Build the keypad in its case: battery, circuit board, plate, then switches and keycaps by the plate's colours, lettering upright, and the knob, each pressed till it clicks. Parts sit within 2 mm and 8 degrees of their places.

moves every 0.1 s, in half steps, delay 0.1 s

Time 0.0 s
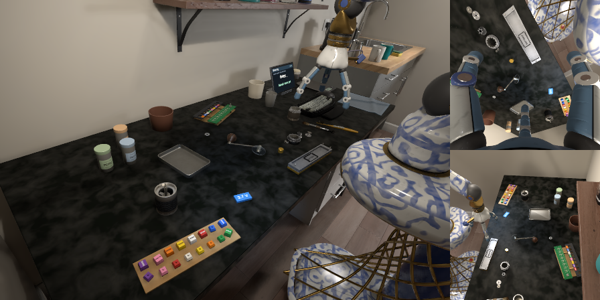C532 R581564439501600500467500406142t500418647i571541647m429541647e627455391

hold
R492502493500506500500t500506500i495497500m505497500
R479504482500516500500t500512500i490494500m510494500
R466514471500530500500t500511500i490494500m510494500
R458530462500546500500t500509499i491495499m509495499
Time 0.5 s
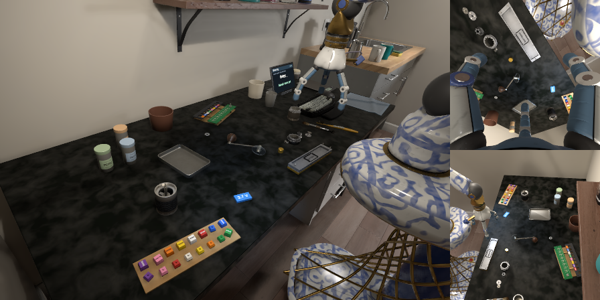C532 R578565436501600500459500409130t500427647i563537647m437537647e626455391

R453540458500554500500t500506500i491495500m509495500
R453542458499558502500t500505500i490495500m510495500
R456540457499558502500t500506500i490494500m510494500
R454540456499558502500t500507500i490494500m510494500
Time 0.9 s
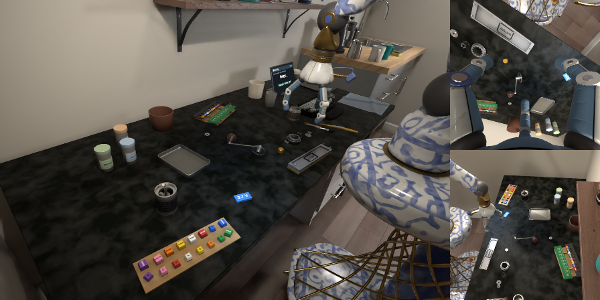C532 R567574427501600500425501434108t500435647i552530647m448530647e617456392

R453542458499558502500t500508500i490494500m510494500
R453542458499558502500t500508500i490494500m510494500
R453542458499558502500t500508500i490494500m510494500
R453542458499558502500t500508500i490494500m510494500
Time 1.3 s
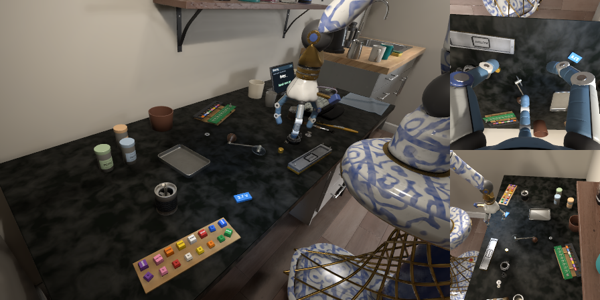C532 R557583418501600501404501473084t500445647i541523647m459523647e605459391

R453542458499558502500t500509500i490494500m510494500
R453540458499558502500t500510500i495497500m505497500
R454540456497558501500t500512500i496498500m504498500
R453540458497558501500t500512500
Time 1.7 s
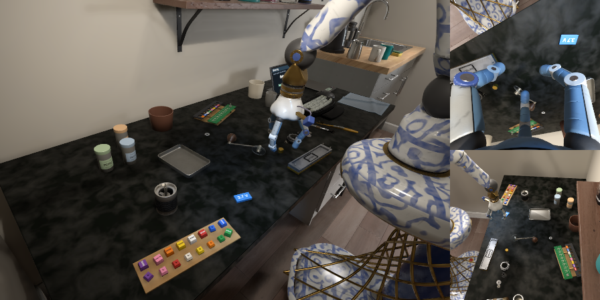C532 R546593408501600500402501517062t500456647i531518647m469518647e592464387

R453542458499558502500t500505499i491495498m509495498e446536460
R453542458499556502500t500516495i477487490m523487490
R453540458499556502500t500504499i496498499m504498499
R455540459500558500500t500500501i507504502m493504502
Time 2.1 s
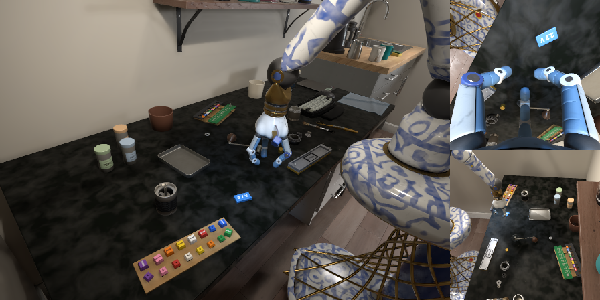C532 R536603399501600500419500558031t500470644i518510642m482510642e579473379

R455542459500558500500
R455544459499556502500
R463540468499546502500
R476534479499532502500
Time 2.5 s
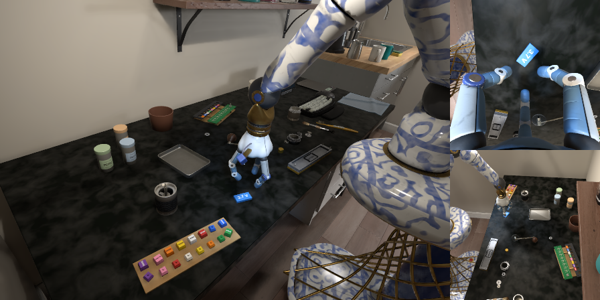C532 R526612390501600500451500587050t500467646i528517646m472517646e570483369

R489522488499518502500
R497508497
hold
hold
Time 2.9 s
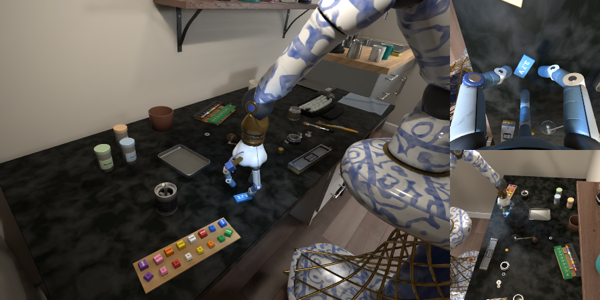C532 R523616388500600500461500592051t500466646i529517647m471517647e566488366

hold
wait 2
R498514499
R494526498499498502500
R494528500
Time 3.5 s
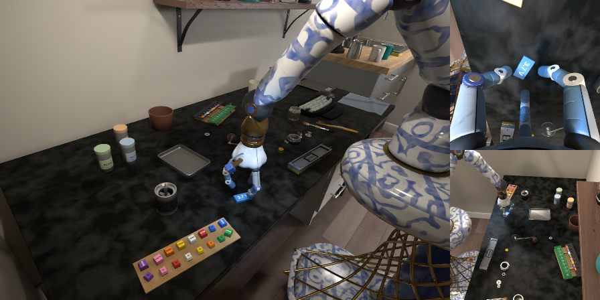C532 R523617388500600500461500592051t500466646i529517647m471517647e566489366

R498526499
R500520500
R500512500
R500506500
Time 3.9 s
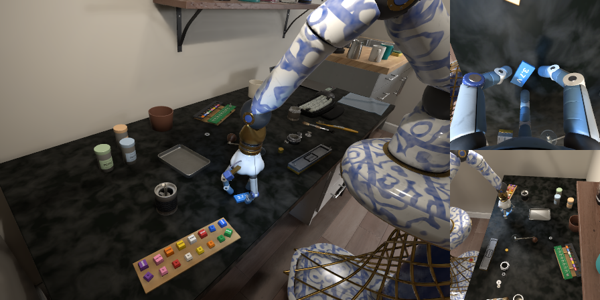C532 R522623388500600500460500592051t500466646i529517647m471517647e563492368

hold
hold
Rt500502500i498499500m502499500
Rt500508500i493496500m507496500
Rt500512500i490494500m510494500
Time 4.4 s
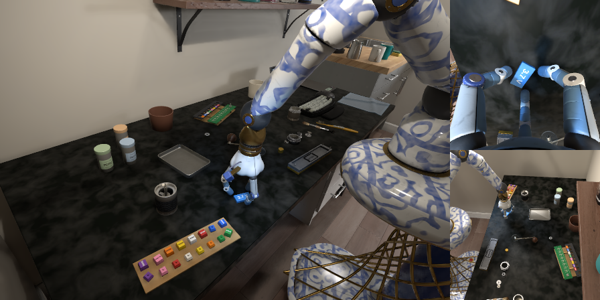C532 R522624388499600500460500592049t500467646i528517647m472516647e562493368

Rt500512500i490494500m510494500
Rt500511500i490494500m510494500
Rt500502499i497498498m503498498
Rt500506497i493495496m507495496
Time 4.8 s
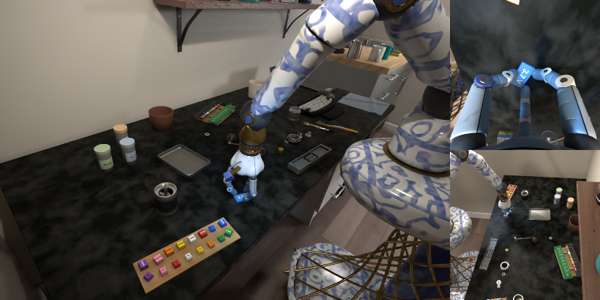C532 R522624388499600500460500592027t500479647i518512647m482511647e562493368

R500502500
Ri495496498m505496498
Rt500504499
hold
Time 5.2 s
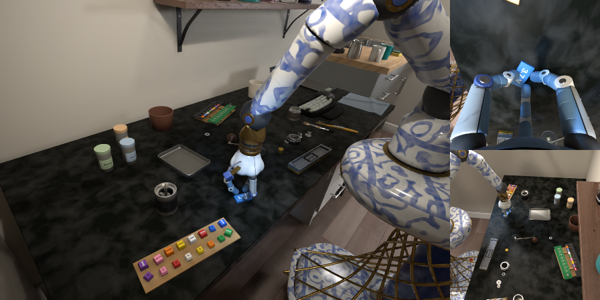C532 R522624388499600500460500592020t500480646i514510645m486510645e562493368

R500500500
R500494500
R502484501
R505464504500498500500
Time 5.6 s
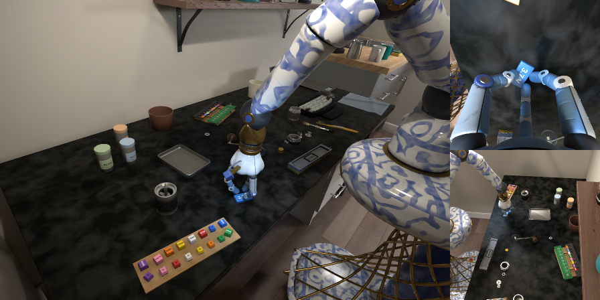C532 R522623388499600500460500592019t500480646i513510645m487510645e563492368

R513448511500496500500
R535452532501494498500
R555466547499492497500
R565482557498490499500
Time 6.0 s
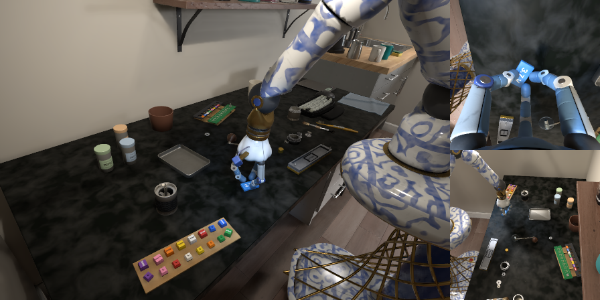C532 R526614391500600500458500591019t500480646i513509645m487509645e568485369

R568494560498490499500
R570500561499490497500
R570502561499490497500
R570500561501492498500
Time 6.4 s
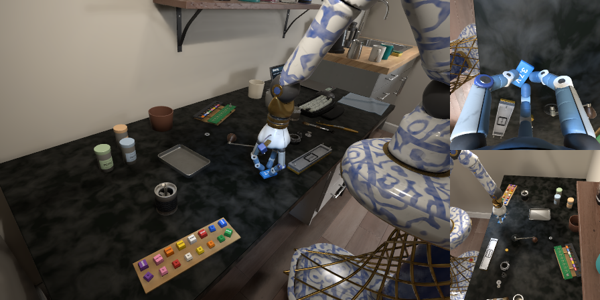C532 R543612405500600498450502587019t500480646i513509645m487509645e573478382

R570500561501492498500
R568500558499492497500
R570500561499492497500
R570500561499490497500
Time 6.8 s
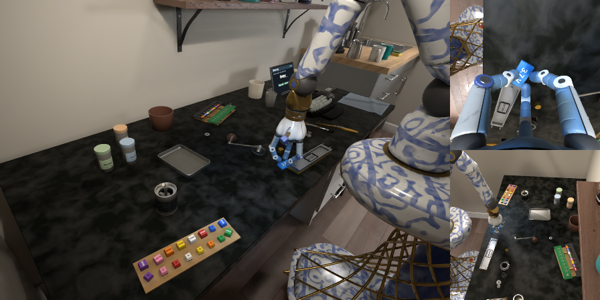C532 R559612418501600497444503583019t500480646i513509645m487509645e578474395

R570500559499490497500e526494552
R570500559500492500500e527496550
R570500561500492500500e530498553
R568502558499492497500e532500554
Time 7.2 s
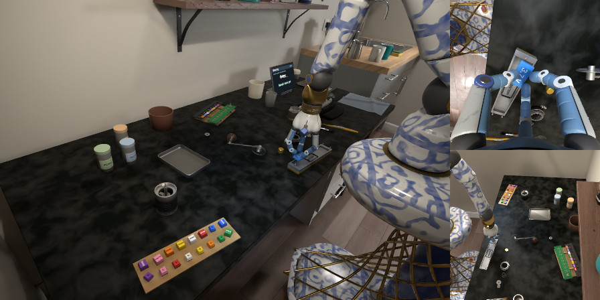C532 R575612431501600496439504579019t500480646i513509645m487509645e585472408

R565502555499492497500
R550504543501494498500
R532506528501496498500
R515504512
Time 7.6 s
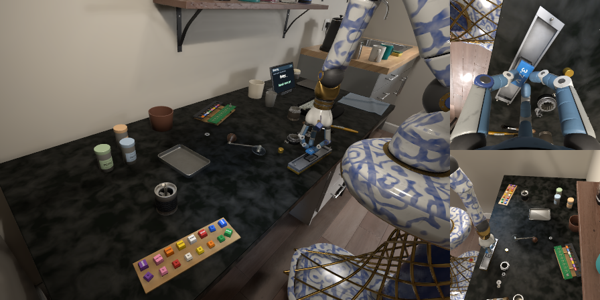C532 R587613442502600495435505575019t500480646i513509645m487509645e592472419

hold
R500500500
hold
hold
hold
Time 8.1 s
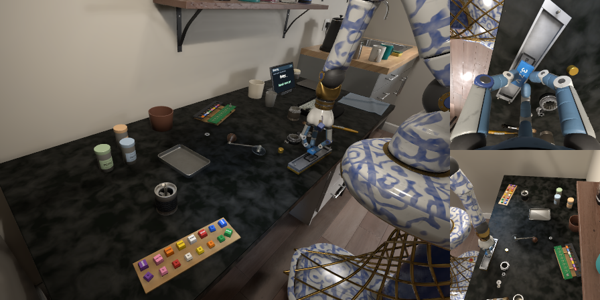C532 R589613443503600496434505575019t500480646i513509645m487509645e593473421

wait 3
R498512499502498501500
R496526499
R499526497502498501500
R499520497
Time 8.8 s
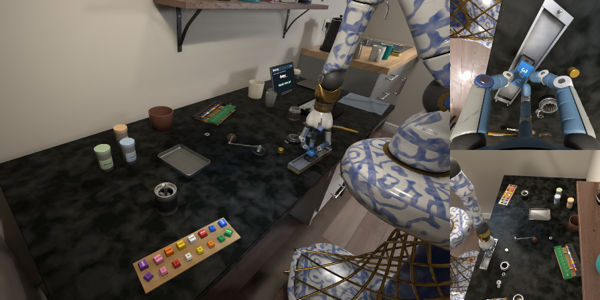C532 R588616442503600496434504575019t500480646i513509645m487509645e592475423

R501514498
R499510502
R500506500
R500502500
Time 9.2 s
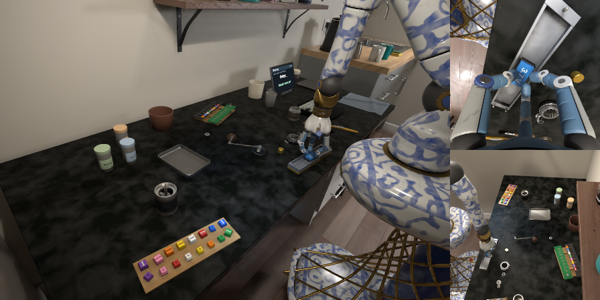C532 R588620442503600497433504574019t500480646i513509645m487509645e591477427

R500502500
hold
hold
Rt500504498i500499500m500499500
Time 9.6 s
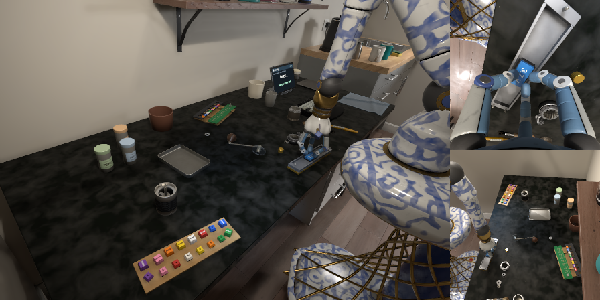C532 R588620442502600497433504574018t500479647i513509644m487509644e591478427

Rt500499499i505501501m495501501
Rt500494500i510504502m490505502
Rt500492500i512506502m488506502
Ri513506503m488506503
Ri511506502m489505502
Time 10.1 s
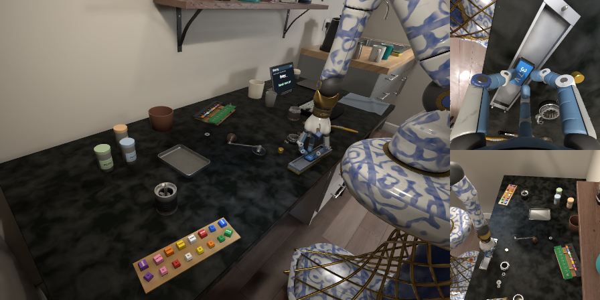C532 R588620442502600497433504574029t500475646i518511645m482511645e591478427

Ri510505502m490505502
Rm491505502
R500498500i507504502
R500490500502500501500m494504502
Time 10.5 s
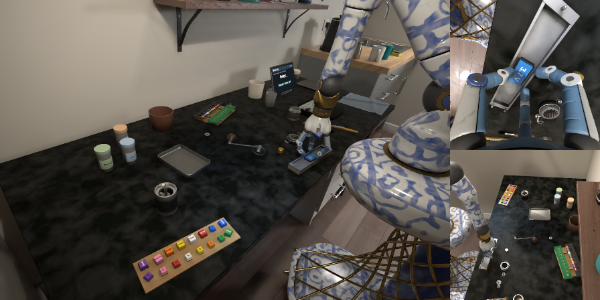C532 R588620442502600497433503574042t500471646i525514646m475514645e592477427

R500478500503500503500m496502502
R501468498503500503500i497498500m503498500
R503474499503500503500i495498499m505497499
R500488500i495498499
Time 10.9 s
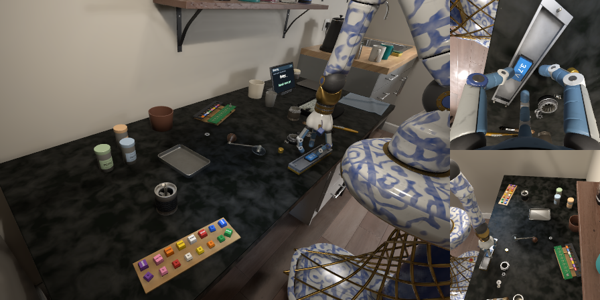C532 R588615442501600499433501574050t500471646i530517647m469517648e594474423

Rm503498499
hold
Ri499499500
Rm501500500
hold
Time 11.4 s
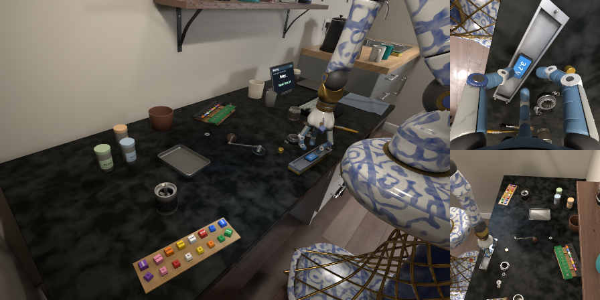C532 R588614442500600500433500574042t500471646i525515646m475514646e595472422

hold
R490478499500498500500t500494500i505503500m495503500
R475458498500492500500t500488500i510506500m490506500
R442464496500484500500t500483500i514508500m486508500
R408480497500476500500
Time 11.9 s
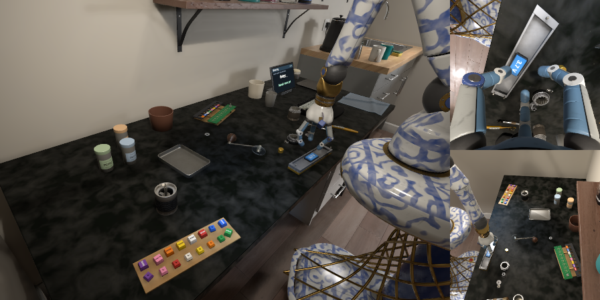C532 R584608442499600500430499571056t500463646i531518647m469518647e595470417

R392492494501472498500t500493500i507504500m493504500
R392498494500472500500
R392500494499472502500
R391500495499472502500
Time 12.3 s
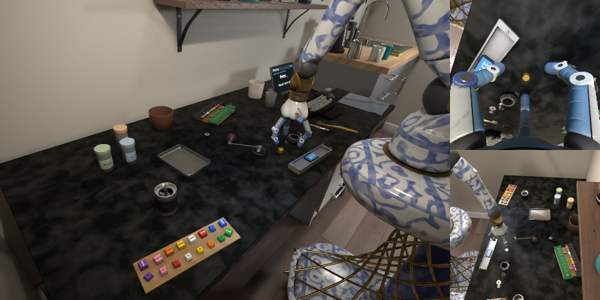C532 R560607441500600500416500555076t500454646i540523647m460523647e585472409

R392500494500472500500
R392500494500472500500
R391500495501472503500e455538488
R392500494501472503500e457542491
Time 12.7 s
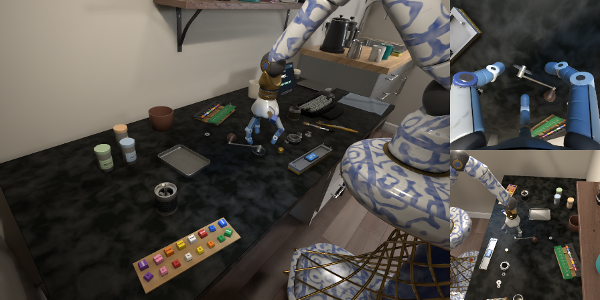C532 R536607440501600500406501535076t500454646i540523647m460523647e575480406

R392500494499472502500e459546496
R394500494499472502500
R396500495499472502500
R402502495501474503500
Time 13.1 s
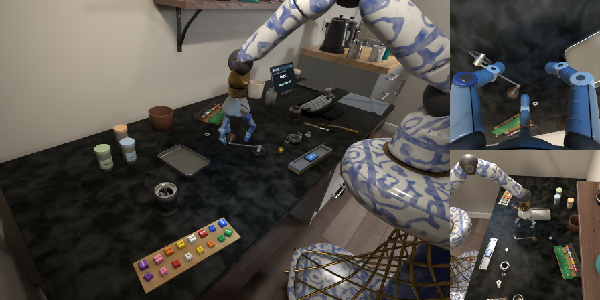C532 R512607439501600500401501514076t500454646i540523647m460523647e565490405

R427508497501482503500
R454512498499490502500
R478508501
hold
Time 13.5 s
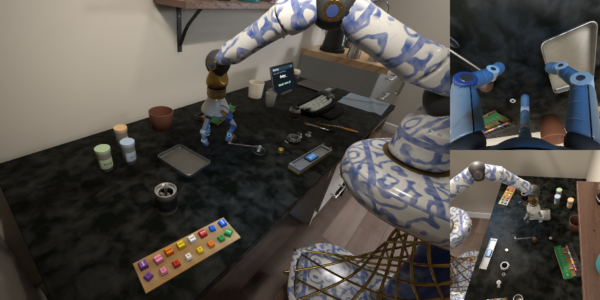C532 R498609439501600500400501502076t500454646i540523647m460523647e558502406

R502500501501500503500
hold
hold
R500498500
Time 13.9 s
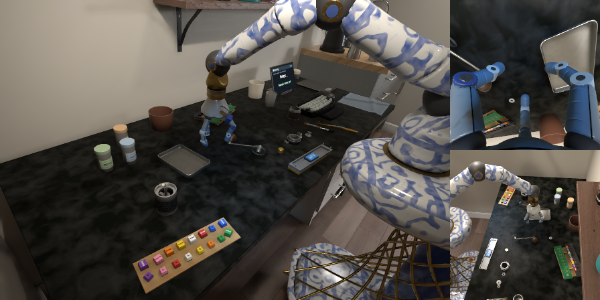C532 R498609439500600500400500502076t500454646i540523647m460523647e558502406

B504499494
B511497484
B518496472
B525494462
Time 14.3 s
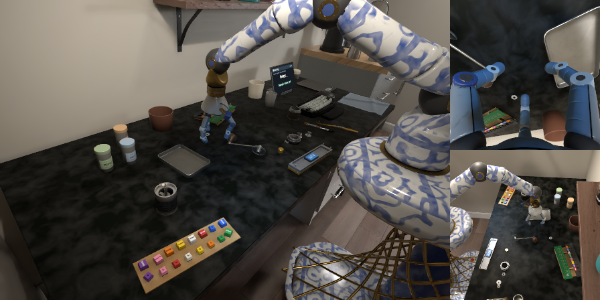C532 R497609445500600500400500506076t500454646i540523647m460523647e557502409

B531492454
B535491449
B536490445
B537490443
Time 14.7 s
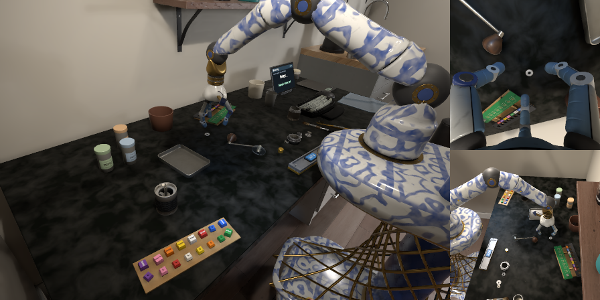C532 R496609475500600500402500520076t500454646i540523647m460523647e550502429

B537490444
B535490448
B531491453
B526493460
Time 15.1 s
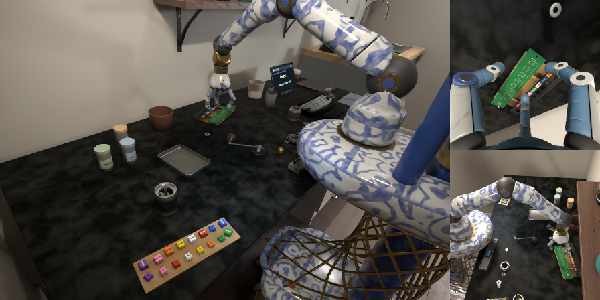C532 R501609508500600500407500536076t500454646i540523647m460523647e547502454

B520495470
B513497481
B506499492
hold
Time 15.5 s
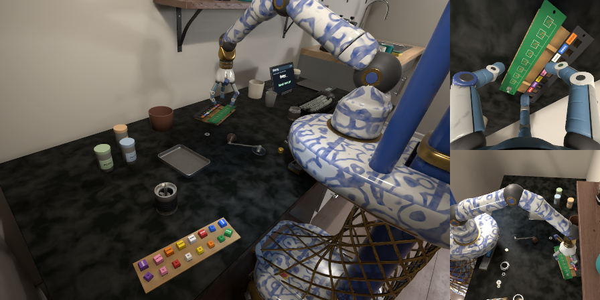C532 R505609524500600500410500544076t500454646i540523647m460523647e547502469

hold
hold
hold
R495522496500498500500
R490546492
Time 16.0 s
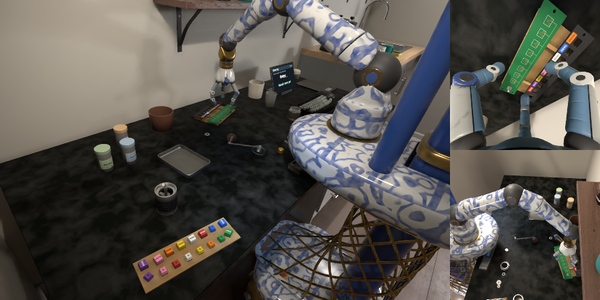C532 R505609524500600500410500544076t500454646i540523647m460523647e547502469

R488558492500498500500
R492556493
R495542496
R498526499
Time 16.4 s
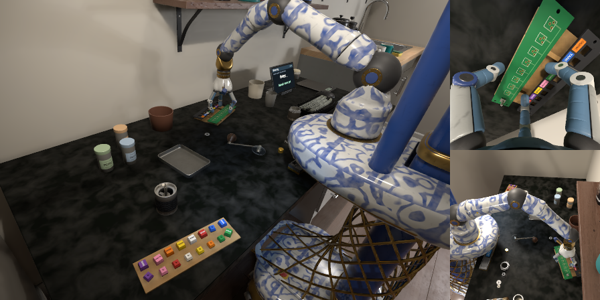C532 R503619523500600500409500542076t500454646i540523647m460523647e544510471

hold
hold
hold
R500500500t500503500i498499500m502499500
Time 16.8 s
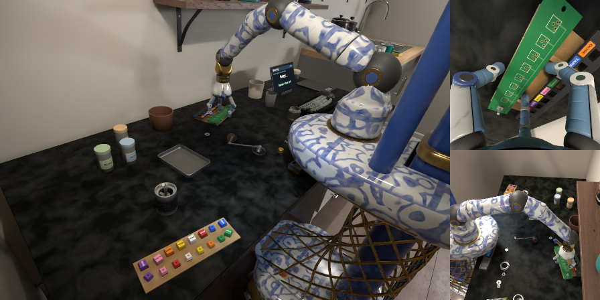C532 R503624522500600500409500542076t500454646i540523647m460523647e543512471

Rt500505500i496497500m504498500
Rt500505500
Rt500501500i499500500m501500500
Rt500504499i495498499m505497499
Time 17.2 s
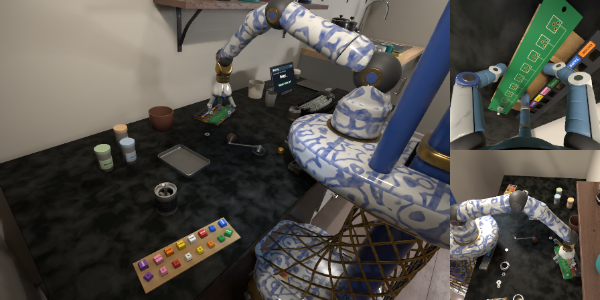C532 R503624522500600500409500542069t500458647i537521647m463521647e543512471

hold
Ri496497499
Rt500504500i497497500m503498500
hold
Rm502498500
hold
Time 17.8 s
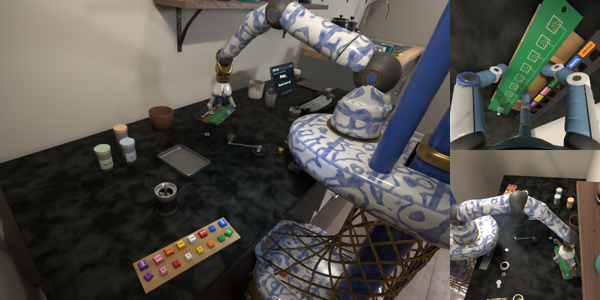C532 R503624522500600500409500542064t500459646i534520646m466520646e543512471

R500498500
R500492500
R503482499
R510464489500504500500
R522452474500510500500
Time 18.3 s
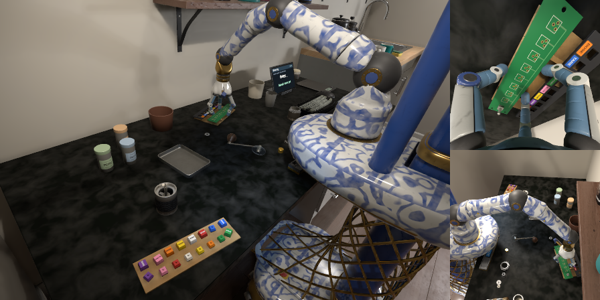C532 R503622522500600500409500542063t500459647i534520646m466520646e543510471

R538460452500514500500
R552474436498516499500i499497500m501497500
R559484430498518499500
R560490428499518497500
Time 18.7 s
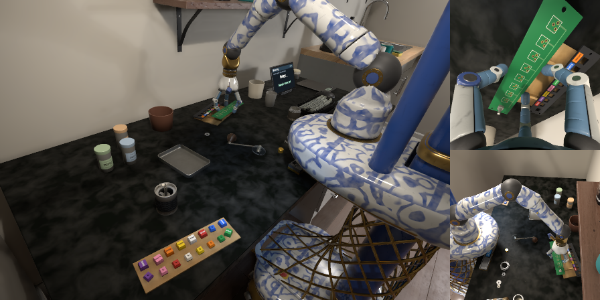C532 R511614513500600500414499551064t500459647i534520646m466520646e547496465

R560490428499518497500t500503499i499498499
R560490426498518499500m500498500
R562490427498518499500i500498500
R561492428499518497500t500504500i499498500m501497500
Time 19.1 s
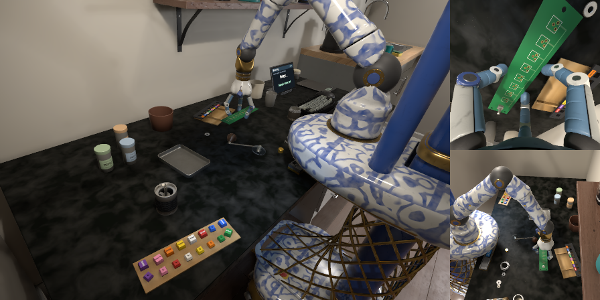C532 R524611496499600500422499562064t500459646i534520646m466520647e552483456

R559492430499516497500i498497500
R556492433498516499500m502497499
R545492446498514499500t500504499
R532494465499508497500t500503499i500498499m501498499
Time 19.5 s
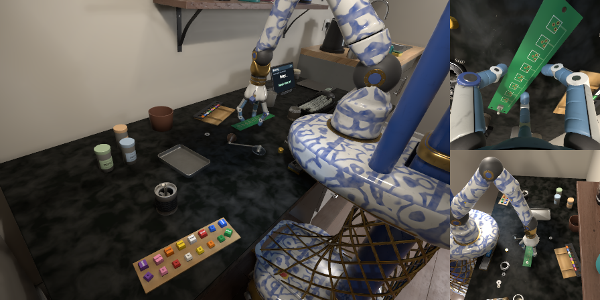C532 R537609480500600500431499572064t500459647i534520647m466520647e559474449

R515498482499504497500i501498500m500499500
hold
Rt500504500i498498500m501498500
Rt500505499
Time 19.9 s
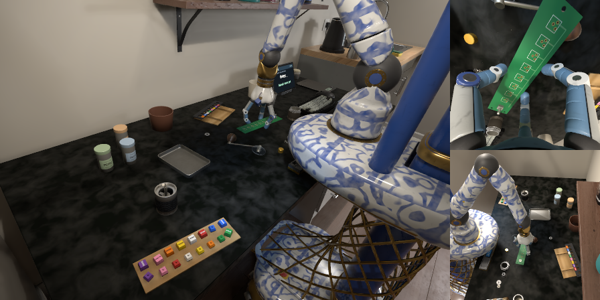C532 R541609475500600500434500575065t500459647i535520646m466520646e560472447

Rm502497499 B499500500
Rt500504499i498497499 B492500500
B479499500
B465498501
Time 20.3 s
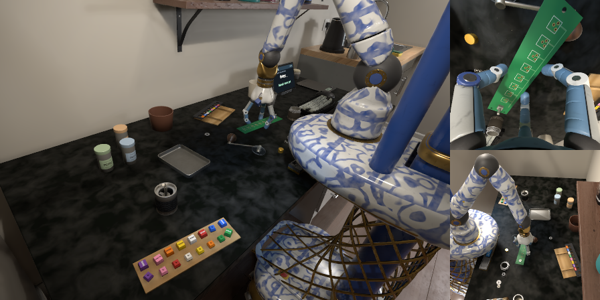C532 R542609475501600500434501575064t500459646i534520647m466520646e561472446

B453497501
B446497501
B443497501
B445497501
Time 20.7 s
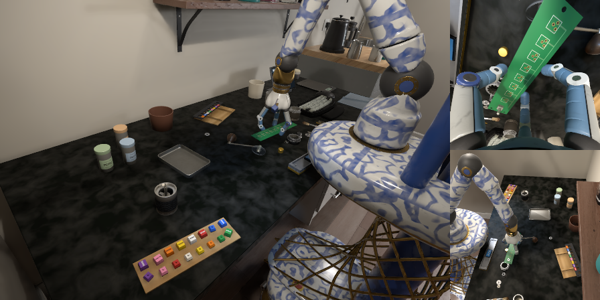C532 R557609462501600500434501575063t500459646i533520646m466519646e576472433

B450497500
B461498500
Ri500497500m501498500 B473499500
R497502501500500500500 B488499500
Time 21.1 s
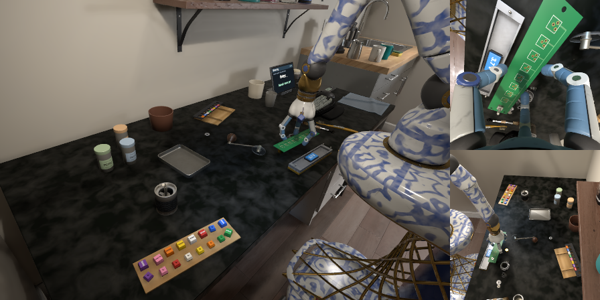C532 R574609447500600500434500575063t500459646i533520646m466519646e592472419

hold
hold
hold
hold
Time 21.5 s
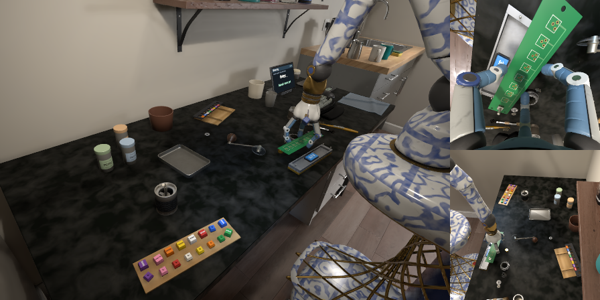C532 R576609445500600500434500575064t500459646i534519646m466520646e595472417

hold
R497518501
R497536501
R497540503
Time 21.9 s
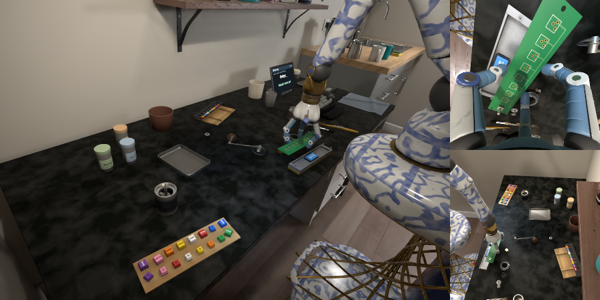C532 R576611445501600500434501575064t500459646i534519646m466520646e594473418

R497534501
R500518500
R500504500
hold
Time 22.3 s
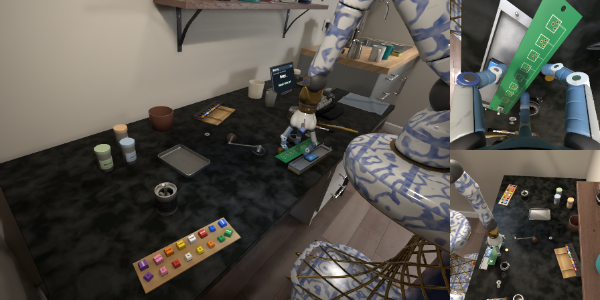C532 R575618445501600500433501575064t500459646i534519646m466520646e590478423

hold
hold
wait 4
R514500496
R531502492502500501500
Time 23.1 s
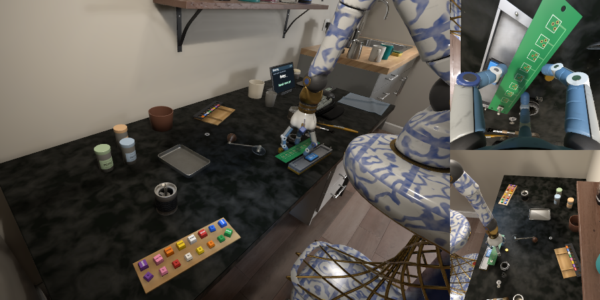C532 R575618445500600500433500575064t500459646i534519646m466520646e590478423

R545502488
R550502486
R542500489
R530500494
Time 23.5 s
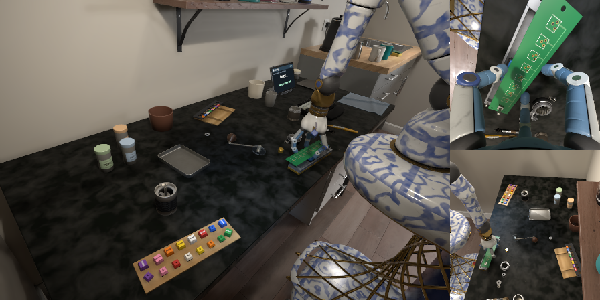C532 R585618443500600501433499575064t500459646i534519646m466520646e595476426

R516504497
R504506499
R500504500
R500502500
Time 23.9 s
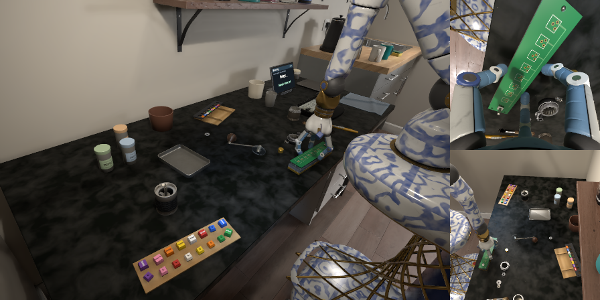C532 R588619442500600501433499575064t500459646i534519646m466520646e597476428

R500502500
R498502499
R501502498
R503502499
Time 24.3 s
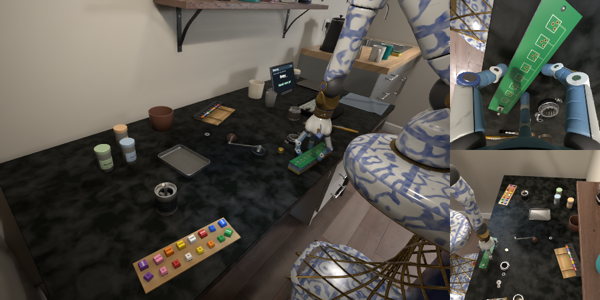C532 R587620442500600501433500575064t500459646i534519646m466520646e597477428

R502502501
hold
R499502502
hold
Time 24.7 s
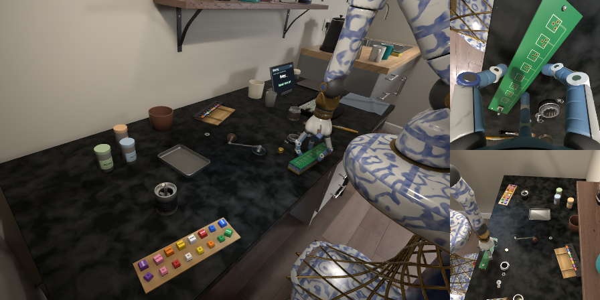C532 R588620442500600501434500575064t500459646i534519646m466520646e597477429

R500502500i498498500m500497500
R501504498
R500508500
R500508500
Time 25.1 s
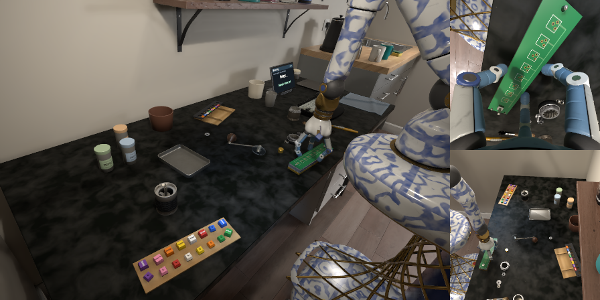C532 R588621442500600501433500575064t500459646i534520647m466520646e596478429

R500504500
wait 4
Rt500502500i499499500m500499500
Rt500500499i499500500m501500500
Rt500499500i501500500m499500500
Rt500498500i502501500m498501500
Rt500498500i503501500m497501500
Rt500497500i503501500m496501500
Ri503501500m497501500
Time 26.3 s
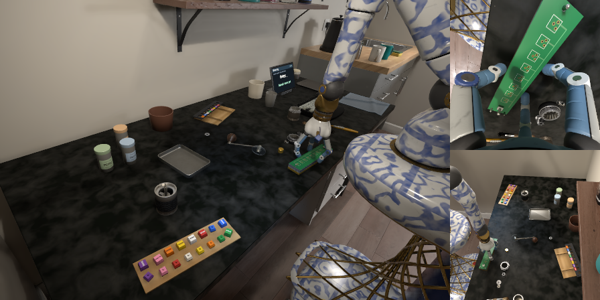C532 R588622442500600501433500575068t500456646i535521647m464521646e596479430

Rt500499500i504502500m497502500
hold
Ri502501500
R500496500
R500486500
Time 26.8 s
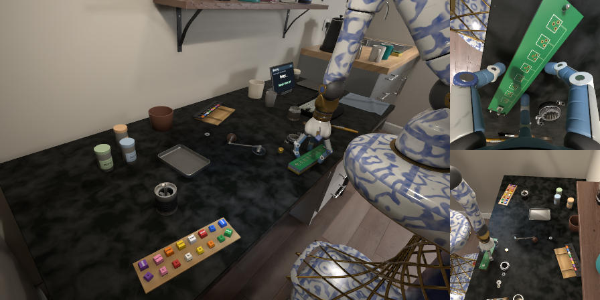C532 R588622442500600501433500575074t500455646i539523647m461523646e596479430

R500476500
R500468500
R502474501
R500488500
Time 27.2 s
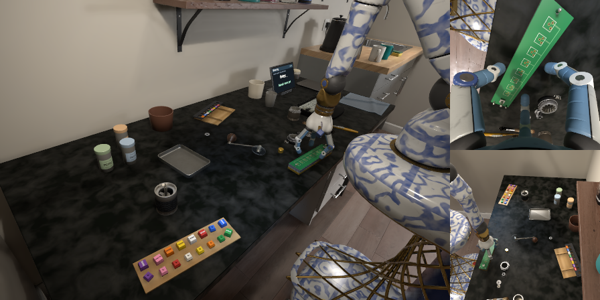C532 R588617442500600501434499575074t500455646i539523647m461523646e598475426

R500498500
hold
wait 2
R491482507t500499500i501501500m499500500
R476466519497498501500
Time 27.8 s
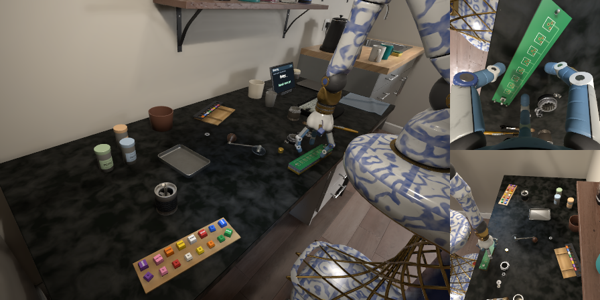C532 R588616442500600501433500575074t500455646i539523647m461523646e598474425

R452472540497492501500
R432488561500488500500
R420496569501486498500
R420498569500486500500
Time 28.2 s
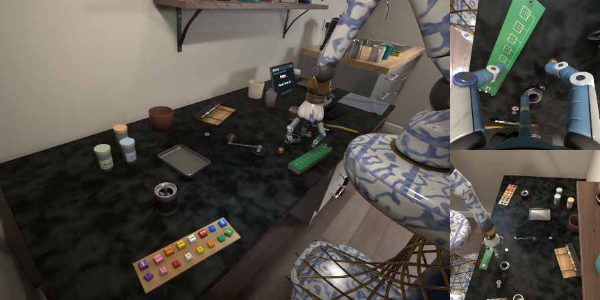C532 R580610449500600500431500572076t500454646i540523647m460523646e597474422

R420498569501486503500
R420500569501484503500
R420500569502484501500
R420500569502486501500
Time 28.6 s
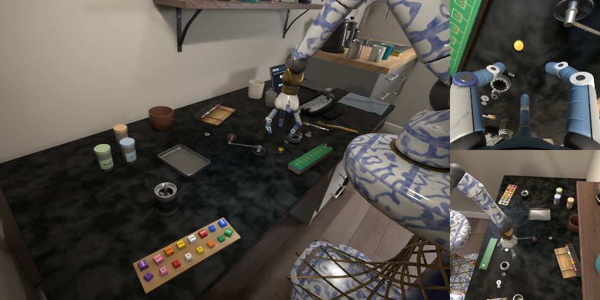C532 R560610466500600499422501563076t500454646i540523647m460523646e589482427

R420500569501486503500
R420500571501486503500e468564529
R420500569501486503500
R421500567501486503500
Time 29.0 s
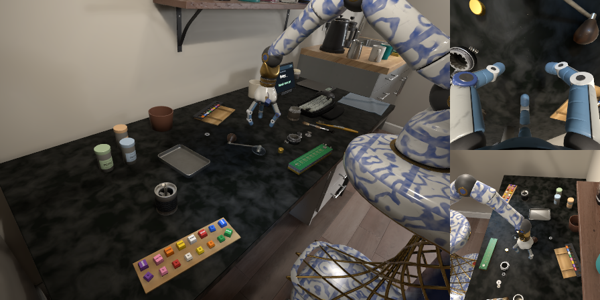C532 R543610482501600499416501554076t500454646i540523647m460523646e582495434

R423504568501486503500
R429510564502488501500
R451520542502492501500
R476526521501494503500
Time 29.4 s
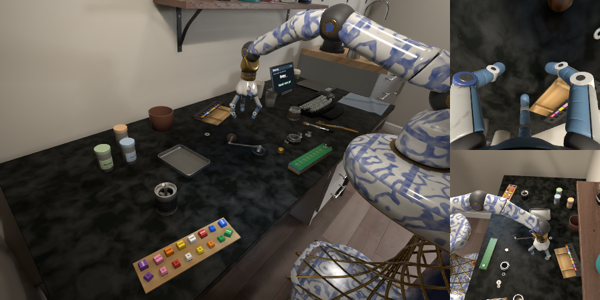C532 R526611497501600499411501545076t500454646i540523647m460523646e576517442

R490516509
R497506503
hold
hold
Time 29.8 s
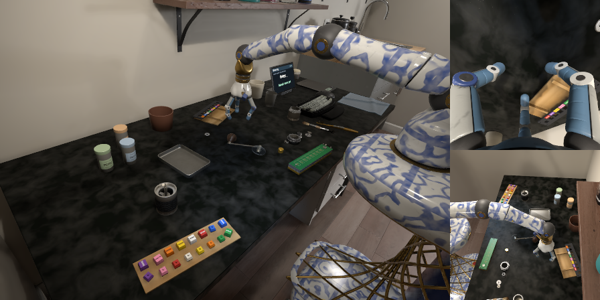C532 R523615500500600500409501542076t500454646i540523647m460523646e576526445

hold
B504500500
B510501500
B517501500
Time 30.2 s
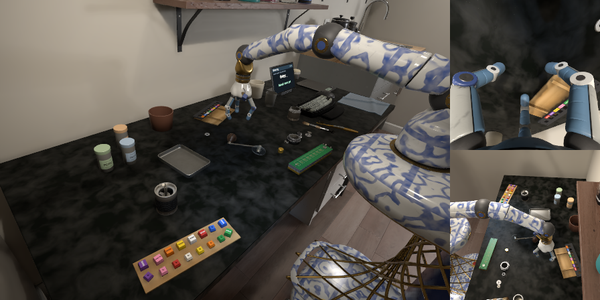C532 R522615500500600500409500542076t500454646i540523647m460523646e575525445

B523501500
B528502501
B533502501
R498500499 B536502500
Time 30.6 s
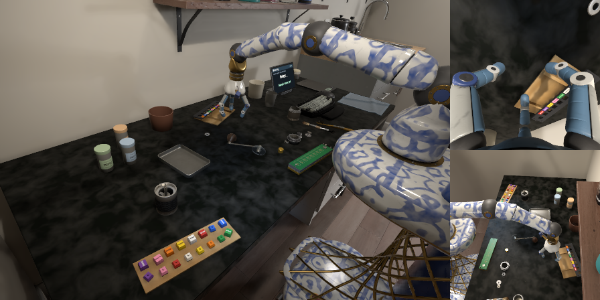C532 R515615507500600500409500542076t500454646i540523647m460523646e568525451

B538502500
B538502500
B538502501
B536502501
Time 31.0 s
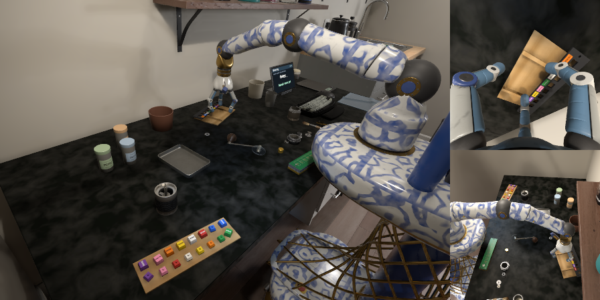C532 R502615517500600500409500542076t500454646i540523647m460523646e555526462

B533502500
B528502500
B523502500
B517501500
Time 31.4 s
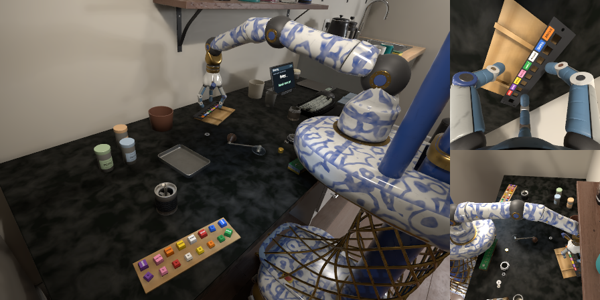C532 R490615527500600500409500542076t500454646i540523647m460523646e544526471

B511500500
hold
hold
R500500500
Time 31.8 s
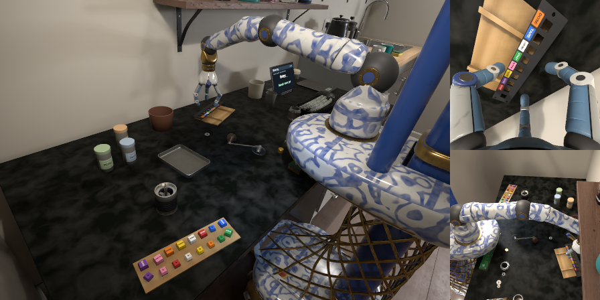C532 R486615530500600500409500542076t500454646i540523647m460523646e540526475

R498514506
R499528510
R499530508
R499528502
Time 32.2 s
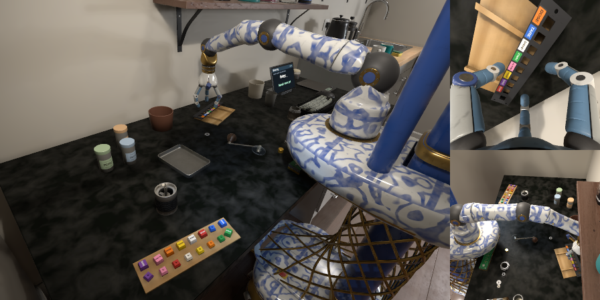C532 R486618531500600500409500542076t500454646i540523647m460523646e540530476

R500522500
R499514502
R500508500
hold
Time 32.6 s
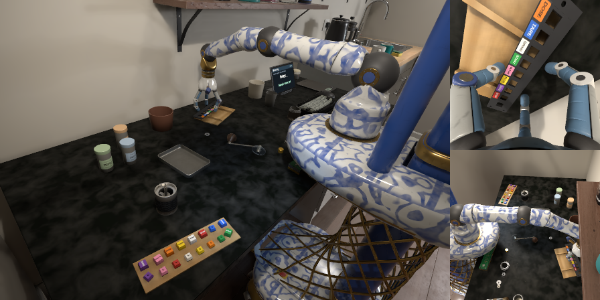C532 R486623532500600500409500542076t500454646i540523647m460523646e540535476

hold
Rt500503500i498498500m502499500
Rt500505500i496497500m504498500
hold
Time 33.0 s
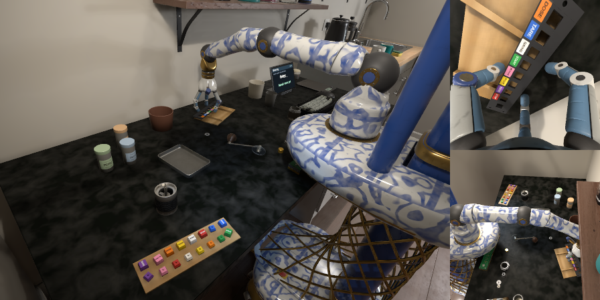C532 R486623531500600500409500542076t500454646i540523647m460523646e540535476

Rt500504500i496498500m504498500
Rt500503499i495498499m505498499
Rt500504499i494497499m506497499
Rt500505499i494496499m505496499
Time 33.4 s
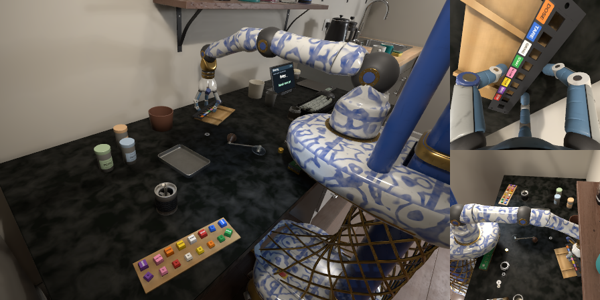C532 R486623531500600500409500542066t500459646i536521647m465521646e540535476

Rt500505500
Rt500506500
Ri498497500
hold
Rt500504499i499496500m501497500
R500492500t500503499i500497499m500497500
R500480500500502500500i501498499m499498500
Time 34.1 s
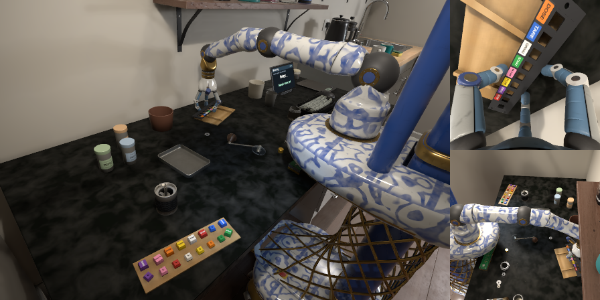C532 R486623531500600500409500542062t500459647i533520647m467520646e540535476

R500458500500504500500i501498500
R504436499500506500500t500506499i499496500m502496500
R517422500500508500500i498496500
R534420501500508500500
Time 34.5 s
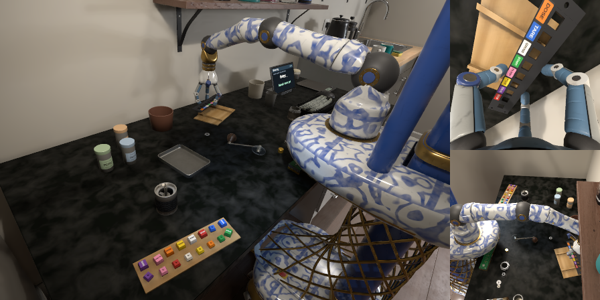C532 R487612532500600500411500545063t500459646i534519646m467520646e540527476

R558442504500510500500m502496499
R581466505498510499500t500505499m501496499
R594484506499510497500i500497499m500497499
R595492506501510498500
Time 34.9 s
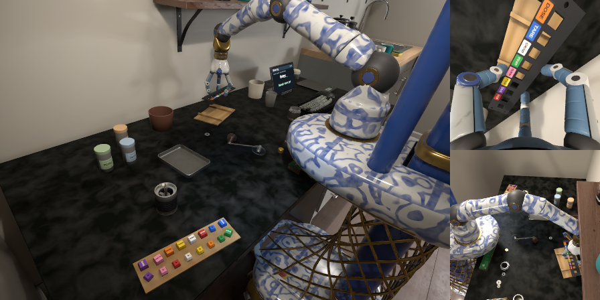C532 R501601532499600500414499552062t500459646i533519646m467519646e546507474

R595494506500510500500i499497499
R594494506498510499500m502496500
R594492506499510497500i499496500
R595492506499510497500t500506499
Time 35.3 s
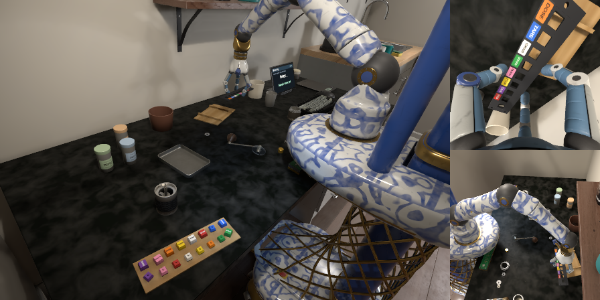C532 R522600533499600500419499558063t500459646i533519646m467519646e555494474

R595494506499510497500m501496499
R595494506500512500500
R594494506500512500500
R594494506499510497500
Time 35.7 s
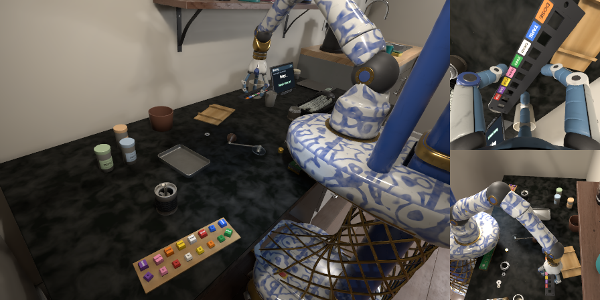C532 R541599534499600500423499564062t500459646i533519646m467519646e565486474

R594494506499510497500
R593492507500510500500
R588494521500510500500
R575494533499508497500e524506517
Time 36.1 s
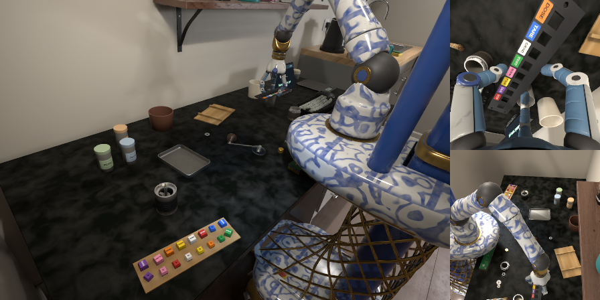C532 R564597536499600500429499571062t500459646i533519646m467519646e575482475

R545496539499506497500e510516520
R514496539500506500500e502520520
R502498524
hold
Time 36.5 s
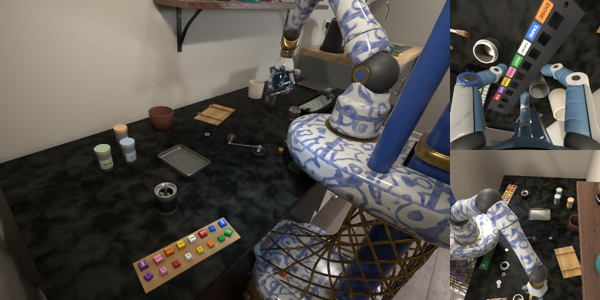C532 R573597544500600499433500574062t500459646i533519646m467519646e578484479

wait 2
R500500500
hold
B498502500
B494506500
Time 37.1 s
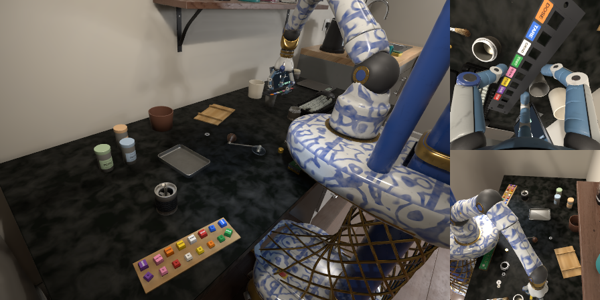C532 R573597544500600500433500574062t500459646i533519646m467519646e578485480

B488511500
B483515500
B479518500
B475522500
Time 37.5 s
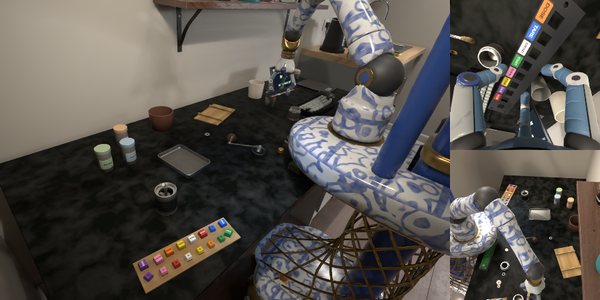C532 R573597538500600500433500574062t500459646i533519646m467519646e579485473

B471525499
B468528499
B466530500
B464532500
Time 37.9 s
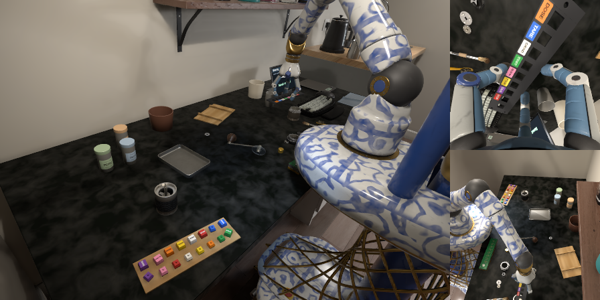C532 R575597521500600500433500574062t500459646i533519646m467519646e581485457

B462534500
B461535500
B460535499
B461534499
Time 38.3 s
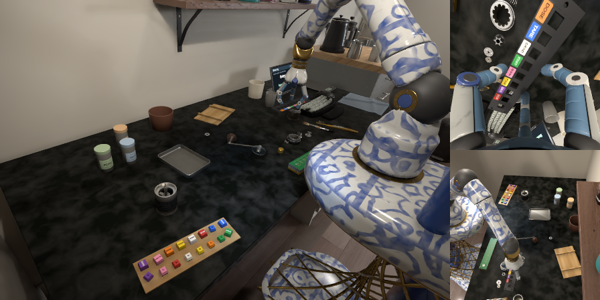C532 R577597499500600500433500574062t500459646i533519646m467519646e582485434

B461533500
B463532500
B465531499
B469528499
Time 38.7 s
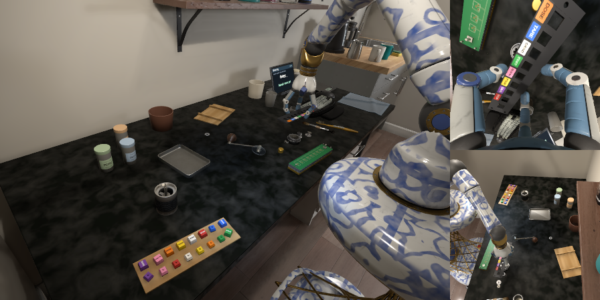C532 R579597476500600500433500574062t500459646i533519646m467519646e585485411

B471525500
B475522500
B479519500
B483515500
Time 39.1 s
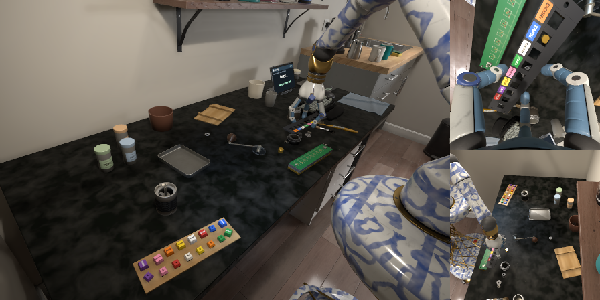C532 R581597459500600500433500574062t500459646i533519646m467519646e586485394

B488510500
B493506500
hold
hold
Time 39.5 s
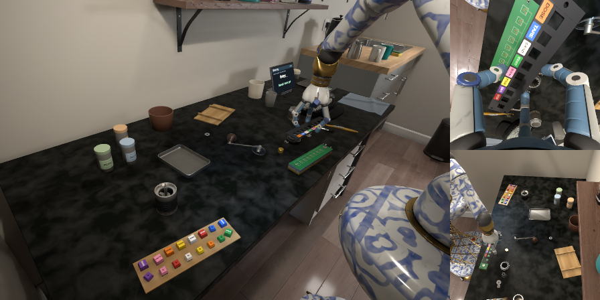C532 R581597451500600500433500574062t500459646i533519646m467519646e587485387

hold
hold
R500502500
R501518498
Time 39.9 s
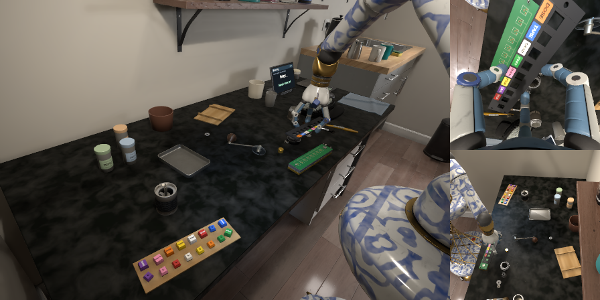C532 R581597451500600500433500574062t500459646i533519646m467519646e587485387

R499538497
R498558495
R498570495
R499558496
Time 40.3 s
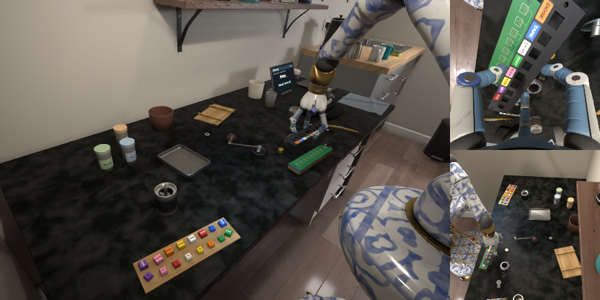C532 R581605451500600500433500574062t500459646i533519646m467519646e586489390

R499538497
R501520498
hold
hold
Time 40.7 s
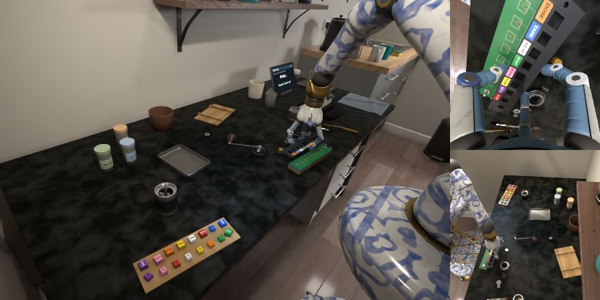C532 R581615450500600500433500574062t500459646i533519646m467519646e585494393

R500498500
hold
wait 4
R510500491
R520502480
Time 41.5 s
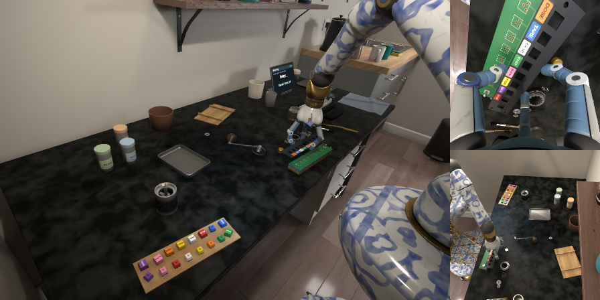C532 R581615450500600500433500574062t500459646i533519646m467519646e585494393

R527502471
R530504468
R525510477498500499500
R515514488
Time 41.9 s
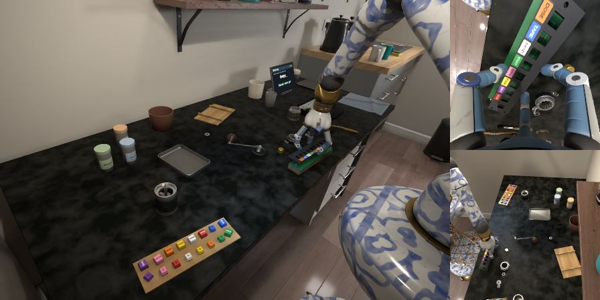C532 R587616443500600500433500574062t500459646i533519646m467519646e588490392

R504512495
R501506498
R500504500
hold
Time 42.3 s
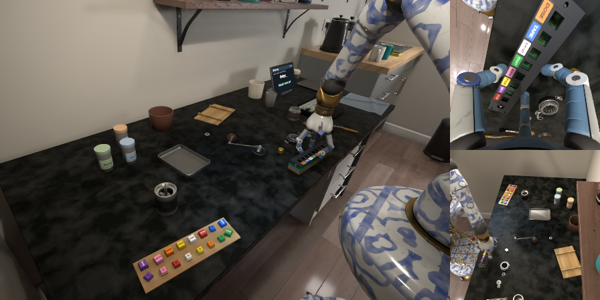C532 R588618442500600499433501574062t500459646i533519646m467519646e589491393

R498502499
R499502497
R501502498
R503502499
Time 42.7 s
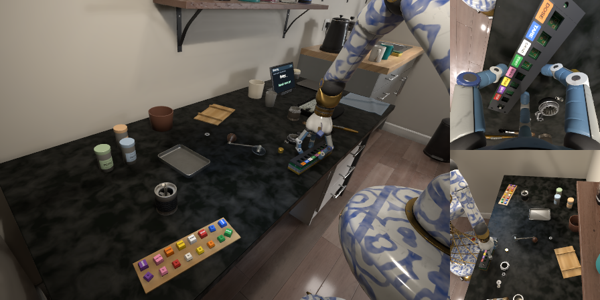C532 R588619442500600499433501574062t500459646i533519646m467519646e589492393

R502502501
R501502503
hold
R499502502
R500504500
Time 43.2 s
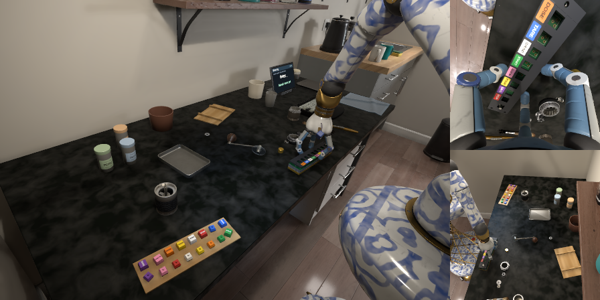C532 R588619442500600499433501574062t500459646i533519646m467519646e589492393

R500506500
R500504500
R500504500
hold
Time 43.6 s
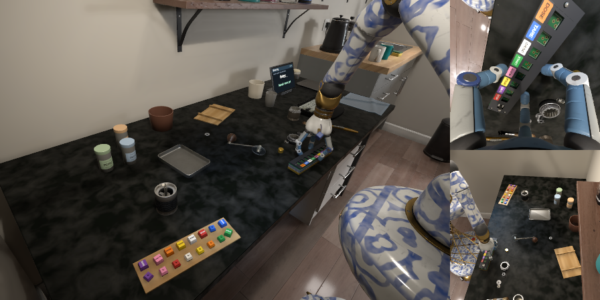C532 R588620442500600499433501574062t500459647i534519646m467519646e589493394

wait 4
Rt500503500i499498500m500498500
Rt500501500i499500500m501500500
Rt500499500i501501500m499501500
Rt500499500i502501500m498501500
Rt500498500i503501500m497501500
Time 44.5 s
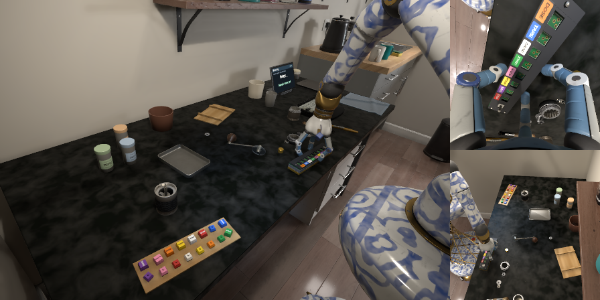C532 R588621442500600499433501574064t500457647i534520647m467520646e589493394

Rt500497500i503501500m497501500
Rt500496500i503501500m497501500
Rt500499500i504502500m496502500
hold
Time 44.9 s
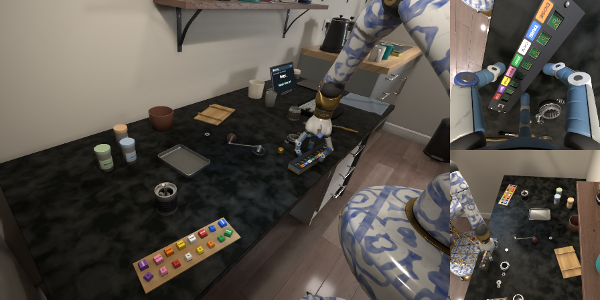C532 R588621442500600499433501574071t500454647i537521647m464521646e589493394

hold
R500496500
R500486500
R501476498502500501500m499500501
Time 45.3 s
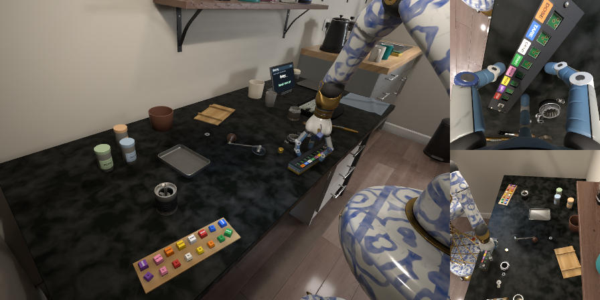C532 R588620442500600499433501574074t500455647i539522646m461522646e589493394

R501468498
R500472500
hold
hold
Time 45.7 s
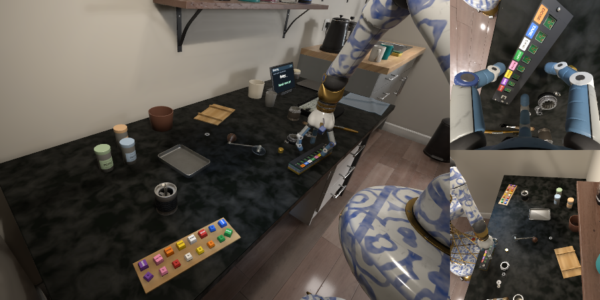C532 R588614442500600500433500574075t500455647i539522646m460523647e589489391

hold
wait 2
R486490486501498498500t500506500i495497500m505497500
R468484470501494498500t500511500i490495500m510495500
R445488451500488500500t500512500i490494500m511494500
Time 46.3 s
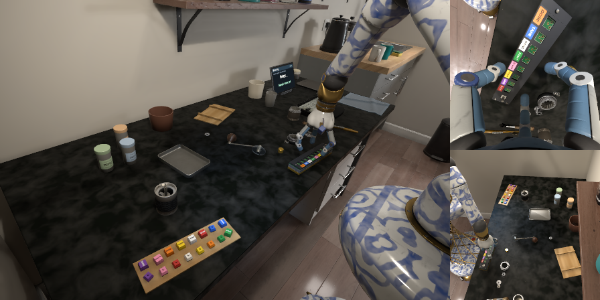C532 R587614441500600500433500574073t500456647i539522647m461522647e588488390

R429496437500482500500i493496500m507496500
R421500430500480500500t500505499i495497499m506497499
R419502429500478500500t500502500i498499500m502499500
R421502430498478499500t500502500m502499500
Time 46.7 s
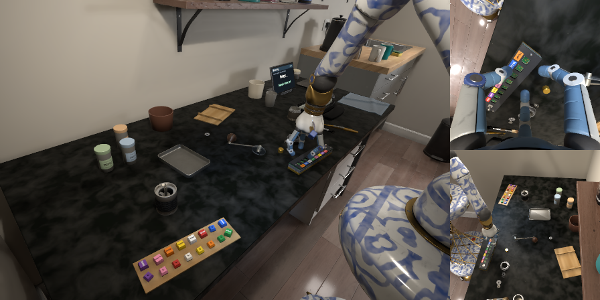C532 R572612428500600501424500565050t500468647i529517646m471517647e581483382

R420502427498478499500t500505499i495497499m506497498
R420502427499480502500t500501500i499500500m501499500
R421500430499480502500t500504499i495497499m505497499
R421500430498478499500t500499501i500500501m499501501e455498454
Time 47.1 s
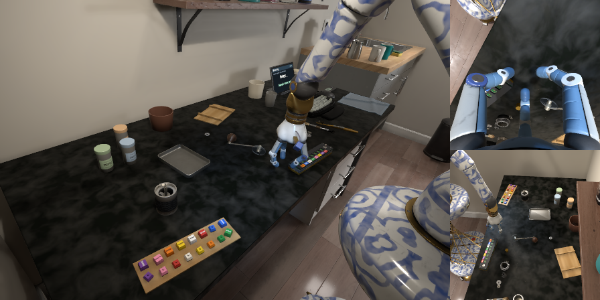C532 R557613414501600501415500553043t500471646i526515646m475515646e572481374

R419502429498478499500
R420502427500480500500
R422500428499480502500t500499500
R421500430499478502500m499500500
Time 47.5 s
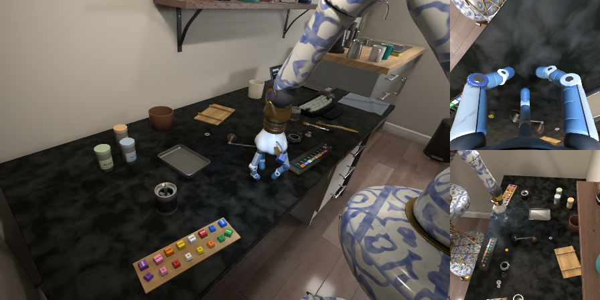C532 R536613397501600501407501537043t500471647i526515647m475515647e562481363

R419502429500478500500
R419502429500478500500
R422502428499480502500
R421502430499480502500
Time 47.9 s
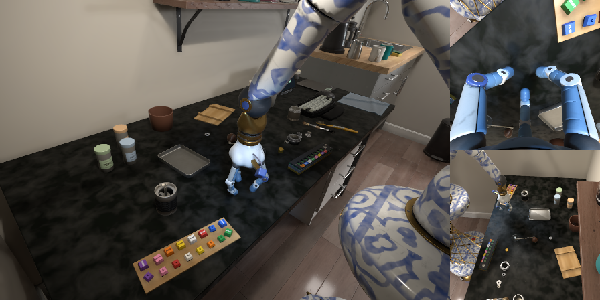C532 R521613383501600501403501523044t500470647i526515647m474515647e554483354

R422502428498478499500
R422500428500478500500
R421500430499478502500
R424502433499480502500
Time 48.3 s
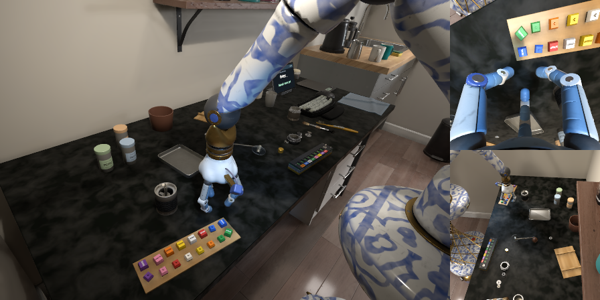C532 R501614365501600501400501505044t500470647i526515647m474515647e547488344

R429502437500482500500e472530460
R444500448500486500500e477526469
R463500466499490502500e487516483
R484500486
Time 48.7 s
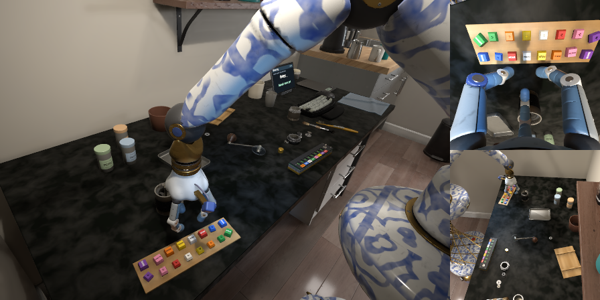C532 R485614352501600501400501491044t500470647i526515647m474515647e541494337

R495500496499498502500
hold
hold
hold
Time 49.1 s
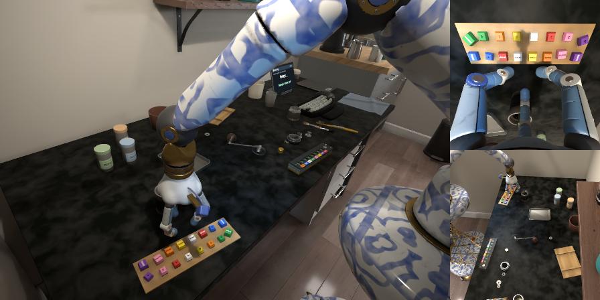C532 R483614350500600500401500488044t500470647i526515647m474515647e540495336

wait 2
R501484496500508500500t500506500i495497500m505497500
R501472485500518500500t500511500i490494500m510494500
R502478465500544500500t500503499i495497499m504498499
R502490448498568499500t500501500i498499500m501499500
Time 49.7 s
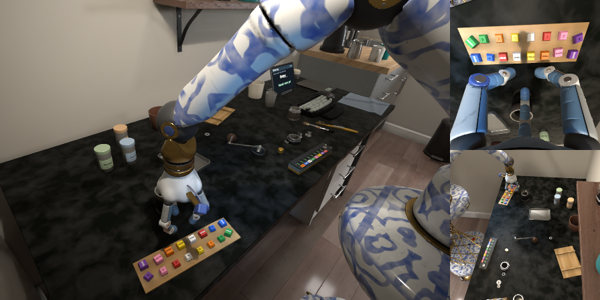C532 R483611348500600500400500495035t500475647i522513647m478513647e541493334

R501500439498580499500t500504500i497498500m503498500
R502512439500582500500t500504499i496498499m504498499
R502524448500578500500t500505498i494496497m506496497
R500530458500570500500t500502500i499499500m502499500
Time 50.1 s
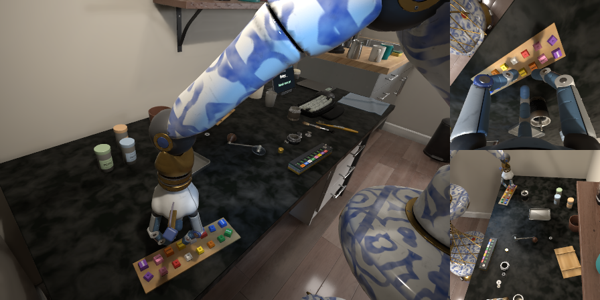C532 R483611336500600500414500550025t500480646i517510647m482510647e541493322

R500532477500550500500t500502500i497498499m502499499
R501526492500530500500t500503499i497498499m503499499
R503514499t500499500i500501500m499501500
R500504500t500502499i497499499m503499499
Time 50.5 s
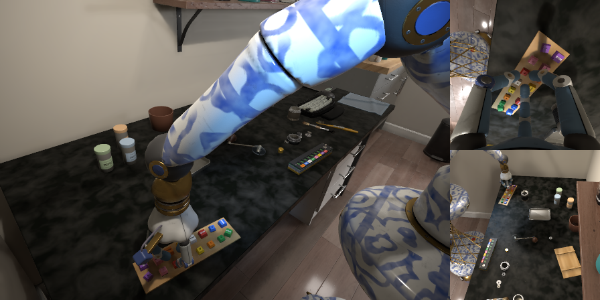C532 R483618330500600500440500580018t500483646i514508645m485509645e539497316

Rt500498502i503502502m498501502
R500500500500500500500t500500501i500499500m500500501
Rt500502499i497498499m502498499
Rt500499500i502501501m499500501
hold
Rt500498501
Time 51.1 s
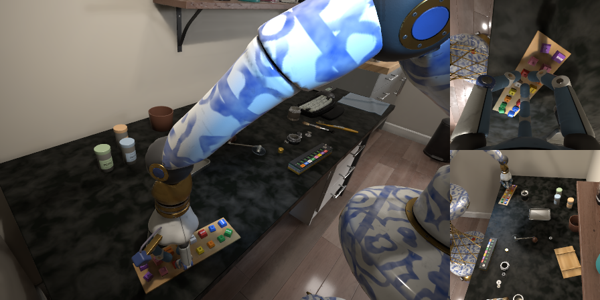C532 R483618330500600500441500581015t500483645i513507645m486508645e539498316

hold
hold
R499512504500502500500
R497524508
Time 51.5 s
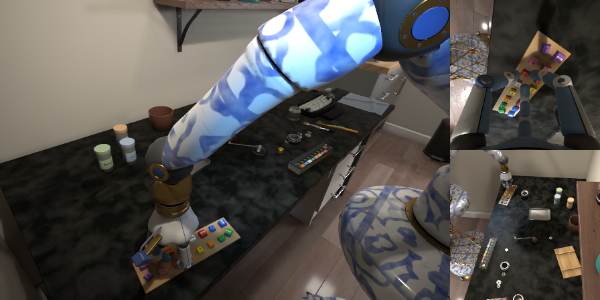C532 R483619330500600500441500581021t500481646i516509647m484509647e539498316

R498522506
R499514502
R500508500
hold
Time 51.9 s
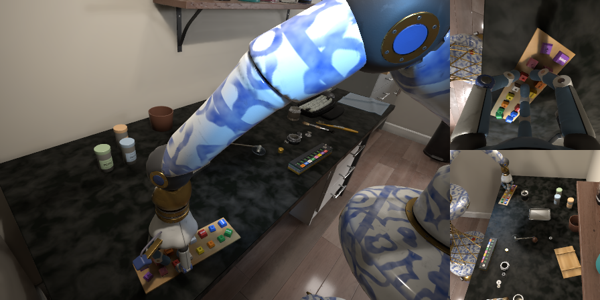C532 R483623331500600500442500581021t500481646i516509647m484509647e537501316

hold
Rt500502500i497499500m503499500
Rt500504500i496498500m505498500
Rt500504500i495497500
Rt500504500i495497500m505497500
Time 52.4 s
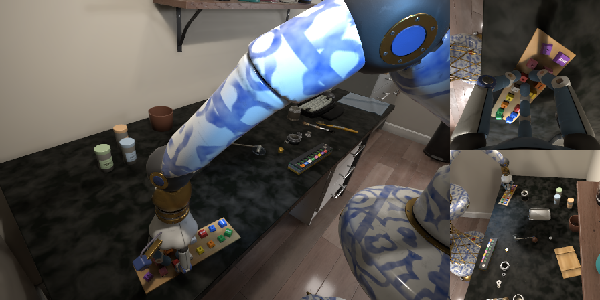C532 R483623331500600500441500581015t500484646i513508647m487508647e537501316

Rt500500501i495497500m501499500
Rt500502499i496498498m504497498
Rt500504498i495497497m506497497
Rt500504498i497498497m505497497
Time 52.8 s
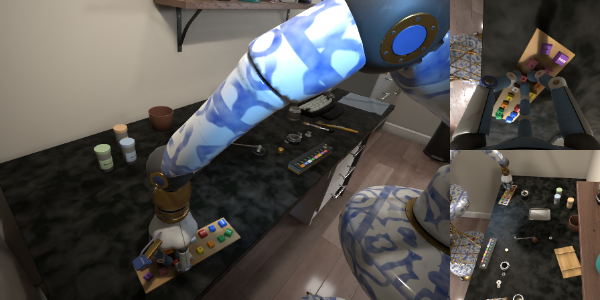C532 R483623331500600500441500581012t500485647i511506647m488507647e537501316

Rt500503498
hold
Rm504498498
R500498500
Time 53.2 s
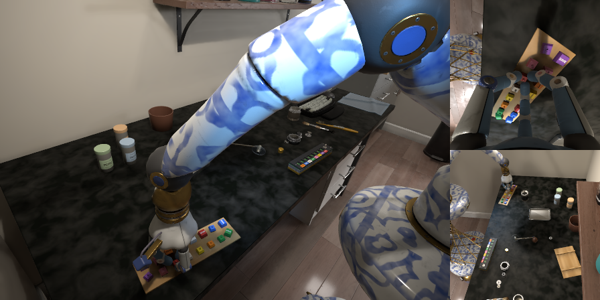C532 R483623331500600500441500581012t500485646i512506647m489507647e537501316

R501488498
R504474501500502500500
R510452514500508500500
R517438529500512500500
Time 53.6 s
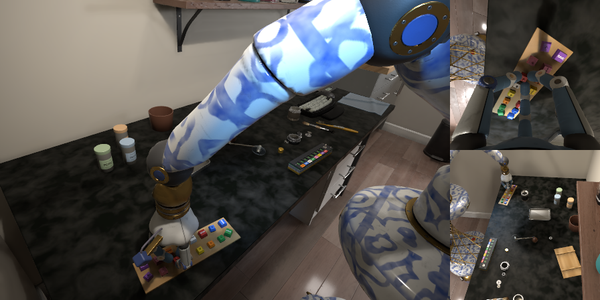C532 R483619331500600500443500582012t500485646i512506647m489507647e538499316

R536454553500518500500
R550476575500524500500e522466529
R557490586498526499500i495498498m504497498e515474535
R560498589500526500500e512480543
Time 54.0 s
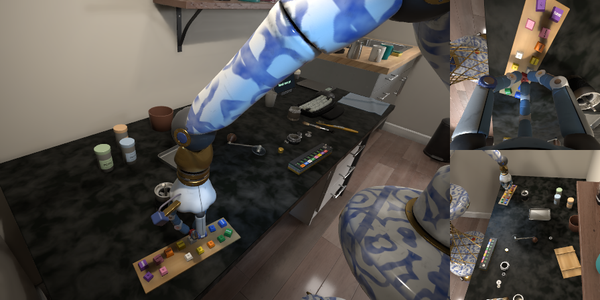C532 R492610344499600500456500590012t500485646i512506647m489507647e543490321

R560500589501526498500
R560500589501524498500
R560500589500524500500
R560500587500526500500
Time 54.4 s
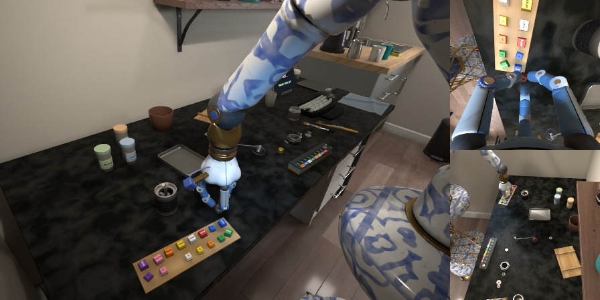C532 R506610364500600500474500597011t500485646i511507647m489507647e547485331

R564500584501526498500
R567500581501526498500
R572500579500526500500
R572500579500524500500
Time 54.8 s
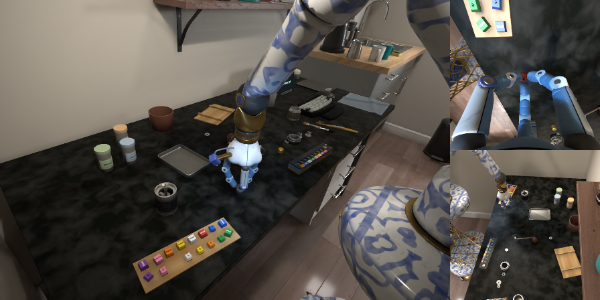C532 R520611382500600500494500600011t500485646i511507647m489507647e550483342

R572500579503524499500
R572500579503526499500
R572498579500526500500
R572498579500524500500e517506547
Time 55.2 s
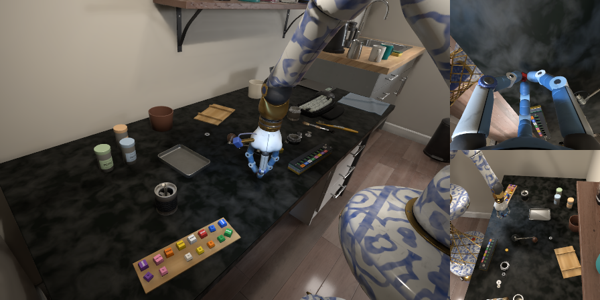C532 R537611399500600500514500599011t500485646i511507647m489506647e555482354

R572500579501526498500i496497498
R573500577501526498500
R576500574500524500500
R578500572500524500500
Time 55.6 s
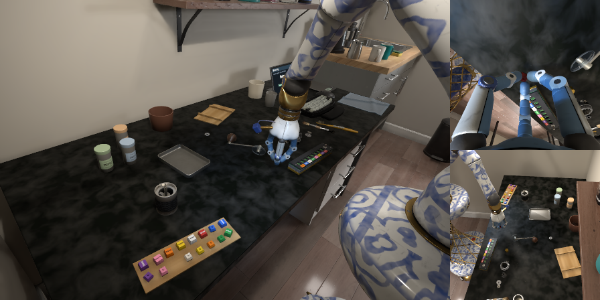C532 R553611417500600500533500594012t500485646i512506647m489506647e560484365

R580500567501526498500
R584500562503526499500
R587500560502524501500
R589500559500524500500
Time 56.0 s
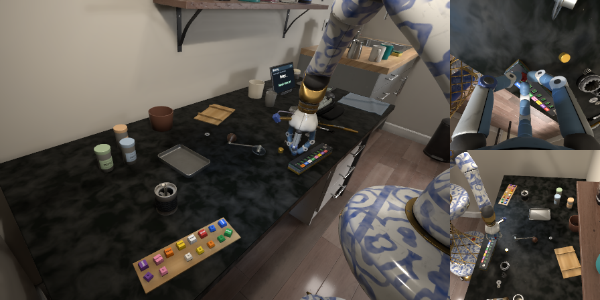C532 R571611431500600500551500586012t500485646i512506647m489506647e567487376

R587498559500526500500
R586500558502526501500
R584502557503524499500
R579504553501522498500e526532539
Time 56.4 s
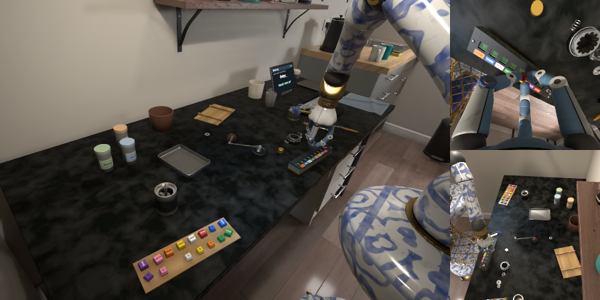C532 R591611444500600500567500575012t500485646i512506647m489506647e575491386

R557512537500516500500
R533518520502510501500
R514512509
hold
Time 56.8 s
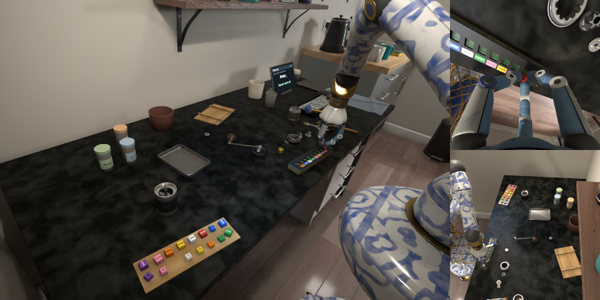C532 R602614451500600500574500567012t500485646i512506647m489506647e581497393

hold
hold
hold
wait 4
R502510501
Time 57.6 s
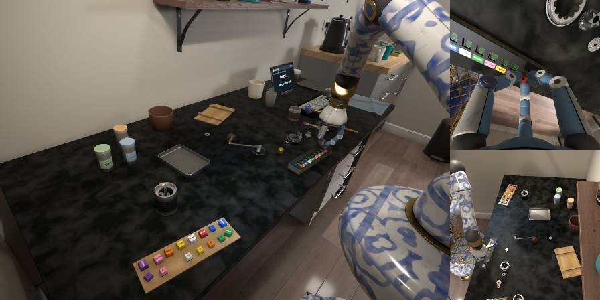C532 R602614451500600500574500567012t500485646i512506647m489506647e581497394

R503520499
R500520500
R500512500t500502499i497498498m503498498
R500504500t500501500i499499500m501499500
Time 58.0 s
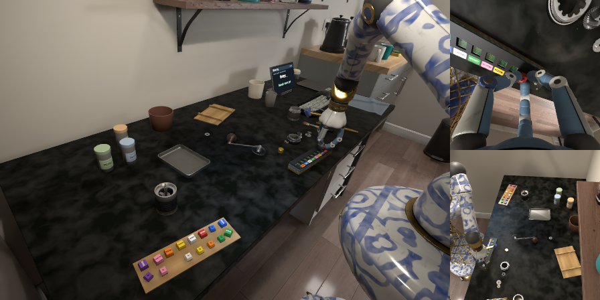C532 R602617451500600500574500567012t500485646i512506647m489506647e581499395

Rt500499500i501500500m499500500
Rt500499500i501501500m499501500
R500500500t500498500i501501500m499501500
hold
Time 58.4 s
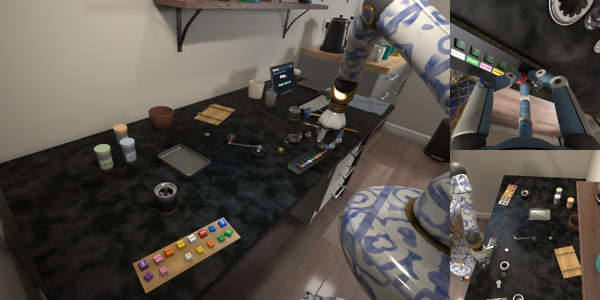C532 R602618451500600500574500567014t500484646i513507647m487507647e581499395

Rt500498500i502501500m498501500
R500494500i504502500m496502500
R500490500i503502500
R500488500
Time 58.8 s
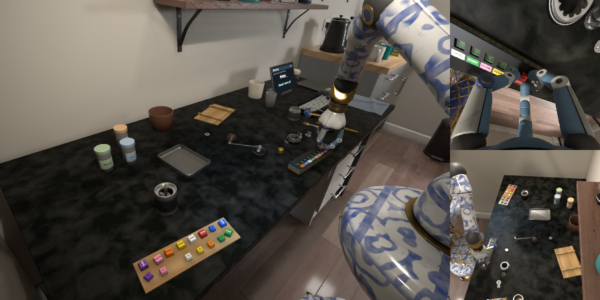C532 R602617451500600500574500567018t500482646i514508647m486508647e581499395

R500490500
R500494500
hold
hold
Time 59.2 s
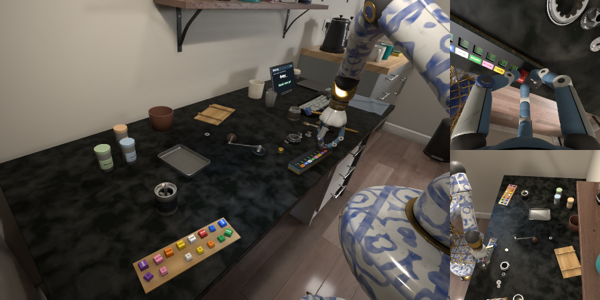C532 R602615451500600501574500567022t500481646i516509647m483509647e581498394

Rt500502501i497499500m503498500
Rt500505501i495497500m505497500
Rt500505500m505497500
Rt500506499i495497499m506497499
Rt500506499i495497499m506497499
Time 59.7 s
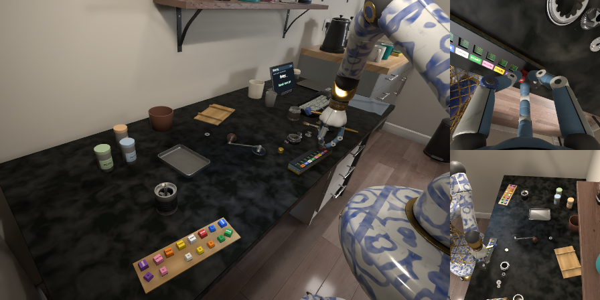C532 R602615451500600500574500567012t500486647i512507647m488507647e581498394

Rt500505500i495497500m505497500
Rt500504500i496498500m504498500
Rt500504500i496498500m504497500
Rt500501499i498499499m502499499
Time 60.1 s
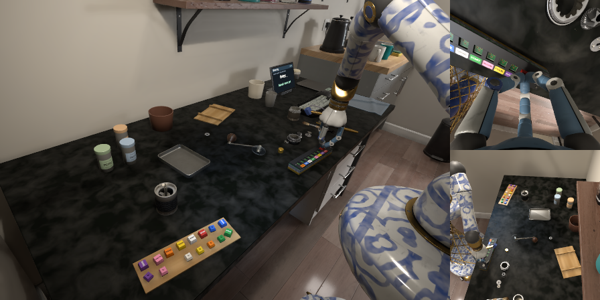C532 R602615451500600500574500567001t500492647i507504647m493504647e581498394

R499502497t500507497i491495495m509495495
R497506497t500504498i494497497m506497497
R497514497
R498520499
R498524499t500506497i492495496m508495496
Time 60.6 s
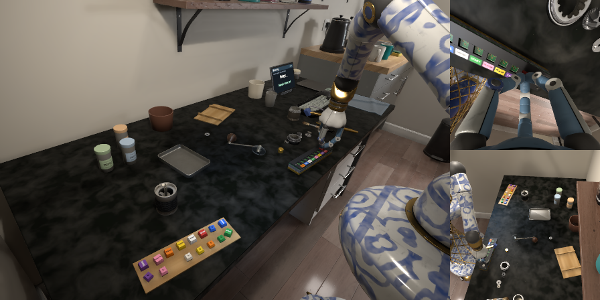C532 R602616451500600501574500567000t500493647i506504647m494504647e581498394

R498528499i492496496
hold
R497528497
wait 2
R498510499
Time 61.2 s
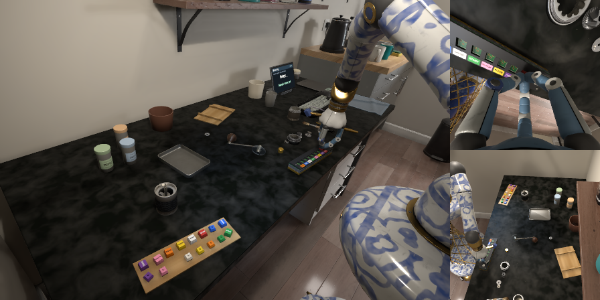C532 R602617451500600501574499567000t500492647i507502646m494502646e581499395

R498492499
R496472494498498499500t500502498i497499498m503499498
R486456485498492499500t500494499i505503499m495503499
R461464461500482500500t500488500i510506500m489506500
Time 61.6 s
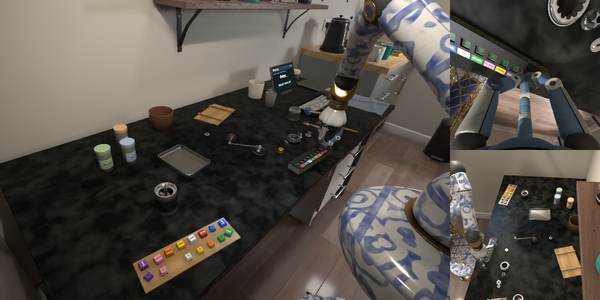C532 R602614450500600500574500567000t500492647i507503647m494503647e581497393

R437480437500474500500i510506500m490506500
R425490425500470500500m492505501
R421498423500470500500
R423502424498470499500
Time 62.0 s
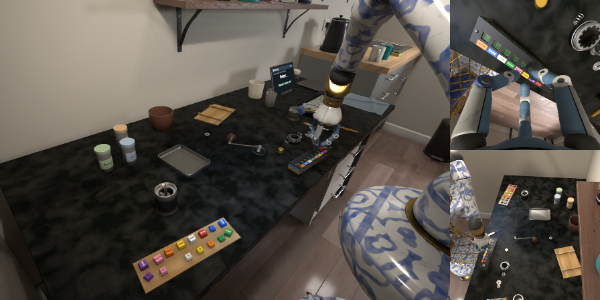C532 R589608438500600501560499580021t500481646i516509646m484509646e576487383

R421502423498468499500e467478450
R421502423498470499500e469480451
R424502422497470501500e472484452
R423502424499470502500e475486451
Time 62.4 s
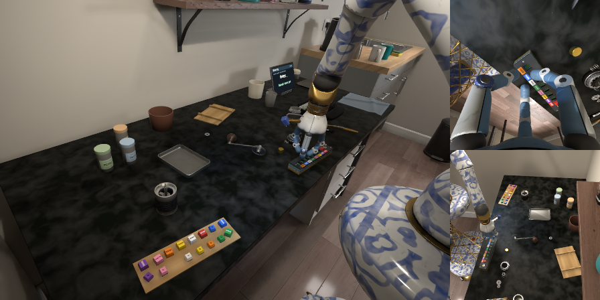C532 R572609421501600501540499592024t500480647i517509646m483510647e569481372

R423502424500470500500
R421502423498470499500
R424502422498470499500
R423502424499468502500
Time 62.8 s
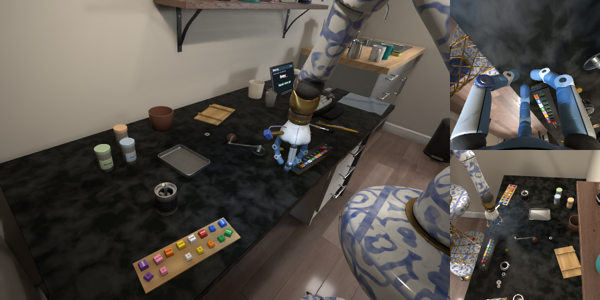C532 R557609406500600501520499598024t500480647i517510646m483510647e563478360

R421502423499468502500
R422502421498470499500
R423502424500470500500
R423500424499470502500
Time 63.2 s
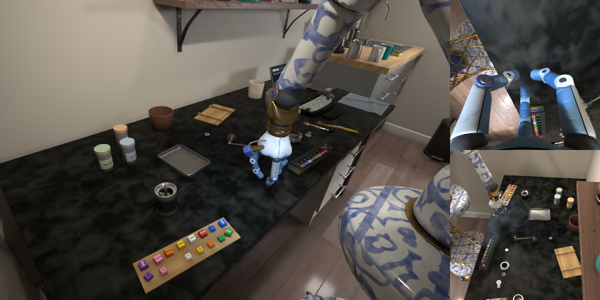C532 R539610389500600500496500600024t500480647i517510646m483510647e558478349

R424500422497470501500
R421502423500470500500
R423502424500468500500
R424502422499468502500
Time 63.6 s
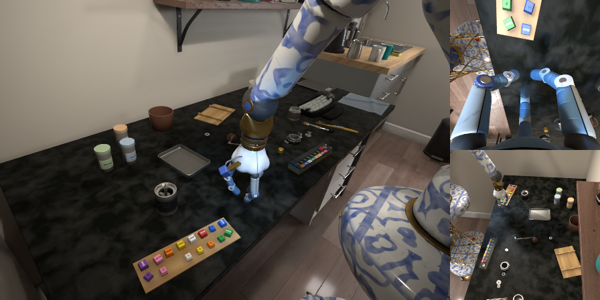C532 R519610371500600500470500595024t500480647i517510646m483510647e552480338

R423502424499470502500
R423500424500470500500
R424500422500470500500
R424502422499470502500e477530458
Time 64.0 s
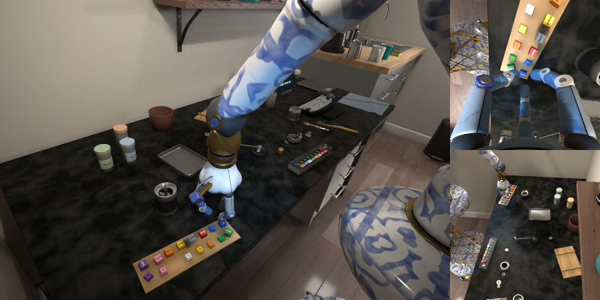C532 R502610354501600501448500585024t500480647i517510646m483510647e547485328

R423502424499468502500e475534462
R423502424499468502500e475538468
R425504425497470501500e477542470
R428510428497470501500e473550474
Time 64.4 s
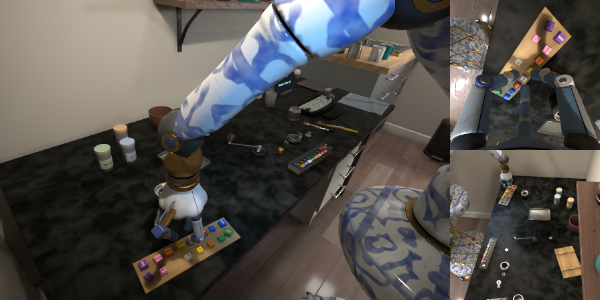C532 R484611337500600501429500570024t500480647i517510646m483510647e541492320

R436518435499472502500e473552480
R458530457499480502500
R483534483499490502500
R495522496499496502500
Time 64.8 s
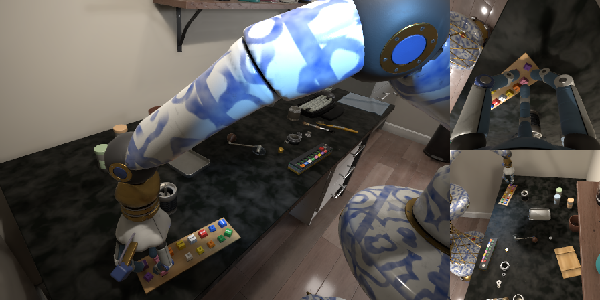C532 R471615323501600500416501555024t500480647i517510646m483510647e535504315

hold
hold
hold
hold
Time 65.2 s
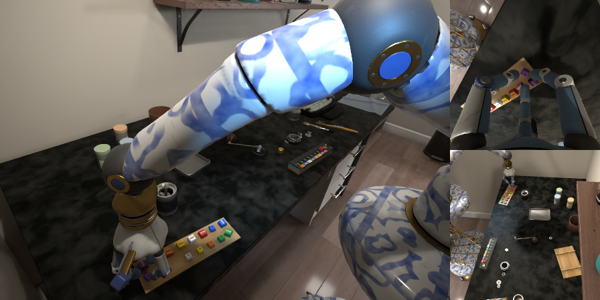C532 R470618322500600500415500553024t500480647i517510646m483510647e535506315

hold
hold
R500514500
R500526500
R500524500500502500500
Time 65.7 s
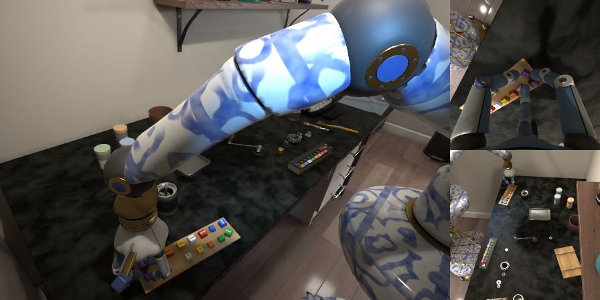C532 R470619323500600500415500553024t500480647i517510646m483510647e534507315

R500516500
hold
R500502500
Rt500503500i498499500m503498500
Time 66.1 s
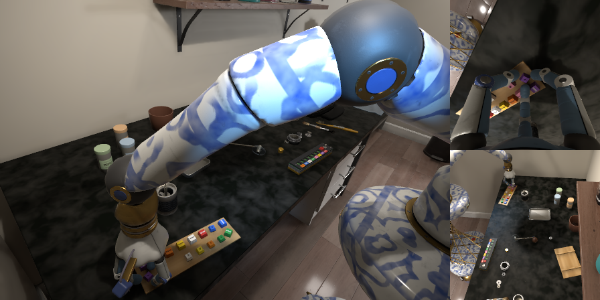C532 R470623323500600500416500554024t500480647i517510646m483510647e533509315

Rt500505500i496498500m505497500
Rt500505500
Rt500505500i496498500m505497500
Rt500505500i496498500m505497500
Rt500505500i496498500m505497499
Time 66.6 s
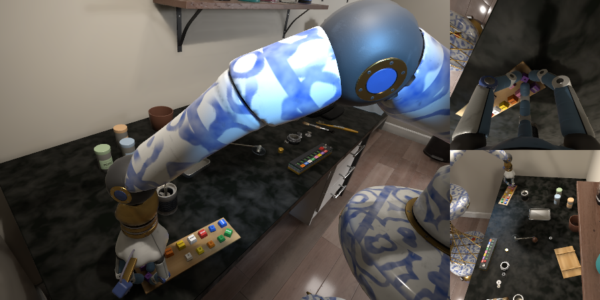C532 R470623322500600500416500554014t500486647i514508646m487507647e533509315

Rt500502499i498499499m504498498
Rt500503498i495497497m506497496
hold
Rt500503498i495498497
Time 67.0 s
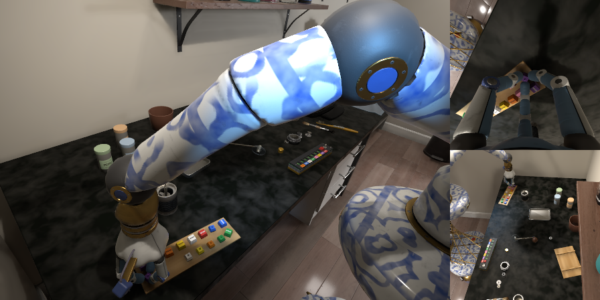C532 R470623323500600500416500554011t500487647i513507647m489506647e533509315

hold
Ri496499498m504498498
hold
R500498500
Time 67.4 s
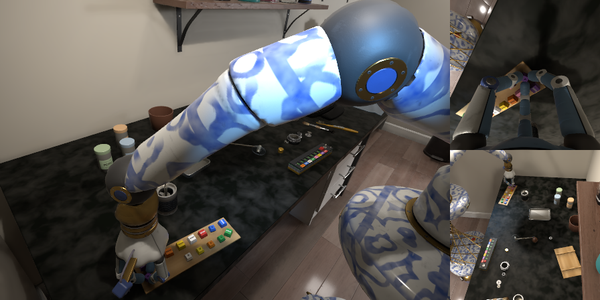C532 R470623322500600500416500554011t500487646i513507646m489506647e533509315

R500488500t500502499
R503474503
R511454512500508500500
R518440526500516500500
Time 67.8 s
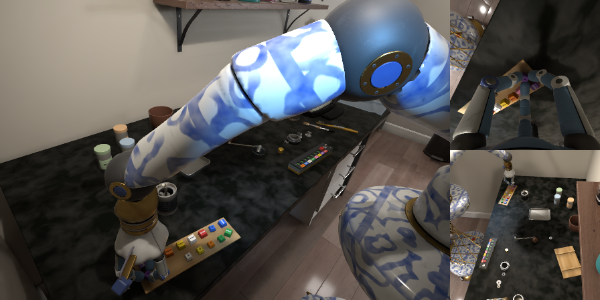C532 R470620323500600500416500554011t500487646i513507646m489506647e534507315

R538454549500522500500
R554476570501528498500
R560490581501530498500
R564496582500532500500
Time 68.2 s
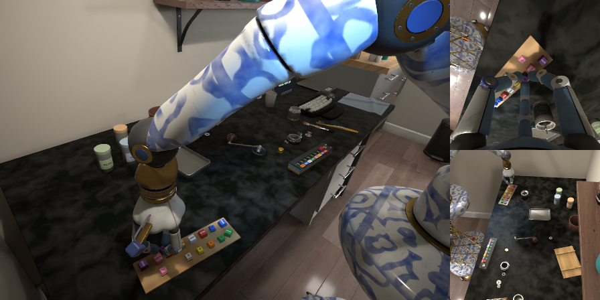C532 R478611333500600500426500567011t500487646i513507646m489506647e539496319

R564500582500532500500
R562500582501530498500
R564500584501530498500
R566500583501530498500
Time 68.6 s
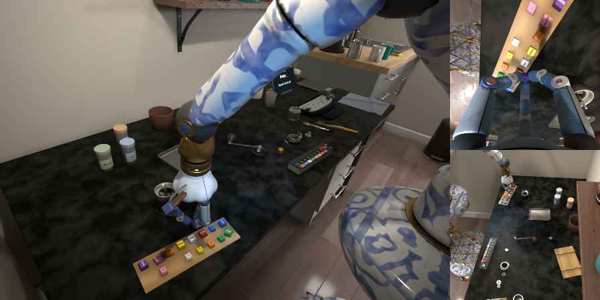C532 R493611351499600500444500583011t500487646i513507646m489506647e544489327

R567500581500532500500e515484535
R567500579500532500500
R568498577501530498500
R568500577501530498500
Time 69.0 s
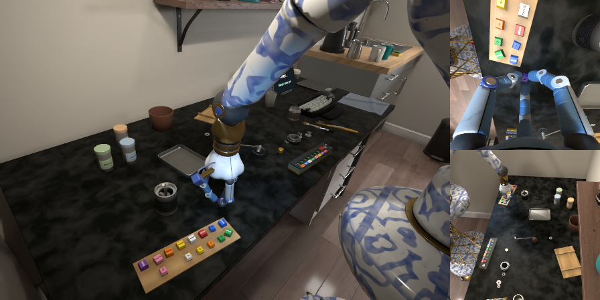C532 R506611367499600500463500593011t500487646i513507646m489506647e548485336

R570500578500530500500
R573500577500530500500
R571500576501532498500
R571500576501532498500
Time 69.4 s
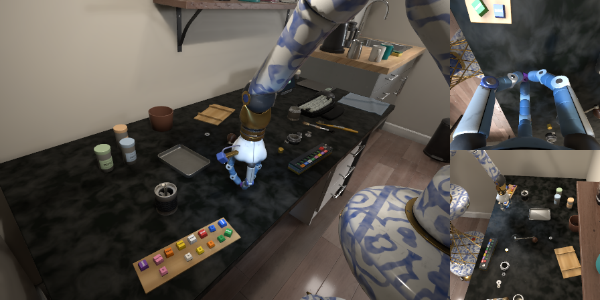C532 R524611386499600500489500599011t500487646i513507646m489506647e552482347

R571500576500530500500
R571498576500530500500
R571498576501530498500
R573500577501530498500
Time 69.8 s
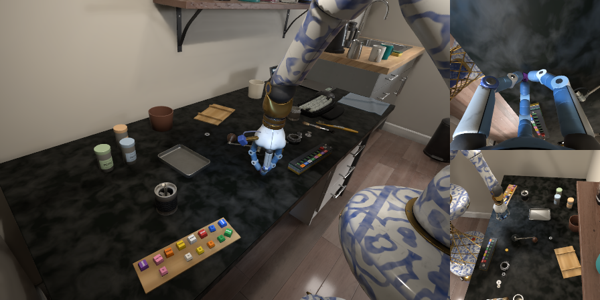C532 R538611400500600500510500599011t500487646i513507646m489506647e557482358

R576500572500530500500e518510545
R580500569502532501500
R581500565503532499500
R584500562501530498500
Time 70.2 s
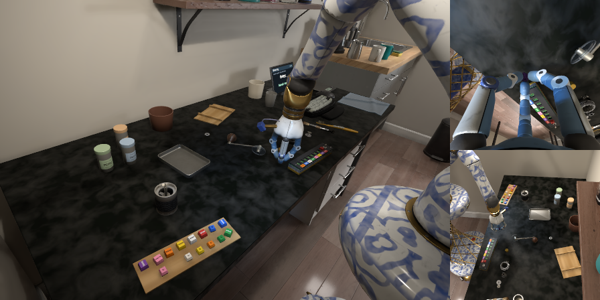C532 R554611417500600500533501594011t500487646i513507646m489506647e562484368

R585500560500530500500
R585500560502530501500
R586500558500530500500
R584500557500530500500
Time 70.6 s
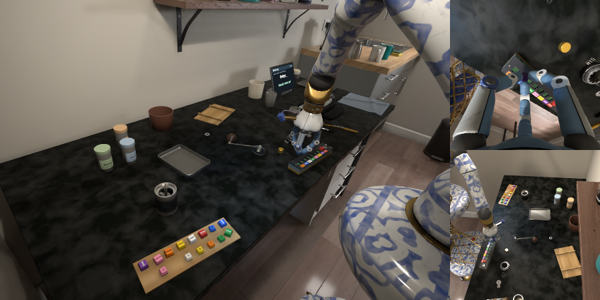C532 R576611432500600500557500582011t500487646i513507646m489506647e569487378

R582500557503530499500
R577504551503528499500
R555512536500520500500
R531518521500510500500
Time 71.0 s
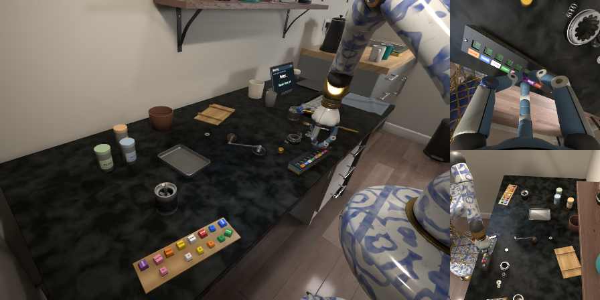C532 R594611444500600500574500567011t500487646i513507646m489506647e576492388

R512512508500504500500i495498498
R503502503
hold
R500500500
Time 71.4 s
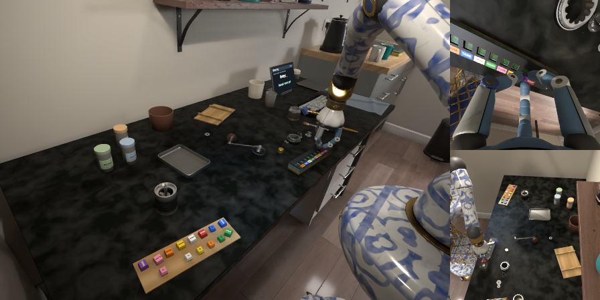C532 R598614447500600499578501563011t500487646i513507646m489506647e578495391

hold
hold
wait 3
R500510500
R500520500
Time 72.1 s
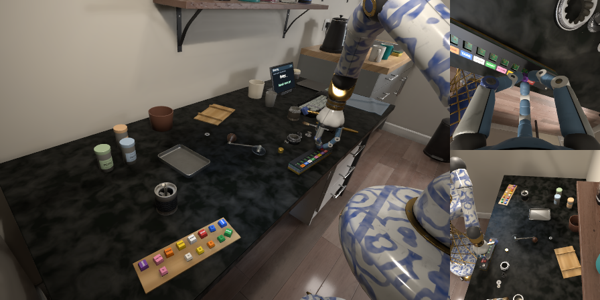C532 R598614447500600500578500563011t500487646i513507646m489506647e578495391

R499518502m503499499
R500510500i496498498
Rt500501500i499499500m501500500
R500502500t500499500i501500500m500500499
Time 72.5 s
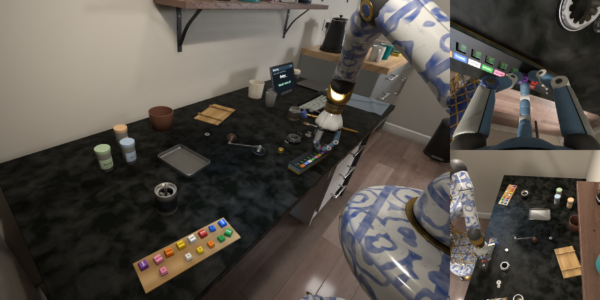C532 R598617447500600500578500563011t500487646i513507646m488507647e578497393

Rt500498500i501501500m499500500
Rt500498500i502501500m498501500
Rt500498500
Ri501501500m498502500
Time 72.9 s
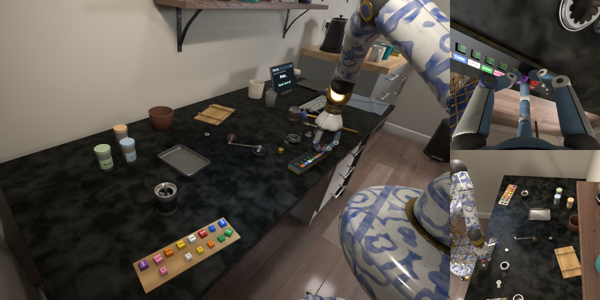C532 R598618447500600500578500563015t500485647i515508646m487507647e578498393

Ri499500500
R500498500t500497500i501501500m498502500
R500494500i501501500m498501500
R501490498
R501488498i501501500
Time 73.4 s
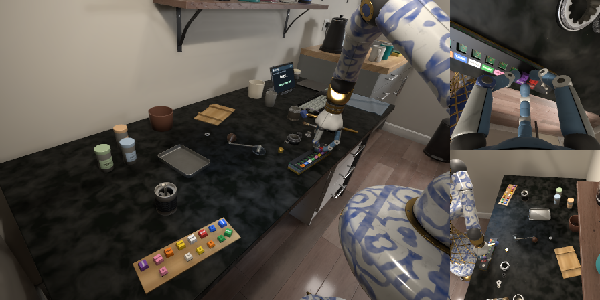C532 R598617447500600500578500563020t500482647i515508646m485509647e578497393

R500490500
R499494502
hold
hold
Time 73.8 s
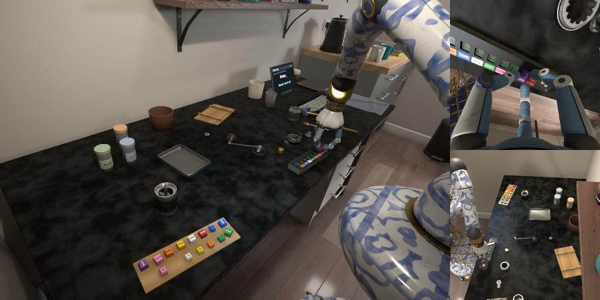C532 R598615447500600500578500563021t500481647i516509646m484509647e578496392

hold
Rt500505500i496498500m505497500
hold
Rt500505500i496498500m505497499
Rt500505500i496498500m506497499
Rt500505500i496498500m505497500
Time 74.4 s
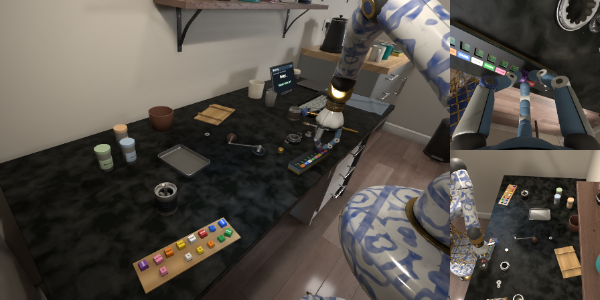C532 R598615447500600500578500563013t500486647i513508647m488507647e578496392

Rt500505500i496497500
Rt500505500i495497500m504497500
Rt500505500i495497500m504497500
Ri495497500
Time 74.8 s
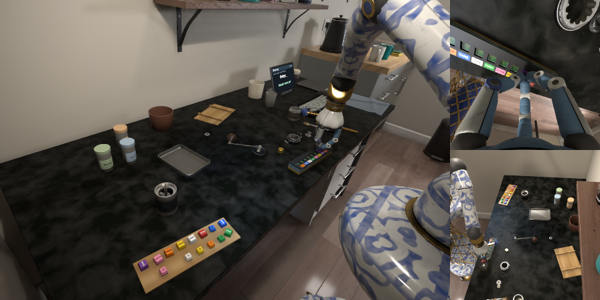C532 R598615447500600500578500563002t500492647i509505647m493504647e578496392

R498504499t500503498i496498498m505497497
R498510499t500506497i493496496m508495496
R500518500
R500522500t500508496i492495495m511494494
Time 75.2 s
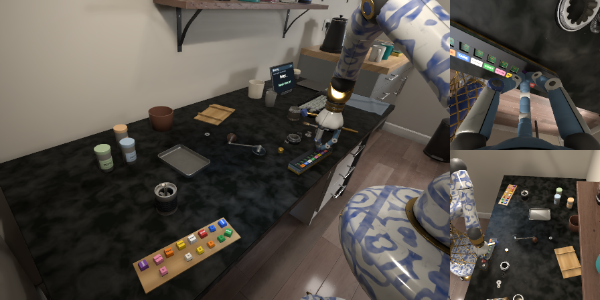C532 R598616447500600500578500563000t500493647i506503647m493504648e578497392

R498526499500500500500e494518506
R498528499
Rt500508497i493497497
hold
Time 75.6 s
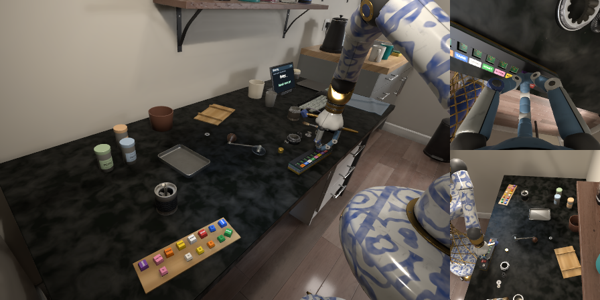C532 R598617447500600501578500563000t500493647i505502645m493504648e578498392

hold
R500510500
R500492500t500507497m511493494
R498472495500498500500t500502498i498500498m506496496
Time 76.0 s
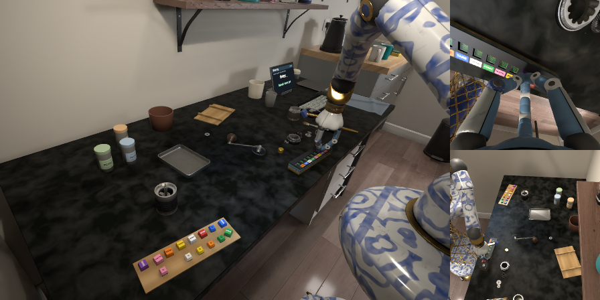C532 R598616447500600500578500563000t500494647i505502646m493505648e578497392

R490458486500494500500t500494499i505504500m497501498
R467464463500484500500t500489499i510507500m491505498
R444478442500474500500t500489500m491505499
R432490429500470500500
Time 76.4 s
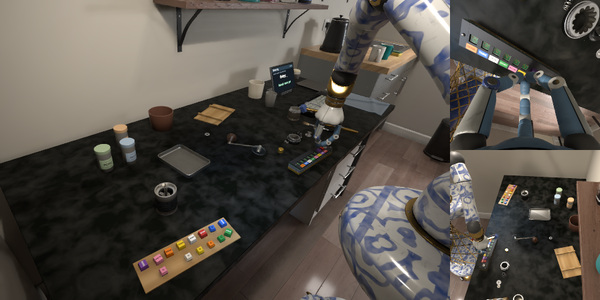C532 R593609441500600501572500570009t500487646i511506646m490506646e577491387

R431498425498472499500
R431502425498472499500
R429502426500470500500
R429502424500470500500
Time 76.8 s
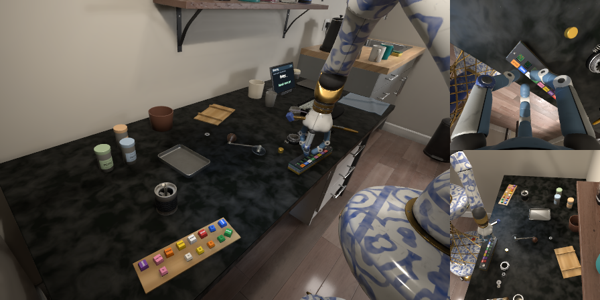C532 R577609425500600501554500584021t500481647i516509646m484509646e572483375

R429502424498472499500
R429502426498472499500
R431502427500470500500
R429502424497470501500e473492450
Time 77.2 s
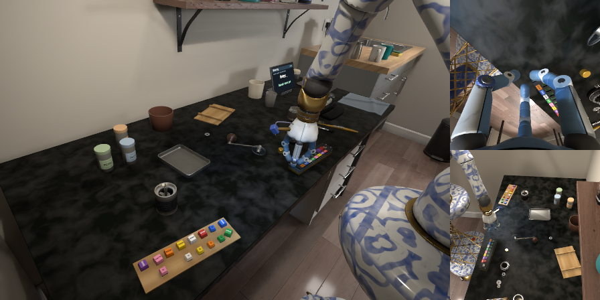C532 R561609408500600501534499594021t500481647i516509646m484509646e566479365

R431502425497472501500e473494450
R429502424500472500500e477496451
R431502425500470500500
R431502425500470500500
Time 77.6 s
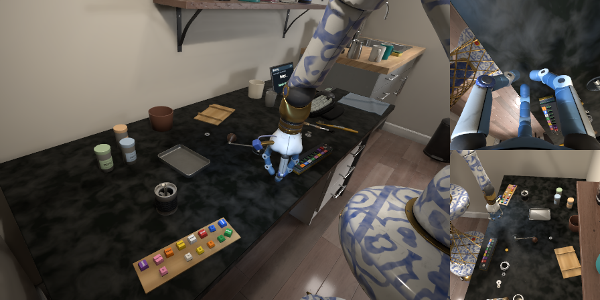C532 R545609392500600501512499599021t500481647i516509646m484509646e561477353

R429502426498472499500
R429502424497470501500
R429502424499470502500
R431502427500472500500
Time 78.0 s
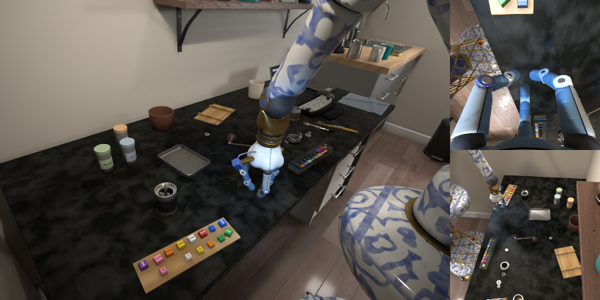C532 R529610375500600500488500599021t500481647i516509646m484509646e556478342

R429502424500472500500
R431502425499470502500
R431502425499470502500
R431502425497472501500
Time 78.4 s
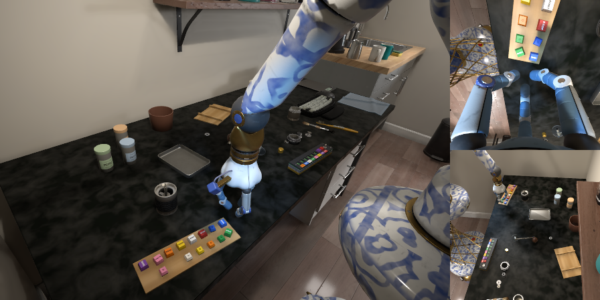C532 R514611359500600501466499594021t500481647i516509646m484509646e551480332

R431504425498470499500
R436510430500472500500
R443522439499476502500
R465532462499482502500
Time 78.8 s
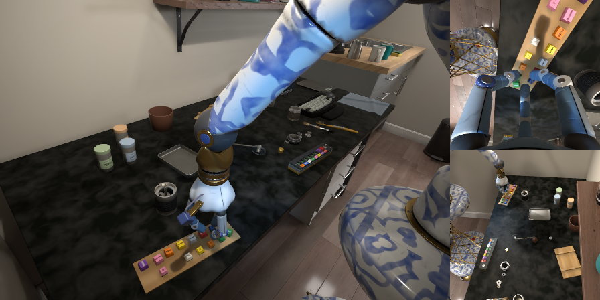C532 R499613343501600500447500585021t500481647i516509646m484509646e546486323

R486532486499488502500e482526491
R497520497e491514497
hold
hold
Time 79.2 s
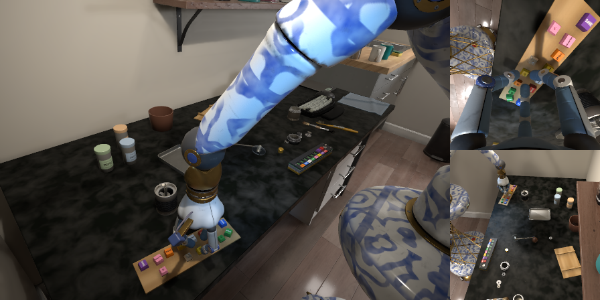C532 R495618339500600500441500580021t500481647i516509646m484509646e542491320

hold
hold
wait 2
R499512502500502500500
R499524504
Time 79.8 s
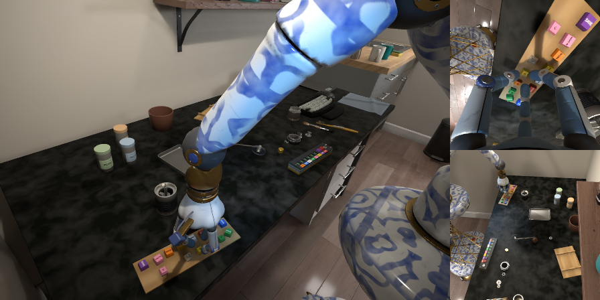C532 R495618339500600500441500581021t500481647i516509646m484509646e542491321

R499524502500502500500
R500516500
R500508500
hold
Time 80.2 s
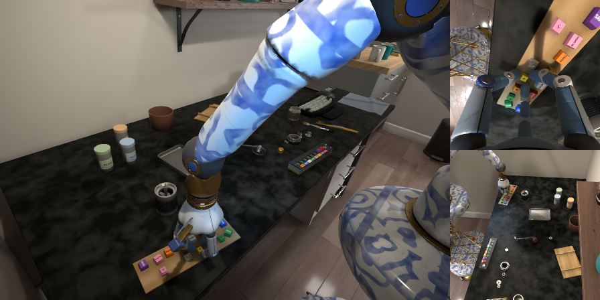C532 R495623339500600500442500581021t500481647i516509646m484509646e540494321

hold
Rt500504499i498499500m502499500
Rt500506499i496498500m504498500
Rt500505500
Rt500504500i496498500m504498500
Rt500504500i496498500m504497500
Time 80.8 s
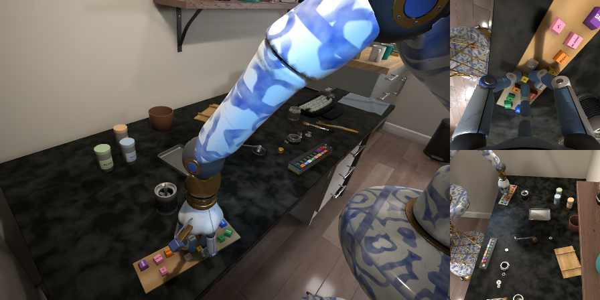C532 R495623339500600500442500581014t500486646i513508646m487508647e540495321

Rt500502499i498499499m502498499
Rt500503498i495497497m505497497
hold
hold
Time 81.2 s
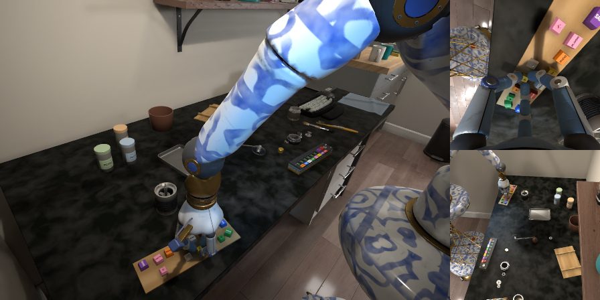C532 R495623339500600500442500581011t500487646i512507646m488507647e540495321

Ri496498498m504498498
hold
R500498500
R500488500
R501474503500502500500
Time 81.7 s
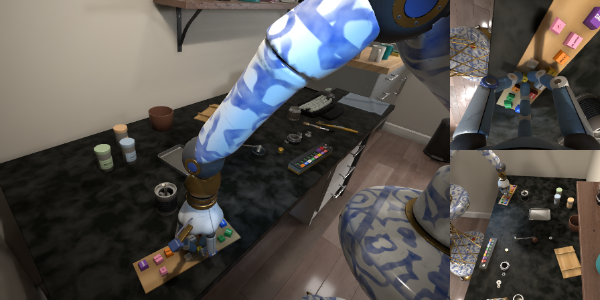C532 R495623339500600500442500581011t500487646i512506646m488507646e540495321

R508454513500508500500
R514440526500514500500
R530454553501522498500
R541474580501528498500
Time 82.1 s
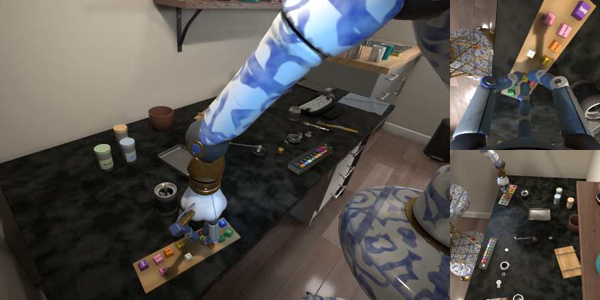C532 R497614342499600500447500585011t500487646i512506646m488507646e544488322

R548490591500530500500
R552498593500530500500
R552500593500530500500
R552500593501530498500
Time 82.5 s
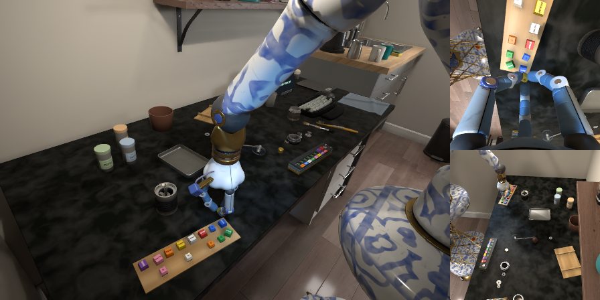C532 R507610361500600500467500594011t500487646i512506646m488507646e548484331

R555500590501530498500
R559500585500530500500
R564500582500530500500
R569500580500530500500
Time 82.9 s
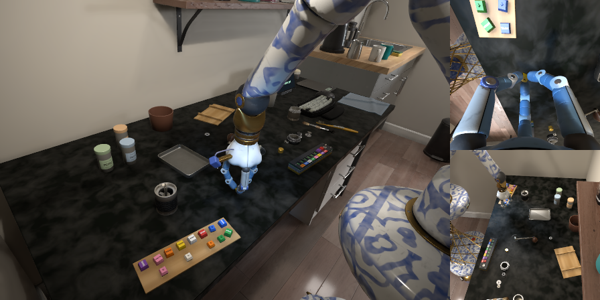C532 R520610381500600500490500599011t500487646i512506646m488507646e551483343

R572500579500530500500
R572500579503530499500e513502541
R570500578503530499500e511506540
R571500576500530500500e517508547
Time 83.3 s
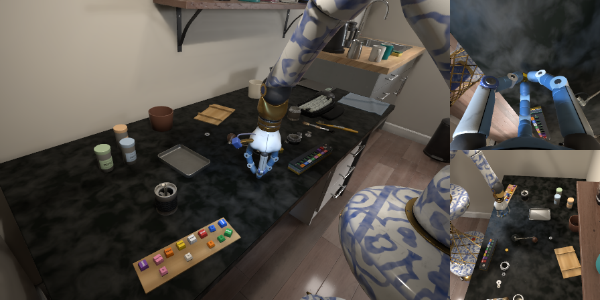C532 R536610398500600500513500599011t500487646i512506646m488507646e555482354

R573500577500530500500
R573500575501530498500
R576500572501530498500
R580500567500528500500
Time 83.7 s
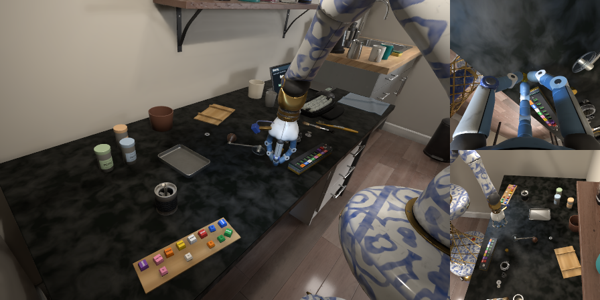C532 R552611415500600500536500593011t500487646i512506646m488507646e559484365

R584500562502528501500
R587498559502530501500
R588500557501530498500
R586500556501530498500
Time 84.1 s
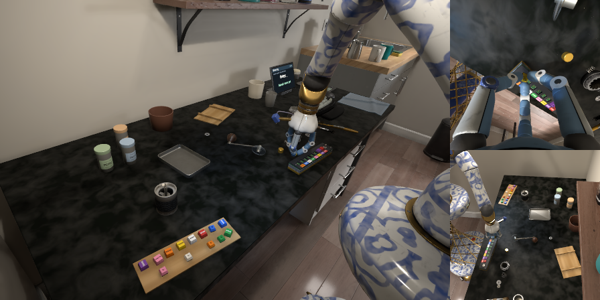C532 R571611429500600500556500583011t500487646i512506646m488507646e567487375

R585502553500530500500
R578504549502526501500
R555512536502518501500
R532518522501510498500
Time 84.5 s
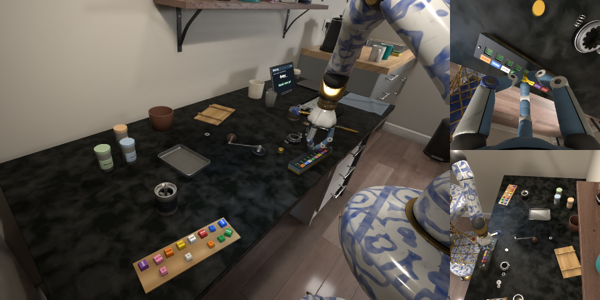C532 R589611441500600500573500568011t500487646i512506646m488507646e574491385

R514512509501504498500
R504502501500502500500
hold
hold
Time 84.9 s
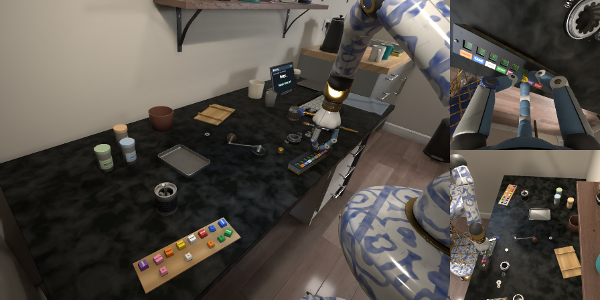C532 R594614444500600500576500565011t500487646i512506646m488507646e576494389

hold
hold
R500500500
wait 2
R500510500
R500520500
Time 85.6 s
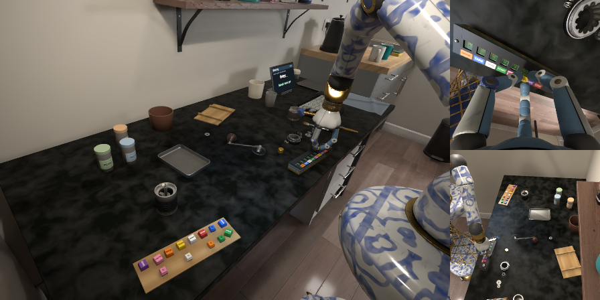C532 R594614444500600500577500564011t500487646i512506646m488507646e576494388

R499518502
R498512499t500502499i497499498m503499498
Rt500501500i499500500m501500500
R500502500t500499500i501500500m499500500
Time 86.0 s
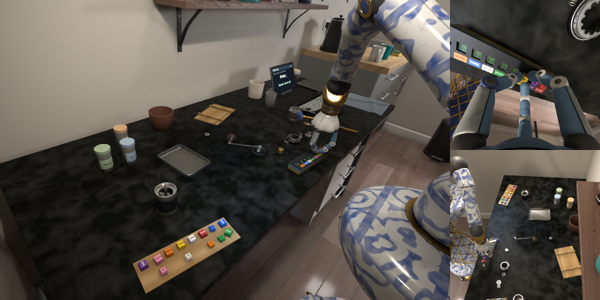C532 R593618444500600500577500564011t500487646i512507646m488507646e576496390

Rt500498500i501500500m499500500
Rt500498500i502501500m498501500
Rt500498500
R500498500t500498500i502501500m498501500
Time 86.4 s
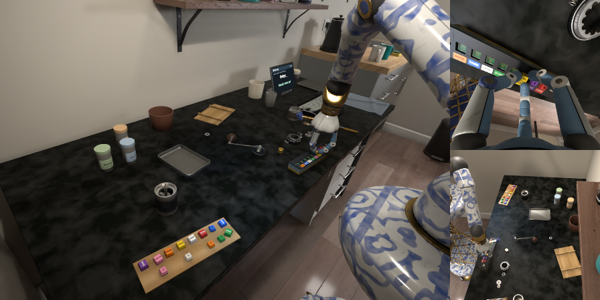C532 R594618444500600500577500564015t500485646i514507647m486508647e576496390

R500494500t500497500i502502500m498501500
R500490500t500497500m498501500
R500490500
R500490500i501501500
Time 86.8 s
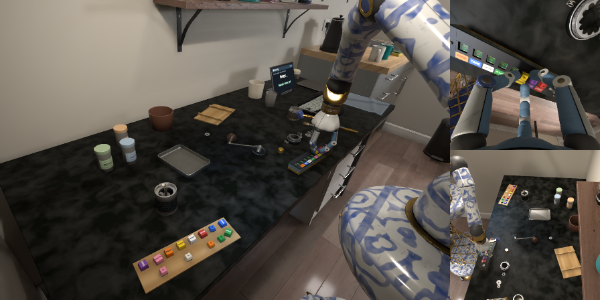C532 R594616444500600500577500564020t500482646i516509647m484509647e576495390

hold
hold
hold
Rt500505500i496497500m505498500
hold
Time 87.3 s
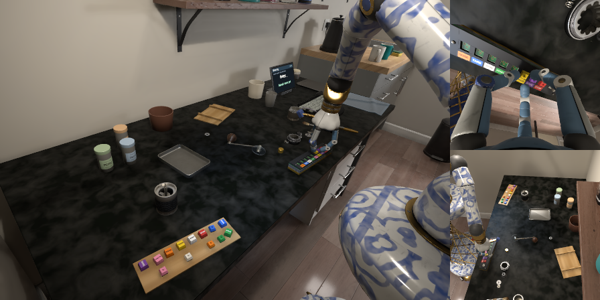C532 R593615444500600500577500564021t500481646i516510647m484509647e576495389

Ri496497500m505497500
Rt500505500i495497500m505497500
Ri495498500m505497500
Rt500505500i495498500m505497500
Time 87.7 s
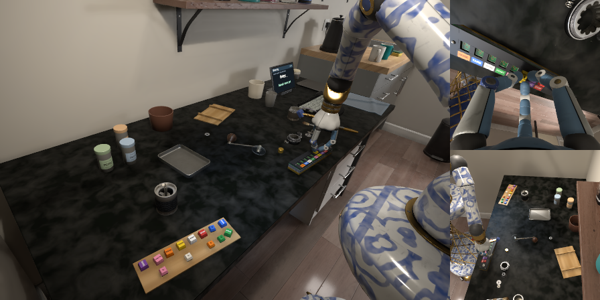C532 R594615444500600500577500564009t500488646i511506647m490506647e576495389

Rt500505500i495497500m505497500
Rt500505500i495497500m505497500
R501500498t500505500m504498499
R501504498t500504498i494496496m507496496
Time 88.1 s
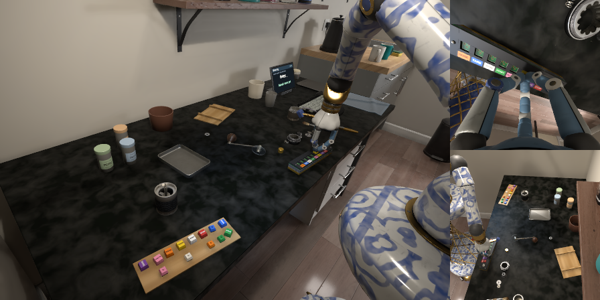C532 R594615444500600500577500564000t500492647i507504648m493504648e576495389

R500510500t500505498i493496496m508495496
R500518500t500505497
R499524497t500507497i490495495m510495495e493516508
R496528499
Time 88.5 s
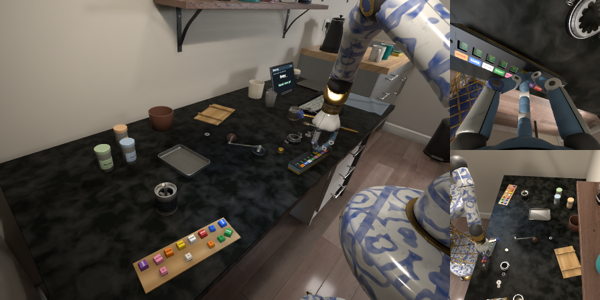C532 R594616444500600500577500564000t500493647i507503647m495502647e576495390

R496530499
hold
hold
R498512499
R500494500t500506497i493497497m507498497
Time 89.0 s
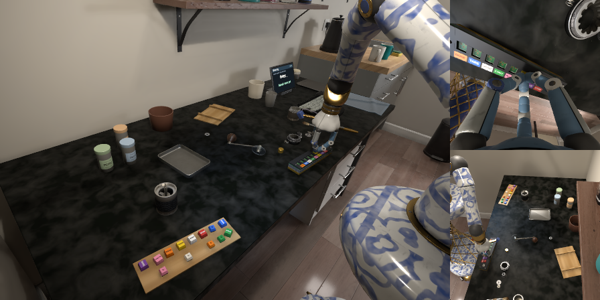C532 R594616444500600501577499564000t500493647i506503646m495500646e575496390

R497474497t500502499i497499499m502500499
R488458485t500497500i502501499m498502499
R463462459t500492499i506504499m493505499
R439478438500502500500t500488499i511506499m489507499
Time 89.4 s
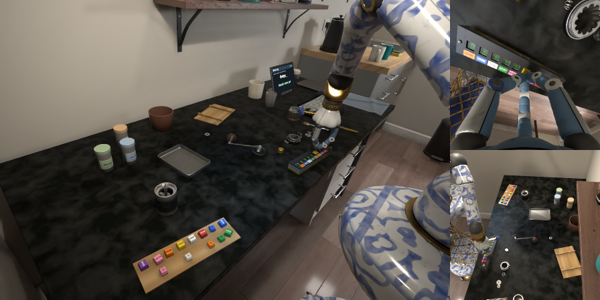C532 R593611442500600500577500564000t500492647i507504647m493502647e574492387

R428492428i509505500
R427498425
R427502425
R425502425m499501500
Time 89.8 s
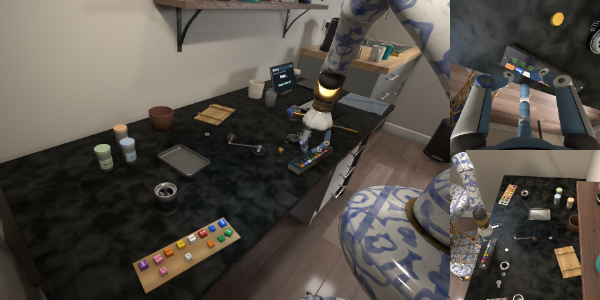C532 R578608427500600501577500564022t500481646i517509647m484509646e568485374

R426502423498502499500
R426502423e466492439
R427502425499502502500e469494438
R427502425
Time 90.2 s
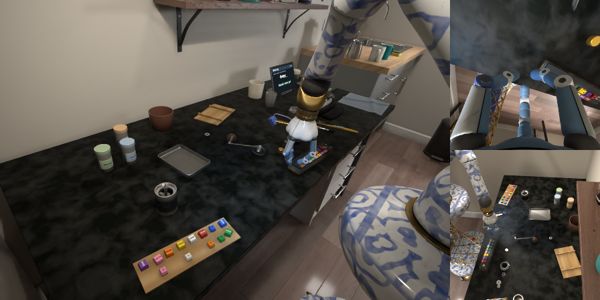C532 R561609411501600500578499563023t500480646i517510647m483509646e560481361

R427502423
R426502423
R427502423
R427502425498502499500
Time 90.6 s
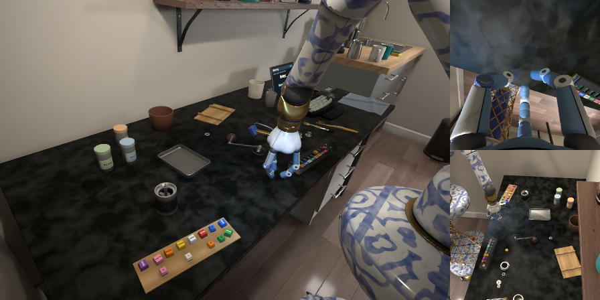C532 R544609394500600501578500562024t500480646i517510647m483509646e554480347

R427502425
R426502423
R426502423499502502500
R427502423
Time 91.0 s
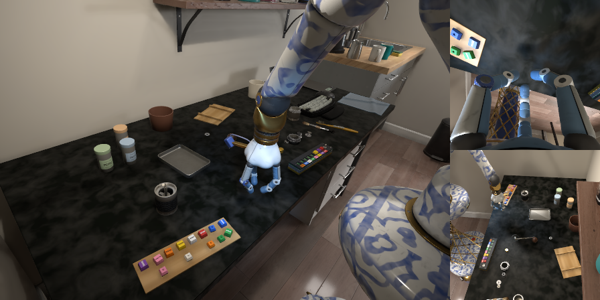C532 R530610379501600500579499562024t500480646i517510647m483509646e549482333

R429502426
R427502425
R427502423e485526442
R426502423e487528442
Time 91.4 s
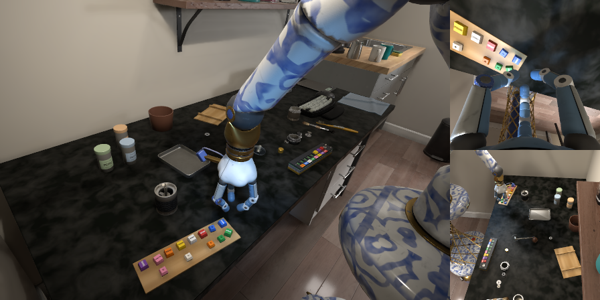C532 R511610360501600501579499561024t500480646i517510647m483509646e546486320

R426502423499502502500e488530451
R427502423e490532456
R429500424e489536460
R429502426e486540463
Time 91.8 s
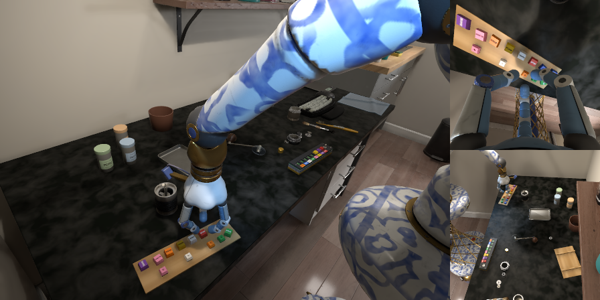C532 R495611343500600501580499560024t500480646i517510647m483509646e543493308

R432512429497502501500
R440522436
R462530459
R484534484
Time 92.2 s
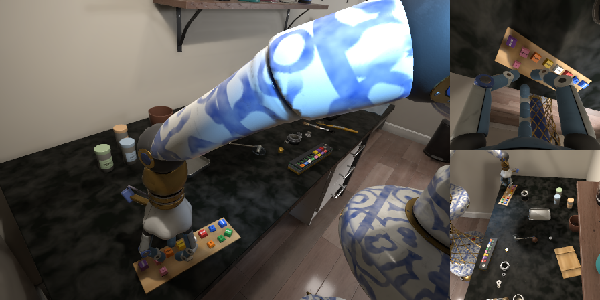C532 R479614328501600500581499559024t500480646i517510647m483509646e539503301

R496522499
hold
hold
hold
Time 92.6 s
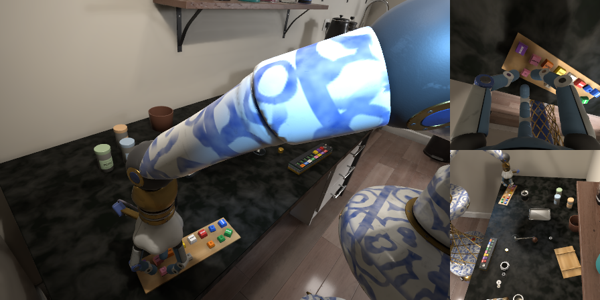C532 R477618326500600500581500559024t500480646i517510647m483509646e538507300

hold
hold
hold
R504512501
R506524500500502500500
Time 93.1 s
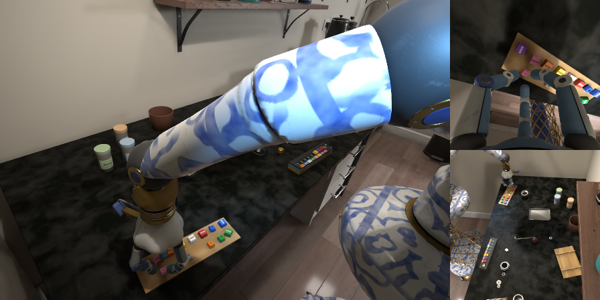C532 R477619326500600500581500559024t500480646i517510647m483509646e538507301

R506524502
R502516501
R500508500
hold
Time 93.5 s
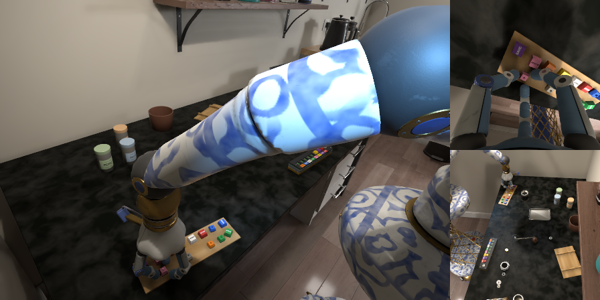C532 R478623326500600500581500558024t500480646i517510647m483509646e537509301

hold
Rt500505500i495497500m504498500
hold
hold
Rt500505500i495497499m504498500
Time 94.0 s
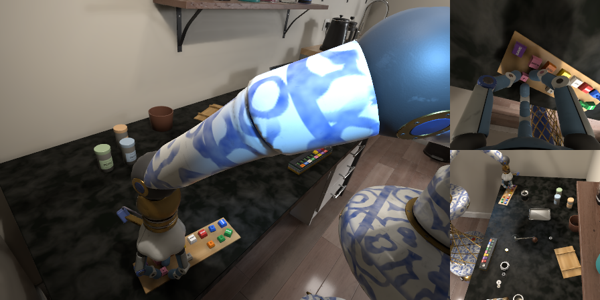C532 R478623326500600500581500558016t500484647i514508647m486508646e537510301

Rt500499500i499500499m504498500
Rt500499500
hold
Rt500505498i494496498m503498498
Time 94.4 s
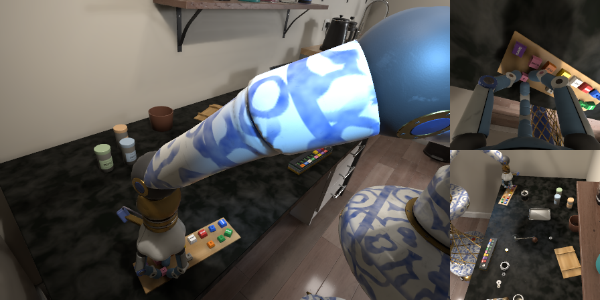C532 R478623326500600500581500558014t500484647i513508647m489506647e537510301

Rt500506498m503498498
hold
Rm503498498
Rm504498498
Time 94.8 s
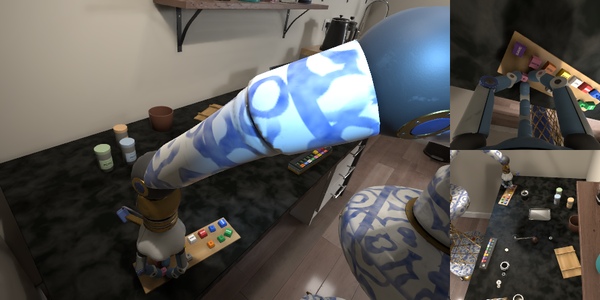C532 R478623326500600500581500558011t500486646i512507647m489506646e537510301

hold
R502494501
R502482501
R506464508
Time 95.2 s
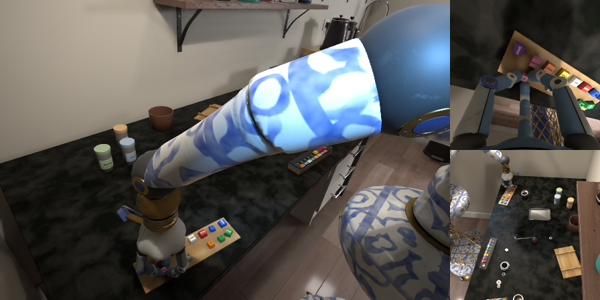C532 R478623326500600500581500558011t500486646i512507647m489506646e537509301

R512444521
R527444544
R546464567501498498500t500503499i494497497m503499499
R555486585
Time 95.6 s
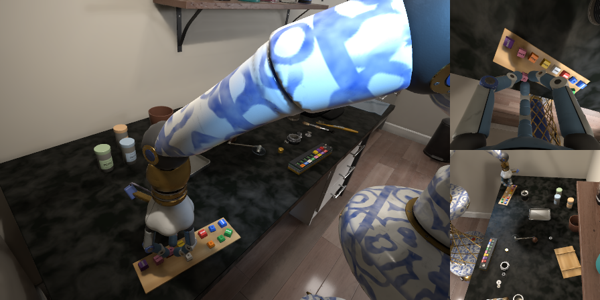C532 R483612333499600500581501559011t500486646i512507647m489506646e540501303

R557496590m503498498e505474540
R559500591500498500500m504498498
R558500588
R560498589m503499499
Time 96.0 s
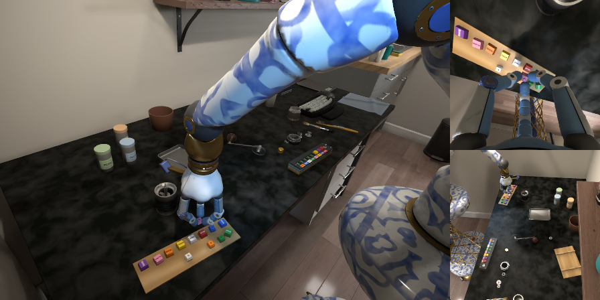C532 R496611353499600499580501560011t500486647i512508647m489506646e542494312

R562500588503498499500
R565500585
R569500582501498498500
R569500580
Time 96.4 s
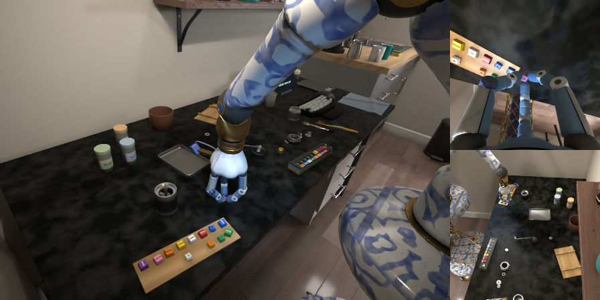C532 R508611369500600500579500561011t500486647i512508647m489506646e543489325

R571500580
R574498579500498500500e514492556
R574500579
R572500579
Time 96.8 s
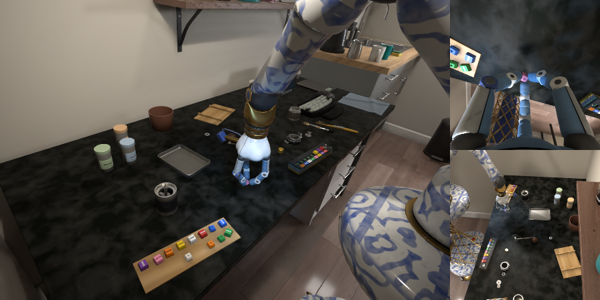C532 R527611389500600499579501562011t500486647i512508647m489506646e547486339

R574500579503498499500
R574500577
R575498575
R578498574500498500500
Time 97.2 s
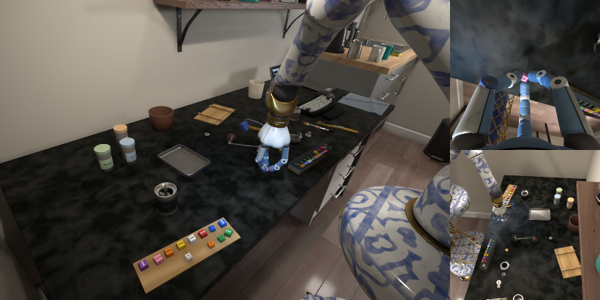C532 R543611406500600500578500563011t500486647i512508647m489506646e552486353

R582500569
R585500564
R586500562501498498500
R587500560
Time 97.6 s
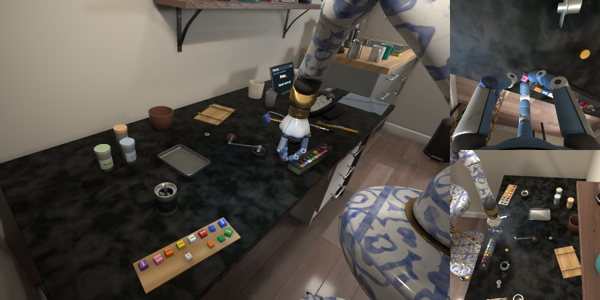C532 R562611421500600500577500564011t500486647i512508647m489506646e559486367

R589500559
R587500559502498501500e535514551
R584502557e534518548
R568508547e531518543
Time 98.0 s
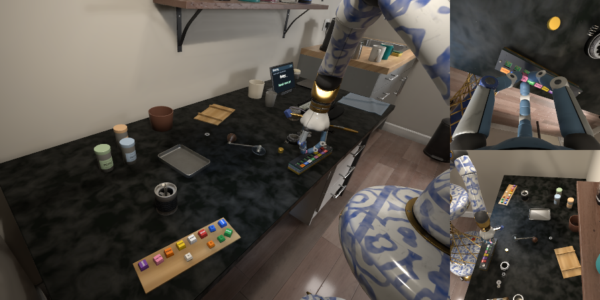C532 R581611434500600500576501565011t500486647i512508647m489506646e568489378

R544516531e523518531
R523516514
hold
hold
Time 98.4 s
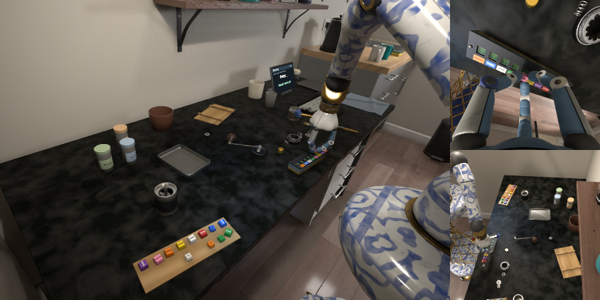C532 R590614440500600500576500565011t500486647i512508647m489506646e573492386

hold
R500500500
hold
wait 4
R500510500
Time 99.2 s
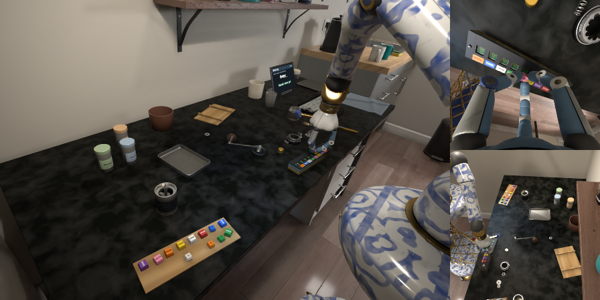C532 R590614440500600500576500565011t500486647i512508647m489506646e573492386

R500520500
R500518500
R500510500500502500500t500502499i496497498m503499499
R500504500t500501500i499499500m501500500
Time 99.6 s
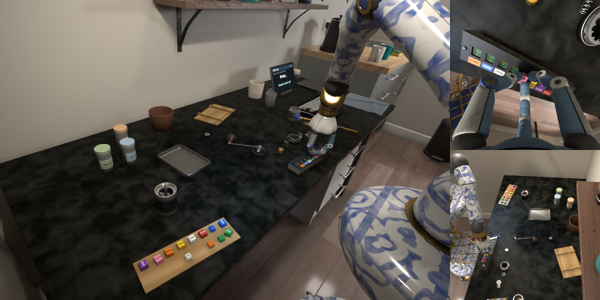C532 R590617440500600500576500565011t500486647i512508647m489506646e573494387

R500502500t500499500i501500500m499500500
Rt500499500i501501500m499501500
Rt500498500i502501500m498501500
Rt500498500m498501500
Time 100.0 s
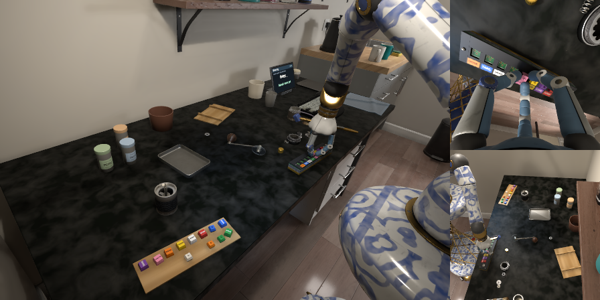C532 R590618440500600500577500564014t500484647i513509647m488507647e573495388

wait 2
Rt500499500i502501500m498501500
R500494500t500498500
R500490500i502501500m498501500
R500488500
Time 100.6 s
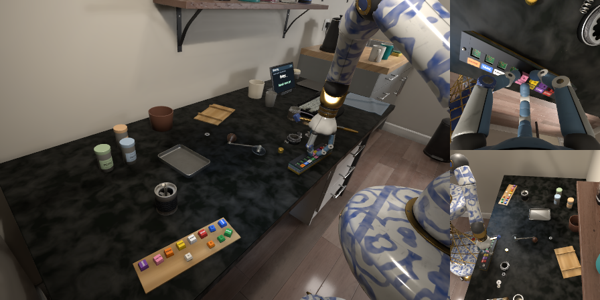C532 R590617440500600500577500564019t500482647i515510647m485508647e573494387

R500490500m499501500
R500494500
Ri501499499
hold
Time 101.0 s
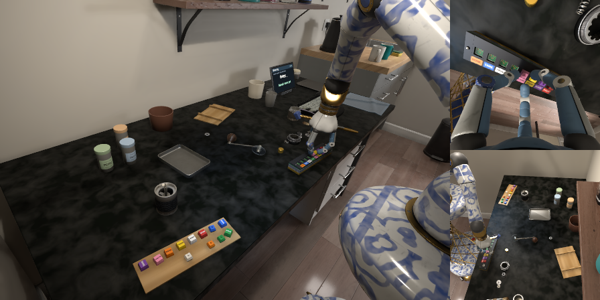C532 R590615440500600500577500564022t500481647i516510647m484509647e573493387

hold
Rt500506500i496498500m504497500
hold
Rt500506500i496498500m504497500
Rt500506500i496497500m505497500
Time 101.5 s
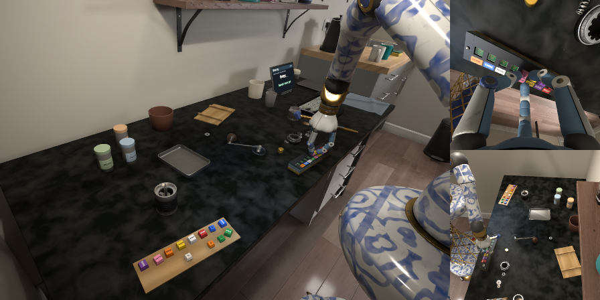C532 R590615440500600500577500564014t500486647i514508647m487507647e573493387

Rt500506500i496497500m505498500
Rt500506500i496498500m505498500
Rt500506500i495498500m505497500
Ri495498500m505497500
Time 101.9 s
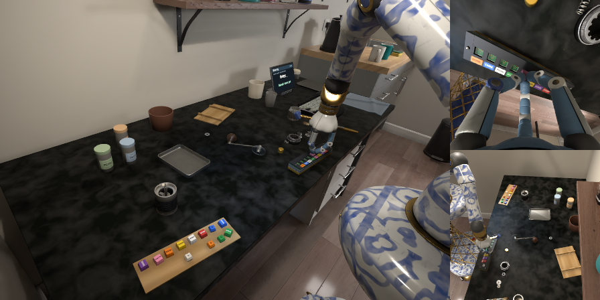C532 R590615440500600500577500564003t500492647i509505647m492505647e573493387

Rt500503499i495497500
R498504499t500504498i497498498m504497498
R496510499t500506497i495497497m506496496
R498518499i496497496
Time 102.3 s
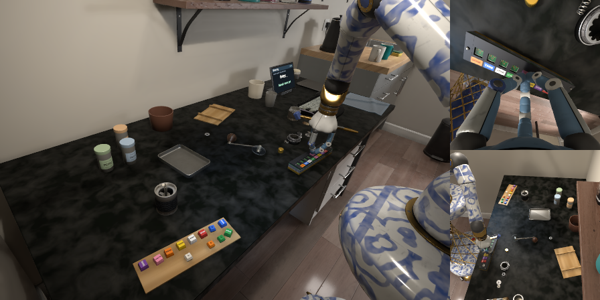C532 R590616440500600500577500564000t500494648i507505647m493504648e573494387

R498522499t500509496i492495495m510494494
R498526499
R497528501
R499528502
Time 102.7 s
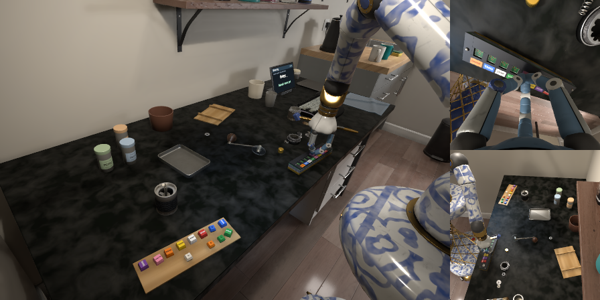C532 R589617439500600501577500564000t500495647i505503645m492506648e573494387

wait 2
R499510502
R500494500
R496472494500498500500t500502498i498499499m506495496
R487456483500496500500t500493499i505503500m497500498
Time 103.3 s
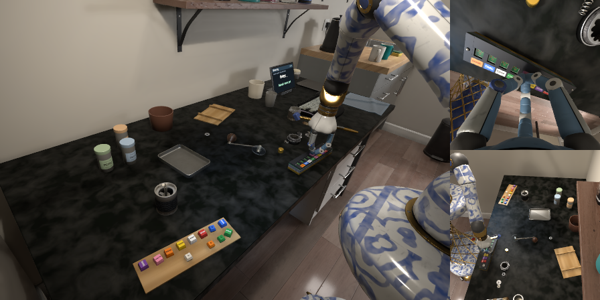C532 R589616439500600500577500564000t500495647i505503645m493505648e573494387

R464464458500494500500t500487499i510506501m491504499
R439480434500490500500
R428492421500488500500t500492500i507504501
R428500417498488499500
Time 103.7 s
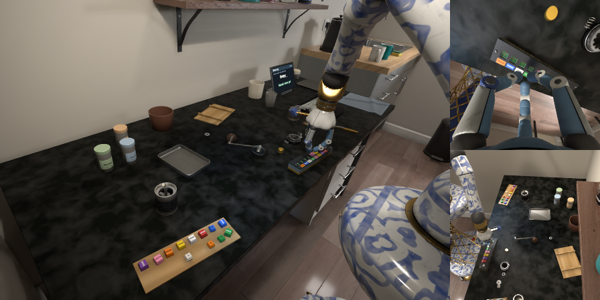C532 R582609431500600500573500568014t500485646i513507646m487507646e570486377

R429502418498488499500
R429502420500488500500
R427502419500488500500
R429504420498488499500e469492442
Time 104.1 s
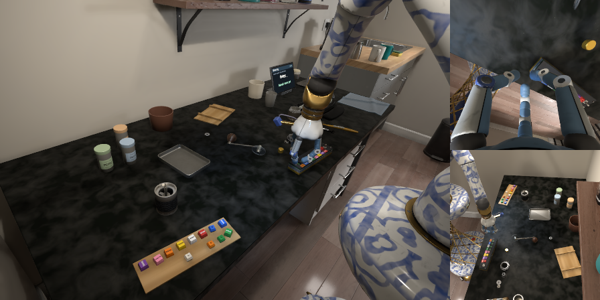C532 R565609413500600501567499575021t500481646i516509646m484509647e564480364

R429504420497488501500e472494441
R429504418497488501500
R429502418500488500500
R427502419500488500500
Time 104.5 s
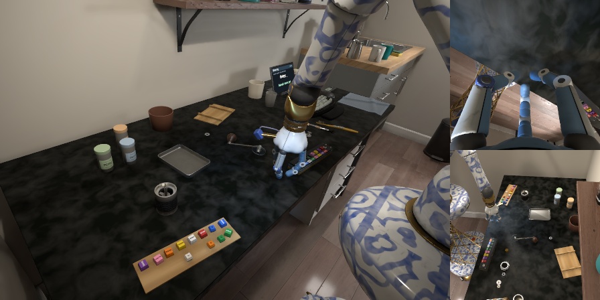C532 R549610395500600500559500581021t500481646i516509646m484509647e558479351

R427502419497488501500
R428502417497488501500
R429502418500488500500
R429504418500488500500
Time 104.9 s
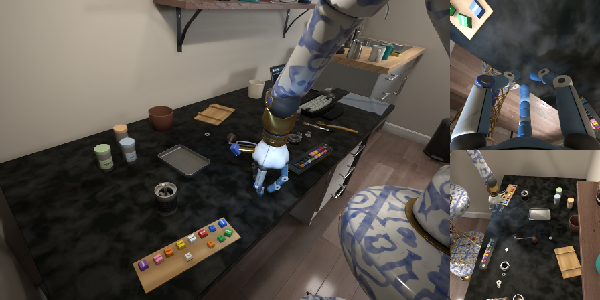C532 R533610377500600500551500586021t500481646i516509646m484509647e553479337

R429502420499488502500
R429504420499486502500
R432512423499488502500
R440520430498490499500
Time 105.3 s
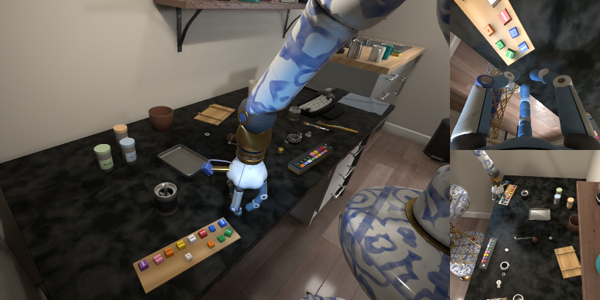C532 R517611359500600501543499590021t500481646i516509646m484509647e549482324

R462530457498492499500
R483534481499494502500
R495522496
hold
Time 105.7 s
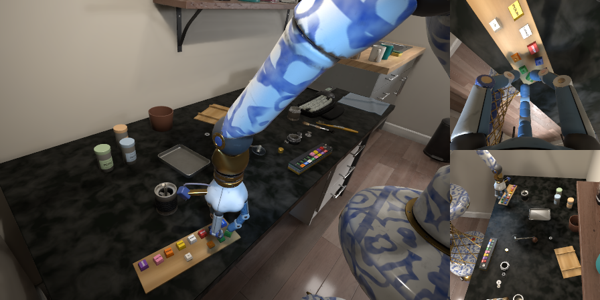C532 R508617349501600500537500593021t500481646i516509646m484509647e544488318

hold
hold
hold
hold
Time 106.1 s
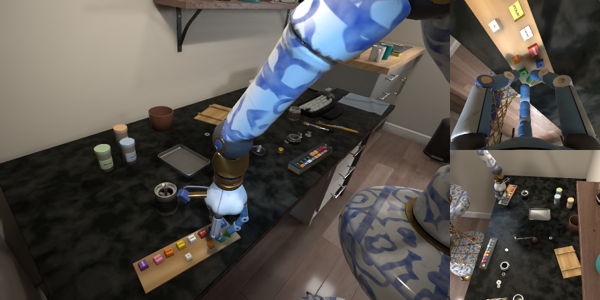C532 R508618348500600500537500593021t500481646i516509646m484509647e544489319

hold
R503514497500506500500
R504526495500510500500
R501524496
R501516498
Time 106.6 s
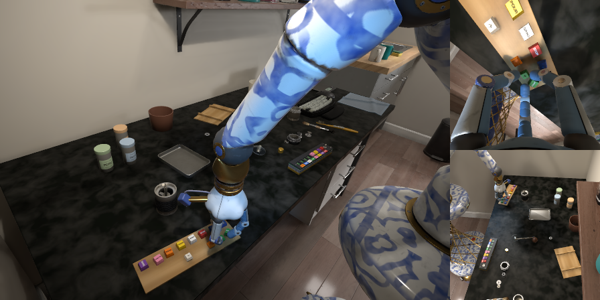C532 R508622348500600500541500591021t500481646i516509646m484509647e543490319

hold
hold
R500500500
Rt500505500i496498500m504497500
hold
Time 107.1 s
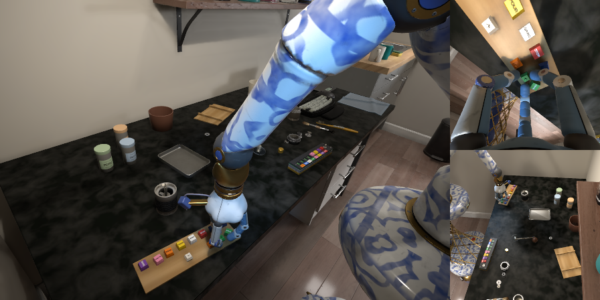C532 R508623348500600500541500591021t500481646i516509646m484509647e542492320

Rt500505500i496498500m505497500
Rm505497500
Rt500502499i497498498m503498498
Rt500504498i494496497m505497497
Rt500503498i495497497m504498497
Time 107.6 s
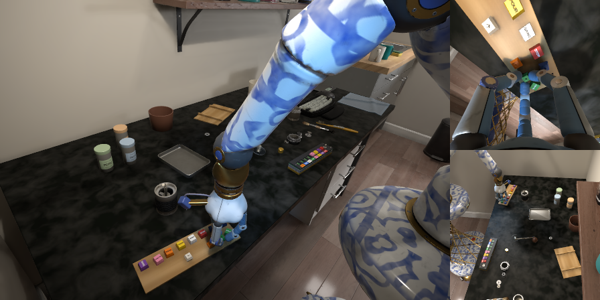C532 R508623348500600500541500591013t500485647i513508647m488507648e542492320

Ri496498498
hold
hold
R500488500
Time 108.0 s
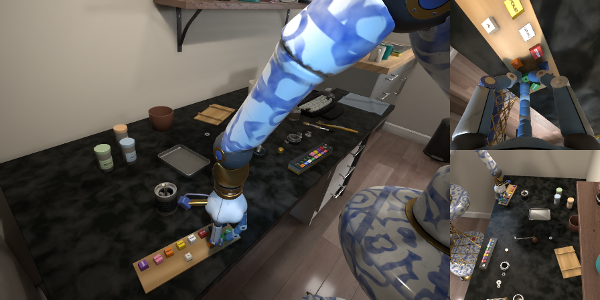C532 R508623348500600500541500591012t500486646i513508646m488506647e542492320

R501474503
R506454513500490500500e521472495
R511440527500478500500
R525452556500470500500
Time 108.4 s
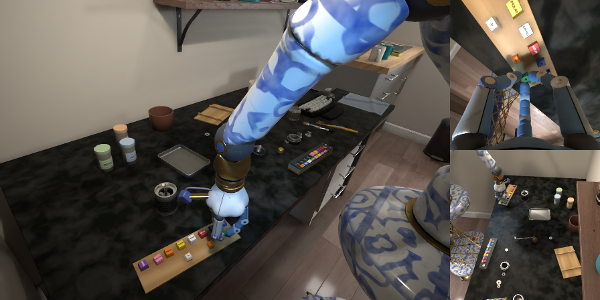C532 R509619348500600500540500592012t500486646i513508646m488506647e545488319

R536474583501464498500t500504499i496497498
R539490594501460498500
R541498595500460500500
R544500596500460500500
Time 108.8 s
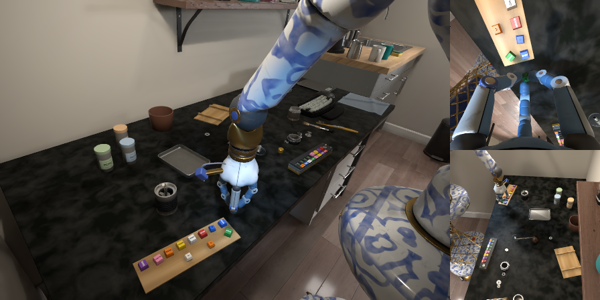C532 R516611365500600500512500599012t500486647i513507646m488507647e549482330

R548500593501460498500
R554500587503458499500
R562500583502458501500
R564500582500460500500
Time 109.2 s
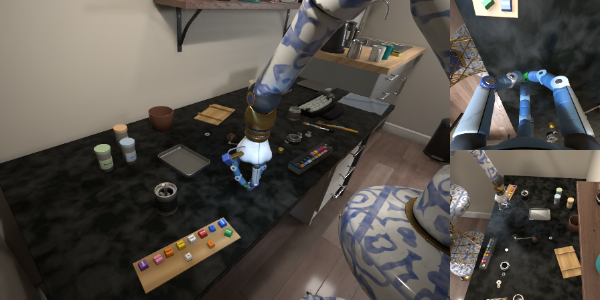C532 R527611385500600500480500598012t500486647i513507646m488507647e554481347

R567500581500460500500
R567500579500460500500
R568500577503460499500
R571500576503460499500
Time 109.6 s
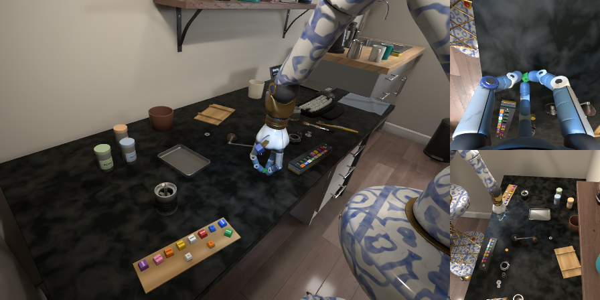C532 R542611403500600499451500587012t500486647i513507646m488507647e563480363

R571500574500460500500
R578500568500460500500e548506549
R584500562501460498500e550504543
R586500558503458499500e555504543
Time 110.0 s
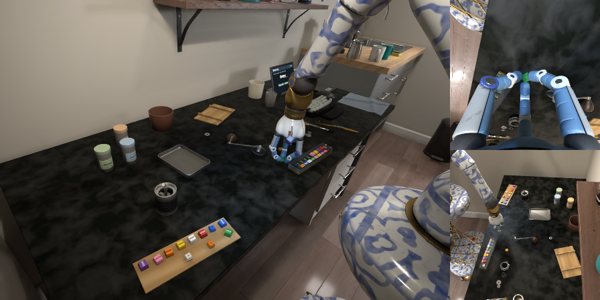C532 R558611419500600500427500568012t500486647i513507646m488507647e574481375

R588500557503458499500
R586502552501462498500
R579504547500466500500
R556512535500474500500
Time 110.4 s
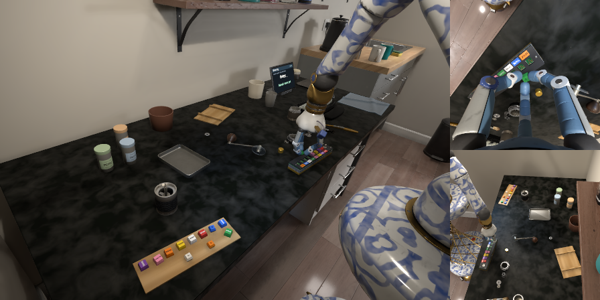C532 R577611431500600500409500542012t500486647i513507646m488507647e587482384

R531518520500484500500
R512512508
R504502501
hold
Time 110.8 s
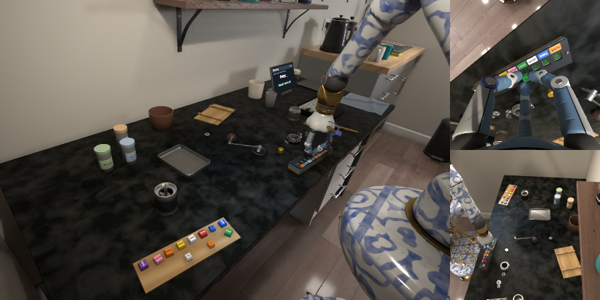C532 R586614437500600500404500529012t500486647i513507646m488507647e593485389

hold
hold
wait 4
R498510499
R498520499500502500500
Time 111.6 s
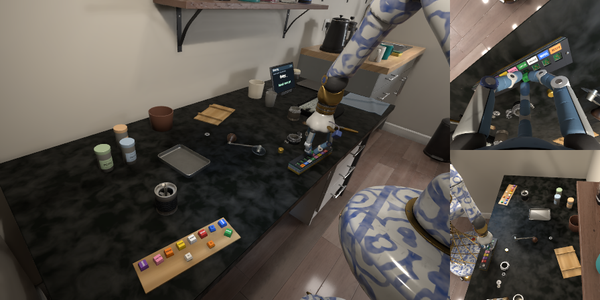C532 R586614436500600500404500529012t500486647i513507646m488507647e593485389

R500520500
R500512500t500503498i498498498m503498498
Rt500501500i499499500m501499500
Rt500499500i501500500m499500500
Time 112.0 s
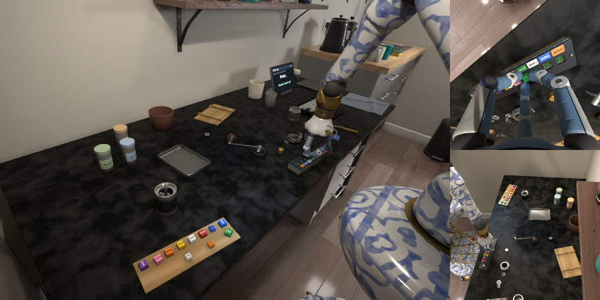C532 R586617436500600500405500530012t500486647i513507646m488507647e593488391

Rt500498500i501501500m499501500
Rt500498500i502501500m498501500
hold
Rt500497500i502501500m498502500
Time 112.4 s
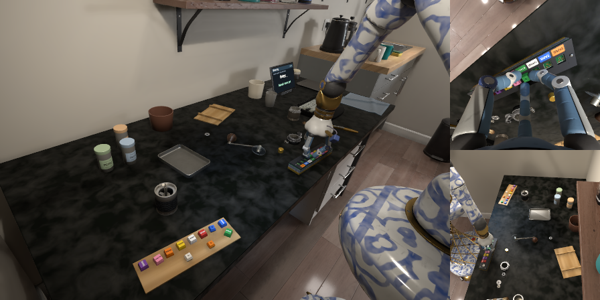C532 R586618436500600500405500530016t500484647i514508646m487508647e592488391

R500494500m497502500
R500490500
R500488500
R500488500
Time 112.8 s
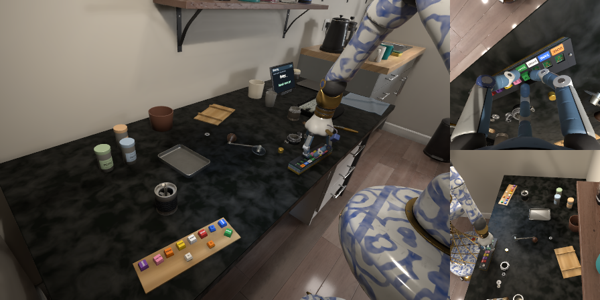C532 R586617436500600500405500530021t500481647i516509646m484509647e593487391

hold
hold
hold
Rt500505500i496498500m505497500
hold
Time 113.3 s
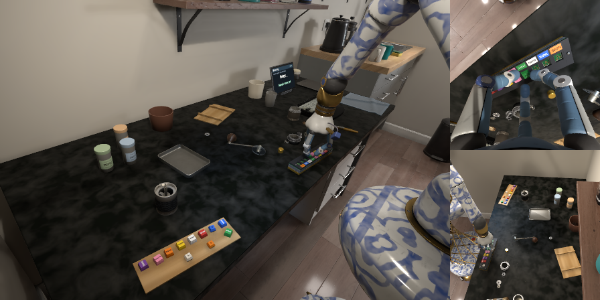C532 R586615436500600500405500530022t500481647i516509646m483510647e593486390

Rt500505500i496497500m505497500
Rt500506500i496497500m506497499
Rt500505500i496497500m505497500
Rt500505500i495498500m505497500
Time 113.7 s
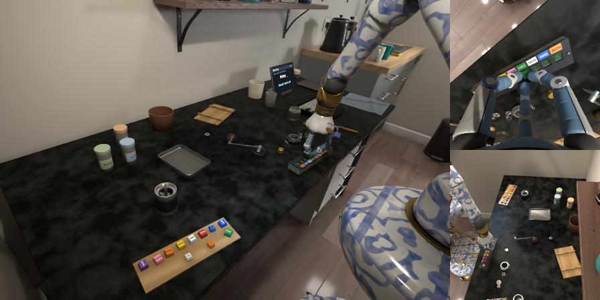C532 R586615436500600500405500530010t500487647i512507647m489507647e593486390

Rt500506500i495498500m505497500
Rt500505500i495497500m505497500
Rt500502499i499499499m502499499
R496504499t500505497i494496497m507496496
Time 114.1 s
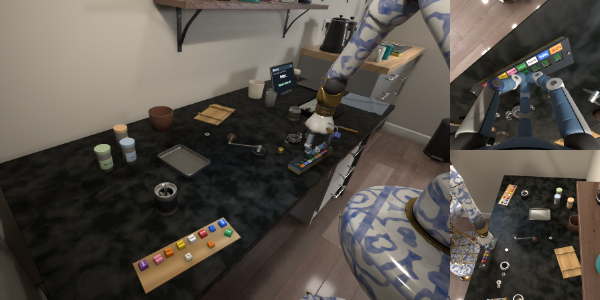C532 R586615436500600500405500530001t500492647i508505647m493504648e593486390

R496510499t500506497i493496496m508495496
R498518499
R501522498t500508497i491495495m508495496
R498526499
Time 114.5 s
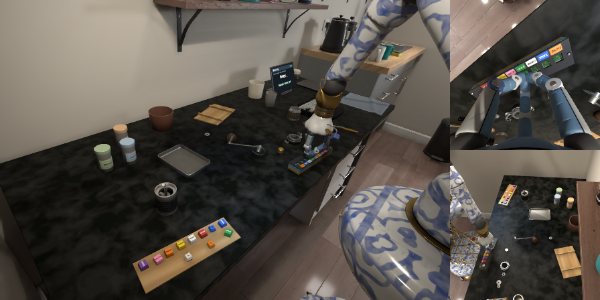C532 R585616436500600500405500530000t500493647i507504647m497502646e592487390

R498528499
hold
R498528499
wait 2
R500510500
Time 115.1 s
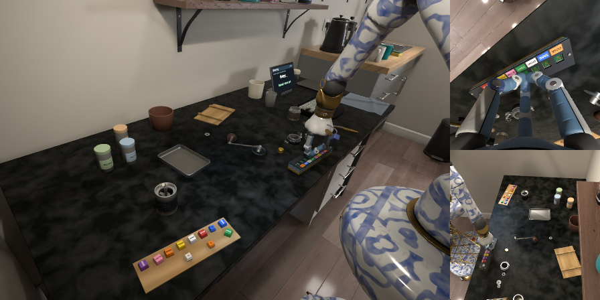C532 R585617436500600501405500530000t500493647i507504647m497502646e592487391

R500494500
R495474496500504500500t500502497i495497496m501499498
R488458485500512500500t500493499i504502499m493504500
R465462460500526500500t500488499i509506499m488507500
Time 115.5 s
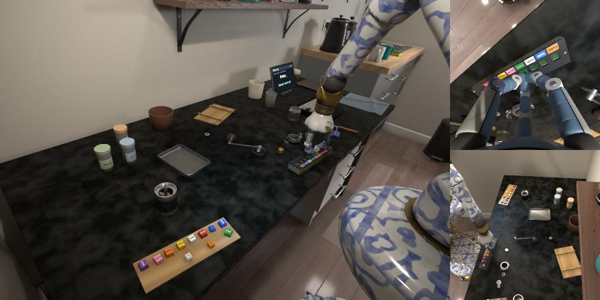C532 R584613435500600500406500533000t500493647i507504647m495503646e592485389

R443478439500538500500t500489500i509506500m489507501
R431490427500544500500
R429498424498546499500
R429502424497546501500
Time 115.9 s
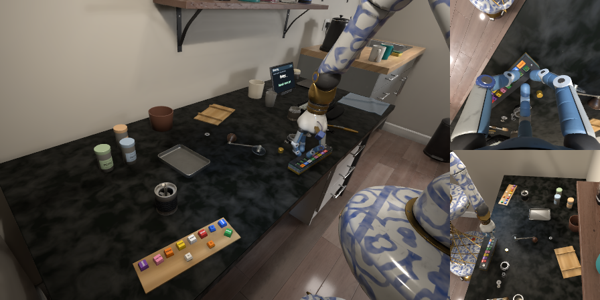C532 R572608422500600501419500559021t500481647i516509646m484509647e584479379

R429504424499544502500
R429502424500544500500e444494444
R427502423500546500500e443498439
R428502421497546501500e451500440
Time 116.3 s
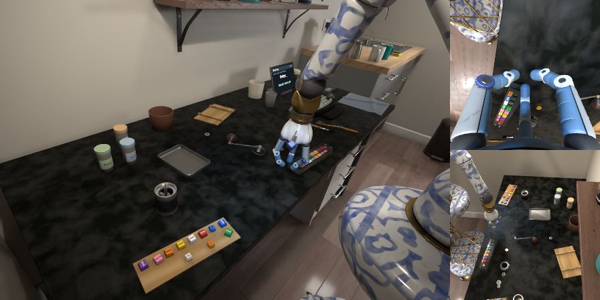C532 R558609407500600501441500581022t500481647i517510646m484510647e572476367

R429502424497546501500
R429502424500546500500
R430502422500544500500
R430502422499544502500
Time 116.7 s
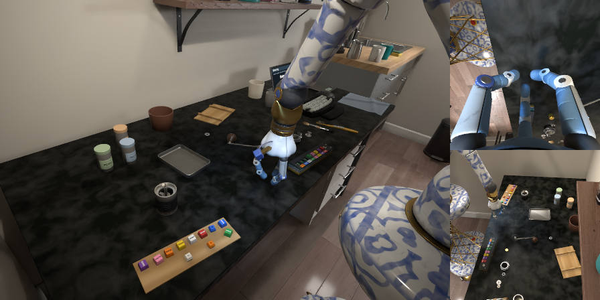C532 R540609388501600501477500597023t500481647i517510646m484510647e561477353

R429504424499546502500
R429504424497546501500
R430502422497546501500
R432502423500546500500
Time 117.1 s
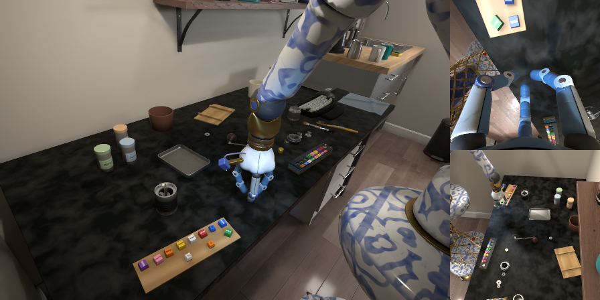C532 R526610373500600500508500600023t500481647i517510646m484510647e553479338

R429500424500544500500
R429502424499544502500
R432502423499546502500
R430502422499546502500
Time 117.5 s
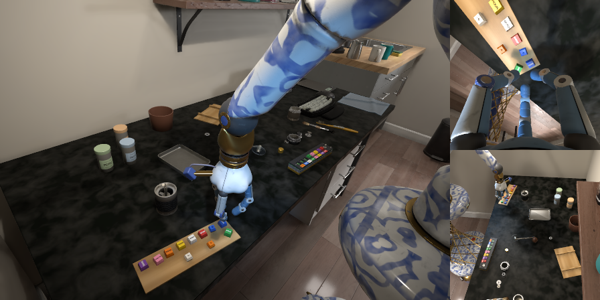C532 R508611354500600500545500589023t500481647i517510646m484510647e547484321

R431504425499544502500
R434512428498544499500e482546438
R442522435498542499500
R463532459499530502500
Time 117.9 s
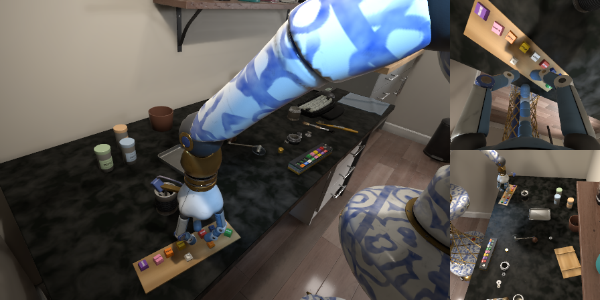C532 R493612338501600500573499569023t500481647i517510646m484510647e543493307

R486534485499516502500
R498522499499506502500
hold
hold
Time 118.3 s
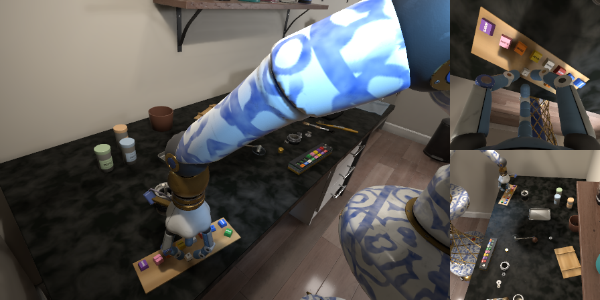C532 R490618335500600500580500560023t500481647i517510646m484510647e540500303

R500498500
hold
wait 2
R501512503500502500500
R501524503500504500500
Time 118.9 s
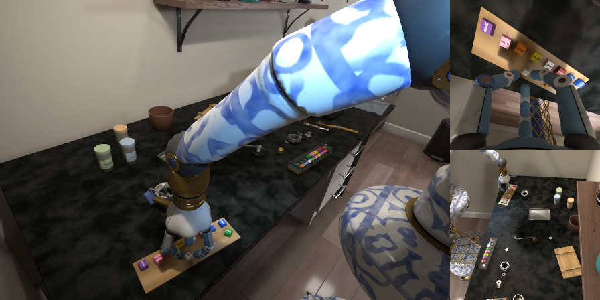C532 R490618334500600500580500560023t500481647i517510646m484510647e540500303

R501524503
R502516501
R500508500
hold
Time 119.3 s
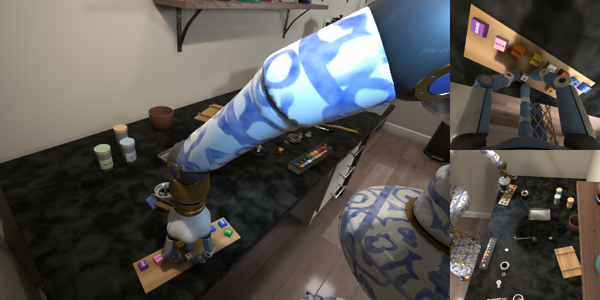C532 R490623335500600500581500559023t500481647i517510646m484510647e539503304

hold
Rt500503500i498499500m503498500
Rt500505500i496498500m505497500
Rt500505500m505497500
Rt500505500i496497500m505496499
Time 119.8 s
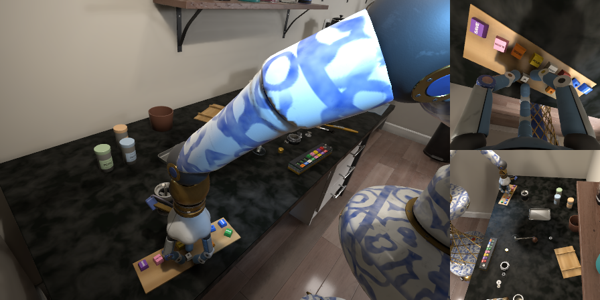C532 R490623335500600500581500559018t500483647i515509647m486509647e538503304

Rt500505500i496497500m505496499
Rt500502499i498499499m503498498
Rt500504498i495497497m506497497
hold
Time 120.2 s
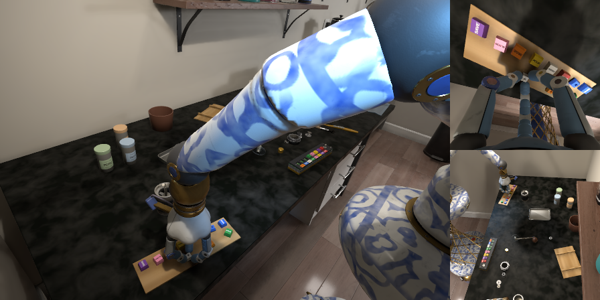C532 R490623335500600500581500559012t500486648i513508647m488507648e538503304

hold
hold
R502488501
R501474503
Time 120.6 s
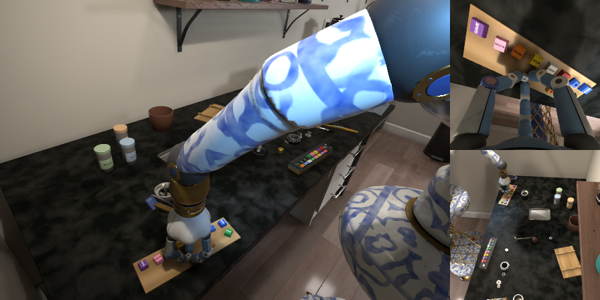C532 R490623335500600500581500559012t500486647i513507647m489507647e538503304

R506452513
R515438529
R531452556
R543474581
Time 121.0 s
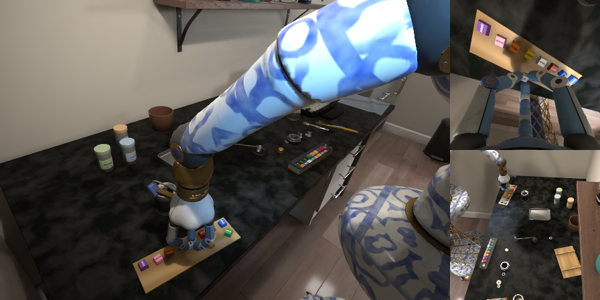C532 R491614338500600500581500559012t500486647i513507647m489507647e542496305

R548490593501498498500
R551498595e499488551
R552500593500498500500e498490552
R554500593500498500500
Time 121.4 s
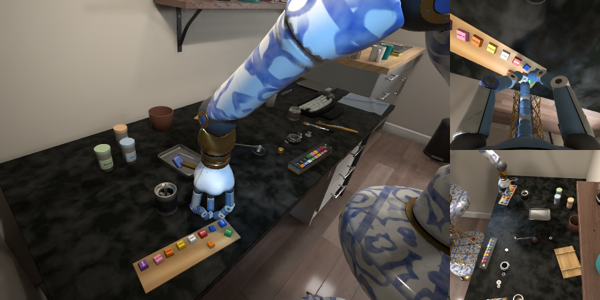C532 R502610357500600500580500560012t500486647i513507647m489507647e543491316

R558502588
R563502586503498499500
R569500582
R572500579
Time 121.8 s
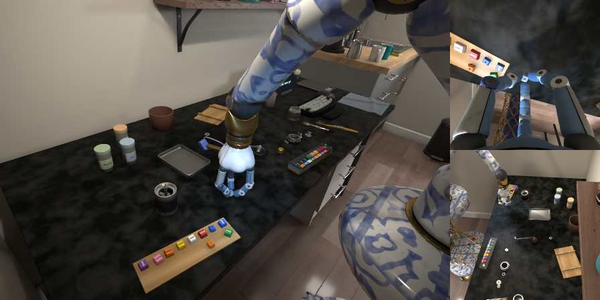C532 R515611377500600500579500561012t500486647i513507647m489507647e544488330

R572498579500498500500
R572498579
R572500579
R573500577
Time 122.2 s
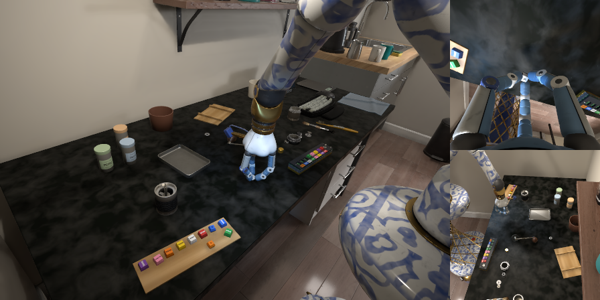C532 R531610394500600500579500562012t500486647i513507647m489507647e548486344

R575500575500498500500
R578500572e522504557
R582500567503498499500
R586500562
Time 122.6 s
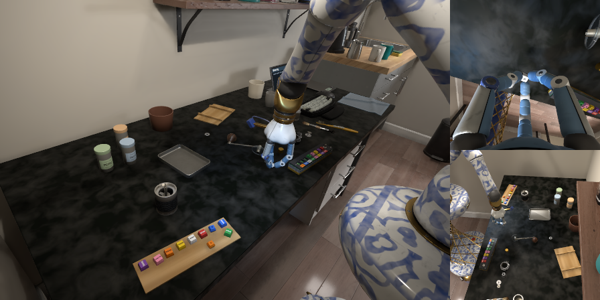C532 R548611411499600499578501563012t500486647i513507647m489507647e554486358

R589500559
R587500559500498500500
R586502556t500504498i495499498m504498498
R579504551
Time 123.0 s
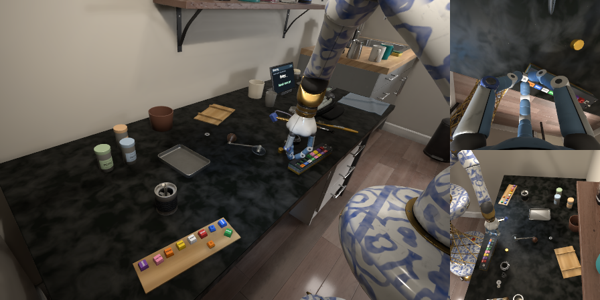C532 R568611424500600500577500564011t500486647i513507647m489507647e562487371

R557512537
R532518522501498498500
R514512509
hold
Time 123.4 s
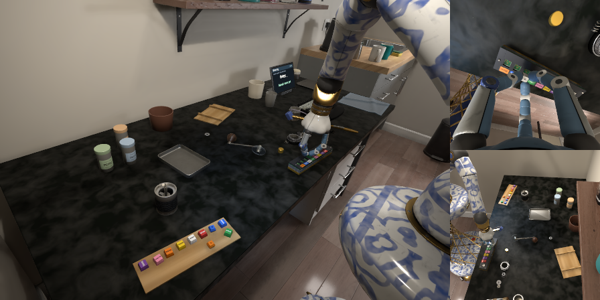C532 R581613432500600499577500564012t500487646i512508647m489507647e568490380

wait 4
R500500500
hold
Ri496497497m505498497
hold
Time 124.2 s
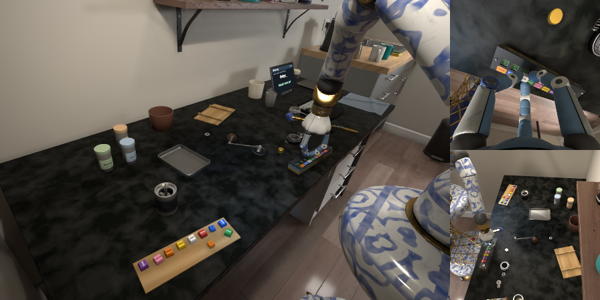C532 R581614432500600500576500565012t500487646i512508647m489507647e568490380

hold
R500510500500502500500
R503518499500504500500
R502516501
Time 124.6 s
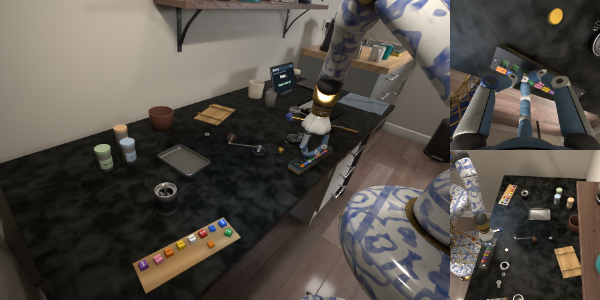C532 R581615432500600500577500564012t500487646i513508646m489507646e568491381

R500510500
R500506500
R500506500t500502499i496498499m503498499
Rt500501500i499499500m501499500
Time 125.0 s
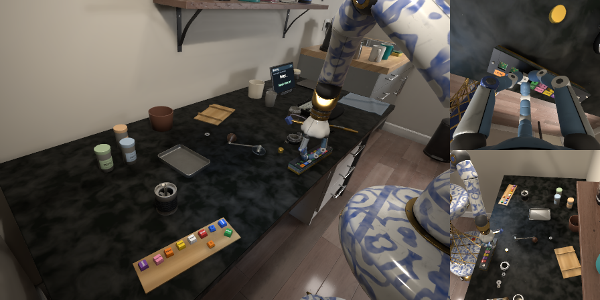C532 R581617432500600500577500563012t500487646i513508646m489507646e568492382

Rt500499500i501500500m500501500
Rt500499500i501501500m499501500
Rt500498499i502501499m498501499
hold
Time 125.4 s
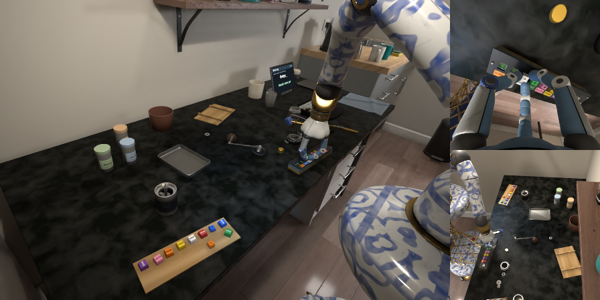C532 R581618432500600500577500563014t500486647i514508646m488508647e568493382

Rt500499500i501500500m499501500
Rt500498500i500500501m499501500
Rt500497501i501501501m497501501
R501494498t500497500m497501500
R501490498
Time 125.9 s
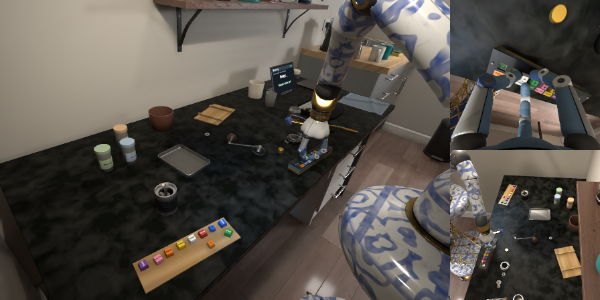C532 R581618432500600500577500563018t500483646i515509647m486509646e568493382

R500488500
R499488502
hold
hold
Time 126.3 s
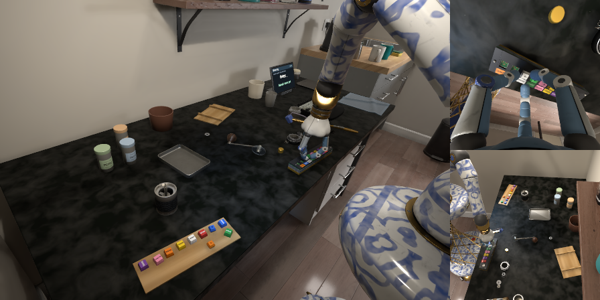C532 R581616432500600500577500563022t500481646i516509647m484510646e568491381

hold
Rt500504500i495497500m504497500
hold
Rt500504500
Rt500504500i495497499m504498500
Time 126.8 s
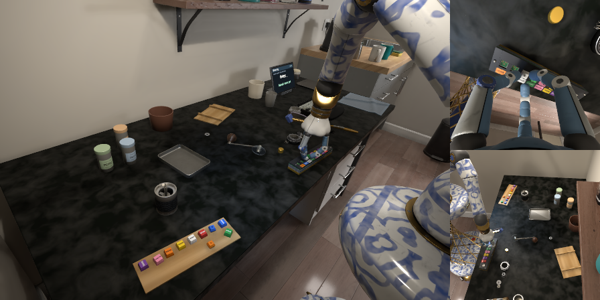C532 R581615432500600500577500563016t500484646i513508647m486508647e568491381

Rt500504500i495497500m504498500
Rt500504500m504498500
Rt500504500i496497500m504497500
Rt500504500i495497500m504497500
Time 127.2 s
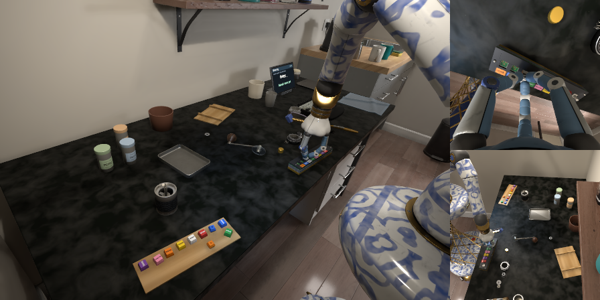C532 R581615432500600500577500563006t500489646i508505647m490506647e568491381

Rt500504500m504497500
Rt500505500m505498500
Rt500503499i495497497m504498498
R500504500t500505497i493496495m507497496
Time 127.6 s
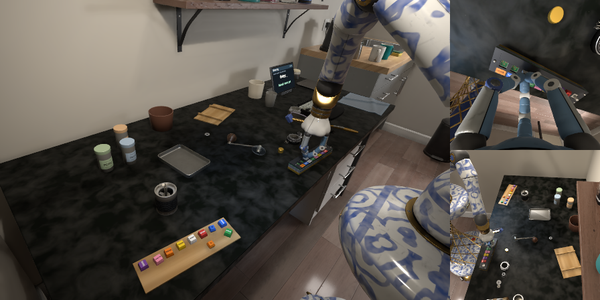C532 R581615432500600500577500563000t500492647i506504648m493504648e568491381

R500510500t500505497i493496496m507496496
R500518500
R499524497t500505498
R499528497t500507497i490495495m510496495
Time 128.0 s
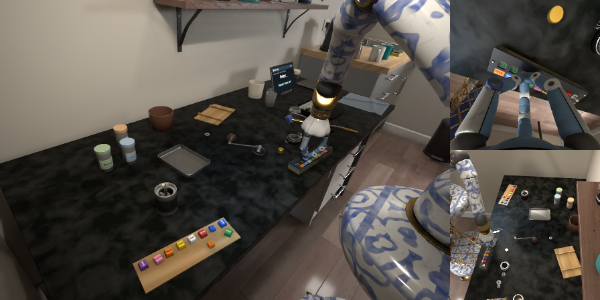C532 R581616433500600500578500563000t500493647i505502647m493503647e568492382

R497530497
R497530497m510497496
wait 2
R498512499
R498494499t500506497i493497497m507497497
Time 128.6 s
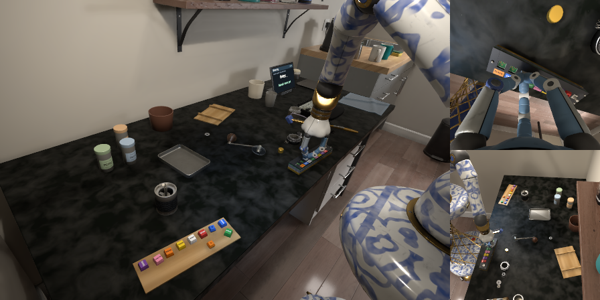C532 R582616433500600501578499563000t500492647i505501646m493502646e568492382

R496474494500496500500t500501499i499500499m503499499
R486456485500490500500t500497500i503503499m498502499e494470468
R459464460500480500500t500492499i508506499m493505499e486466455
R434482436500470500500t500491500i509506500m493505500e481468445
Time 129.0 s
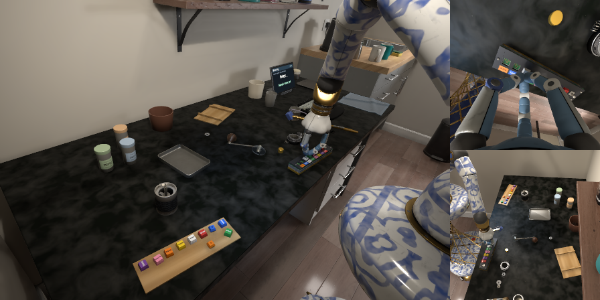C532 R580611431500600500575500566000t500491647i506502647m492503647e567488378

R425492425500464500500t500493500e480474444
R424500422498462499500m497503500e478480448
R423504424498464499500e479484450
R421504423500464500500m499501500e479488450
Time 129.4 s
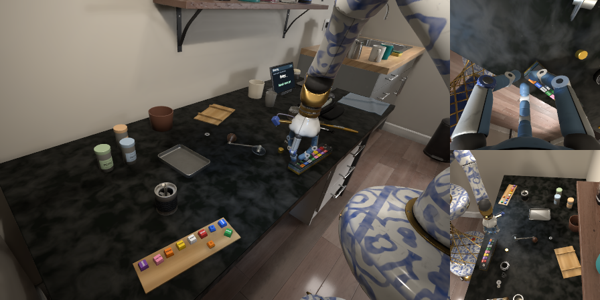C532 R564609416500600500555499583017t500482647i515508647m486508647e563482366

R422502421499464502500e479490450
R422502421497464501500
R423502424498464499500
R423504424500462500500
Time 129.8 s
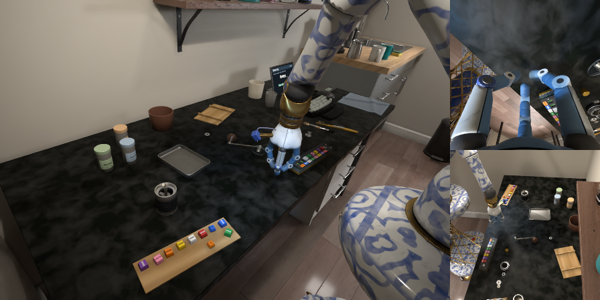C532 R547609399500600500530500595019t500482647i515508647m485509647e558480354

R423504424499464502500
R421502423499464502500
R421502423500464500500
R424502422500464500500
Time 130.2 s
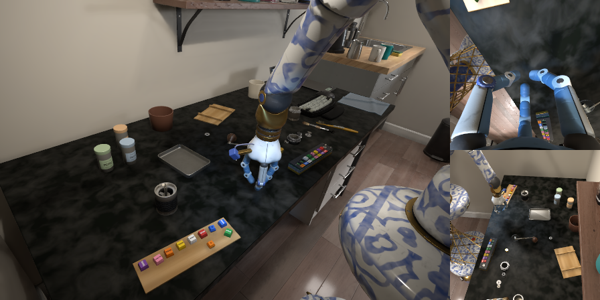C532 R529610382500600500502500600019t500482647i515508647m485509647e553480343

R424502422499462502500
R425504425497464501500
R426512427498466499500
R434522434500468500500
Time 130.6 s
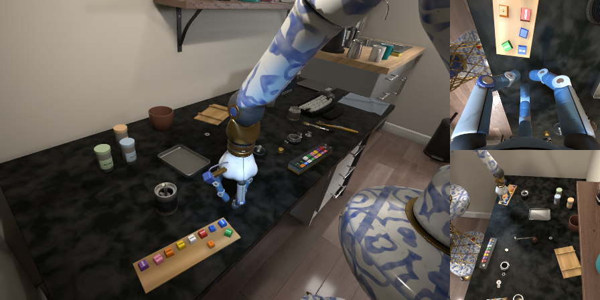C532 R512611365500600500474500597019t500482647i515508647m485509647e549483333

R460532458499476502500
R483534483499486502500
R495522496499494502500
hold
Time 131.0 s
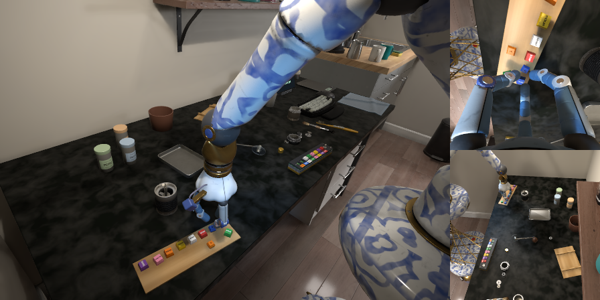C532 R502617356501600500456500590019t500482647i515508647m485509647e543489329

hold
hold
hold
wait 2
R497514501
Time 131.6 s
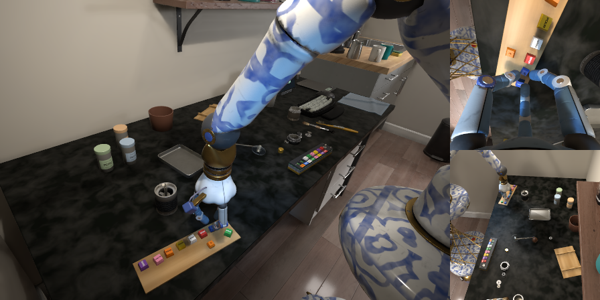C532 R502618355500600500456500590019t500482647i515508647m485509647e543490330

R496526501
R497524501
R501516503
hold
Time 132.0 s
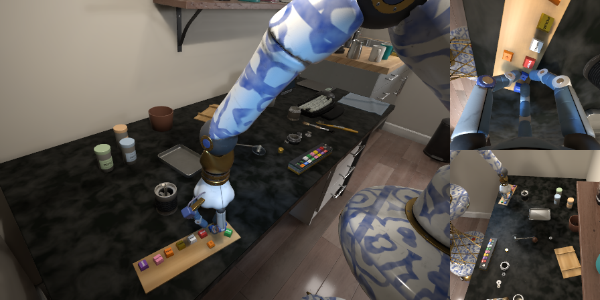C532 R501622355500600500456500590019t500482647i515508647m485509647e541493330

R500502500
Rt500503500i497499500m502499500
Rt500505500i495497500m504497500
Rt500505500m504497500
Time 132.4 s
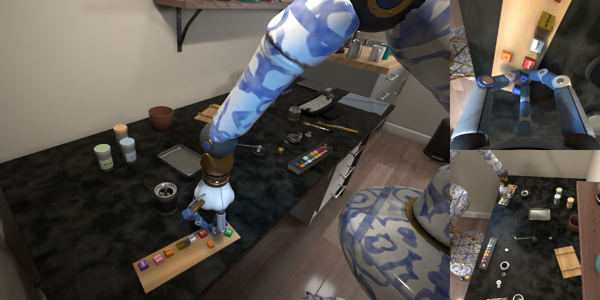C532 R501623356500600500456500590018t500483647i515508647m485509647e540493331

Rm505497500
Rt500503498i495498497m504498498
Rt500504497i494497496m505497496
Rt500504498m504498497
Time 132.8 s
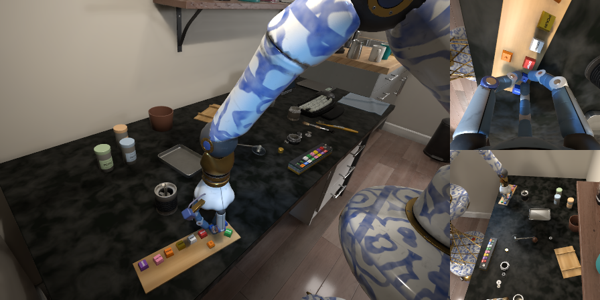C532 R501623356500600500456500590013t500486647i513507648m488507648e540493331

Ri495497497
Rt500503499i496497498
hold
hold
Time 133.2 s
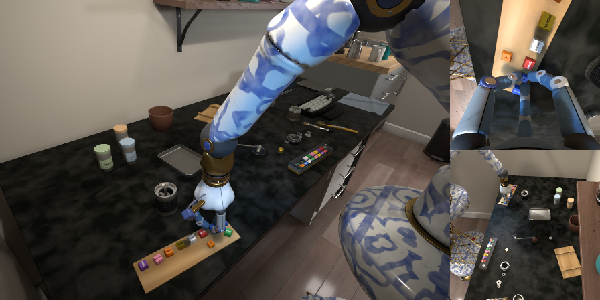C532 R501623356500600500456500590012t500486647i512507647m487507647e540493331

R500488500
R502474501
R507456509500508500500e517474487
R515442522500516500500
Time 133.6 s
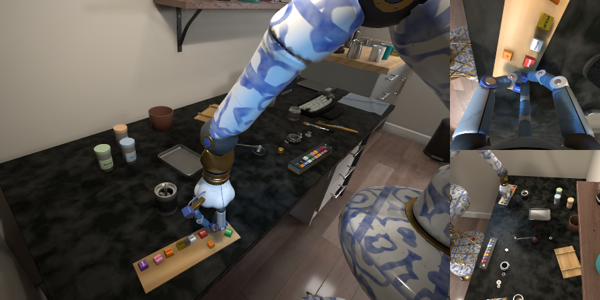C532 R501621356500600500456500590012t500486647i512507647m487507647e542492330

R532452547500524500500
R549472572501532498500t500504498i495497498m505498498
R555488583501534498500
R559498585500534500500
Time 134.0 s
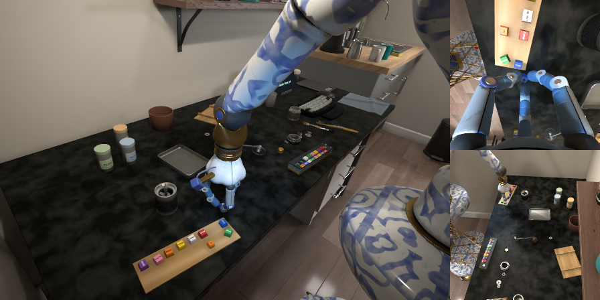C532 R507611363500600500469500595012t500486647i512507647m487507647e547485332

R562500583500536500500
R562500582500536500500
R566500577500534500500
R568500577501534498500
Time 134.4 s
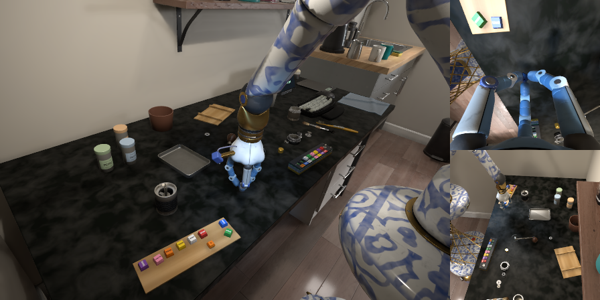C532 R522611384500600500500500600012t500486646i512507647m488507647e550483343

R569500575501534498500
R569502575500534500500
R571500574500534500500e514508543
R572500572501534498500
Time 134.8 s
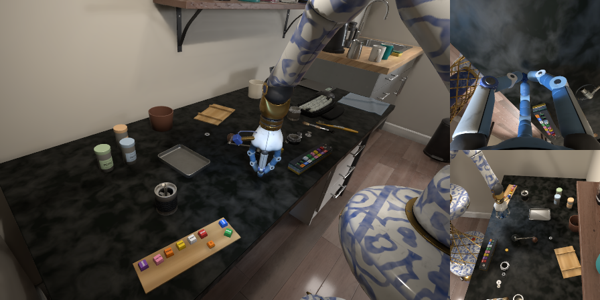C532 R537611401500600500526500597012t500486646i512507647m488507647e554483354

R576500567503534499500
R582500563502534501500
R586500558500534500500
R585500553500534500500
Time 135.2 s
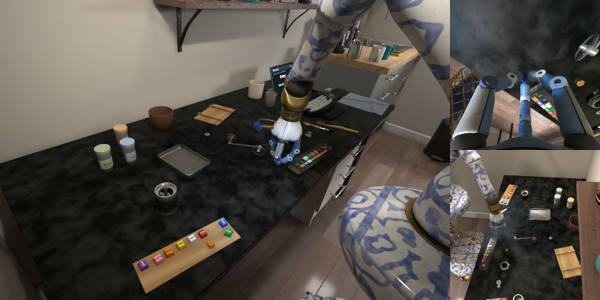C532 R552611414500600500548500588012t500486646i512507647m488507647e559485364

R584502551501532498500i494497497
R577504546501530498500
R554512532500522500500
R530518517500512500500
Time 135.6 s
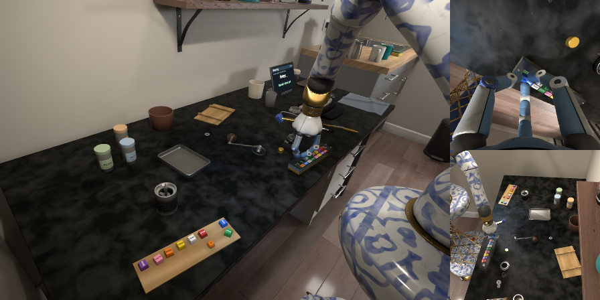C532 R573611427500600500570500571012t500486646i512507647m488507647e565487374

R512512508
hold
hold
hold
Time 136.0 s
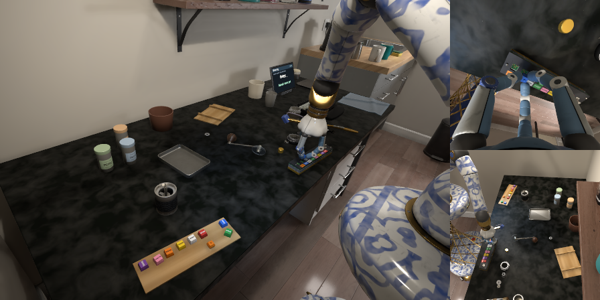C532 R577614429500600500574500567012t500486646i512507647m487508647e566489378

hold
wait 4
R500510500500502500500t500503499m505497497
R500520500500504500500
R499518502
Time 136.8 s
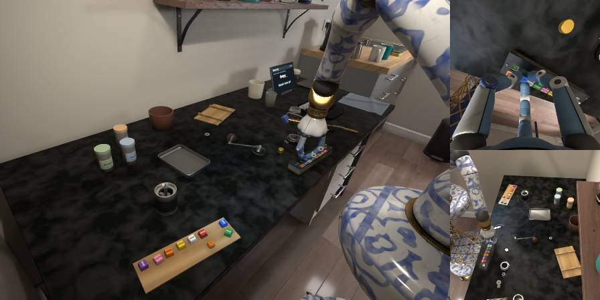C532 R577615429500600500575500567012t500486646i512507647m487507647e566490378

R500512500t500502499i496498498m504498498
Rt500501499i499499499m501499499
Rt500499500i501500500m500501500
Rt500499500i501501500m499501500
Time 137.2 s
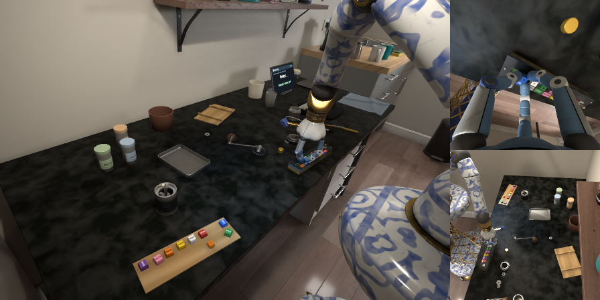C532 R577618429500600500575500566013t500486647i512507647m487507646e566491379

Rt500498500i502501500m498501500
Rt500498500
Rt500497500i502501500m498501500
R502494501t500497500i503502500
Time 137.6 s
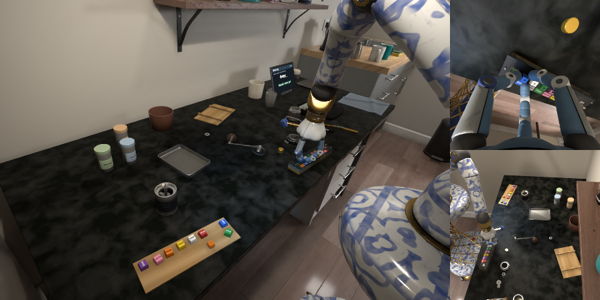C532 R577618429500600500575500566017t500484647i514508647m485508646e566491379

R502490501
R500488500
R497490501
R499494502
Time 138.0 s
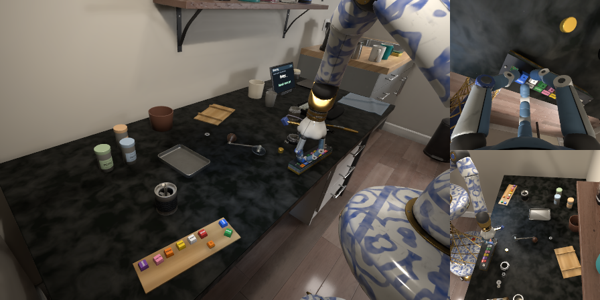C532 R577616429500600500575500566022t500481647i517510647m484509647e566490379

R500496500
hold
hold
Rt500503500i497498500m502499500
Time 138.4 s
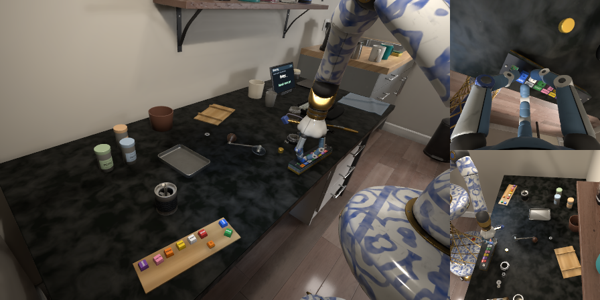C532 R577615429500600500575500566022t500481647i517510647m484509647e566490378

Rt500505500i495497500m504498500
R500500500t500505500
Rt500505500i495497500m504497500
Rt500505500i495497500m505497500
Rt500505500i495497500
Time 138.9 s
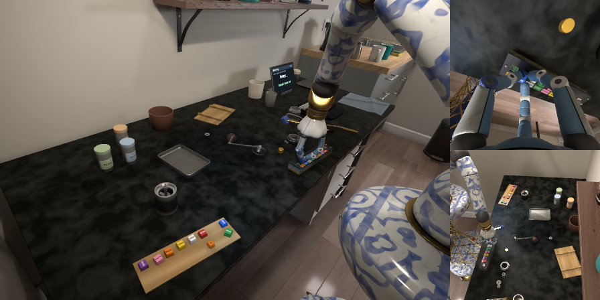C532 R577615429500600500575500566012t500486647i512507647m488507647e566490378

Rt500505500i495497500m505497500
Rt500505500i495497500m505497500
R500500500t500505500i495497500m505497500
R501502498t500504498i494496497m505497497
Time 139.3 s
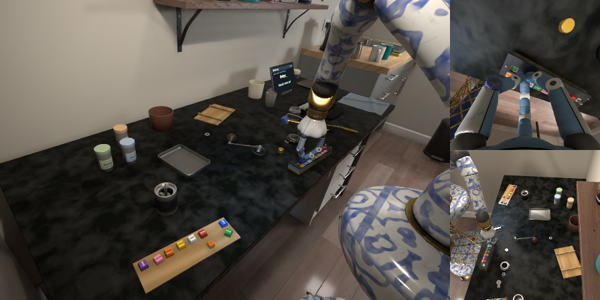C532 R577615429500600500575500566001t500492647i507504648m492504647e566490378

R501506498t500506497i492496496m507496496
R501514498
R500522500t500508497i490494494m509495495
R499524497
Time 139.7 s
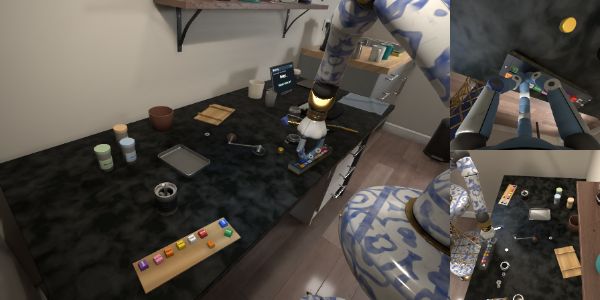C532 R577616429500600500575500566000t500493647i507504648m494502646e566490379

R499528497
hold
R501528498
hold
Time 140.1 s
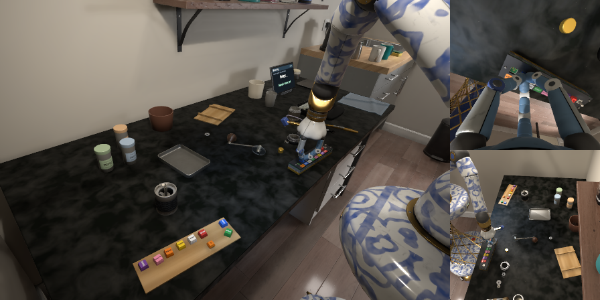C532 R577617429500600501575500566000t500494647i506504648m495502646e566491379

hold
R500512500e493508502
R500494500e494498494
R498474495t500502498i495496496m503499498e498484482
R490460486t500493499i504502498m495504500e496472469
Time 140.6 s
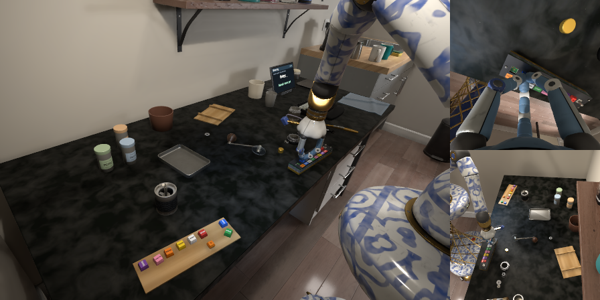C532 R577615429500600500575500566000t500494647i506504648m494502646e565490378

R467464463500502500500t500488499i510505498m490508500e488468455
R446478438t500488500i510505500m490507501e478470443
R435490426500502500500t500492500m492505501e473478439
R433500421i504502501
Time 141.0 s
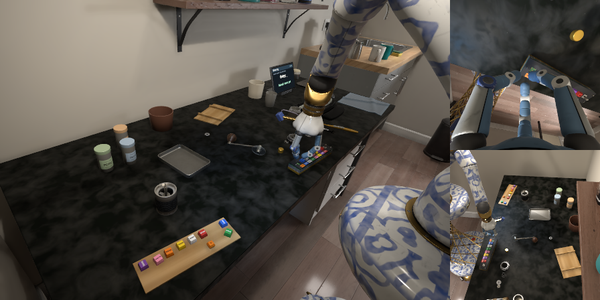C532 R568609419500600500576500565018t500482647i515508646m486508646e563484369

R432504423498502499500
R434504422498502499500
R434502422499502502500
R432502423499502502500
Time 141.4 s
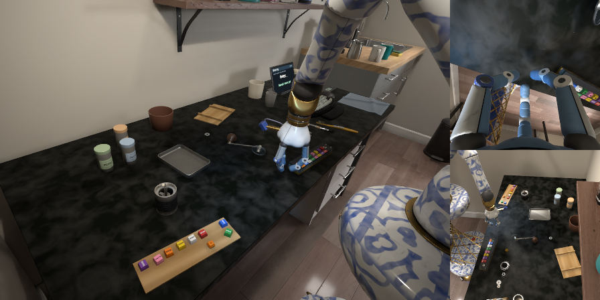C532 R553609402500600500577499564023t500480646i517509647m483510647e557481355

R432504423498502499500
R432504423498502499500
R434502423499502502500
R434502422499504502500
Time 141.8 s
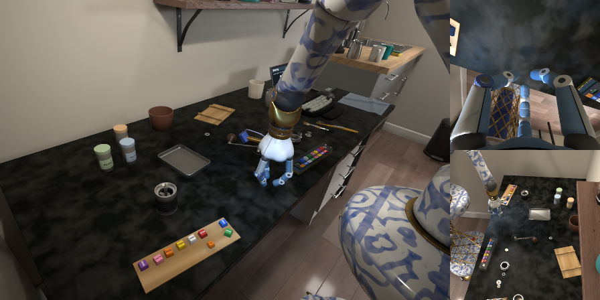C532 R538610385500600500578499563023t500480646i517509647m483510647e552480342

R433502421e482512432
R432502423
R434502423500502500500
R436504422
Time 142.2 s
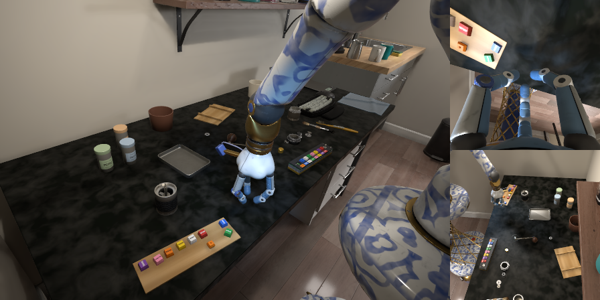C532 R523610368500600500579500561023t500480646i517509647m483510647e549483327

R434502422497502501500
R434504423
R436512429499502502500
R446524436
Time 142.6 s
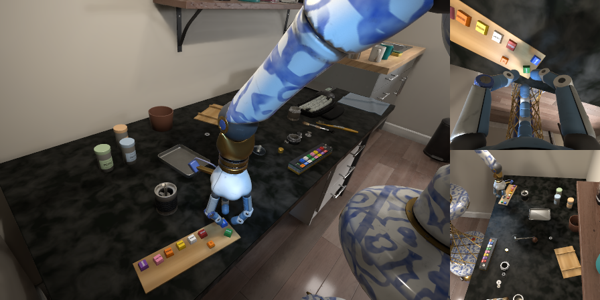C532 R510611353500600500580500560023t500480646i517509647m483510647e546487314

R467532461
R486532485
R497520497
hold
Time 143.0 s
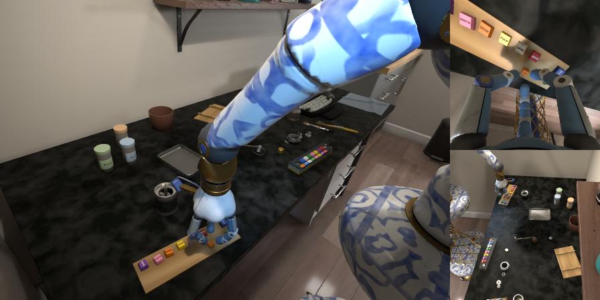C532 R502618344500600500581500559023t500480646i517509647m483510647e543493309

R500500500500502500500
hold
hold
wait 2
R501512503500496500500
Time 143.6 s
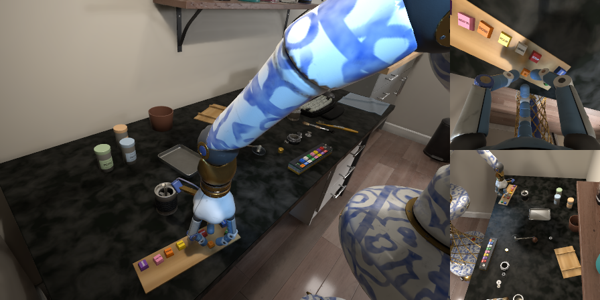C532 R502618343500600500581500559023t500480646i517509647m483510647e542494309

R503524503
R501524503500498500500
R502516501
hold
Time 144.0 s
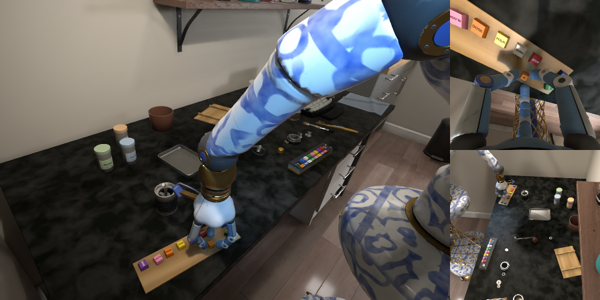C532 R502622344500600500580500560023t500480646i517509647m483510647e540496310

hold
R500500500
Rt500504501i495497500m505497500
hold
Rt500505500i495497500m505497500
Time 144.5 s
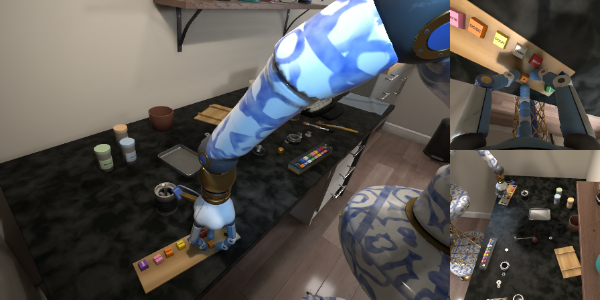C532 R502623344500600500580500560019t500482647i515508647m485509647e540497310

Rt500506500i494497500m505497500
Rt500506499i498500499m501500499
Rt500503498i495498497m505498497
Rt500503497i493496496m507496496
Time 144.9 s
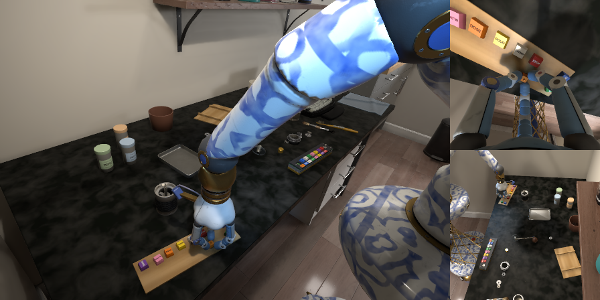C532 R502623344500600500580500560013t500486648i513507648m487508648e540497310

hold
Ri494496497
Ri495497497m506497497
hold
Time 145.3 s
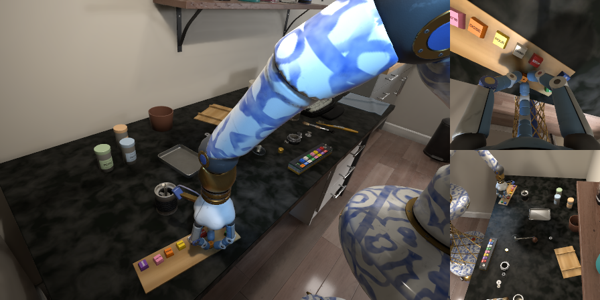C532 R502623344500600500580500560012t500485646i512506647m488506647e540497310

hold
R500488500
R501474503
R505454515e520472497
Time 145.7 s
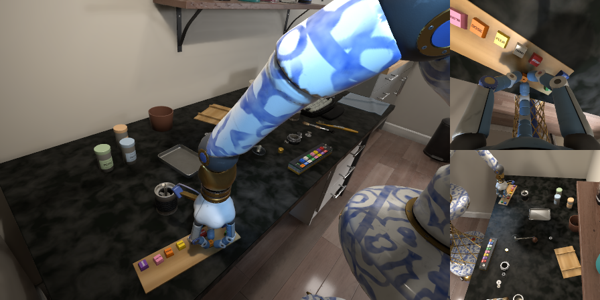C532 R502621344500600500580500560012t500485646i512506647m488506647e541496310

R513440530500498500500e524464504
R524452559e516468527
R534474584500498500500
R538492596
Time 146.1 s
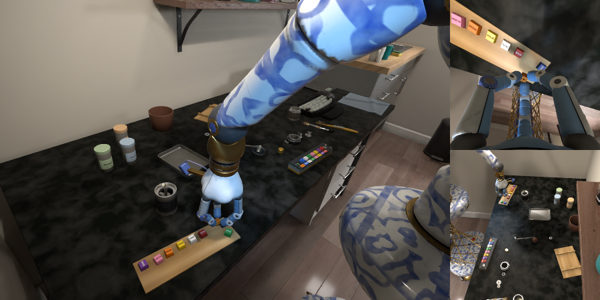C532 R506611354500600500579500561012t500485646i512506647m488506647e545489312

R541498599500498500500
R546500597501496498500
R552500593
R558500587500498500500
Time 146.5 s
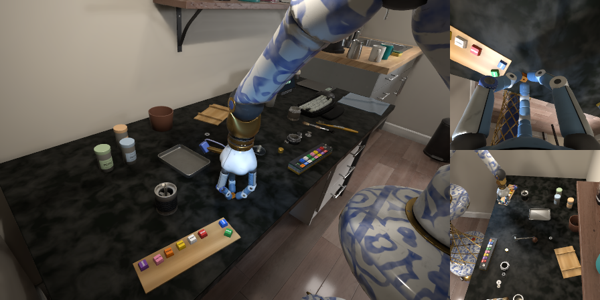C532 R516611375500600500578500563012t500485646i512506647m488506647e545487327

R566500583
R569500580502498501500
R570500578e514498556
R573500577501498498500
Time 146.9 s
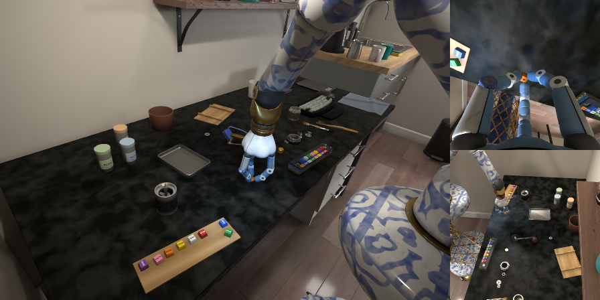C532 R531611393499600500577501564012t500485646i512506647m488506647e548486342

R575500575
R576500572500498500500
R580500567502496501500
R586500562
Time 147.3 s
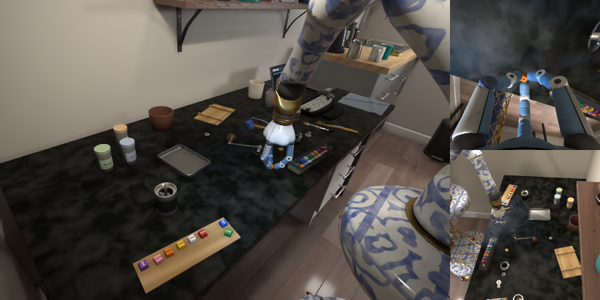C532 R548611409500600500576501565012t500485646i512506647m488506647e553486356

R587500559501498498500
R584502555
R578504549500498500500
R558512535
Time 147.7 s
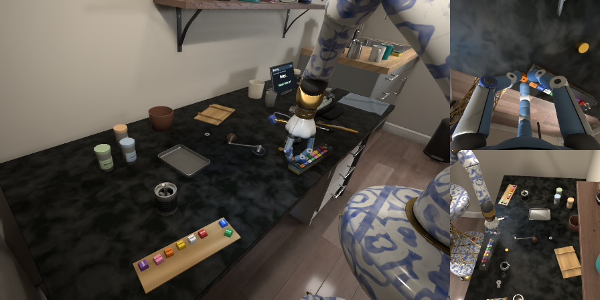C532 R567611422500600500575500567012t500485646i512506647m488506647e561486368

R533518520
R514512509
Ri494498498
hold
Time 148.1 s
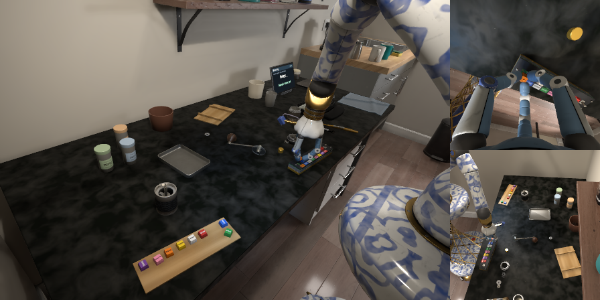C532 R573614425500600499574501567012t500485646i512506647m488506647e565488375

hold
hold
hold
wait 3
R501510498
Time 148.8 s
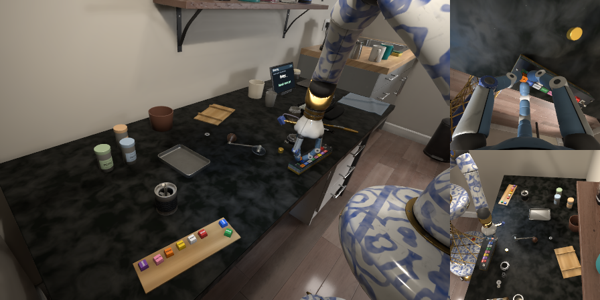C532 R573614425500600500574500567012t500485646i512506647m488506647e565488375

R501520498500498500500
R500518500e492512506
R500510500t500503499i496498498m505499498
Rt500501499i498499499m502500499
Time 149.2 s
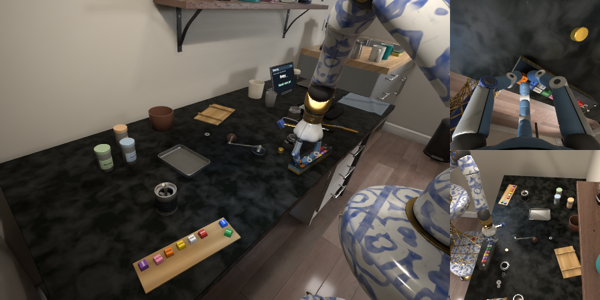C532 R573617425500600500574500568012t500485646i512506647m488506647e564490377

Rt500499500i501500500m499500500
Rt500498500i501501500m499500500
Rt500497501i502501500m498500500
hold
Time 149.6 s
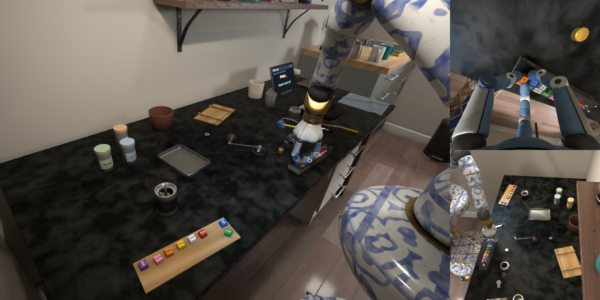C532 R573617425500600500574500568014t500485646i513507647m487507647e564490377

Rt500496501i502501500m498501500
R500496500t500494501i502501500
R500492500m498501500
R500490500i502501500m498501500
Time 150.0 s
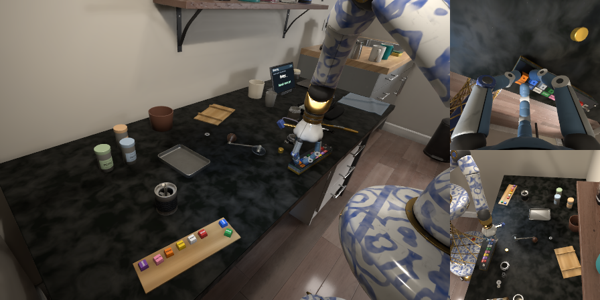C532 R573617425500600500574500568020t500481647i515508647m485508647e564490377

R500490500t500501500
R500494500
Rm500501500
hold
Ri500500499
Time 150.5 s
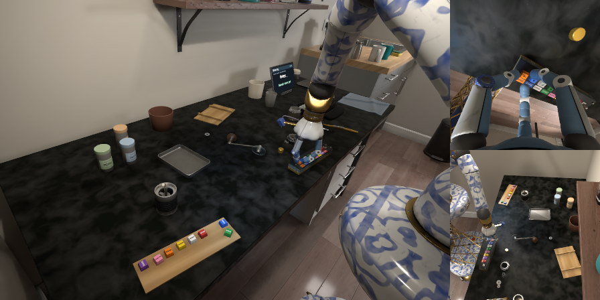C532 R573615425500600500574500568022t500481647i517509647m483509647e564489376

Rt500503500i496498499m503498500
Rt500505500i494497500m505497500
Rt500505500i495498500
Rt500505500i495498500m505497500
Rt500505500i495497500m505497500
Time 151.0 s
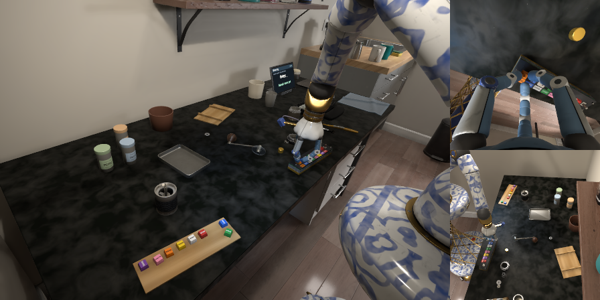C532 R573615425500600500574500568012t500486647i512507647m488507647e564489376

Rt500505500i495497500m505497500
Rt500505500i495497500m506497500
Rt500505500i495497499m506497499
Rt500501499i498499498m503498498
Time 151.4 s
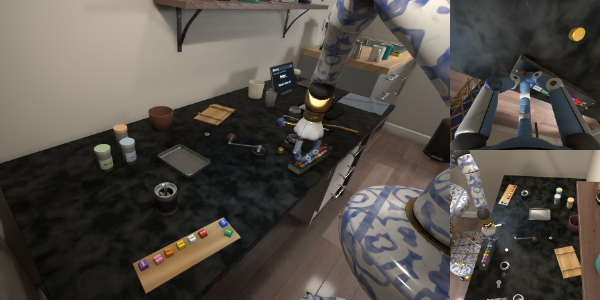C532 R573615425500600500574500568001t500492647i507504647m493504648e564489376

R499502497t500505498i493496497m507496496
R499506497
R499514497t500505498i493496497
R501520498
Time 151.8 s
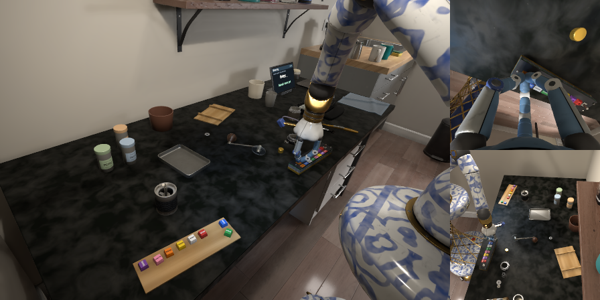C532 R573616425500600500574500568000t500492647i506504647m494504647e564489376

R499526497
R499530497t500507497i491496496m509496496
hold
hold
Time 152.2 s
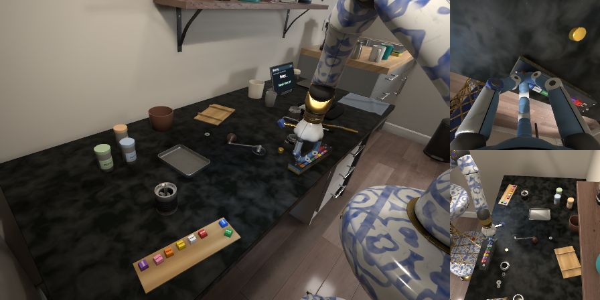C532 R573617425499600501574500568000t500492647i506502646m495501646e564490377

R501512498
R500494500t500505498i493497498m506498498
R497474497t500502499i497499499m502499499
R488458487t500497500i502501499m497502500
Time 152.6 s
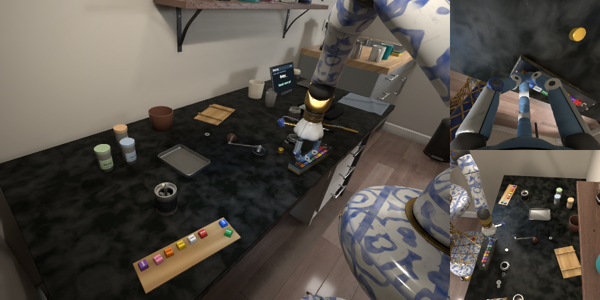C532 R573615425500600500574500568000t500493647i507503648m495501647e564489376

R464464464500498500500t500492500i507504499m493505500
R440478443500496500500t500491499i507505499m492506499
R429490432501496498500i506504500m493505500
R426500427500496500500
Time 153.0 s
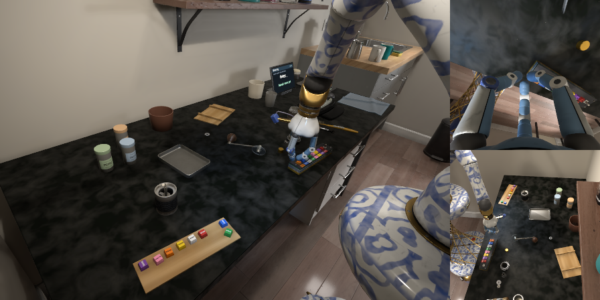C532 R563609416500600500572500569012t500485647i512507646m488506646e562483366

R426504427498496499500t500499500
R425502429498496499500
R425502429499494502500m500501500e473502439
R426504427499494502500e475504440
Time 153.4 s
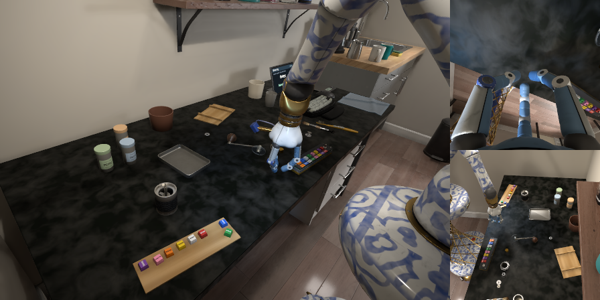C532 R547609400500600500570500571018t500483647i514508647m485508647e556481353

R426504427
R427502430500496500500
R425502429500494500500
R426502427
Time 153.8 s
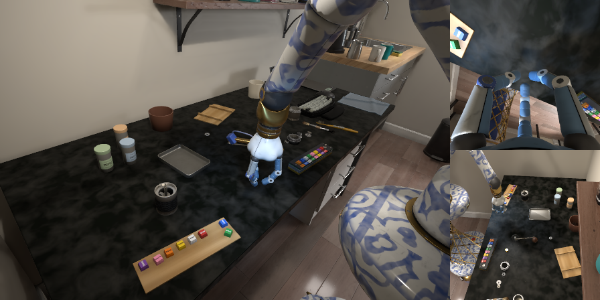C532 R530610385500600501567499574018t500483647i514508647m485508647e550482340

R427502430497496501500
R427502430497496501500
R427504430500496500500
R426502427500494500500
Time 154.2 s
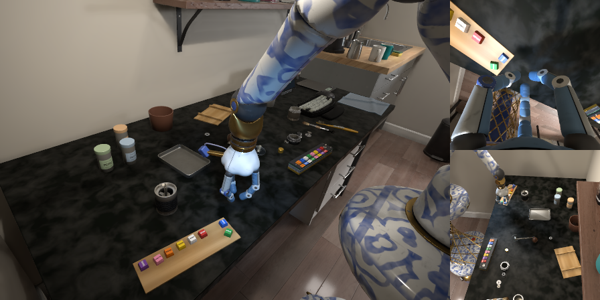C532 R514610369501600500565500576018t500483647i514508647m485508647e546486328

R426502427499494502500
R427504430499496502500
R432514434499496502500e481536457
R442524441499496502500
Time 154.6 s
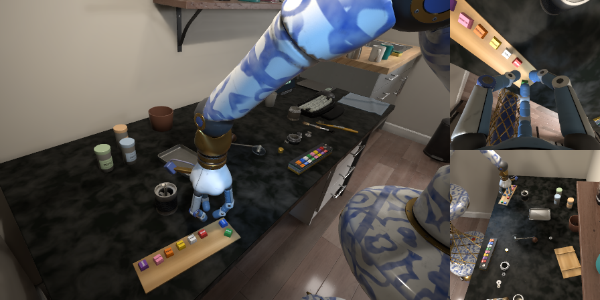C532 R499611355501600500563499578018t500483647i514508647m485508647e543491317

R464532464
R486534486
R496522499
hold
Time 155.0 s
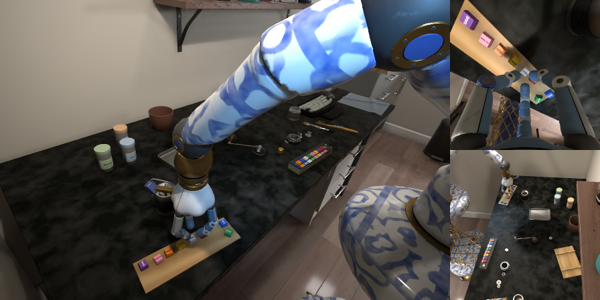C532 R490618347500600500561500579018t500483647i514508647m485508647e538499312

hold
hold
hold
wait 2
R502514501
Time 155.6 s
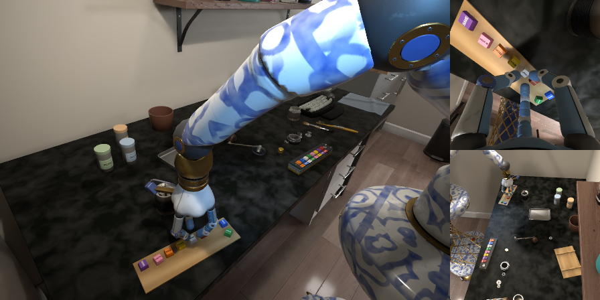C532 R490618347500600500561500579018t500483647i514508647m485508647e538499312

R504526501
R502524501
R499516502
R501508503
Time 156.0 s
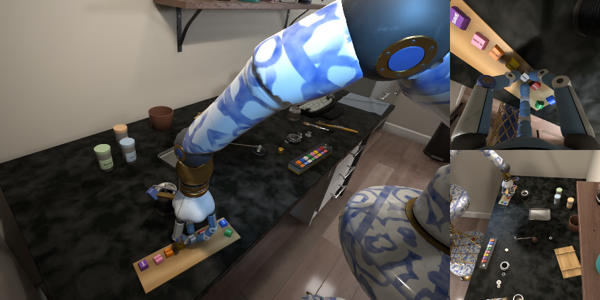C532 R490623347500600500561500579018t500483647i514508647m485508647e537502313

R502502501
hold
Rt500503500i498499500m502498500
Rt500505500i496498500m504497500
Rt500503500m502499500
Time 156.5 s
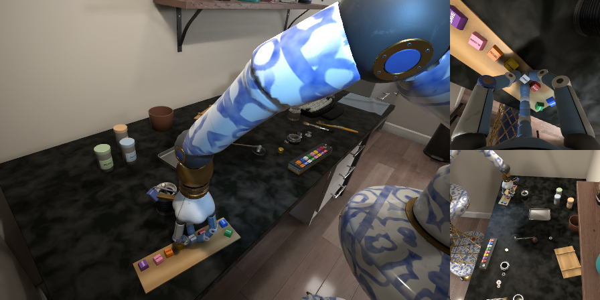C532 R491623347500600500561500579017t500484647i514508647m486508647e536502313

Ri497498498m503498498
Rt500504497i495497496m506497496
Ri496498497m505497497
Rt500503498
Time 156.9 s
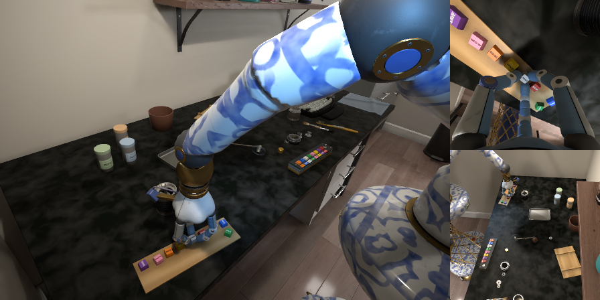C532 R491623347500600500561500579015t500485647i513507646m487508646e537502313

Rm504497498
hold
R500498500
R500488500
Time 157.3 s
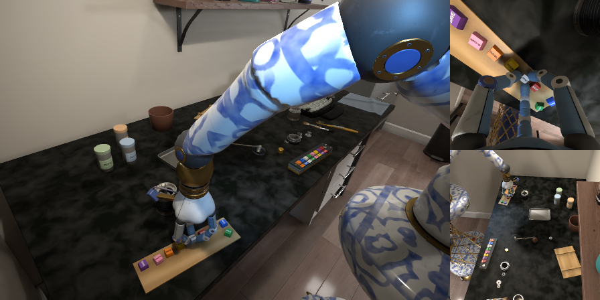C532 R491623347500600500561500579015t500484646i513507646m486508646e536502313

R501474503
R509450510
R517432523
R538446548
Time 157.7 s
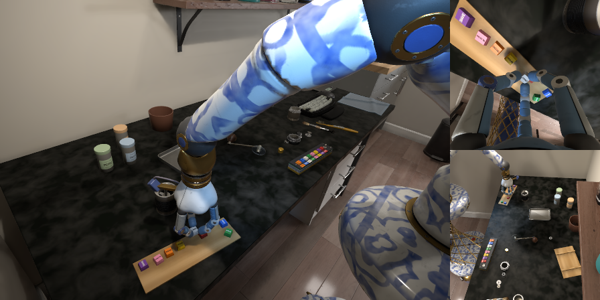C532 R492615349499600500561500579015t500484646i513507646m486508646e539498313

R556470571
R564488582t500504499
R567498585501498498500
R567500585e507488551
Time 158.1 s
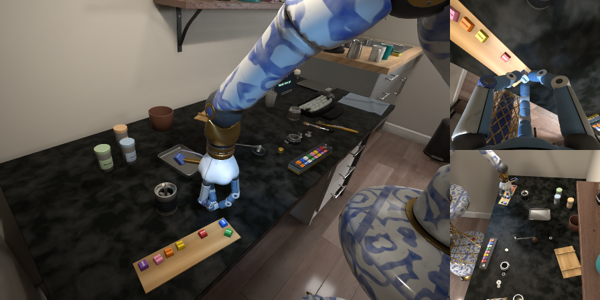C532 R504609364499600500561500579015t500484647i513507646m486508646e544489321

R568500584e509490552
R571500580e513488558
R573500581e515490560
R573500581e515492558
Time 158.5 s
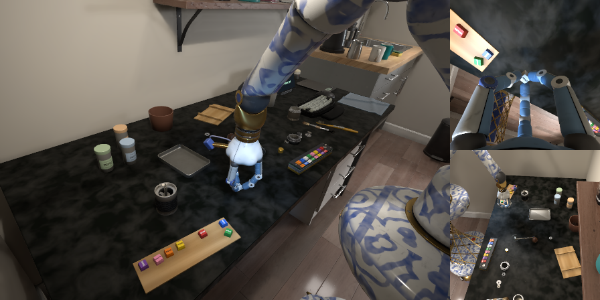C532 R520610382500600500560500580015t500485647i513507646m486508646e546486334

R574500579
R574500579
R574500579
R576500578
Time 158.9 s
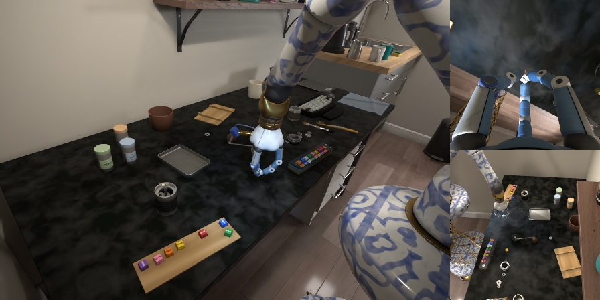C532 R537610400500600500560500580015t500485647i513507646m486508646e551484348

R580500575
R582500569
R585500564
R589500559
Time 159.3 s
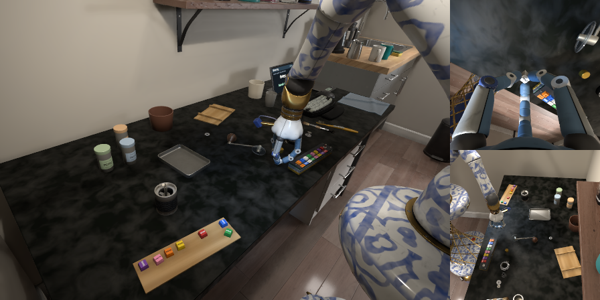C532 R555610416500600500560500580015t500485647i513507646m486508646e557484362

R590500557501498498500
R589502555e534510548
R582504550e533512546
R559512538502500501500e525514537
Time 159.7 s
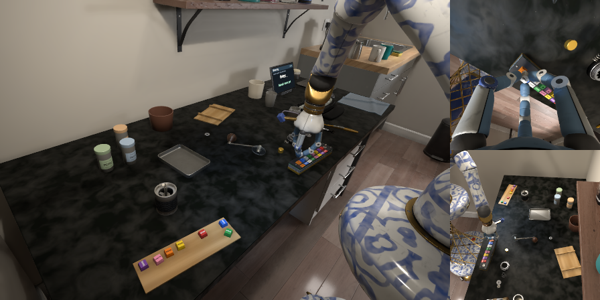C532 R575610428500600499560500580015t500485647i513507646m486508646e566486374

R534518523
R514512509
hold
hold
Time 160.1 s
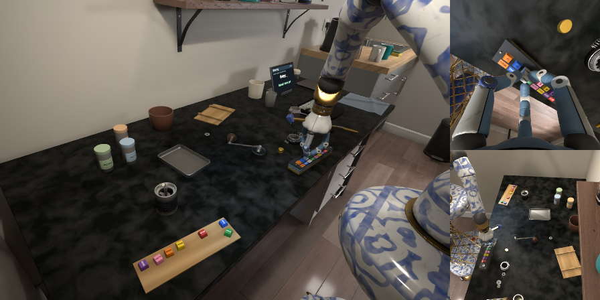C532 R581613432500600500560500580015t500485647i513507646m486508646e570488380

hold
hold
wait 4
R502508501500496500500
R501518503500492500500t500504498i497499499m505496498
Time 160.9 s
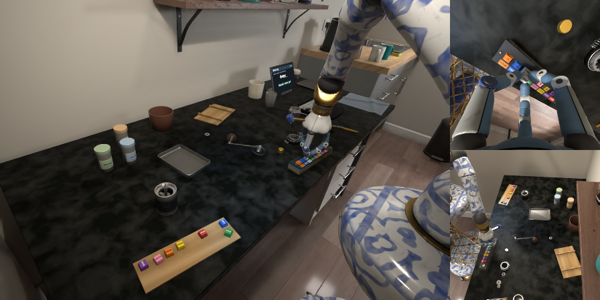C532 R581613432500600500560500580015t500485647i513507646m486508646e570488380

R499516502500494500500
R500510500t500503498i498499499m504497498
R500504500t500501499i499499499m501499499
Rt500499501i501500500m499500500
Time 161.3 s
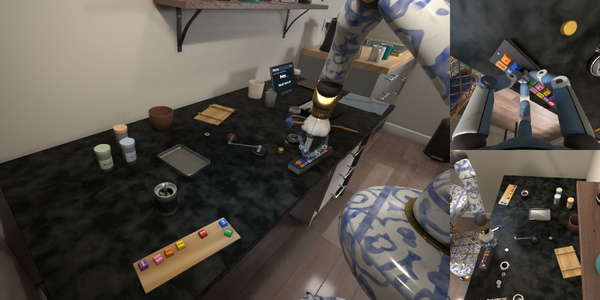C532 R581616432500600500557500582015t500485646i513508646m486508647e570490382

Rt500498501m499501500
Rt500498500i502501500m498501500
Rt500497500
hold
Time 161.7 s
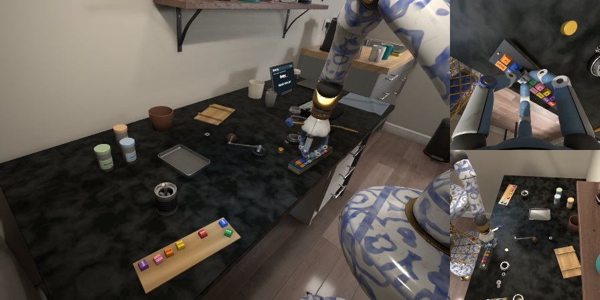C532 R581616432500600500557500582018t500483647i514508646m485509647e570490382

R500500500
Rt500496500i502501500m498501500
Rt500495500
R500496500
R500492500t500496501
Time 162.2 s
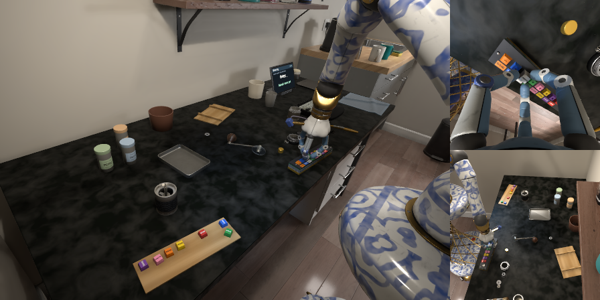C532 R582616432500600500557500582024t500479646i517510646m483510647e570490382

R500490500
R500488500t500501500
R500488500
Ri501501500
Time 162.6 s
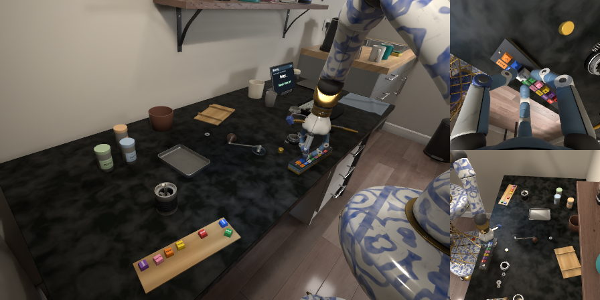C532 R581614432500600500557500582026t500477647i517510646m482510647e570489381

Rt500501500
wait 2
Rt500505500i496498500m505497500
Rt500506500
Rt500506500i496498500m505497500
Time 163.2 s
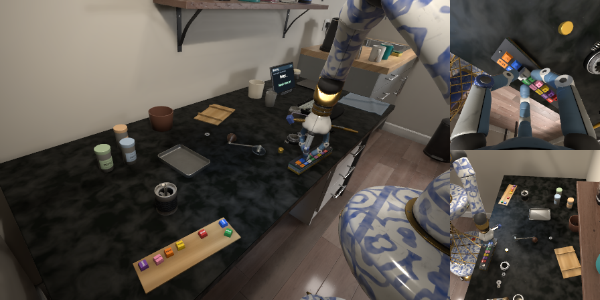C532 R581613432500600500557500582022t500481647i517510646m484509647e570489381

Rt500506500i496497500m505497500
Rt500506500i496497500m505497500
Rt500506500i496497500m505497500
Rt500506500i496497500m506497499
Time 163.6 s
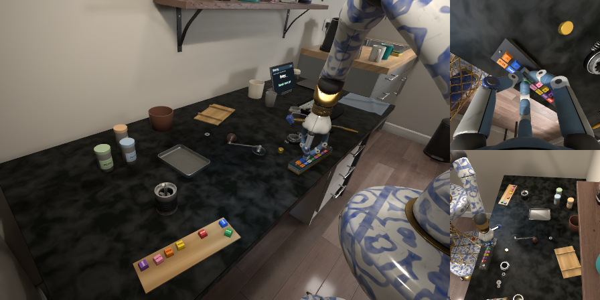C532 R581613432500600500557500582009t500489647i512507647m490506647e570489381

Rt500506500i496498500m506497499
Rt500505500i495498500
Ri495498500
Rt500503499i495497500
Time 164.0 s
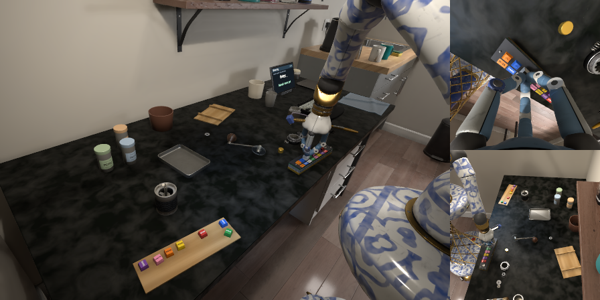C532 R581613432500600500557500582000t500493648i508505647m493505648e570489381

R500502500t500506497i495497497m507495497
R500510500m506495497
R500518500t500505498
R498524499t500512493i487492491m515490490
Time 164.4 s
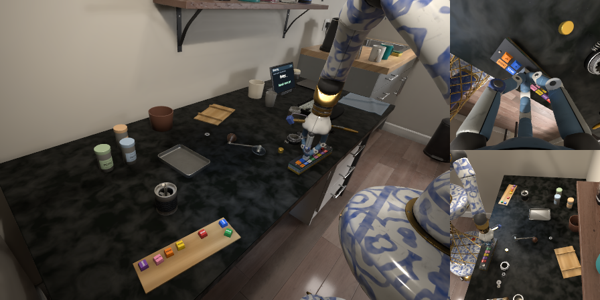C532 R582614432500600500557500582000t500494648i507505647m494504648e570489381

R498528499t500520487i477486482m525485481
R499530502t500523485i473484478m528483477
hold
hold
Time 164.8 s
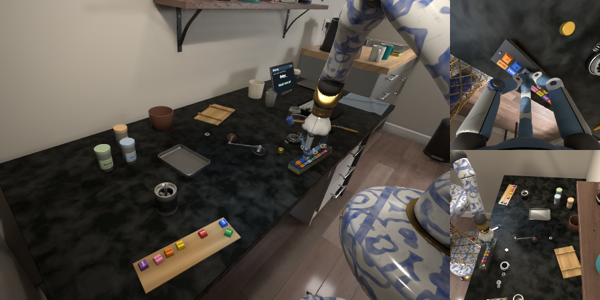C532 R581614432499600500557500582000t500495646i506504646m496505646e570489382

hold
R500512500
R499494497t500521487i475485480m526483479
R494478492500496500500t500513491i483490487m517488486
R484464479500494500500t500497497i499499496m500498496
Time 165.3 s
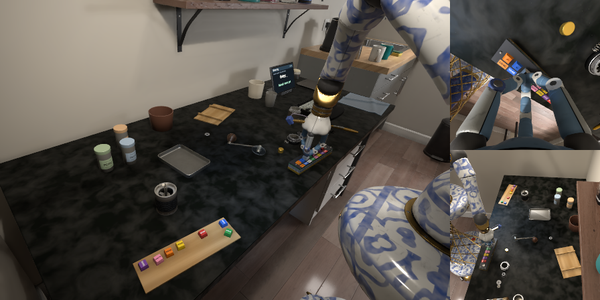C532 R581614432500600500557500582000t500495646i506504646m496505646e570489381

R463472455500490500500t500485500i510506500m488505500
R443486433501484498500t500485501i511507501m487506501
R434496423501480498500
R433502421498478499500
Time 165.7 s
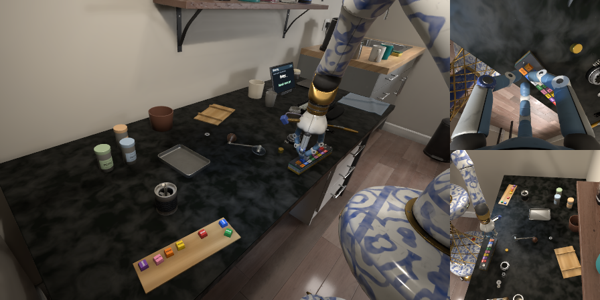C532 R573609423500600501550500587014t500484646i513507645m488507646e568482372

R433504421497480501500t500499500
R433502421500480500500
R433502421500480500500e473492446
R431504420497480501500
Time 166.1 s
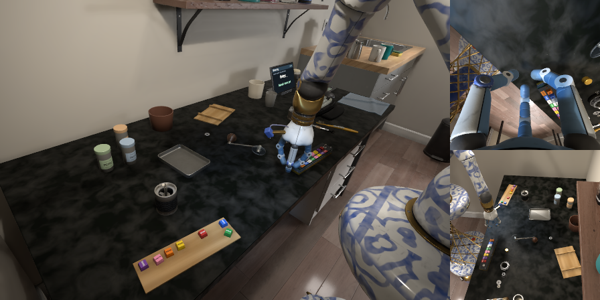C532 R556609403500600501533499594025t500479647i518510647m482510647e564478360

R432504423497480501500
R434502423500480500500
R433502421500478500500
R433504421500478500500
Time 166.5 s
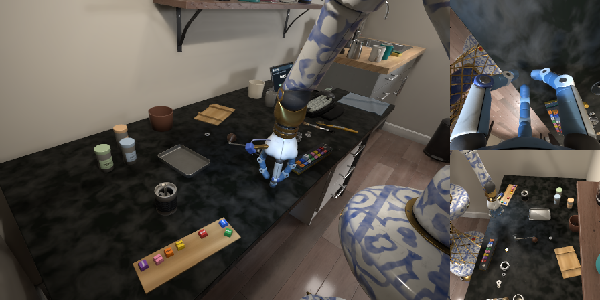C532 R541610386500600501518499598025t500479647i518510647m482510647e558477348

R434504423500480500500
R433502421497480501500
R433502421497480501500
R434504422500480500500
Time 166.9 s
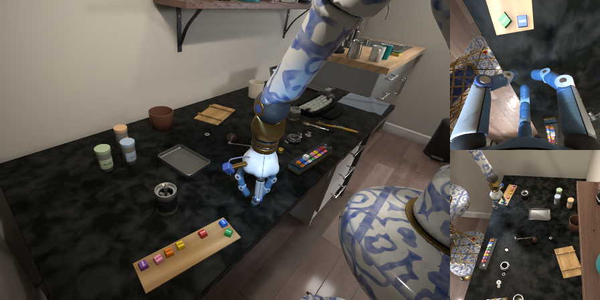C532 R526610369500600500502500600025t500479647i518510647m482510647e553478336

R439514427500480500500
R446526436499482502500
R467534461499488502500
R488534485499494502500
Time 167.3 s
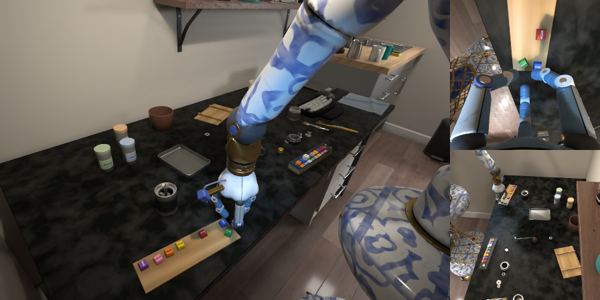C532 R513615354500600501488500599025t500479647i518510647m482510647e548483326

R496520499
hold
R502500501
hold
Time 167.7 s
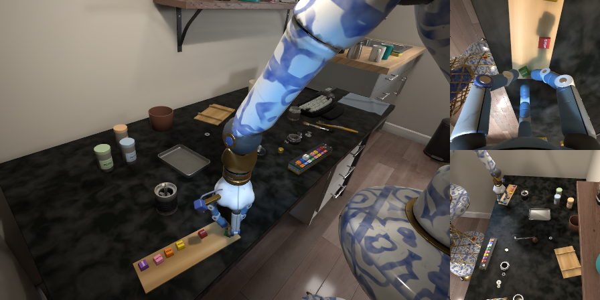C532 R512618353500600500486500599025t500479647i518510647m482510647e546486327

R500500500500498500500
hold
hold
hold
R501512498
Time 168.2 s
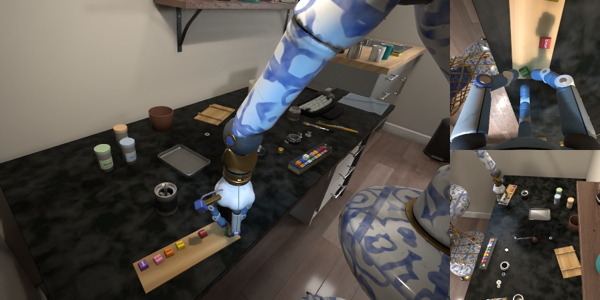C532 R512619353500600500485500599025t500479647i518510647m482510647e546486327

R501524498500498500500
R501524498
R500516500
R500506500
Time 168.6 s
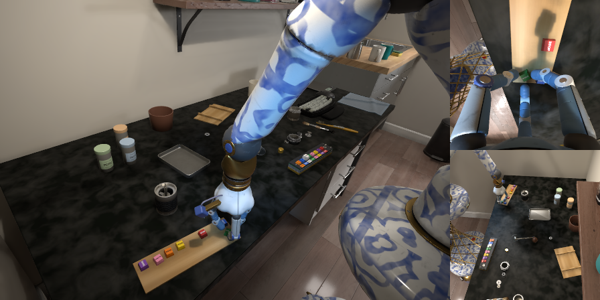C532 R512623353500600500484500599025t500479647i518510647m482510647e544489328

Re498502495
hold
Rt500503500i498499500m503498500
Rt500505500i496497500m505497500
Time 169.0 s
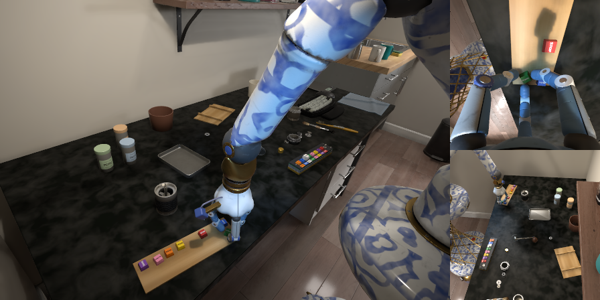C532 R512623353500600500484500599025t500479647i518510647m482510647e543489327

Rt500505500
Rt500505500i496497500m505497500
Rt500501500i495498500m501499500
Rt500503499i497499499m504498498
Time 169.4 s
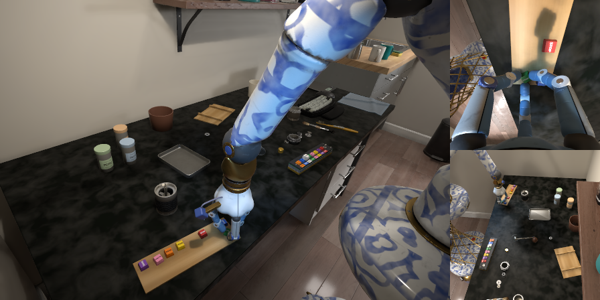C532 R512623353500600500484500599017t500484647i515508647m486508647e543489327

Rt500505497i495497497m507496496
Rt500504498i496498497m506497497
hold
hold
R500488500
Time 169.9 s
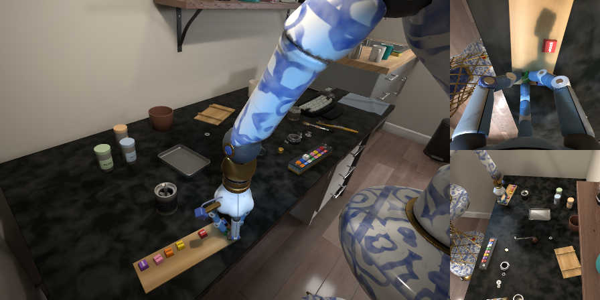C532 R512623353500600500484500599015t500484647i514508646m487508647e543489327

R501472503500502500500
R504450512500514500500
R510434525498530499500
R525446556498542499500
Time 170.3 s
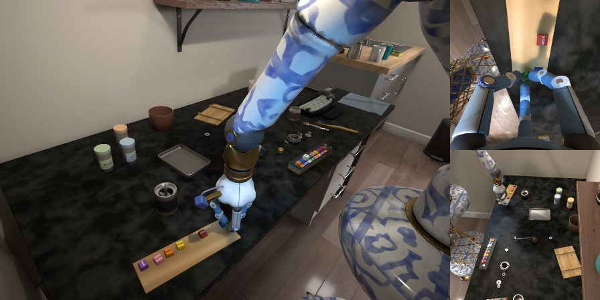C532 R513617354500600500489500599015t500484647i514508646m487508647e546485326

R534468584500548500500
R537488598500552500500
R543498600501554498500i496497498m504496497
R548500598501552498500
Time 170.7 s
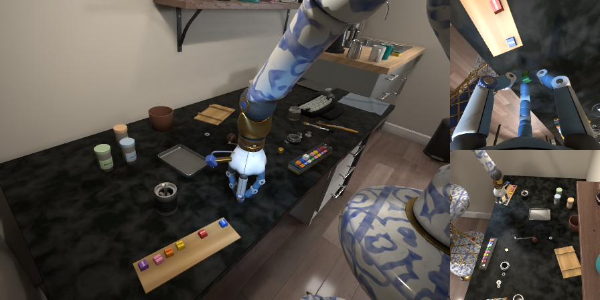C532 R521609373500600500530500595015t500484647i514508646m487508647e550481332

R551500596500552500500
R559500591500552500500e497514544
R565500587500552500500e500514542
R568500584502552501500t500504498e504512548
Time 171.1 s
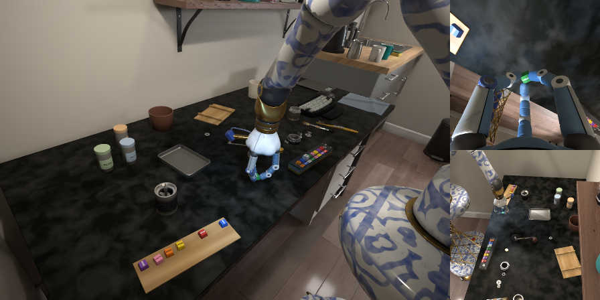C532 R533609393500600499565501576015t500484647i514507646m487507646e550484343

R571500582503554499500e505512551
R571500580501554498500e507516553
R574500579500552500500e507520553
R579500577500552500500
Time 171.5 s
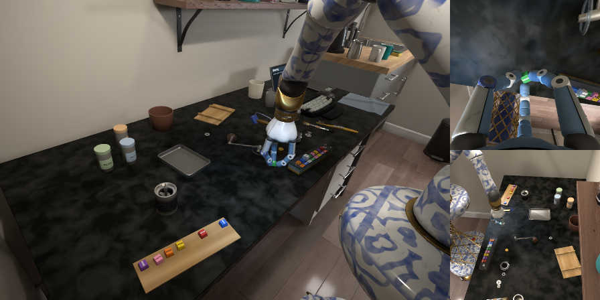C532 R549609411500600500590500543015t500484647i514507646m487507646e551487354

R583500570500552500500
R588500563503552499500
R591500555503552499500
R589502553500550500500
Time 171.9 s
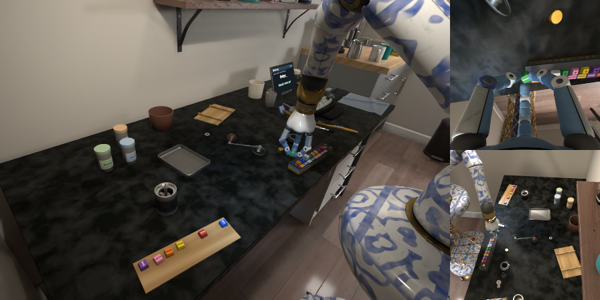C532 R568609426500600500600500504015t500484646i514507646m487507646e554491367

R583506548500546500500
R559512536500534500500
R535516521501520498500
R516512510
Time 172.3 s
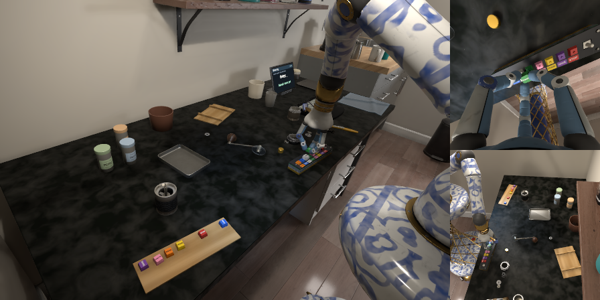C532 R584611435500600499596500473015t500484646i514507646m487507646e560495378

R504504501502502501500
hold
hold
R500500500
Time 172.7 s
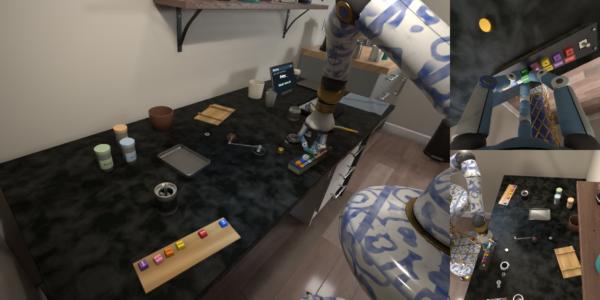C532 R585612436500600500596500471015t500484646i514507646m487507646e560497379

hold
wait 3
R500508500500498500500
R500518500500496500500
R500516500
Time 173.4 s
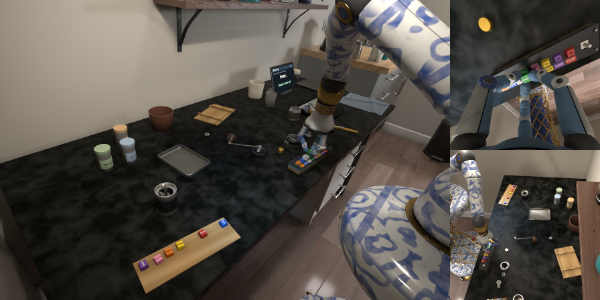C532 R585614436500600500596500472015t500484646i514507646m487507646e560497380

R500510500t500503499i497498499m503497499
Rt500501500i499499500m501499500
Rt500499500i501500500m499500500
Rt500499500i501501500m499501500
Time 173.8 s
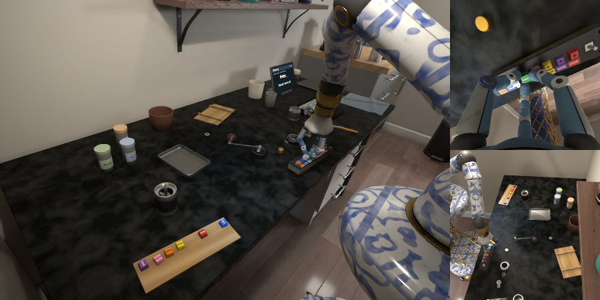C532 R585616436500600500596500473016t500484647i514508647m486508647e560498381

R500500500t500498499i502501499m499501499
Rt500498500i502501500
Rm499501500
hold
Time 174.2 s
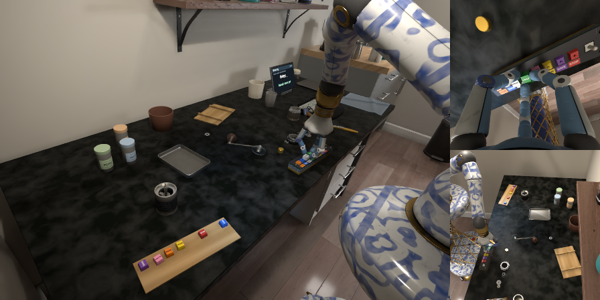C532 R585616436500600500596500473020t500481647i516509646m485509646e560498381

Rt500498500i502502500m497502500
Rt500498500
R500496500
R500492500
R500490500
R500490500
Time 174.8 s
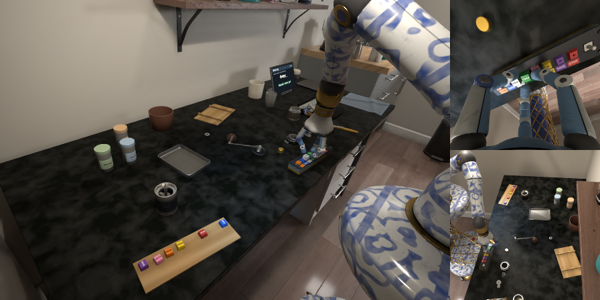C532 R585615436500600500596500473025t500479647i518510646m482510646e560498380

R500490500
R500492500
hold
hold
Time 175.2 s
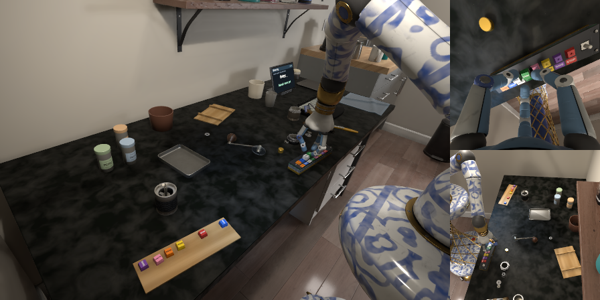C532 R585613436500600500596500473026t500479647i518511646m482510646e561497380

hold
R502506501500516500500e489514500
R504510501500530500500
R502512501500522500500
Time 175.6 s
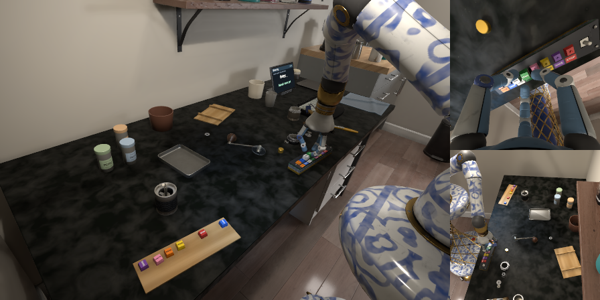C532 R585614436500600500594500465026t500479647i518511646m482510646e560498380

R502510501500510500500
R500506500
hold
Ri501500501
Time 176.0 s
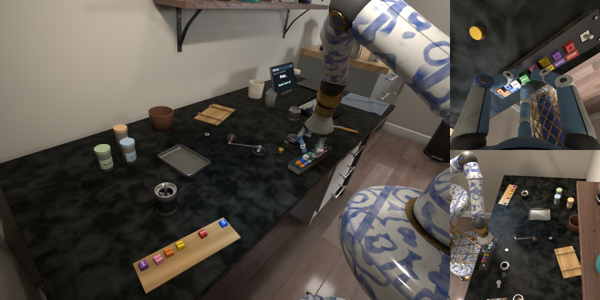C532 R585616436500600500591500458025t500479647i517510646m482510646e559500380

hold
Rt500503500i499499501m502499500
Rt500505500i497498501m504498500
Rt500505500i496498500
Rt500505500i496497500m504498500
Rt500505500i495497500m504498500
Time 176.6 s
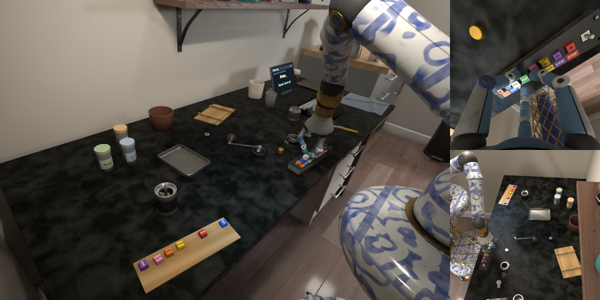C532 R585616436500600500591500458018t500483647i515509647m485509646e559500380

Rt500501500m500499500
Rt500502499i498499499m502499499
Rt500505497i495497497m506496497
Ri496498497m505497497
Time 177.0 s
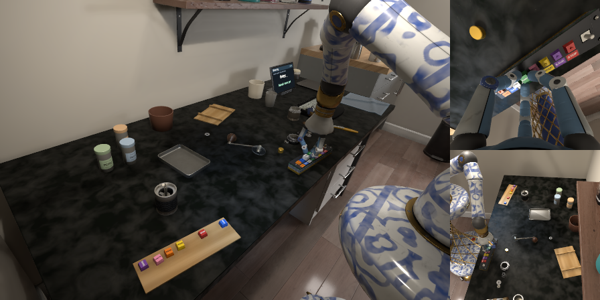C532 R585616436500600500591500458015t500485647i512507647m485509647e559500380

hold
hold
Rt500504499
R500500500500498500500t500503499i498499499m503497499
Rt500501500i499499500m501499500
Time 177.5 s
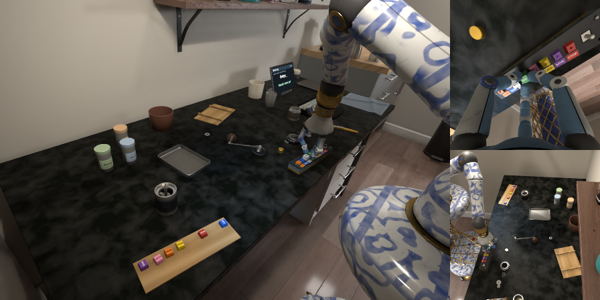C532 R585616436500600500591500458013t500486647i511507646m486509646e559500380

R500500500500498500500t500500499i501500500m499500500
Rt500499500i501501500m499501500
Rt500498500i502501500m498501500
Rt500497500i502501500m498501500
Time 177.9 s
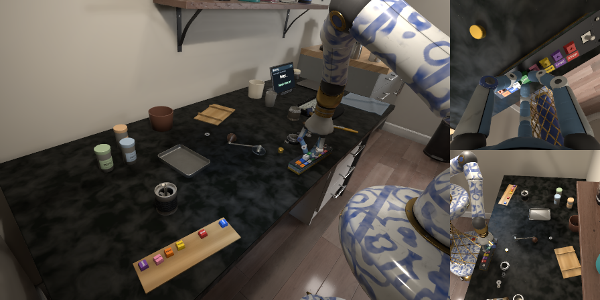C532 R585616436500600500591500459016t500485647i513507647m485509647e559500380

Ri502501500
Rt500498500i502501500
Rt500498500i503502500
R500498500t500497500i504502500m499500500
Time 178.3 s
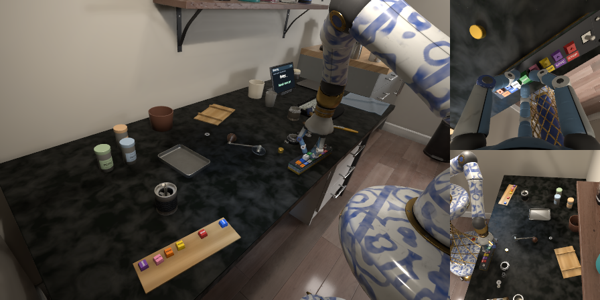C532 R585616436500600500591500459021t500482647i515508646m483510647e559500380

R500496500
R500494500
R500490500
R500488500
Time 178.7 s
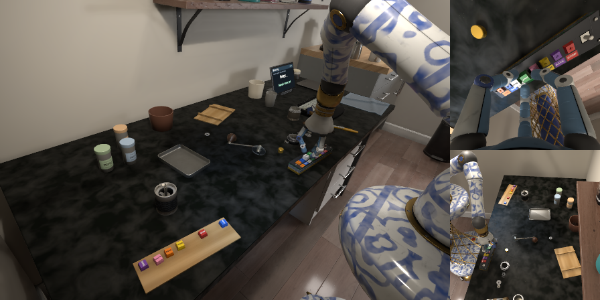C532 R585615436500600500591500459025t500479647i518510646m482510647e559500380

R500490500
R500494500
hold
hold
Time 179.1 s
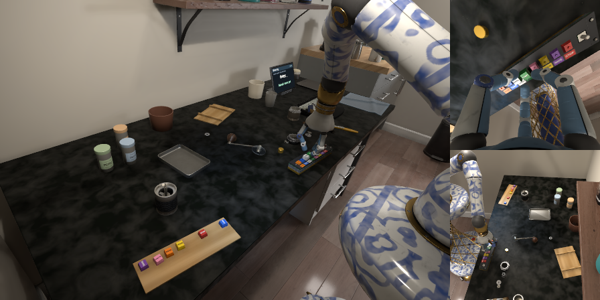C532 R585613436500600500591500459026t500479647i518510647m482510647e559498379

Rt500503500i498499500m503498500
Rt500506500i496498500m505497500
hold
Rt500506500i496498500m505497500
Rt500506500i496498500m505497500
Rt500506500i496498500m505497500
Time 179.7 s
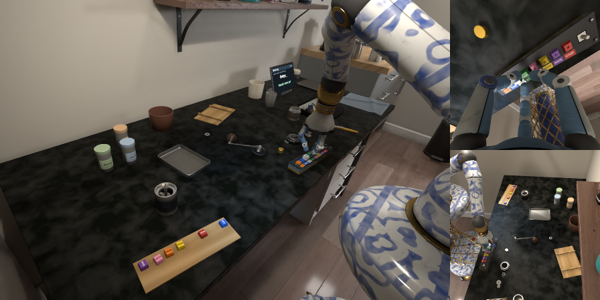C532 R585613436500600500591500459015t500485647i515508647m487507647e559498379

Rt500506500i496497500m505497500
Rt500506500i496497500m505497500
Rt500505500i495497500m505497500
Ri495497500
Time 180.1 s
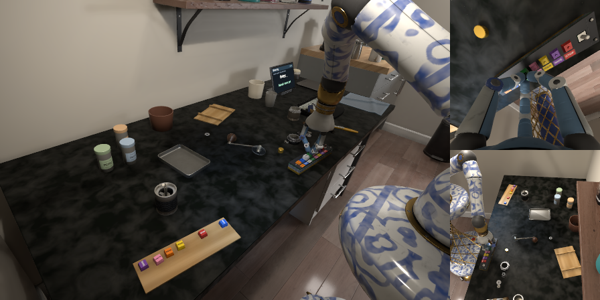C532 R585613436500600500591500459003t500492647i510506647m492505647e559498379

Rt500503499i495497500
R500502500t500505498i496498498m506496497
R500506500t500505497i496498497m507496496
R502514501m506496496
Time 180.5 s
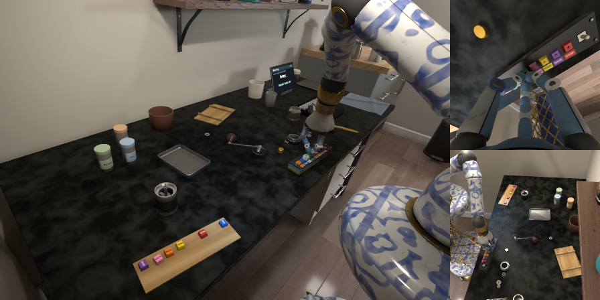C532 R585613436500600500591500459000t500493648i508504648m493504649e559498379

R502522501t500505497i495497497m506496496
R502526501t500509496i490495495m511493494
R502530501t500517491i481489487m521488486
Rt500524485i473485479m529483477
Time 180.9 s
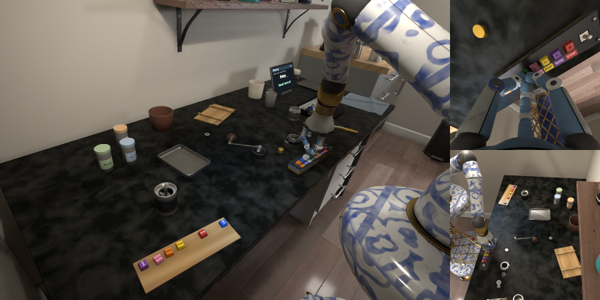C532 R585614436499600501591501459000t500494647i507504647m494504647e559499380

hold
Rm527483478
Rt500522486
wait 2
R502512501
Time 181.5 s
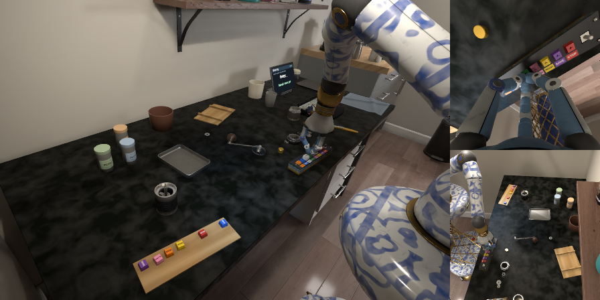C532 R585614436499600501591501459000t500495646i506504646m496504646e559499380

R501494498i475485480m526483479
R493476491499498497500t500514491i482490487m518488486
R481464481501494498500t500499497i497498496m502497495
R456472461500488500500t500489500i508505500m491504500
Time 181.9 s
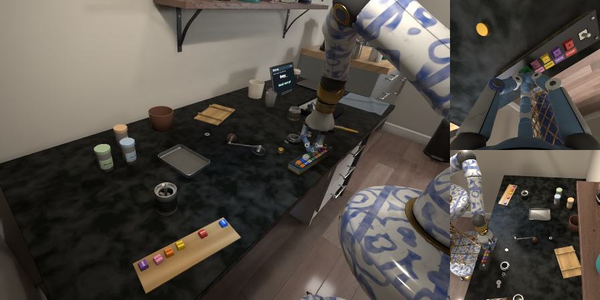C532 R584611435500600500592500461000t500494647i506503646m495504647e559497378

R434486441498482499500t500489500i509506500m490505500
R425496429498478499500
R424502426500478500500i504503501e472482435
R424502428500478500500
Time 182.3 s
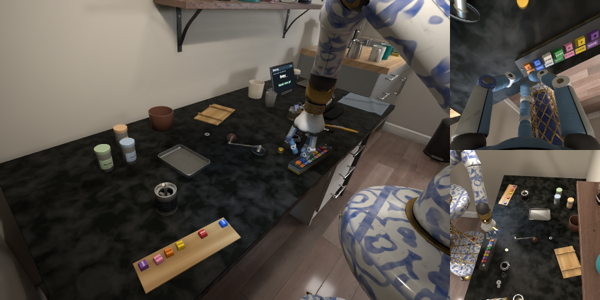C532 R570608422500600500597500474017t500483646i514508646m486508646e555490366

R424502428500478500500
R424502428500478500500
R424502428497478501500
R424502426497478501500
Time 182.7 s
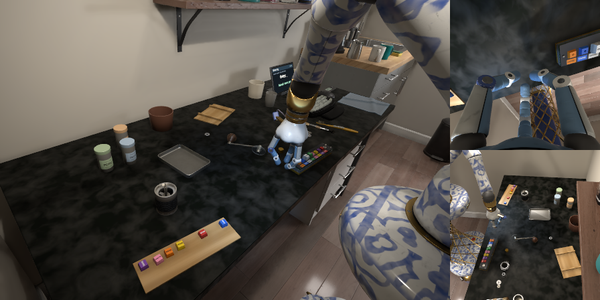C532 R552609406500600501600500491019t500483646i515509646m485509646e550487351

R424502428500478500500
R425502429500478500500e485504440
R425502429497478501500e487506442
R424502428497478501500
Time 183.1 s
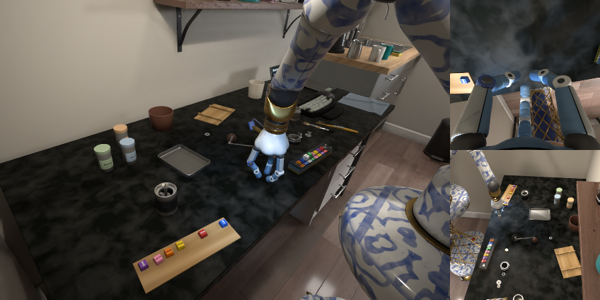C532 R535609390500600500600500508019t500483646i515509646m485509646e547486338

R425502429500478500500
R424502428500478500500
R424502426499478502500
R425502429499478502500
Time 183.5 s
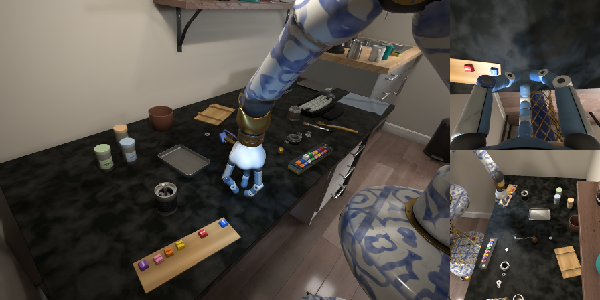C532 R518610374501600500597499525019t500483646i515509646m485509646e544488325

R425502429500478500500
R424502426500478500500
R424502428499478502500
R425502429497478501500e490528462
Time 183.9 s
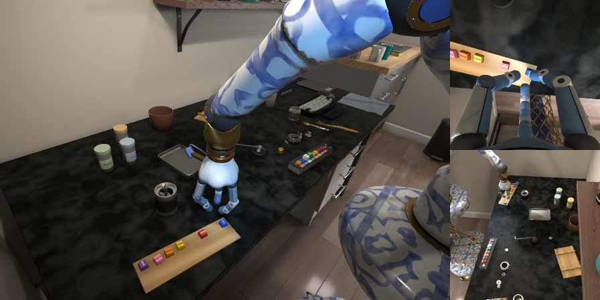C532 R501610358501600501591499541019t500483646i515509646m485509646e542492315

R425502429497478501500
R425502429499478502500
R427504430499478502500
R432514434499480502500
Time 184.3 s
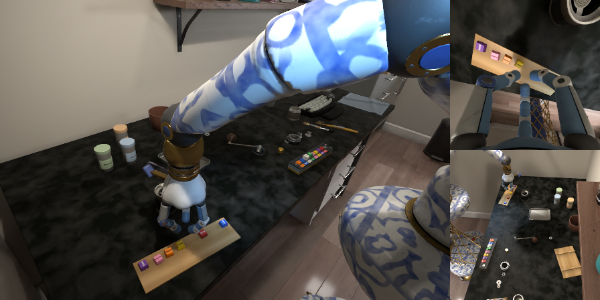C532 R484611343500600500583500556019t500483646i515509646m485509646e540499308

R440524443499482502500
R462532463499486502500
R484534486499492502500
R496522499499496502500
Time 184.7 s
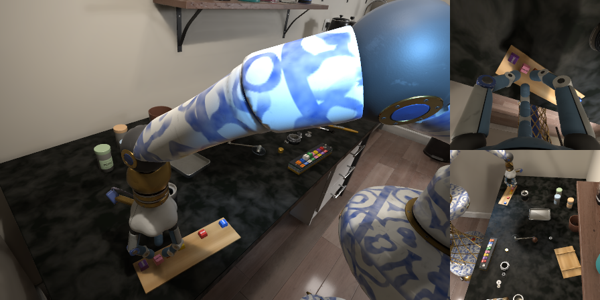C532 R473617332501600500575500566019t500483646i515509646m485509646e536509305

hold
hold
hold
hold
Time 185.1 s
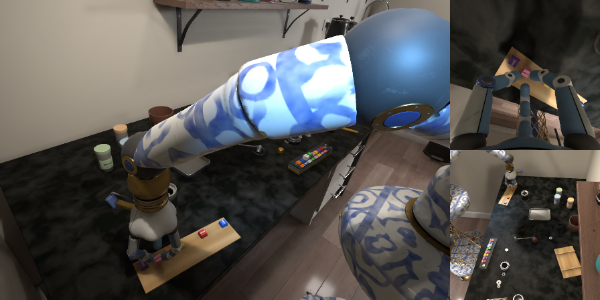C532 R473618332500600500574500567019t500483646i515509646m485509646e535510305

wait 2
R501512504
R502524507500498500500
R502524505
R502516501
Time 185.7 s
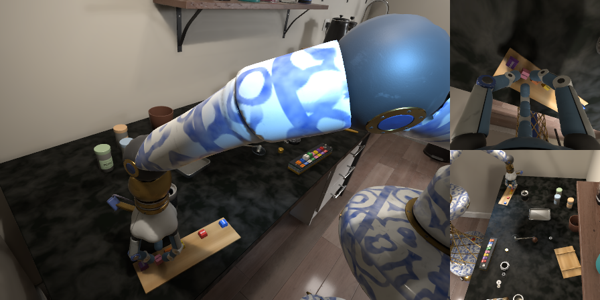C532 R473621333500600500574500567019t500483646i515509646m485509646e534512306

R502508501
R500502500
hold
Rt500502500i498499500m502499500
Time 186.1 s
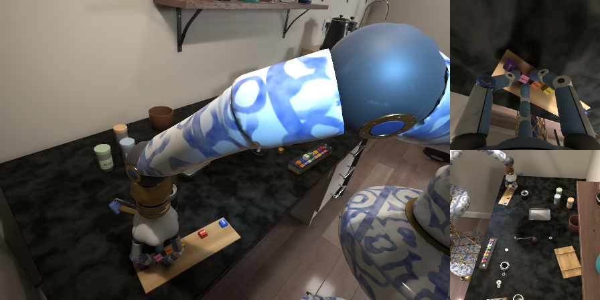C532 R473623333500600500574500568019t500483646i515509646m485509646e534513306

Rt500505500i496497500m504498500
hold
Rt500501499i499499499m501499499
Rt500503498i495497497m505497497
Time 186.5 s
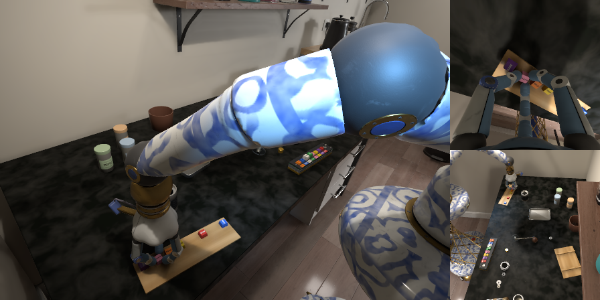C532 R473623333500600500574500568015t500485647i514508647m486508647e534513306

hold
Rt500505499i494497498m506497498
hold
hold
Rt500504498i494497497
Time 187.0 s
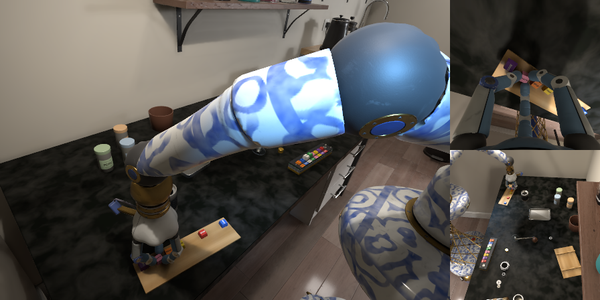C532 R473623333500600500574500568014t500485647i513508647m487508647e534513306

hold
R500498500
R500488500
R501474503500498500500
R509452510500486500500
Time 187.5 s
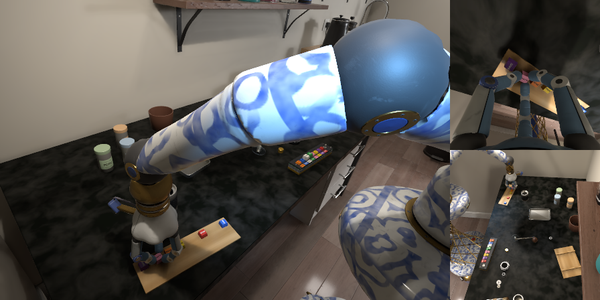C532 R473621333500600500574500568014t500485647i513508647m487508647e534512306

R519436519500470500500
R540446542500456500500e522442516
R559466566501446498500e521444531
R569484575501444498500
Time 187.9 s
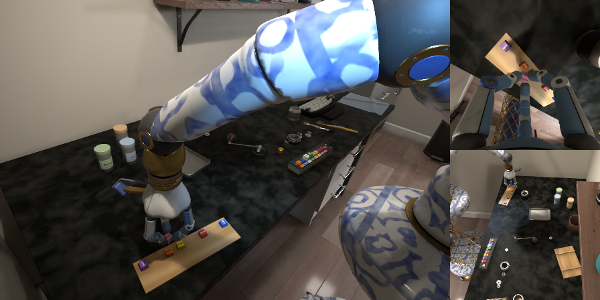C532 R480610340499600500553501585014t500485647i513508647m487508647e538501308

R572496579500442500500
R572500579502442501500
R572500579503442499500
R572500579501442498500
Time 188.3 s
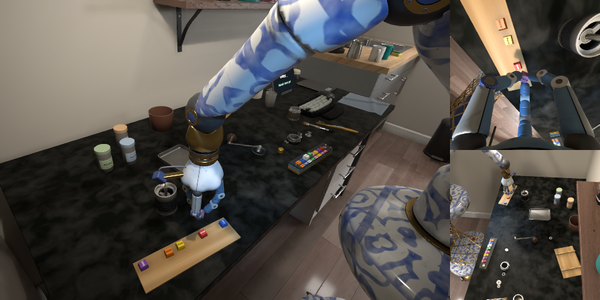C532 R496609357499600500512500599014t500485647i513508647m487508647e543490320

R572500579501442498500
R572500579501442498500
R573500577501442498500
R574500579500442500500
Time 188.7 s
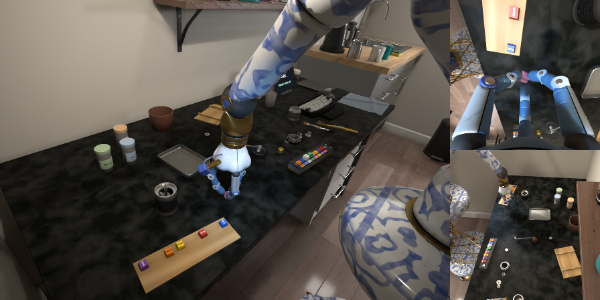C532 R512609374500600500468500595014t500485647i513508647m487508647e548484336

R574500579500442500500
R573500577501442498500i495498498m506497497
R571500576501442498500
R572500579502442501500
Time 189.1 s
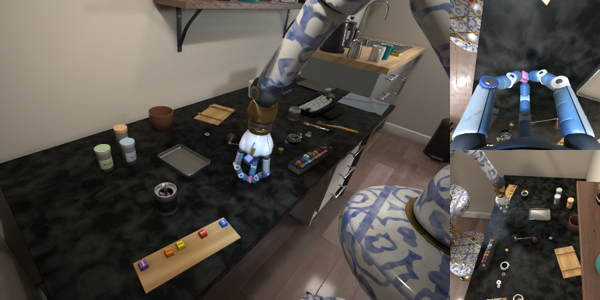C532 R527609389500600500434500575014t500485647i513508647m487508647e557480353

R574500579502442501500
R575500575501444498500
R576500574501444498500
R579500570501442498500e552502550
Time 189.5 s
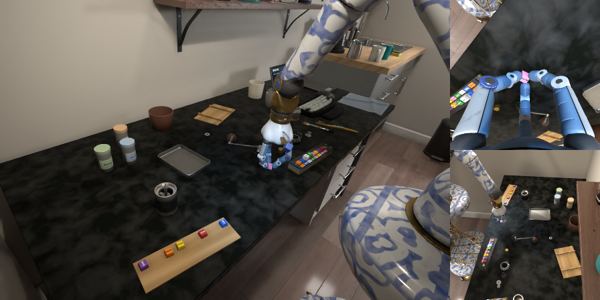C532 R545609408500600500406500534014t500485647i513508647m487508647e568479368

R582500567501442498500e555504547
R584500562500442500500e561504545
R587500560500442500500
R589500559503442499500
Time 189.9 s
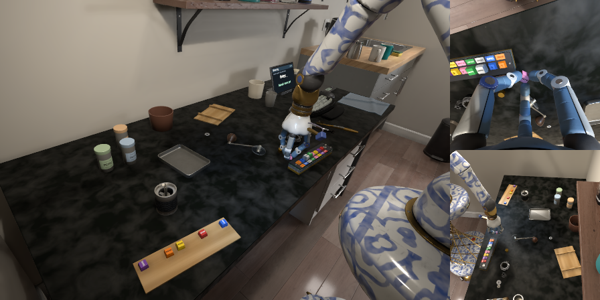C532 R564609423500600499401500490014t500485647i513508647m487508647e581480379

R587500559503444499500
R586500558500444500500
R579504553500448500500
R557512537501464498500
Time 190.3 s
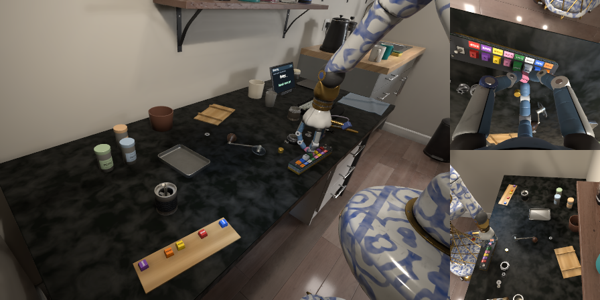C532 R583610435500600499414500449014t500485647i513508647m487508647e597482387

R533518520501478498500
R514512509502490501500
hold
R498500499500500500500
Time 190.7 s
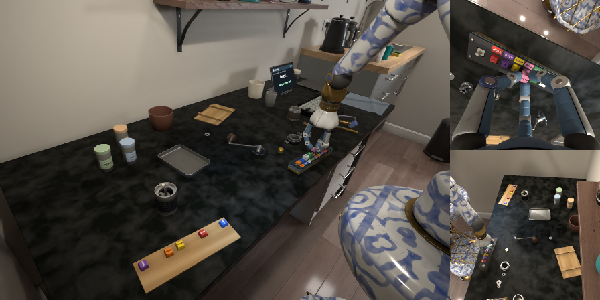C532 R590612440500600500423500436014t500485647i513508647m487508647e604485391

Rt500503499i494498497m506498497
hold
hold
hold
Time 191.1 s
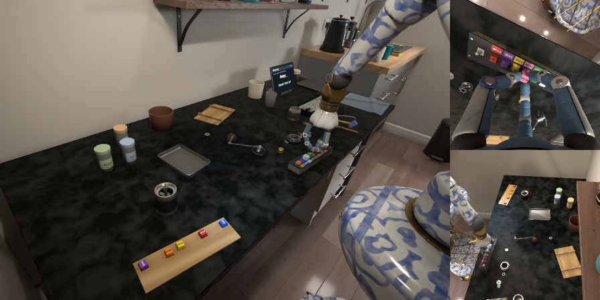C532 R589613440500600500423500436014t500485647i513508647m487508646e603486392

hold
hold
R498508499
R498516499
R498516499
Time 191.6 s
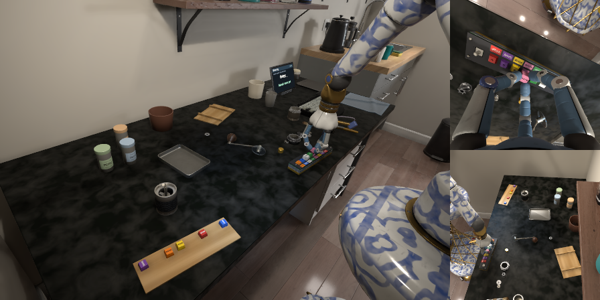C532 R589614439500600500423500437014t500485647i513508647m487508646e603486392

R498510499t500503499i496498498m504499498
Rt500501499i499499499m502500499
Rt500499500i501500500m499500500
Rt500498500i501501500m499500500
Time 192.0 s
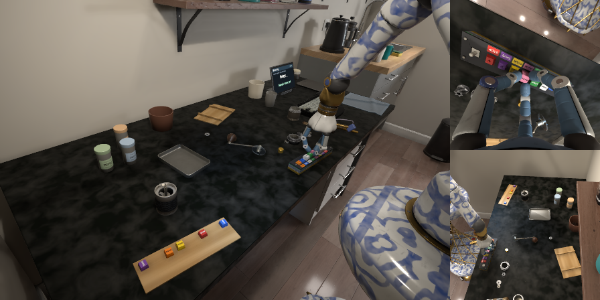C532 R589616439500600500423500437015t500485647i514508647m487509647e603488393

Rt500498500i501501500m498501500
Rt500497500i502502500m498501500
hold
Ri501500500
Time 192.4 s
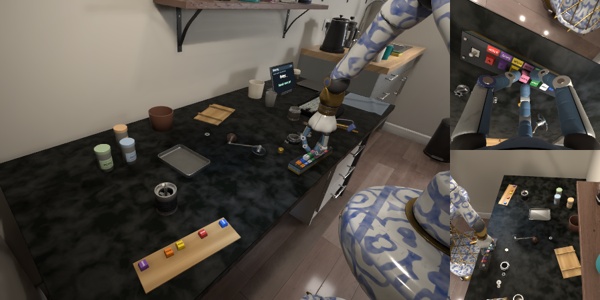C532 R589616439500600500423500436020t500482647i516510647m485509647e603488393

Rt500498500i502500500m498501500
Rt500498500i502500500m498501500
R500496500t500498500m498501500
R502492501t500498500
R500490500
R500490500
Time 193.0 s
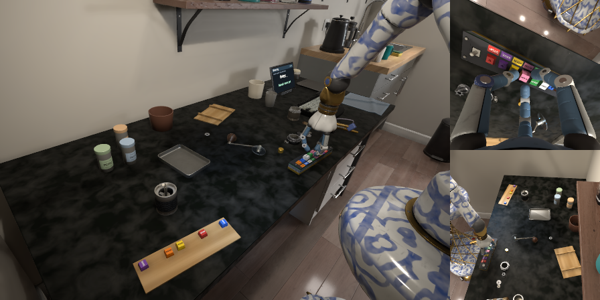C532 R589615439500600500423500436025t500479647i518510647m482511647e603487393

R500490500
hold
R500498500
hold
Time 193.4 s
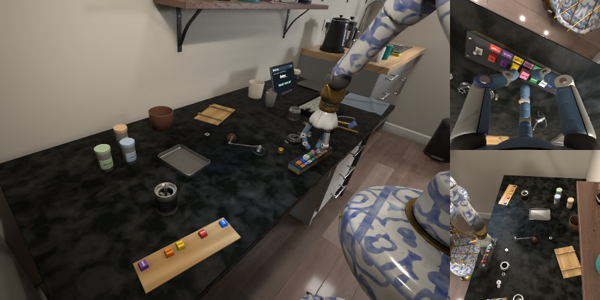C532 R589613439500600500423500436026t500479647i518510647m482511647e603486392

hold
Rt500505500i495497500m504497500
hold
Rt500505500i495497500m505497500
Rt500505500i495497500m505497500
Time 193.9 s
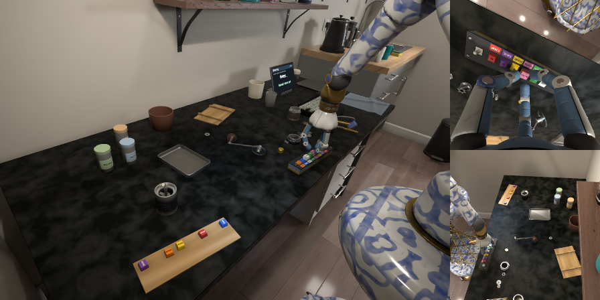C532 R589613439500600500423500436018t500483647i514508647m485509647e603486392

Rt500505500i495497500m505497500
Rt500505500i495497500m505497500
Rt500505500i494497500m505497500
Rt500505500i494497500m505497500
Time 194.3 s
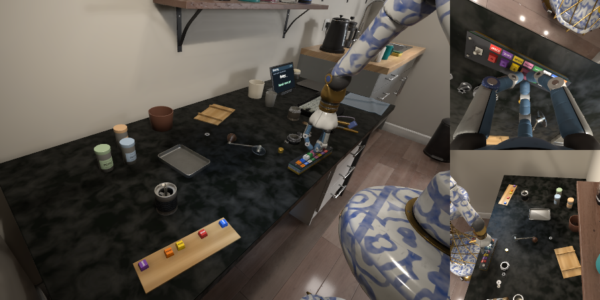C532 R589613439500600500423500436006t500489647i509505647m490505647e603486392

Rt500505500i495497499m505497499
Ri498499499m503499499
R500500500t500505498i493496496m507496497
R500504500m507496496
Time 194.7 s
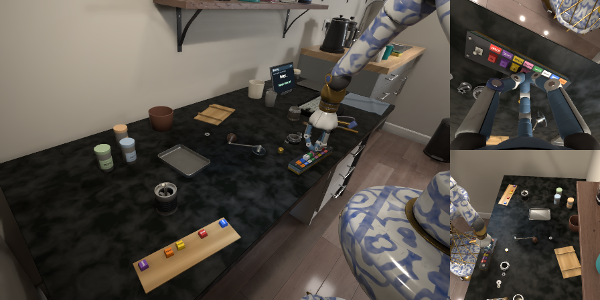C532 R589613439500600500423500436000t500492648i507504648m493504648e603486392

R500510500
R500518500i493496496
R500522500m506497497
R502526501
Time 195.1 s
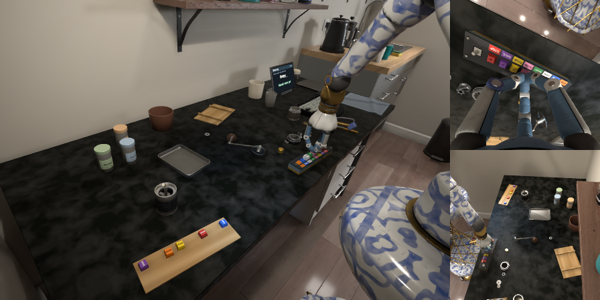C532 R589614439500600500423500436000t500492647i506502647m494503647e603487392

R502528501t500508496i489495495m510495495
Rt500516490i480489487m519490487
Rt500523485i472485478m527485478
Rm527486479
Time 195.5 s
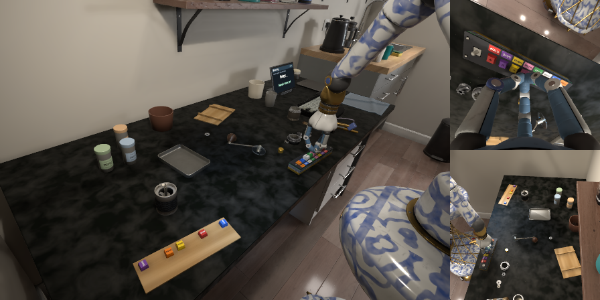C532 R589615439500600501423500436000t500492647i505502646m494502646e603487393

R500526500t500522486i473485479
hold
hold
R500516500
R500500500
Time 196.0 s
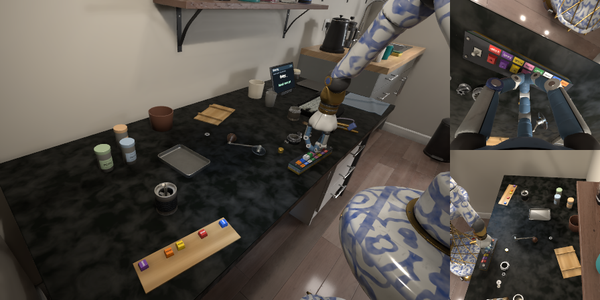C532 R589615440500600500423500436000t500493646i505502645m495502645e603487393

R496484494t500518489i478488484m522488484
R488466487t500504495i492496493m508496493
R466464469t500490499i508505499m492506499
R440478447500502500500t500487500i513508500m488508500
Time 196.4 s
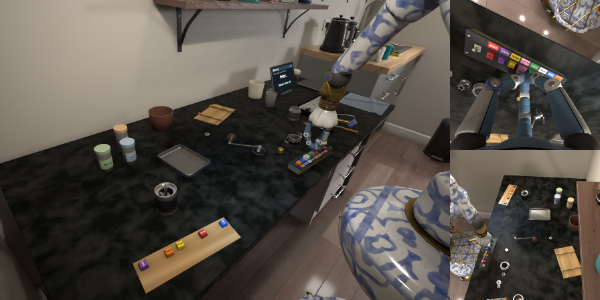C532 R587610438500600500423500436000t500491646i505502646m494502645e603484390

R427492432500504500500i512508502m489508502
R424500428500504500500m492505502
R424502428
R422502428498502499500
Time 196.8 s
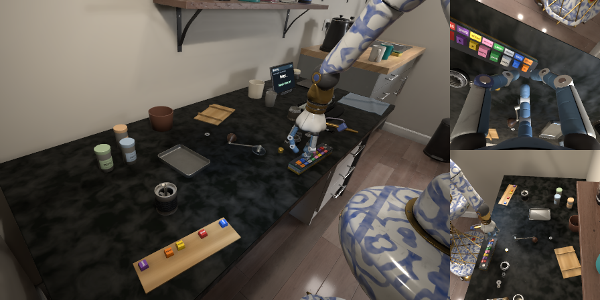C532 R571608423500600501421500438024t500480646i517510647m483510646e594479383

R422502426498504499500e442492465
R424502426e445494464
R422502428499502502500e449496463
R424504428499504502500
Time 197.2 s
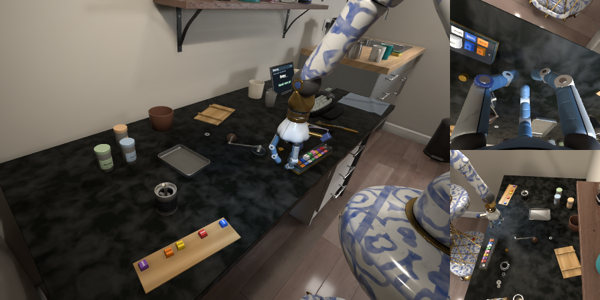C532 R555609409501600500420501440025t500479646i518510647m482510647e581476375

R422504428
R422502428500502500500
R422502426497502501500
R422502426497504501500
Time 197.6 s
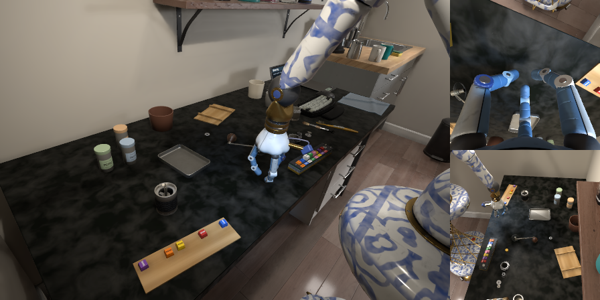C532 R536609391500600501419501442025t500479646i518510647m482510647e570477366

R424502428
R424502428500502500500
R424502426500502500500
R424502426499504502500
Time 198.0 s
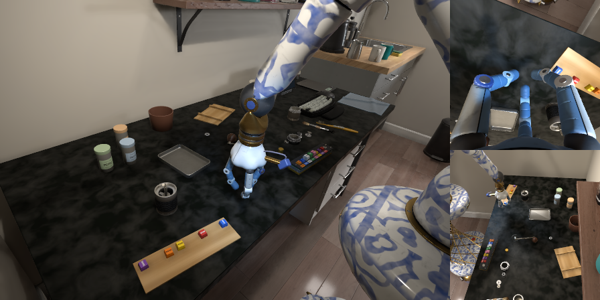C532 R519610375501600500417501444025t500479646i518510647m482510647e560479356

R424502428
R424502428499502502500
R424502426500502500500
R422502428500504500500e462530451
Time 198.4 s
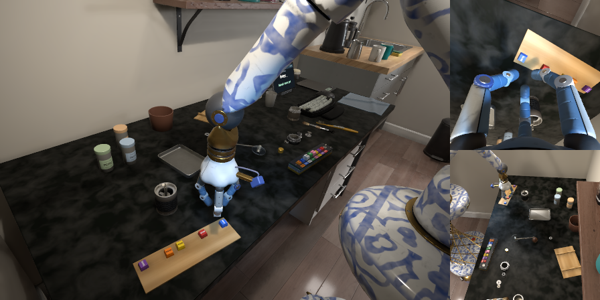C532 R501610358500600500416500446025t500479646i518510647m482510647e551483347

R425508431e463534455
R432520435499502502500e463542461
R452530455
R476536479
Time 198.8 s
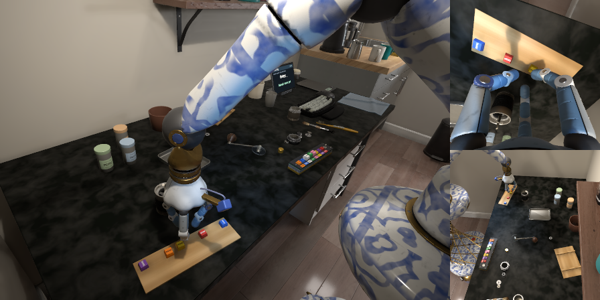C532 R485614344501600500415501448025t500479646i518510647m482510647e542492336

R494528494
hold
R500502500
hold
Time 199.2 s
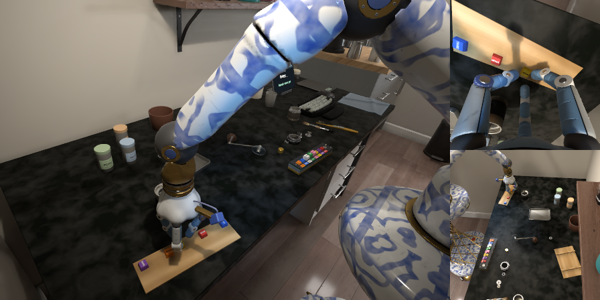C532 R484618342500600500415500448025t500479646i518510647m482510647e539496335

hold
hold
hold
R499512497500502500500
R497524497500504500500
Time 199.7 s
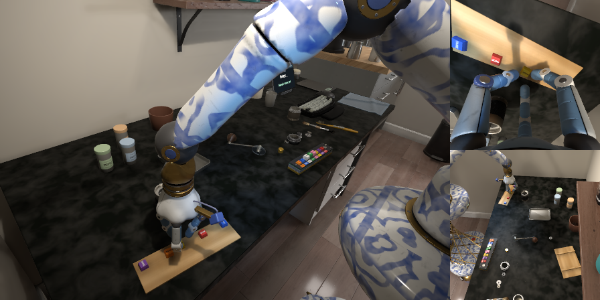C532 R483618342500600500415500448025t500479646i518510647m482510647e539497335

R497524497
R500516500
R502508501
hold
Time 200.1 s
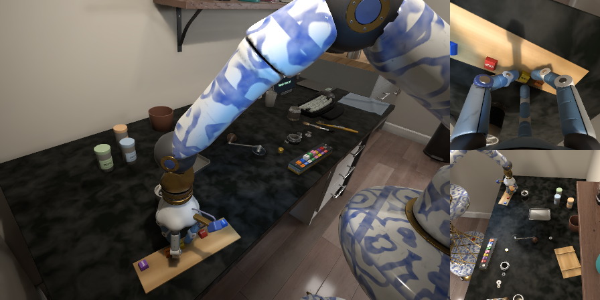C532 R483623342500600500414500449025t500479646i518510647m482510647e537500335

hold
Rt500505500i495497500m504498500
hold
Rm504498500
Rt500505500i495497500m504497500
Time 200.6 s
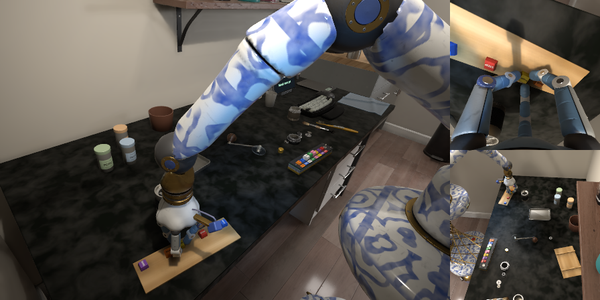C532 R483623342500600500414500449018t500483646i514508647m485509647e537500335

Rt500505500i499499500m502499500
Rt500502499i496498498m504498498
Rt500503498i494497496m506497497
hold
Rm505497497
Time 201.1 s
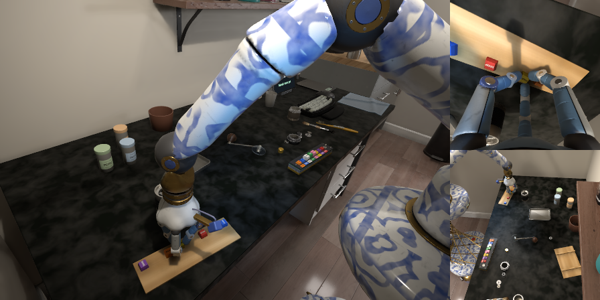C532 R483623342500600500414500449015t500485647i513507647m486508647e537500335

hold
hold
R500488500
R502472501
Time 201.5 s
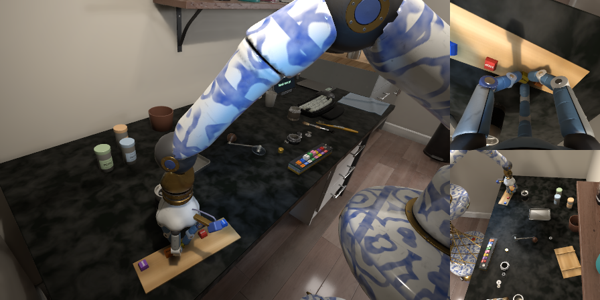C532 R483623342500600500414500449014t500485647i512507646m486508646e537500335

R509448510
R518432521500498500500
R541446546500496500500
R561470568500496500500
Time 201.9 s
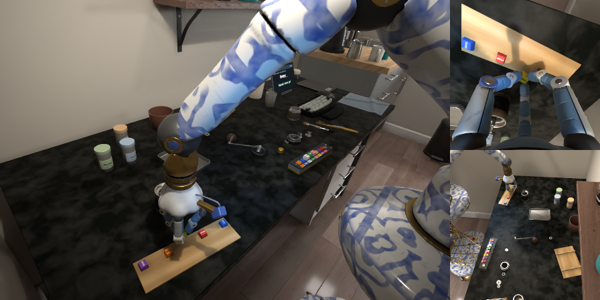C532 R485613344500600500414500449014t500485647i512507646m486508646e542492336

R569486580499496497500
R571496580501496498500t500503498i496498498m505498498
R571500580500496500500
R573500581500496500500
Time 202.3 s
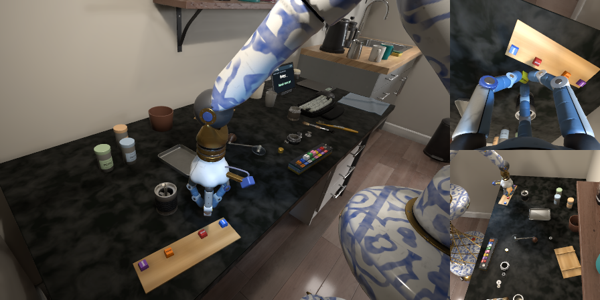C532 R500609360500600500416500446014t500485646i512507646m486508646e550484346

R573500581501496498500
R573502581501496498500
R573500581501496498500
R573500581e535492540
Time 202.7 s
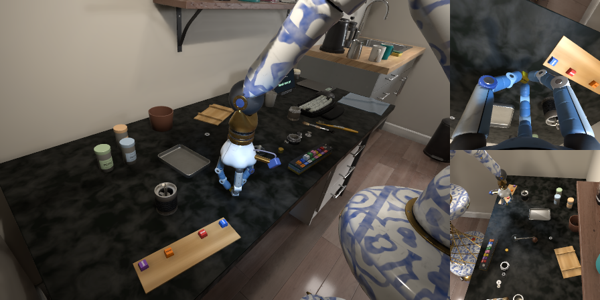C532 R516609378500600500418500443015t500485646i513507646m486508646e559480357

R574500579500496500500
R574500579
R576500580501496498500
R574500579503496499500
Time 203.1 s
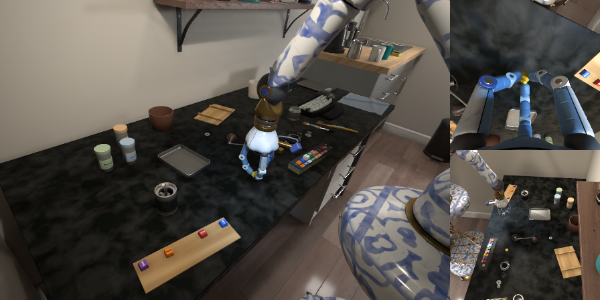C532 R533609396499600499419499441015t500485646i513507646m486508646e569479368

R574500579503496499500
R576500578500496500500
R578500572500496500500
R582500569501496498500
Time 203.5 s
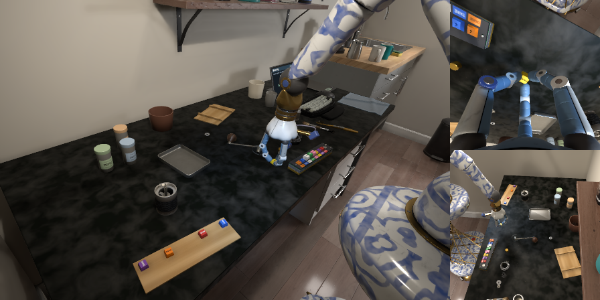C532 R550609413500600500421500438015t500485646i513507646m486508646e579480377

R587500565501496498500
R591500562500496500500
R591500560502496501500
R590500557503496499500e549510524
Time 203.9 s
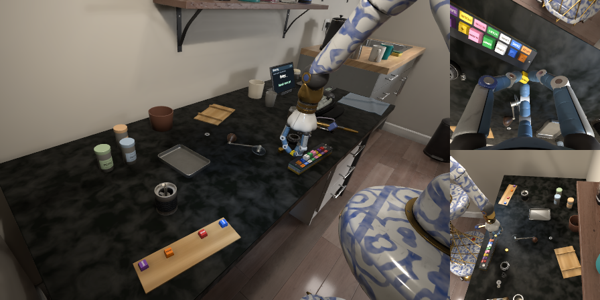C532 R569609428500600499424500436015t500485646i513507646m486508646e592481385

R588502557501496498500e544514524
R581504552e544518524
R559512538500498500500e533518520
R534518523e517518517
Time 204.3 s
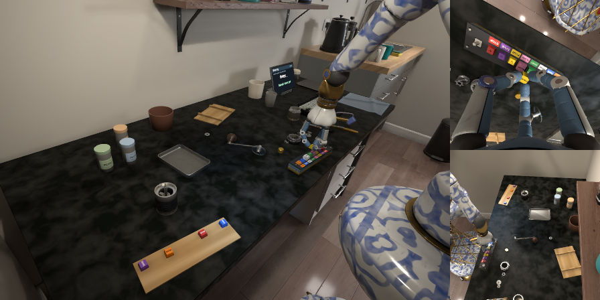C532 R589610440500600500425500434015t500485646i513507646m486508646e603484391

R516512510
Rm506498497
hold
hold
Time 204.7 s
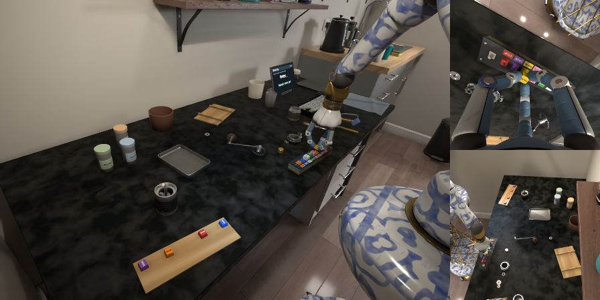C532 R593612443500600500426500433015t500485646i513507646m486508646e606487393

hold
hold
hold
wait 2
R500510500
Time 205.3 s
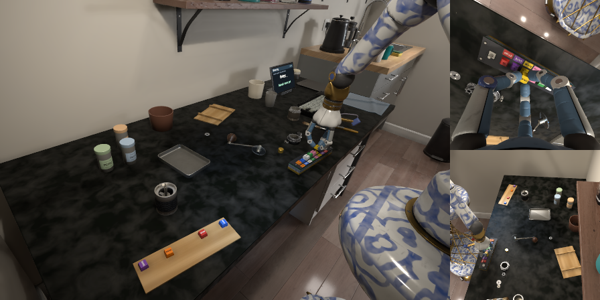C532 R593612443500600500426500433015t500485646i513507646m486508646e605487393

R502520501500502500500
R502518501
R500510500t500502500i496499499m504498499
R500504500t500501500i499500500m501499500
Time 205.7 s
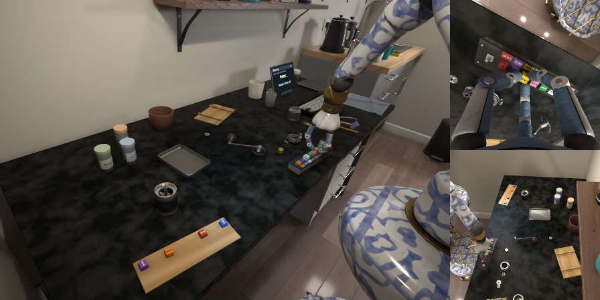C532 R593616443500600500425500434015t500485646i513507646m486508646e605489394

R500502500t500499500i501500500m499500500
Rt500498500i501500500
Ri502501499m499501499
Rt500498500
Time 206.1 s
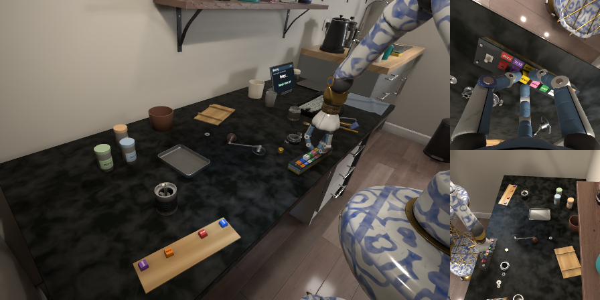C532 R593616443500600500425500434017t500484646i514508647m485509646e605489395

Ri501501500
hold
Rt500497500i502501500m499501500
R500498500
R500496500t500497500
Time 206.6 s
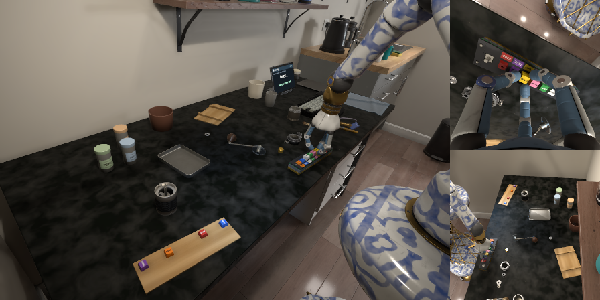C532 R593616443500600500425500434020t500483646i516509647m484509646e605489395

R500492500t500497500
R500490500t500498500
R500488500i501501500m499500500
R500488500t500500501m499500501
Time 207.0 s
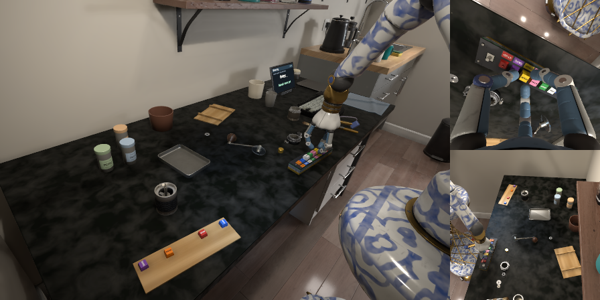C532 R593615443500600500425500434024t500479646i517509646m483510646e605488394

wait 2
R500500500
hold
Rt500503500i498499501m503498500
Rt500505500i496498501m505497500
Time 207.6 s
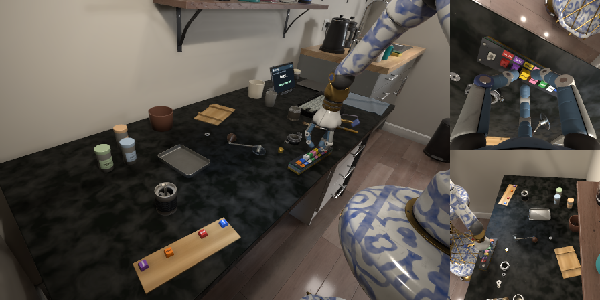C532 R593613443500600500425500434025t500479647i518510646m482510647e605487393

Rt500505500i496498500
Rt500505500i495497500m505497500
Rt500505500i495497500m505497500
Rt500505500i495497500m505497500
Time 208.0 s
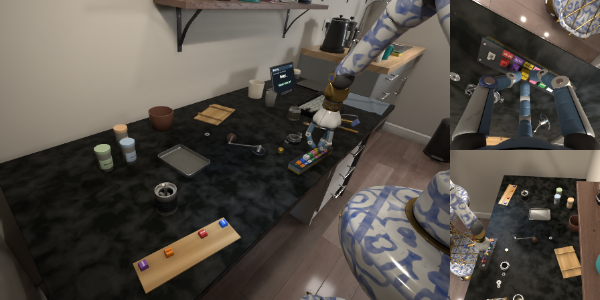C532 R593613443500600500425500434014t500485647i513508647m488507647e605487393

Rt500505500i495497500m505497500
Rt500505500i495497500m505497500
Rt500505500i495497500m505497500
Ri496498499m503499499
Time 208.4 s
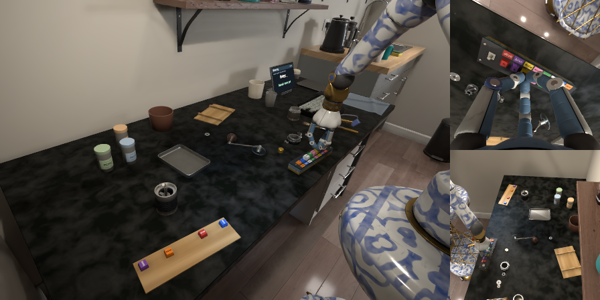C532 R593613443500600500425500434001t500491647i508505647m493504647e605487393

Rt500507497i491495495m509495495
R500502500t500505497i493496496m507496496
R499506502
R499514502
R500520500t500505498
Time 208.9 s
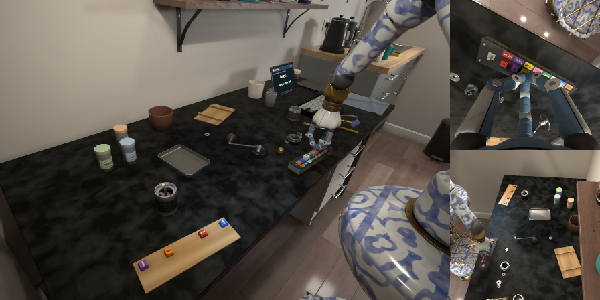C532 R593614443500600500425500434000t500493647i507504647m494504647e605488394

R501526498
R502528501
R502528501
Rt500512493i485492491m515492491
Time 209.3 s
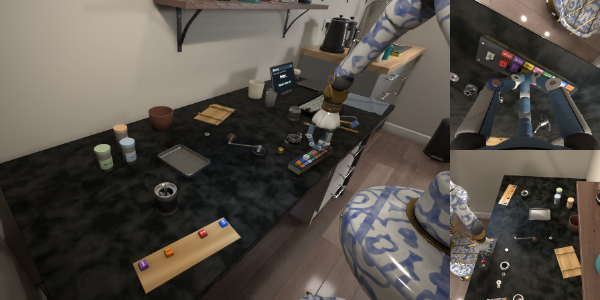C532 R593614443500600500425500434000t500492647i507503646m494503646e605488394

Rt500520488i476487483m524487483
Rt500523485i473485479m527484478
hold
Rt500522486m526485479
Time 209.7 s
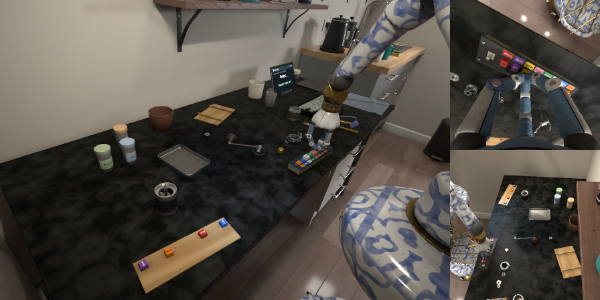C532 R593615444500600500425500434000t500493647i506502645m496503646e605489394

Ri474486480m526485480
R501512498
R499494497
R491478490500498500500t500515490i481490486m518489486
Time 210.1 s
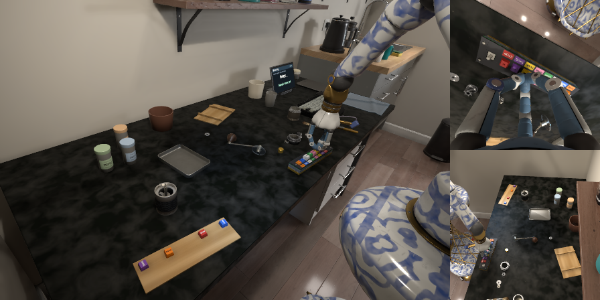C532 R593615444500600500425500434000t500493646i506502645m496503645e605489394

R479462482500494500500t500499497i497499496m502499496
R456468461500486500500t500488500i510507500m488506500
R435486439500478500500t500487501i512508501m487508501
R424496428500474500500
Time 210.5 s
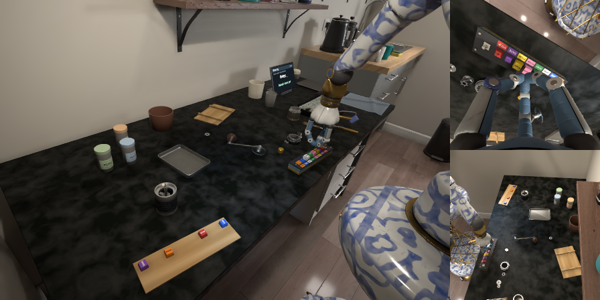C532 R589609441500600500428500431000t500491646i507502645m494503645e603483389

R420500427498472499500
R420502427498472499500t500498500
R420502427500474500500
R420502425499474502500
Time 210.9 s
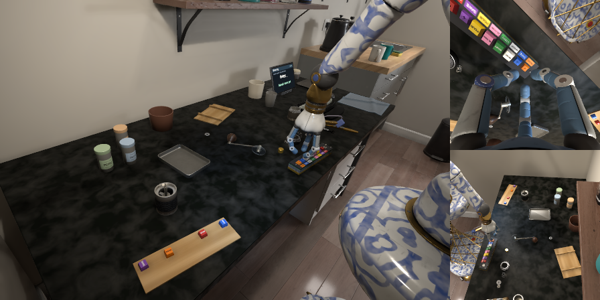C532 R570609423500600500445500416025t500479647i518510647m482510647e594479383

R420502425497474501500e451494472
R420502427498474499500
R420502427500472500500
R420502427500472500500
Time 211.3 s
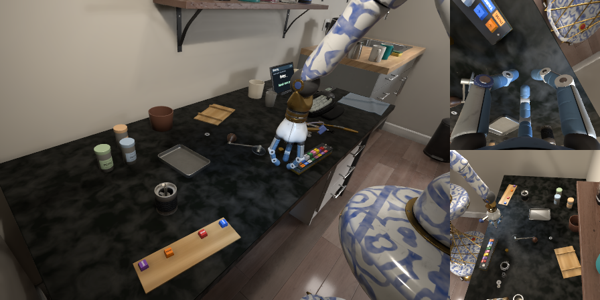C532 R554609409500600500461500408026t500479647i518510647m482511647e583477376

R420502427499474502500
R420502427499474502500
R422502426500474500500
R422502426500474500500
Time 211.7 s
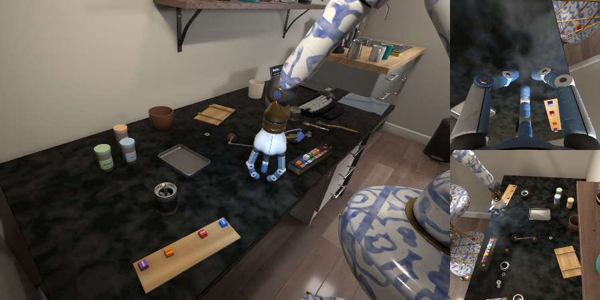C532 R534609390500600500484500401026t500479647i518510647m482511647e572478370

R420502425497474501500
R420500427497474501500
R420502427500472500500
R420502427500474500500
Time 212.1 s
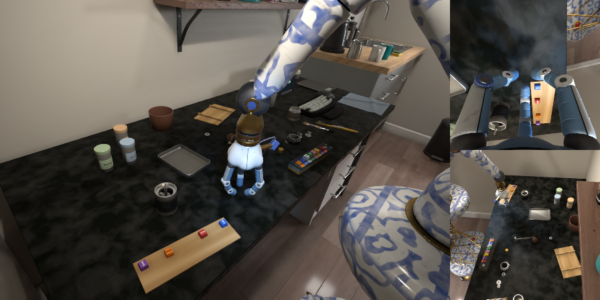C532 R516610374500600500504500400026t500479647i518510647m482511647e562481363

R420502427499474502500
R422500426499474502500
R422500426499474502500e456530463
R420502427499472502500
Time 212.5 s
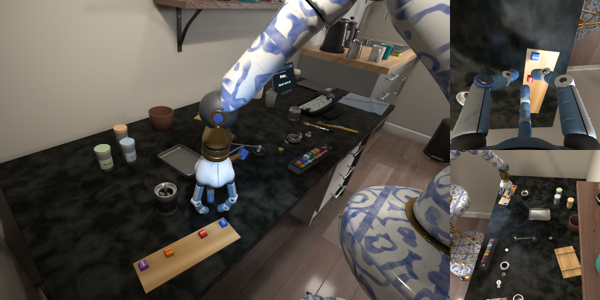C532 R498610358501600500524500403026t500479647i518510647m482511647e552487357

R420502427499472502500
R422502428499474502500
R422502428499474502500
R425512431500474500500
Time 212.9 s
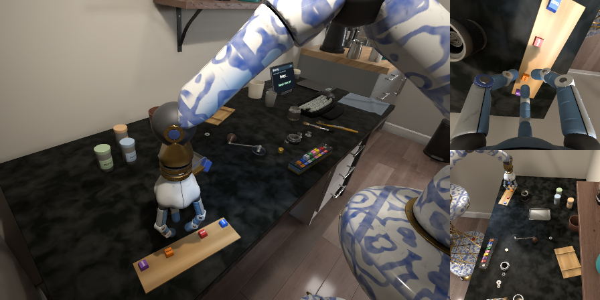C532 R480611342501600500544499410026t500479647i518510647m482511647e542496349

R433522438501476503500
R457532459501482503500
R483536483499490502500
R495526496499496502500
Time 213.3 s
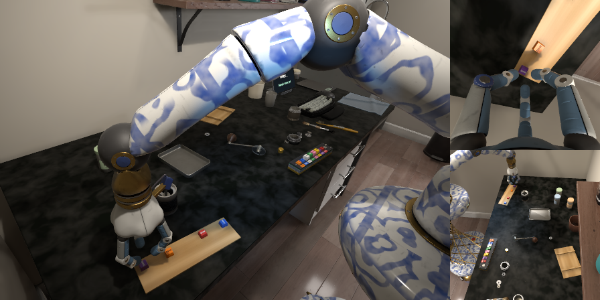C532 R466615329501600500559500419026t500479647i518510647m482511647e534509342

hold
hold
hold
hold
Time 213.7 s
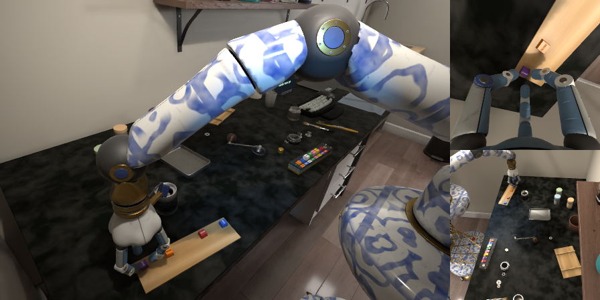C532 R466618328500600500561500420026t500479647i518510647m482511647e533512341

hold
hold
R500512500500498500500
R501526498500496500500
R501524498500496500500
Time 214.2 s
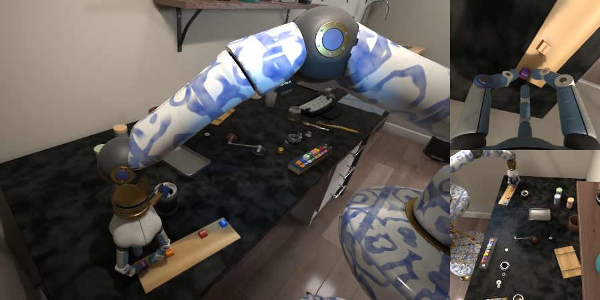C532 R466620328500600500561500421026t500479647i518510647m482511647e532512342

R500516500
hold
hold
R502500501t500503500i497499500m503498500
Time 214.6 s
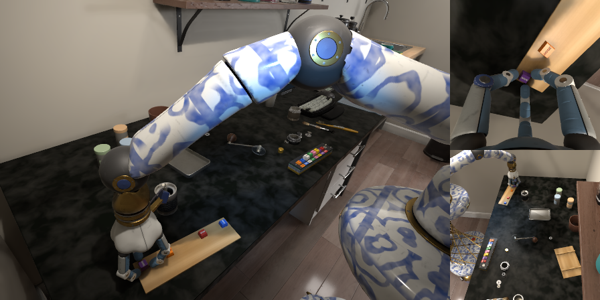C532 R466623328500600500562500422026t500479647i518510647m482511647e532515341

Rt500506500i496498500m505497500
Ri496498500
Rt500506500i496497500m505497500
Rt500506500i495497500m505497500
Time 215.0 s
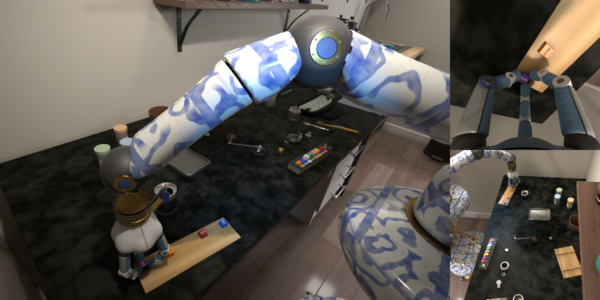C532 R466623328500600500562500422017t500484647i515509647m486508647e532515341

Rt500502499i497499499m503498499
R500500500t500504497i494497496m506496496
hold
Ri495498497m506497497
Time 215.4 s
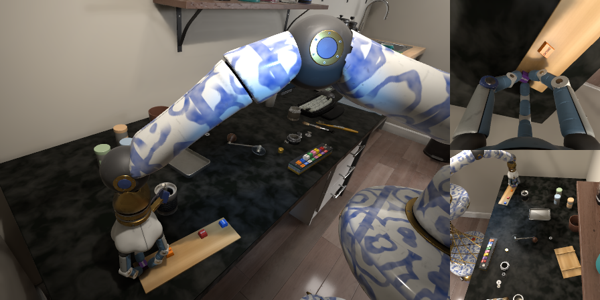C532 R466623328500600500562500422015t500485647i514508647m487507647e532515342

hold
hold
R500488500
R502474501
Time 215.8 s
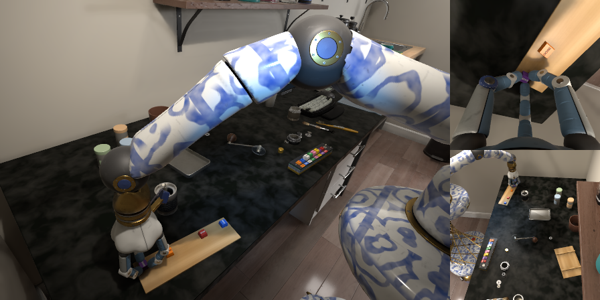C532 R466623328500600500562500422014t500486646i514508646m487508647e532515341

R508452507500506500500
R517436517500514500500
R537444539500518500500
R558464559500522500500
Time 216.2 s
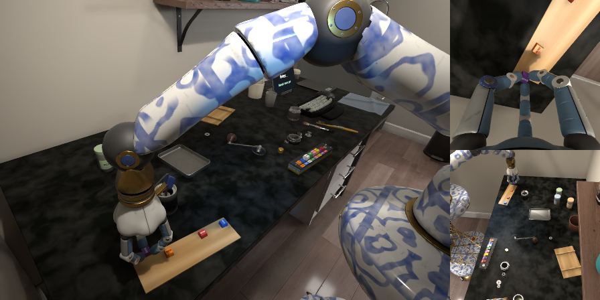C532 R469612331500600500557500418014t500486646i514508646m487508647e535507343

R571482570498524499500
R574494573499526497500
R573500575501526498500
R573500575501524498500
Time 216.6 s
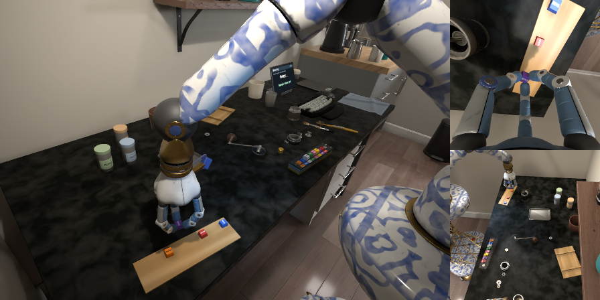C532 R482609344499600500542500409014t500486646i514508646m487508647e544494351

R574500573501524498500
R574500573500524500500
R573500575500524500500e539474527
R573500577501524498500t500503499m507498497e537478526
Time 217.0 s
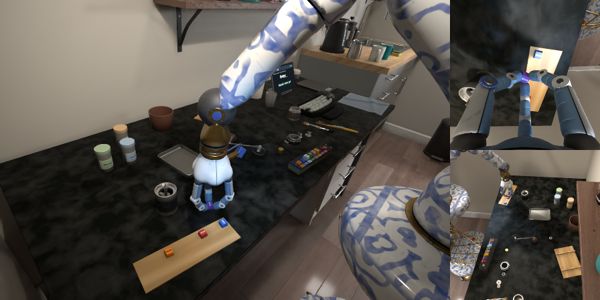C532 R501609363499600500522500403014t500486646i514508646m487508647e554486358

R571500574499526497500e537482528
R571500576499526497500e538484530
R571500576501524498500
R571500576500524500500
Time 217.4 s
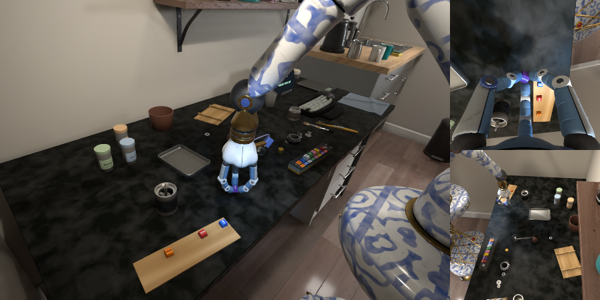C532 R517609379500600500503500400015t500486646i514508646m487508647e563481365

R571500576500524500500
R572498579501524498500
R571500576501524498500
R571500576501524498500
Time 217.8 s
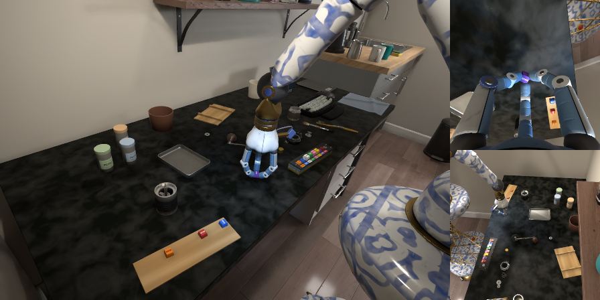C532 R533609396500600500484500401015t500486646i514508646m487508647e572480372

R573500575500524500500
R573500575502526501500
R575500571503526499500
R578500568501524498500
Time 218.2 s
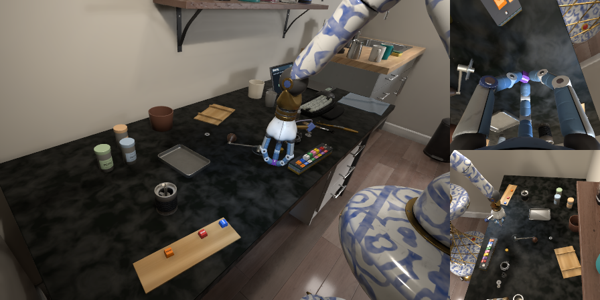C532 R549609413500600500465500406015t500486646i514508646m487508647e582480379

R581500565500524500500
R584500564500524500500
R585498560500524500500
R585498560501524498500
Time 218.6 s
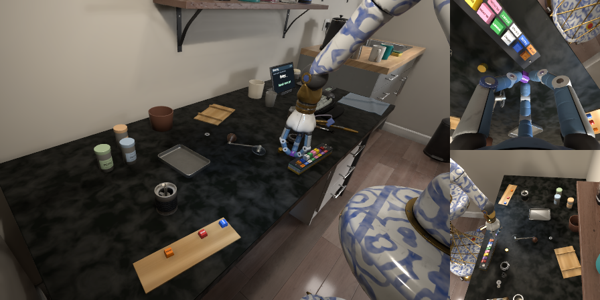C532 R568609427500600500448500414015t500486646i514508646m487508647e593481385

R585500560503524499500e536510519
R584502557502526501500e536514519
R582502557500524500500
R575504552500522500500t500502499i495499498m506496496
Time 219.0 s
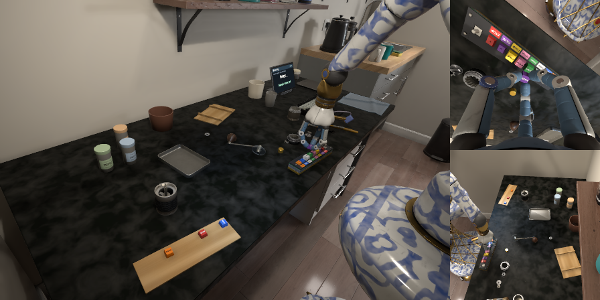C532 R587609440500600500433500426015t500486646i514508646m487508647e602483390

R554510538501516498500
R531518521501508498500
R512512508
R504504501
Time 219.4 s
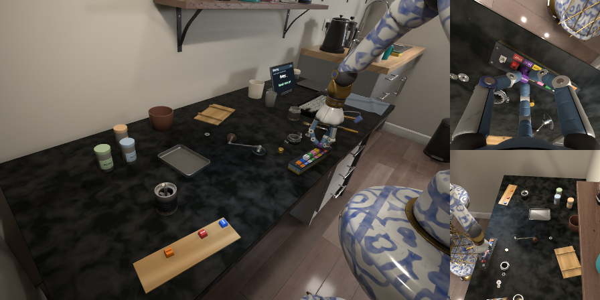C532 R597612447500600499426500433015t500485647i514508646m487507646e608488394

hold
Rt500503499i494498498m505498498
hold
hold
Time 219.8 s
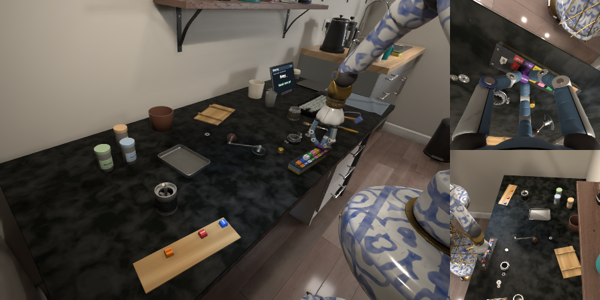C532 R597612447500600500426500433015t500485647i514508646m487507646e608488394

hold
hold
hold
R500508500500504500500
R500518500
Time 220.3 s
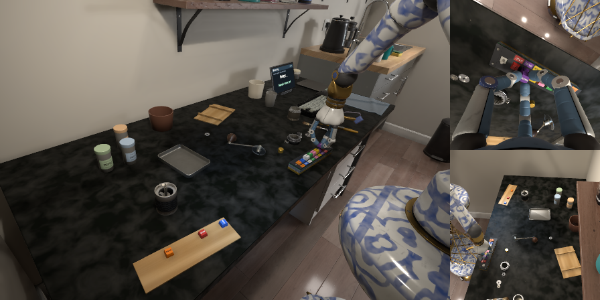C532 R597613447500600500426500433015t500485647i514508647m487507646e608488394

R499518502500502500500
R500512500t500502499i496498498m504499498
Rt500501500i499499500m502500500
Rt500499500i501500500m499500500
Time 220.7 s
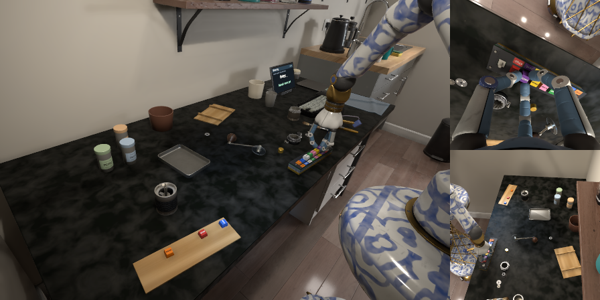C532 R597616447500600500424500434015t500485647i514508647m487508646e607491396

Rt500498500i501501500m499500500
Rt500498500i502501500m498501500
Rt500498500i502502500
Rt500498500
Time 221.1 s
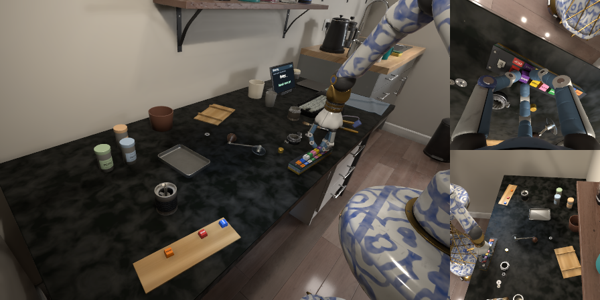C532 R597616447500600500424500434019t500483647i516509647m485508647e607491396

Ri500501500m499501500
Rt500498500i501500500m498501500
R500498500t500497500i501501500m498501500
R500496500
R500494500t500497500
R500492500
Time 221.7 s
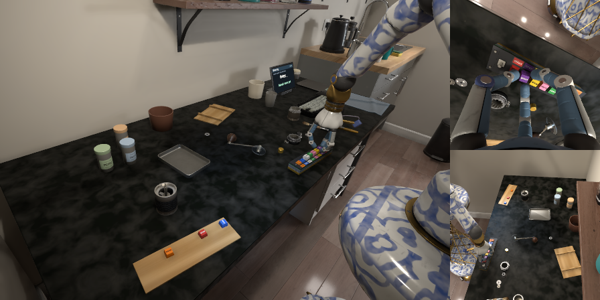C532 R597615447500600500424500434024t500480647i518510647m483510647e607490396

R500488500
R500488500t500501500
Rt500501500
hold
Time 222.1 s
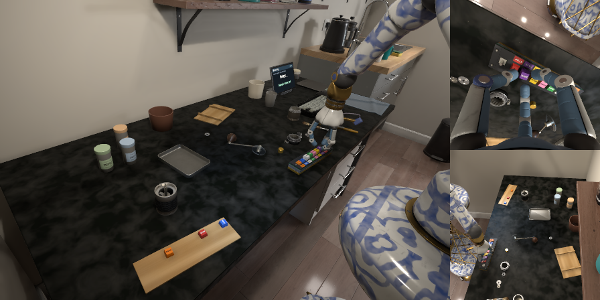C532 R597613447500600500424500434026t500478647i518511647m483510647e608489395

hold
R500510500500484500500
R502518501500472500500
R501514503500480500500
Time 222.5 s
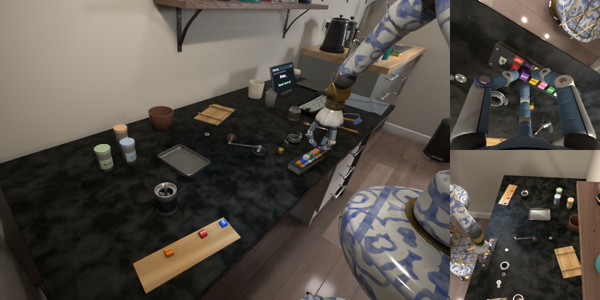C532 R597615447500600500430500429025t500479647i518511647m483510647e608490395

hold
hold
Rt500499501
Rt500504501i495497500m505497500
hold
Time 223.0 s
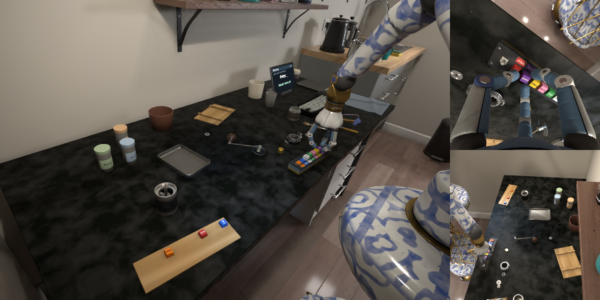C532 R597616447501600500434500425025t500480646i518511647m483510647e609491396

R498502499499500502500t500505500i495497500m505497500
Rt500506499i495497499m506497499
Rt500506499i499499499m501499499
R499502497t500505500
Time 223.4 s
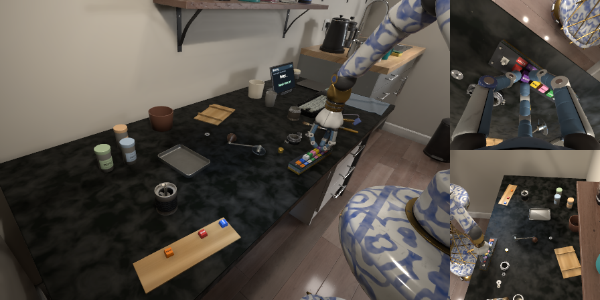C532 R597616447500600500434500424014t500485647i514508647m487507647e609491396

Rt500501500i498500499m502500499
Rt500502498i493497497m507497497
Rt500503498m508497497
hold
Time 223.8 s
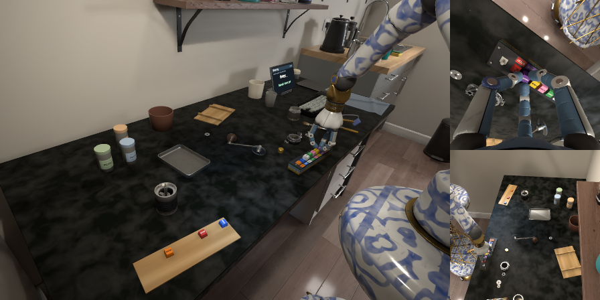C532 R597616447500600500434500425012t500487647i513507647m487506647e609491396

hold
R500500500500506500500m506498498
R500500500500510500500
R502502501500514500500
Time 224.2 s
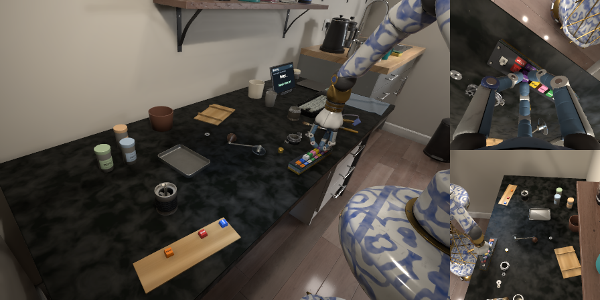C532 R597616447500600500433500426011t500488646i513506646m488506646e609491396

R502502501500516500500
R500500500500514500500
R500500500500510500500t500502499i496499499m505499498
R502502501500506500500t500501500i499500500m502500500
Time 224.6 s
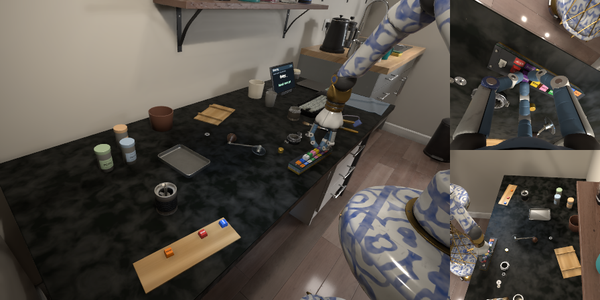C532 R597616447500600500426500433011t500488646i513506646m488506647e608491396

Rt500499500i501500500m499500500
Rt500498500i501501500m499501500
Rt500498500i501501500m498501500
Rt500497500i502501500m498501500
R500500500t500496500i503502500m496502500
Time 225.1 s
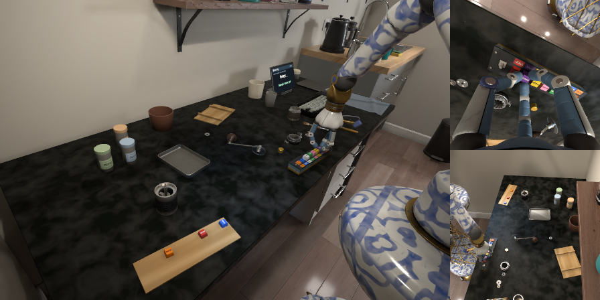C532 R597616447500600500424500435014t500487646i514507647m486507647e608491396

hold
Ri501501500m498502500
Rt500498500
Rt500496501i501501500m499501500
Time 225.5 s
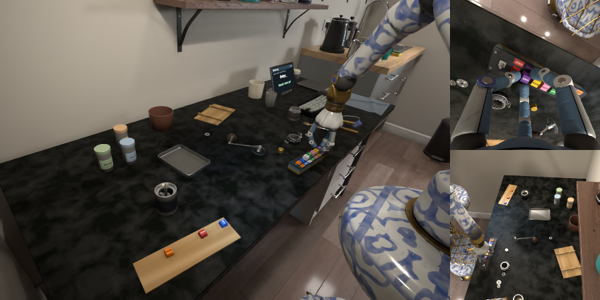C532 R597616447500600500424500435022t500483646i517509647m483509647e608491396

R500498500t500495501m499501500
R500496500t500495501
R500494500t500495501
R500492500
R500490500t500501500
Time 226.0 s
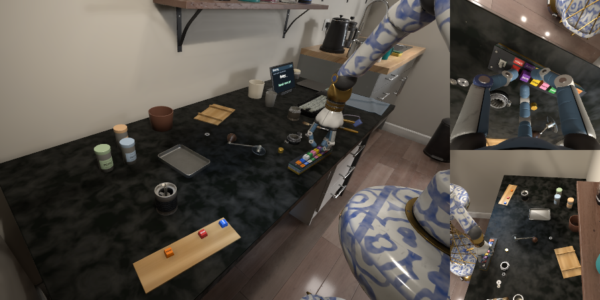C532 R597615447500600500424500435027t500477647i518510647m482510647e608490396

R500490500
R500492500
hold
hold
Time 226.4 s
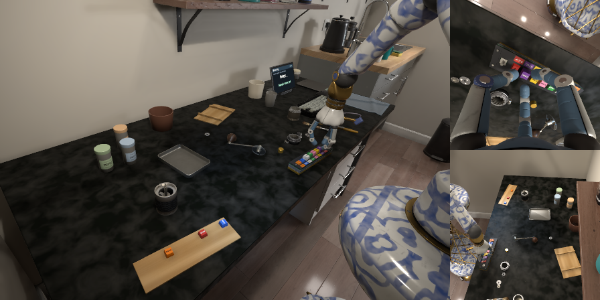C532 R597613447500600500424500435026t500479647i518510647m482510647e608489395

hold
Rt500506500i495498500m506497500
hold
Rt500506500i495497500
Rt500506499i495497499m506497499
Rt500506500i495497500m506497500
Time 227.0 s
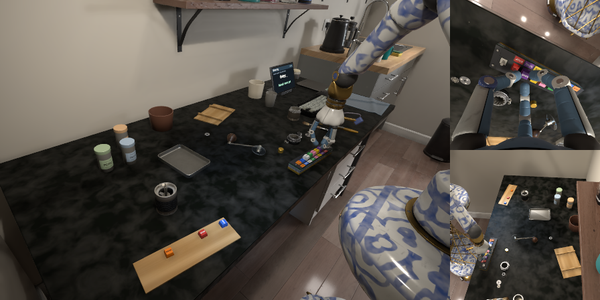C532 R597613447500600500424500435015t500485647i514508647m487507647e608489395

Rt500505500i495497500m505497500
Rt500505500i496498500m505497500
R500500500t500505500i495497500m505497499
R500502500t500505500i495497500
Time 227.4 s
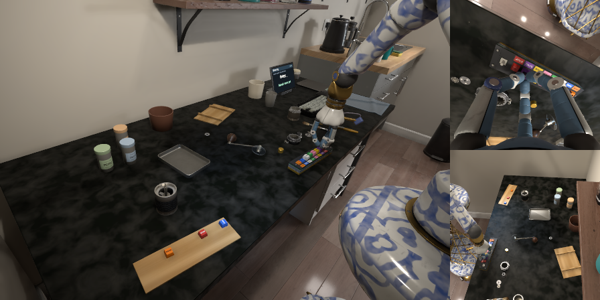C532 R597613447500600500424500435004t500490647i509505647m492505647e608489395

R499504497t500503498i495497497m506497497
R499510497t500505497i494496496m508496496
R500518500t500505497i494496496m508495496
R500522500i494497497m507496497
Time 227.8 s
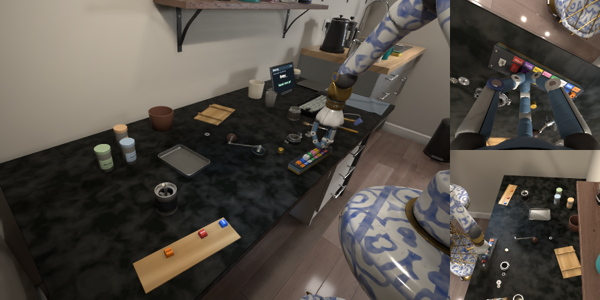C532 R597614447500600500424500435000t500492647i507504647m494504647e608489395

R501526498
R503526499t500506498
R503528499t500505498
Rt500513493i485493491m515492491
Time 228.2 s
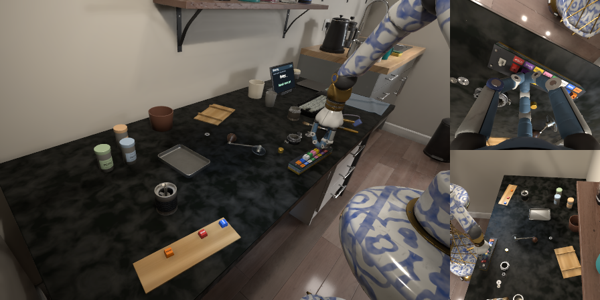C532 R597615447499600501424500435000t500492647i507503646m495503646e608490396

Rt500520488i476488484m524487483
Rt500524485i472486479m527484478
Ri473486480
R503526497
R501514496
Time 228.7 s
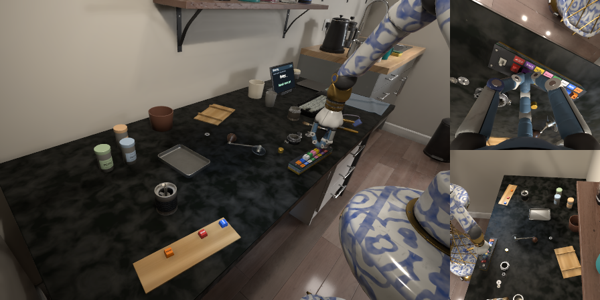C532 R597615447499600501424500435000t500493647i506502646m496503646e608490396

R499496497i474486480
R494480494t500518489i479489485m522488484
R486464486t500503496i494497494m506496494
R465468466t500489499i509506499m490505499
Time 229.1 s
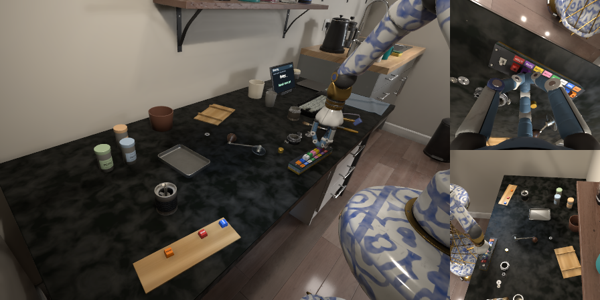C532 R596613447500600500424500435000t500494647i506502646m495503646e608489394

R442482443t500486500i512508500m487507500
R429494432500502500500
R426500427
R426502427498502499500i503502501e446480468
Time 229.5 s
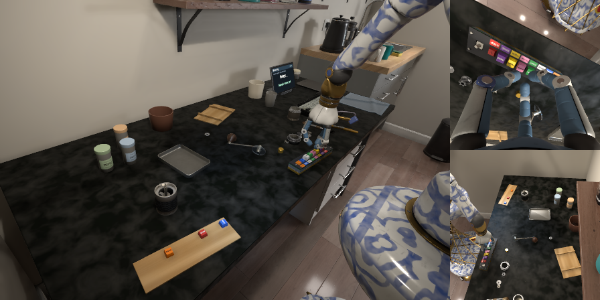C532 R585608436500600501423500436020t500481646i515509646m485508646e601482388

R425502429498502499500
R424502428
R426502427500502500500
R426504427
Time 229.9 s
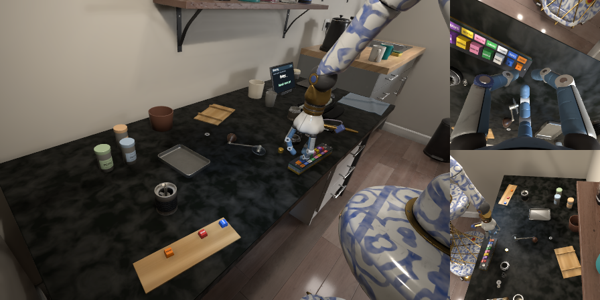C532 R568609420500600500423501437025t500479647i518510646m482510646e590478380

R425502429497502501500
R425502429497502501500
R426502427
R426502427500502500500
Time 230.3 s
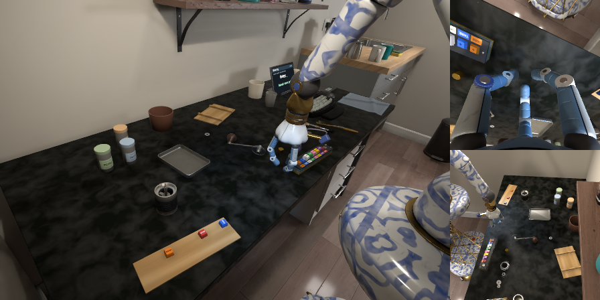C532 R552609404500600500421500438025t500479647i518510646m482510646e579476373

R426502427
R425502429499502502500
R425502429
R425502429e455510454
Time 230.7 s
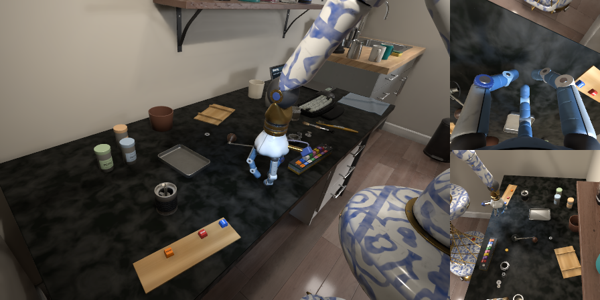C532 R535610388500600501421501439025t500479647i518510646m482510646e568477364

R424502426498502499500
R426502427
R425502429499502502500
R425502429
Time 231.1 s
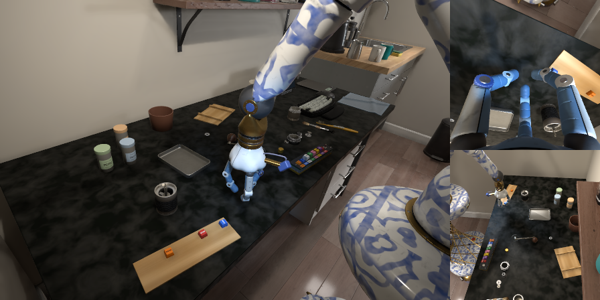C532 R520610374501600500420501440025t500479647i518510646m482510646e558479353

R428504428
R431510431499502502500
R435522437
R456532457
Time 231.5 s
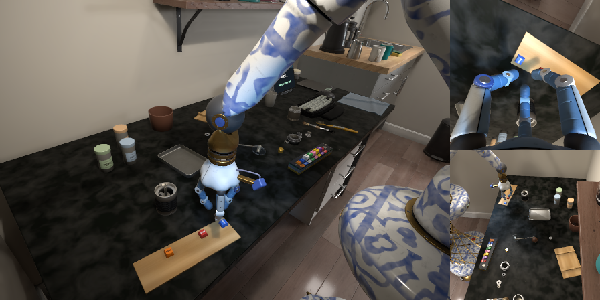C532 R502611357500600500419500441025t500479647i518510646m482510646e550484344

R481536481500500500500
R495526496
hold
hold
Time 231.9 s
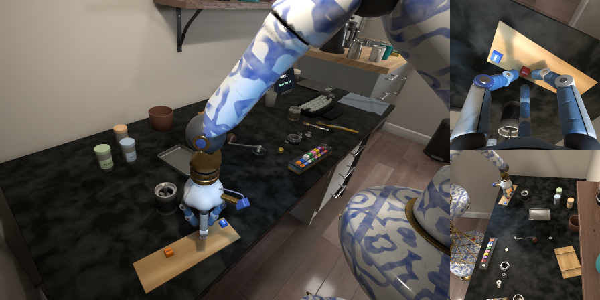C532 R496618351501600500419501442025t500479647i518510646m482510646e544491341

hold
hold
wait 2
R500514500500498500500
R500526500500496500500
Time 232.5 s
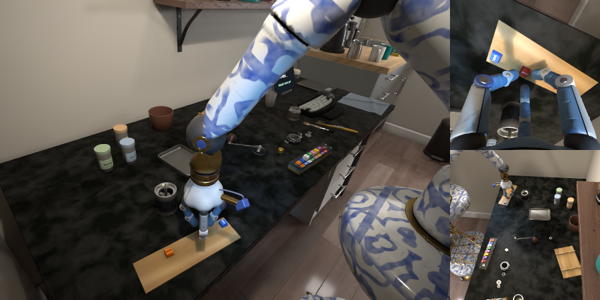C532 R496618351500600500419500442025t500479647i518510646m482510646e544491341

R498524499
R500514500
R500506500
hold
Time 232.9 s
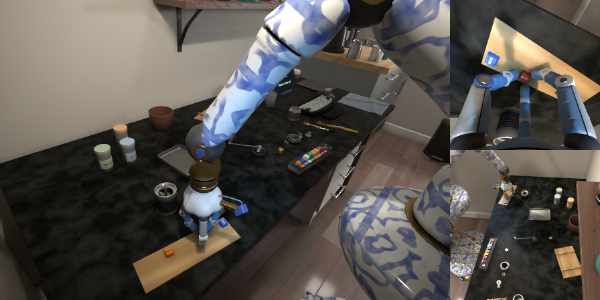C532 R495623351500600500420500440025t500479647i518510646m482510646e542494342

hold
Rt500503500i498499500m502499500
Rt500505500i496498500m504498500
Rt500505500
Rt500505500i496498500m504498500
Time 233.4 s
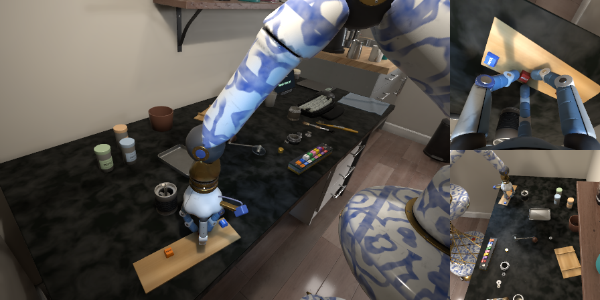C532 R495623351500600500420500440022t500482647i517510647m484509646e541494342

Rt500505500i496497500m504498500
Rt500503500i496497500m504498500
Rt500503498i496498498m504498498
Rt500504498i495498497m505497497
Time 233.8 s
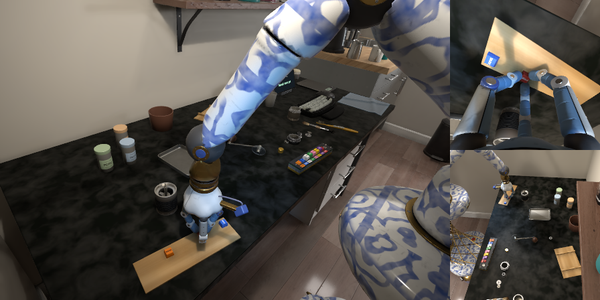C532 R495623351500600500420500440015t500485647i514508648m486508647e542494342

hold
Rt500503498
hold
hold
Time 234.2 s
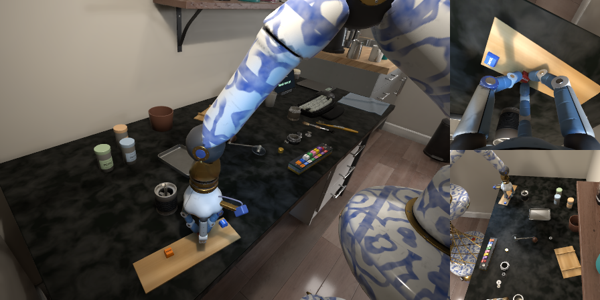C532 R495623351500600500420500440014t500486646i514508647m487507647e542494342

R500488500
R502474501
R507450509
R516434521500498500500
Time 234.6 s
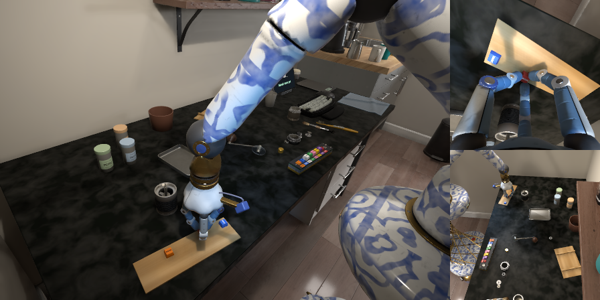C532 R496619351500600500420500440014t500486646i514508647m487507647e543492342

R537446545e541456517
R554466570500498500500e540464531
R562484582500496500500
R565496585
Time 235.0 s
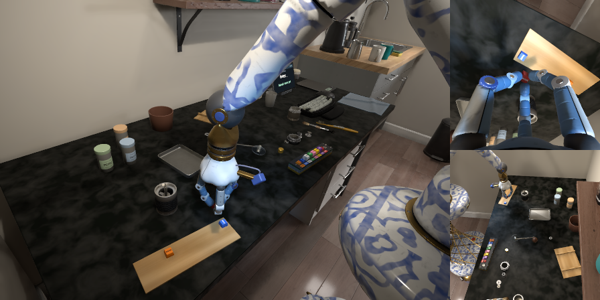C532 R505609363499600500421500439014t500486646i514508647m487507647e552483346

R565502585501498498500
R565500585501496498500
R566500583
R571500580500498500500
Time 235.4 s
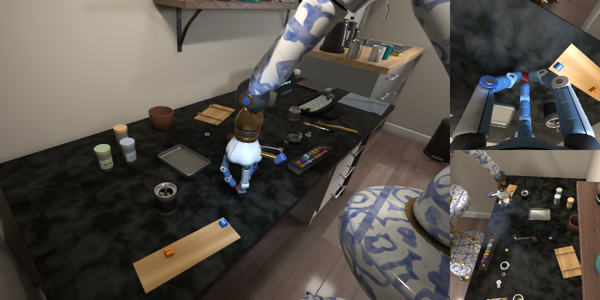C532 R520609381500600500423500437014t500486646i514508647m487507647e560480357

R571500580500496500500
R572500579
R572500579501498498500
R573500577501498498500
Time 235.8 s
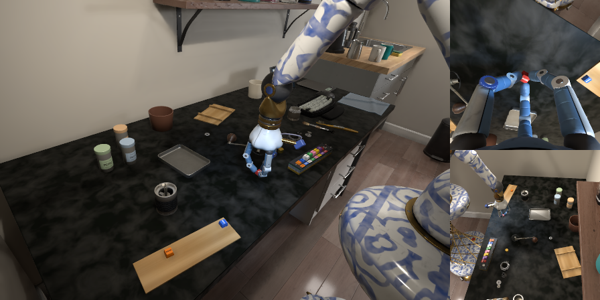C532 R536609399500600500424499435014t500486646i514508647m487507647e570479368

R573500577500496500500
R574500577e540506536
R574500577503498499500t500502499m505499497e539508533
R573500575503496499500e542510536
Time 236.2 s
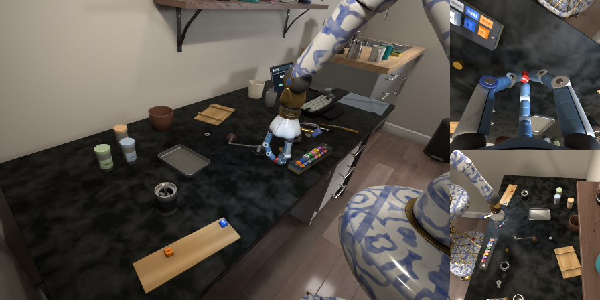C532 R552609416500600499425499433014t500486646i514508647m487507647e580480378

R578500572
R582500567500498500500
R586500562501498498500
R589500559503498499500
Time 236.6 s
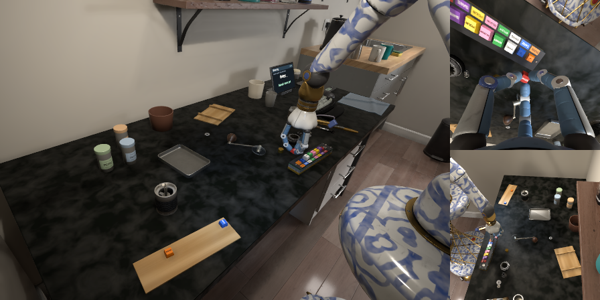C532 R570609431500600499427499432014t500486646i514508647m487508646e591482385

R591500555502496501500
R591500555500496500500
R587502554
R580504550501498498500
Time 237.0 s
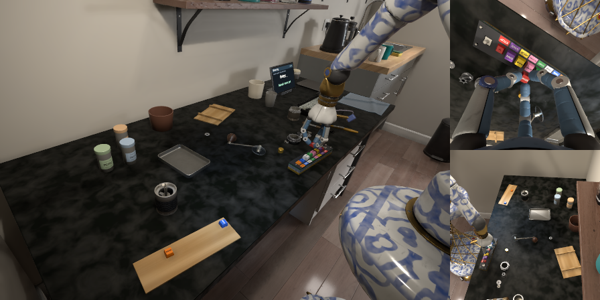C532 R590609444500600500429499430014t500486646i514508647m487508646e603485391

R558512535
R532518522
R514512509
R504504501
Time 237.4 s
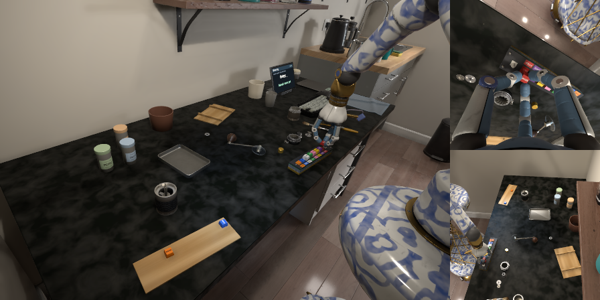C532 R601612451500600499429500429014t500486646i514508647m487508646e611490396

hold
Ri494498497m504498498
hold
hold
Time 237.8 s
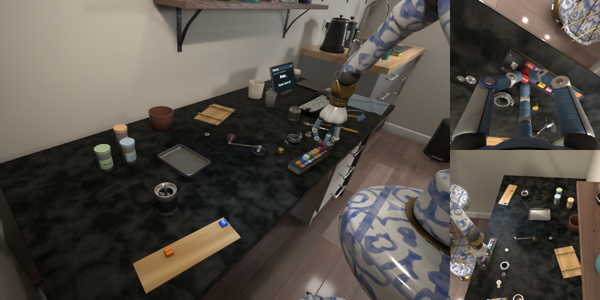C532 R601612451500600500429500429014t500486646i513508646m487508646e611490396

hold
hold
hold
R500508500500498500500
R500518500500496500500
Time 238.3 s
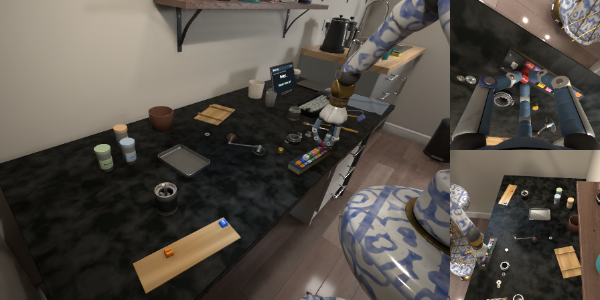C532 R601612451500600500429500429014t500485646i513508646m486508646e611490396

R500516500
R500510500i497499499m504498499
Rt500501500i499500500m501499500
Rt500499500i501500500m499500500
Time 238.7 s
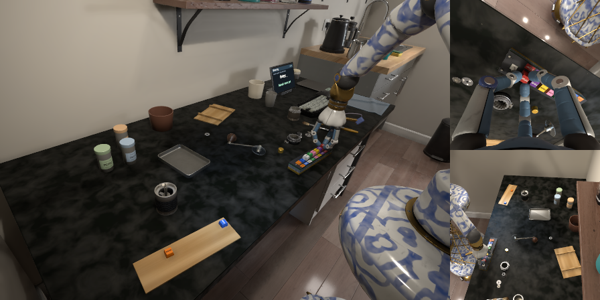C532 R601616451500600500431500428014t500485646i513508646m486508646e611492397

Rt500498500i501501500m499501500
Rt500498500i502501500m499501500
Rt500498500
Rt500498500m499501500
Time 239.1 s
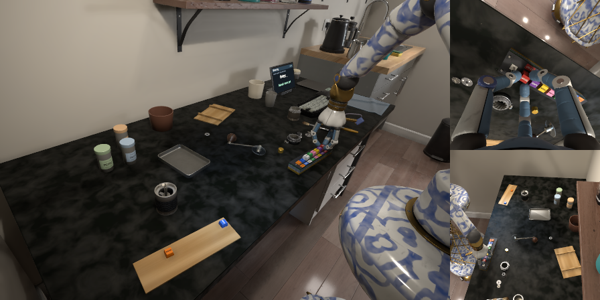C532 R601616451500600500431500428018t500484646i515509646m485508647e611492397

Rt500496500i502501500m498501500
R500498500i502501500m498502500
R500494500i502501500
R501490498
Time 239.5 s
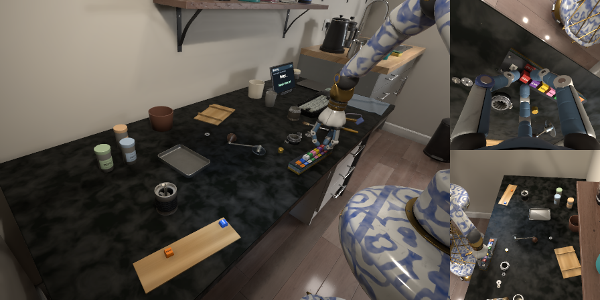C532 R601616451500600500431500428022t500481646i516510646m483509647e611492397

R501488498
R500488500i501500500
hold
hold
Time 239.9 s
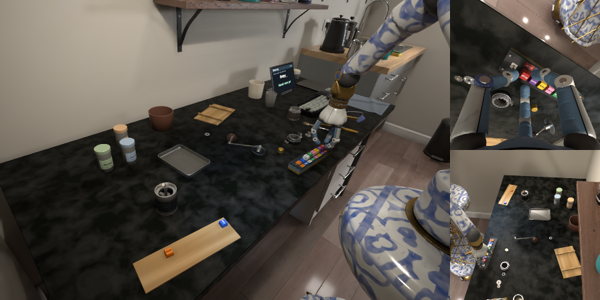C532 R601613450500600500431500428025t500479646i518510647m482510647e611491396

hold
Rt500504500i496498500m504497500
hold
Rt500504500i496498500m504497500
Rt500504500i496497500m505497500
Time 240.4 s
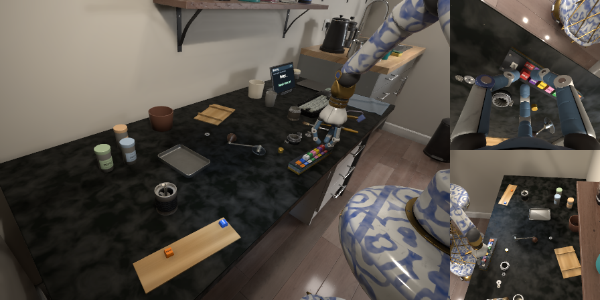C532 R601613450500600500431500428020t500482646i516509647m485509647e611491396

Rt500504500i496497500m505498500
Rt500504500i496497500m505498500
Rt500504500i495497500m505497500
Rt500504500i495498500m505497500
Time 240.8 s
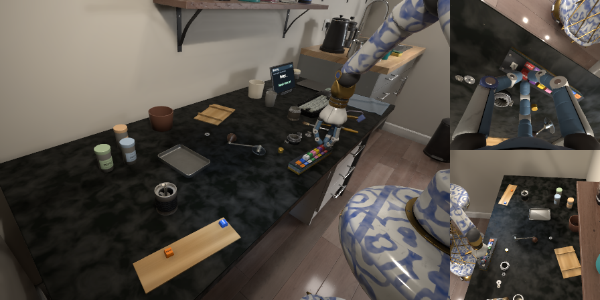C532 R601613450500600500431500428010t500487646i512506647m490506647e611491396

Rt500504501i495498500m505497500
Rt500504500i495497499m504498499
R500500500t500505500m503498499
R500504500t500504498i495497497m506497497
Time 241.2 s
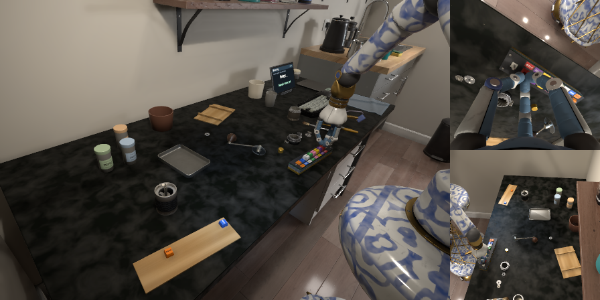C532 R601613450500600500431500428001t500491647i507504647m494504648e611491396

R500510500t500504497i494497496m507496496
R500516500t500504497
R500522500i494497497m507496497
R502526501
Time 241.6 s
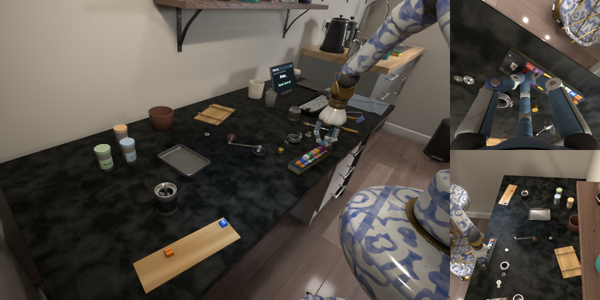C532 R601614451500600500431500428000t500492646i507503647m494503647e611491397

R503526499
hold
hold
R502510501t500513494i483492491m516491491
R500494500t500516491i479490487m520489486
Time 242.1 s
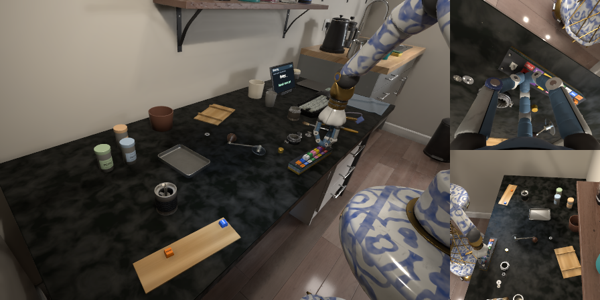C532 R601615451500600501431500428000t500492647i507503646m495503646e611492397

R493476491500504500500t500509494i487494491m512493491
R481464481500510500500t500496498i501502497m498501497
R458472457500522500500t500487501i511507500m488507500e464464470
R437486439500534500500t500487501i512508501m487508501e446464466
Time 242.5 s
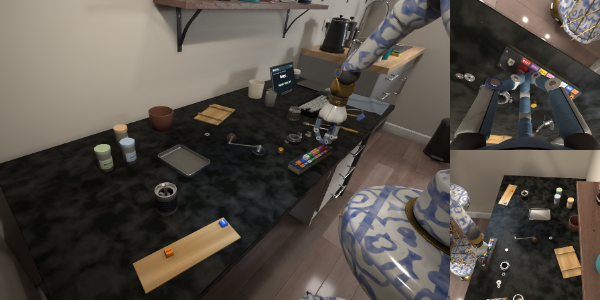C532 R599610449500600500428500431000t500492646i506503646m494503646e610488394

R426494427500540500500e442468465
R427500425497540501500e442476465
R426502427497540501500m498501500e442480465
R426502427500540500500
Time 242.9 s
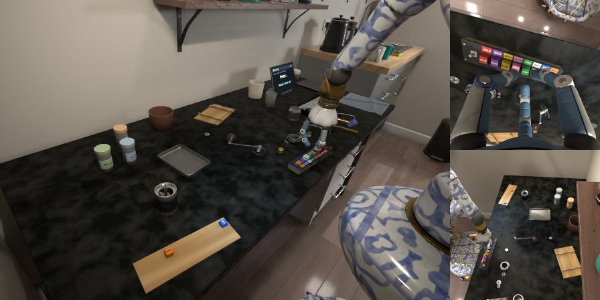C532 R584608434500600500411500454025t500479647i518510647m482510647e597481386

R426502427500540500500
R426502427497540501500
R427504425497540501500
R425504425500540500500
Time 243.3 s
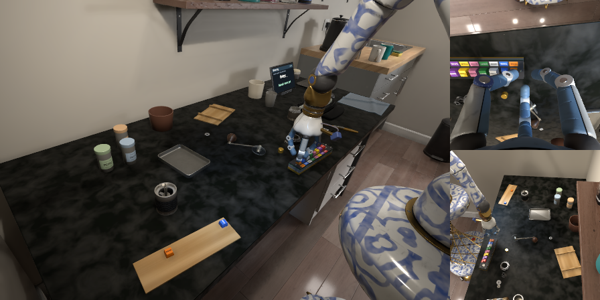C532 R567609417500600500401500484026t500479647i518511647m482510647e584477377

R424502426500540500500
R426502427497540501500
R427502425497540501500
R427502425499540502500
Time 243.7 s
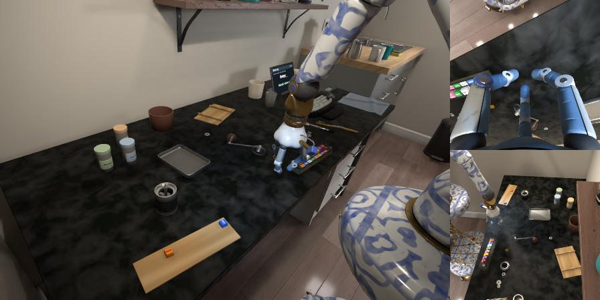C532 R550609401500600500401500514026t500479647i518511647m482510647e572476366

R425502425499540502500
R424502426497542501500
R426502427498542499500
R427502425500540500500e456514431
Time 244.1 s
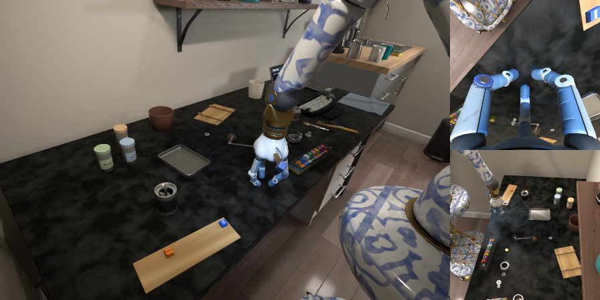C532 R534610385500600500410500545026t500479647i518511647m482510647e561477354

R427502425499540502500e461516431
R427504425499540502500
R431516431499538502500
R440526441499536502500
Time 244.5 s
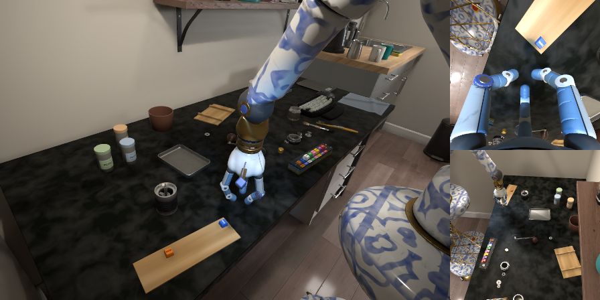C532 R517611368500600500429500570026t500479647i518511647m482510647e552481338

R464534464500526500500
R486534485500514500500
R497522497499506502500
hold
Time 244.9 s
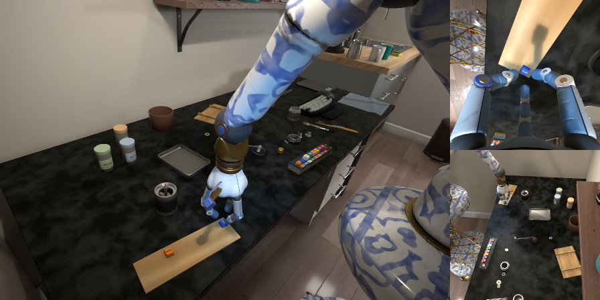C532 R508618360501600501444500583026t500479647i518511647m482510647e545488331

hold
hold
hold
hold
hold
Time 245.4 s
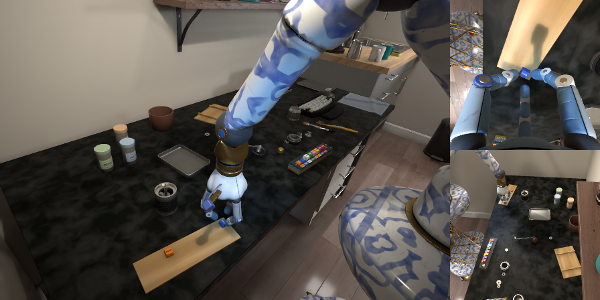C532 R508619360500600500445500583026t500479647i518511647m482510647e544488332

R501512503
R501524504
R499524502
R500516500
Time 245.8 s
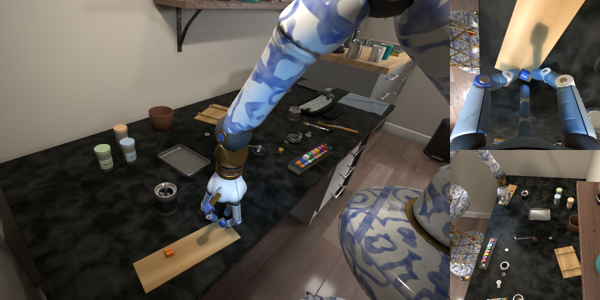C532 R509621360500600500445500583026t500479647i518511647m482510647e543490333

R500506500
R502502501
hold
R500500500t500503500i497498500m503498500
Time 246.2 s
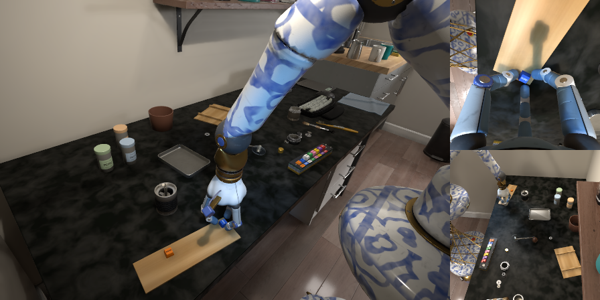C532 R509624360500600500445500583026t500479647i518511647m482510647e542491334

Rt500505500i495497500m505497500
Rt500505500
Rt500505500i495497500m505497500
Rt500505500i495497500m505497500
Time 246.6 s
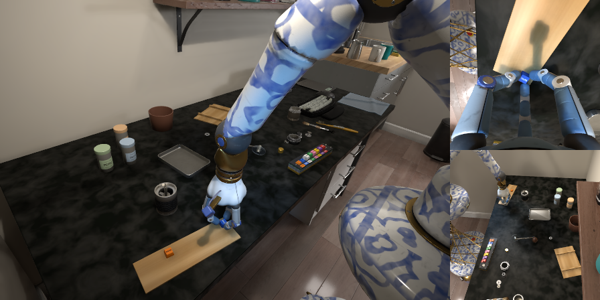C532 R509624360500600500445500583018t500483647i515509647m486508647e542491334

Rt500502499i496498498m504498498
Rt500503497i494497496m506497496
hold
Ri495497497
Rt500503499m505498498
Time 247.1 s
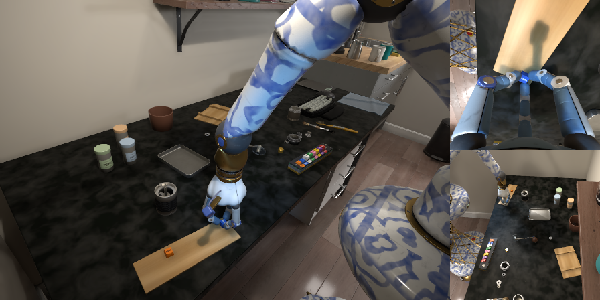C532 R509624360500600500445500583015t500484646i514508647m487507647e542491334

hold
R500498500
R500488500
R501474503500502500500
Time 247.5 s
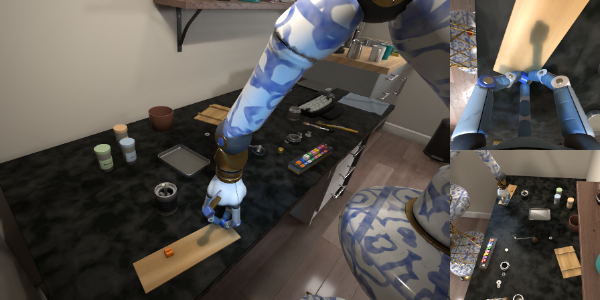C532 R509623360500600500445500583015t500484646i514507647m486507647e542491334

R506450508500510500500
R514434522498522499500
R529446551498532499500
R543468577500538500500
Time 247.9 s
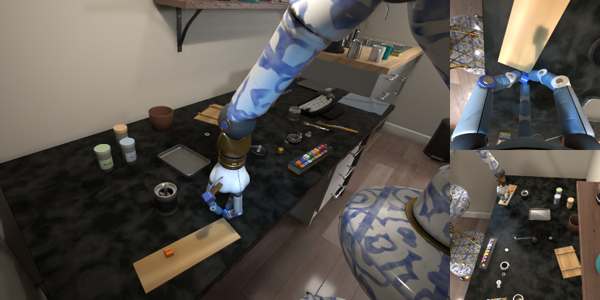C532 R510613362500600500452500588015t500484646i514507647m486507647e547485332

R551486588501540498500
R555496590501542498500e505502540
R558500588500542500500e504504542
R563500586500542500500
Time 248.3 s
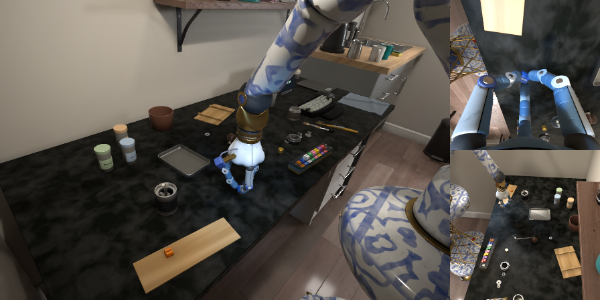C532 R521609381500600500481500598015t500484646i514507647m486507647e551482340

R569500582500542500500
R572500579500542500500
R573500577501540498500
R573500577503540499500
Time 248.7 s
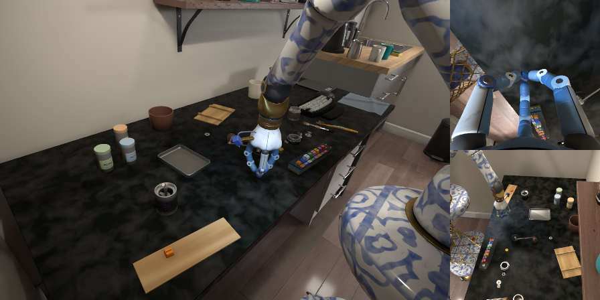C532 R536609399500600499514501599015t500484646i514507647m486507647e553483352

R576500574502542501500
R582500569500542500500
R587500560501540498500
R589502555501540498500e518512540
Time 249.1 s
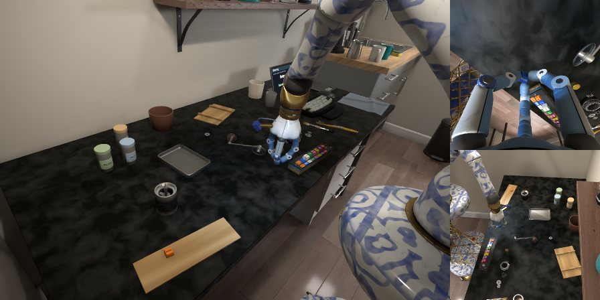C532 R553609415500600500544501590015t500484646i514507647m486507647e558484363

R588502552500540500500e519514541
R581504548502538501500i495499498m505497497
R558512533502526501500
R534518518501516498500
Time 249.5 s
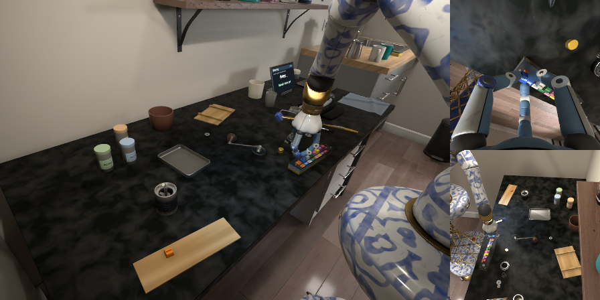C532 R572610426500600500569500572015t500484646i514508647m486507647e563487372

R514512507
R504504501
hold
hold
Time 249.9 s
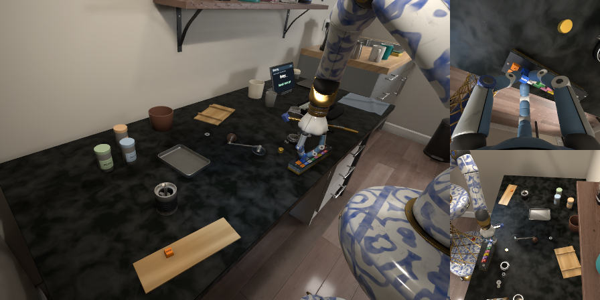C532 R577613429500600500574500567015t500484646i514508647m486507646e564490376

hold
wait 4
R502508501i495497498m505498498
R503518503
R501518503
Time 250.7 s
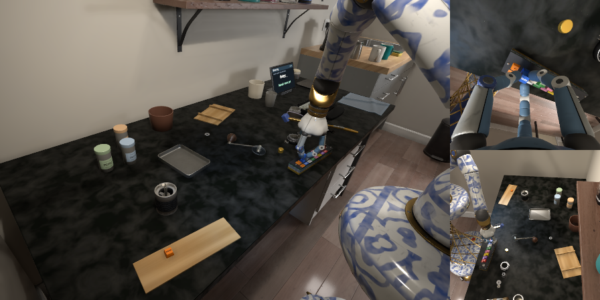C532 R577613429500600500574500567015t500484646i514508647m486507646e564490376

R500512500t500502499i496498498m504499498
Rt500501500i499499500m501499500
Rt500499500i500501500m499500500
Rt500498500i501501500m499500500
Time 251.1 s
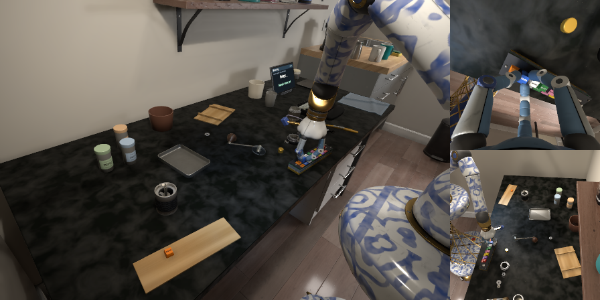C532 R577616429501600500574500567016t500484646i514508647m486508646e563492378

Rt500498500i502501500m499501500
hold
Rt500498500i502501500m498501500
Rt500496500i502501500
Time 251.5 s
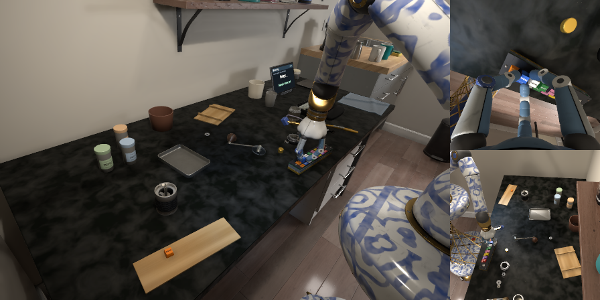C532 R577616429500600500574500567019t500482646i516509647m485508647e564492378

R500496500
R500492500m499501500
R500490500t500497501
R500488500t500500501i501501499
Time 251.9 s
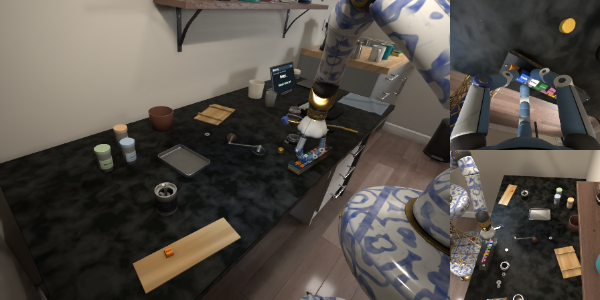C532 R577615429500600500574500567024t500479646i517510647m483509647e564491377

R500488500t500501500m499501499
Rm499501500
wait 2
Rt500502500i498499500m502499500
Rt500504500i497498500m505498500
Rt500504500
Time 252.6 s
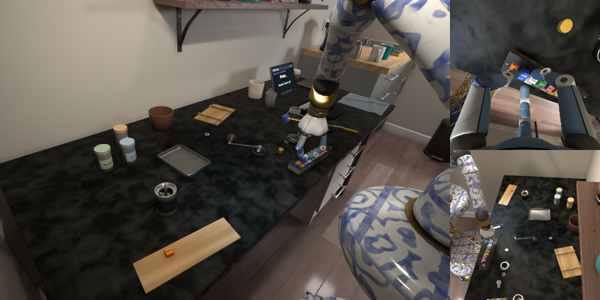C532 R577613429500600500574500567025t500480646i518511646m482510647e564490376

Rt500504500i496498500m505498500
Rt500504500i496498500m505497500
Rt500504500
Rt500504500i496498500m505497500
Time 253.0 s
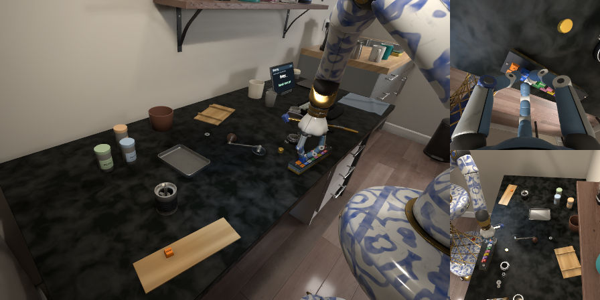C532 R577613429500600500574500567015t500485646i514508646m488508647e564490376

Rt500504500i496498500m505497499
Rt500504500i496498500m505497499
Rt500504500i496498500m505497500
Rt500504500i496497500
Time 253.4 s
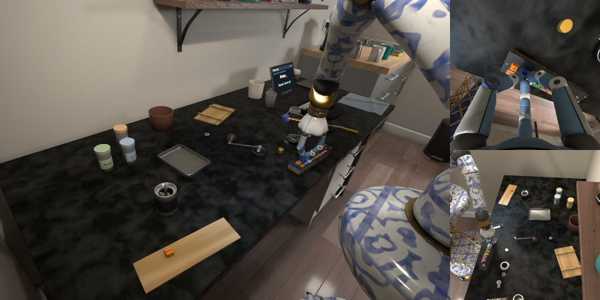C532 R577613429500600500574500567004t500490646i510506646m493504646e564490376

Rt500505500i496497500
Rt500505500i495497500
R501502498t500503498i496498498m505496497
R501506498t500505497i494496496m507495496
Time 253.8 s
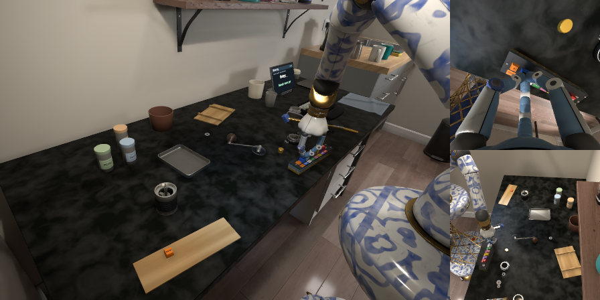C532 R577613429500600500574500567000t500492648i508504648m494504648e564490376

R500514500i494496496
R498520499t500506498
R498526499t500509496i490495494m510494494
R498530499t500517491i480489487m520488486
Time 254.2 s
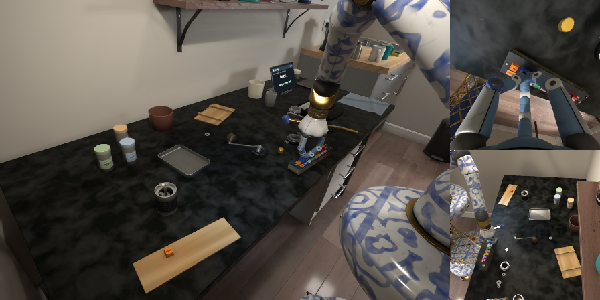C532 R578614429500600500574499567000t500492647i507503647m495503647e564490377

Rt500523485i472485478m528484477
hold
Rt500522486m527484478
hold
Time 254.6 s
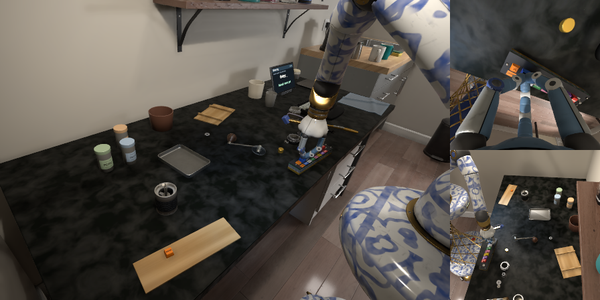C532 R577614429500600500574500567000t500494646i506503646m496503646e564491377

hold
R497526501
R500512500
R498494499t500521487i474485480m526484479
R492476493t500513491i482490486m518489486
R480462478t500497498i499500496m500499496
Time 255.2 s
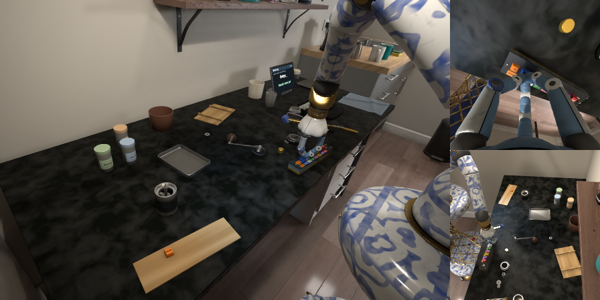C532 R577613429500600500574500567000t500494646i506503646m496504646e564490376

R454472456500502500500t500486500i511507500m488506500
R431488437t500486501i512508501m487507501
R422498426500504500500e465486437
R420502425e463492436
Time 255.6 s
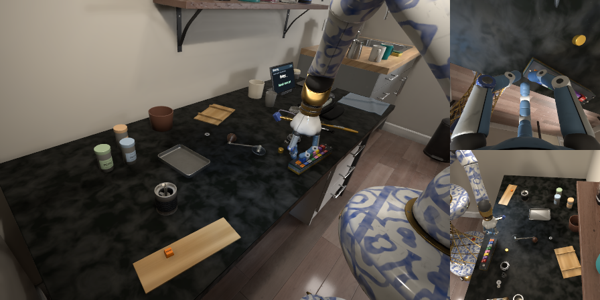C532 R565608418500600500575499566019t500481646i515509646m486508646e561484366

R420502425497504501500e469496438
R420502425497504501500
R420502425500504500500
R420502425500504500500
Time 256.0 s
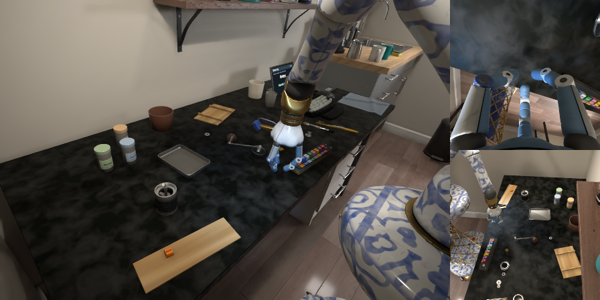C532 R548609401500600500577500564026t500479647i518511647m482510647e553483352

R420504425499504502500
R420504427499504502500
R422502428497504501500
R422502426498504499500
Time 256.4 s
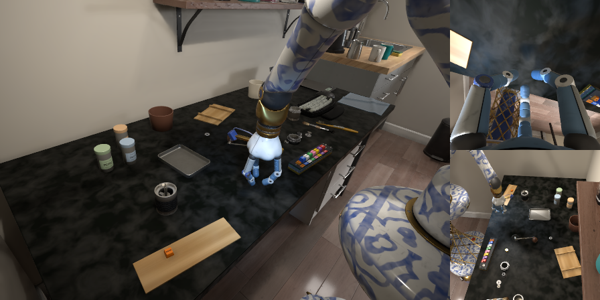C532 R530609385500600500579500561026t500479647i518511647m482510647e548484337

R422502426500504500500e481520434
R422502426499504502500e482522436
R420502425499504502500
R420504425499504502500
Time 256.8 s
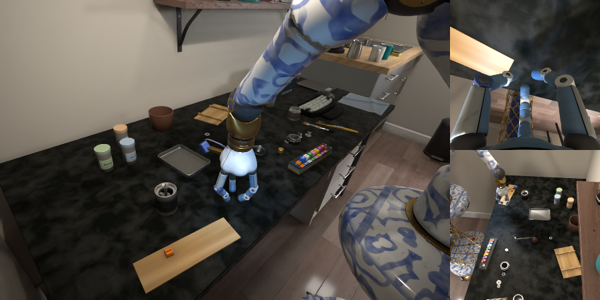C532 R512610369500600500581500558026t500479647i518511647m482510647e544488323

R420504425499504502500
R422502426500504500500
R422502426498504499500
R422504426497504501500
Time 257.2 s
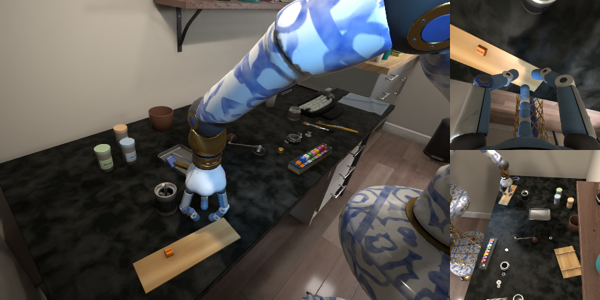C532 R494611352501600501583499556026t500479647i518511647m482510647e541495311

R427512430499504502500
R435524439
R458534462499502502500
R484536486
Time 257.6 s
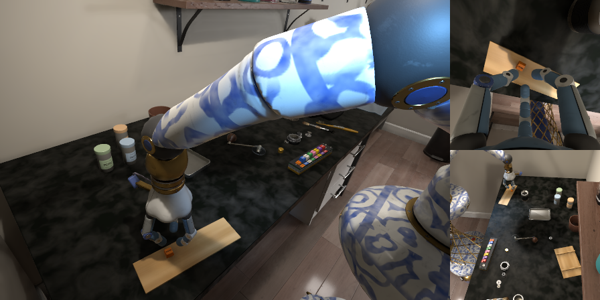C532 R479615338501600501584499554026t500479647i518511647m482510647e537505305

R499522497
R500508500
Re500506494
hold
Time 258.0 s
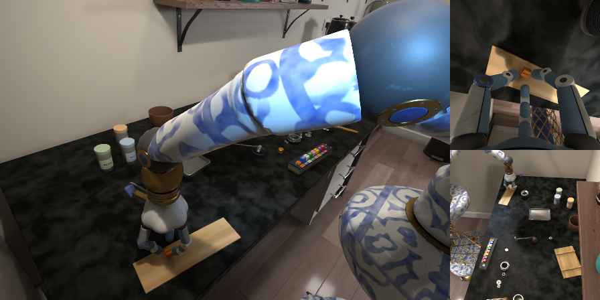C532 R478619337500600500585500553026t500479647i518511647m482510647e536509304

hold
hold
hold
R501512503
R505524504
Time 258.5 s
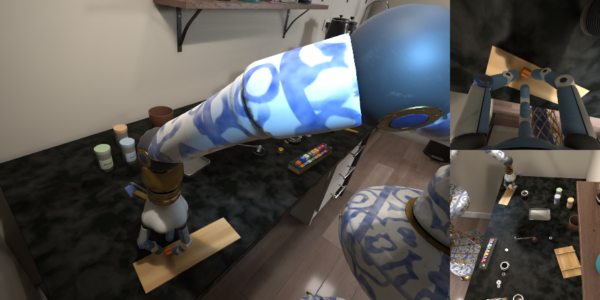C532 R478619337500600500585500553026t500479647i518511647m482510647e536509303

R503522503
R502514501
R500508500
hold
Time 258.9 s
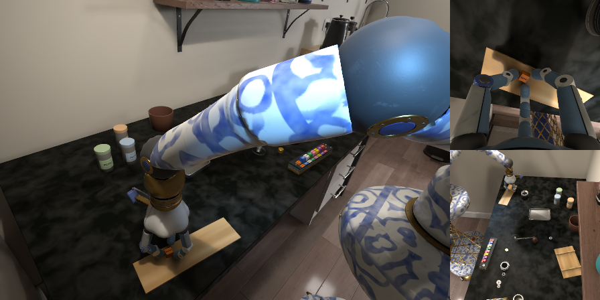C532 R478623338500600500585500553026t500479647i518511647m482510647e535512304

hold
Rt500503500i497498500m503498500
Rt500505500i495497500m505497500
Rt500505500
Rt500505500i495497500m505497500
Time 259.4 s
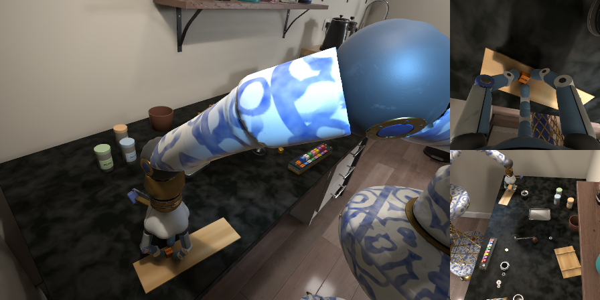C532 R478624338500600500585500553023t500480647i517510647m483510647e534512304

Rt500505500i495497500m506497500
Rt500503499i496498498m505497498
Rt500504497i494497496m506497496
hold
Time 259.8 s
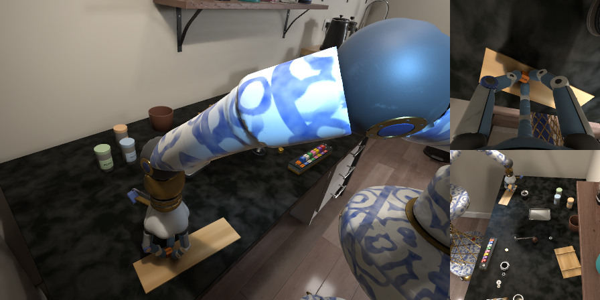C532 R478623338500600500585500553015t500484648i514508648m487507648e535512304

hold
hold
hold
R502488501
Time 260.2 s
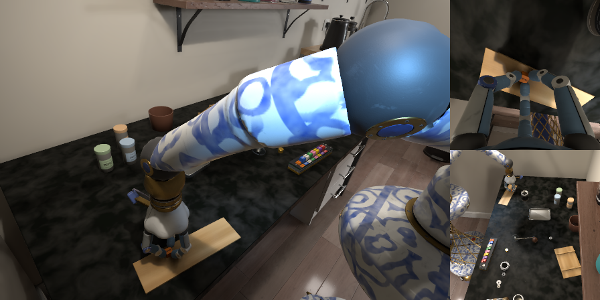C532 R478624338500600500585500553015t500485646i514508647m487507647e534512304

R502474501
R506452506
R516438516
R537446541500498500500
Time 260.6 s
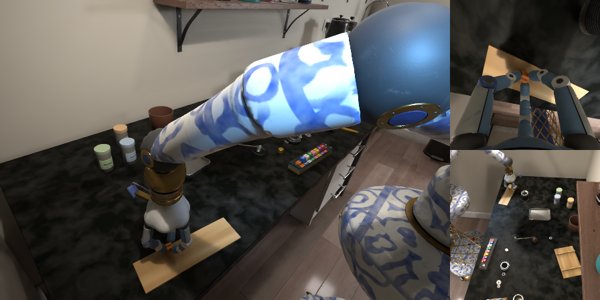C532 R479618338500600500585500553015t500485646i514508646m487507647e536508304

R556464564
R565484574501498498500
R569496575501496498500
R569500575
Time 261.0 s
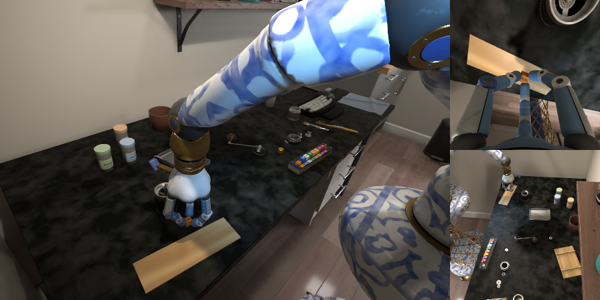C532 R490609350499600500584500554015t500485646i514508646m487507647e540497309

R570500578500498500500e506478542
R570500578
R569500575501498498500
R569500575501498498500
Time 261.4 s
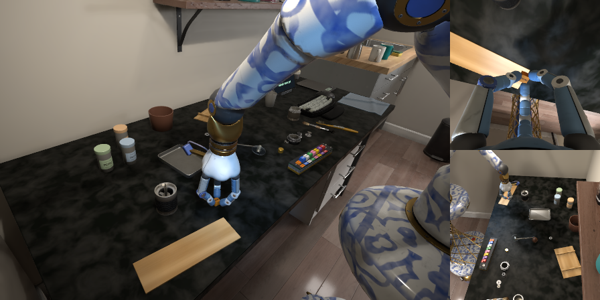C532 R506609367499600500583501556015t500485646i514508646m487507647e542491320

R571500576501498498500
R571500576501496498500
R571500576
R571500576500498500500
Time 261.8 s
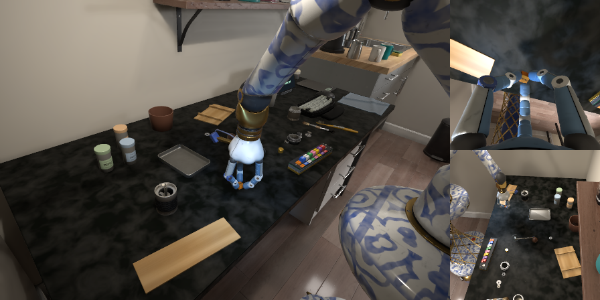C532 R522609384500600500582500558015t500485646i514508646m487507647e545487333

R571500576500498500500e513498558
R573500575503498499500
R575500569503498499500
R579500564500498500500t500503499m506498497
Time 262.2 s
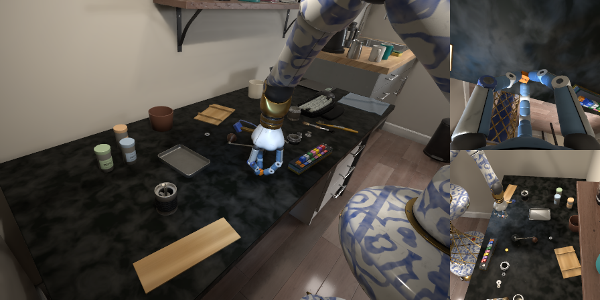C532 R538610400500600500581500559015t500485646i514508646m487507647e548487346

R582500561500498500500
R585500560501496498500
R586500558
R582502555500498500500
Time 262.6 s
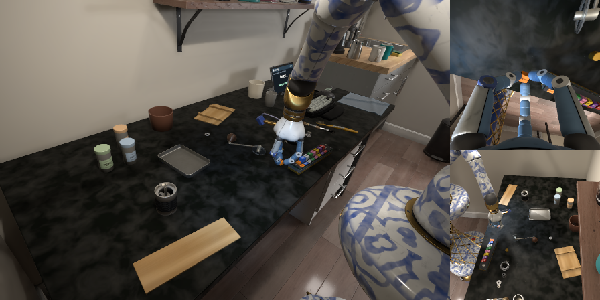C532 R556610414500600500579500561015t500484646i514508646m487507646e555486360

R576506550e527510550
R555512536e514514537
R531516521503498499500
R514512509
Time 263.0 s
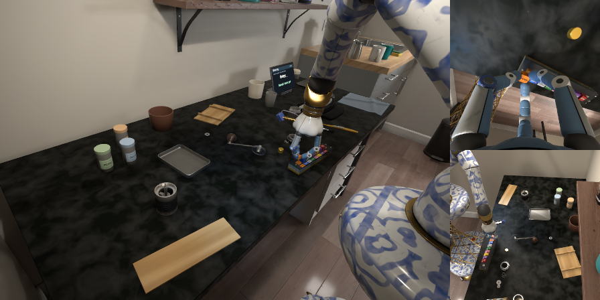C532 R572611424500600499579501562015t500484646i514508647m488508646e561488371

R504504501500500500500
hold
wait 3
Rm504498498
hold
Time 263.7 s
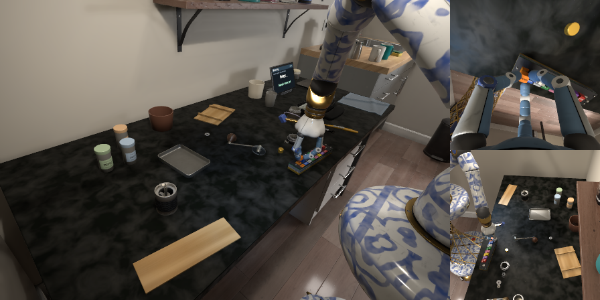C532 R574613425500600500578500562015t500484646i514508647m488508646e561489373

hold
R498508499500502500500
R498518499500506500500
R500516500
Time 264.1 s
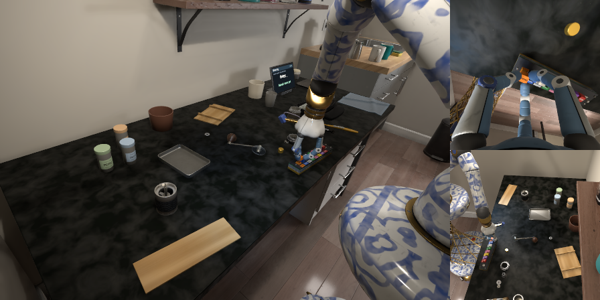C532 R573613425500600500579500562015t500484646i514508646m487508647e561489373

R500510500t500502499i495498498m504498498
R500506500t500501500i498499500m501499500
Rt500499500i501500500m499500500
Rt500499500i501501500m499501500
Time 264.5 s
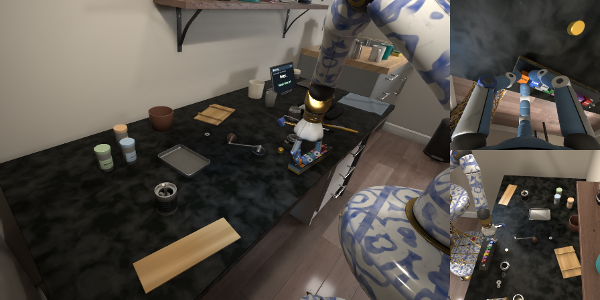C532 R573616425500600500580500560015t500484646i514508646m487508647e561491375

Rt500498500i502501500m498501500
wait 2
Rm499501500
Rt500498500i501501500m498502500
R500498500t500497500i502501500m497502500
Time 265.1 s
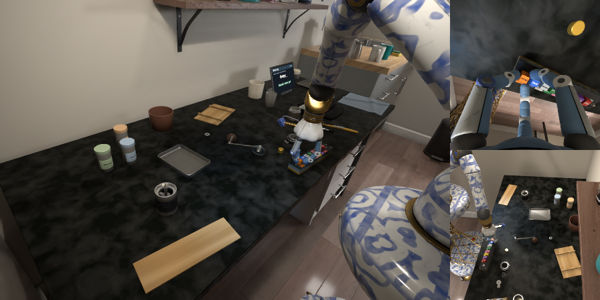C532 R573616425500600500580500560021t500482647i516509647m484509647e561491375

R500496500
R500492500i501501500
R500490500
R500488500
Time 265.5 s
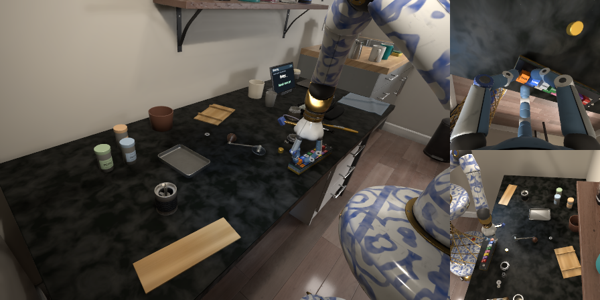C532 R573615425500600500580500560026t500479647i518510647m482511647e561490374

R500488500
hold
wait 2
Rt500505500i495497500m505497500
hold
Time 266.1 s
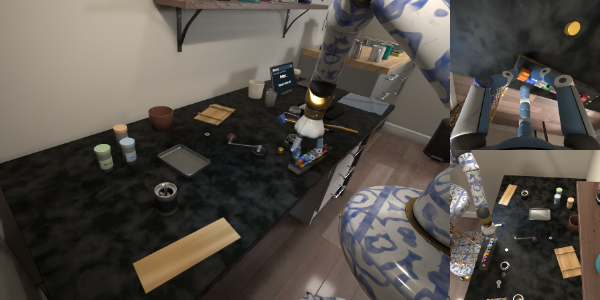C532 R573613425500600500580500560026t500479647i518510647m482511647e561489373

Rt500505500i495497500m505497500
Rt500505500i494497500m506497500
Rt500505500i495497500m505497500
Rt500505500i494497500m506497500
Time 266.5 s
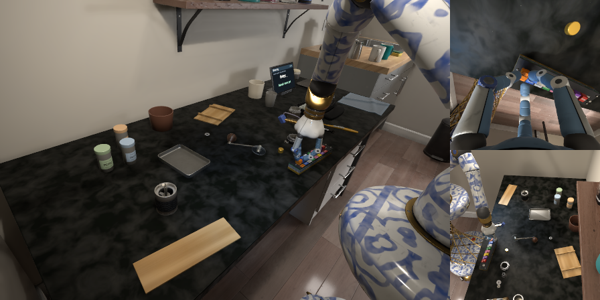C532 R573613425500600500580500560014t500485647i513507647m487508647e561489373

Rt500505500i494497499m506496499
Rt500505500i494497499m506496499
Rt500505500
Rt500502499i498498499m503499499
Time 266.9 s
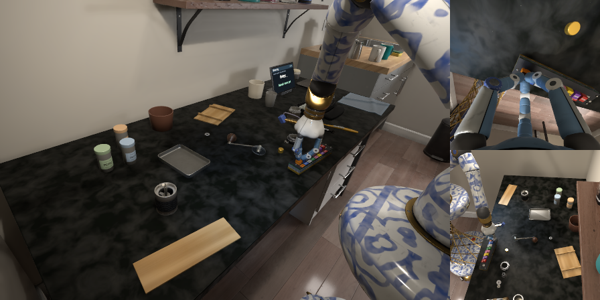C532 R573613425500600500580500560002t500490647i507504647m492504647e561489373

Rt500505497i493496496m507496496
R500502500
R498510499t500505498
R498518499
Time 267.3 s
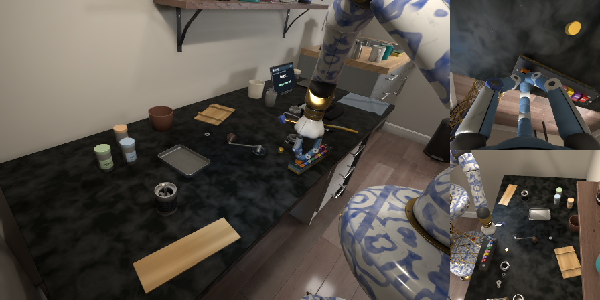C532 R573614425500600500580500560000t500492647i506503647m494503647e561489373

R500524500i494497497
R500528500
R499528497t500508496i490495495m510496495
Rt500516491i481490488m520490488
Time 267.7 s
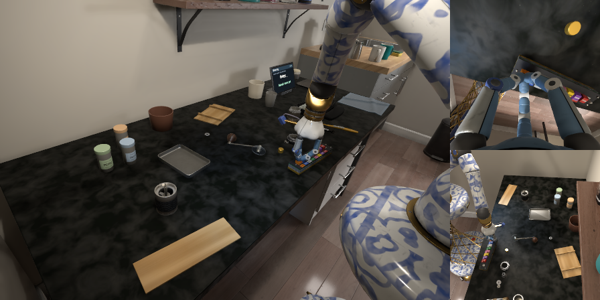C532 R573615425500600501580500560000t500491647i506502646m494502646e561490374

Rt500523486i473485479m528486479
hold
R499528497
R498520499m526486480
R500504500
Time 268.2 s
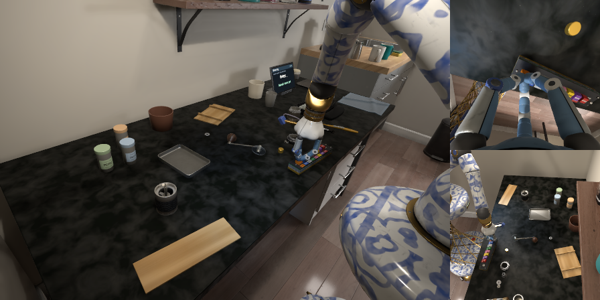C532 R573615425499600501580500560000t500492647i505502646m495502645e561490374

R497492509498506499500t500519488i477488483m523488483
R491486525500516500500t500505495i492496493m508497493
R484490545500534500500t500488499i510507499m490507499
R473502571500560500500t500483500i516510500m484510500
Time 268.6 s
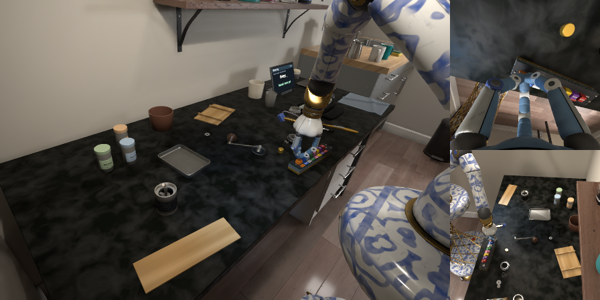C532 R572613428500600500583500556000t500492646i505502646m494502646e560491374

R468512584500576500500i515510502m485510502
R469514582500578500500t500491501
R473514569502564501500
R481516548502542501500
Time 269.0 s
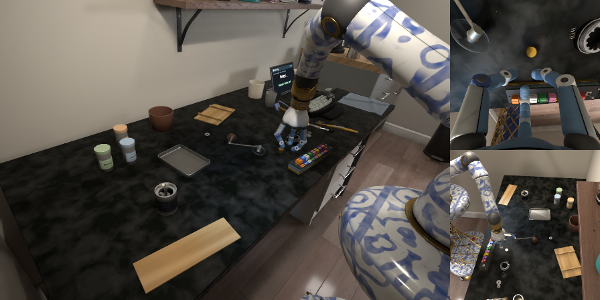C532 R566615445500600499600500507031t500476646i520512646m480512646e555505380

R489512526502522501500
R496504511
hold
hold
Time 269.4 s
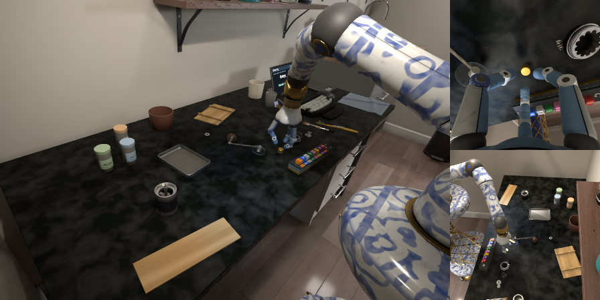C532 R563617452501600500599499486034t500475646i521513647m479512647e554512383

hold
hold
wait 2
R502512501500516500500e494514500
R504524501499528502500e492524504
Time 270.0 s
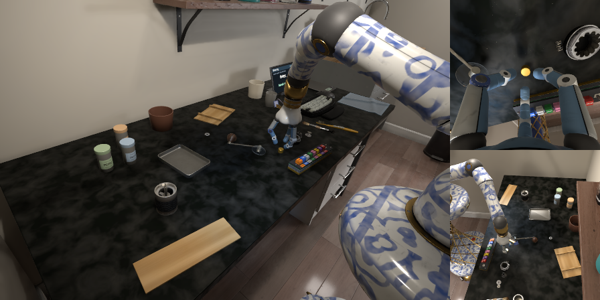C532 R563617452500600500599500486034t500475646i521513647m479512647e555511383

R502528501499524502500
R502528501500514500500
R500524500500506500500
R500516500500502500500
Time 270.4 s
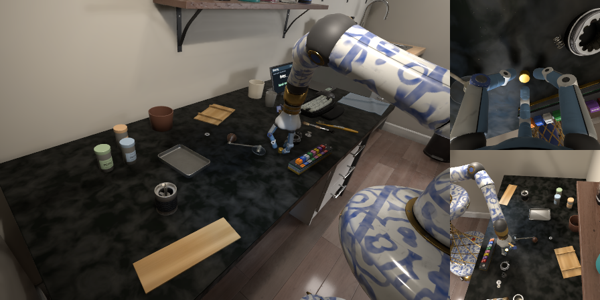C532 R564623452500600500595500469034t500475646i521513647m479513647e553516384

R500508500
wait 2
Rt500502500i498498500m502498500
Rt500505500i496497500m504497500
Rm504497500
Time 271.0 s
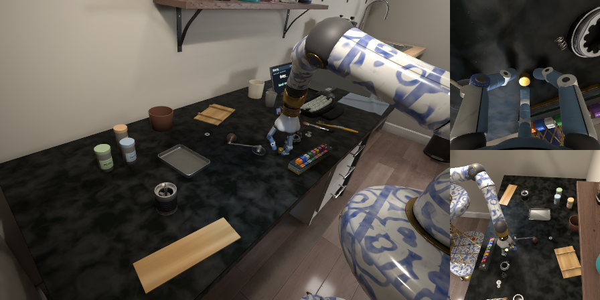C532 R564625452500600500595500469033t500475646i521512647m479512647e553518385

Rt500505500i495497500m505498500
Rt500505500i495497500m505498500
Rt500505500i495497500m505498500
Rt500505500i495497500m505497500
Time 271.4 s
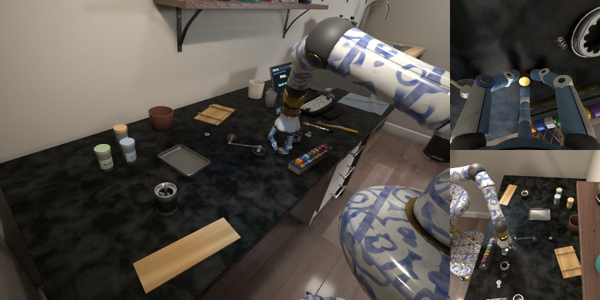C532 R564625452500600500595500469021t500482646i516509647m484509647e553518385

Rt500500499i499499499m501499499
Rt500503498i495497497m505497497
Rt500504497i494497496m506496496
Rt500504498
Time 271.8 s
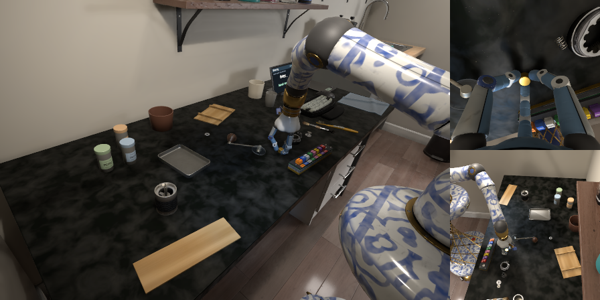C532 R564625452500600500595500469017t500483646i514508647m486508647e553518385

Rm505497498
Rt500504499
hold
Ri495497498
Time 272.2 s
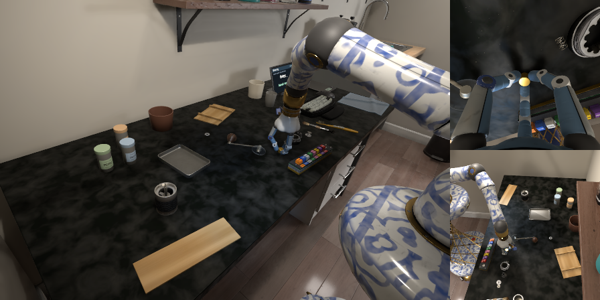C532 R564625452500600500595500469016t500483646i513508646m486508646e553518385

R500498500
R503488499
R506478500
R527466501
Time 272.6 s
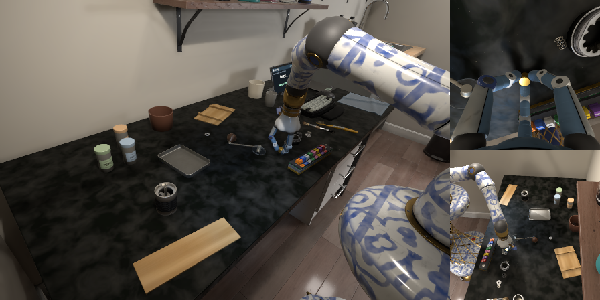C532 R564624452500600500595500469016t500484646i513508646m486508647e553517385

R554460504
R578466508
R592474509
R599476508
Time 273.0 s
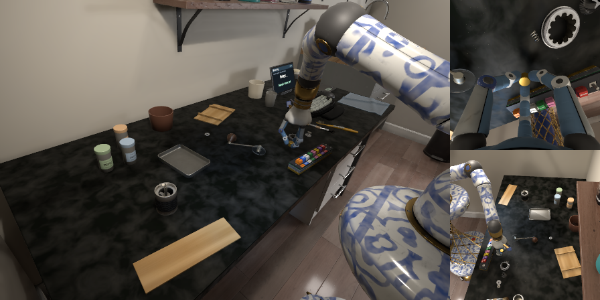C532 R572617453500600500595500469016t500484646i513508646m486508647e558511386

R599478508
R595480508
R587484507e535494521
R566494504501500498500
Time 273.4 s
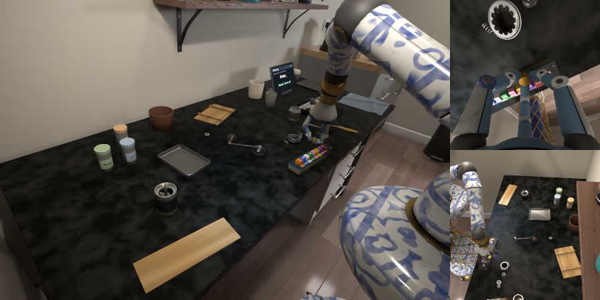C532 R596612454499600500595501469016t500484646i513508646m486508647e568506392

R541504504
R518504502
hold
hold
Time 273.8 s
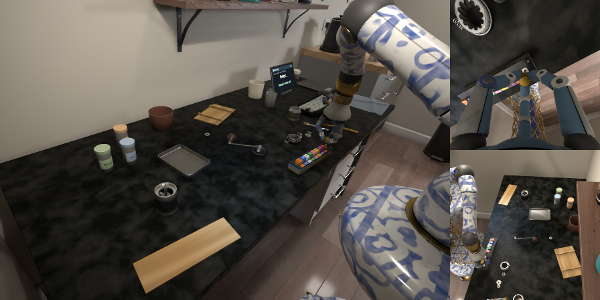C532 R607612455500600500595500469016t500484646i513508646m486508647e572506395

hold
hold
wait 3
Ri496497498m506498497
hold
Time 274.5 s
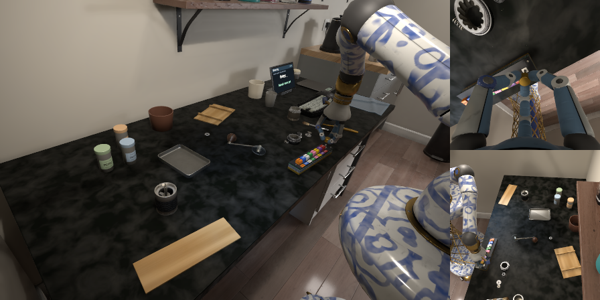C532 R607612455500600500595500469016t500484646i513508646m486508647e572506394

hold
R503508503
R505516504
R503514503
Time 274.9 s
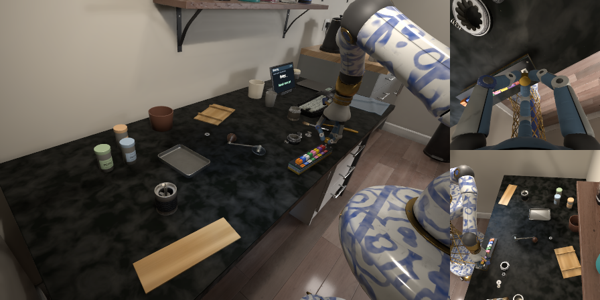C532 R607613456500600500595500469016t500484646i514507646m487509646e572507395

R502510501
R501508498
R500506500
R500506500t500504498i494498498m504497498
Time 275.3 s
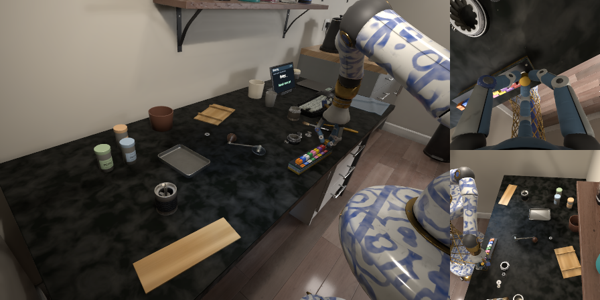C532 R607615456500600500595500469016t500484646i514507646m487508646e573509396

R500506500
R500506500
hold
hold
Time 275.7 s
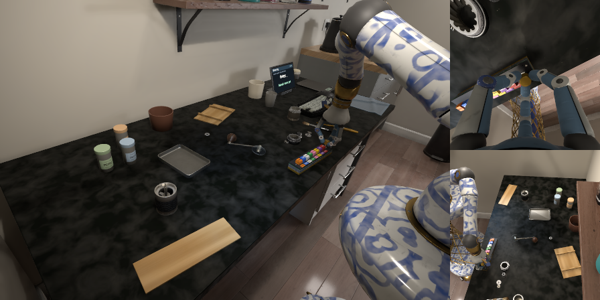C532 R607615456500600500595500469016t500484646i514508647m487508646e573509396

R498500499
R496496499
R496496499
R499498497
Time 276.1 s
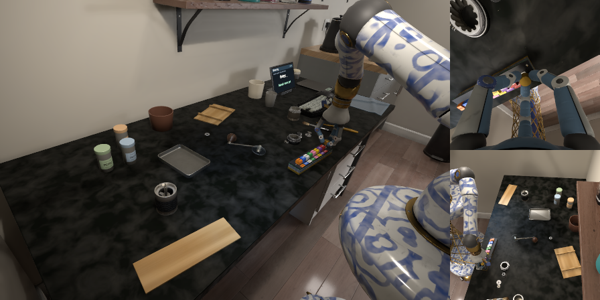C532 R607615456500600500595500469016t500484646i514508647m486509646e573509396

R503500497
R505500498
R504498499
R504498501
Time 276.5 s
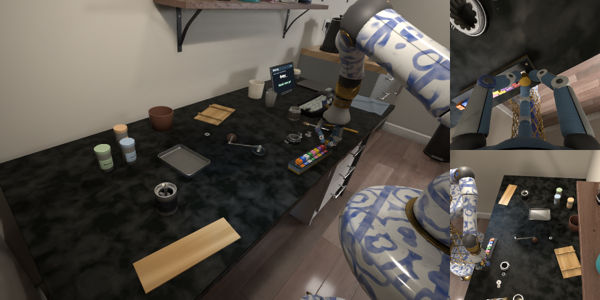C532 R607615455500600500595500469016t500484646i514508647m486508646e573508396

R501500504
hold
R497500503
hold
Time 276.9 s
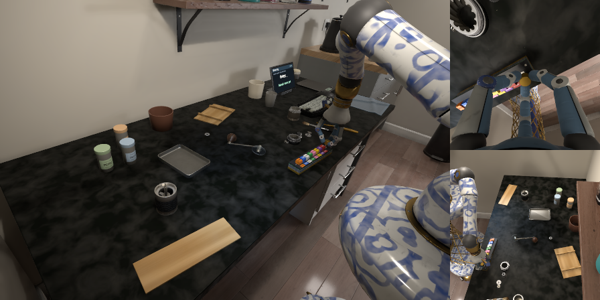C532 R608615456500600500595500469016t500484646i514508647m486508646e573509396

R496500501
R496500499t500503499i494497497
R498498495
R499498496
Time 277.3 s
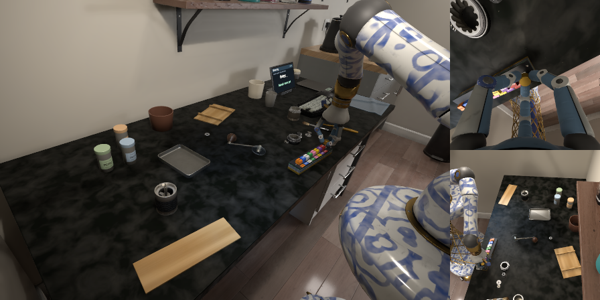C532 R607615456500600500595500469016t500484646i514508647m486508646e573509396

R503502499
R504504501
R504504501
R502506501
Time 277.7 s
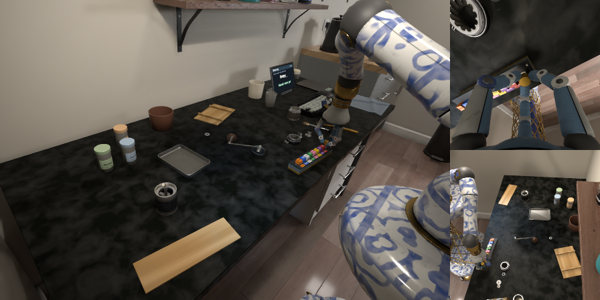C532 R607615456500600500595500469016t500484646i514508646m486508646e573509396

hold
hold
R500506500
R500508500t500503499i496497498m504499499
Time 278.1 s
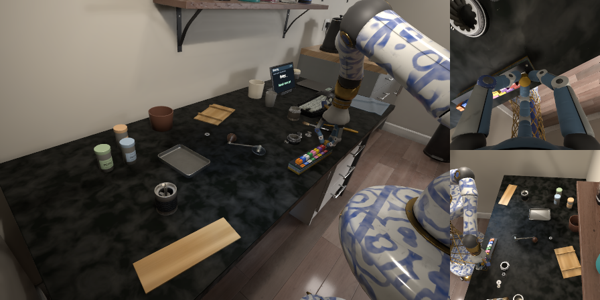C532 R607616456500600500595500469016t500484646i513508646m486508646e573509396

Rt500501500i499499500m501500500
Rt500499500i501500500m499500500
R500506500t500498500i501501500m499500500
Rt500498500i502501500m498501500
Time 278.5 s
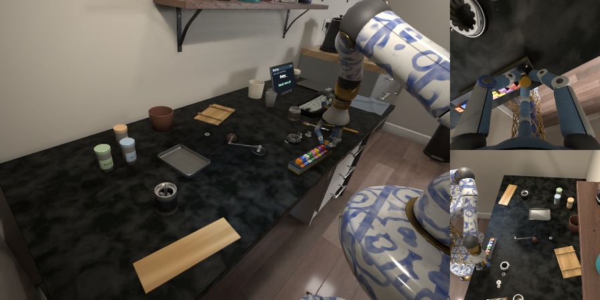C532 R607616456500600500595500469018t500483646i514508647m485509646e573509396

Rt500498500
hold
Ri501501500
R500498500t500498500i503502500m498501500
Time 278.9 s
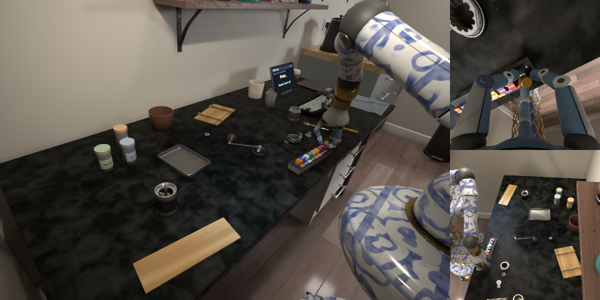C532 R607617456500600500595500469022t500480646i516509647m483510646e573510396

R500494500t500497500m497501500
R500488500i503502500
R501482498m498501500
R501478498
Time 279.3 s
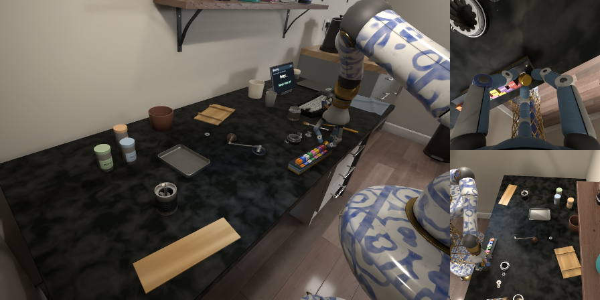C532 R607615456500600500595500469028t500478646i519511647m481510646e573509396

hold
R500496500
hold
hold
Rt500502500i497498500m502499500
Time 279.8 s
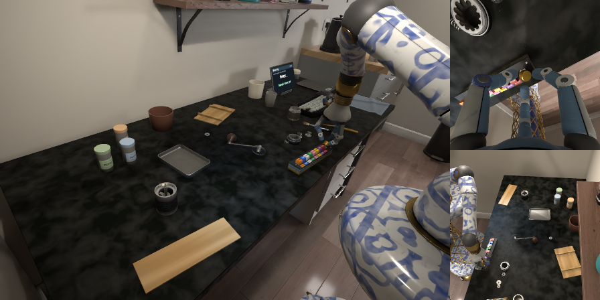C532 R607613455500600500595500469029t500477646i520511647m480511646e573507395

Rt500505500i495497500m504498500
hold
Rt500505500i495497500m504498500
Rt500505500i495497500m504498500
Rt500505500i495497500m504498500
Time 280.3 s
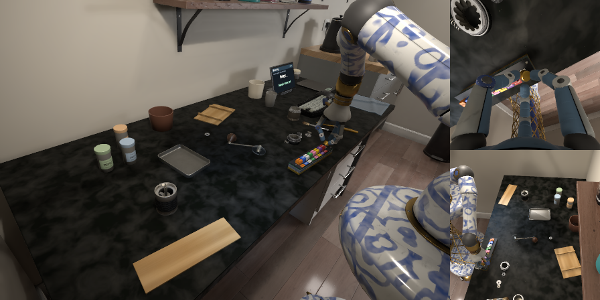C532 R607613455500600500595500469021t500482646i515509647m483509646e573507395

Rt500505500i495497499m504498500
Rt500505500i495497499m504498500
Rt500505500i495497500m504498500
Rt500505500m504498500
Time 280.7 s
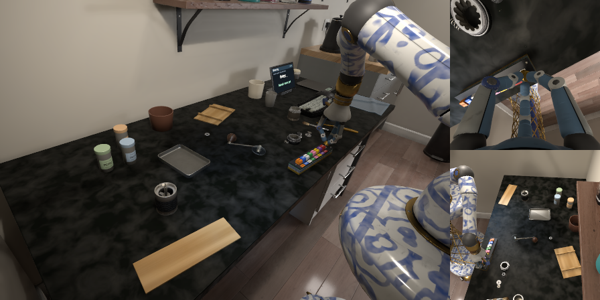C532 R607613455500600500595500469008t500489647i509505646m488507647e573507395

Rt500505500i500501500m504497500
Rt500505500i501501499m504497500
Rt500500499m505497500
Rt500504498i494496497m505497497
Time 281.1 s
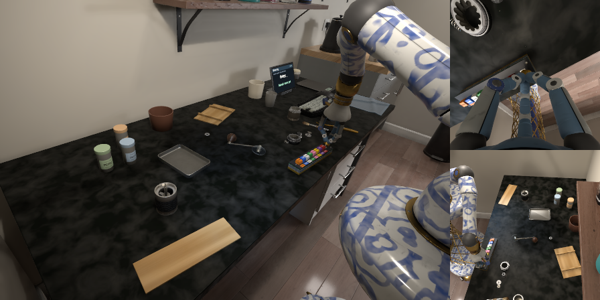C532 R607612456500600500595500469001t500493647i508505647m492505647e573507395

Rt500506496i491494496m507496495
R500504500
R500508500
R500516500
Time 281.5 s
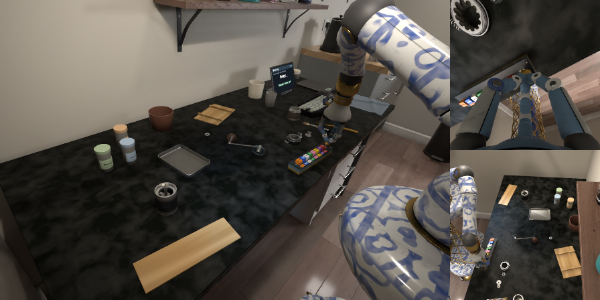C532 R607612456500600500595500469000t500494646i505503646m494505646e573507395

R498526499
R498532499
R497536497
hold
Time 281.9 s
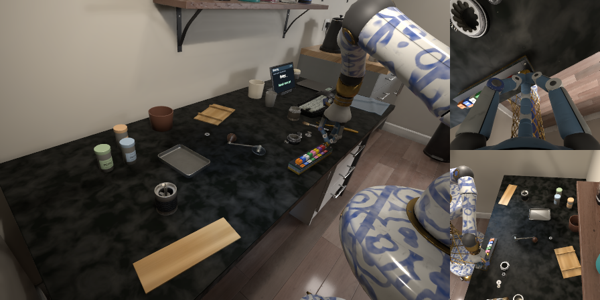C532 R608613456500600501595500469000t500494646i507504646m493506646e574508396

hold
R499512497
R500494500t500504499i492495496
R498476493498496499500t500494501i501501499m497499500
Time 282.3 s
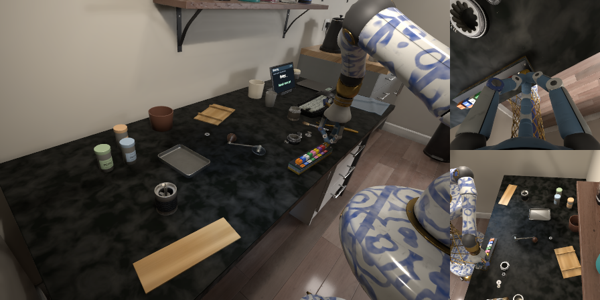C532 R608613456500600501595500469000t500495646i507504647m494506646e574508396

R492462480500488500500t500476502i518511501m481509501e488472479
R483466452500470500500t500469501i529518501m471515501
R474476425500456500500t500469500i528516501m473515501
R469484415500450500500t500482499
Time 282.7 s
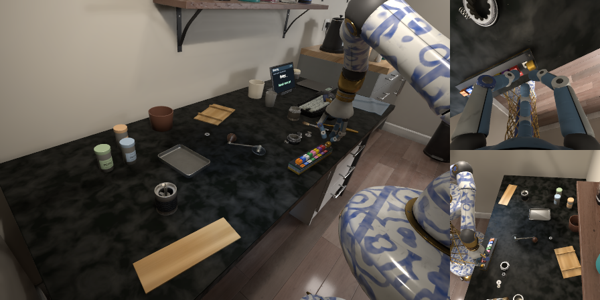C532 R606607451500600500598500480031t500475648i519511647m480512647e572501391

R470490417498452499500
R476496436498464499500i503502499
R483498458498476499500
R492498480498488499500
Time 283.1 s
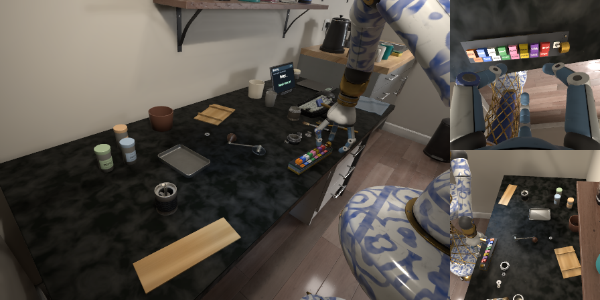C532 R600605434500600501599500514069t500457647i537521647m463521647e570488380

hold
hold
hold
hold
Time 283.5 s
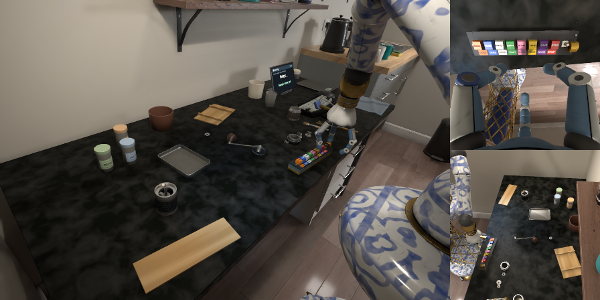C532 R599605431500600500598500519070t500457647i537521646m463521647e570487379

R507504517500518500500t500506500i495497500m505497499
R514508537500542500500t500511500i490495500m510494499
R524512559500564500500t500512500i490494500m511494500
R529516574500580500500t500512500i490494500m510494500
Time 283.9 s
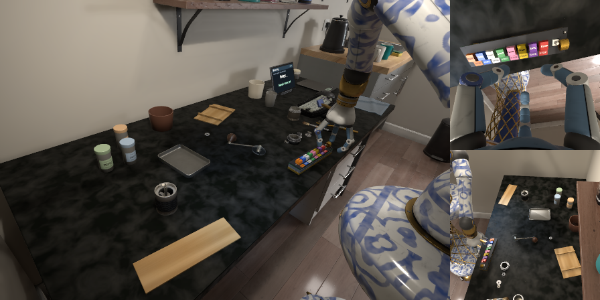C532 R601606437500600500600500497056t500465647i532518646m469518646e569490381

R530518576499584502500t500511500i490494500m510494500e501572551
R530516572502580501500t500504499i496497499m504498499
R523512555502560501500t500510496i487493495m513493495
R515506535502540501500t500502500i497498500m503499500
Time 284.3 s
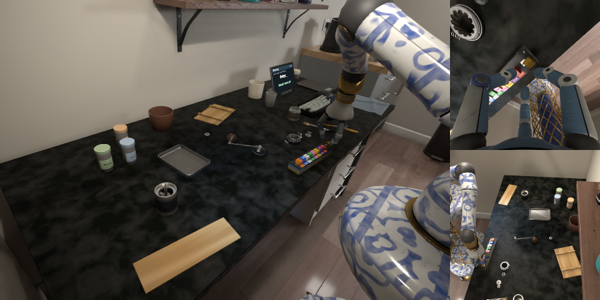C532 R607610453500600499580499441034t500475646i522513646m478512646e570505392

R509502518502520501500t500505499i494497498m506497498
R502500505502506501500t500510496i488493494m512493494
Rt500501500i499500500m501499500
Rt500495502i505503503m494503503
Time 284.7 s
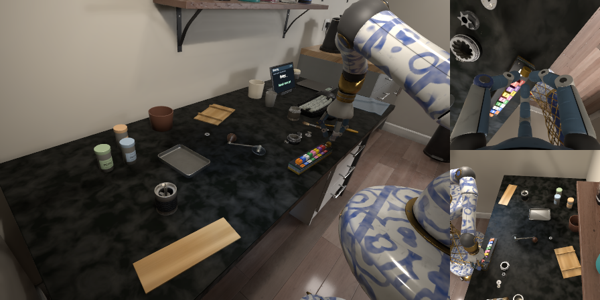C532 R609610456500600500572500430012t500485643i512507642m489507642e572509395

Rm491505505
hold
R500500500i502501501
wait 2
R502514501500504500500
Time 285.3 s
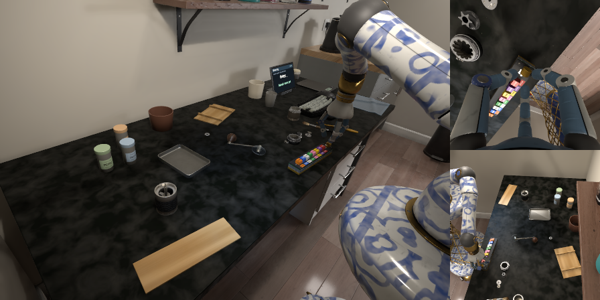C532 R609610456500600500572500430028t500477646i519511646m481511646e571509395

R501526503500508500500
R501526503
R502518501
R502512501
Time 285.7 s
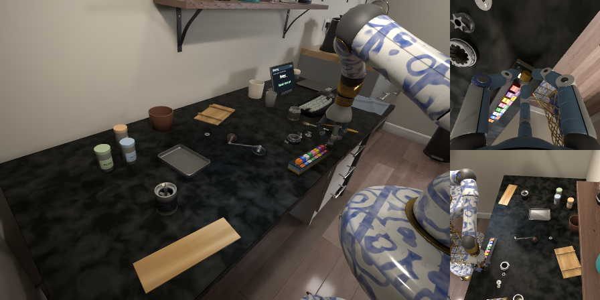C532 R609614457500600500569500428029t500477646i519511646m481511647e572512397

R500510500
hold
hold
Rt500502500i498499500m502499500
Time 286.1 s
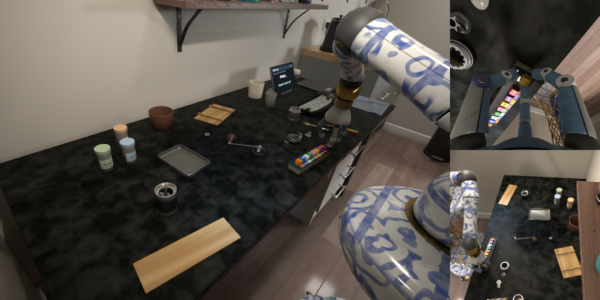C532 R609617457500600500569500428029t500477646i519511646m481511647e572513397

Rt500504500i496498500m504498500
Rt500504500
Rt500504500i496498500m504497500
Rt500504500i496497500m504497500
Rt500504500i496497500m504497500
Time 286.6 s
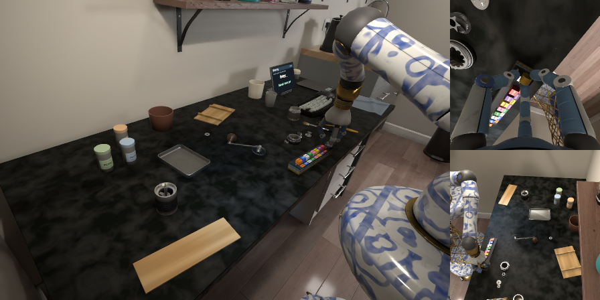C532 R609617457500600500569500428020t500481646i516509646m485509647e572513397

Rt500504500i500499500m501500500
Rt500504500i500501499
Rt500501499i496499498m504498498
Rt500503498i491496496m508495496
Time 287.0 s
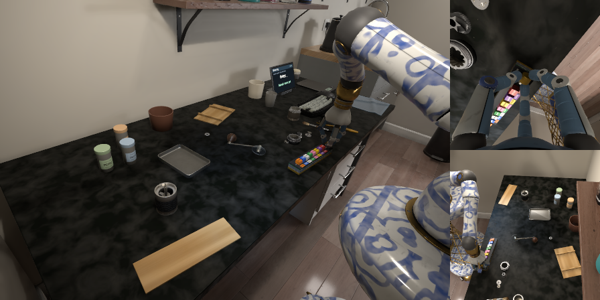C532 R609616457500600500569500428016t500486647i515508647m486508647e572513397

Ri492495497
Ri493496498m508496497
R500500500i494497498m508497497
hold
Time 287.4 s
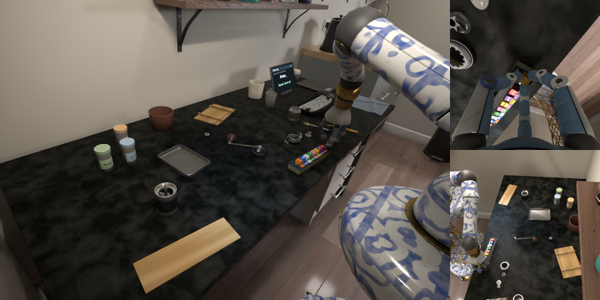C532 R609617457500600500569500428014t500486646i513507646m486507647e572513397

hold
R500492500
R496484501
R478478501500492500500
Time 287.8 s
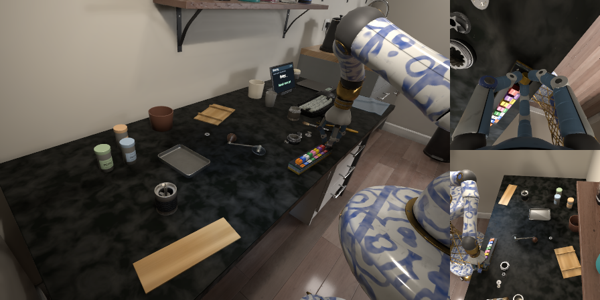C532 R609616457500600500569500428014t500486646i514507647m487507647e572512397

R459474502500480500500
R432480501500470500500i493499497m507498497
R411492500500462500500i494499497m504498498
R403498493501456498500t500501500e458500470
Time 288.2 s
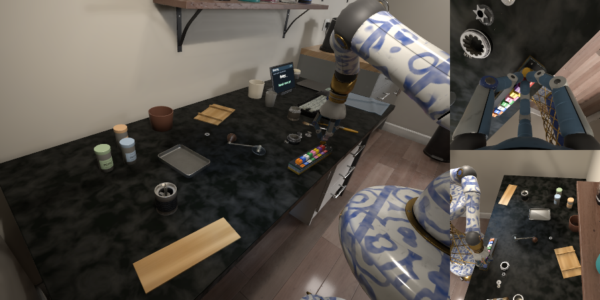C532 R600611457500600500578500438004t500488645i509505645m493504644e568509393

R404498483500456500500t500498502i502501502m498501502e457496466
R413498465500458500500t500501502i501500503m500500503
R417500452500458500500t500502501i500500502
R421500442500456500500t500504500i497498501m503498501
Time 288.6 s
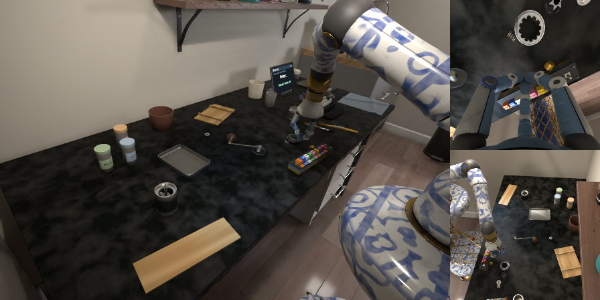C532 R580611453500600500594500467006t500487646i509506646m492505646e559507386

R423500441500456500500t500505500i496498500m504498500
R443500452497468501500t500504500i496498500
R474500478497486501500t500505500i496498500
Rt500504498i495497497m507496496
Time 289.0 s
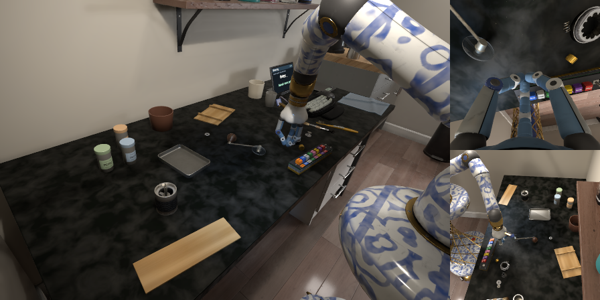C532 R564611442500600500600500497000t500492647i507504647m493504648e553502376

R502500501500500500500t500505498i493496497m508495496
Ri493496496
Rm507496496
R500500500
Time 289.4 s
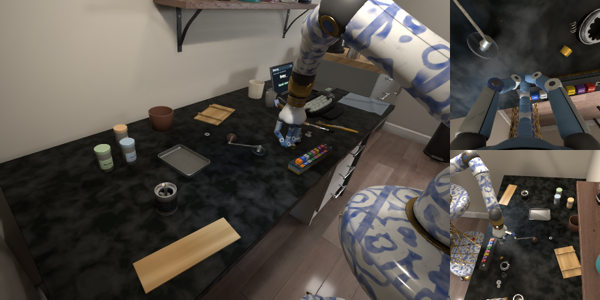C532 R563611441500600500600500499000t500492647i507504648m494503648e553502375

hold
hold
hold
hold
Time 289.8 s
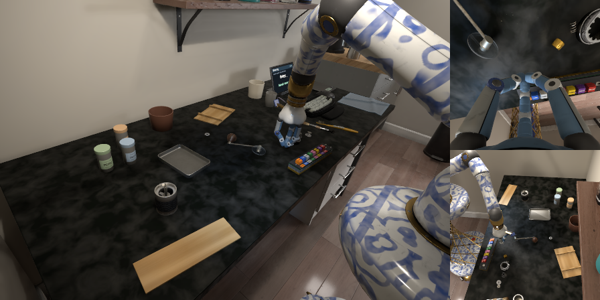C532 R563611441500600500600500499000t500493647i507504648m494503648e553502375

hold
hold
Ri494496496
hold
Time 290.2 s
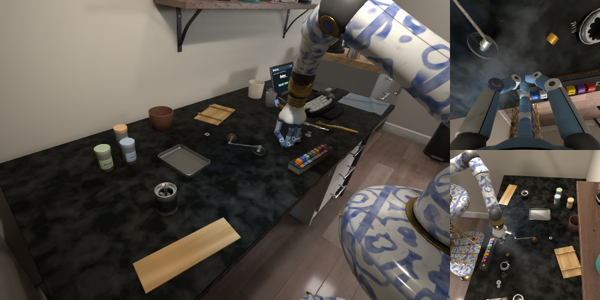C532 R563611441500600500600500499000t500493647i507504648m494503648e553502375

hold
Rt500504497
hold
Ri495496497
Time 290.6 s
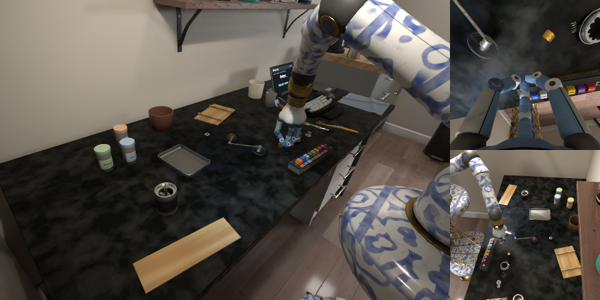C532 R563611441500600500600500499000t500492647i507504647m494503648e553502375

Rt500504498m506497496
hold
R501502504500502500500t500503498i495497497m505498497
R497506520500512500500t500497499i501501498m499501498
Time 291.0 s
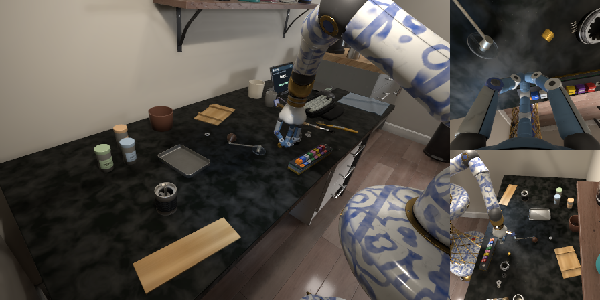C532 R563611441500600500600500498000t500492647i507503647m494503647e553502375

R493512538500522500500t500489500i510506500m490506500
R489520554500532500500t500485500i514508500m486509500
R489522560500536500500
R491518548500530500500m492505500
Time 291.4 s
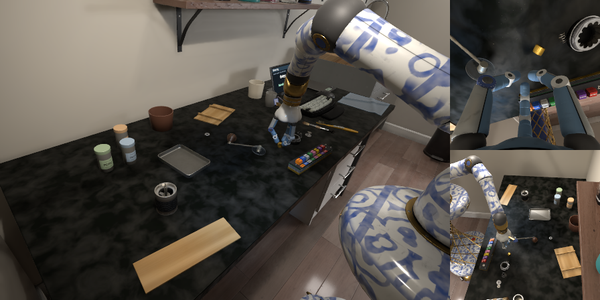C532 R562614449500600500598500483015t500483646i513507646m487507647e553509380

R496510530502520501500i503502500
R499504515
Rt500501500i499500500m500499500
Ri499500500
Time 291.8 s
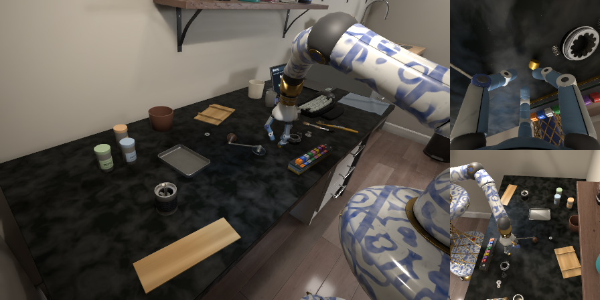C532 R561617457500600500594500467031t500476646i521511647m480512647e554516385

hold
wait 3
R500508500
R497518501499502502500
R497518501
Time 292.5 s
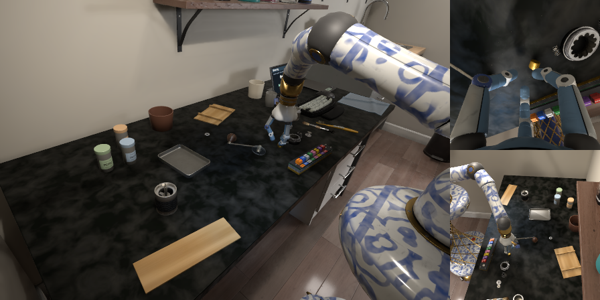C532 R561617456500600500595500467030t500477646i520511647m480511647e554516385

R500512500500500500500
R499506496
R499500491
R500500489
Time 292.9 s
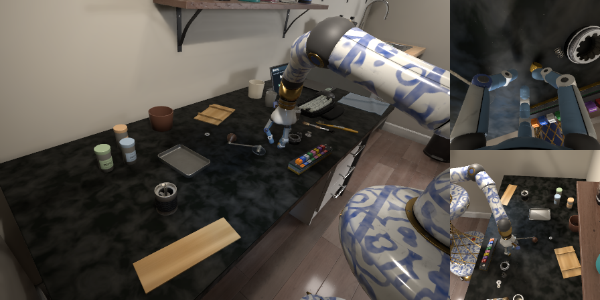C532 R560620456500600500594500467029t500477646i519511646m480511647e554518386

R500502489i501501500
R498502489
R498502489
R499504491
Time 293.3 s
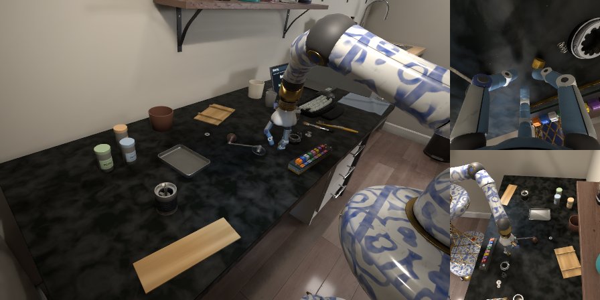C532 R560621454500600500594500467030t500477646i520512646m480511647e553516384

R501504492
R501504492
R499502491
R499492496
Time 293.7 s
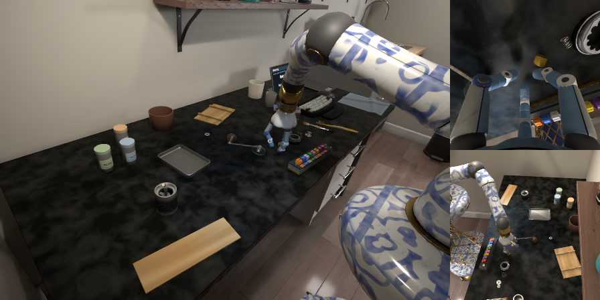C532 R560621452500600500594500467030t500477646i520512646m480511647e552516383

R501480498
R501474498
R500478500
R500488500
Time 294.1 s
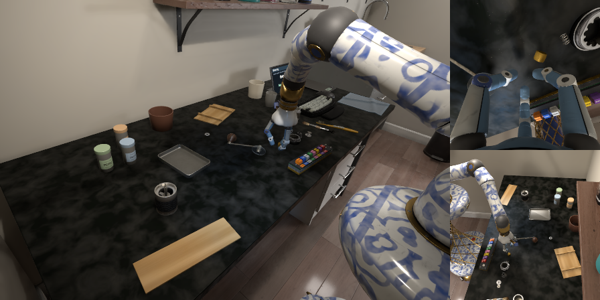C532 R560619451500600500594500467030t500477646i520512646m480511647e552513382

hold
hold
hold
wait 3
R503502516
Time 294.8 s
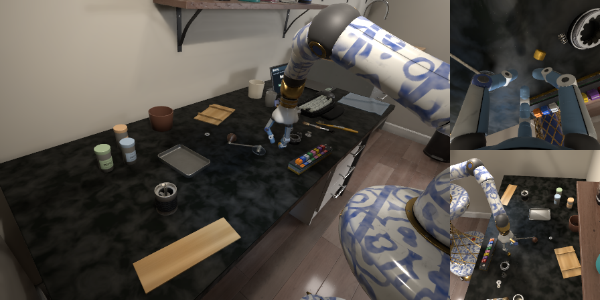C532 R560617451500600500594500467030t500477646i520512646m480511647e552512381

R505508529
R503514527
R501516515
R498514506
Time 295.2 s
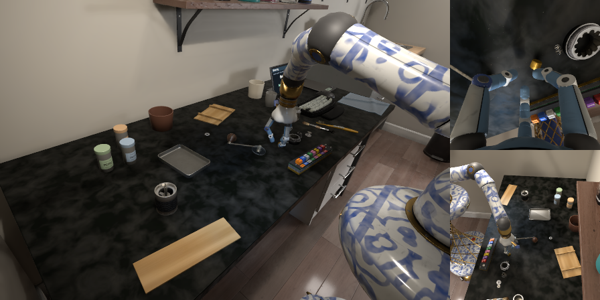C532 R560619456500600500594500467030t500477646i520512646m480511647e554516385

R499510502
R499504496
R500502489e491500490
R500502487i500500501
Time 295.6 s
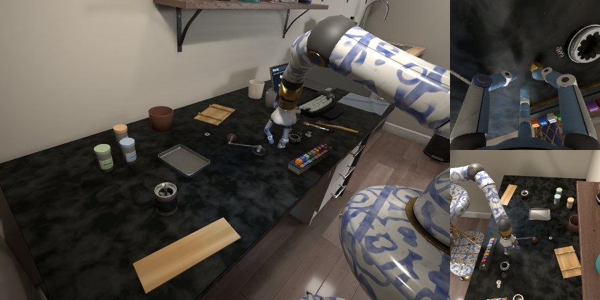C532 R560620456500600500594500467030t500477646i520511646m480511647e554517386

R498502489
Ri501500501
R501500498
hold
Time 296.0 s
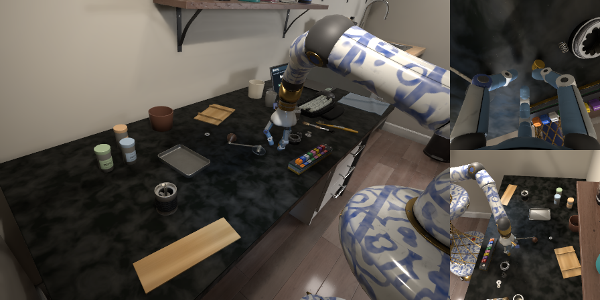C532 R560621454500600500594500467029t500477646i519511647m480511647e553517384

hold
R499502496i501501501
R499502491
R500504489
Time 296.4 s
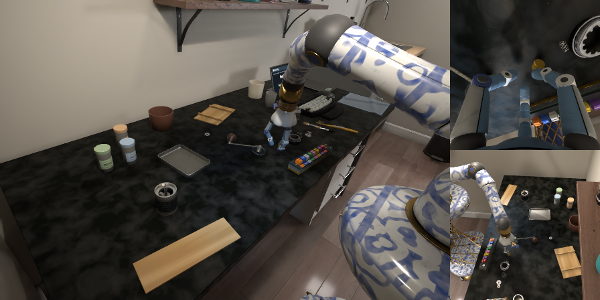C532 R560621453500600500594500467029t500477646i519511647m480511647e553517384

R499506491i502502501
R499506491
R499502491t500498500i504502500m498501500
R506484502i504502500
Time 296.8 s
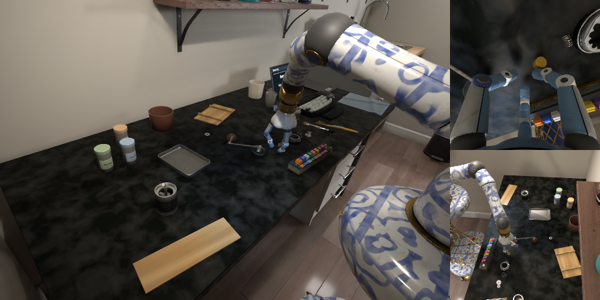C532 R560622451500600500594500467030t500477646i520512647m480511647e552516383

R514468515t500498500i502501500
R520474526
R523488530i499499500
R517498519
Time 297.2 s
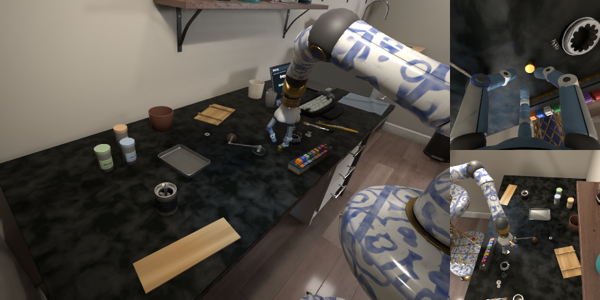C532 R562617454500600500594500467035t500475646i523513647m478512647e554514384

hold
hold
hold
hold
R500498500
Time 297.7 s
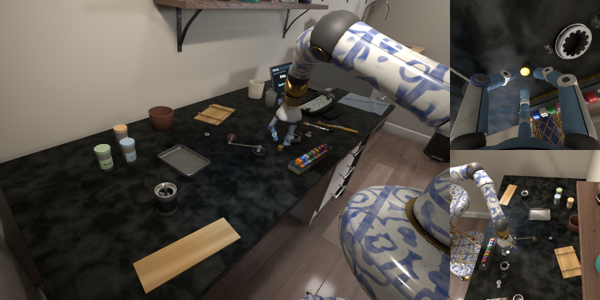C532 R564617456500600500594500467034t500475646i522513647m478512647e555515386

hold
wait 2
R500512500500514500500
R500524500500526500500
R500530500500522500500
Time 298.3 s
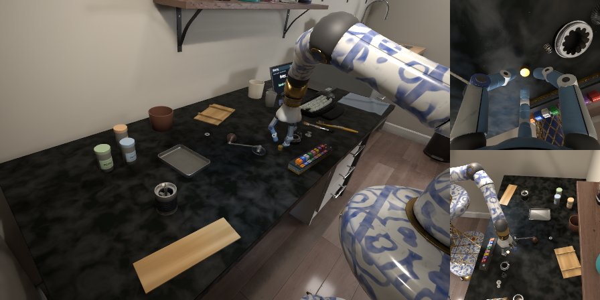C532 R564619456500600500592500460034t500475646i522513647m478512647e555516386

R500528500500512500500
R500522500
R498514499
R500508500
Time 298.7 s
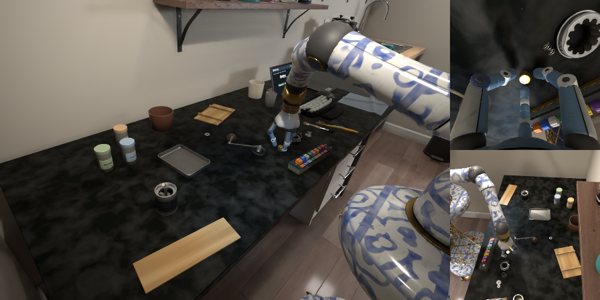C532 R564624456500600500588500453034t500475646i522513647m478512647e555520387

R500502500
hold
Rt500502500i497498500m503499500
Rt500505500i495497500m505498500
Ri495497500
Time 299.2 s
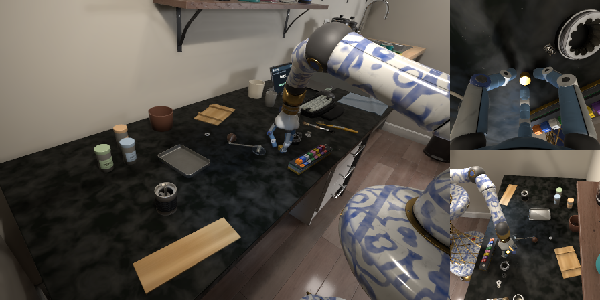C532 R564625456500600500588500453033t500475646i521512647m478512647e555520387

Rt500505500i495497500m505497500
Rt500505500i495497500m505497500
Rt500505500i495497499m505497499
Rt500505500i495497499m505497499
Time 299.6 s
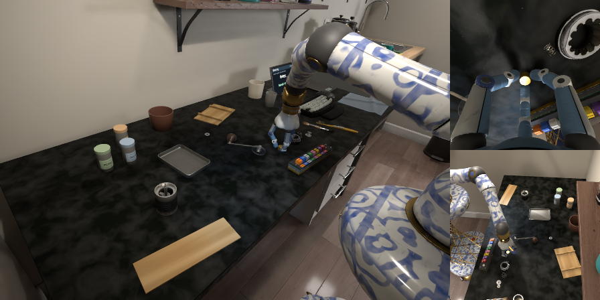C532 R564625456500600500588500453020t500482646i515509647m484509647e555520387

Rt500501500i497499499m502499499
Rt500504498i494496497m506497497
Ri493496496
hold
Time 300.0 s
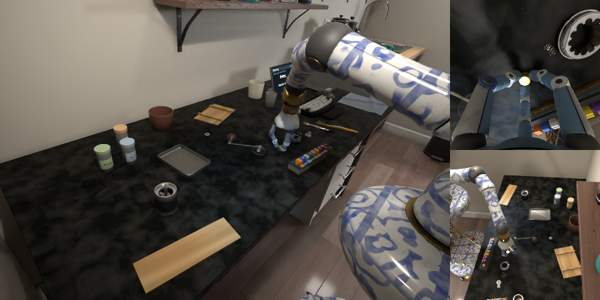C532 R564625456500600500588500453017t500483647i514508647m486508647e555520387

Rt500504498
hold
Ri495497498
hold
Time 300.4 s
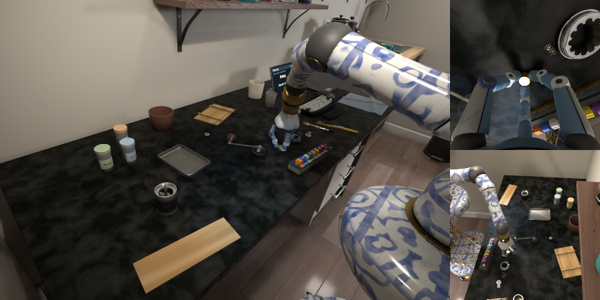C532 R564625456500600500588500453016t500484647i513508647m486508647e555520387

R500498500
R500490500
R506478500
R528466499500498500500
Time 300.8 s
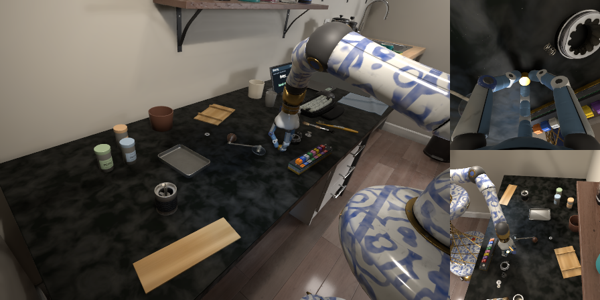C532 R564624456500600500588500453016t500484646i514508647m486508646e555520387

R551460499500494500500
R575466497500490500500e523468508
R592474499500488500500e531472515
R598476499500488500500e538474520
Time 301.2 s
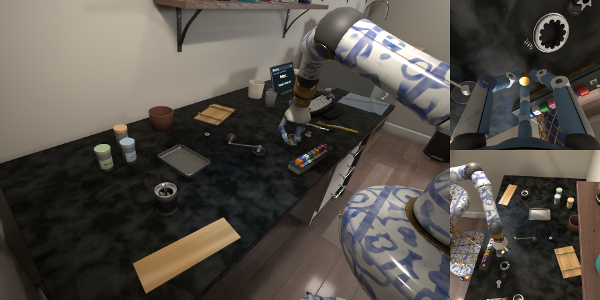C532 R575616456500600500590500457016t500484646i514508647m486508646e558513387

R598478499500490500500
R596480498499490497500
R588484497499490497500
R565494497500492500500
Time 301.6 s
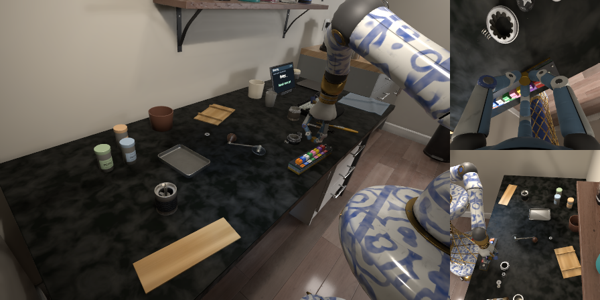C532 R596612455500600500594500465016t500484646i514508647m486508646e567507392

R539502499
R517504500
Ri494496497m505496498
R500500500
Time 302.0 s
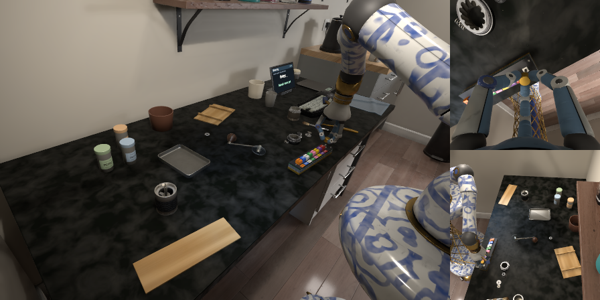C532 R606611455499600500595501468016t500484646i514508647m486508646e573506394

hold
hold
hold
hold
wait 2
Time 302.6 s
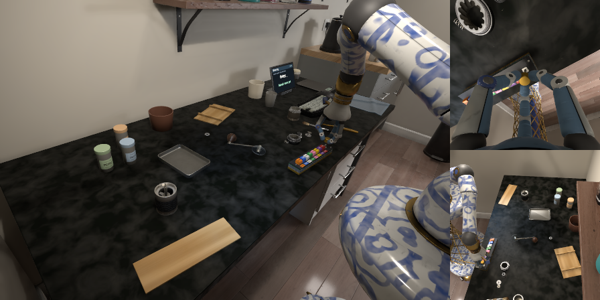C532 R606611455500600500595500468016t500484646i513508647m486508647e573506394

R501506503500498500500
R501514503
R501514503
R500508500
R501506498
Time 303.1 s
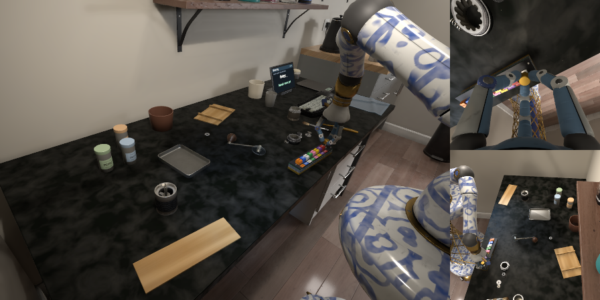C532 R606614455500600500595500469016t500484646i513508647m486508647e573507395

R501506498
R500506500
R500504500
hold
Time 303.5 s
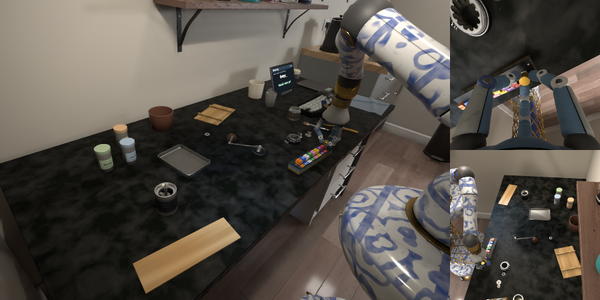C532 R606615455500600500595500469016t500484646i513508647m486508647e573508396

hold
R500504500
R500506500
R500506500
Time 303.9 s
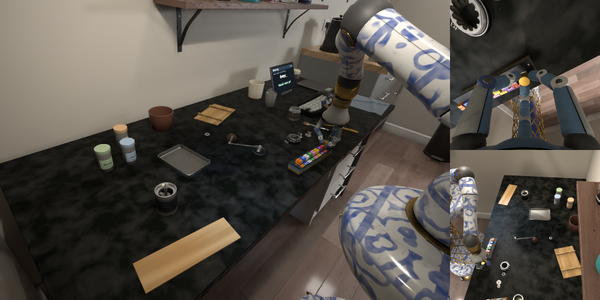C532 R607615455500600500595500469016t500483646i513507647m486507647e573508396

Ri496497498
hold
hold
R500502500
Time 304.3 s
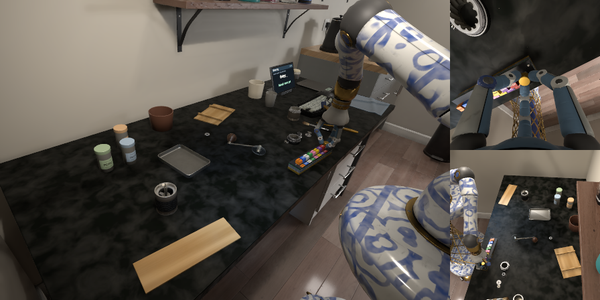C532 R607616455500600500595500469016t500483647i513508647m486508647e573509396

Ri497497499m504498498
R499502502t500501499i499499499m502499499
Rt500499500i501500500m499500500
Rt500498500i501501500m499500500
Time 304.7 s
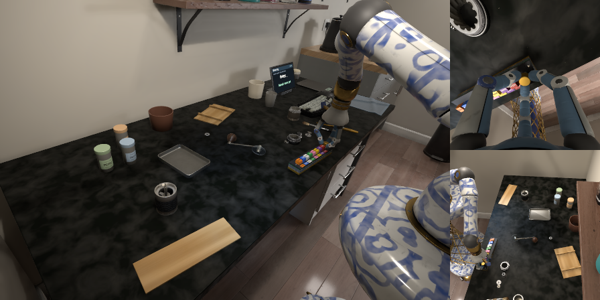C532 R607616455500600500595500469017t500483646i513508647m485508647e573509396

Rt500498500i502501500m498501500
Rt500497500i502501500m498501500
Rt500498500i502501500
Ri502501500m498501500
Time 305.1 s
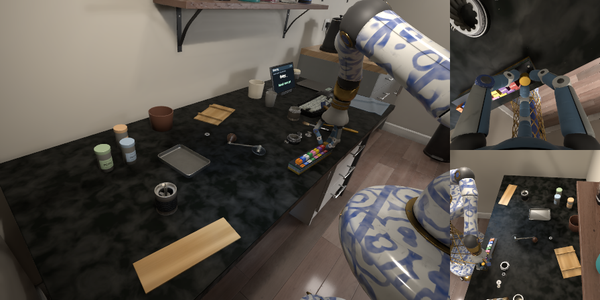C532 R606616455500600500595500469022t500480646i515509647m483509647e573509396

Rt500499500i503502500m498501500
R501494498t500498500i503502499m498502499
R501488498i503501500
R500482500
R500480500t500499500
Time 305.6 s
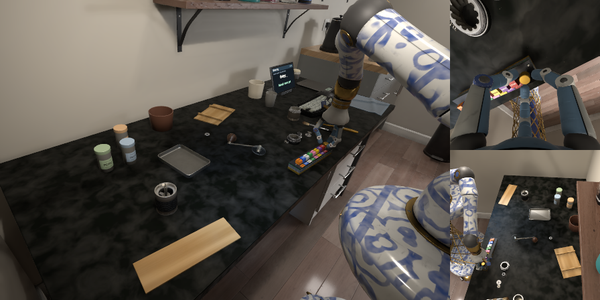C532 R606615455500600500595500469027t500478646i519511646m481511647e573508396

hold
R498496499
hold
hold
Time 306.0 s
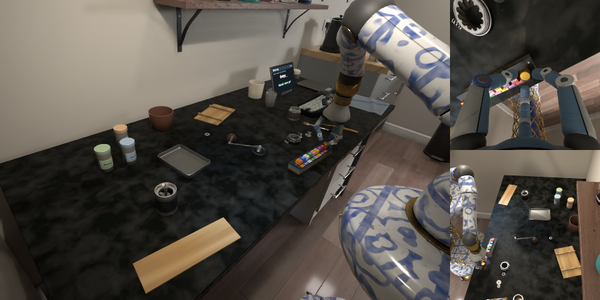C532 R606613455500600500595500469029t500477646i519511647m480511646e573507395

Rt500502500i497499500m502499500
Rt500505500i495498500m504498500
hold
Rt500505500i495497500m504498500
Rt500505500i495497500m504498500
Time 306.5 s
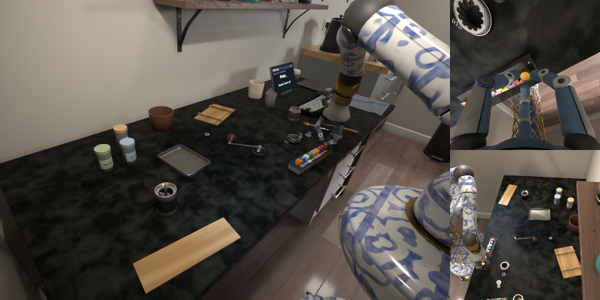C532 R606613455500600500595500469021t500482646i515509647m484510646e573506395

Rt500505500i495497500m504498500
Rt500505500i495497500m504497500
Rt500505500i495497499m504497500
Rt500505500i495497499m504497500
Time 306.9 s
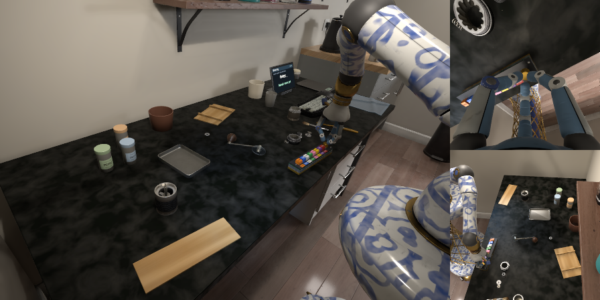C532 R606613455500600500595500469009t500488647i510506647m488507647e573506395

Rt500505500i495497500m504498500
Rt500505500m504498500
Rt500505500i497498500m505498500
Rm505497500
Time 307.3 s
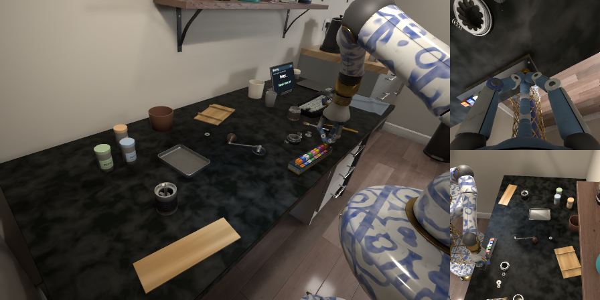C532 R606613455500600500595500469001t500492647i506504648m492505647e573506395

R502502501t500504498i494496497m504497498
R502508501t500506497i493495496m506496496
R500516500m505497496
R499522497i493495496m506497496
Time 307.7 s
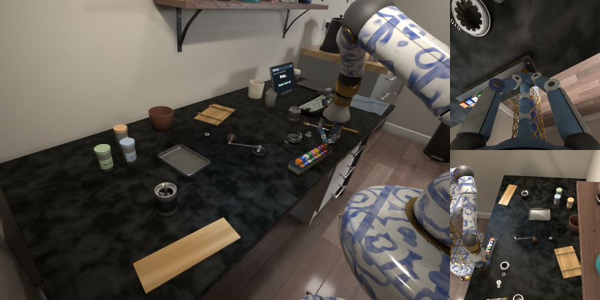C532 R607613455500600500595500469000t500493648i505504647m493504647e573507395

R499528497t500513493i485490490m515492491
R499532497t500520488i476485482m524486483
R499532497t500523485i472482477m527484478
hold
Rm526485479
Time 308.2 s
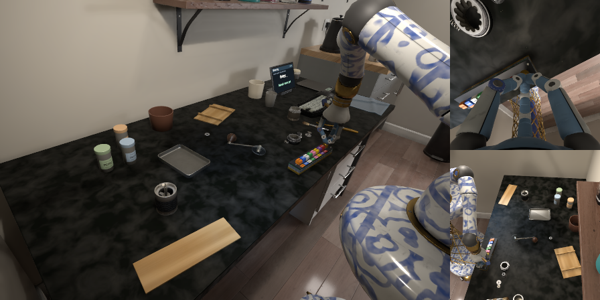C532 R607614456500600501595501469000t500495646i504504646m494503646e573507396

Ri473483478
R499528497
R499512497
R499494497t500521487i474483479m526485480
R496476492498496499500t500508493i486490488m514492489
R494460481500488500500t500482500i512505499m489506499
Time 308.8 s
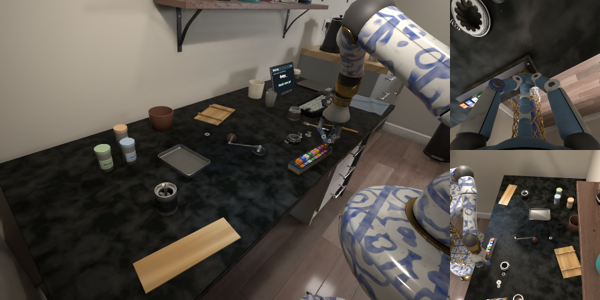C532 R606613455500600500595500469000t500495646i504504647m494503646e573507395

R485464452500470500500t500467500i531516500m471517500e483454464
R475474426500454500500i532518501m470519501
R471484415500450500500t500477500
R472490418498452499500m489506500
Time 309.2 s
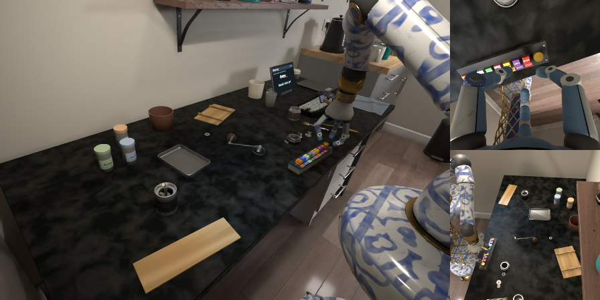C532 R602606443500600501600501495054t500465647i530517647m470518646e570497387

R478494437498462499500m496502500
R485496459498474499500
R493498478
R498500493
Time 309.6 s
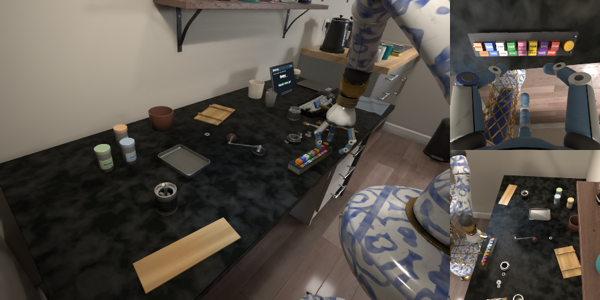C532 R598604431500600500598500520069t500457646i537521646m463521646e570487379

R500500500500500500500
hold
hold
hold
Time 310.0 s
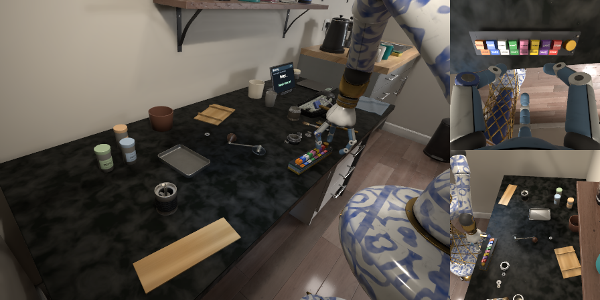C532 R598604431500600500598500520069t500457646i537521646m463521646e570486378

hold
hold
hold
hold
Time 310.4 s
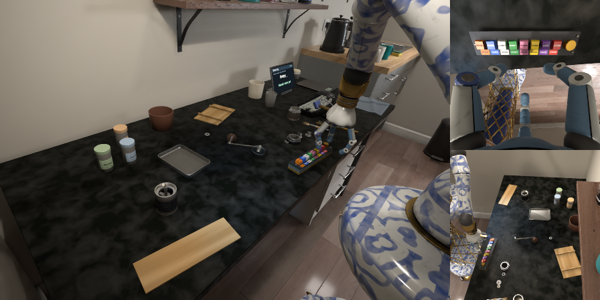C532 R598604431500600500598500520069t500457646i537521646m463521646e570486378

done
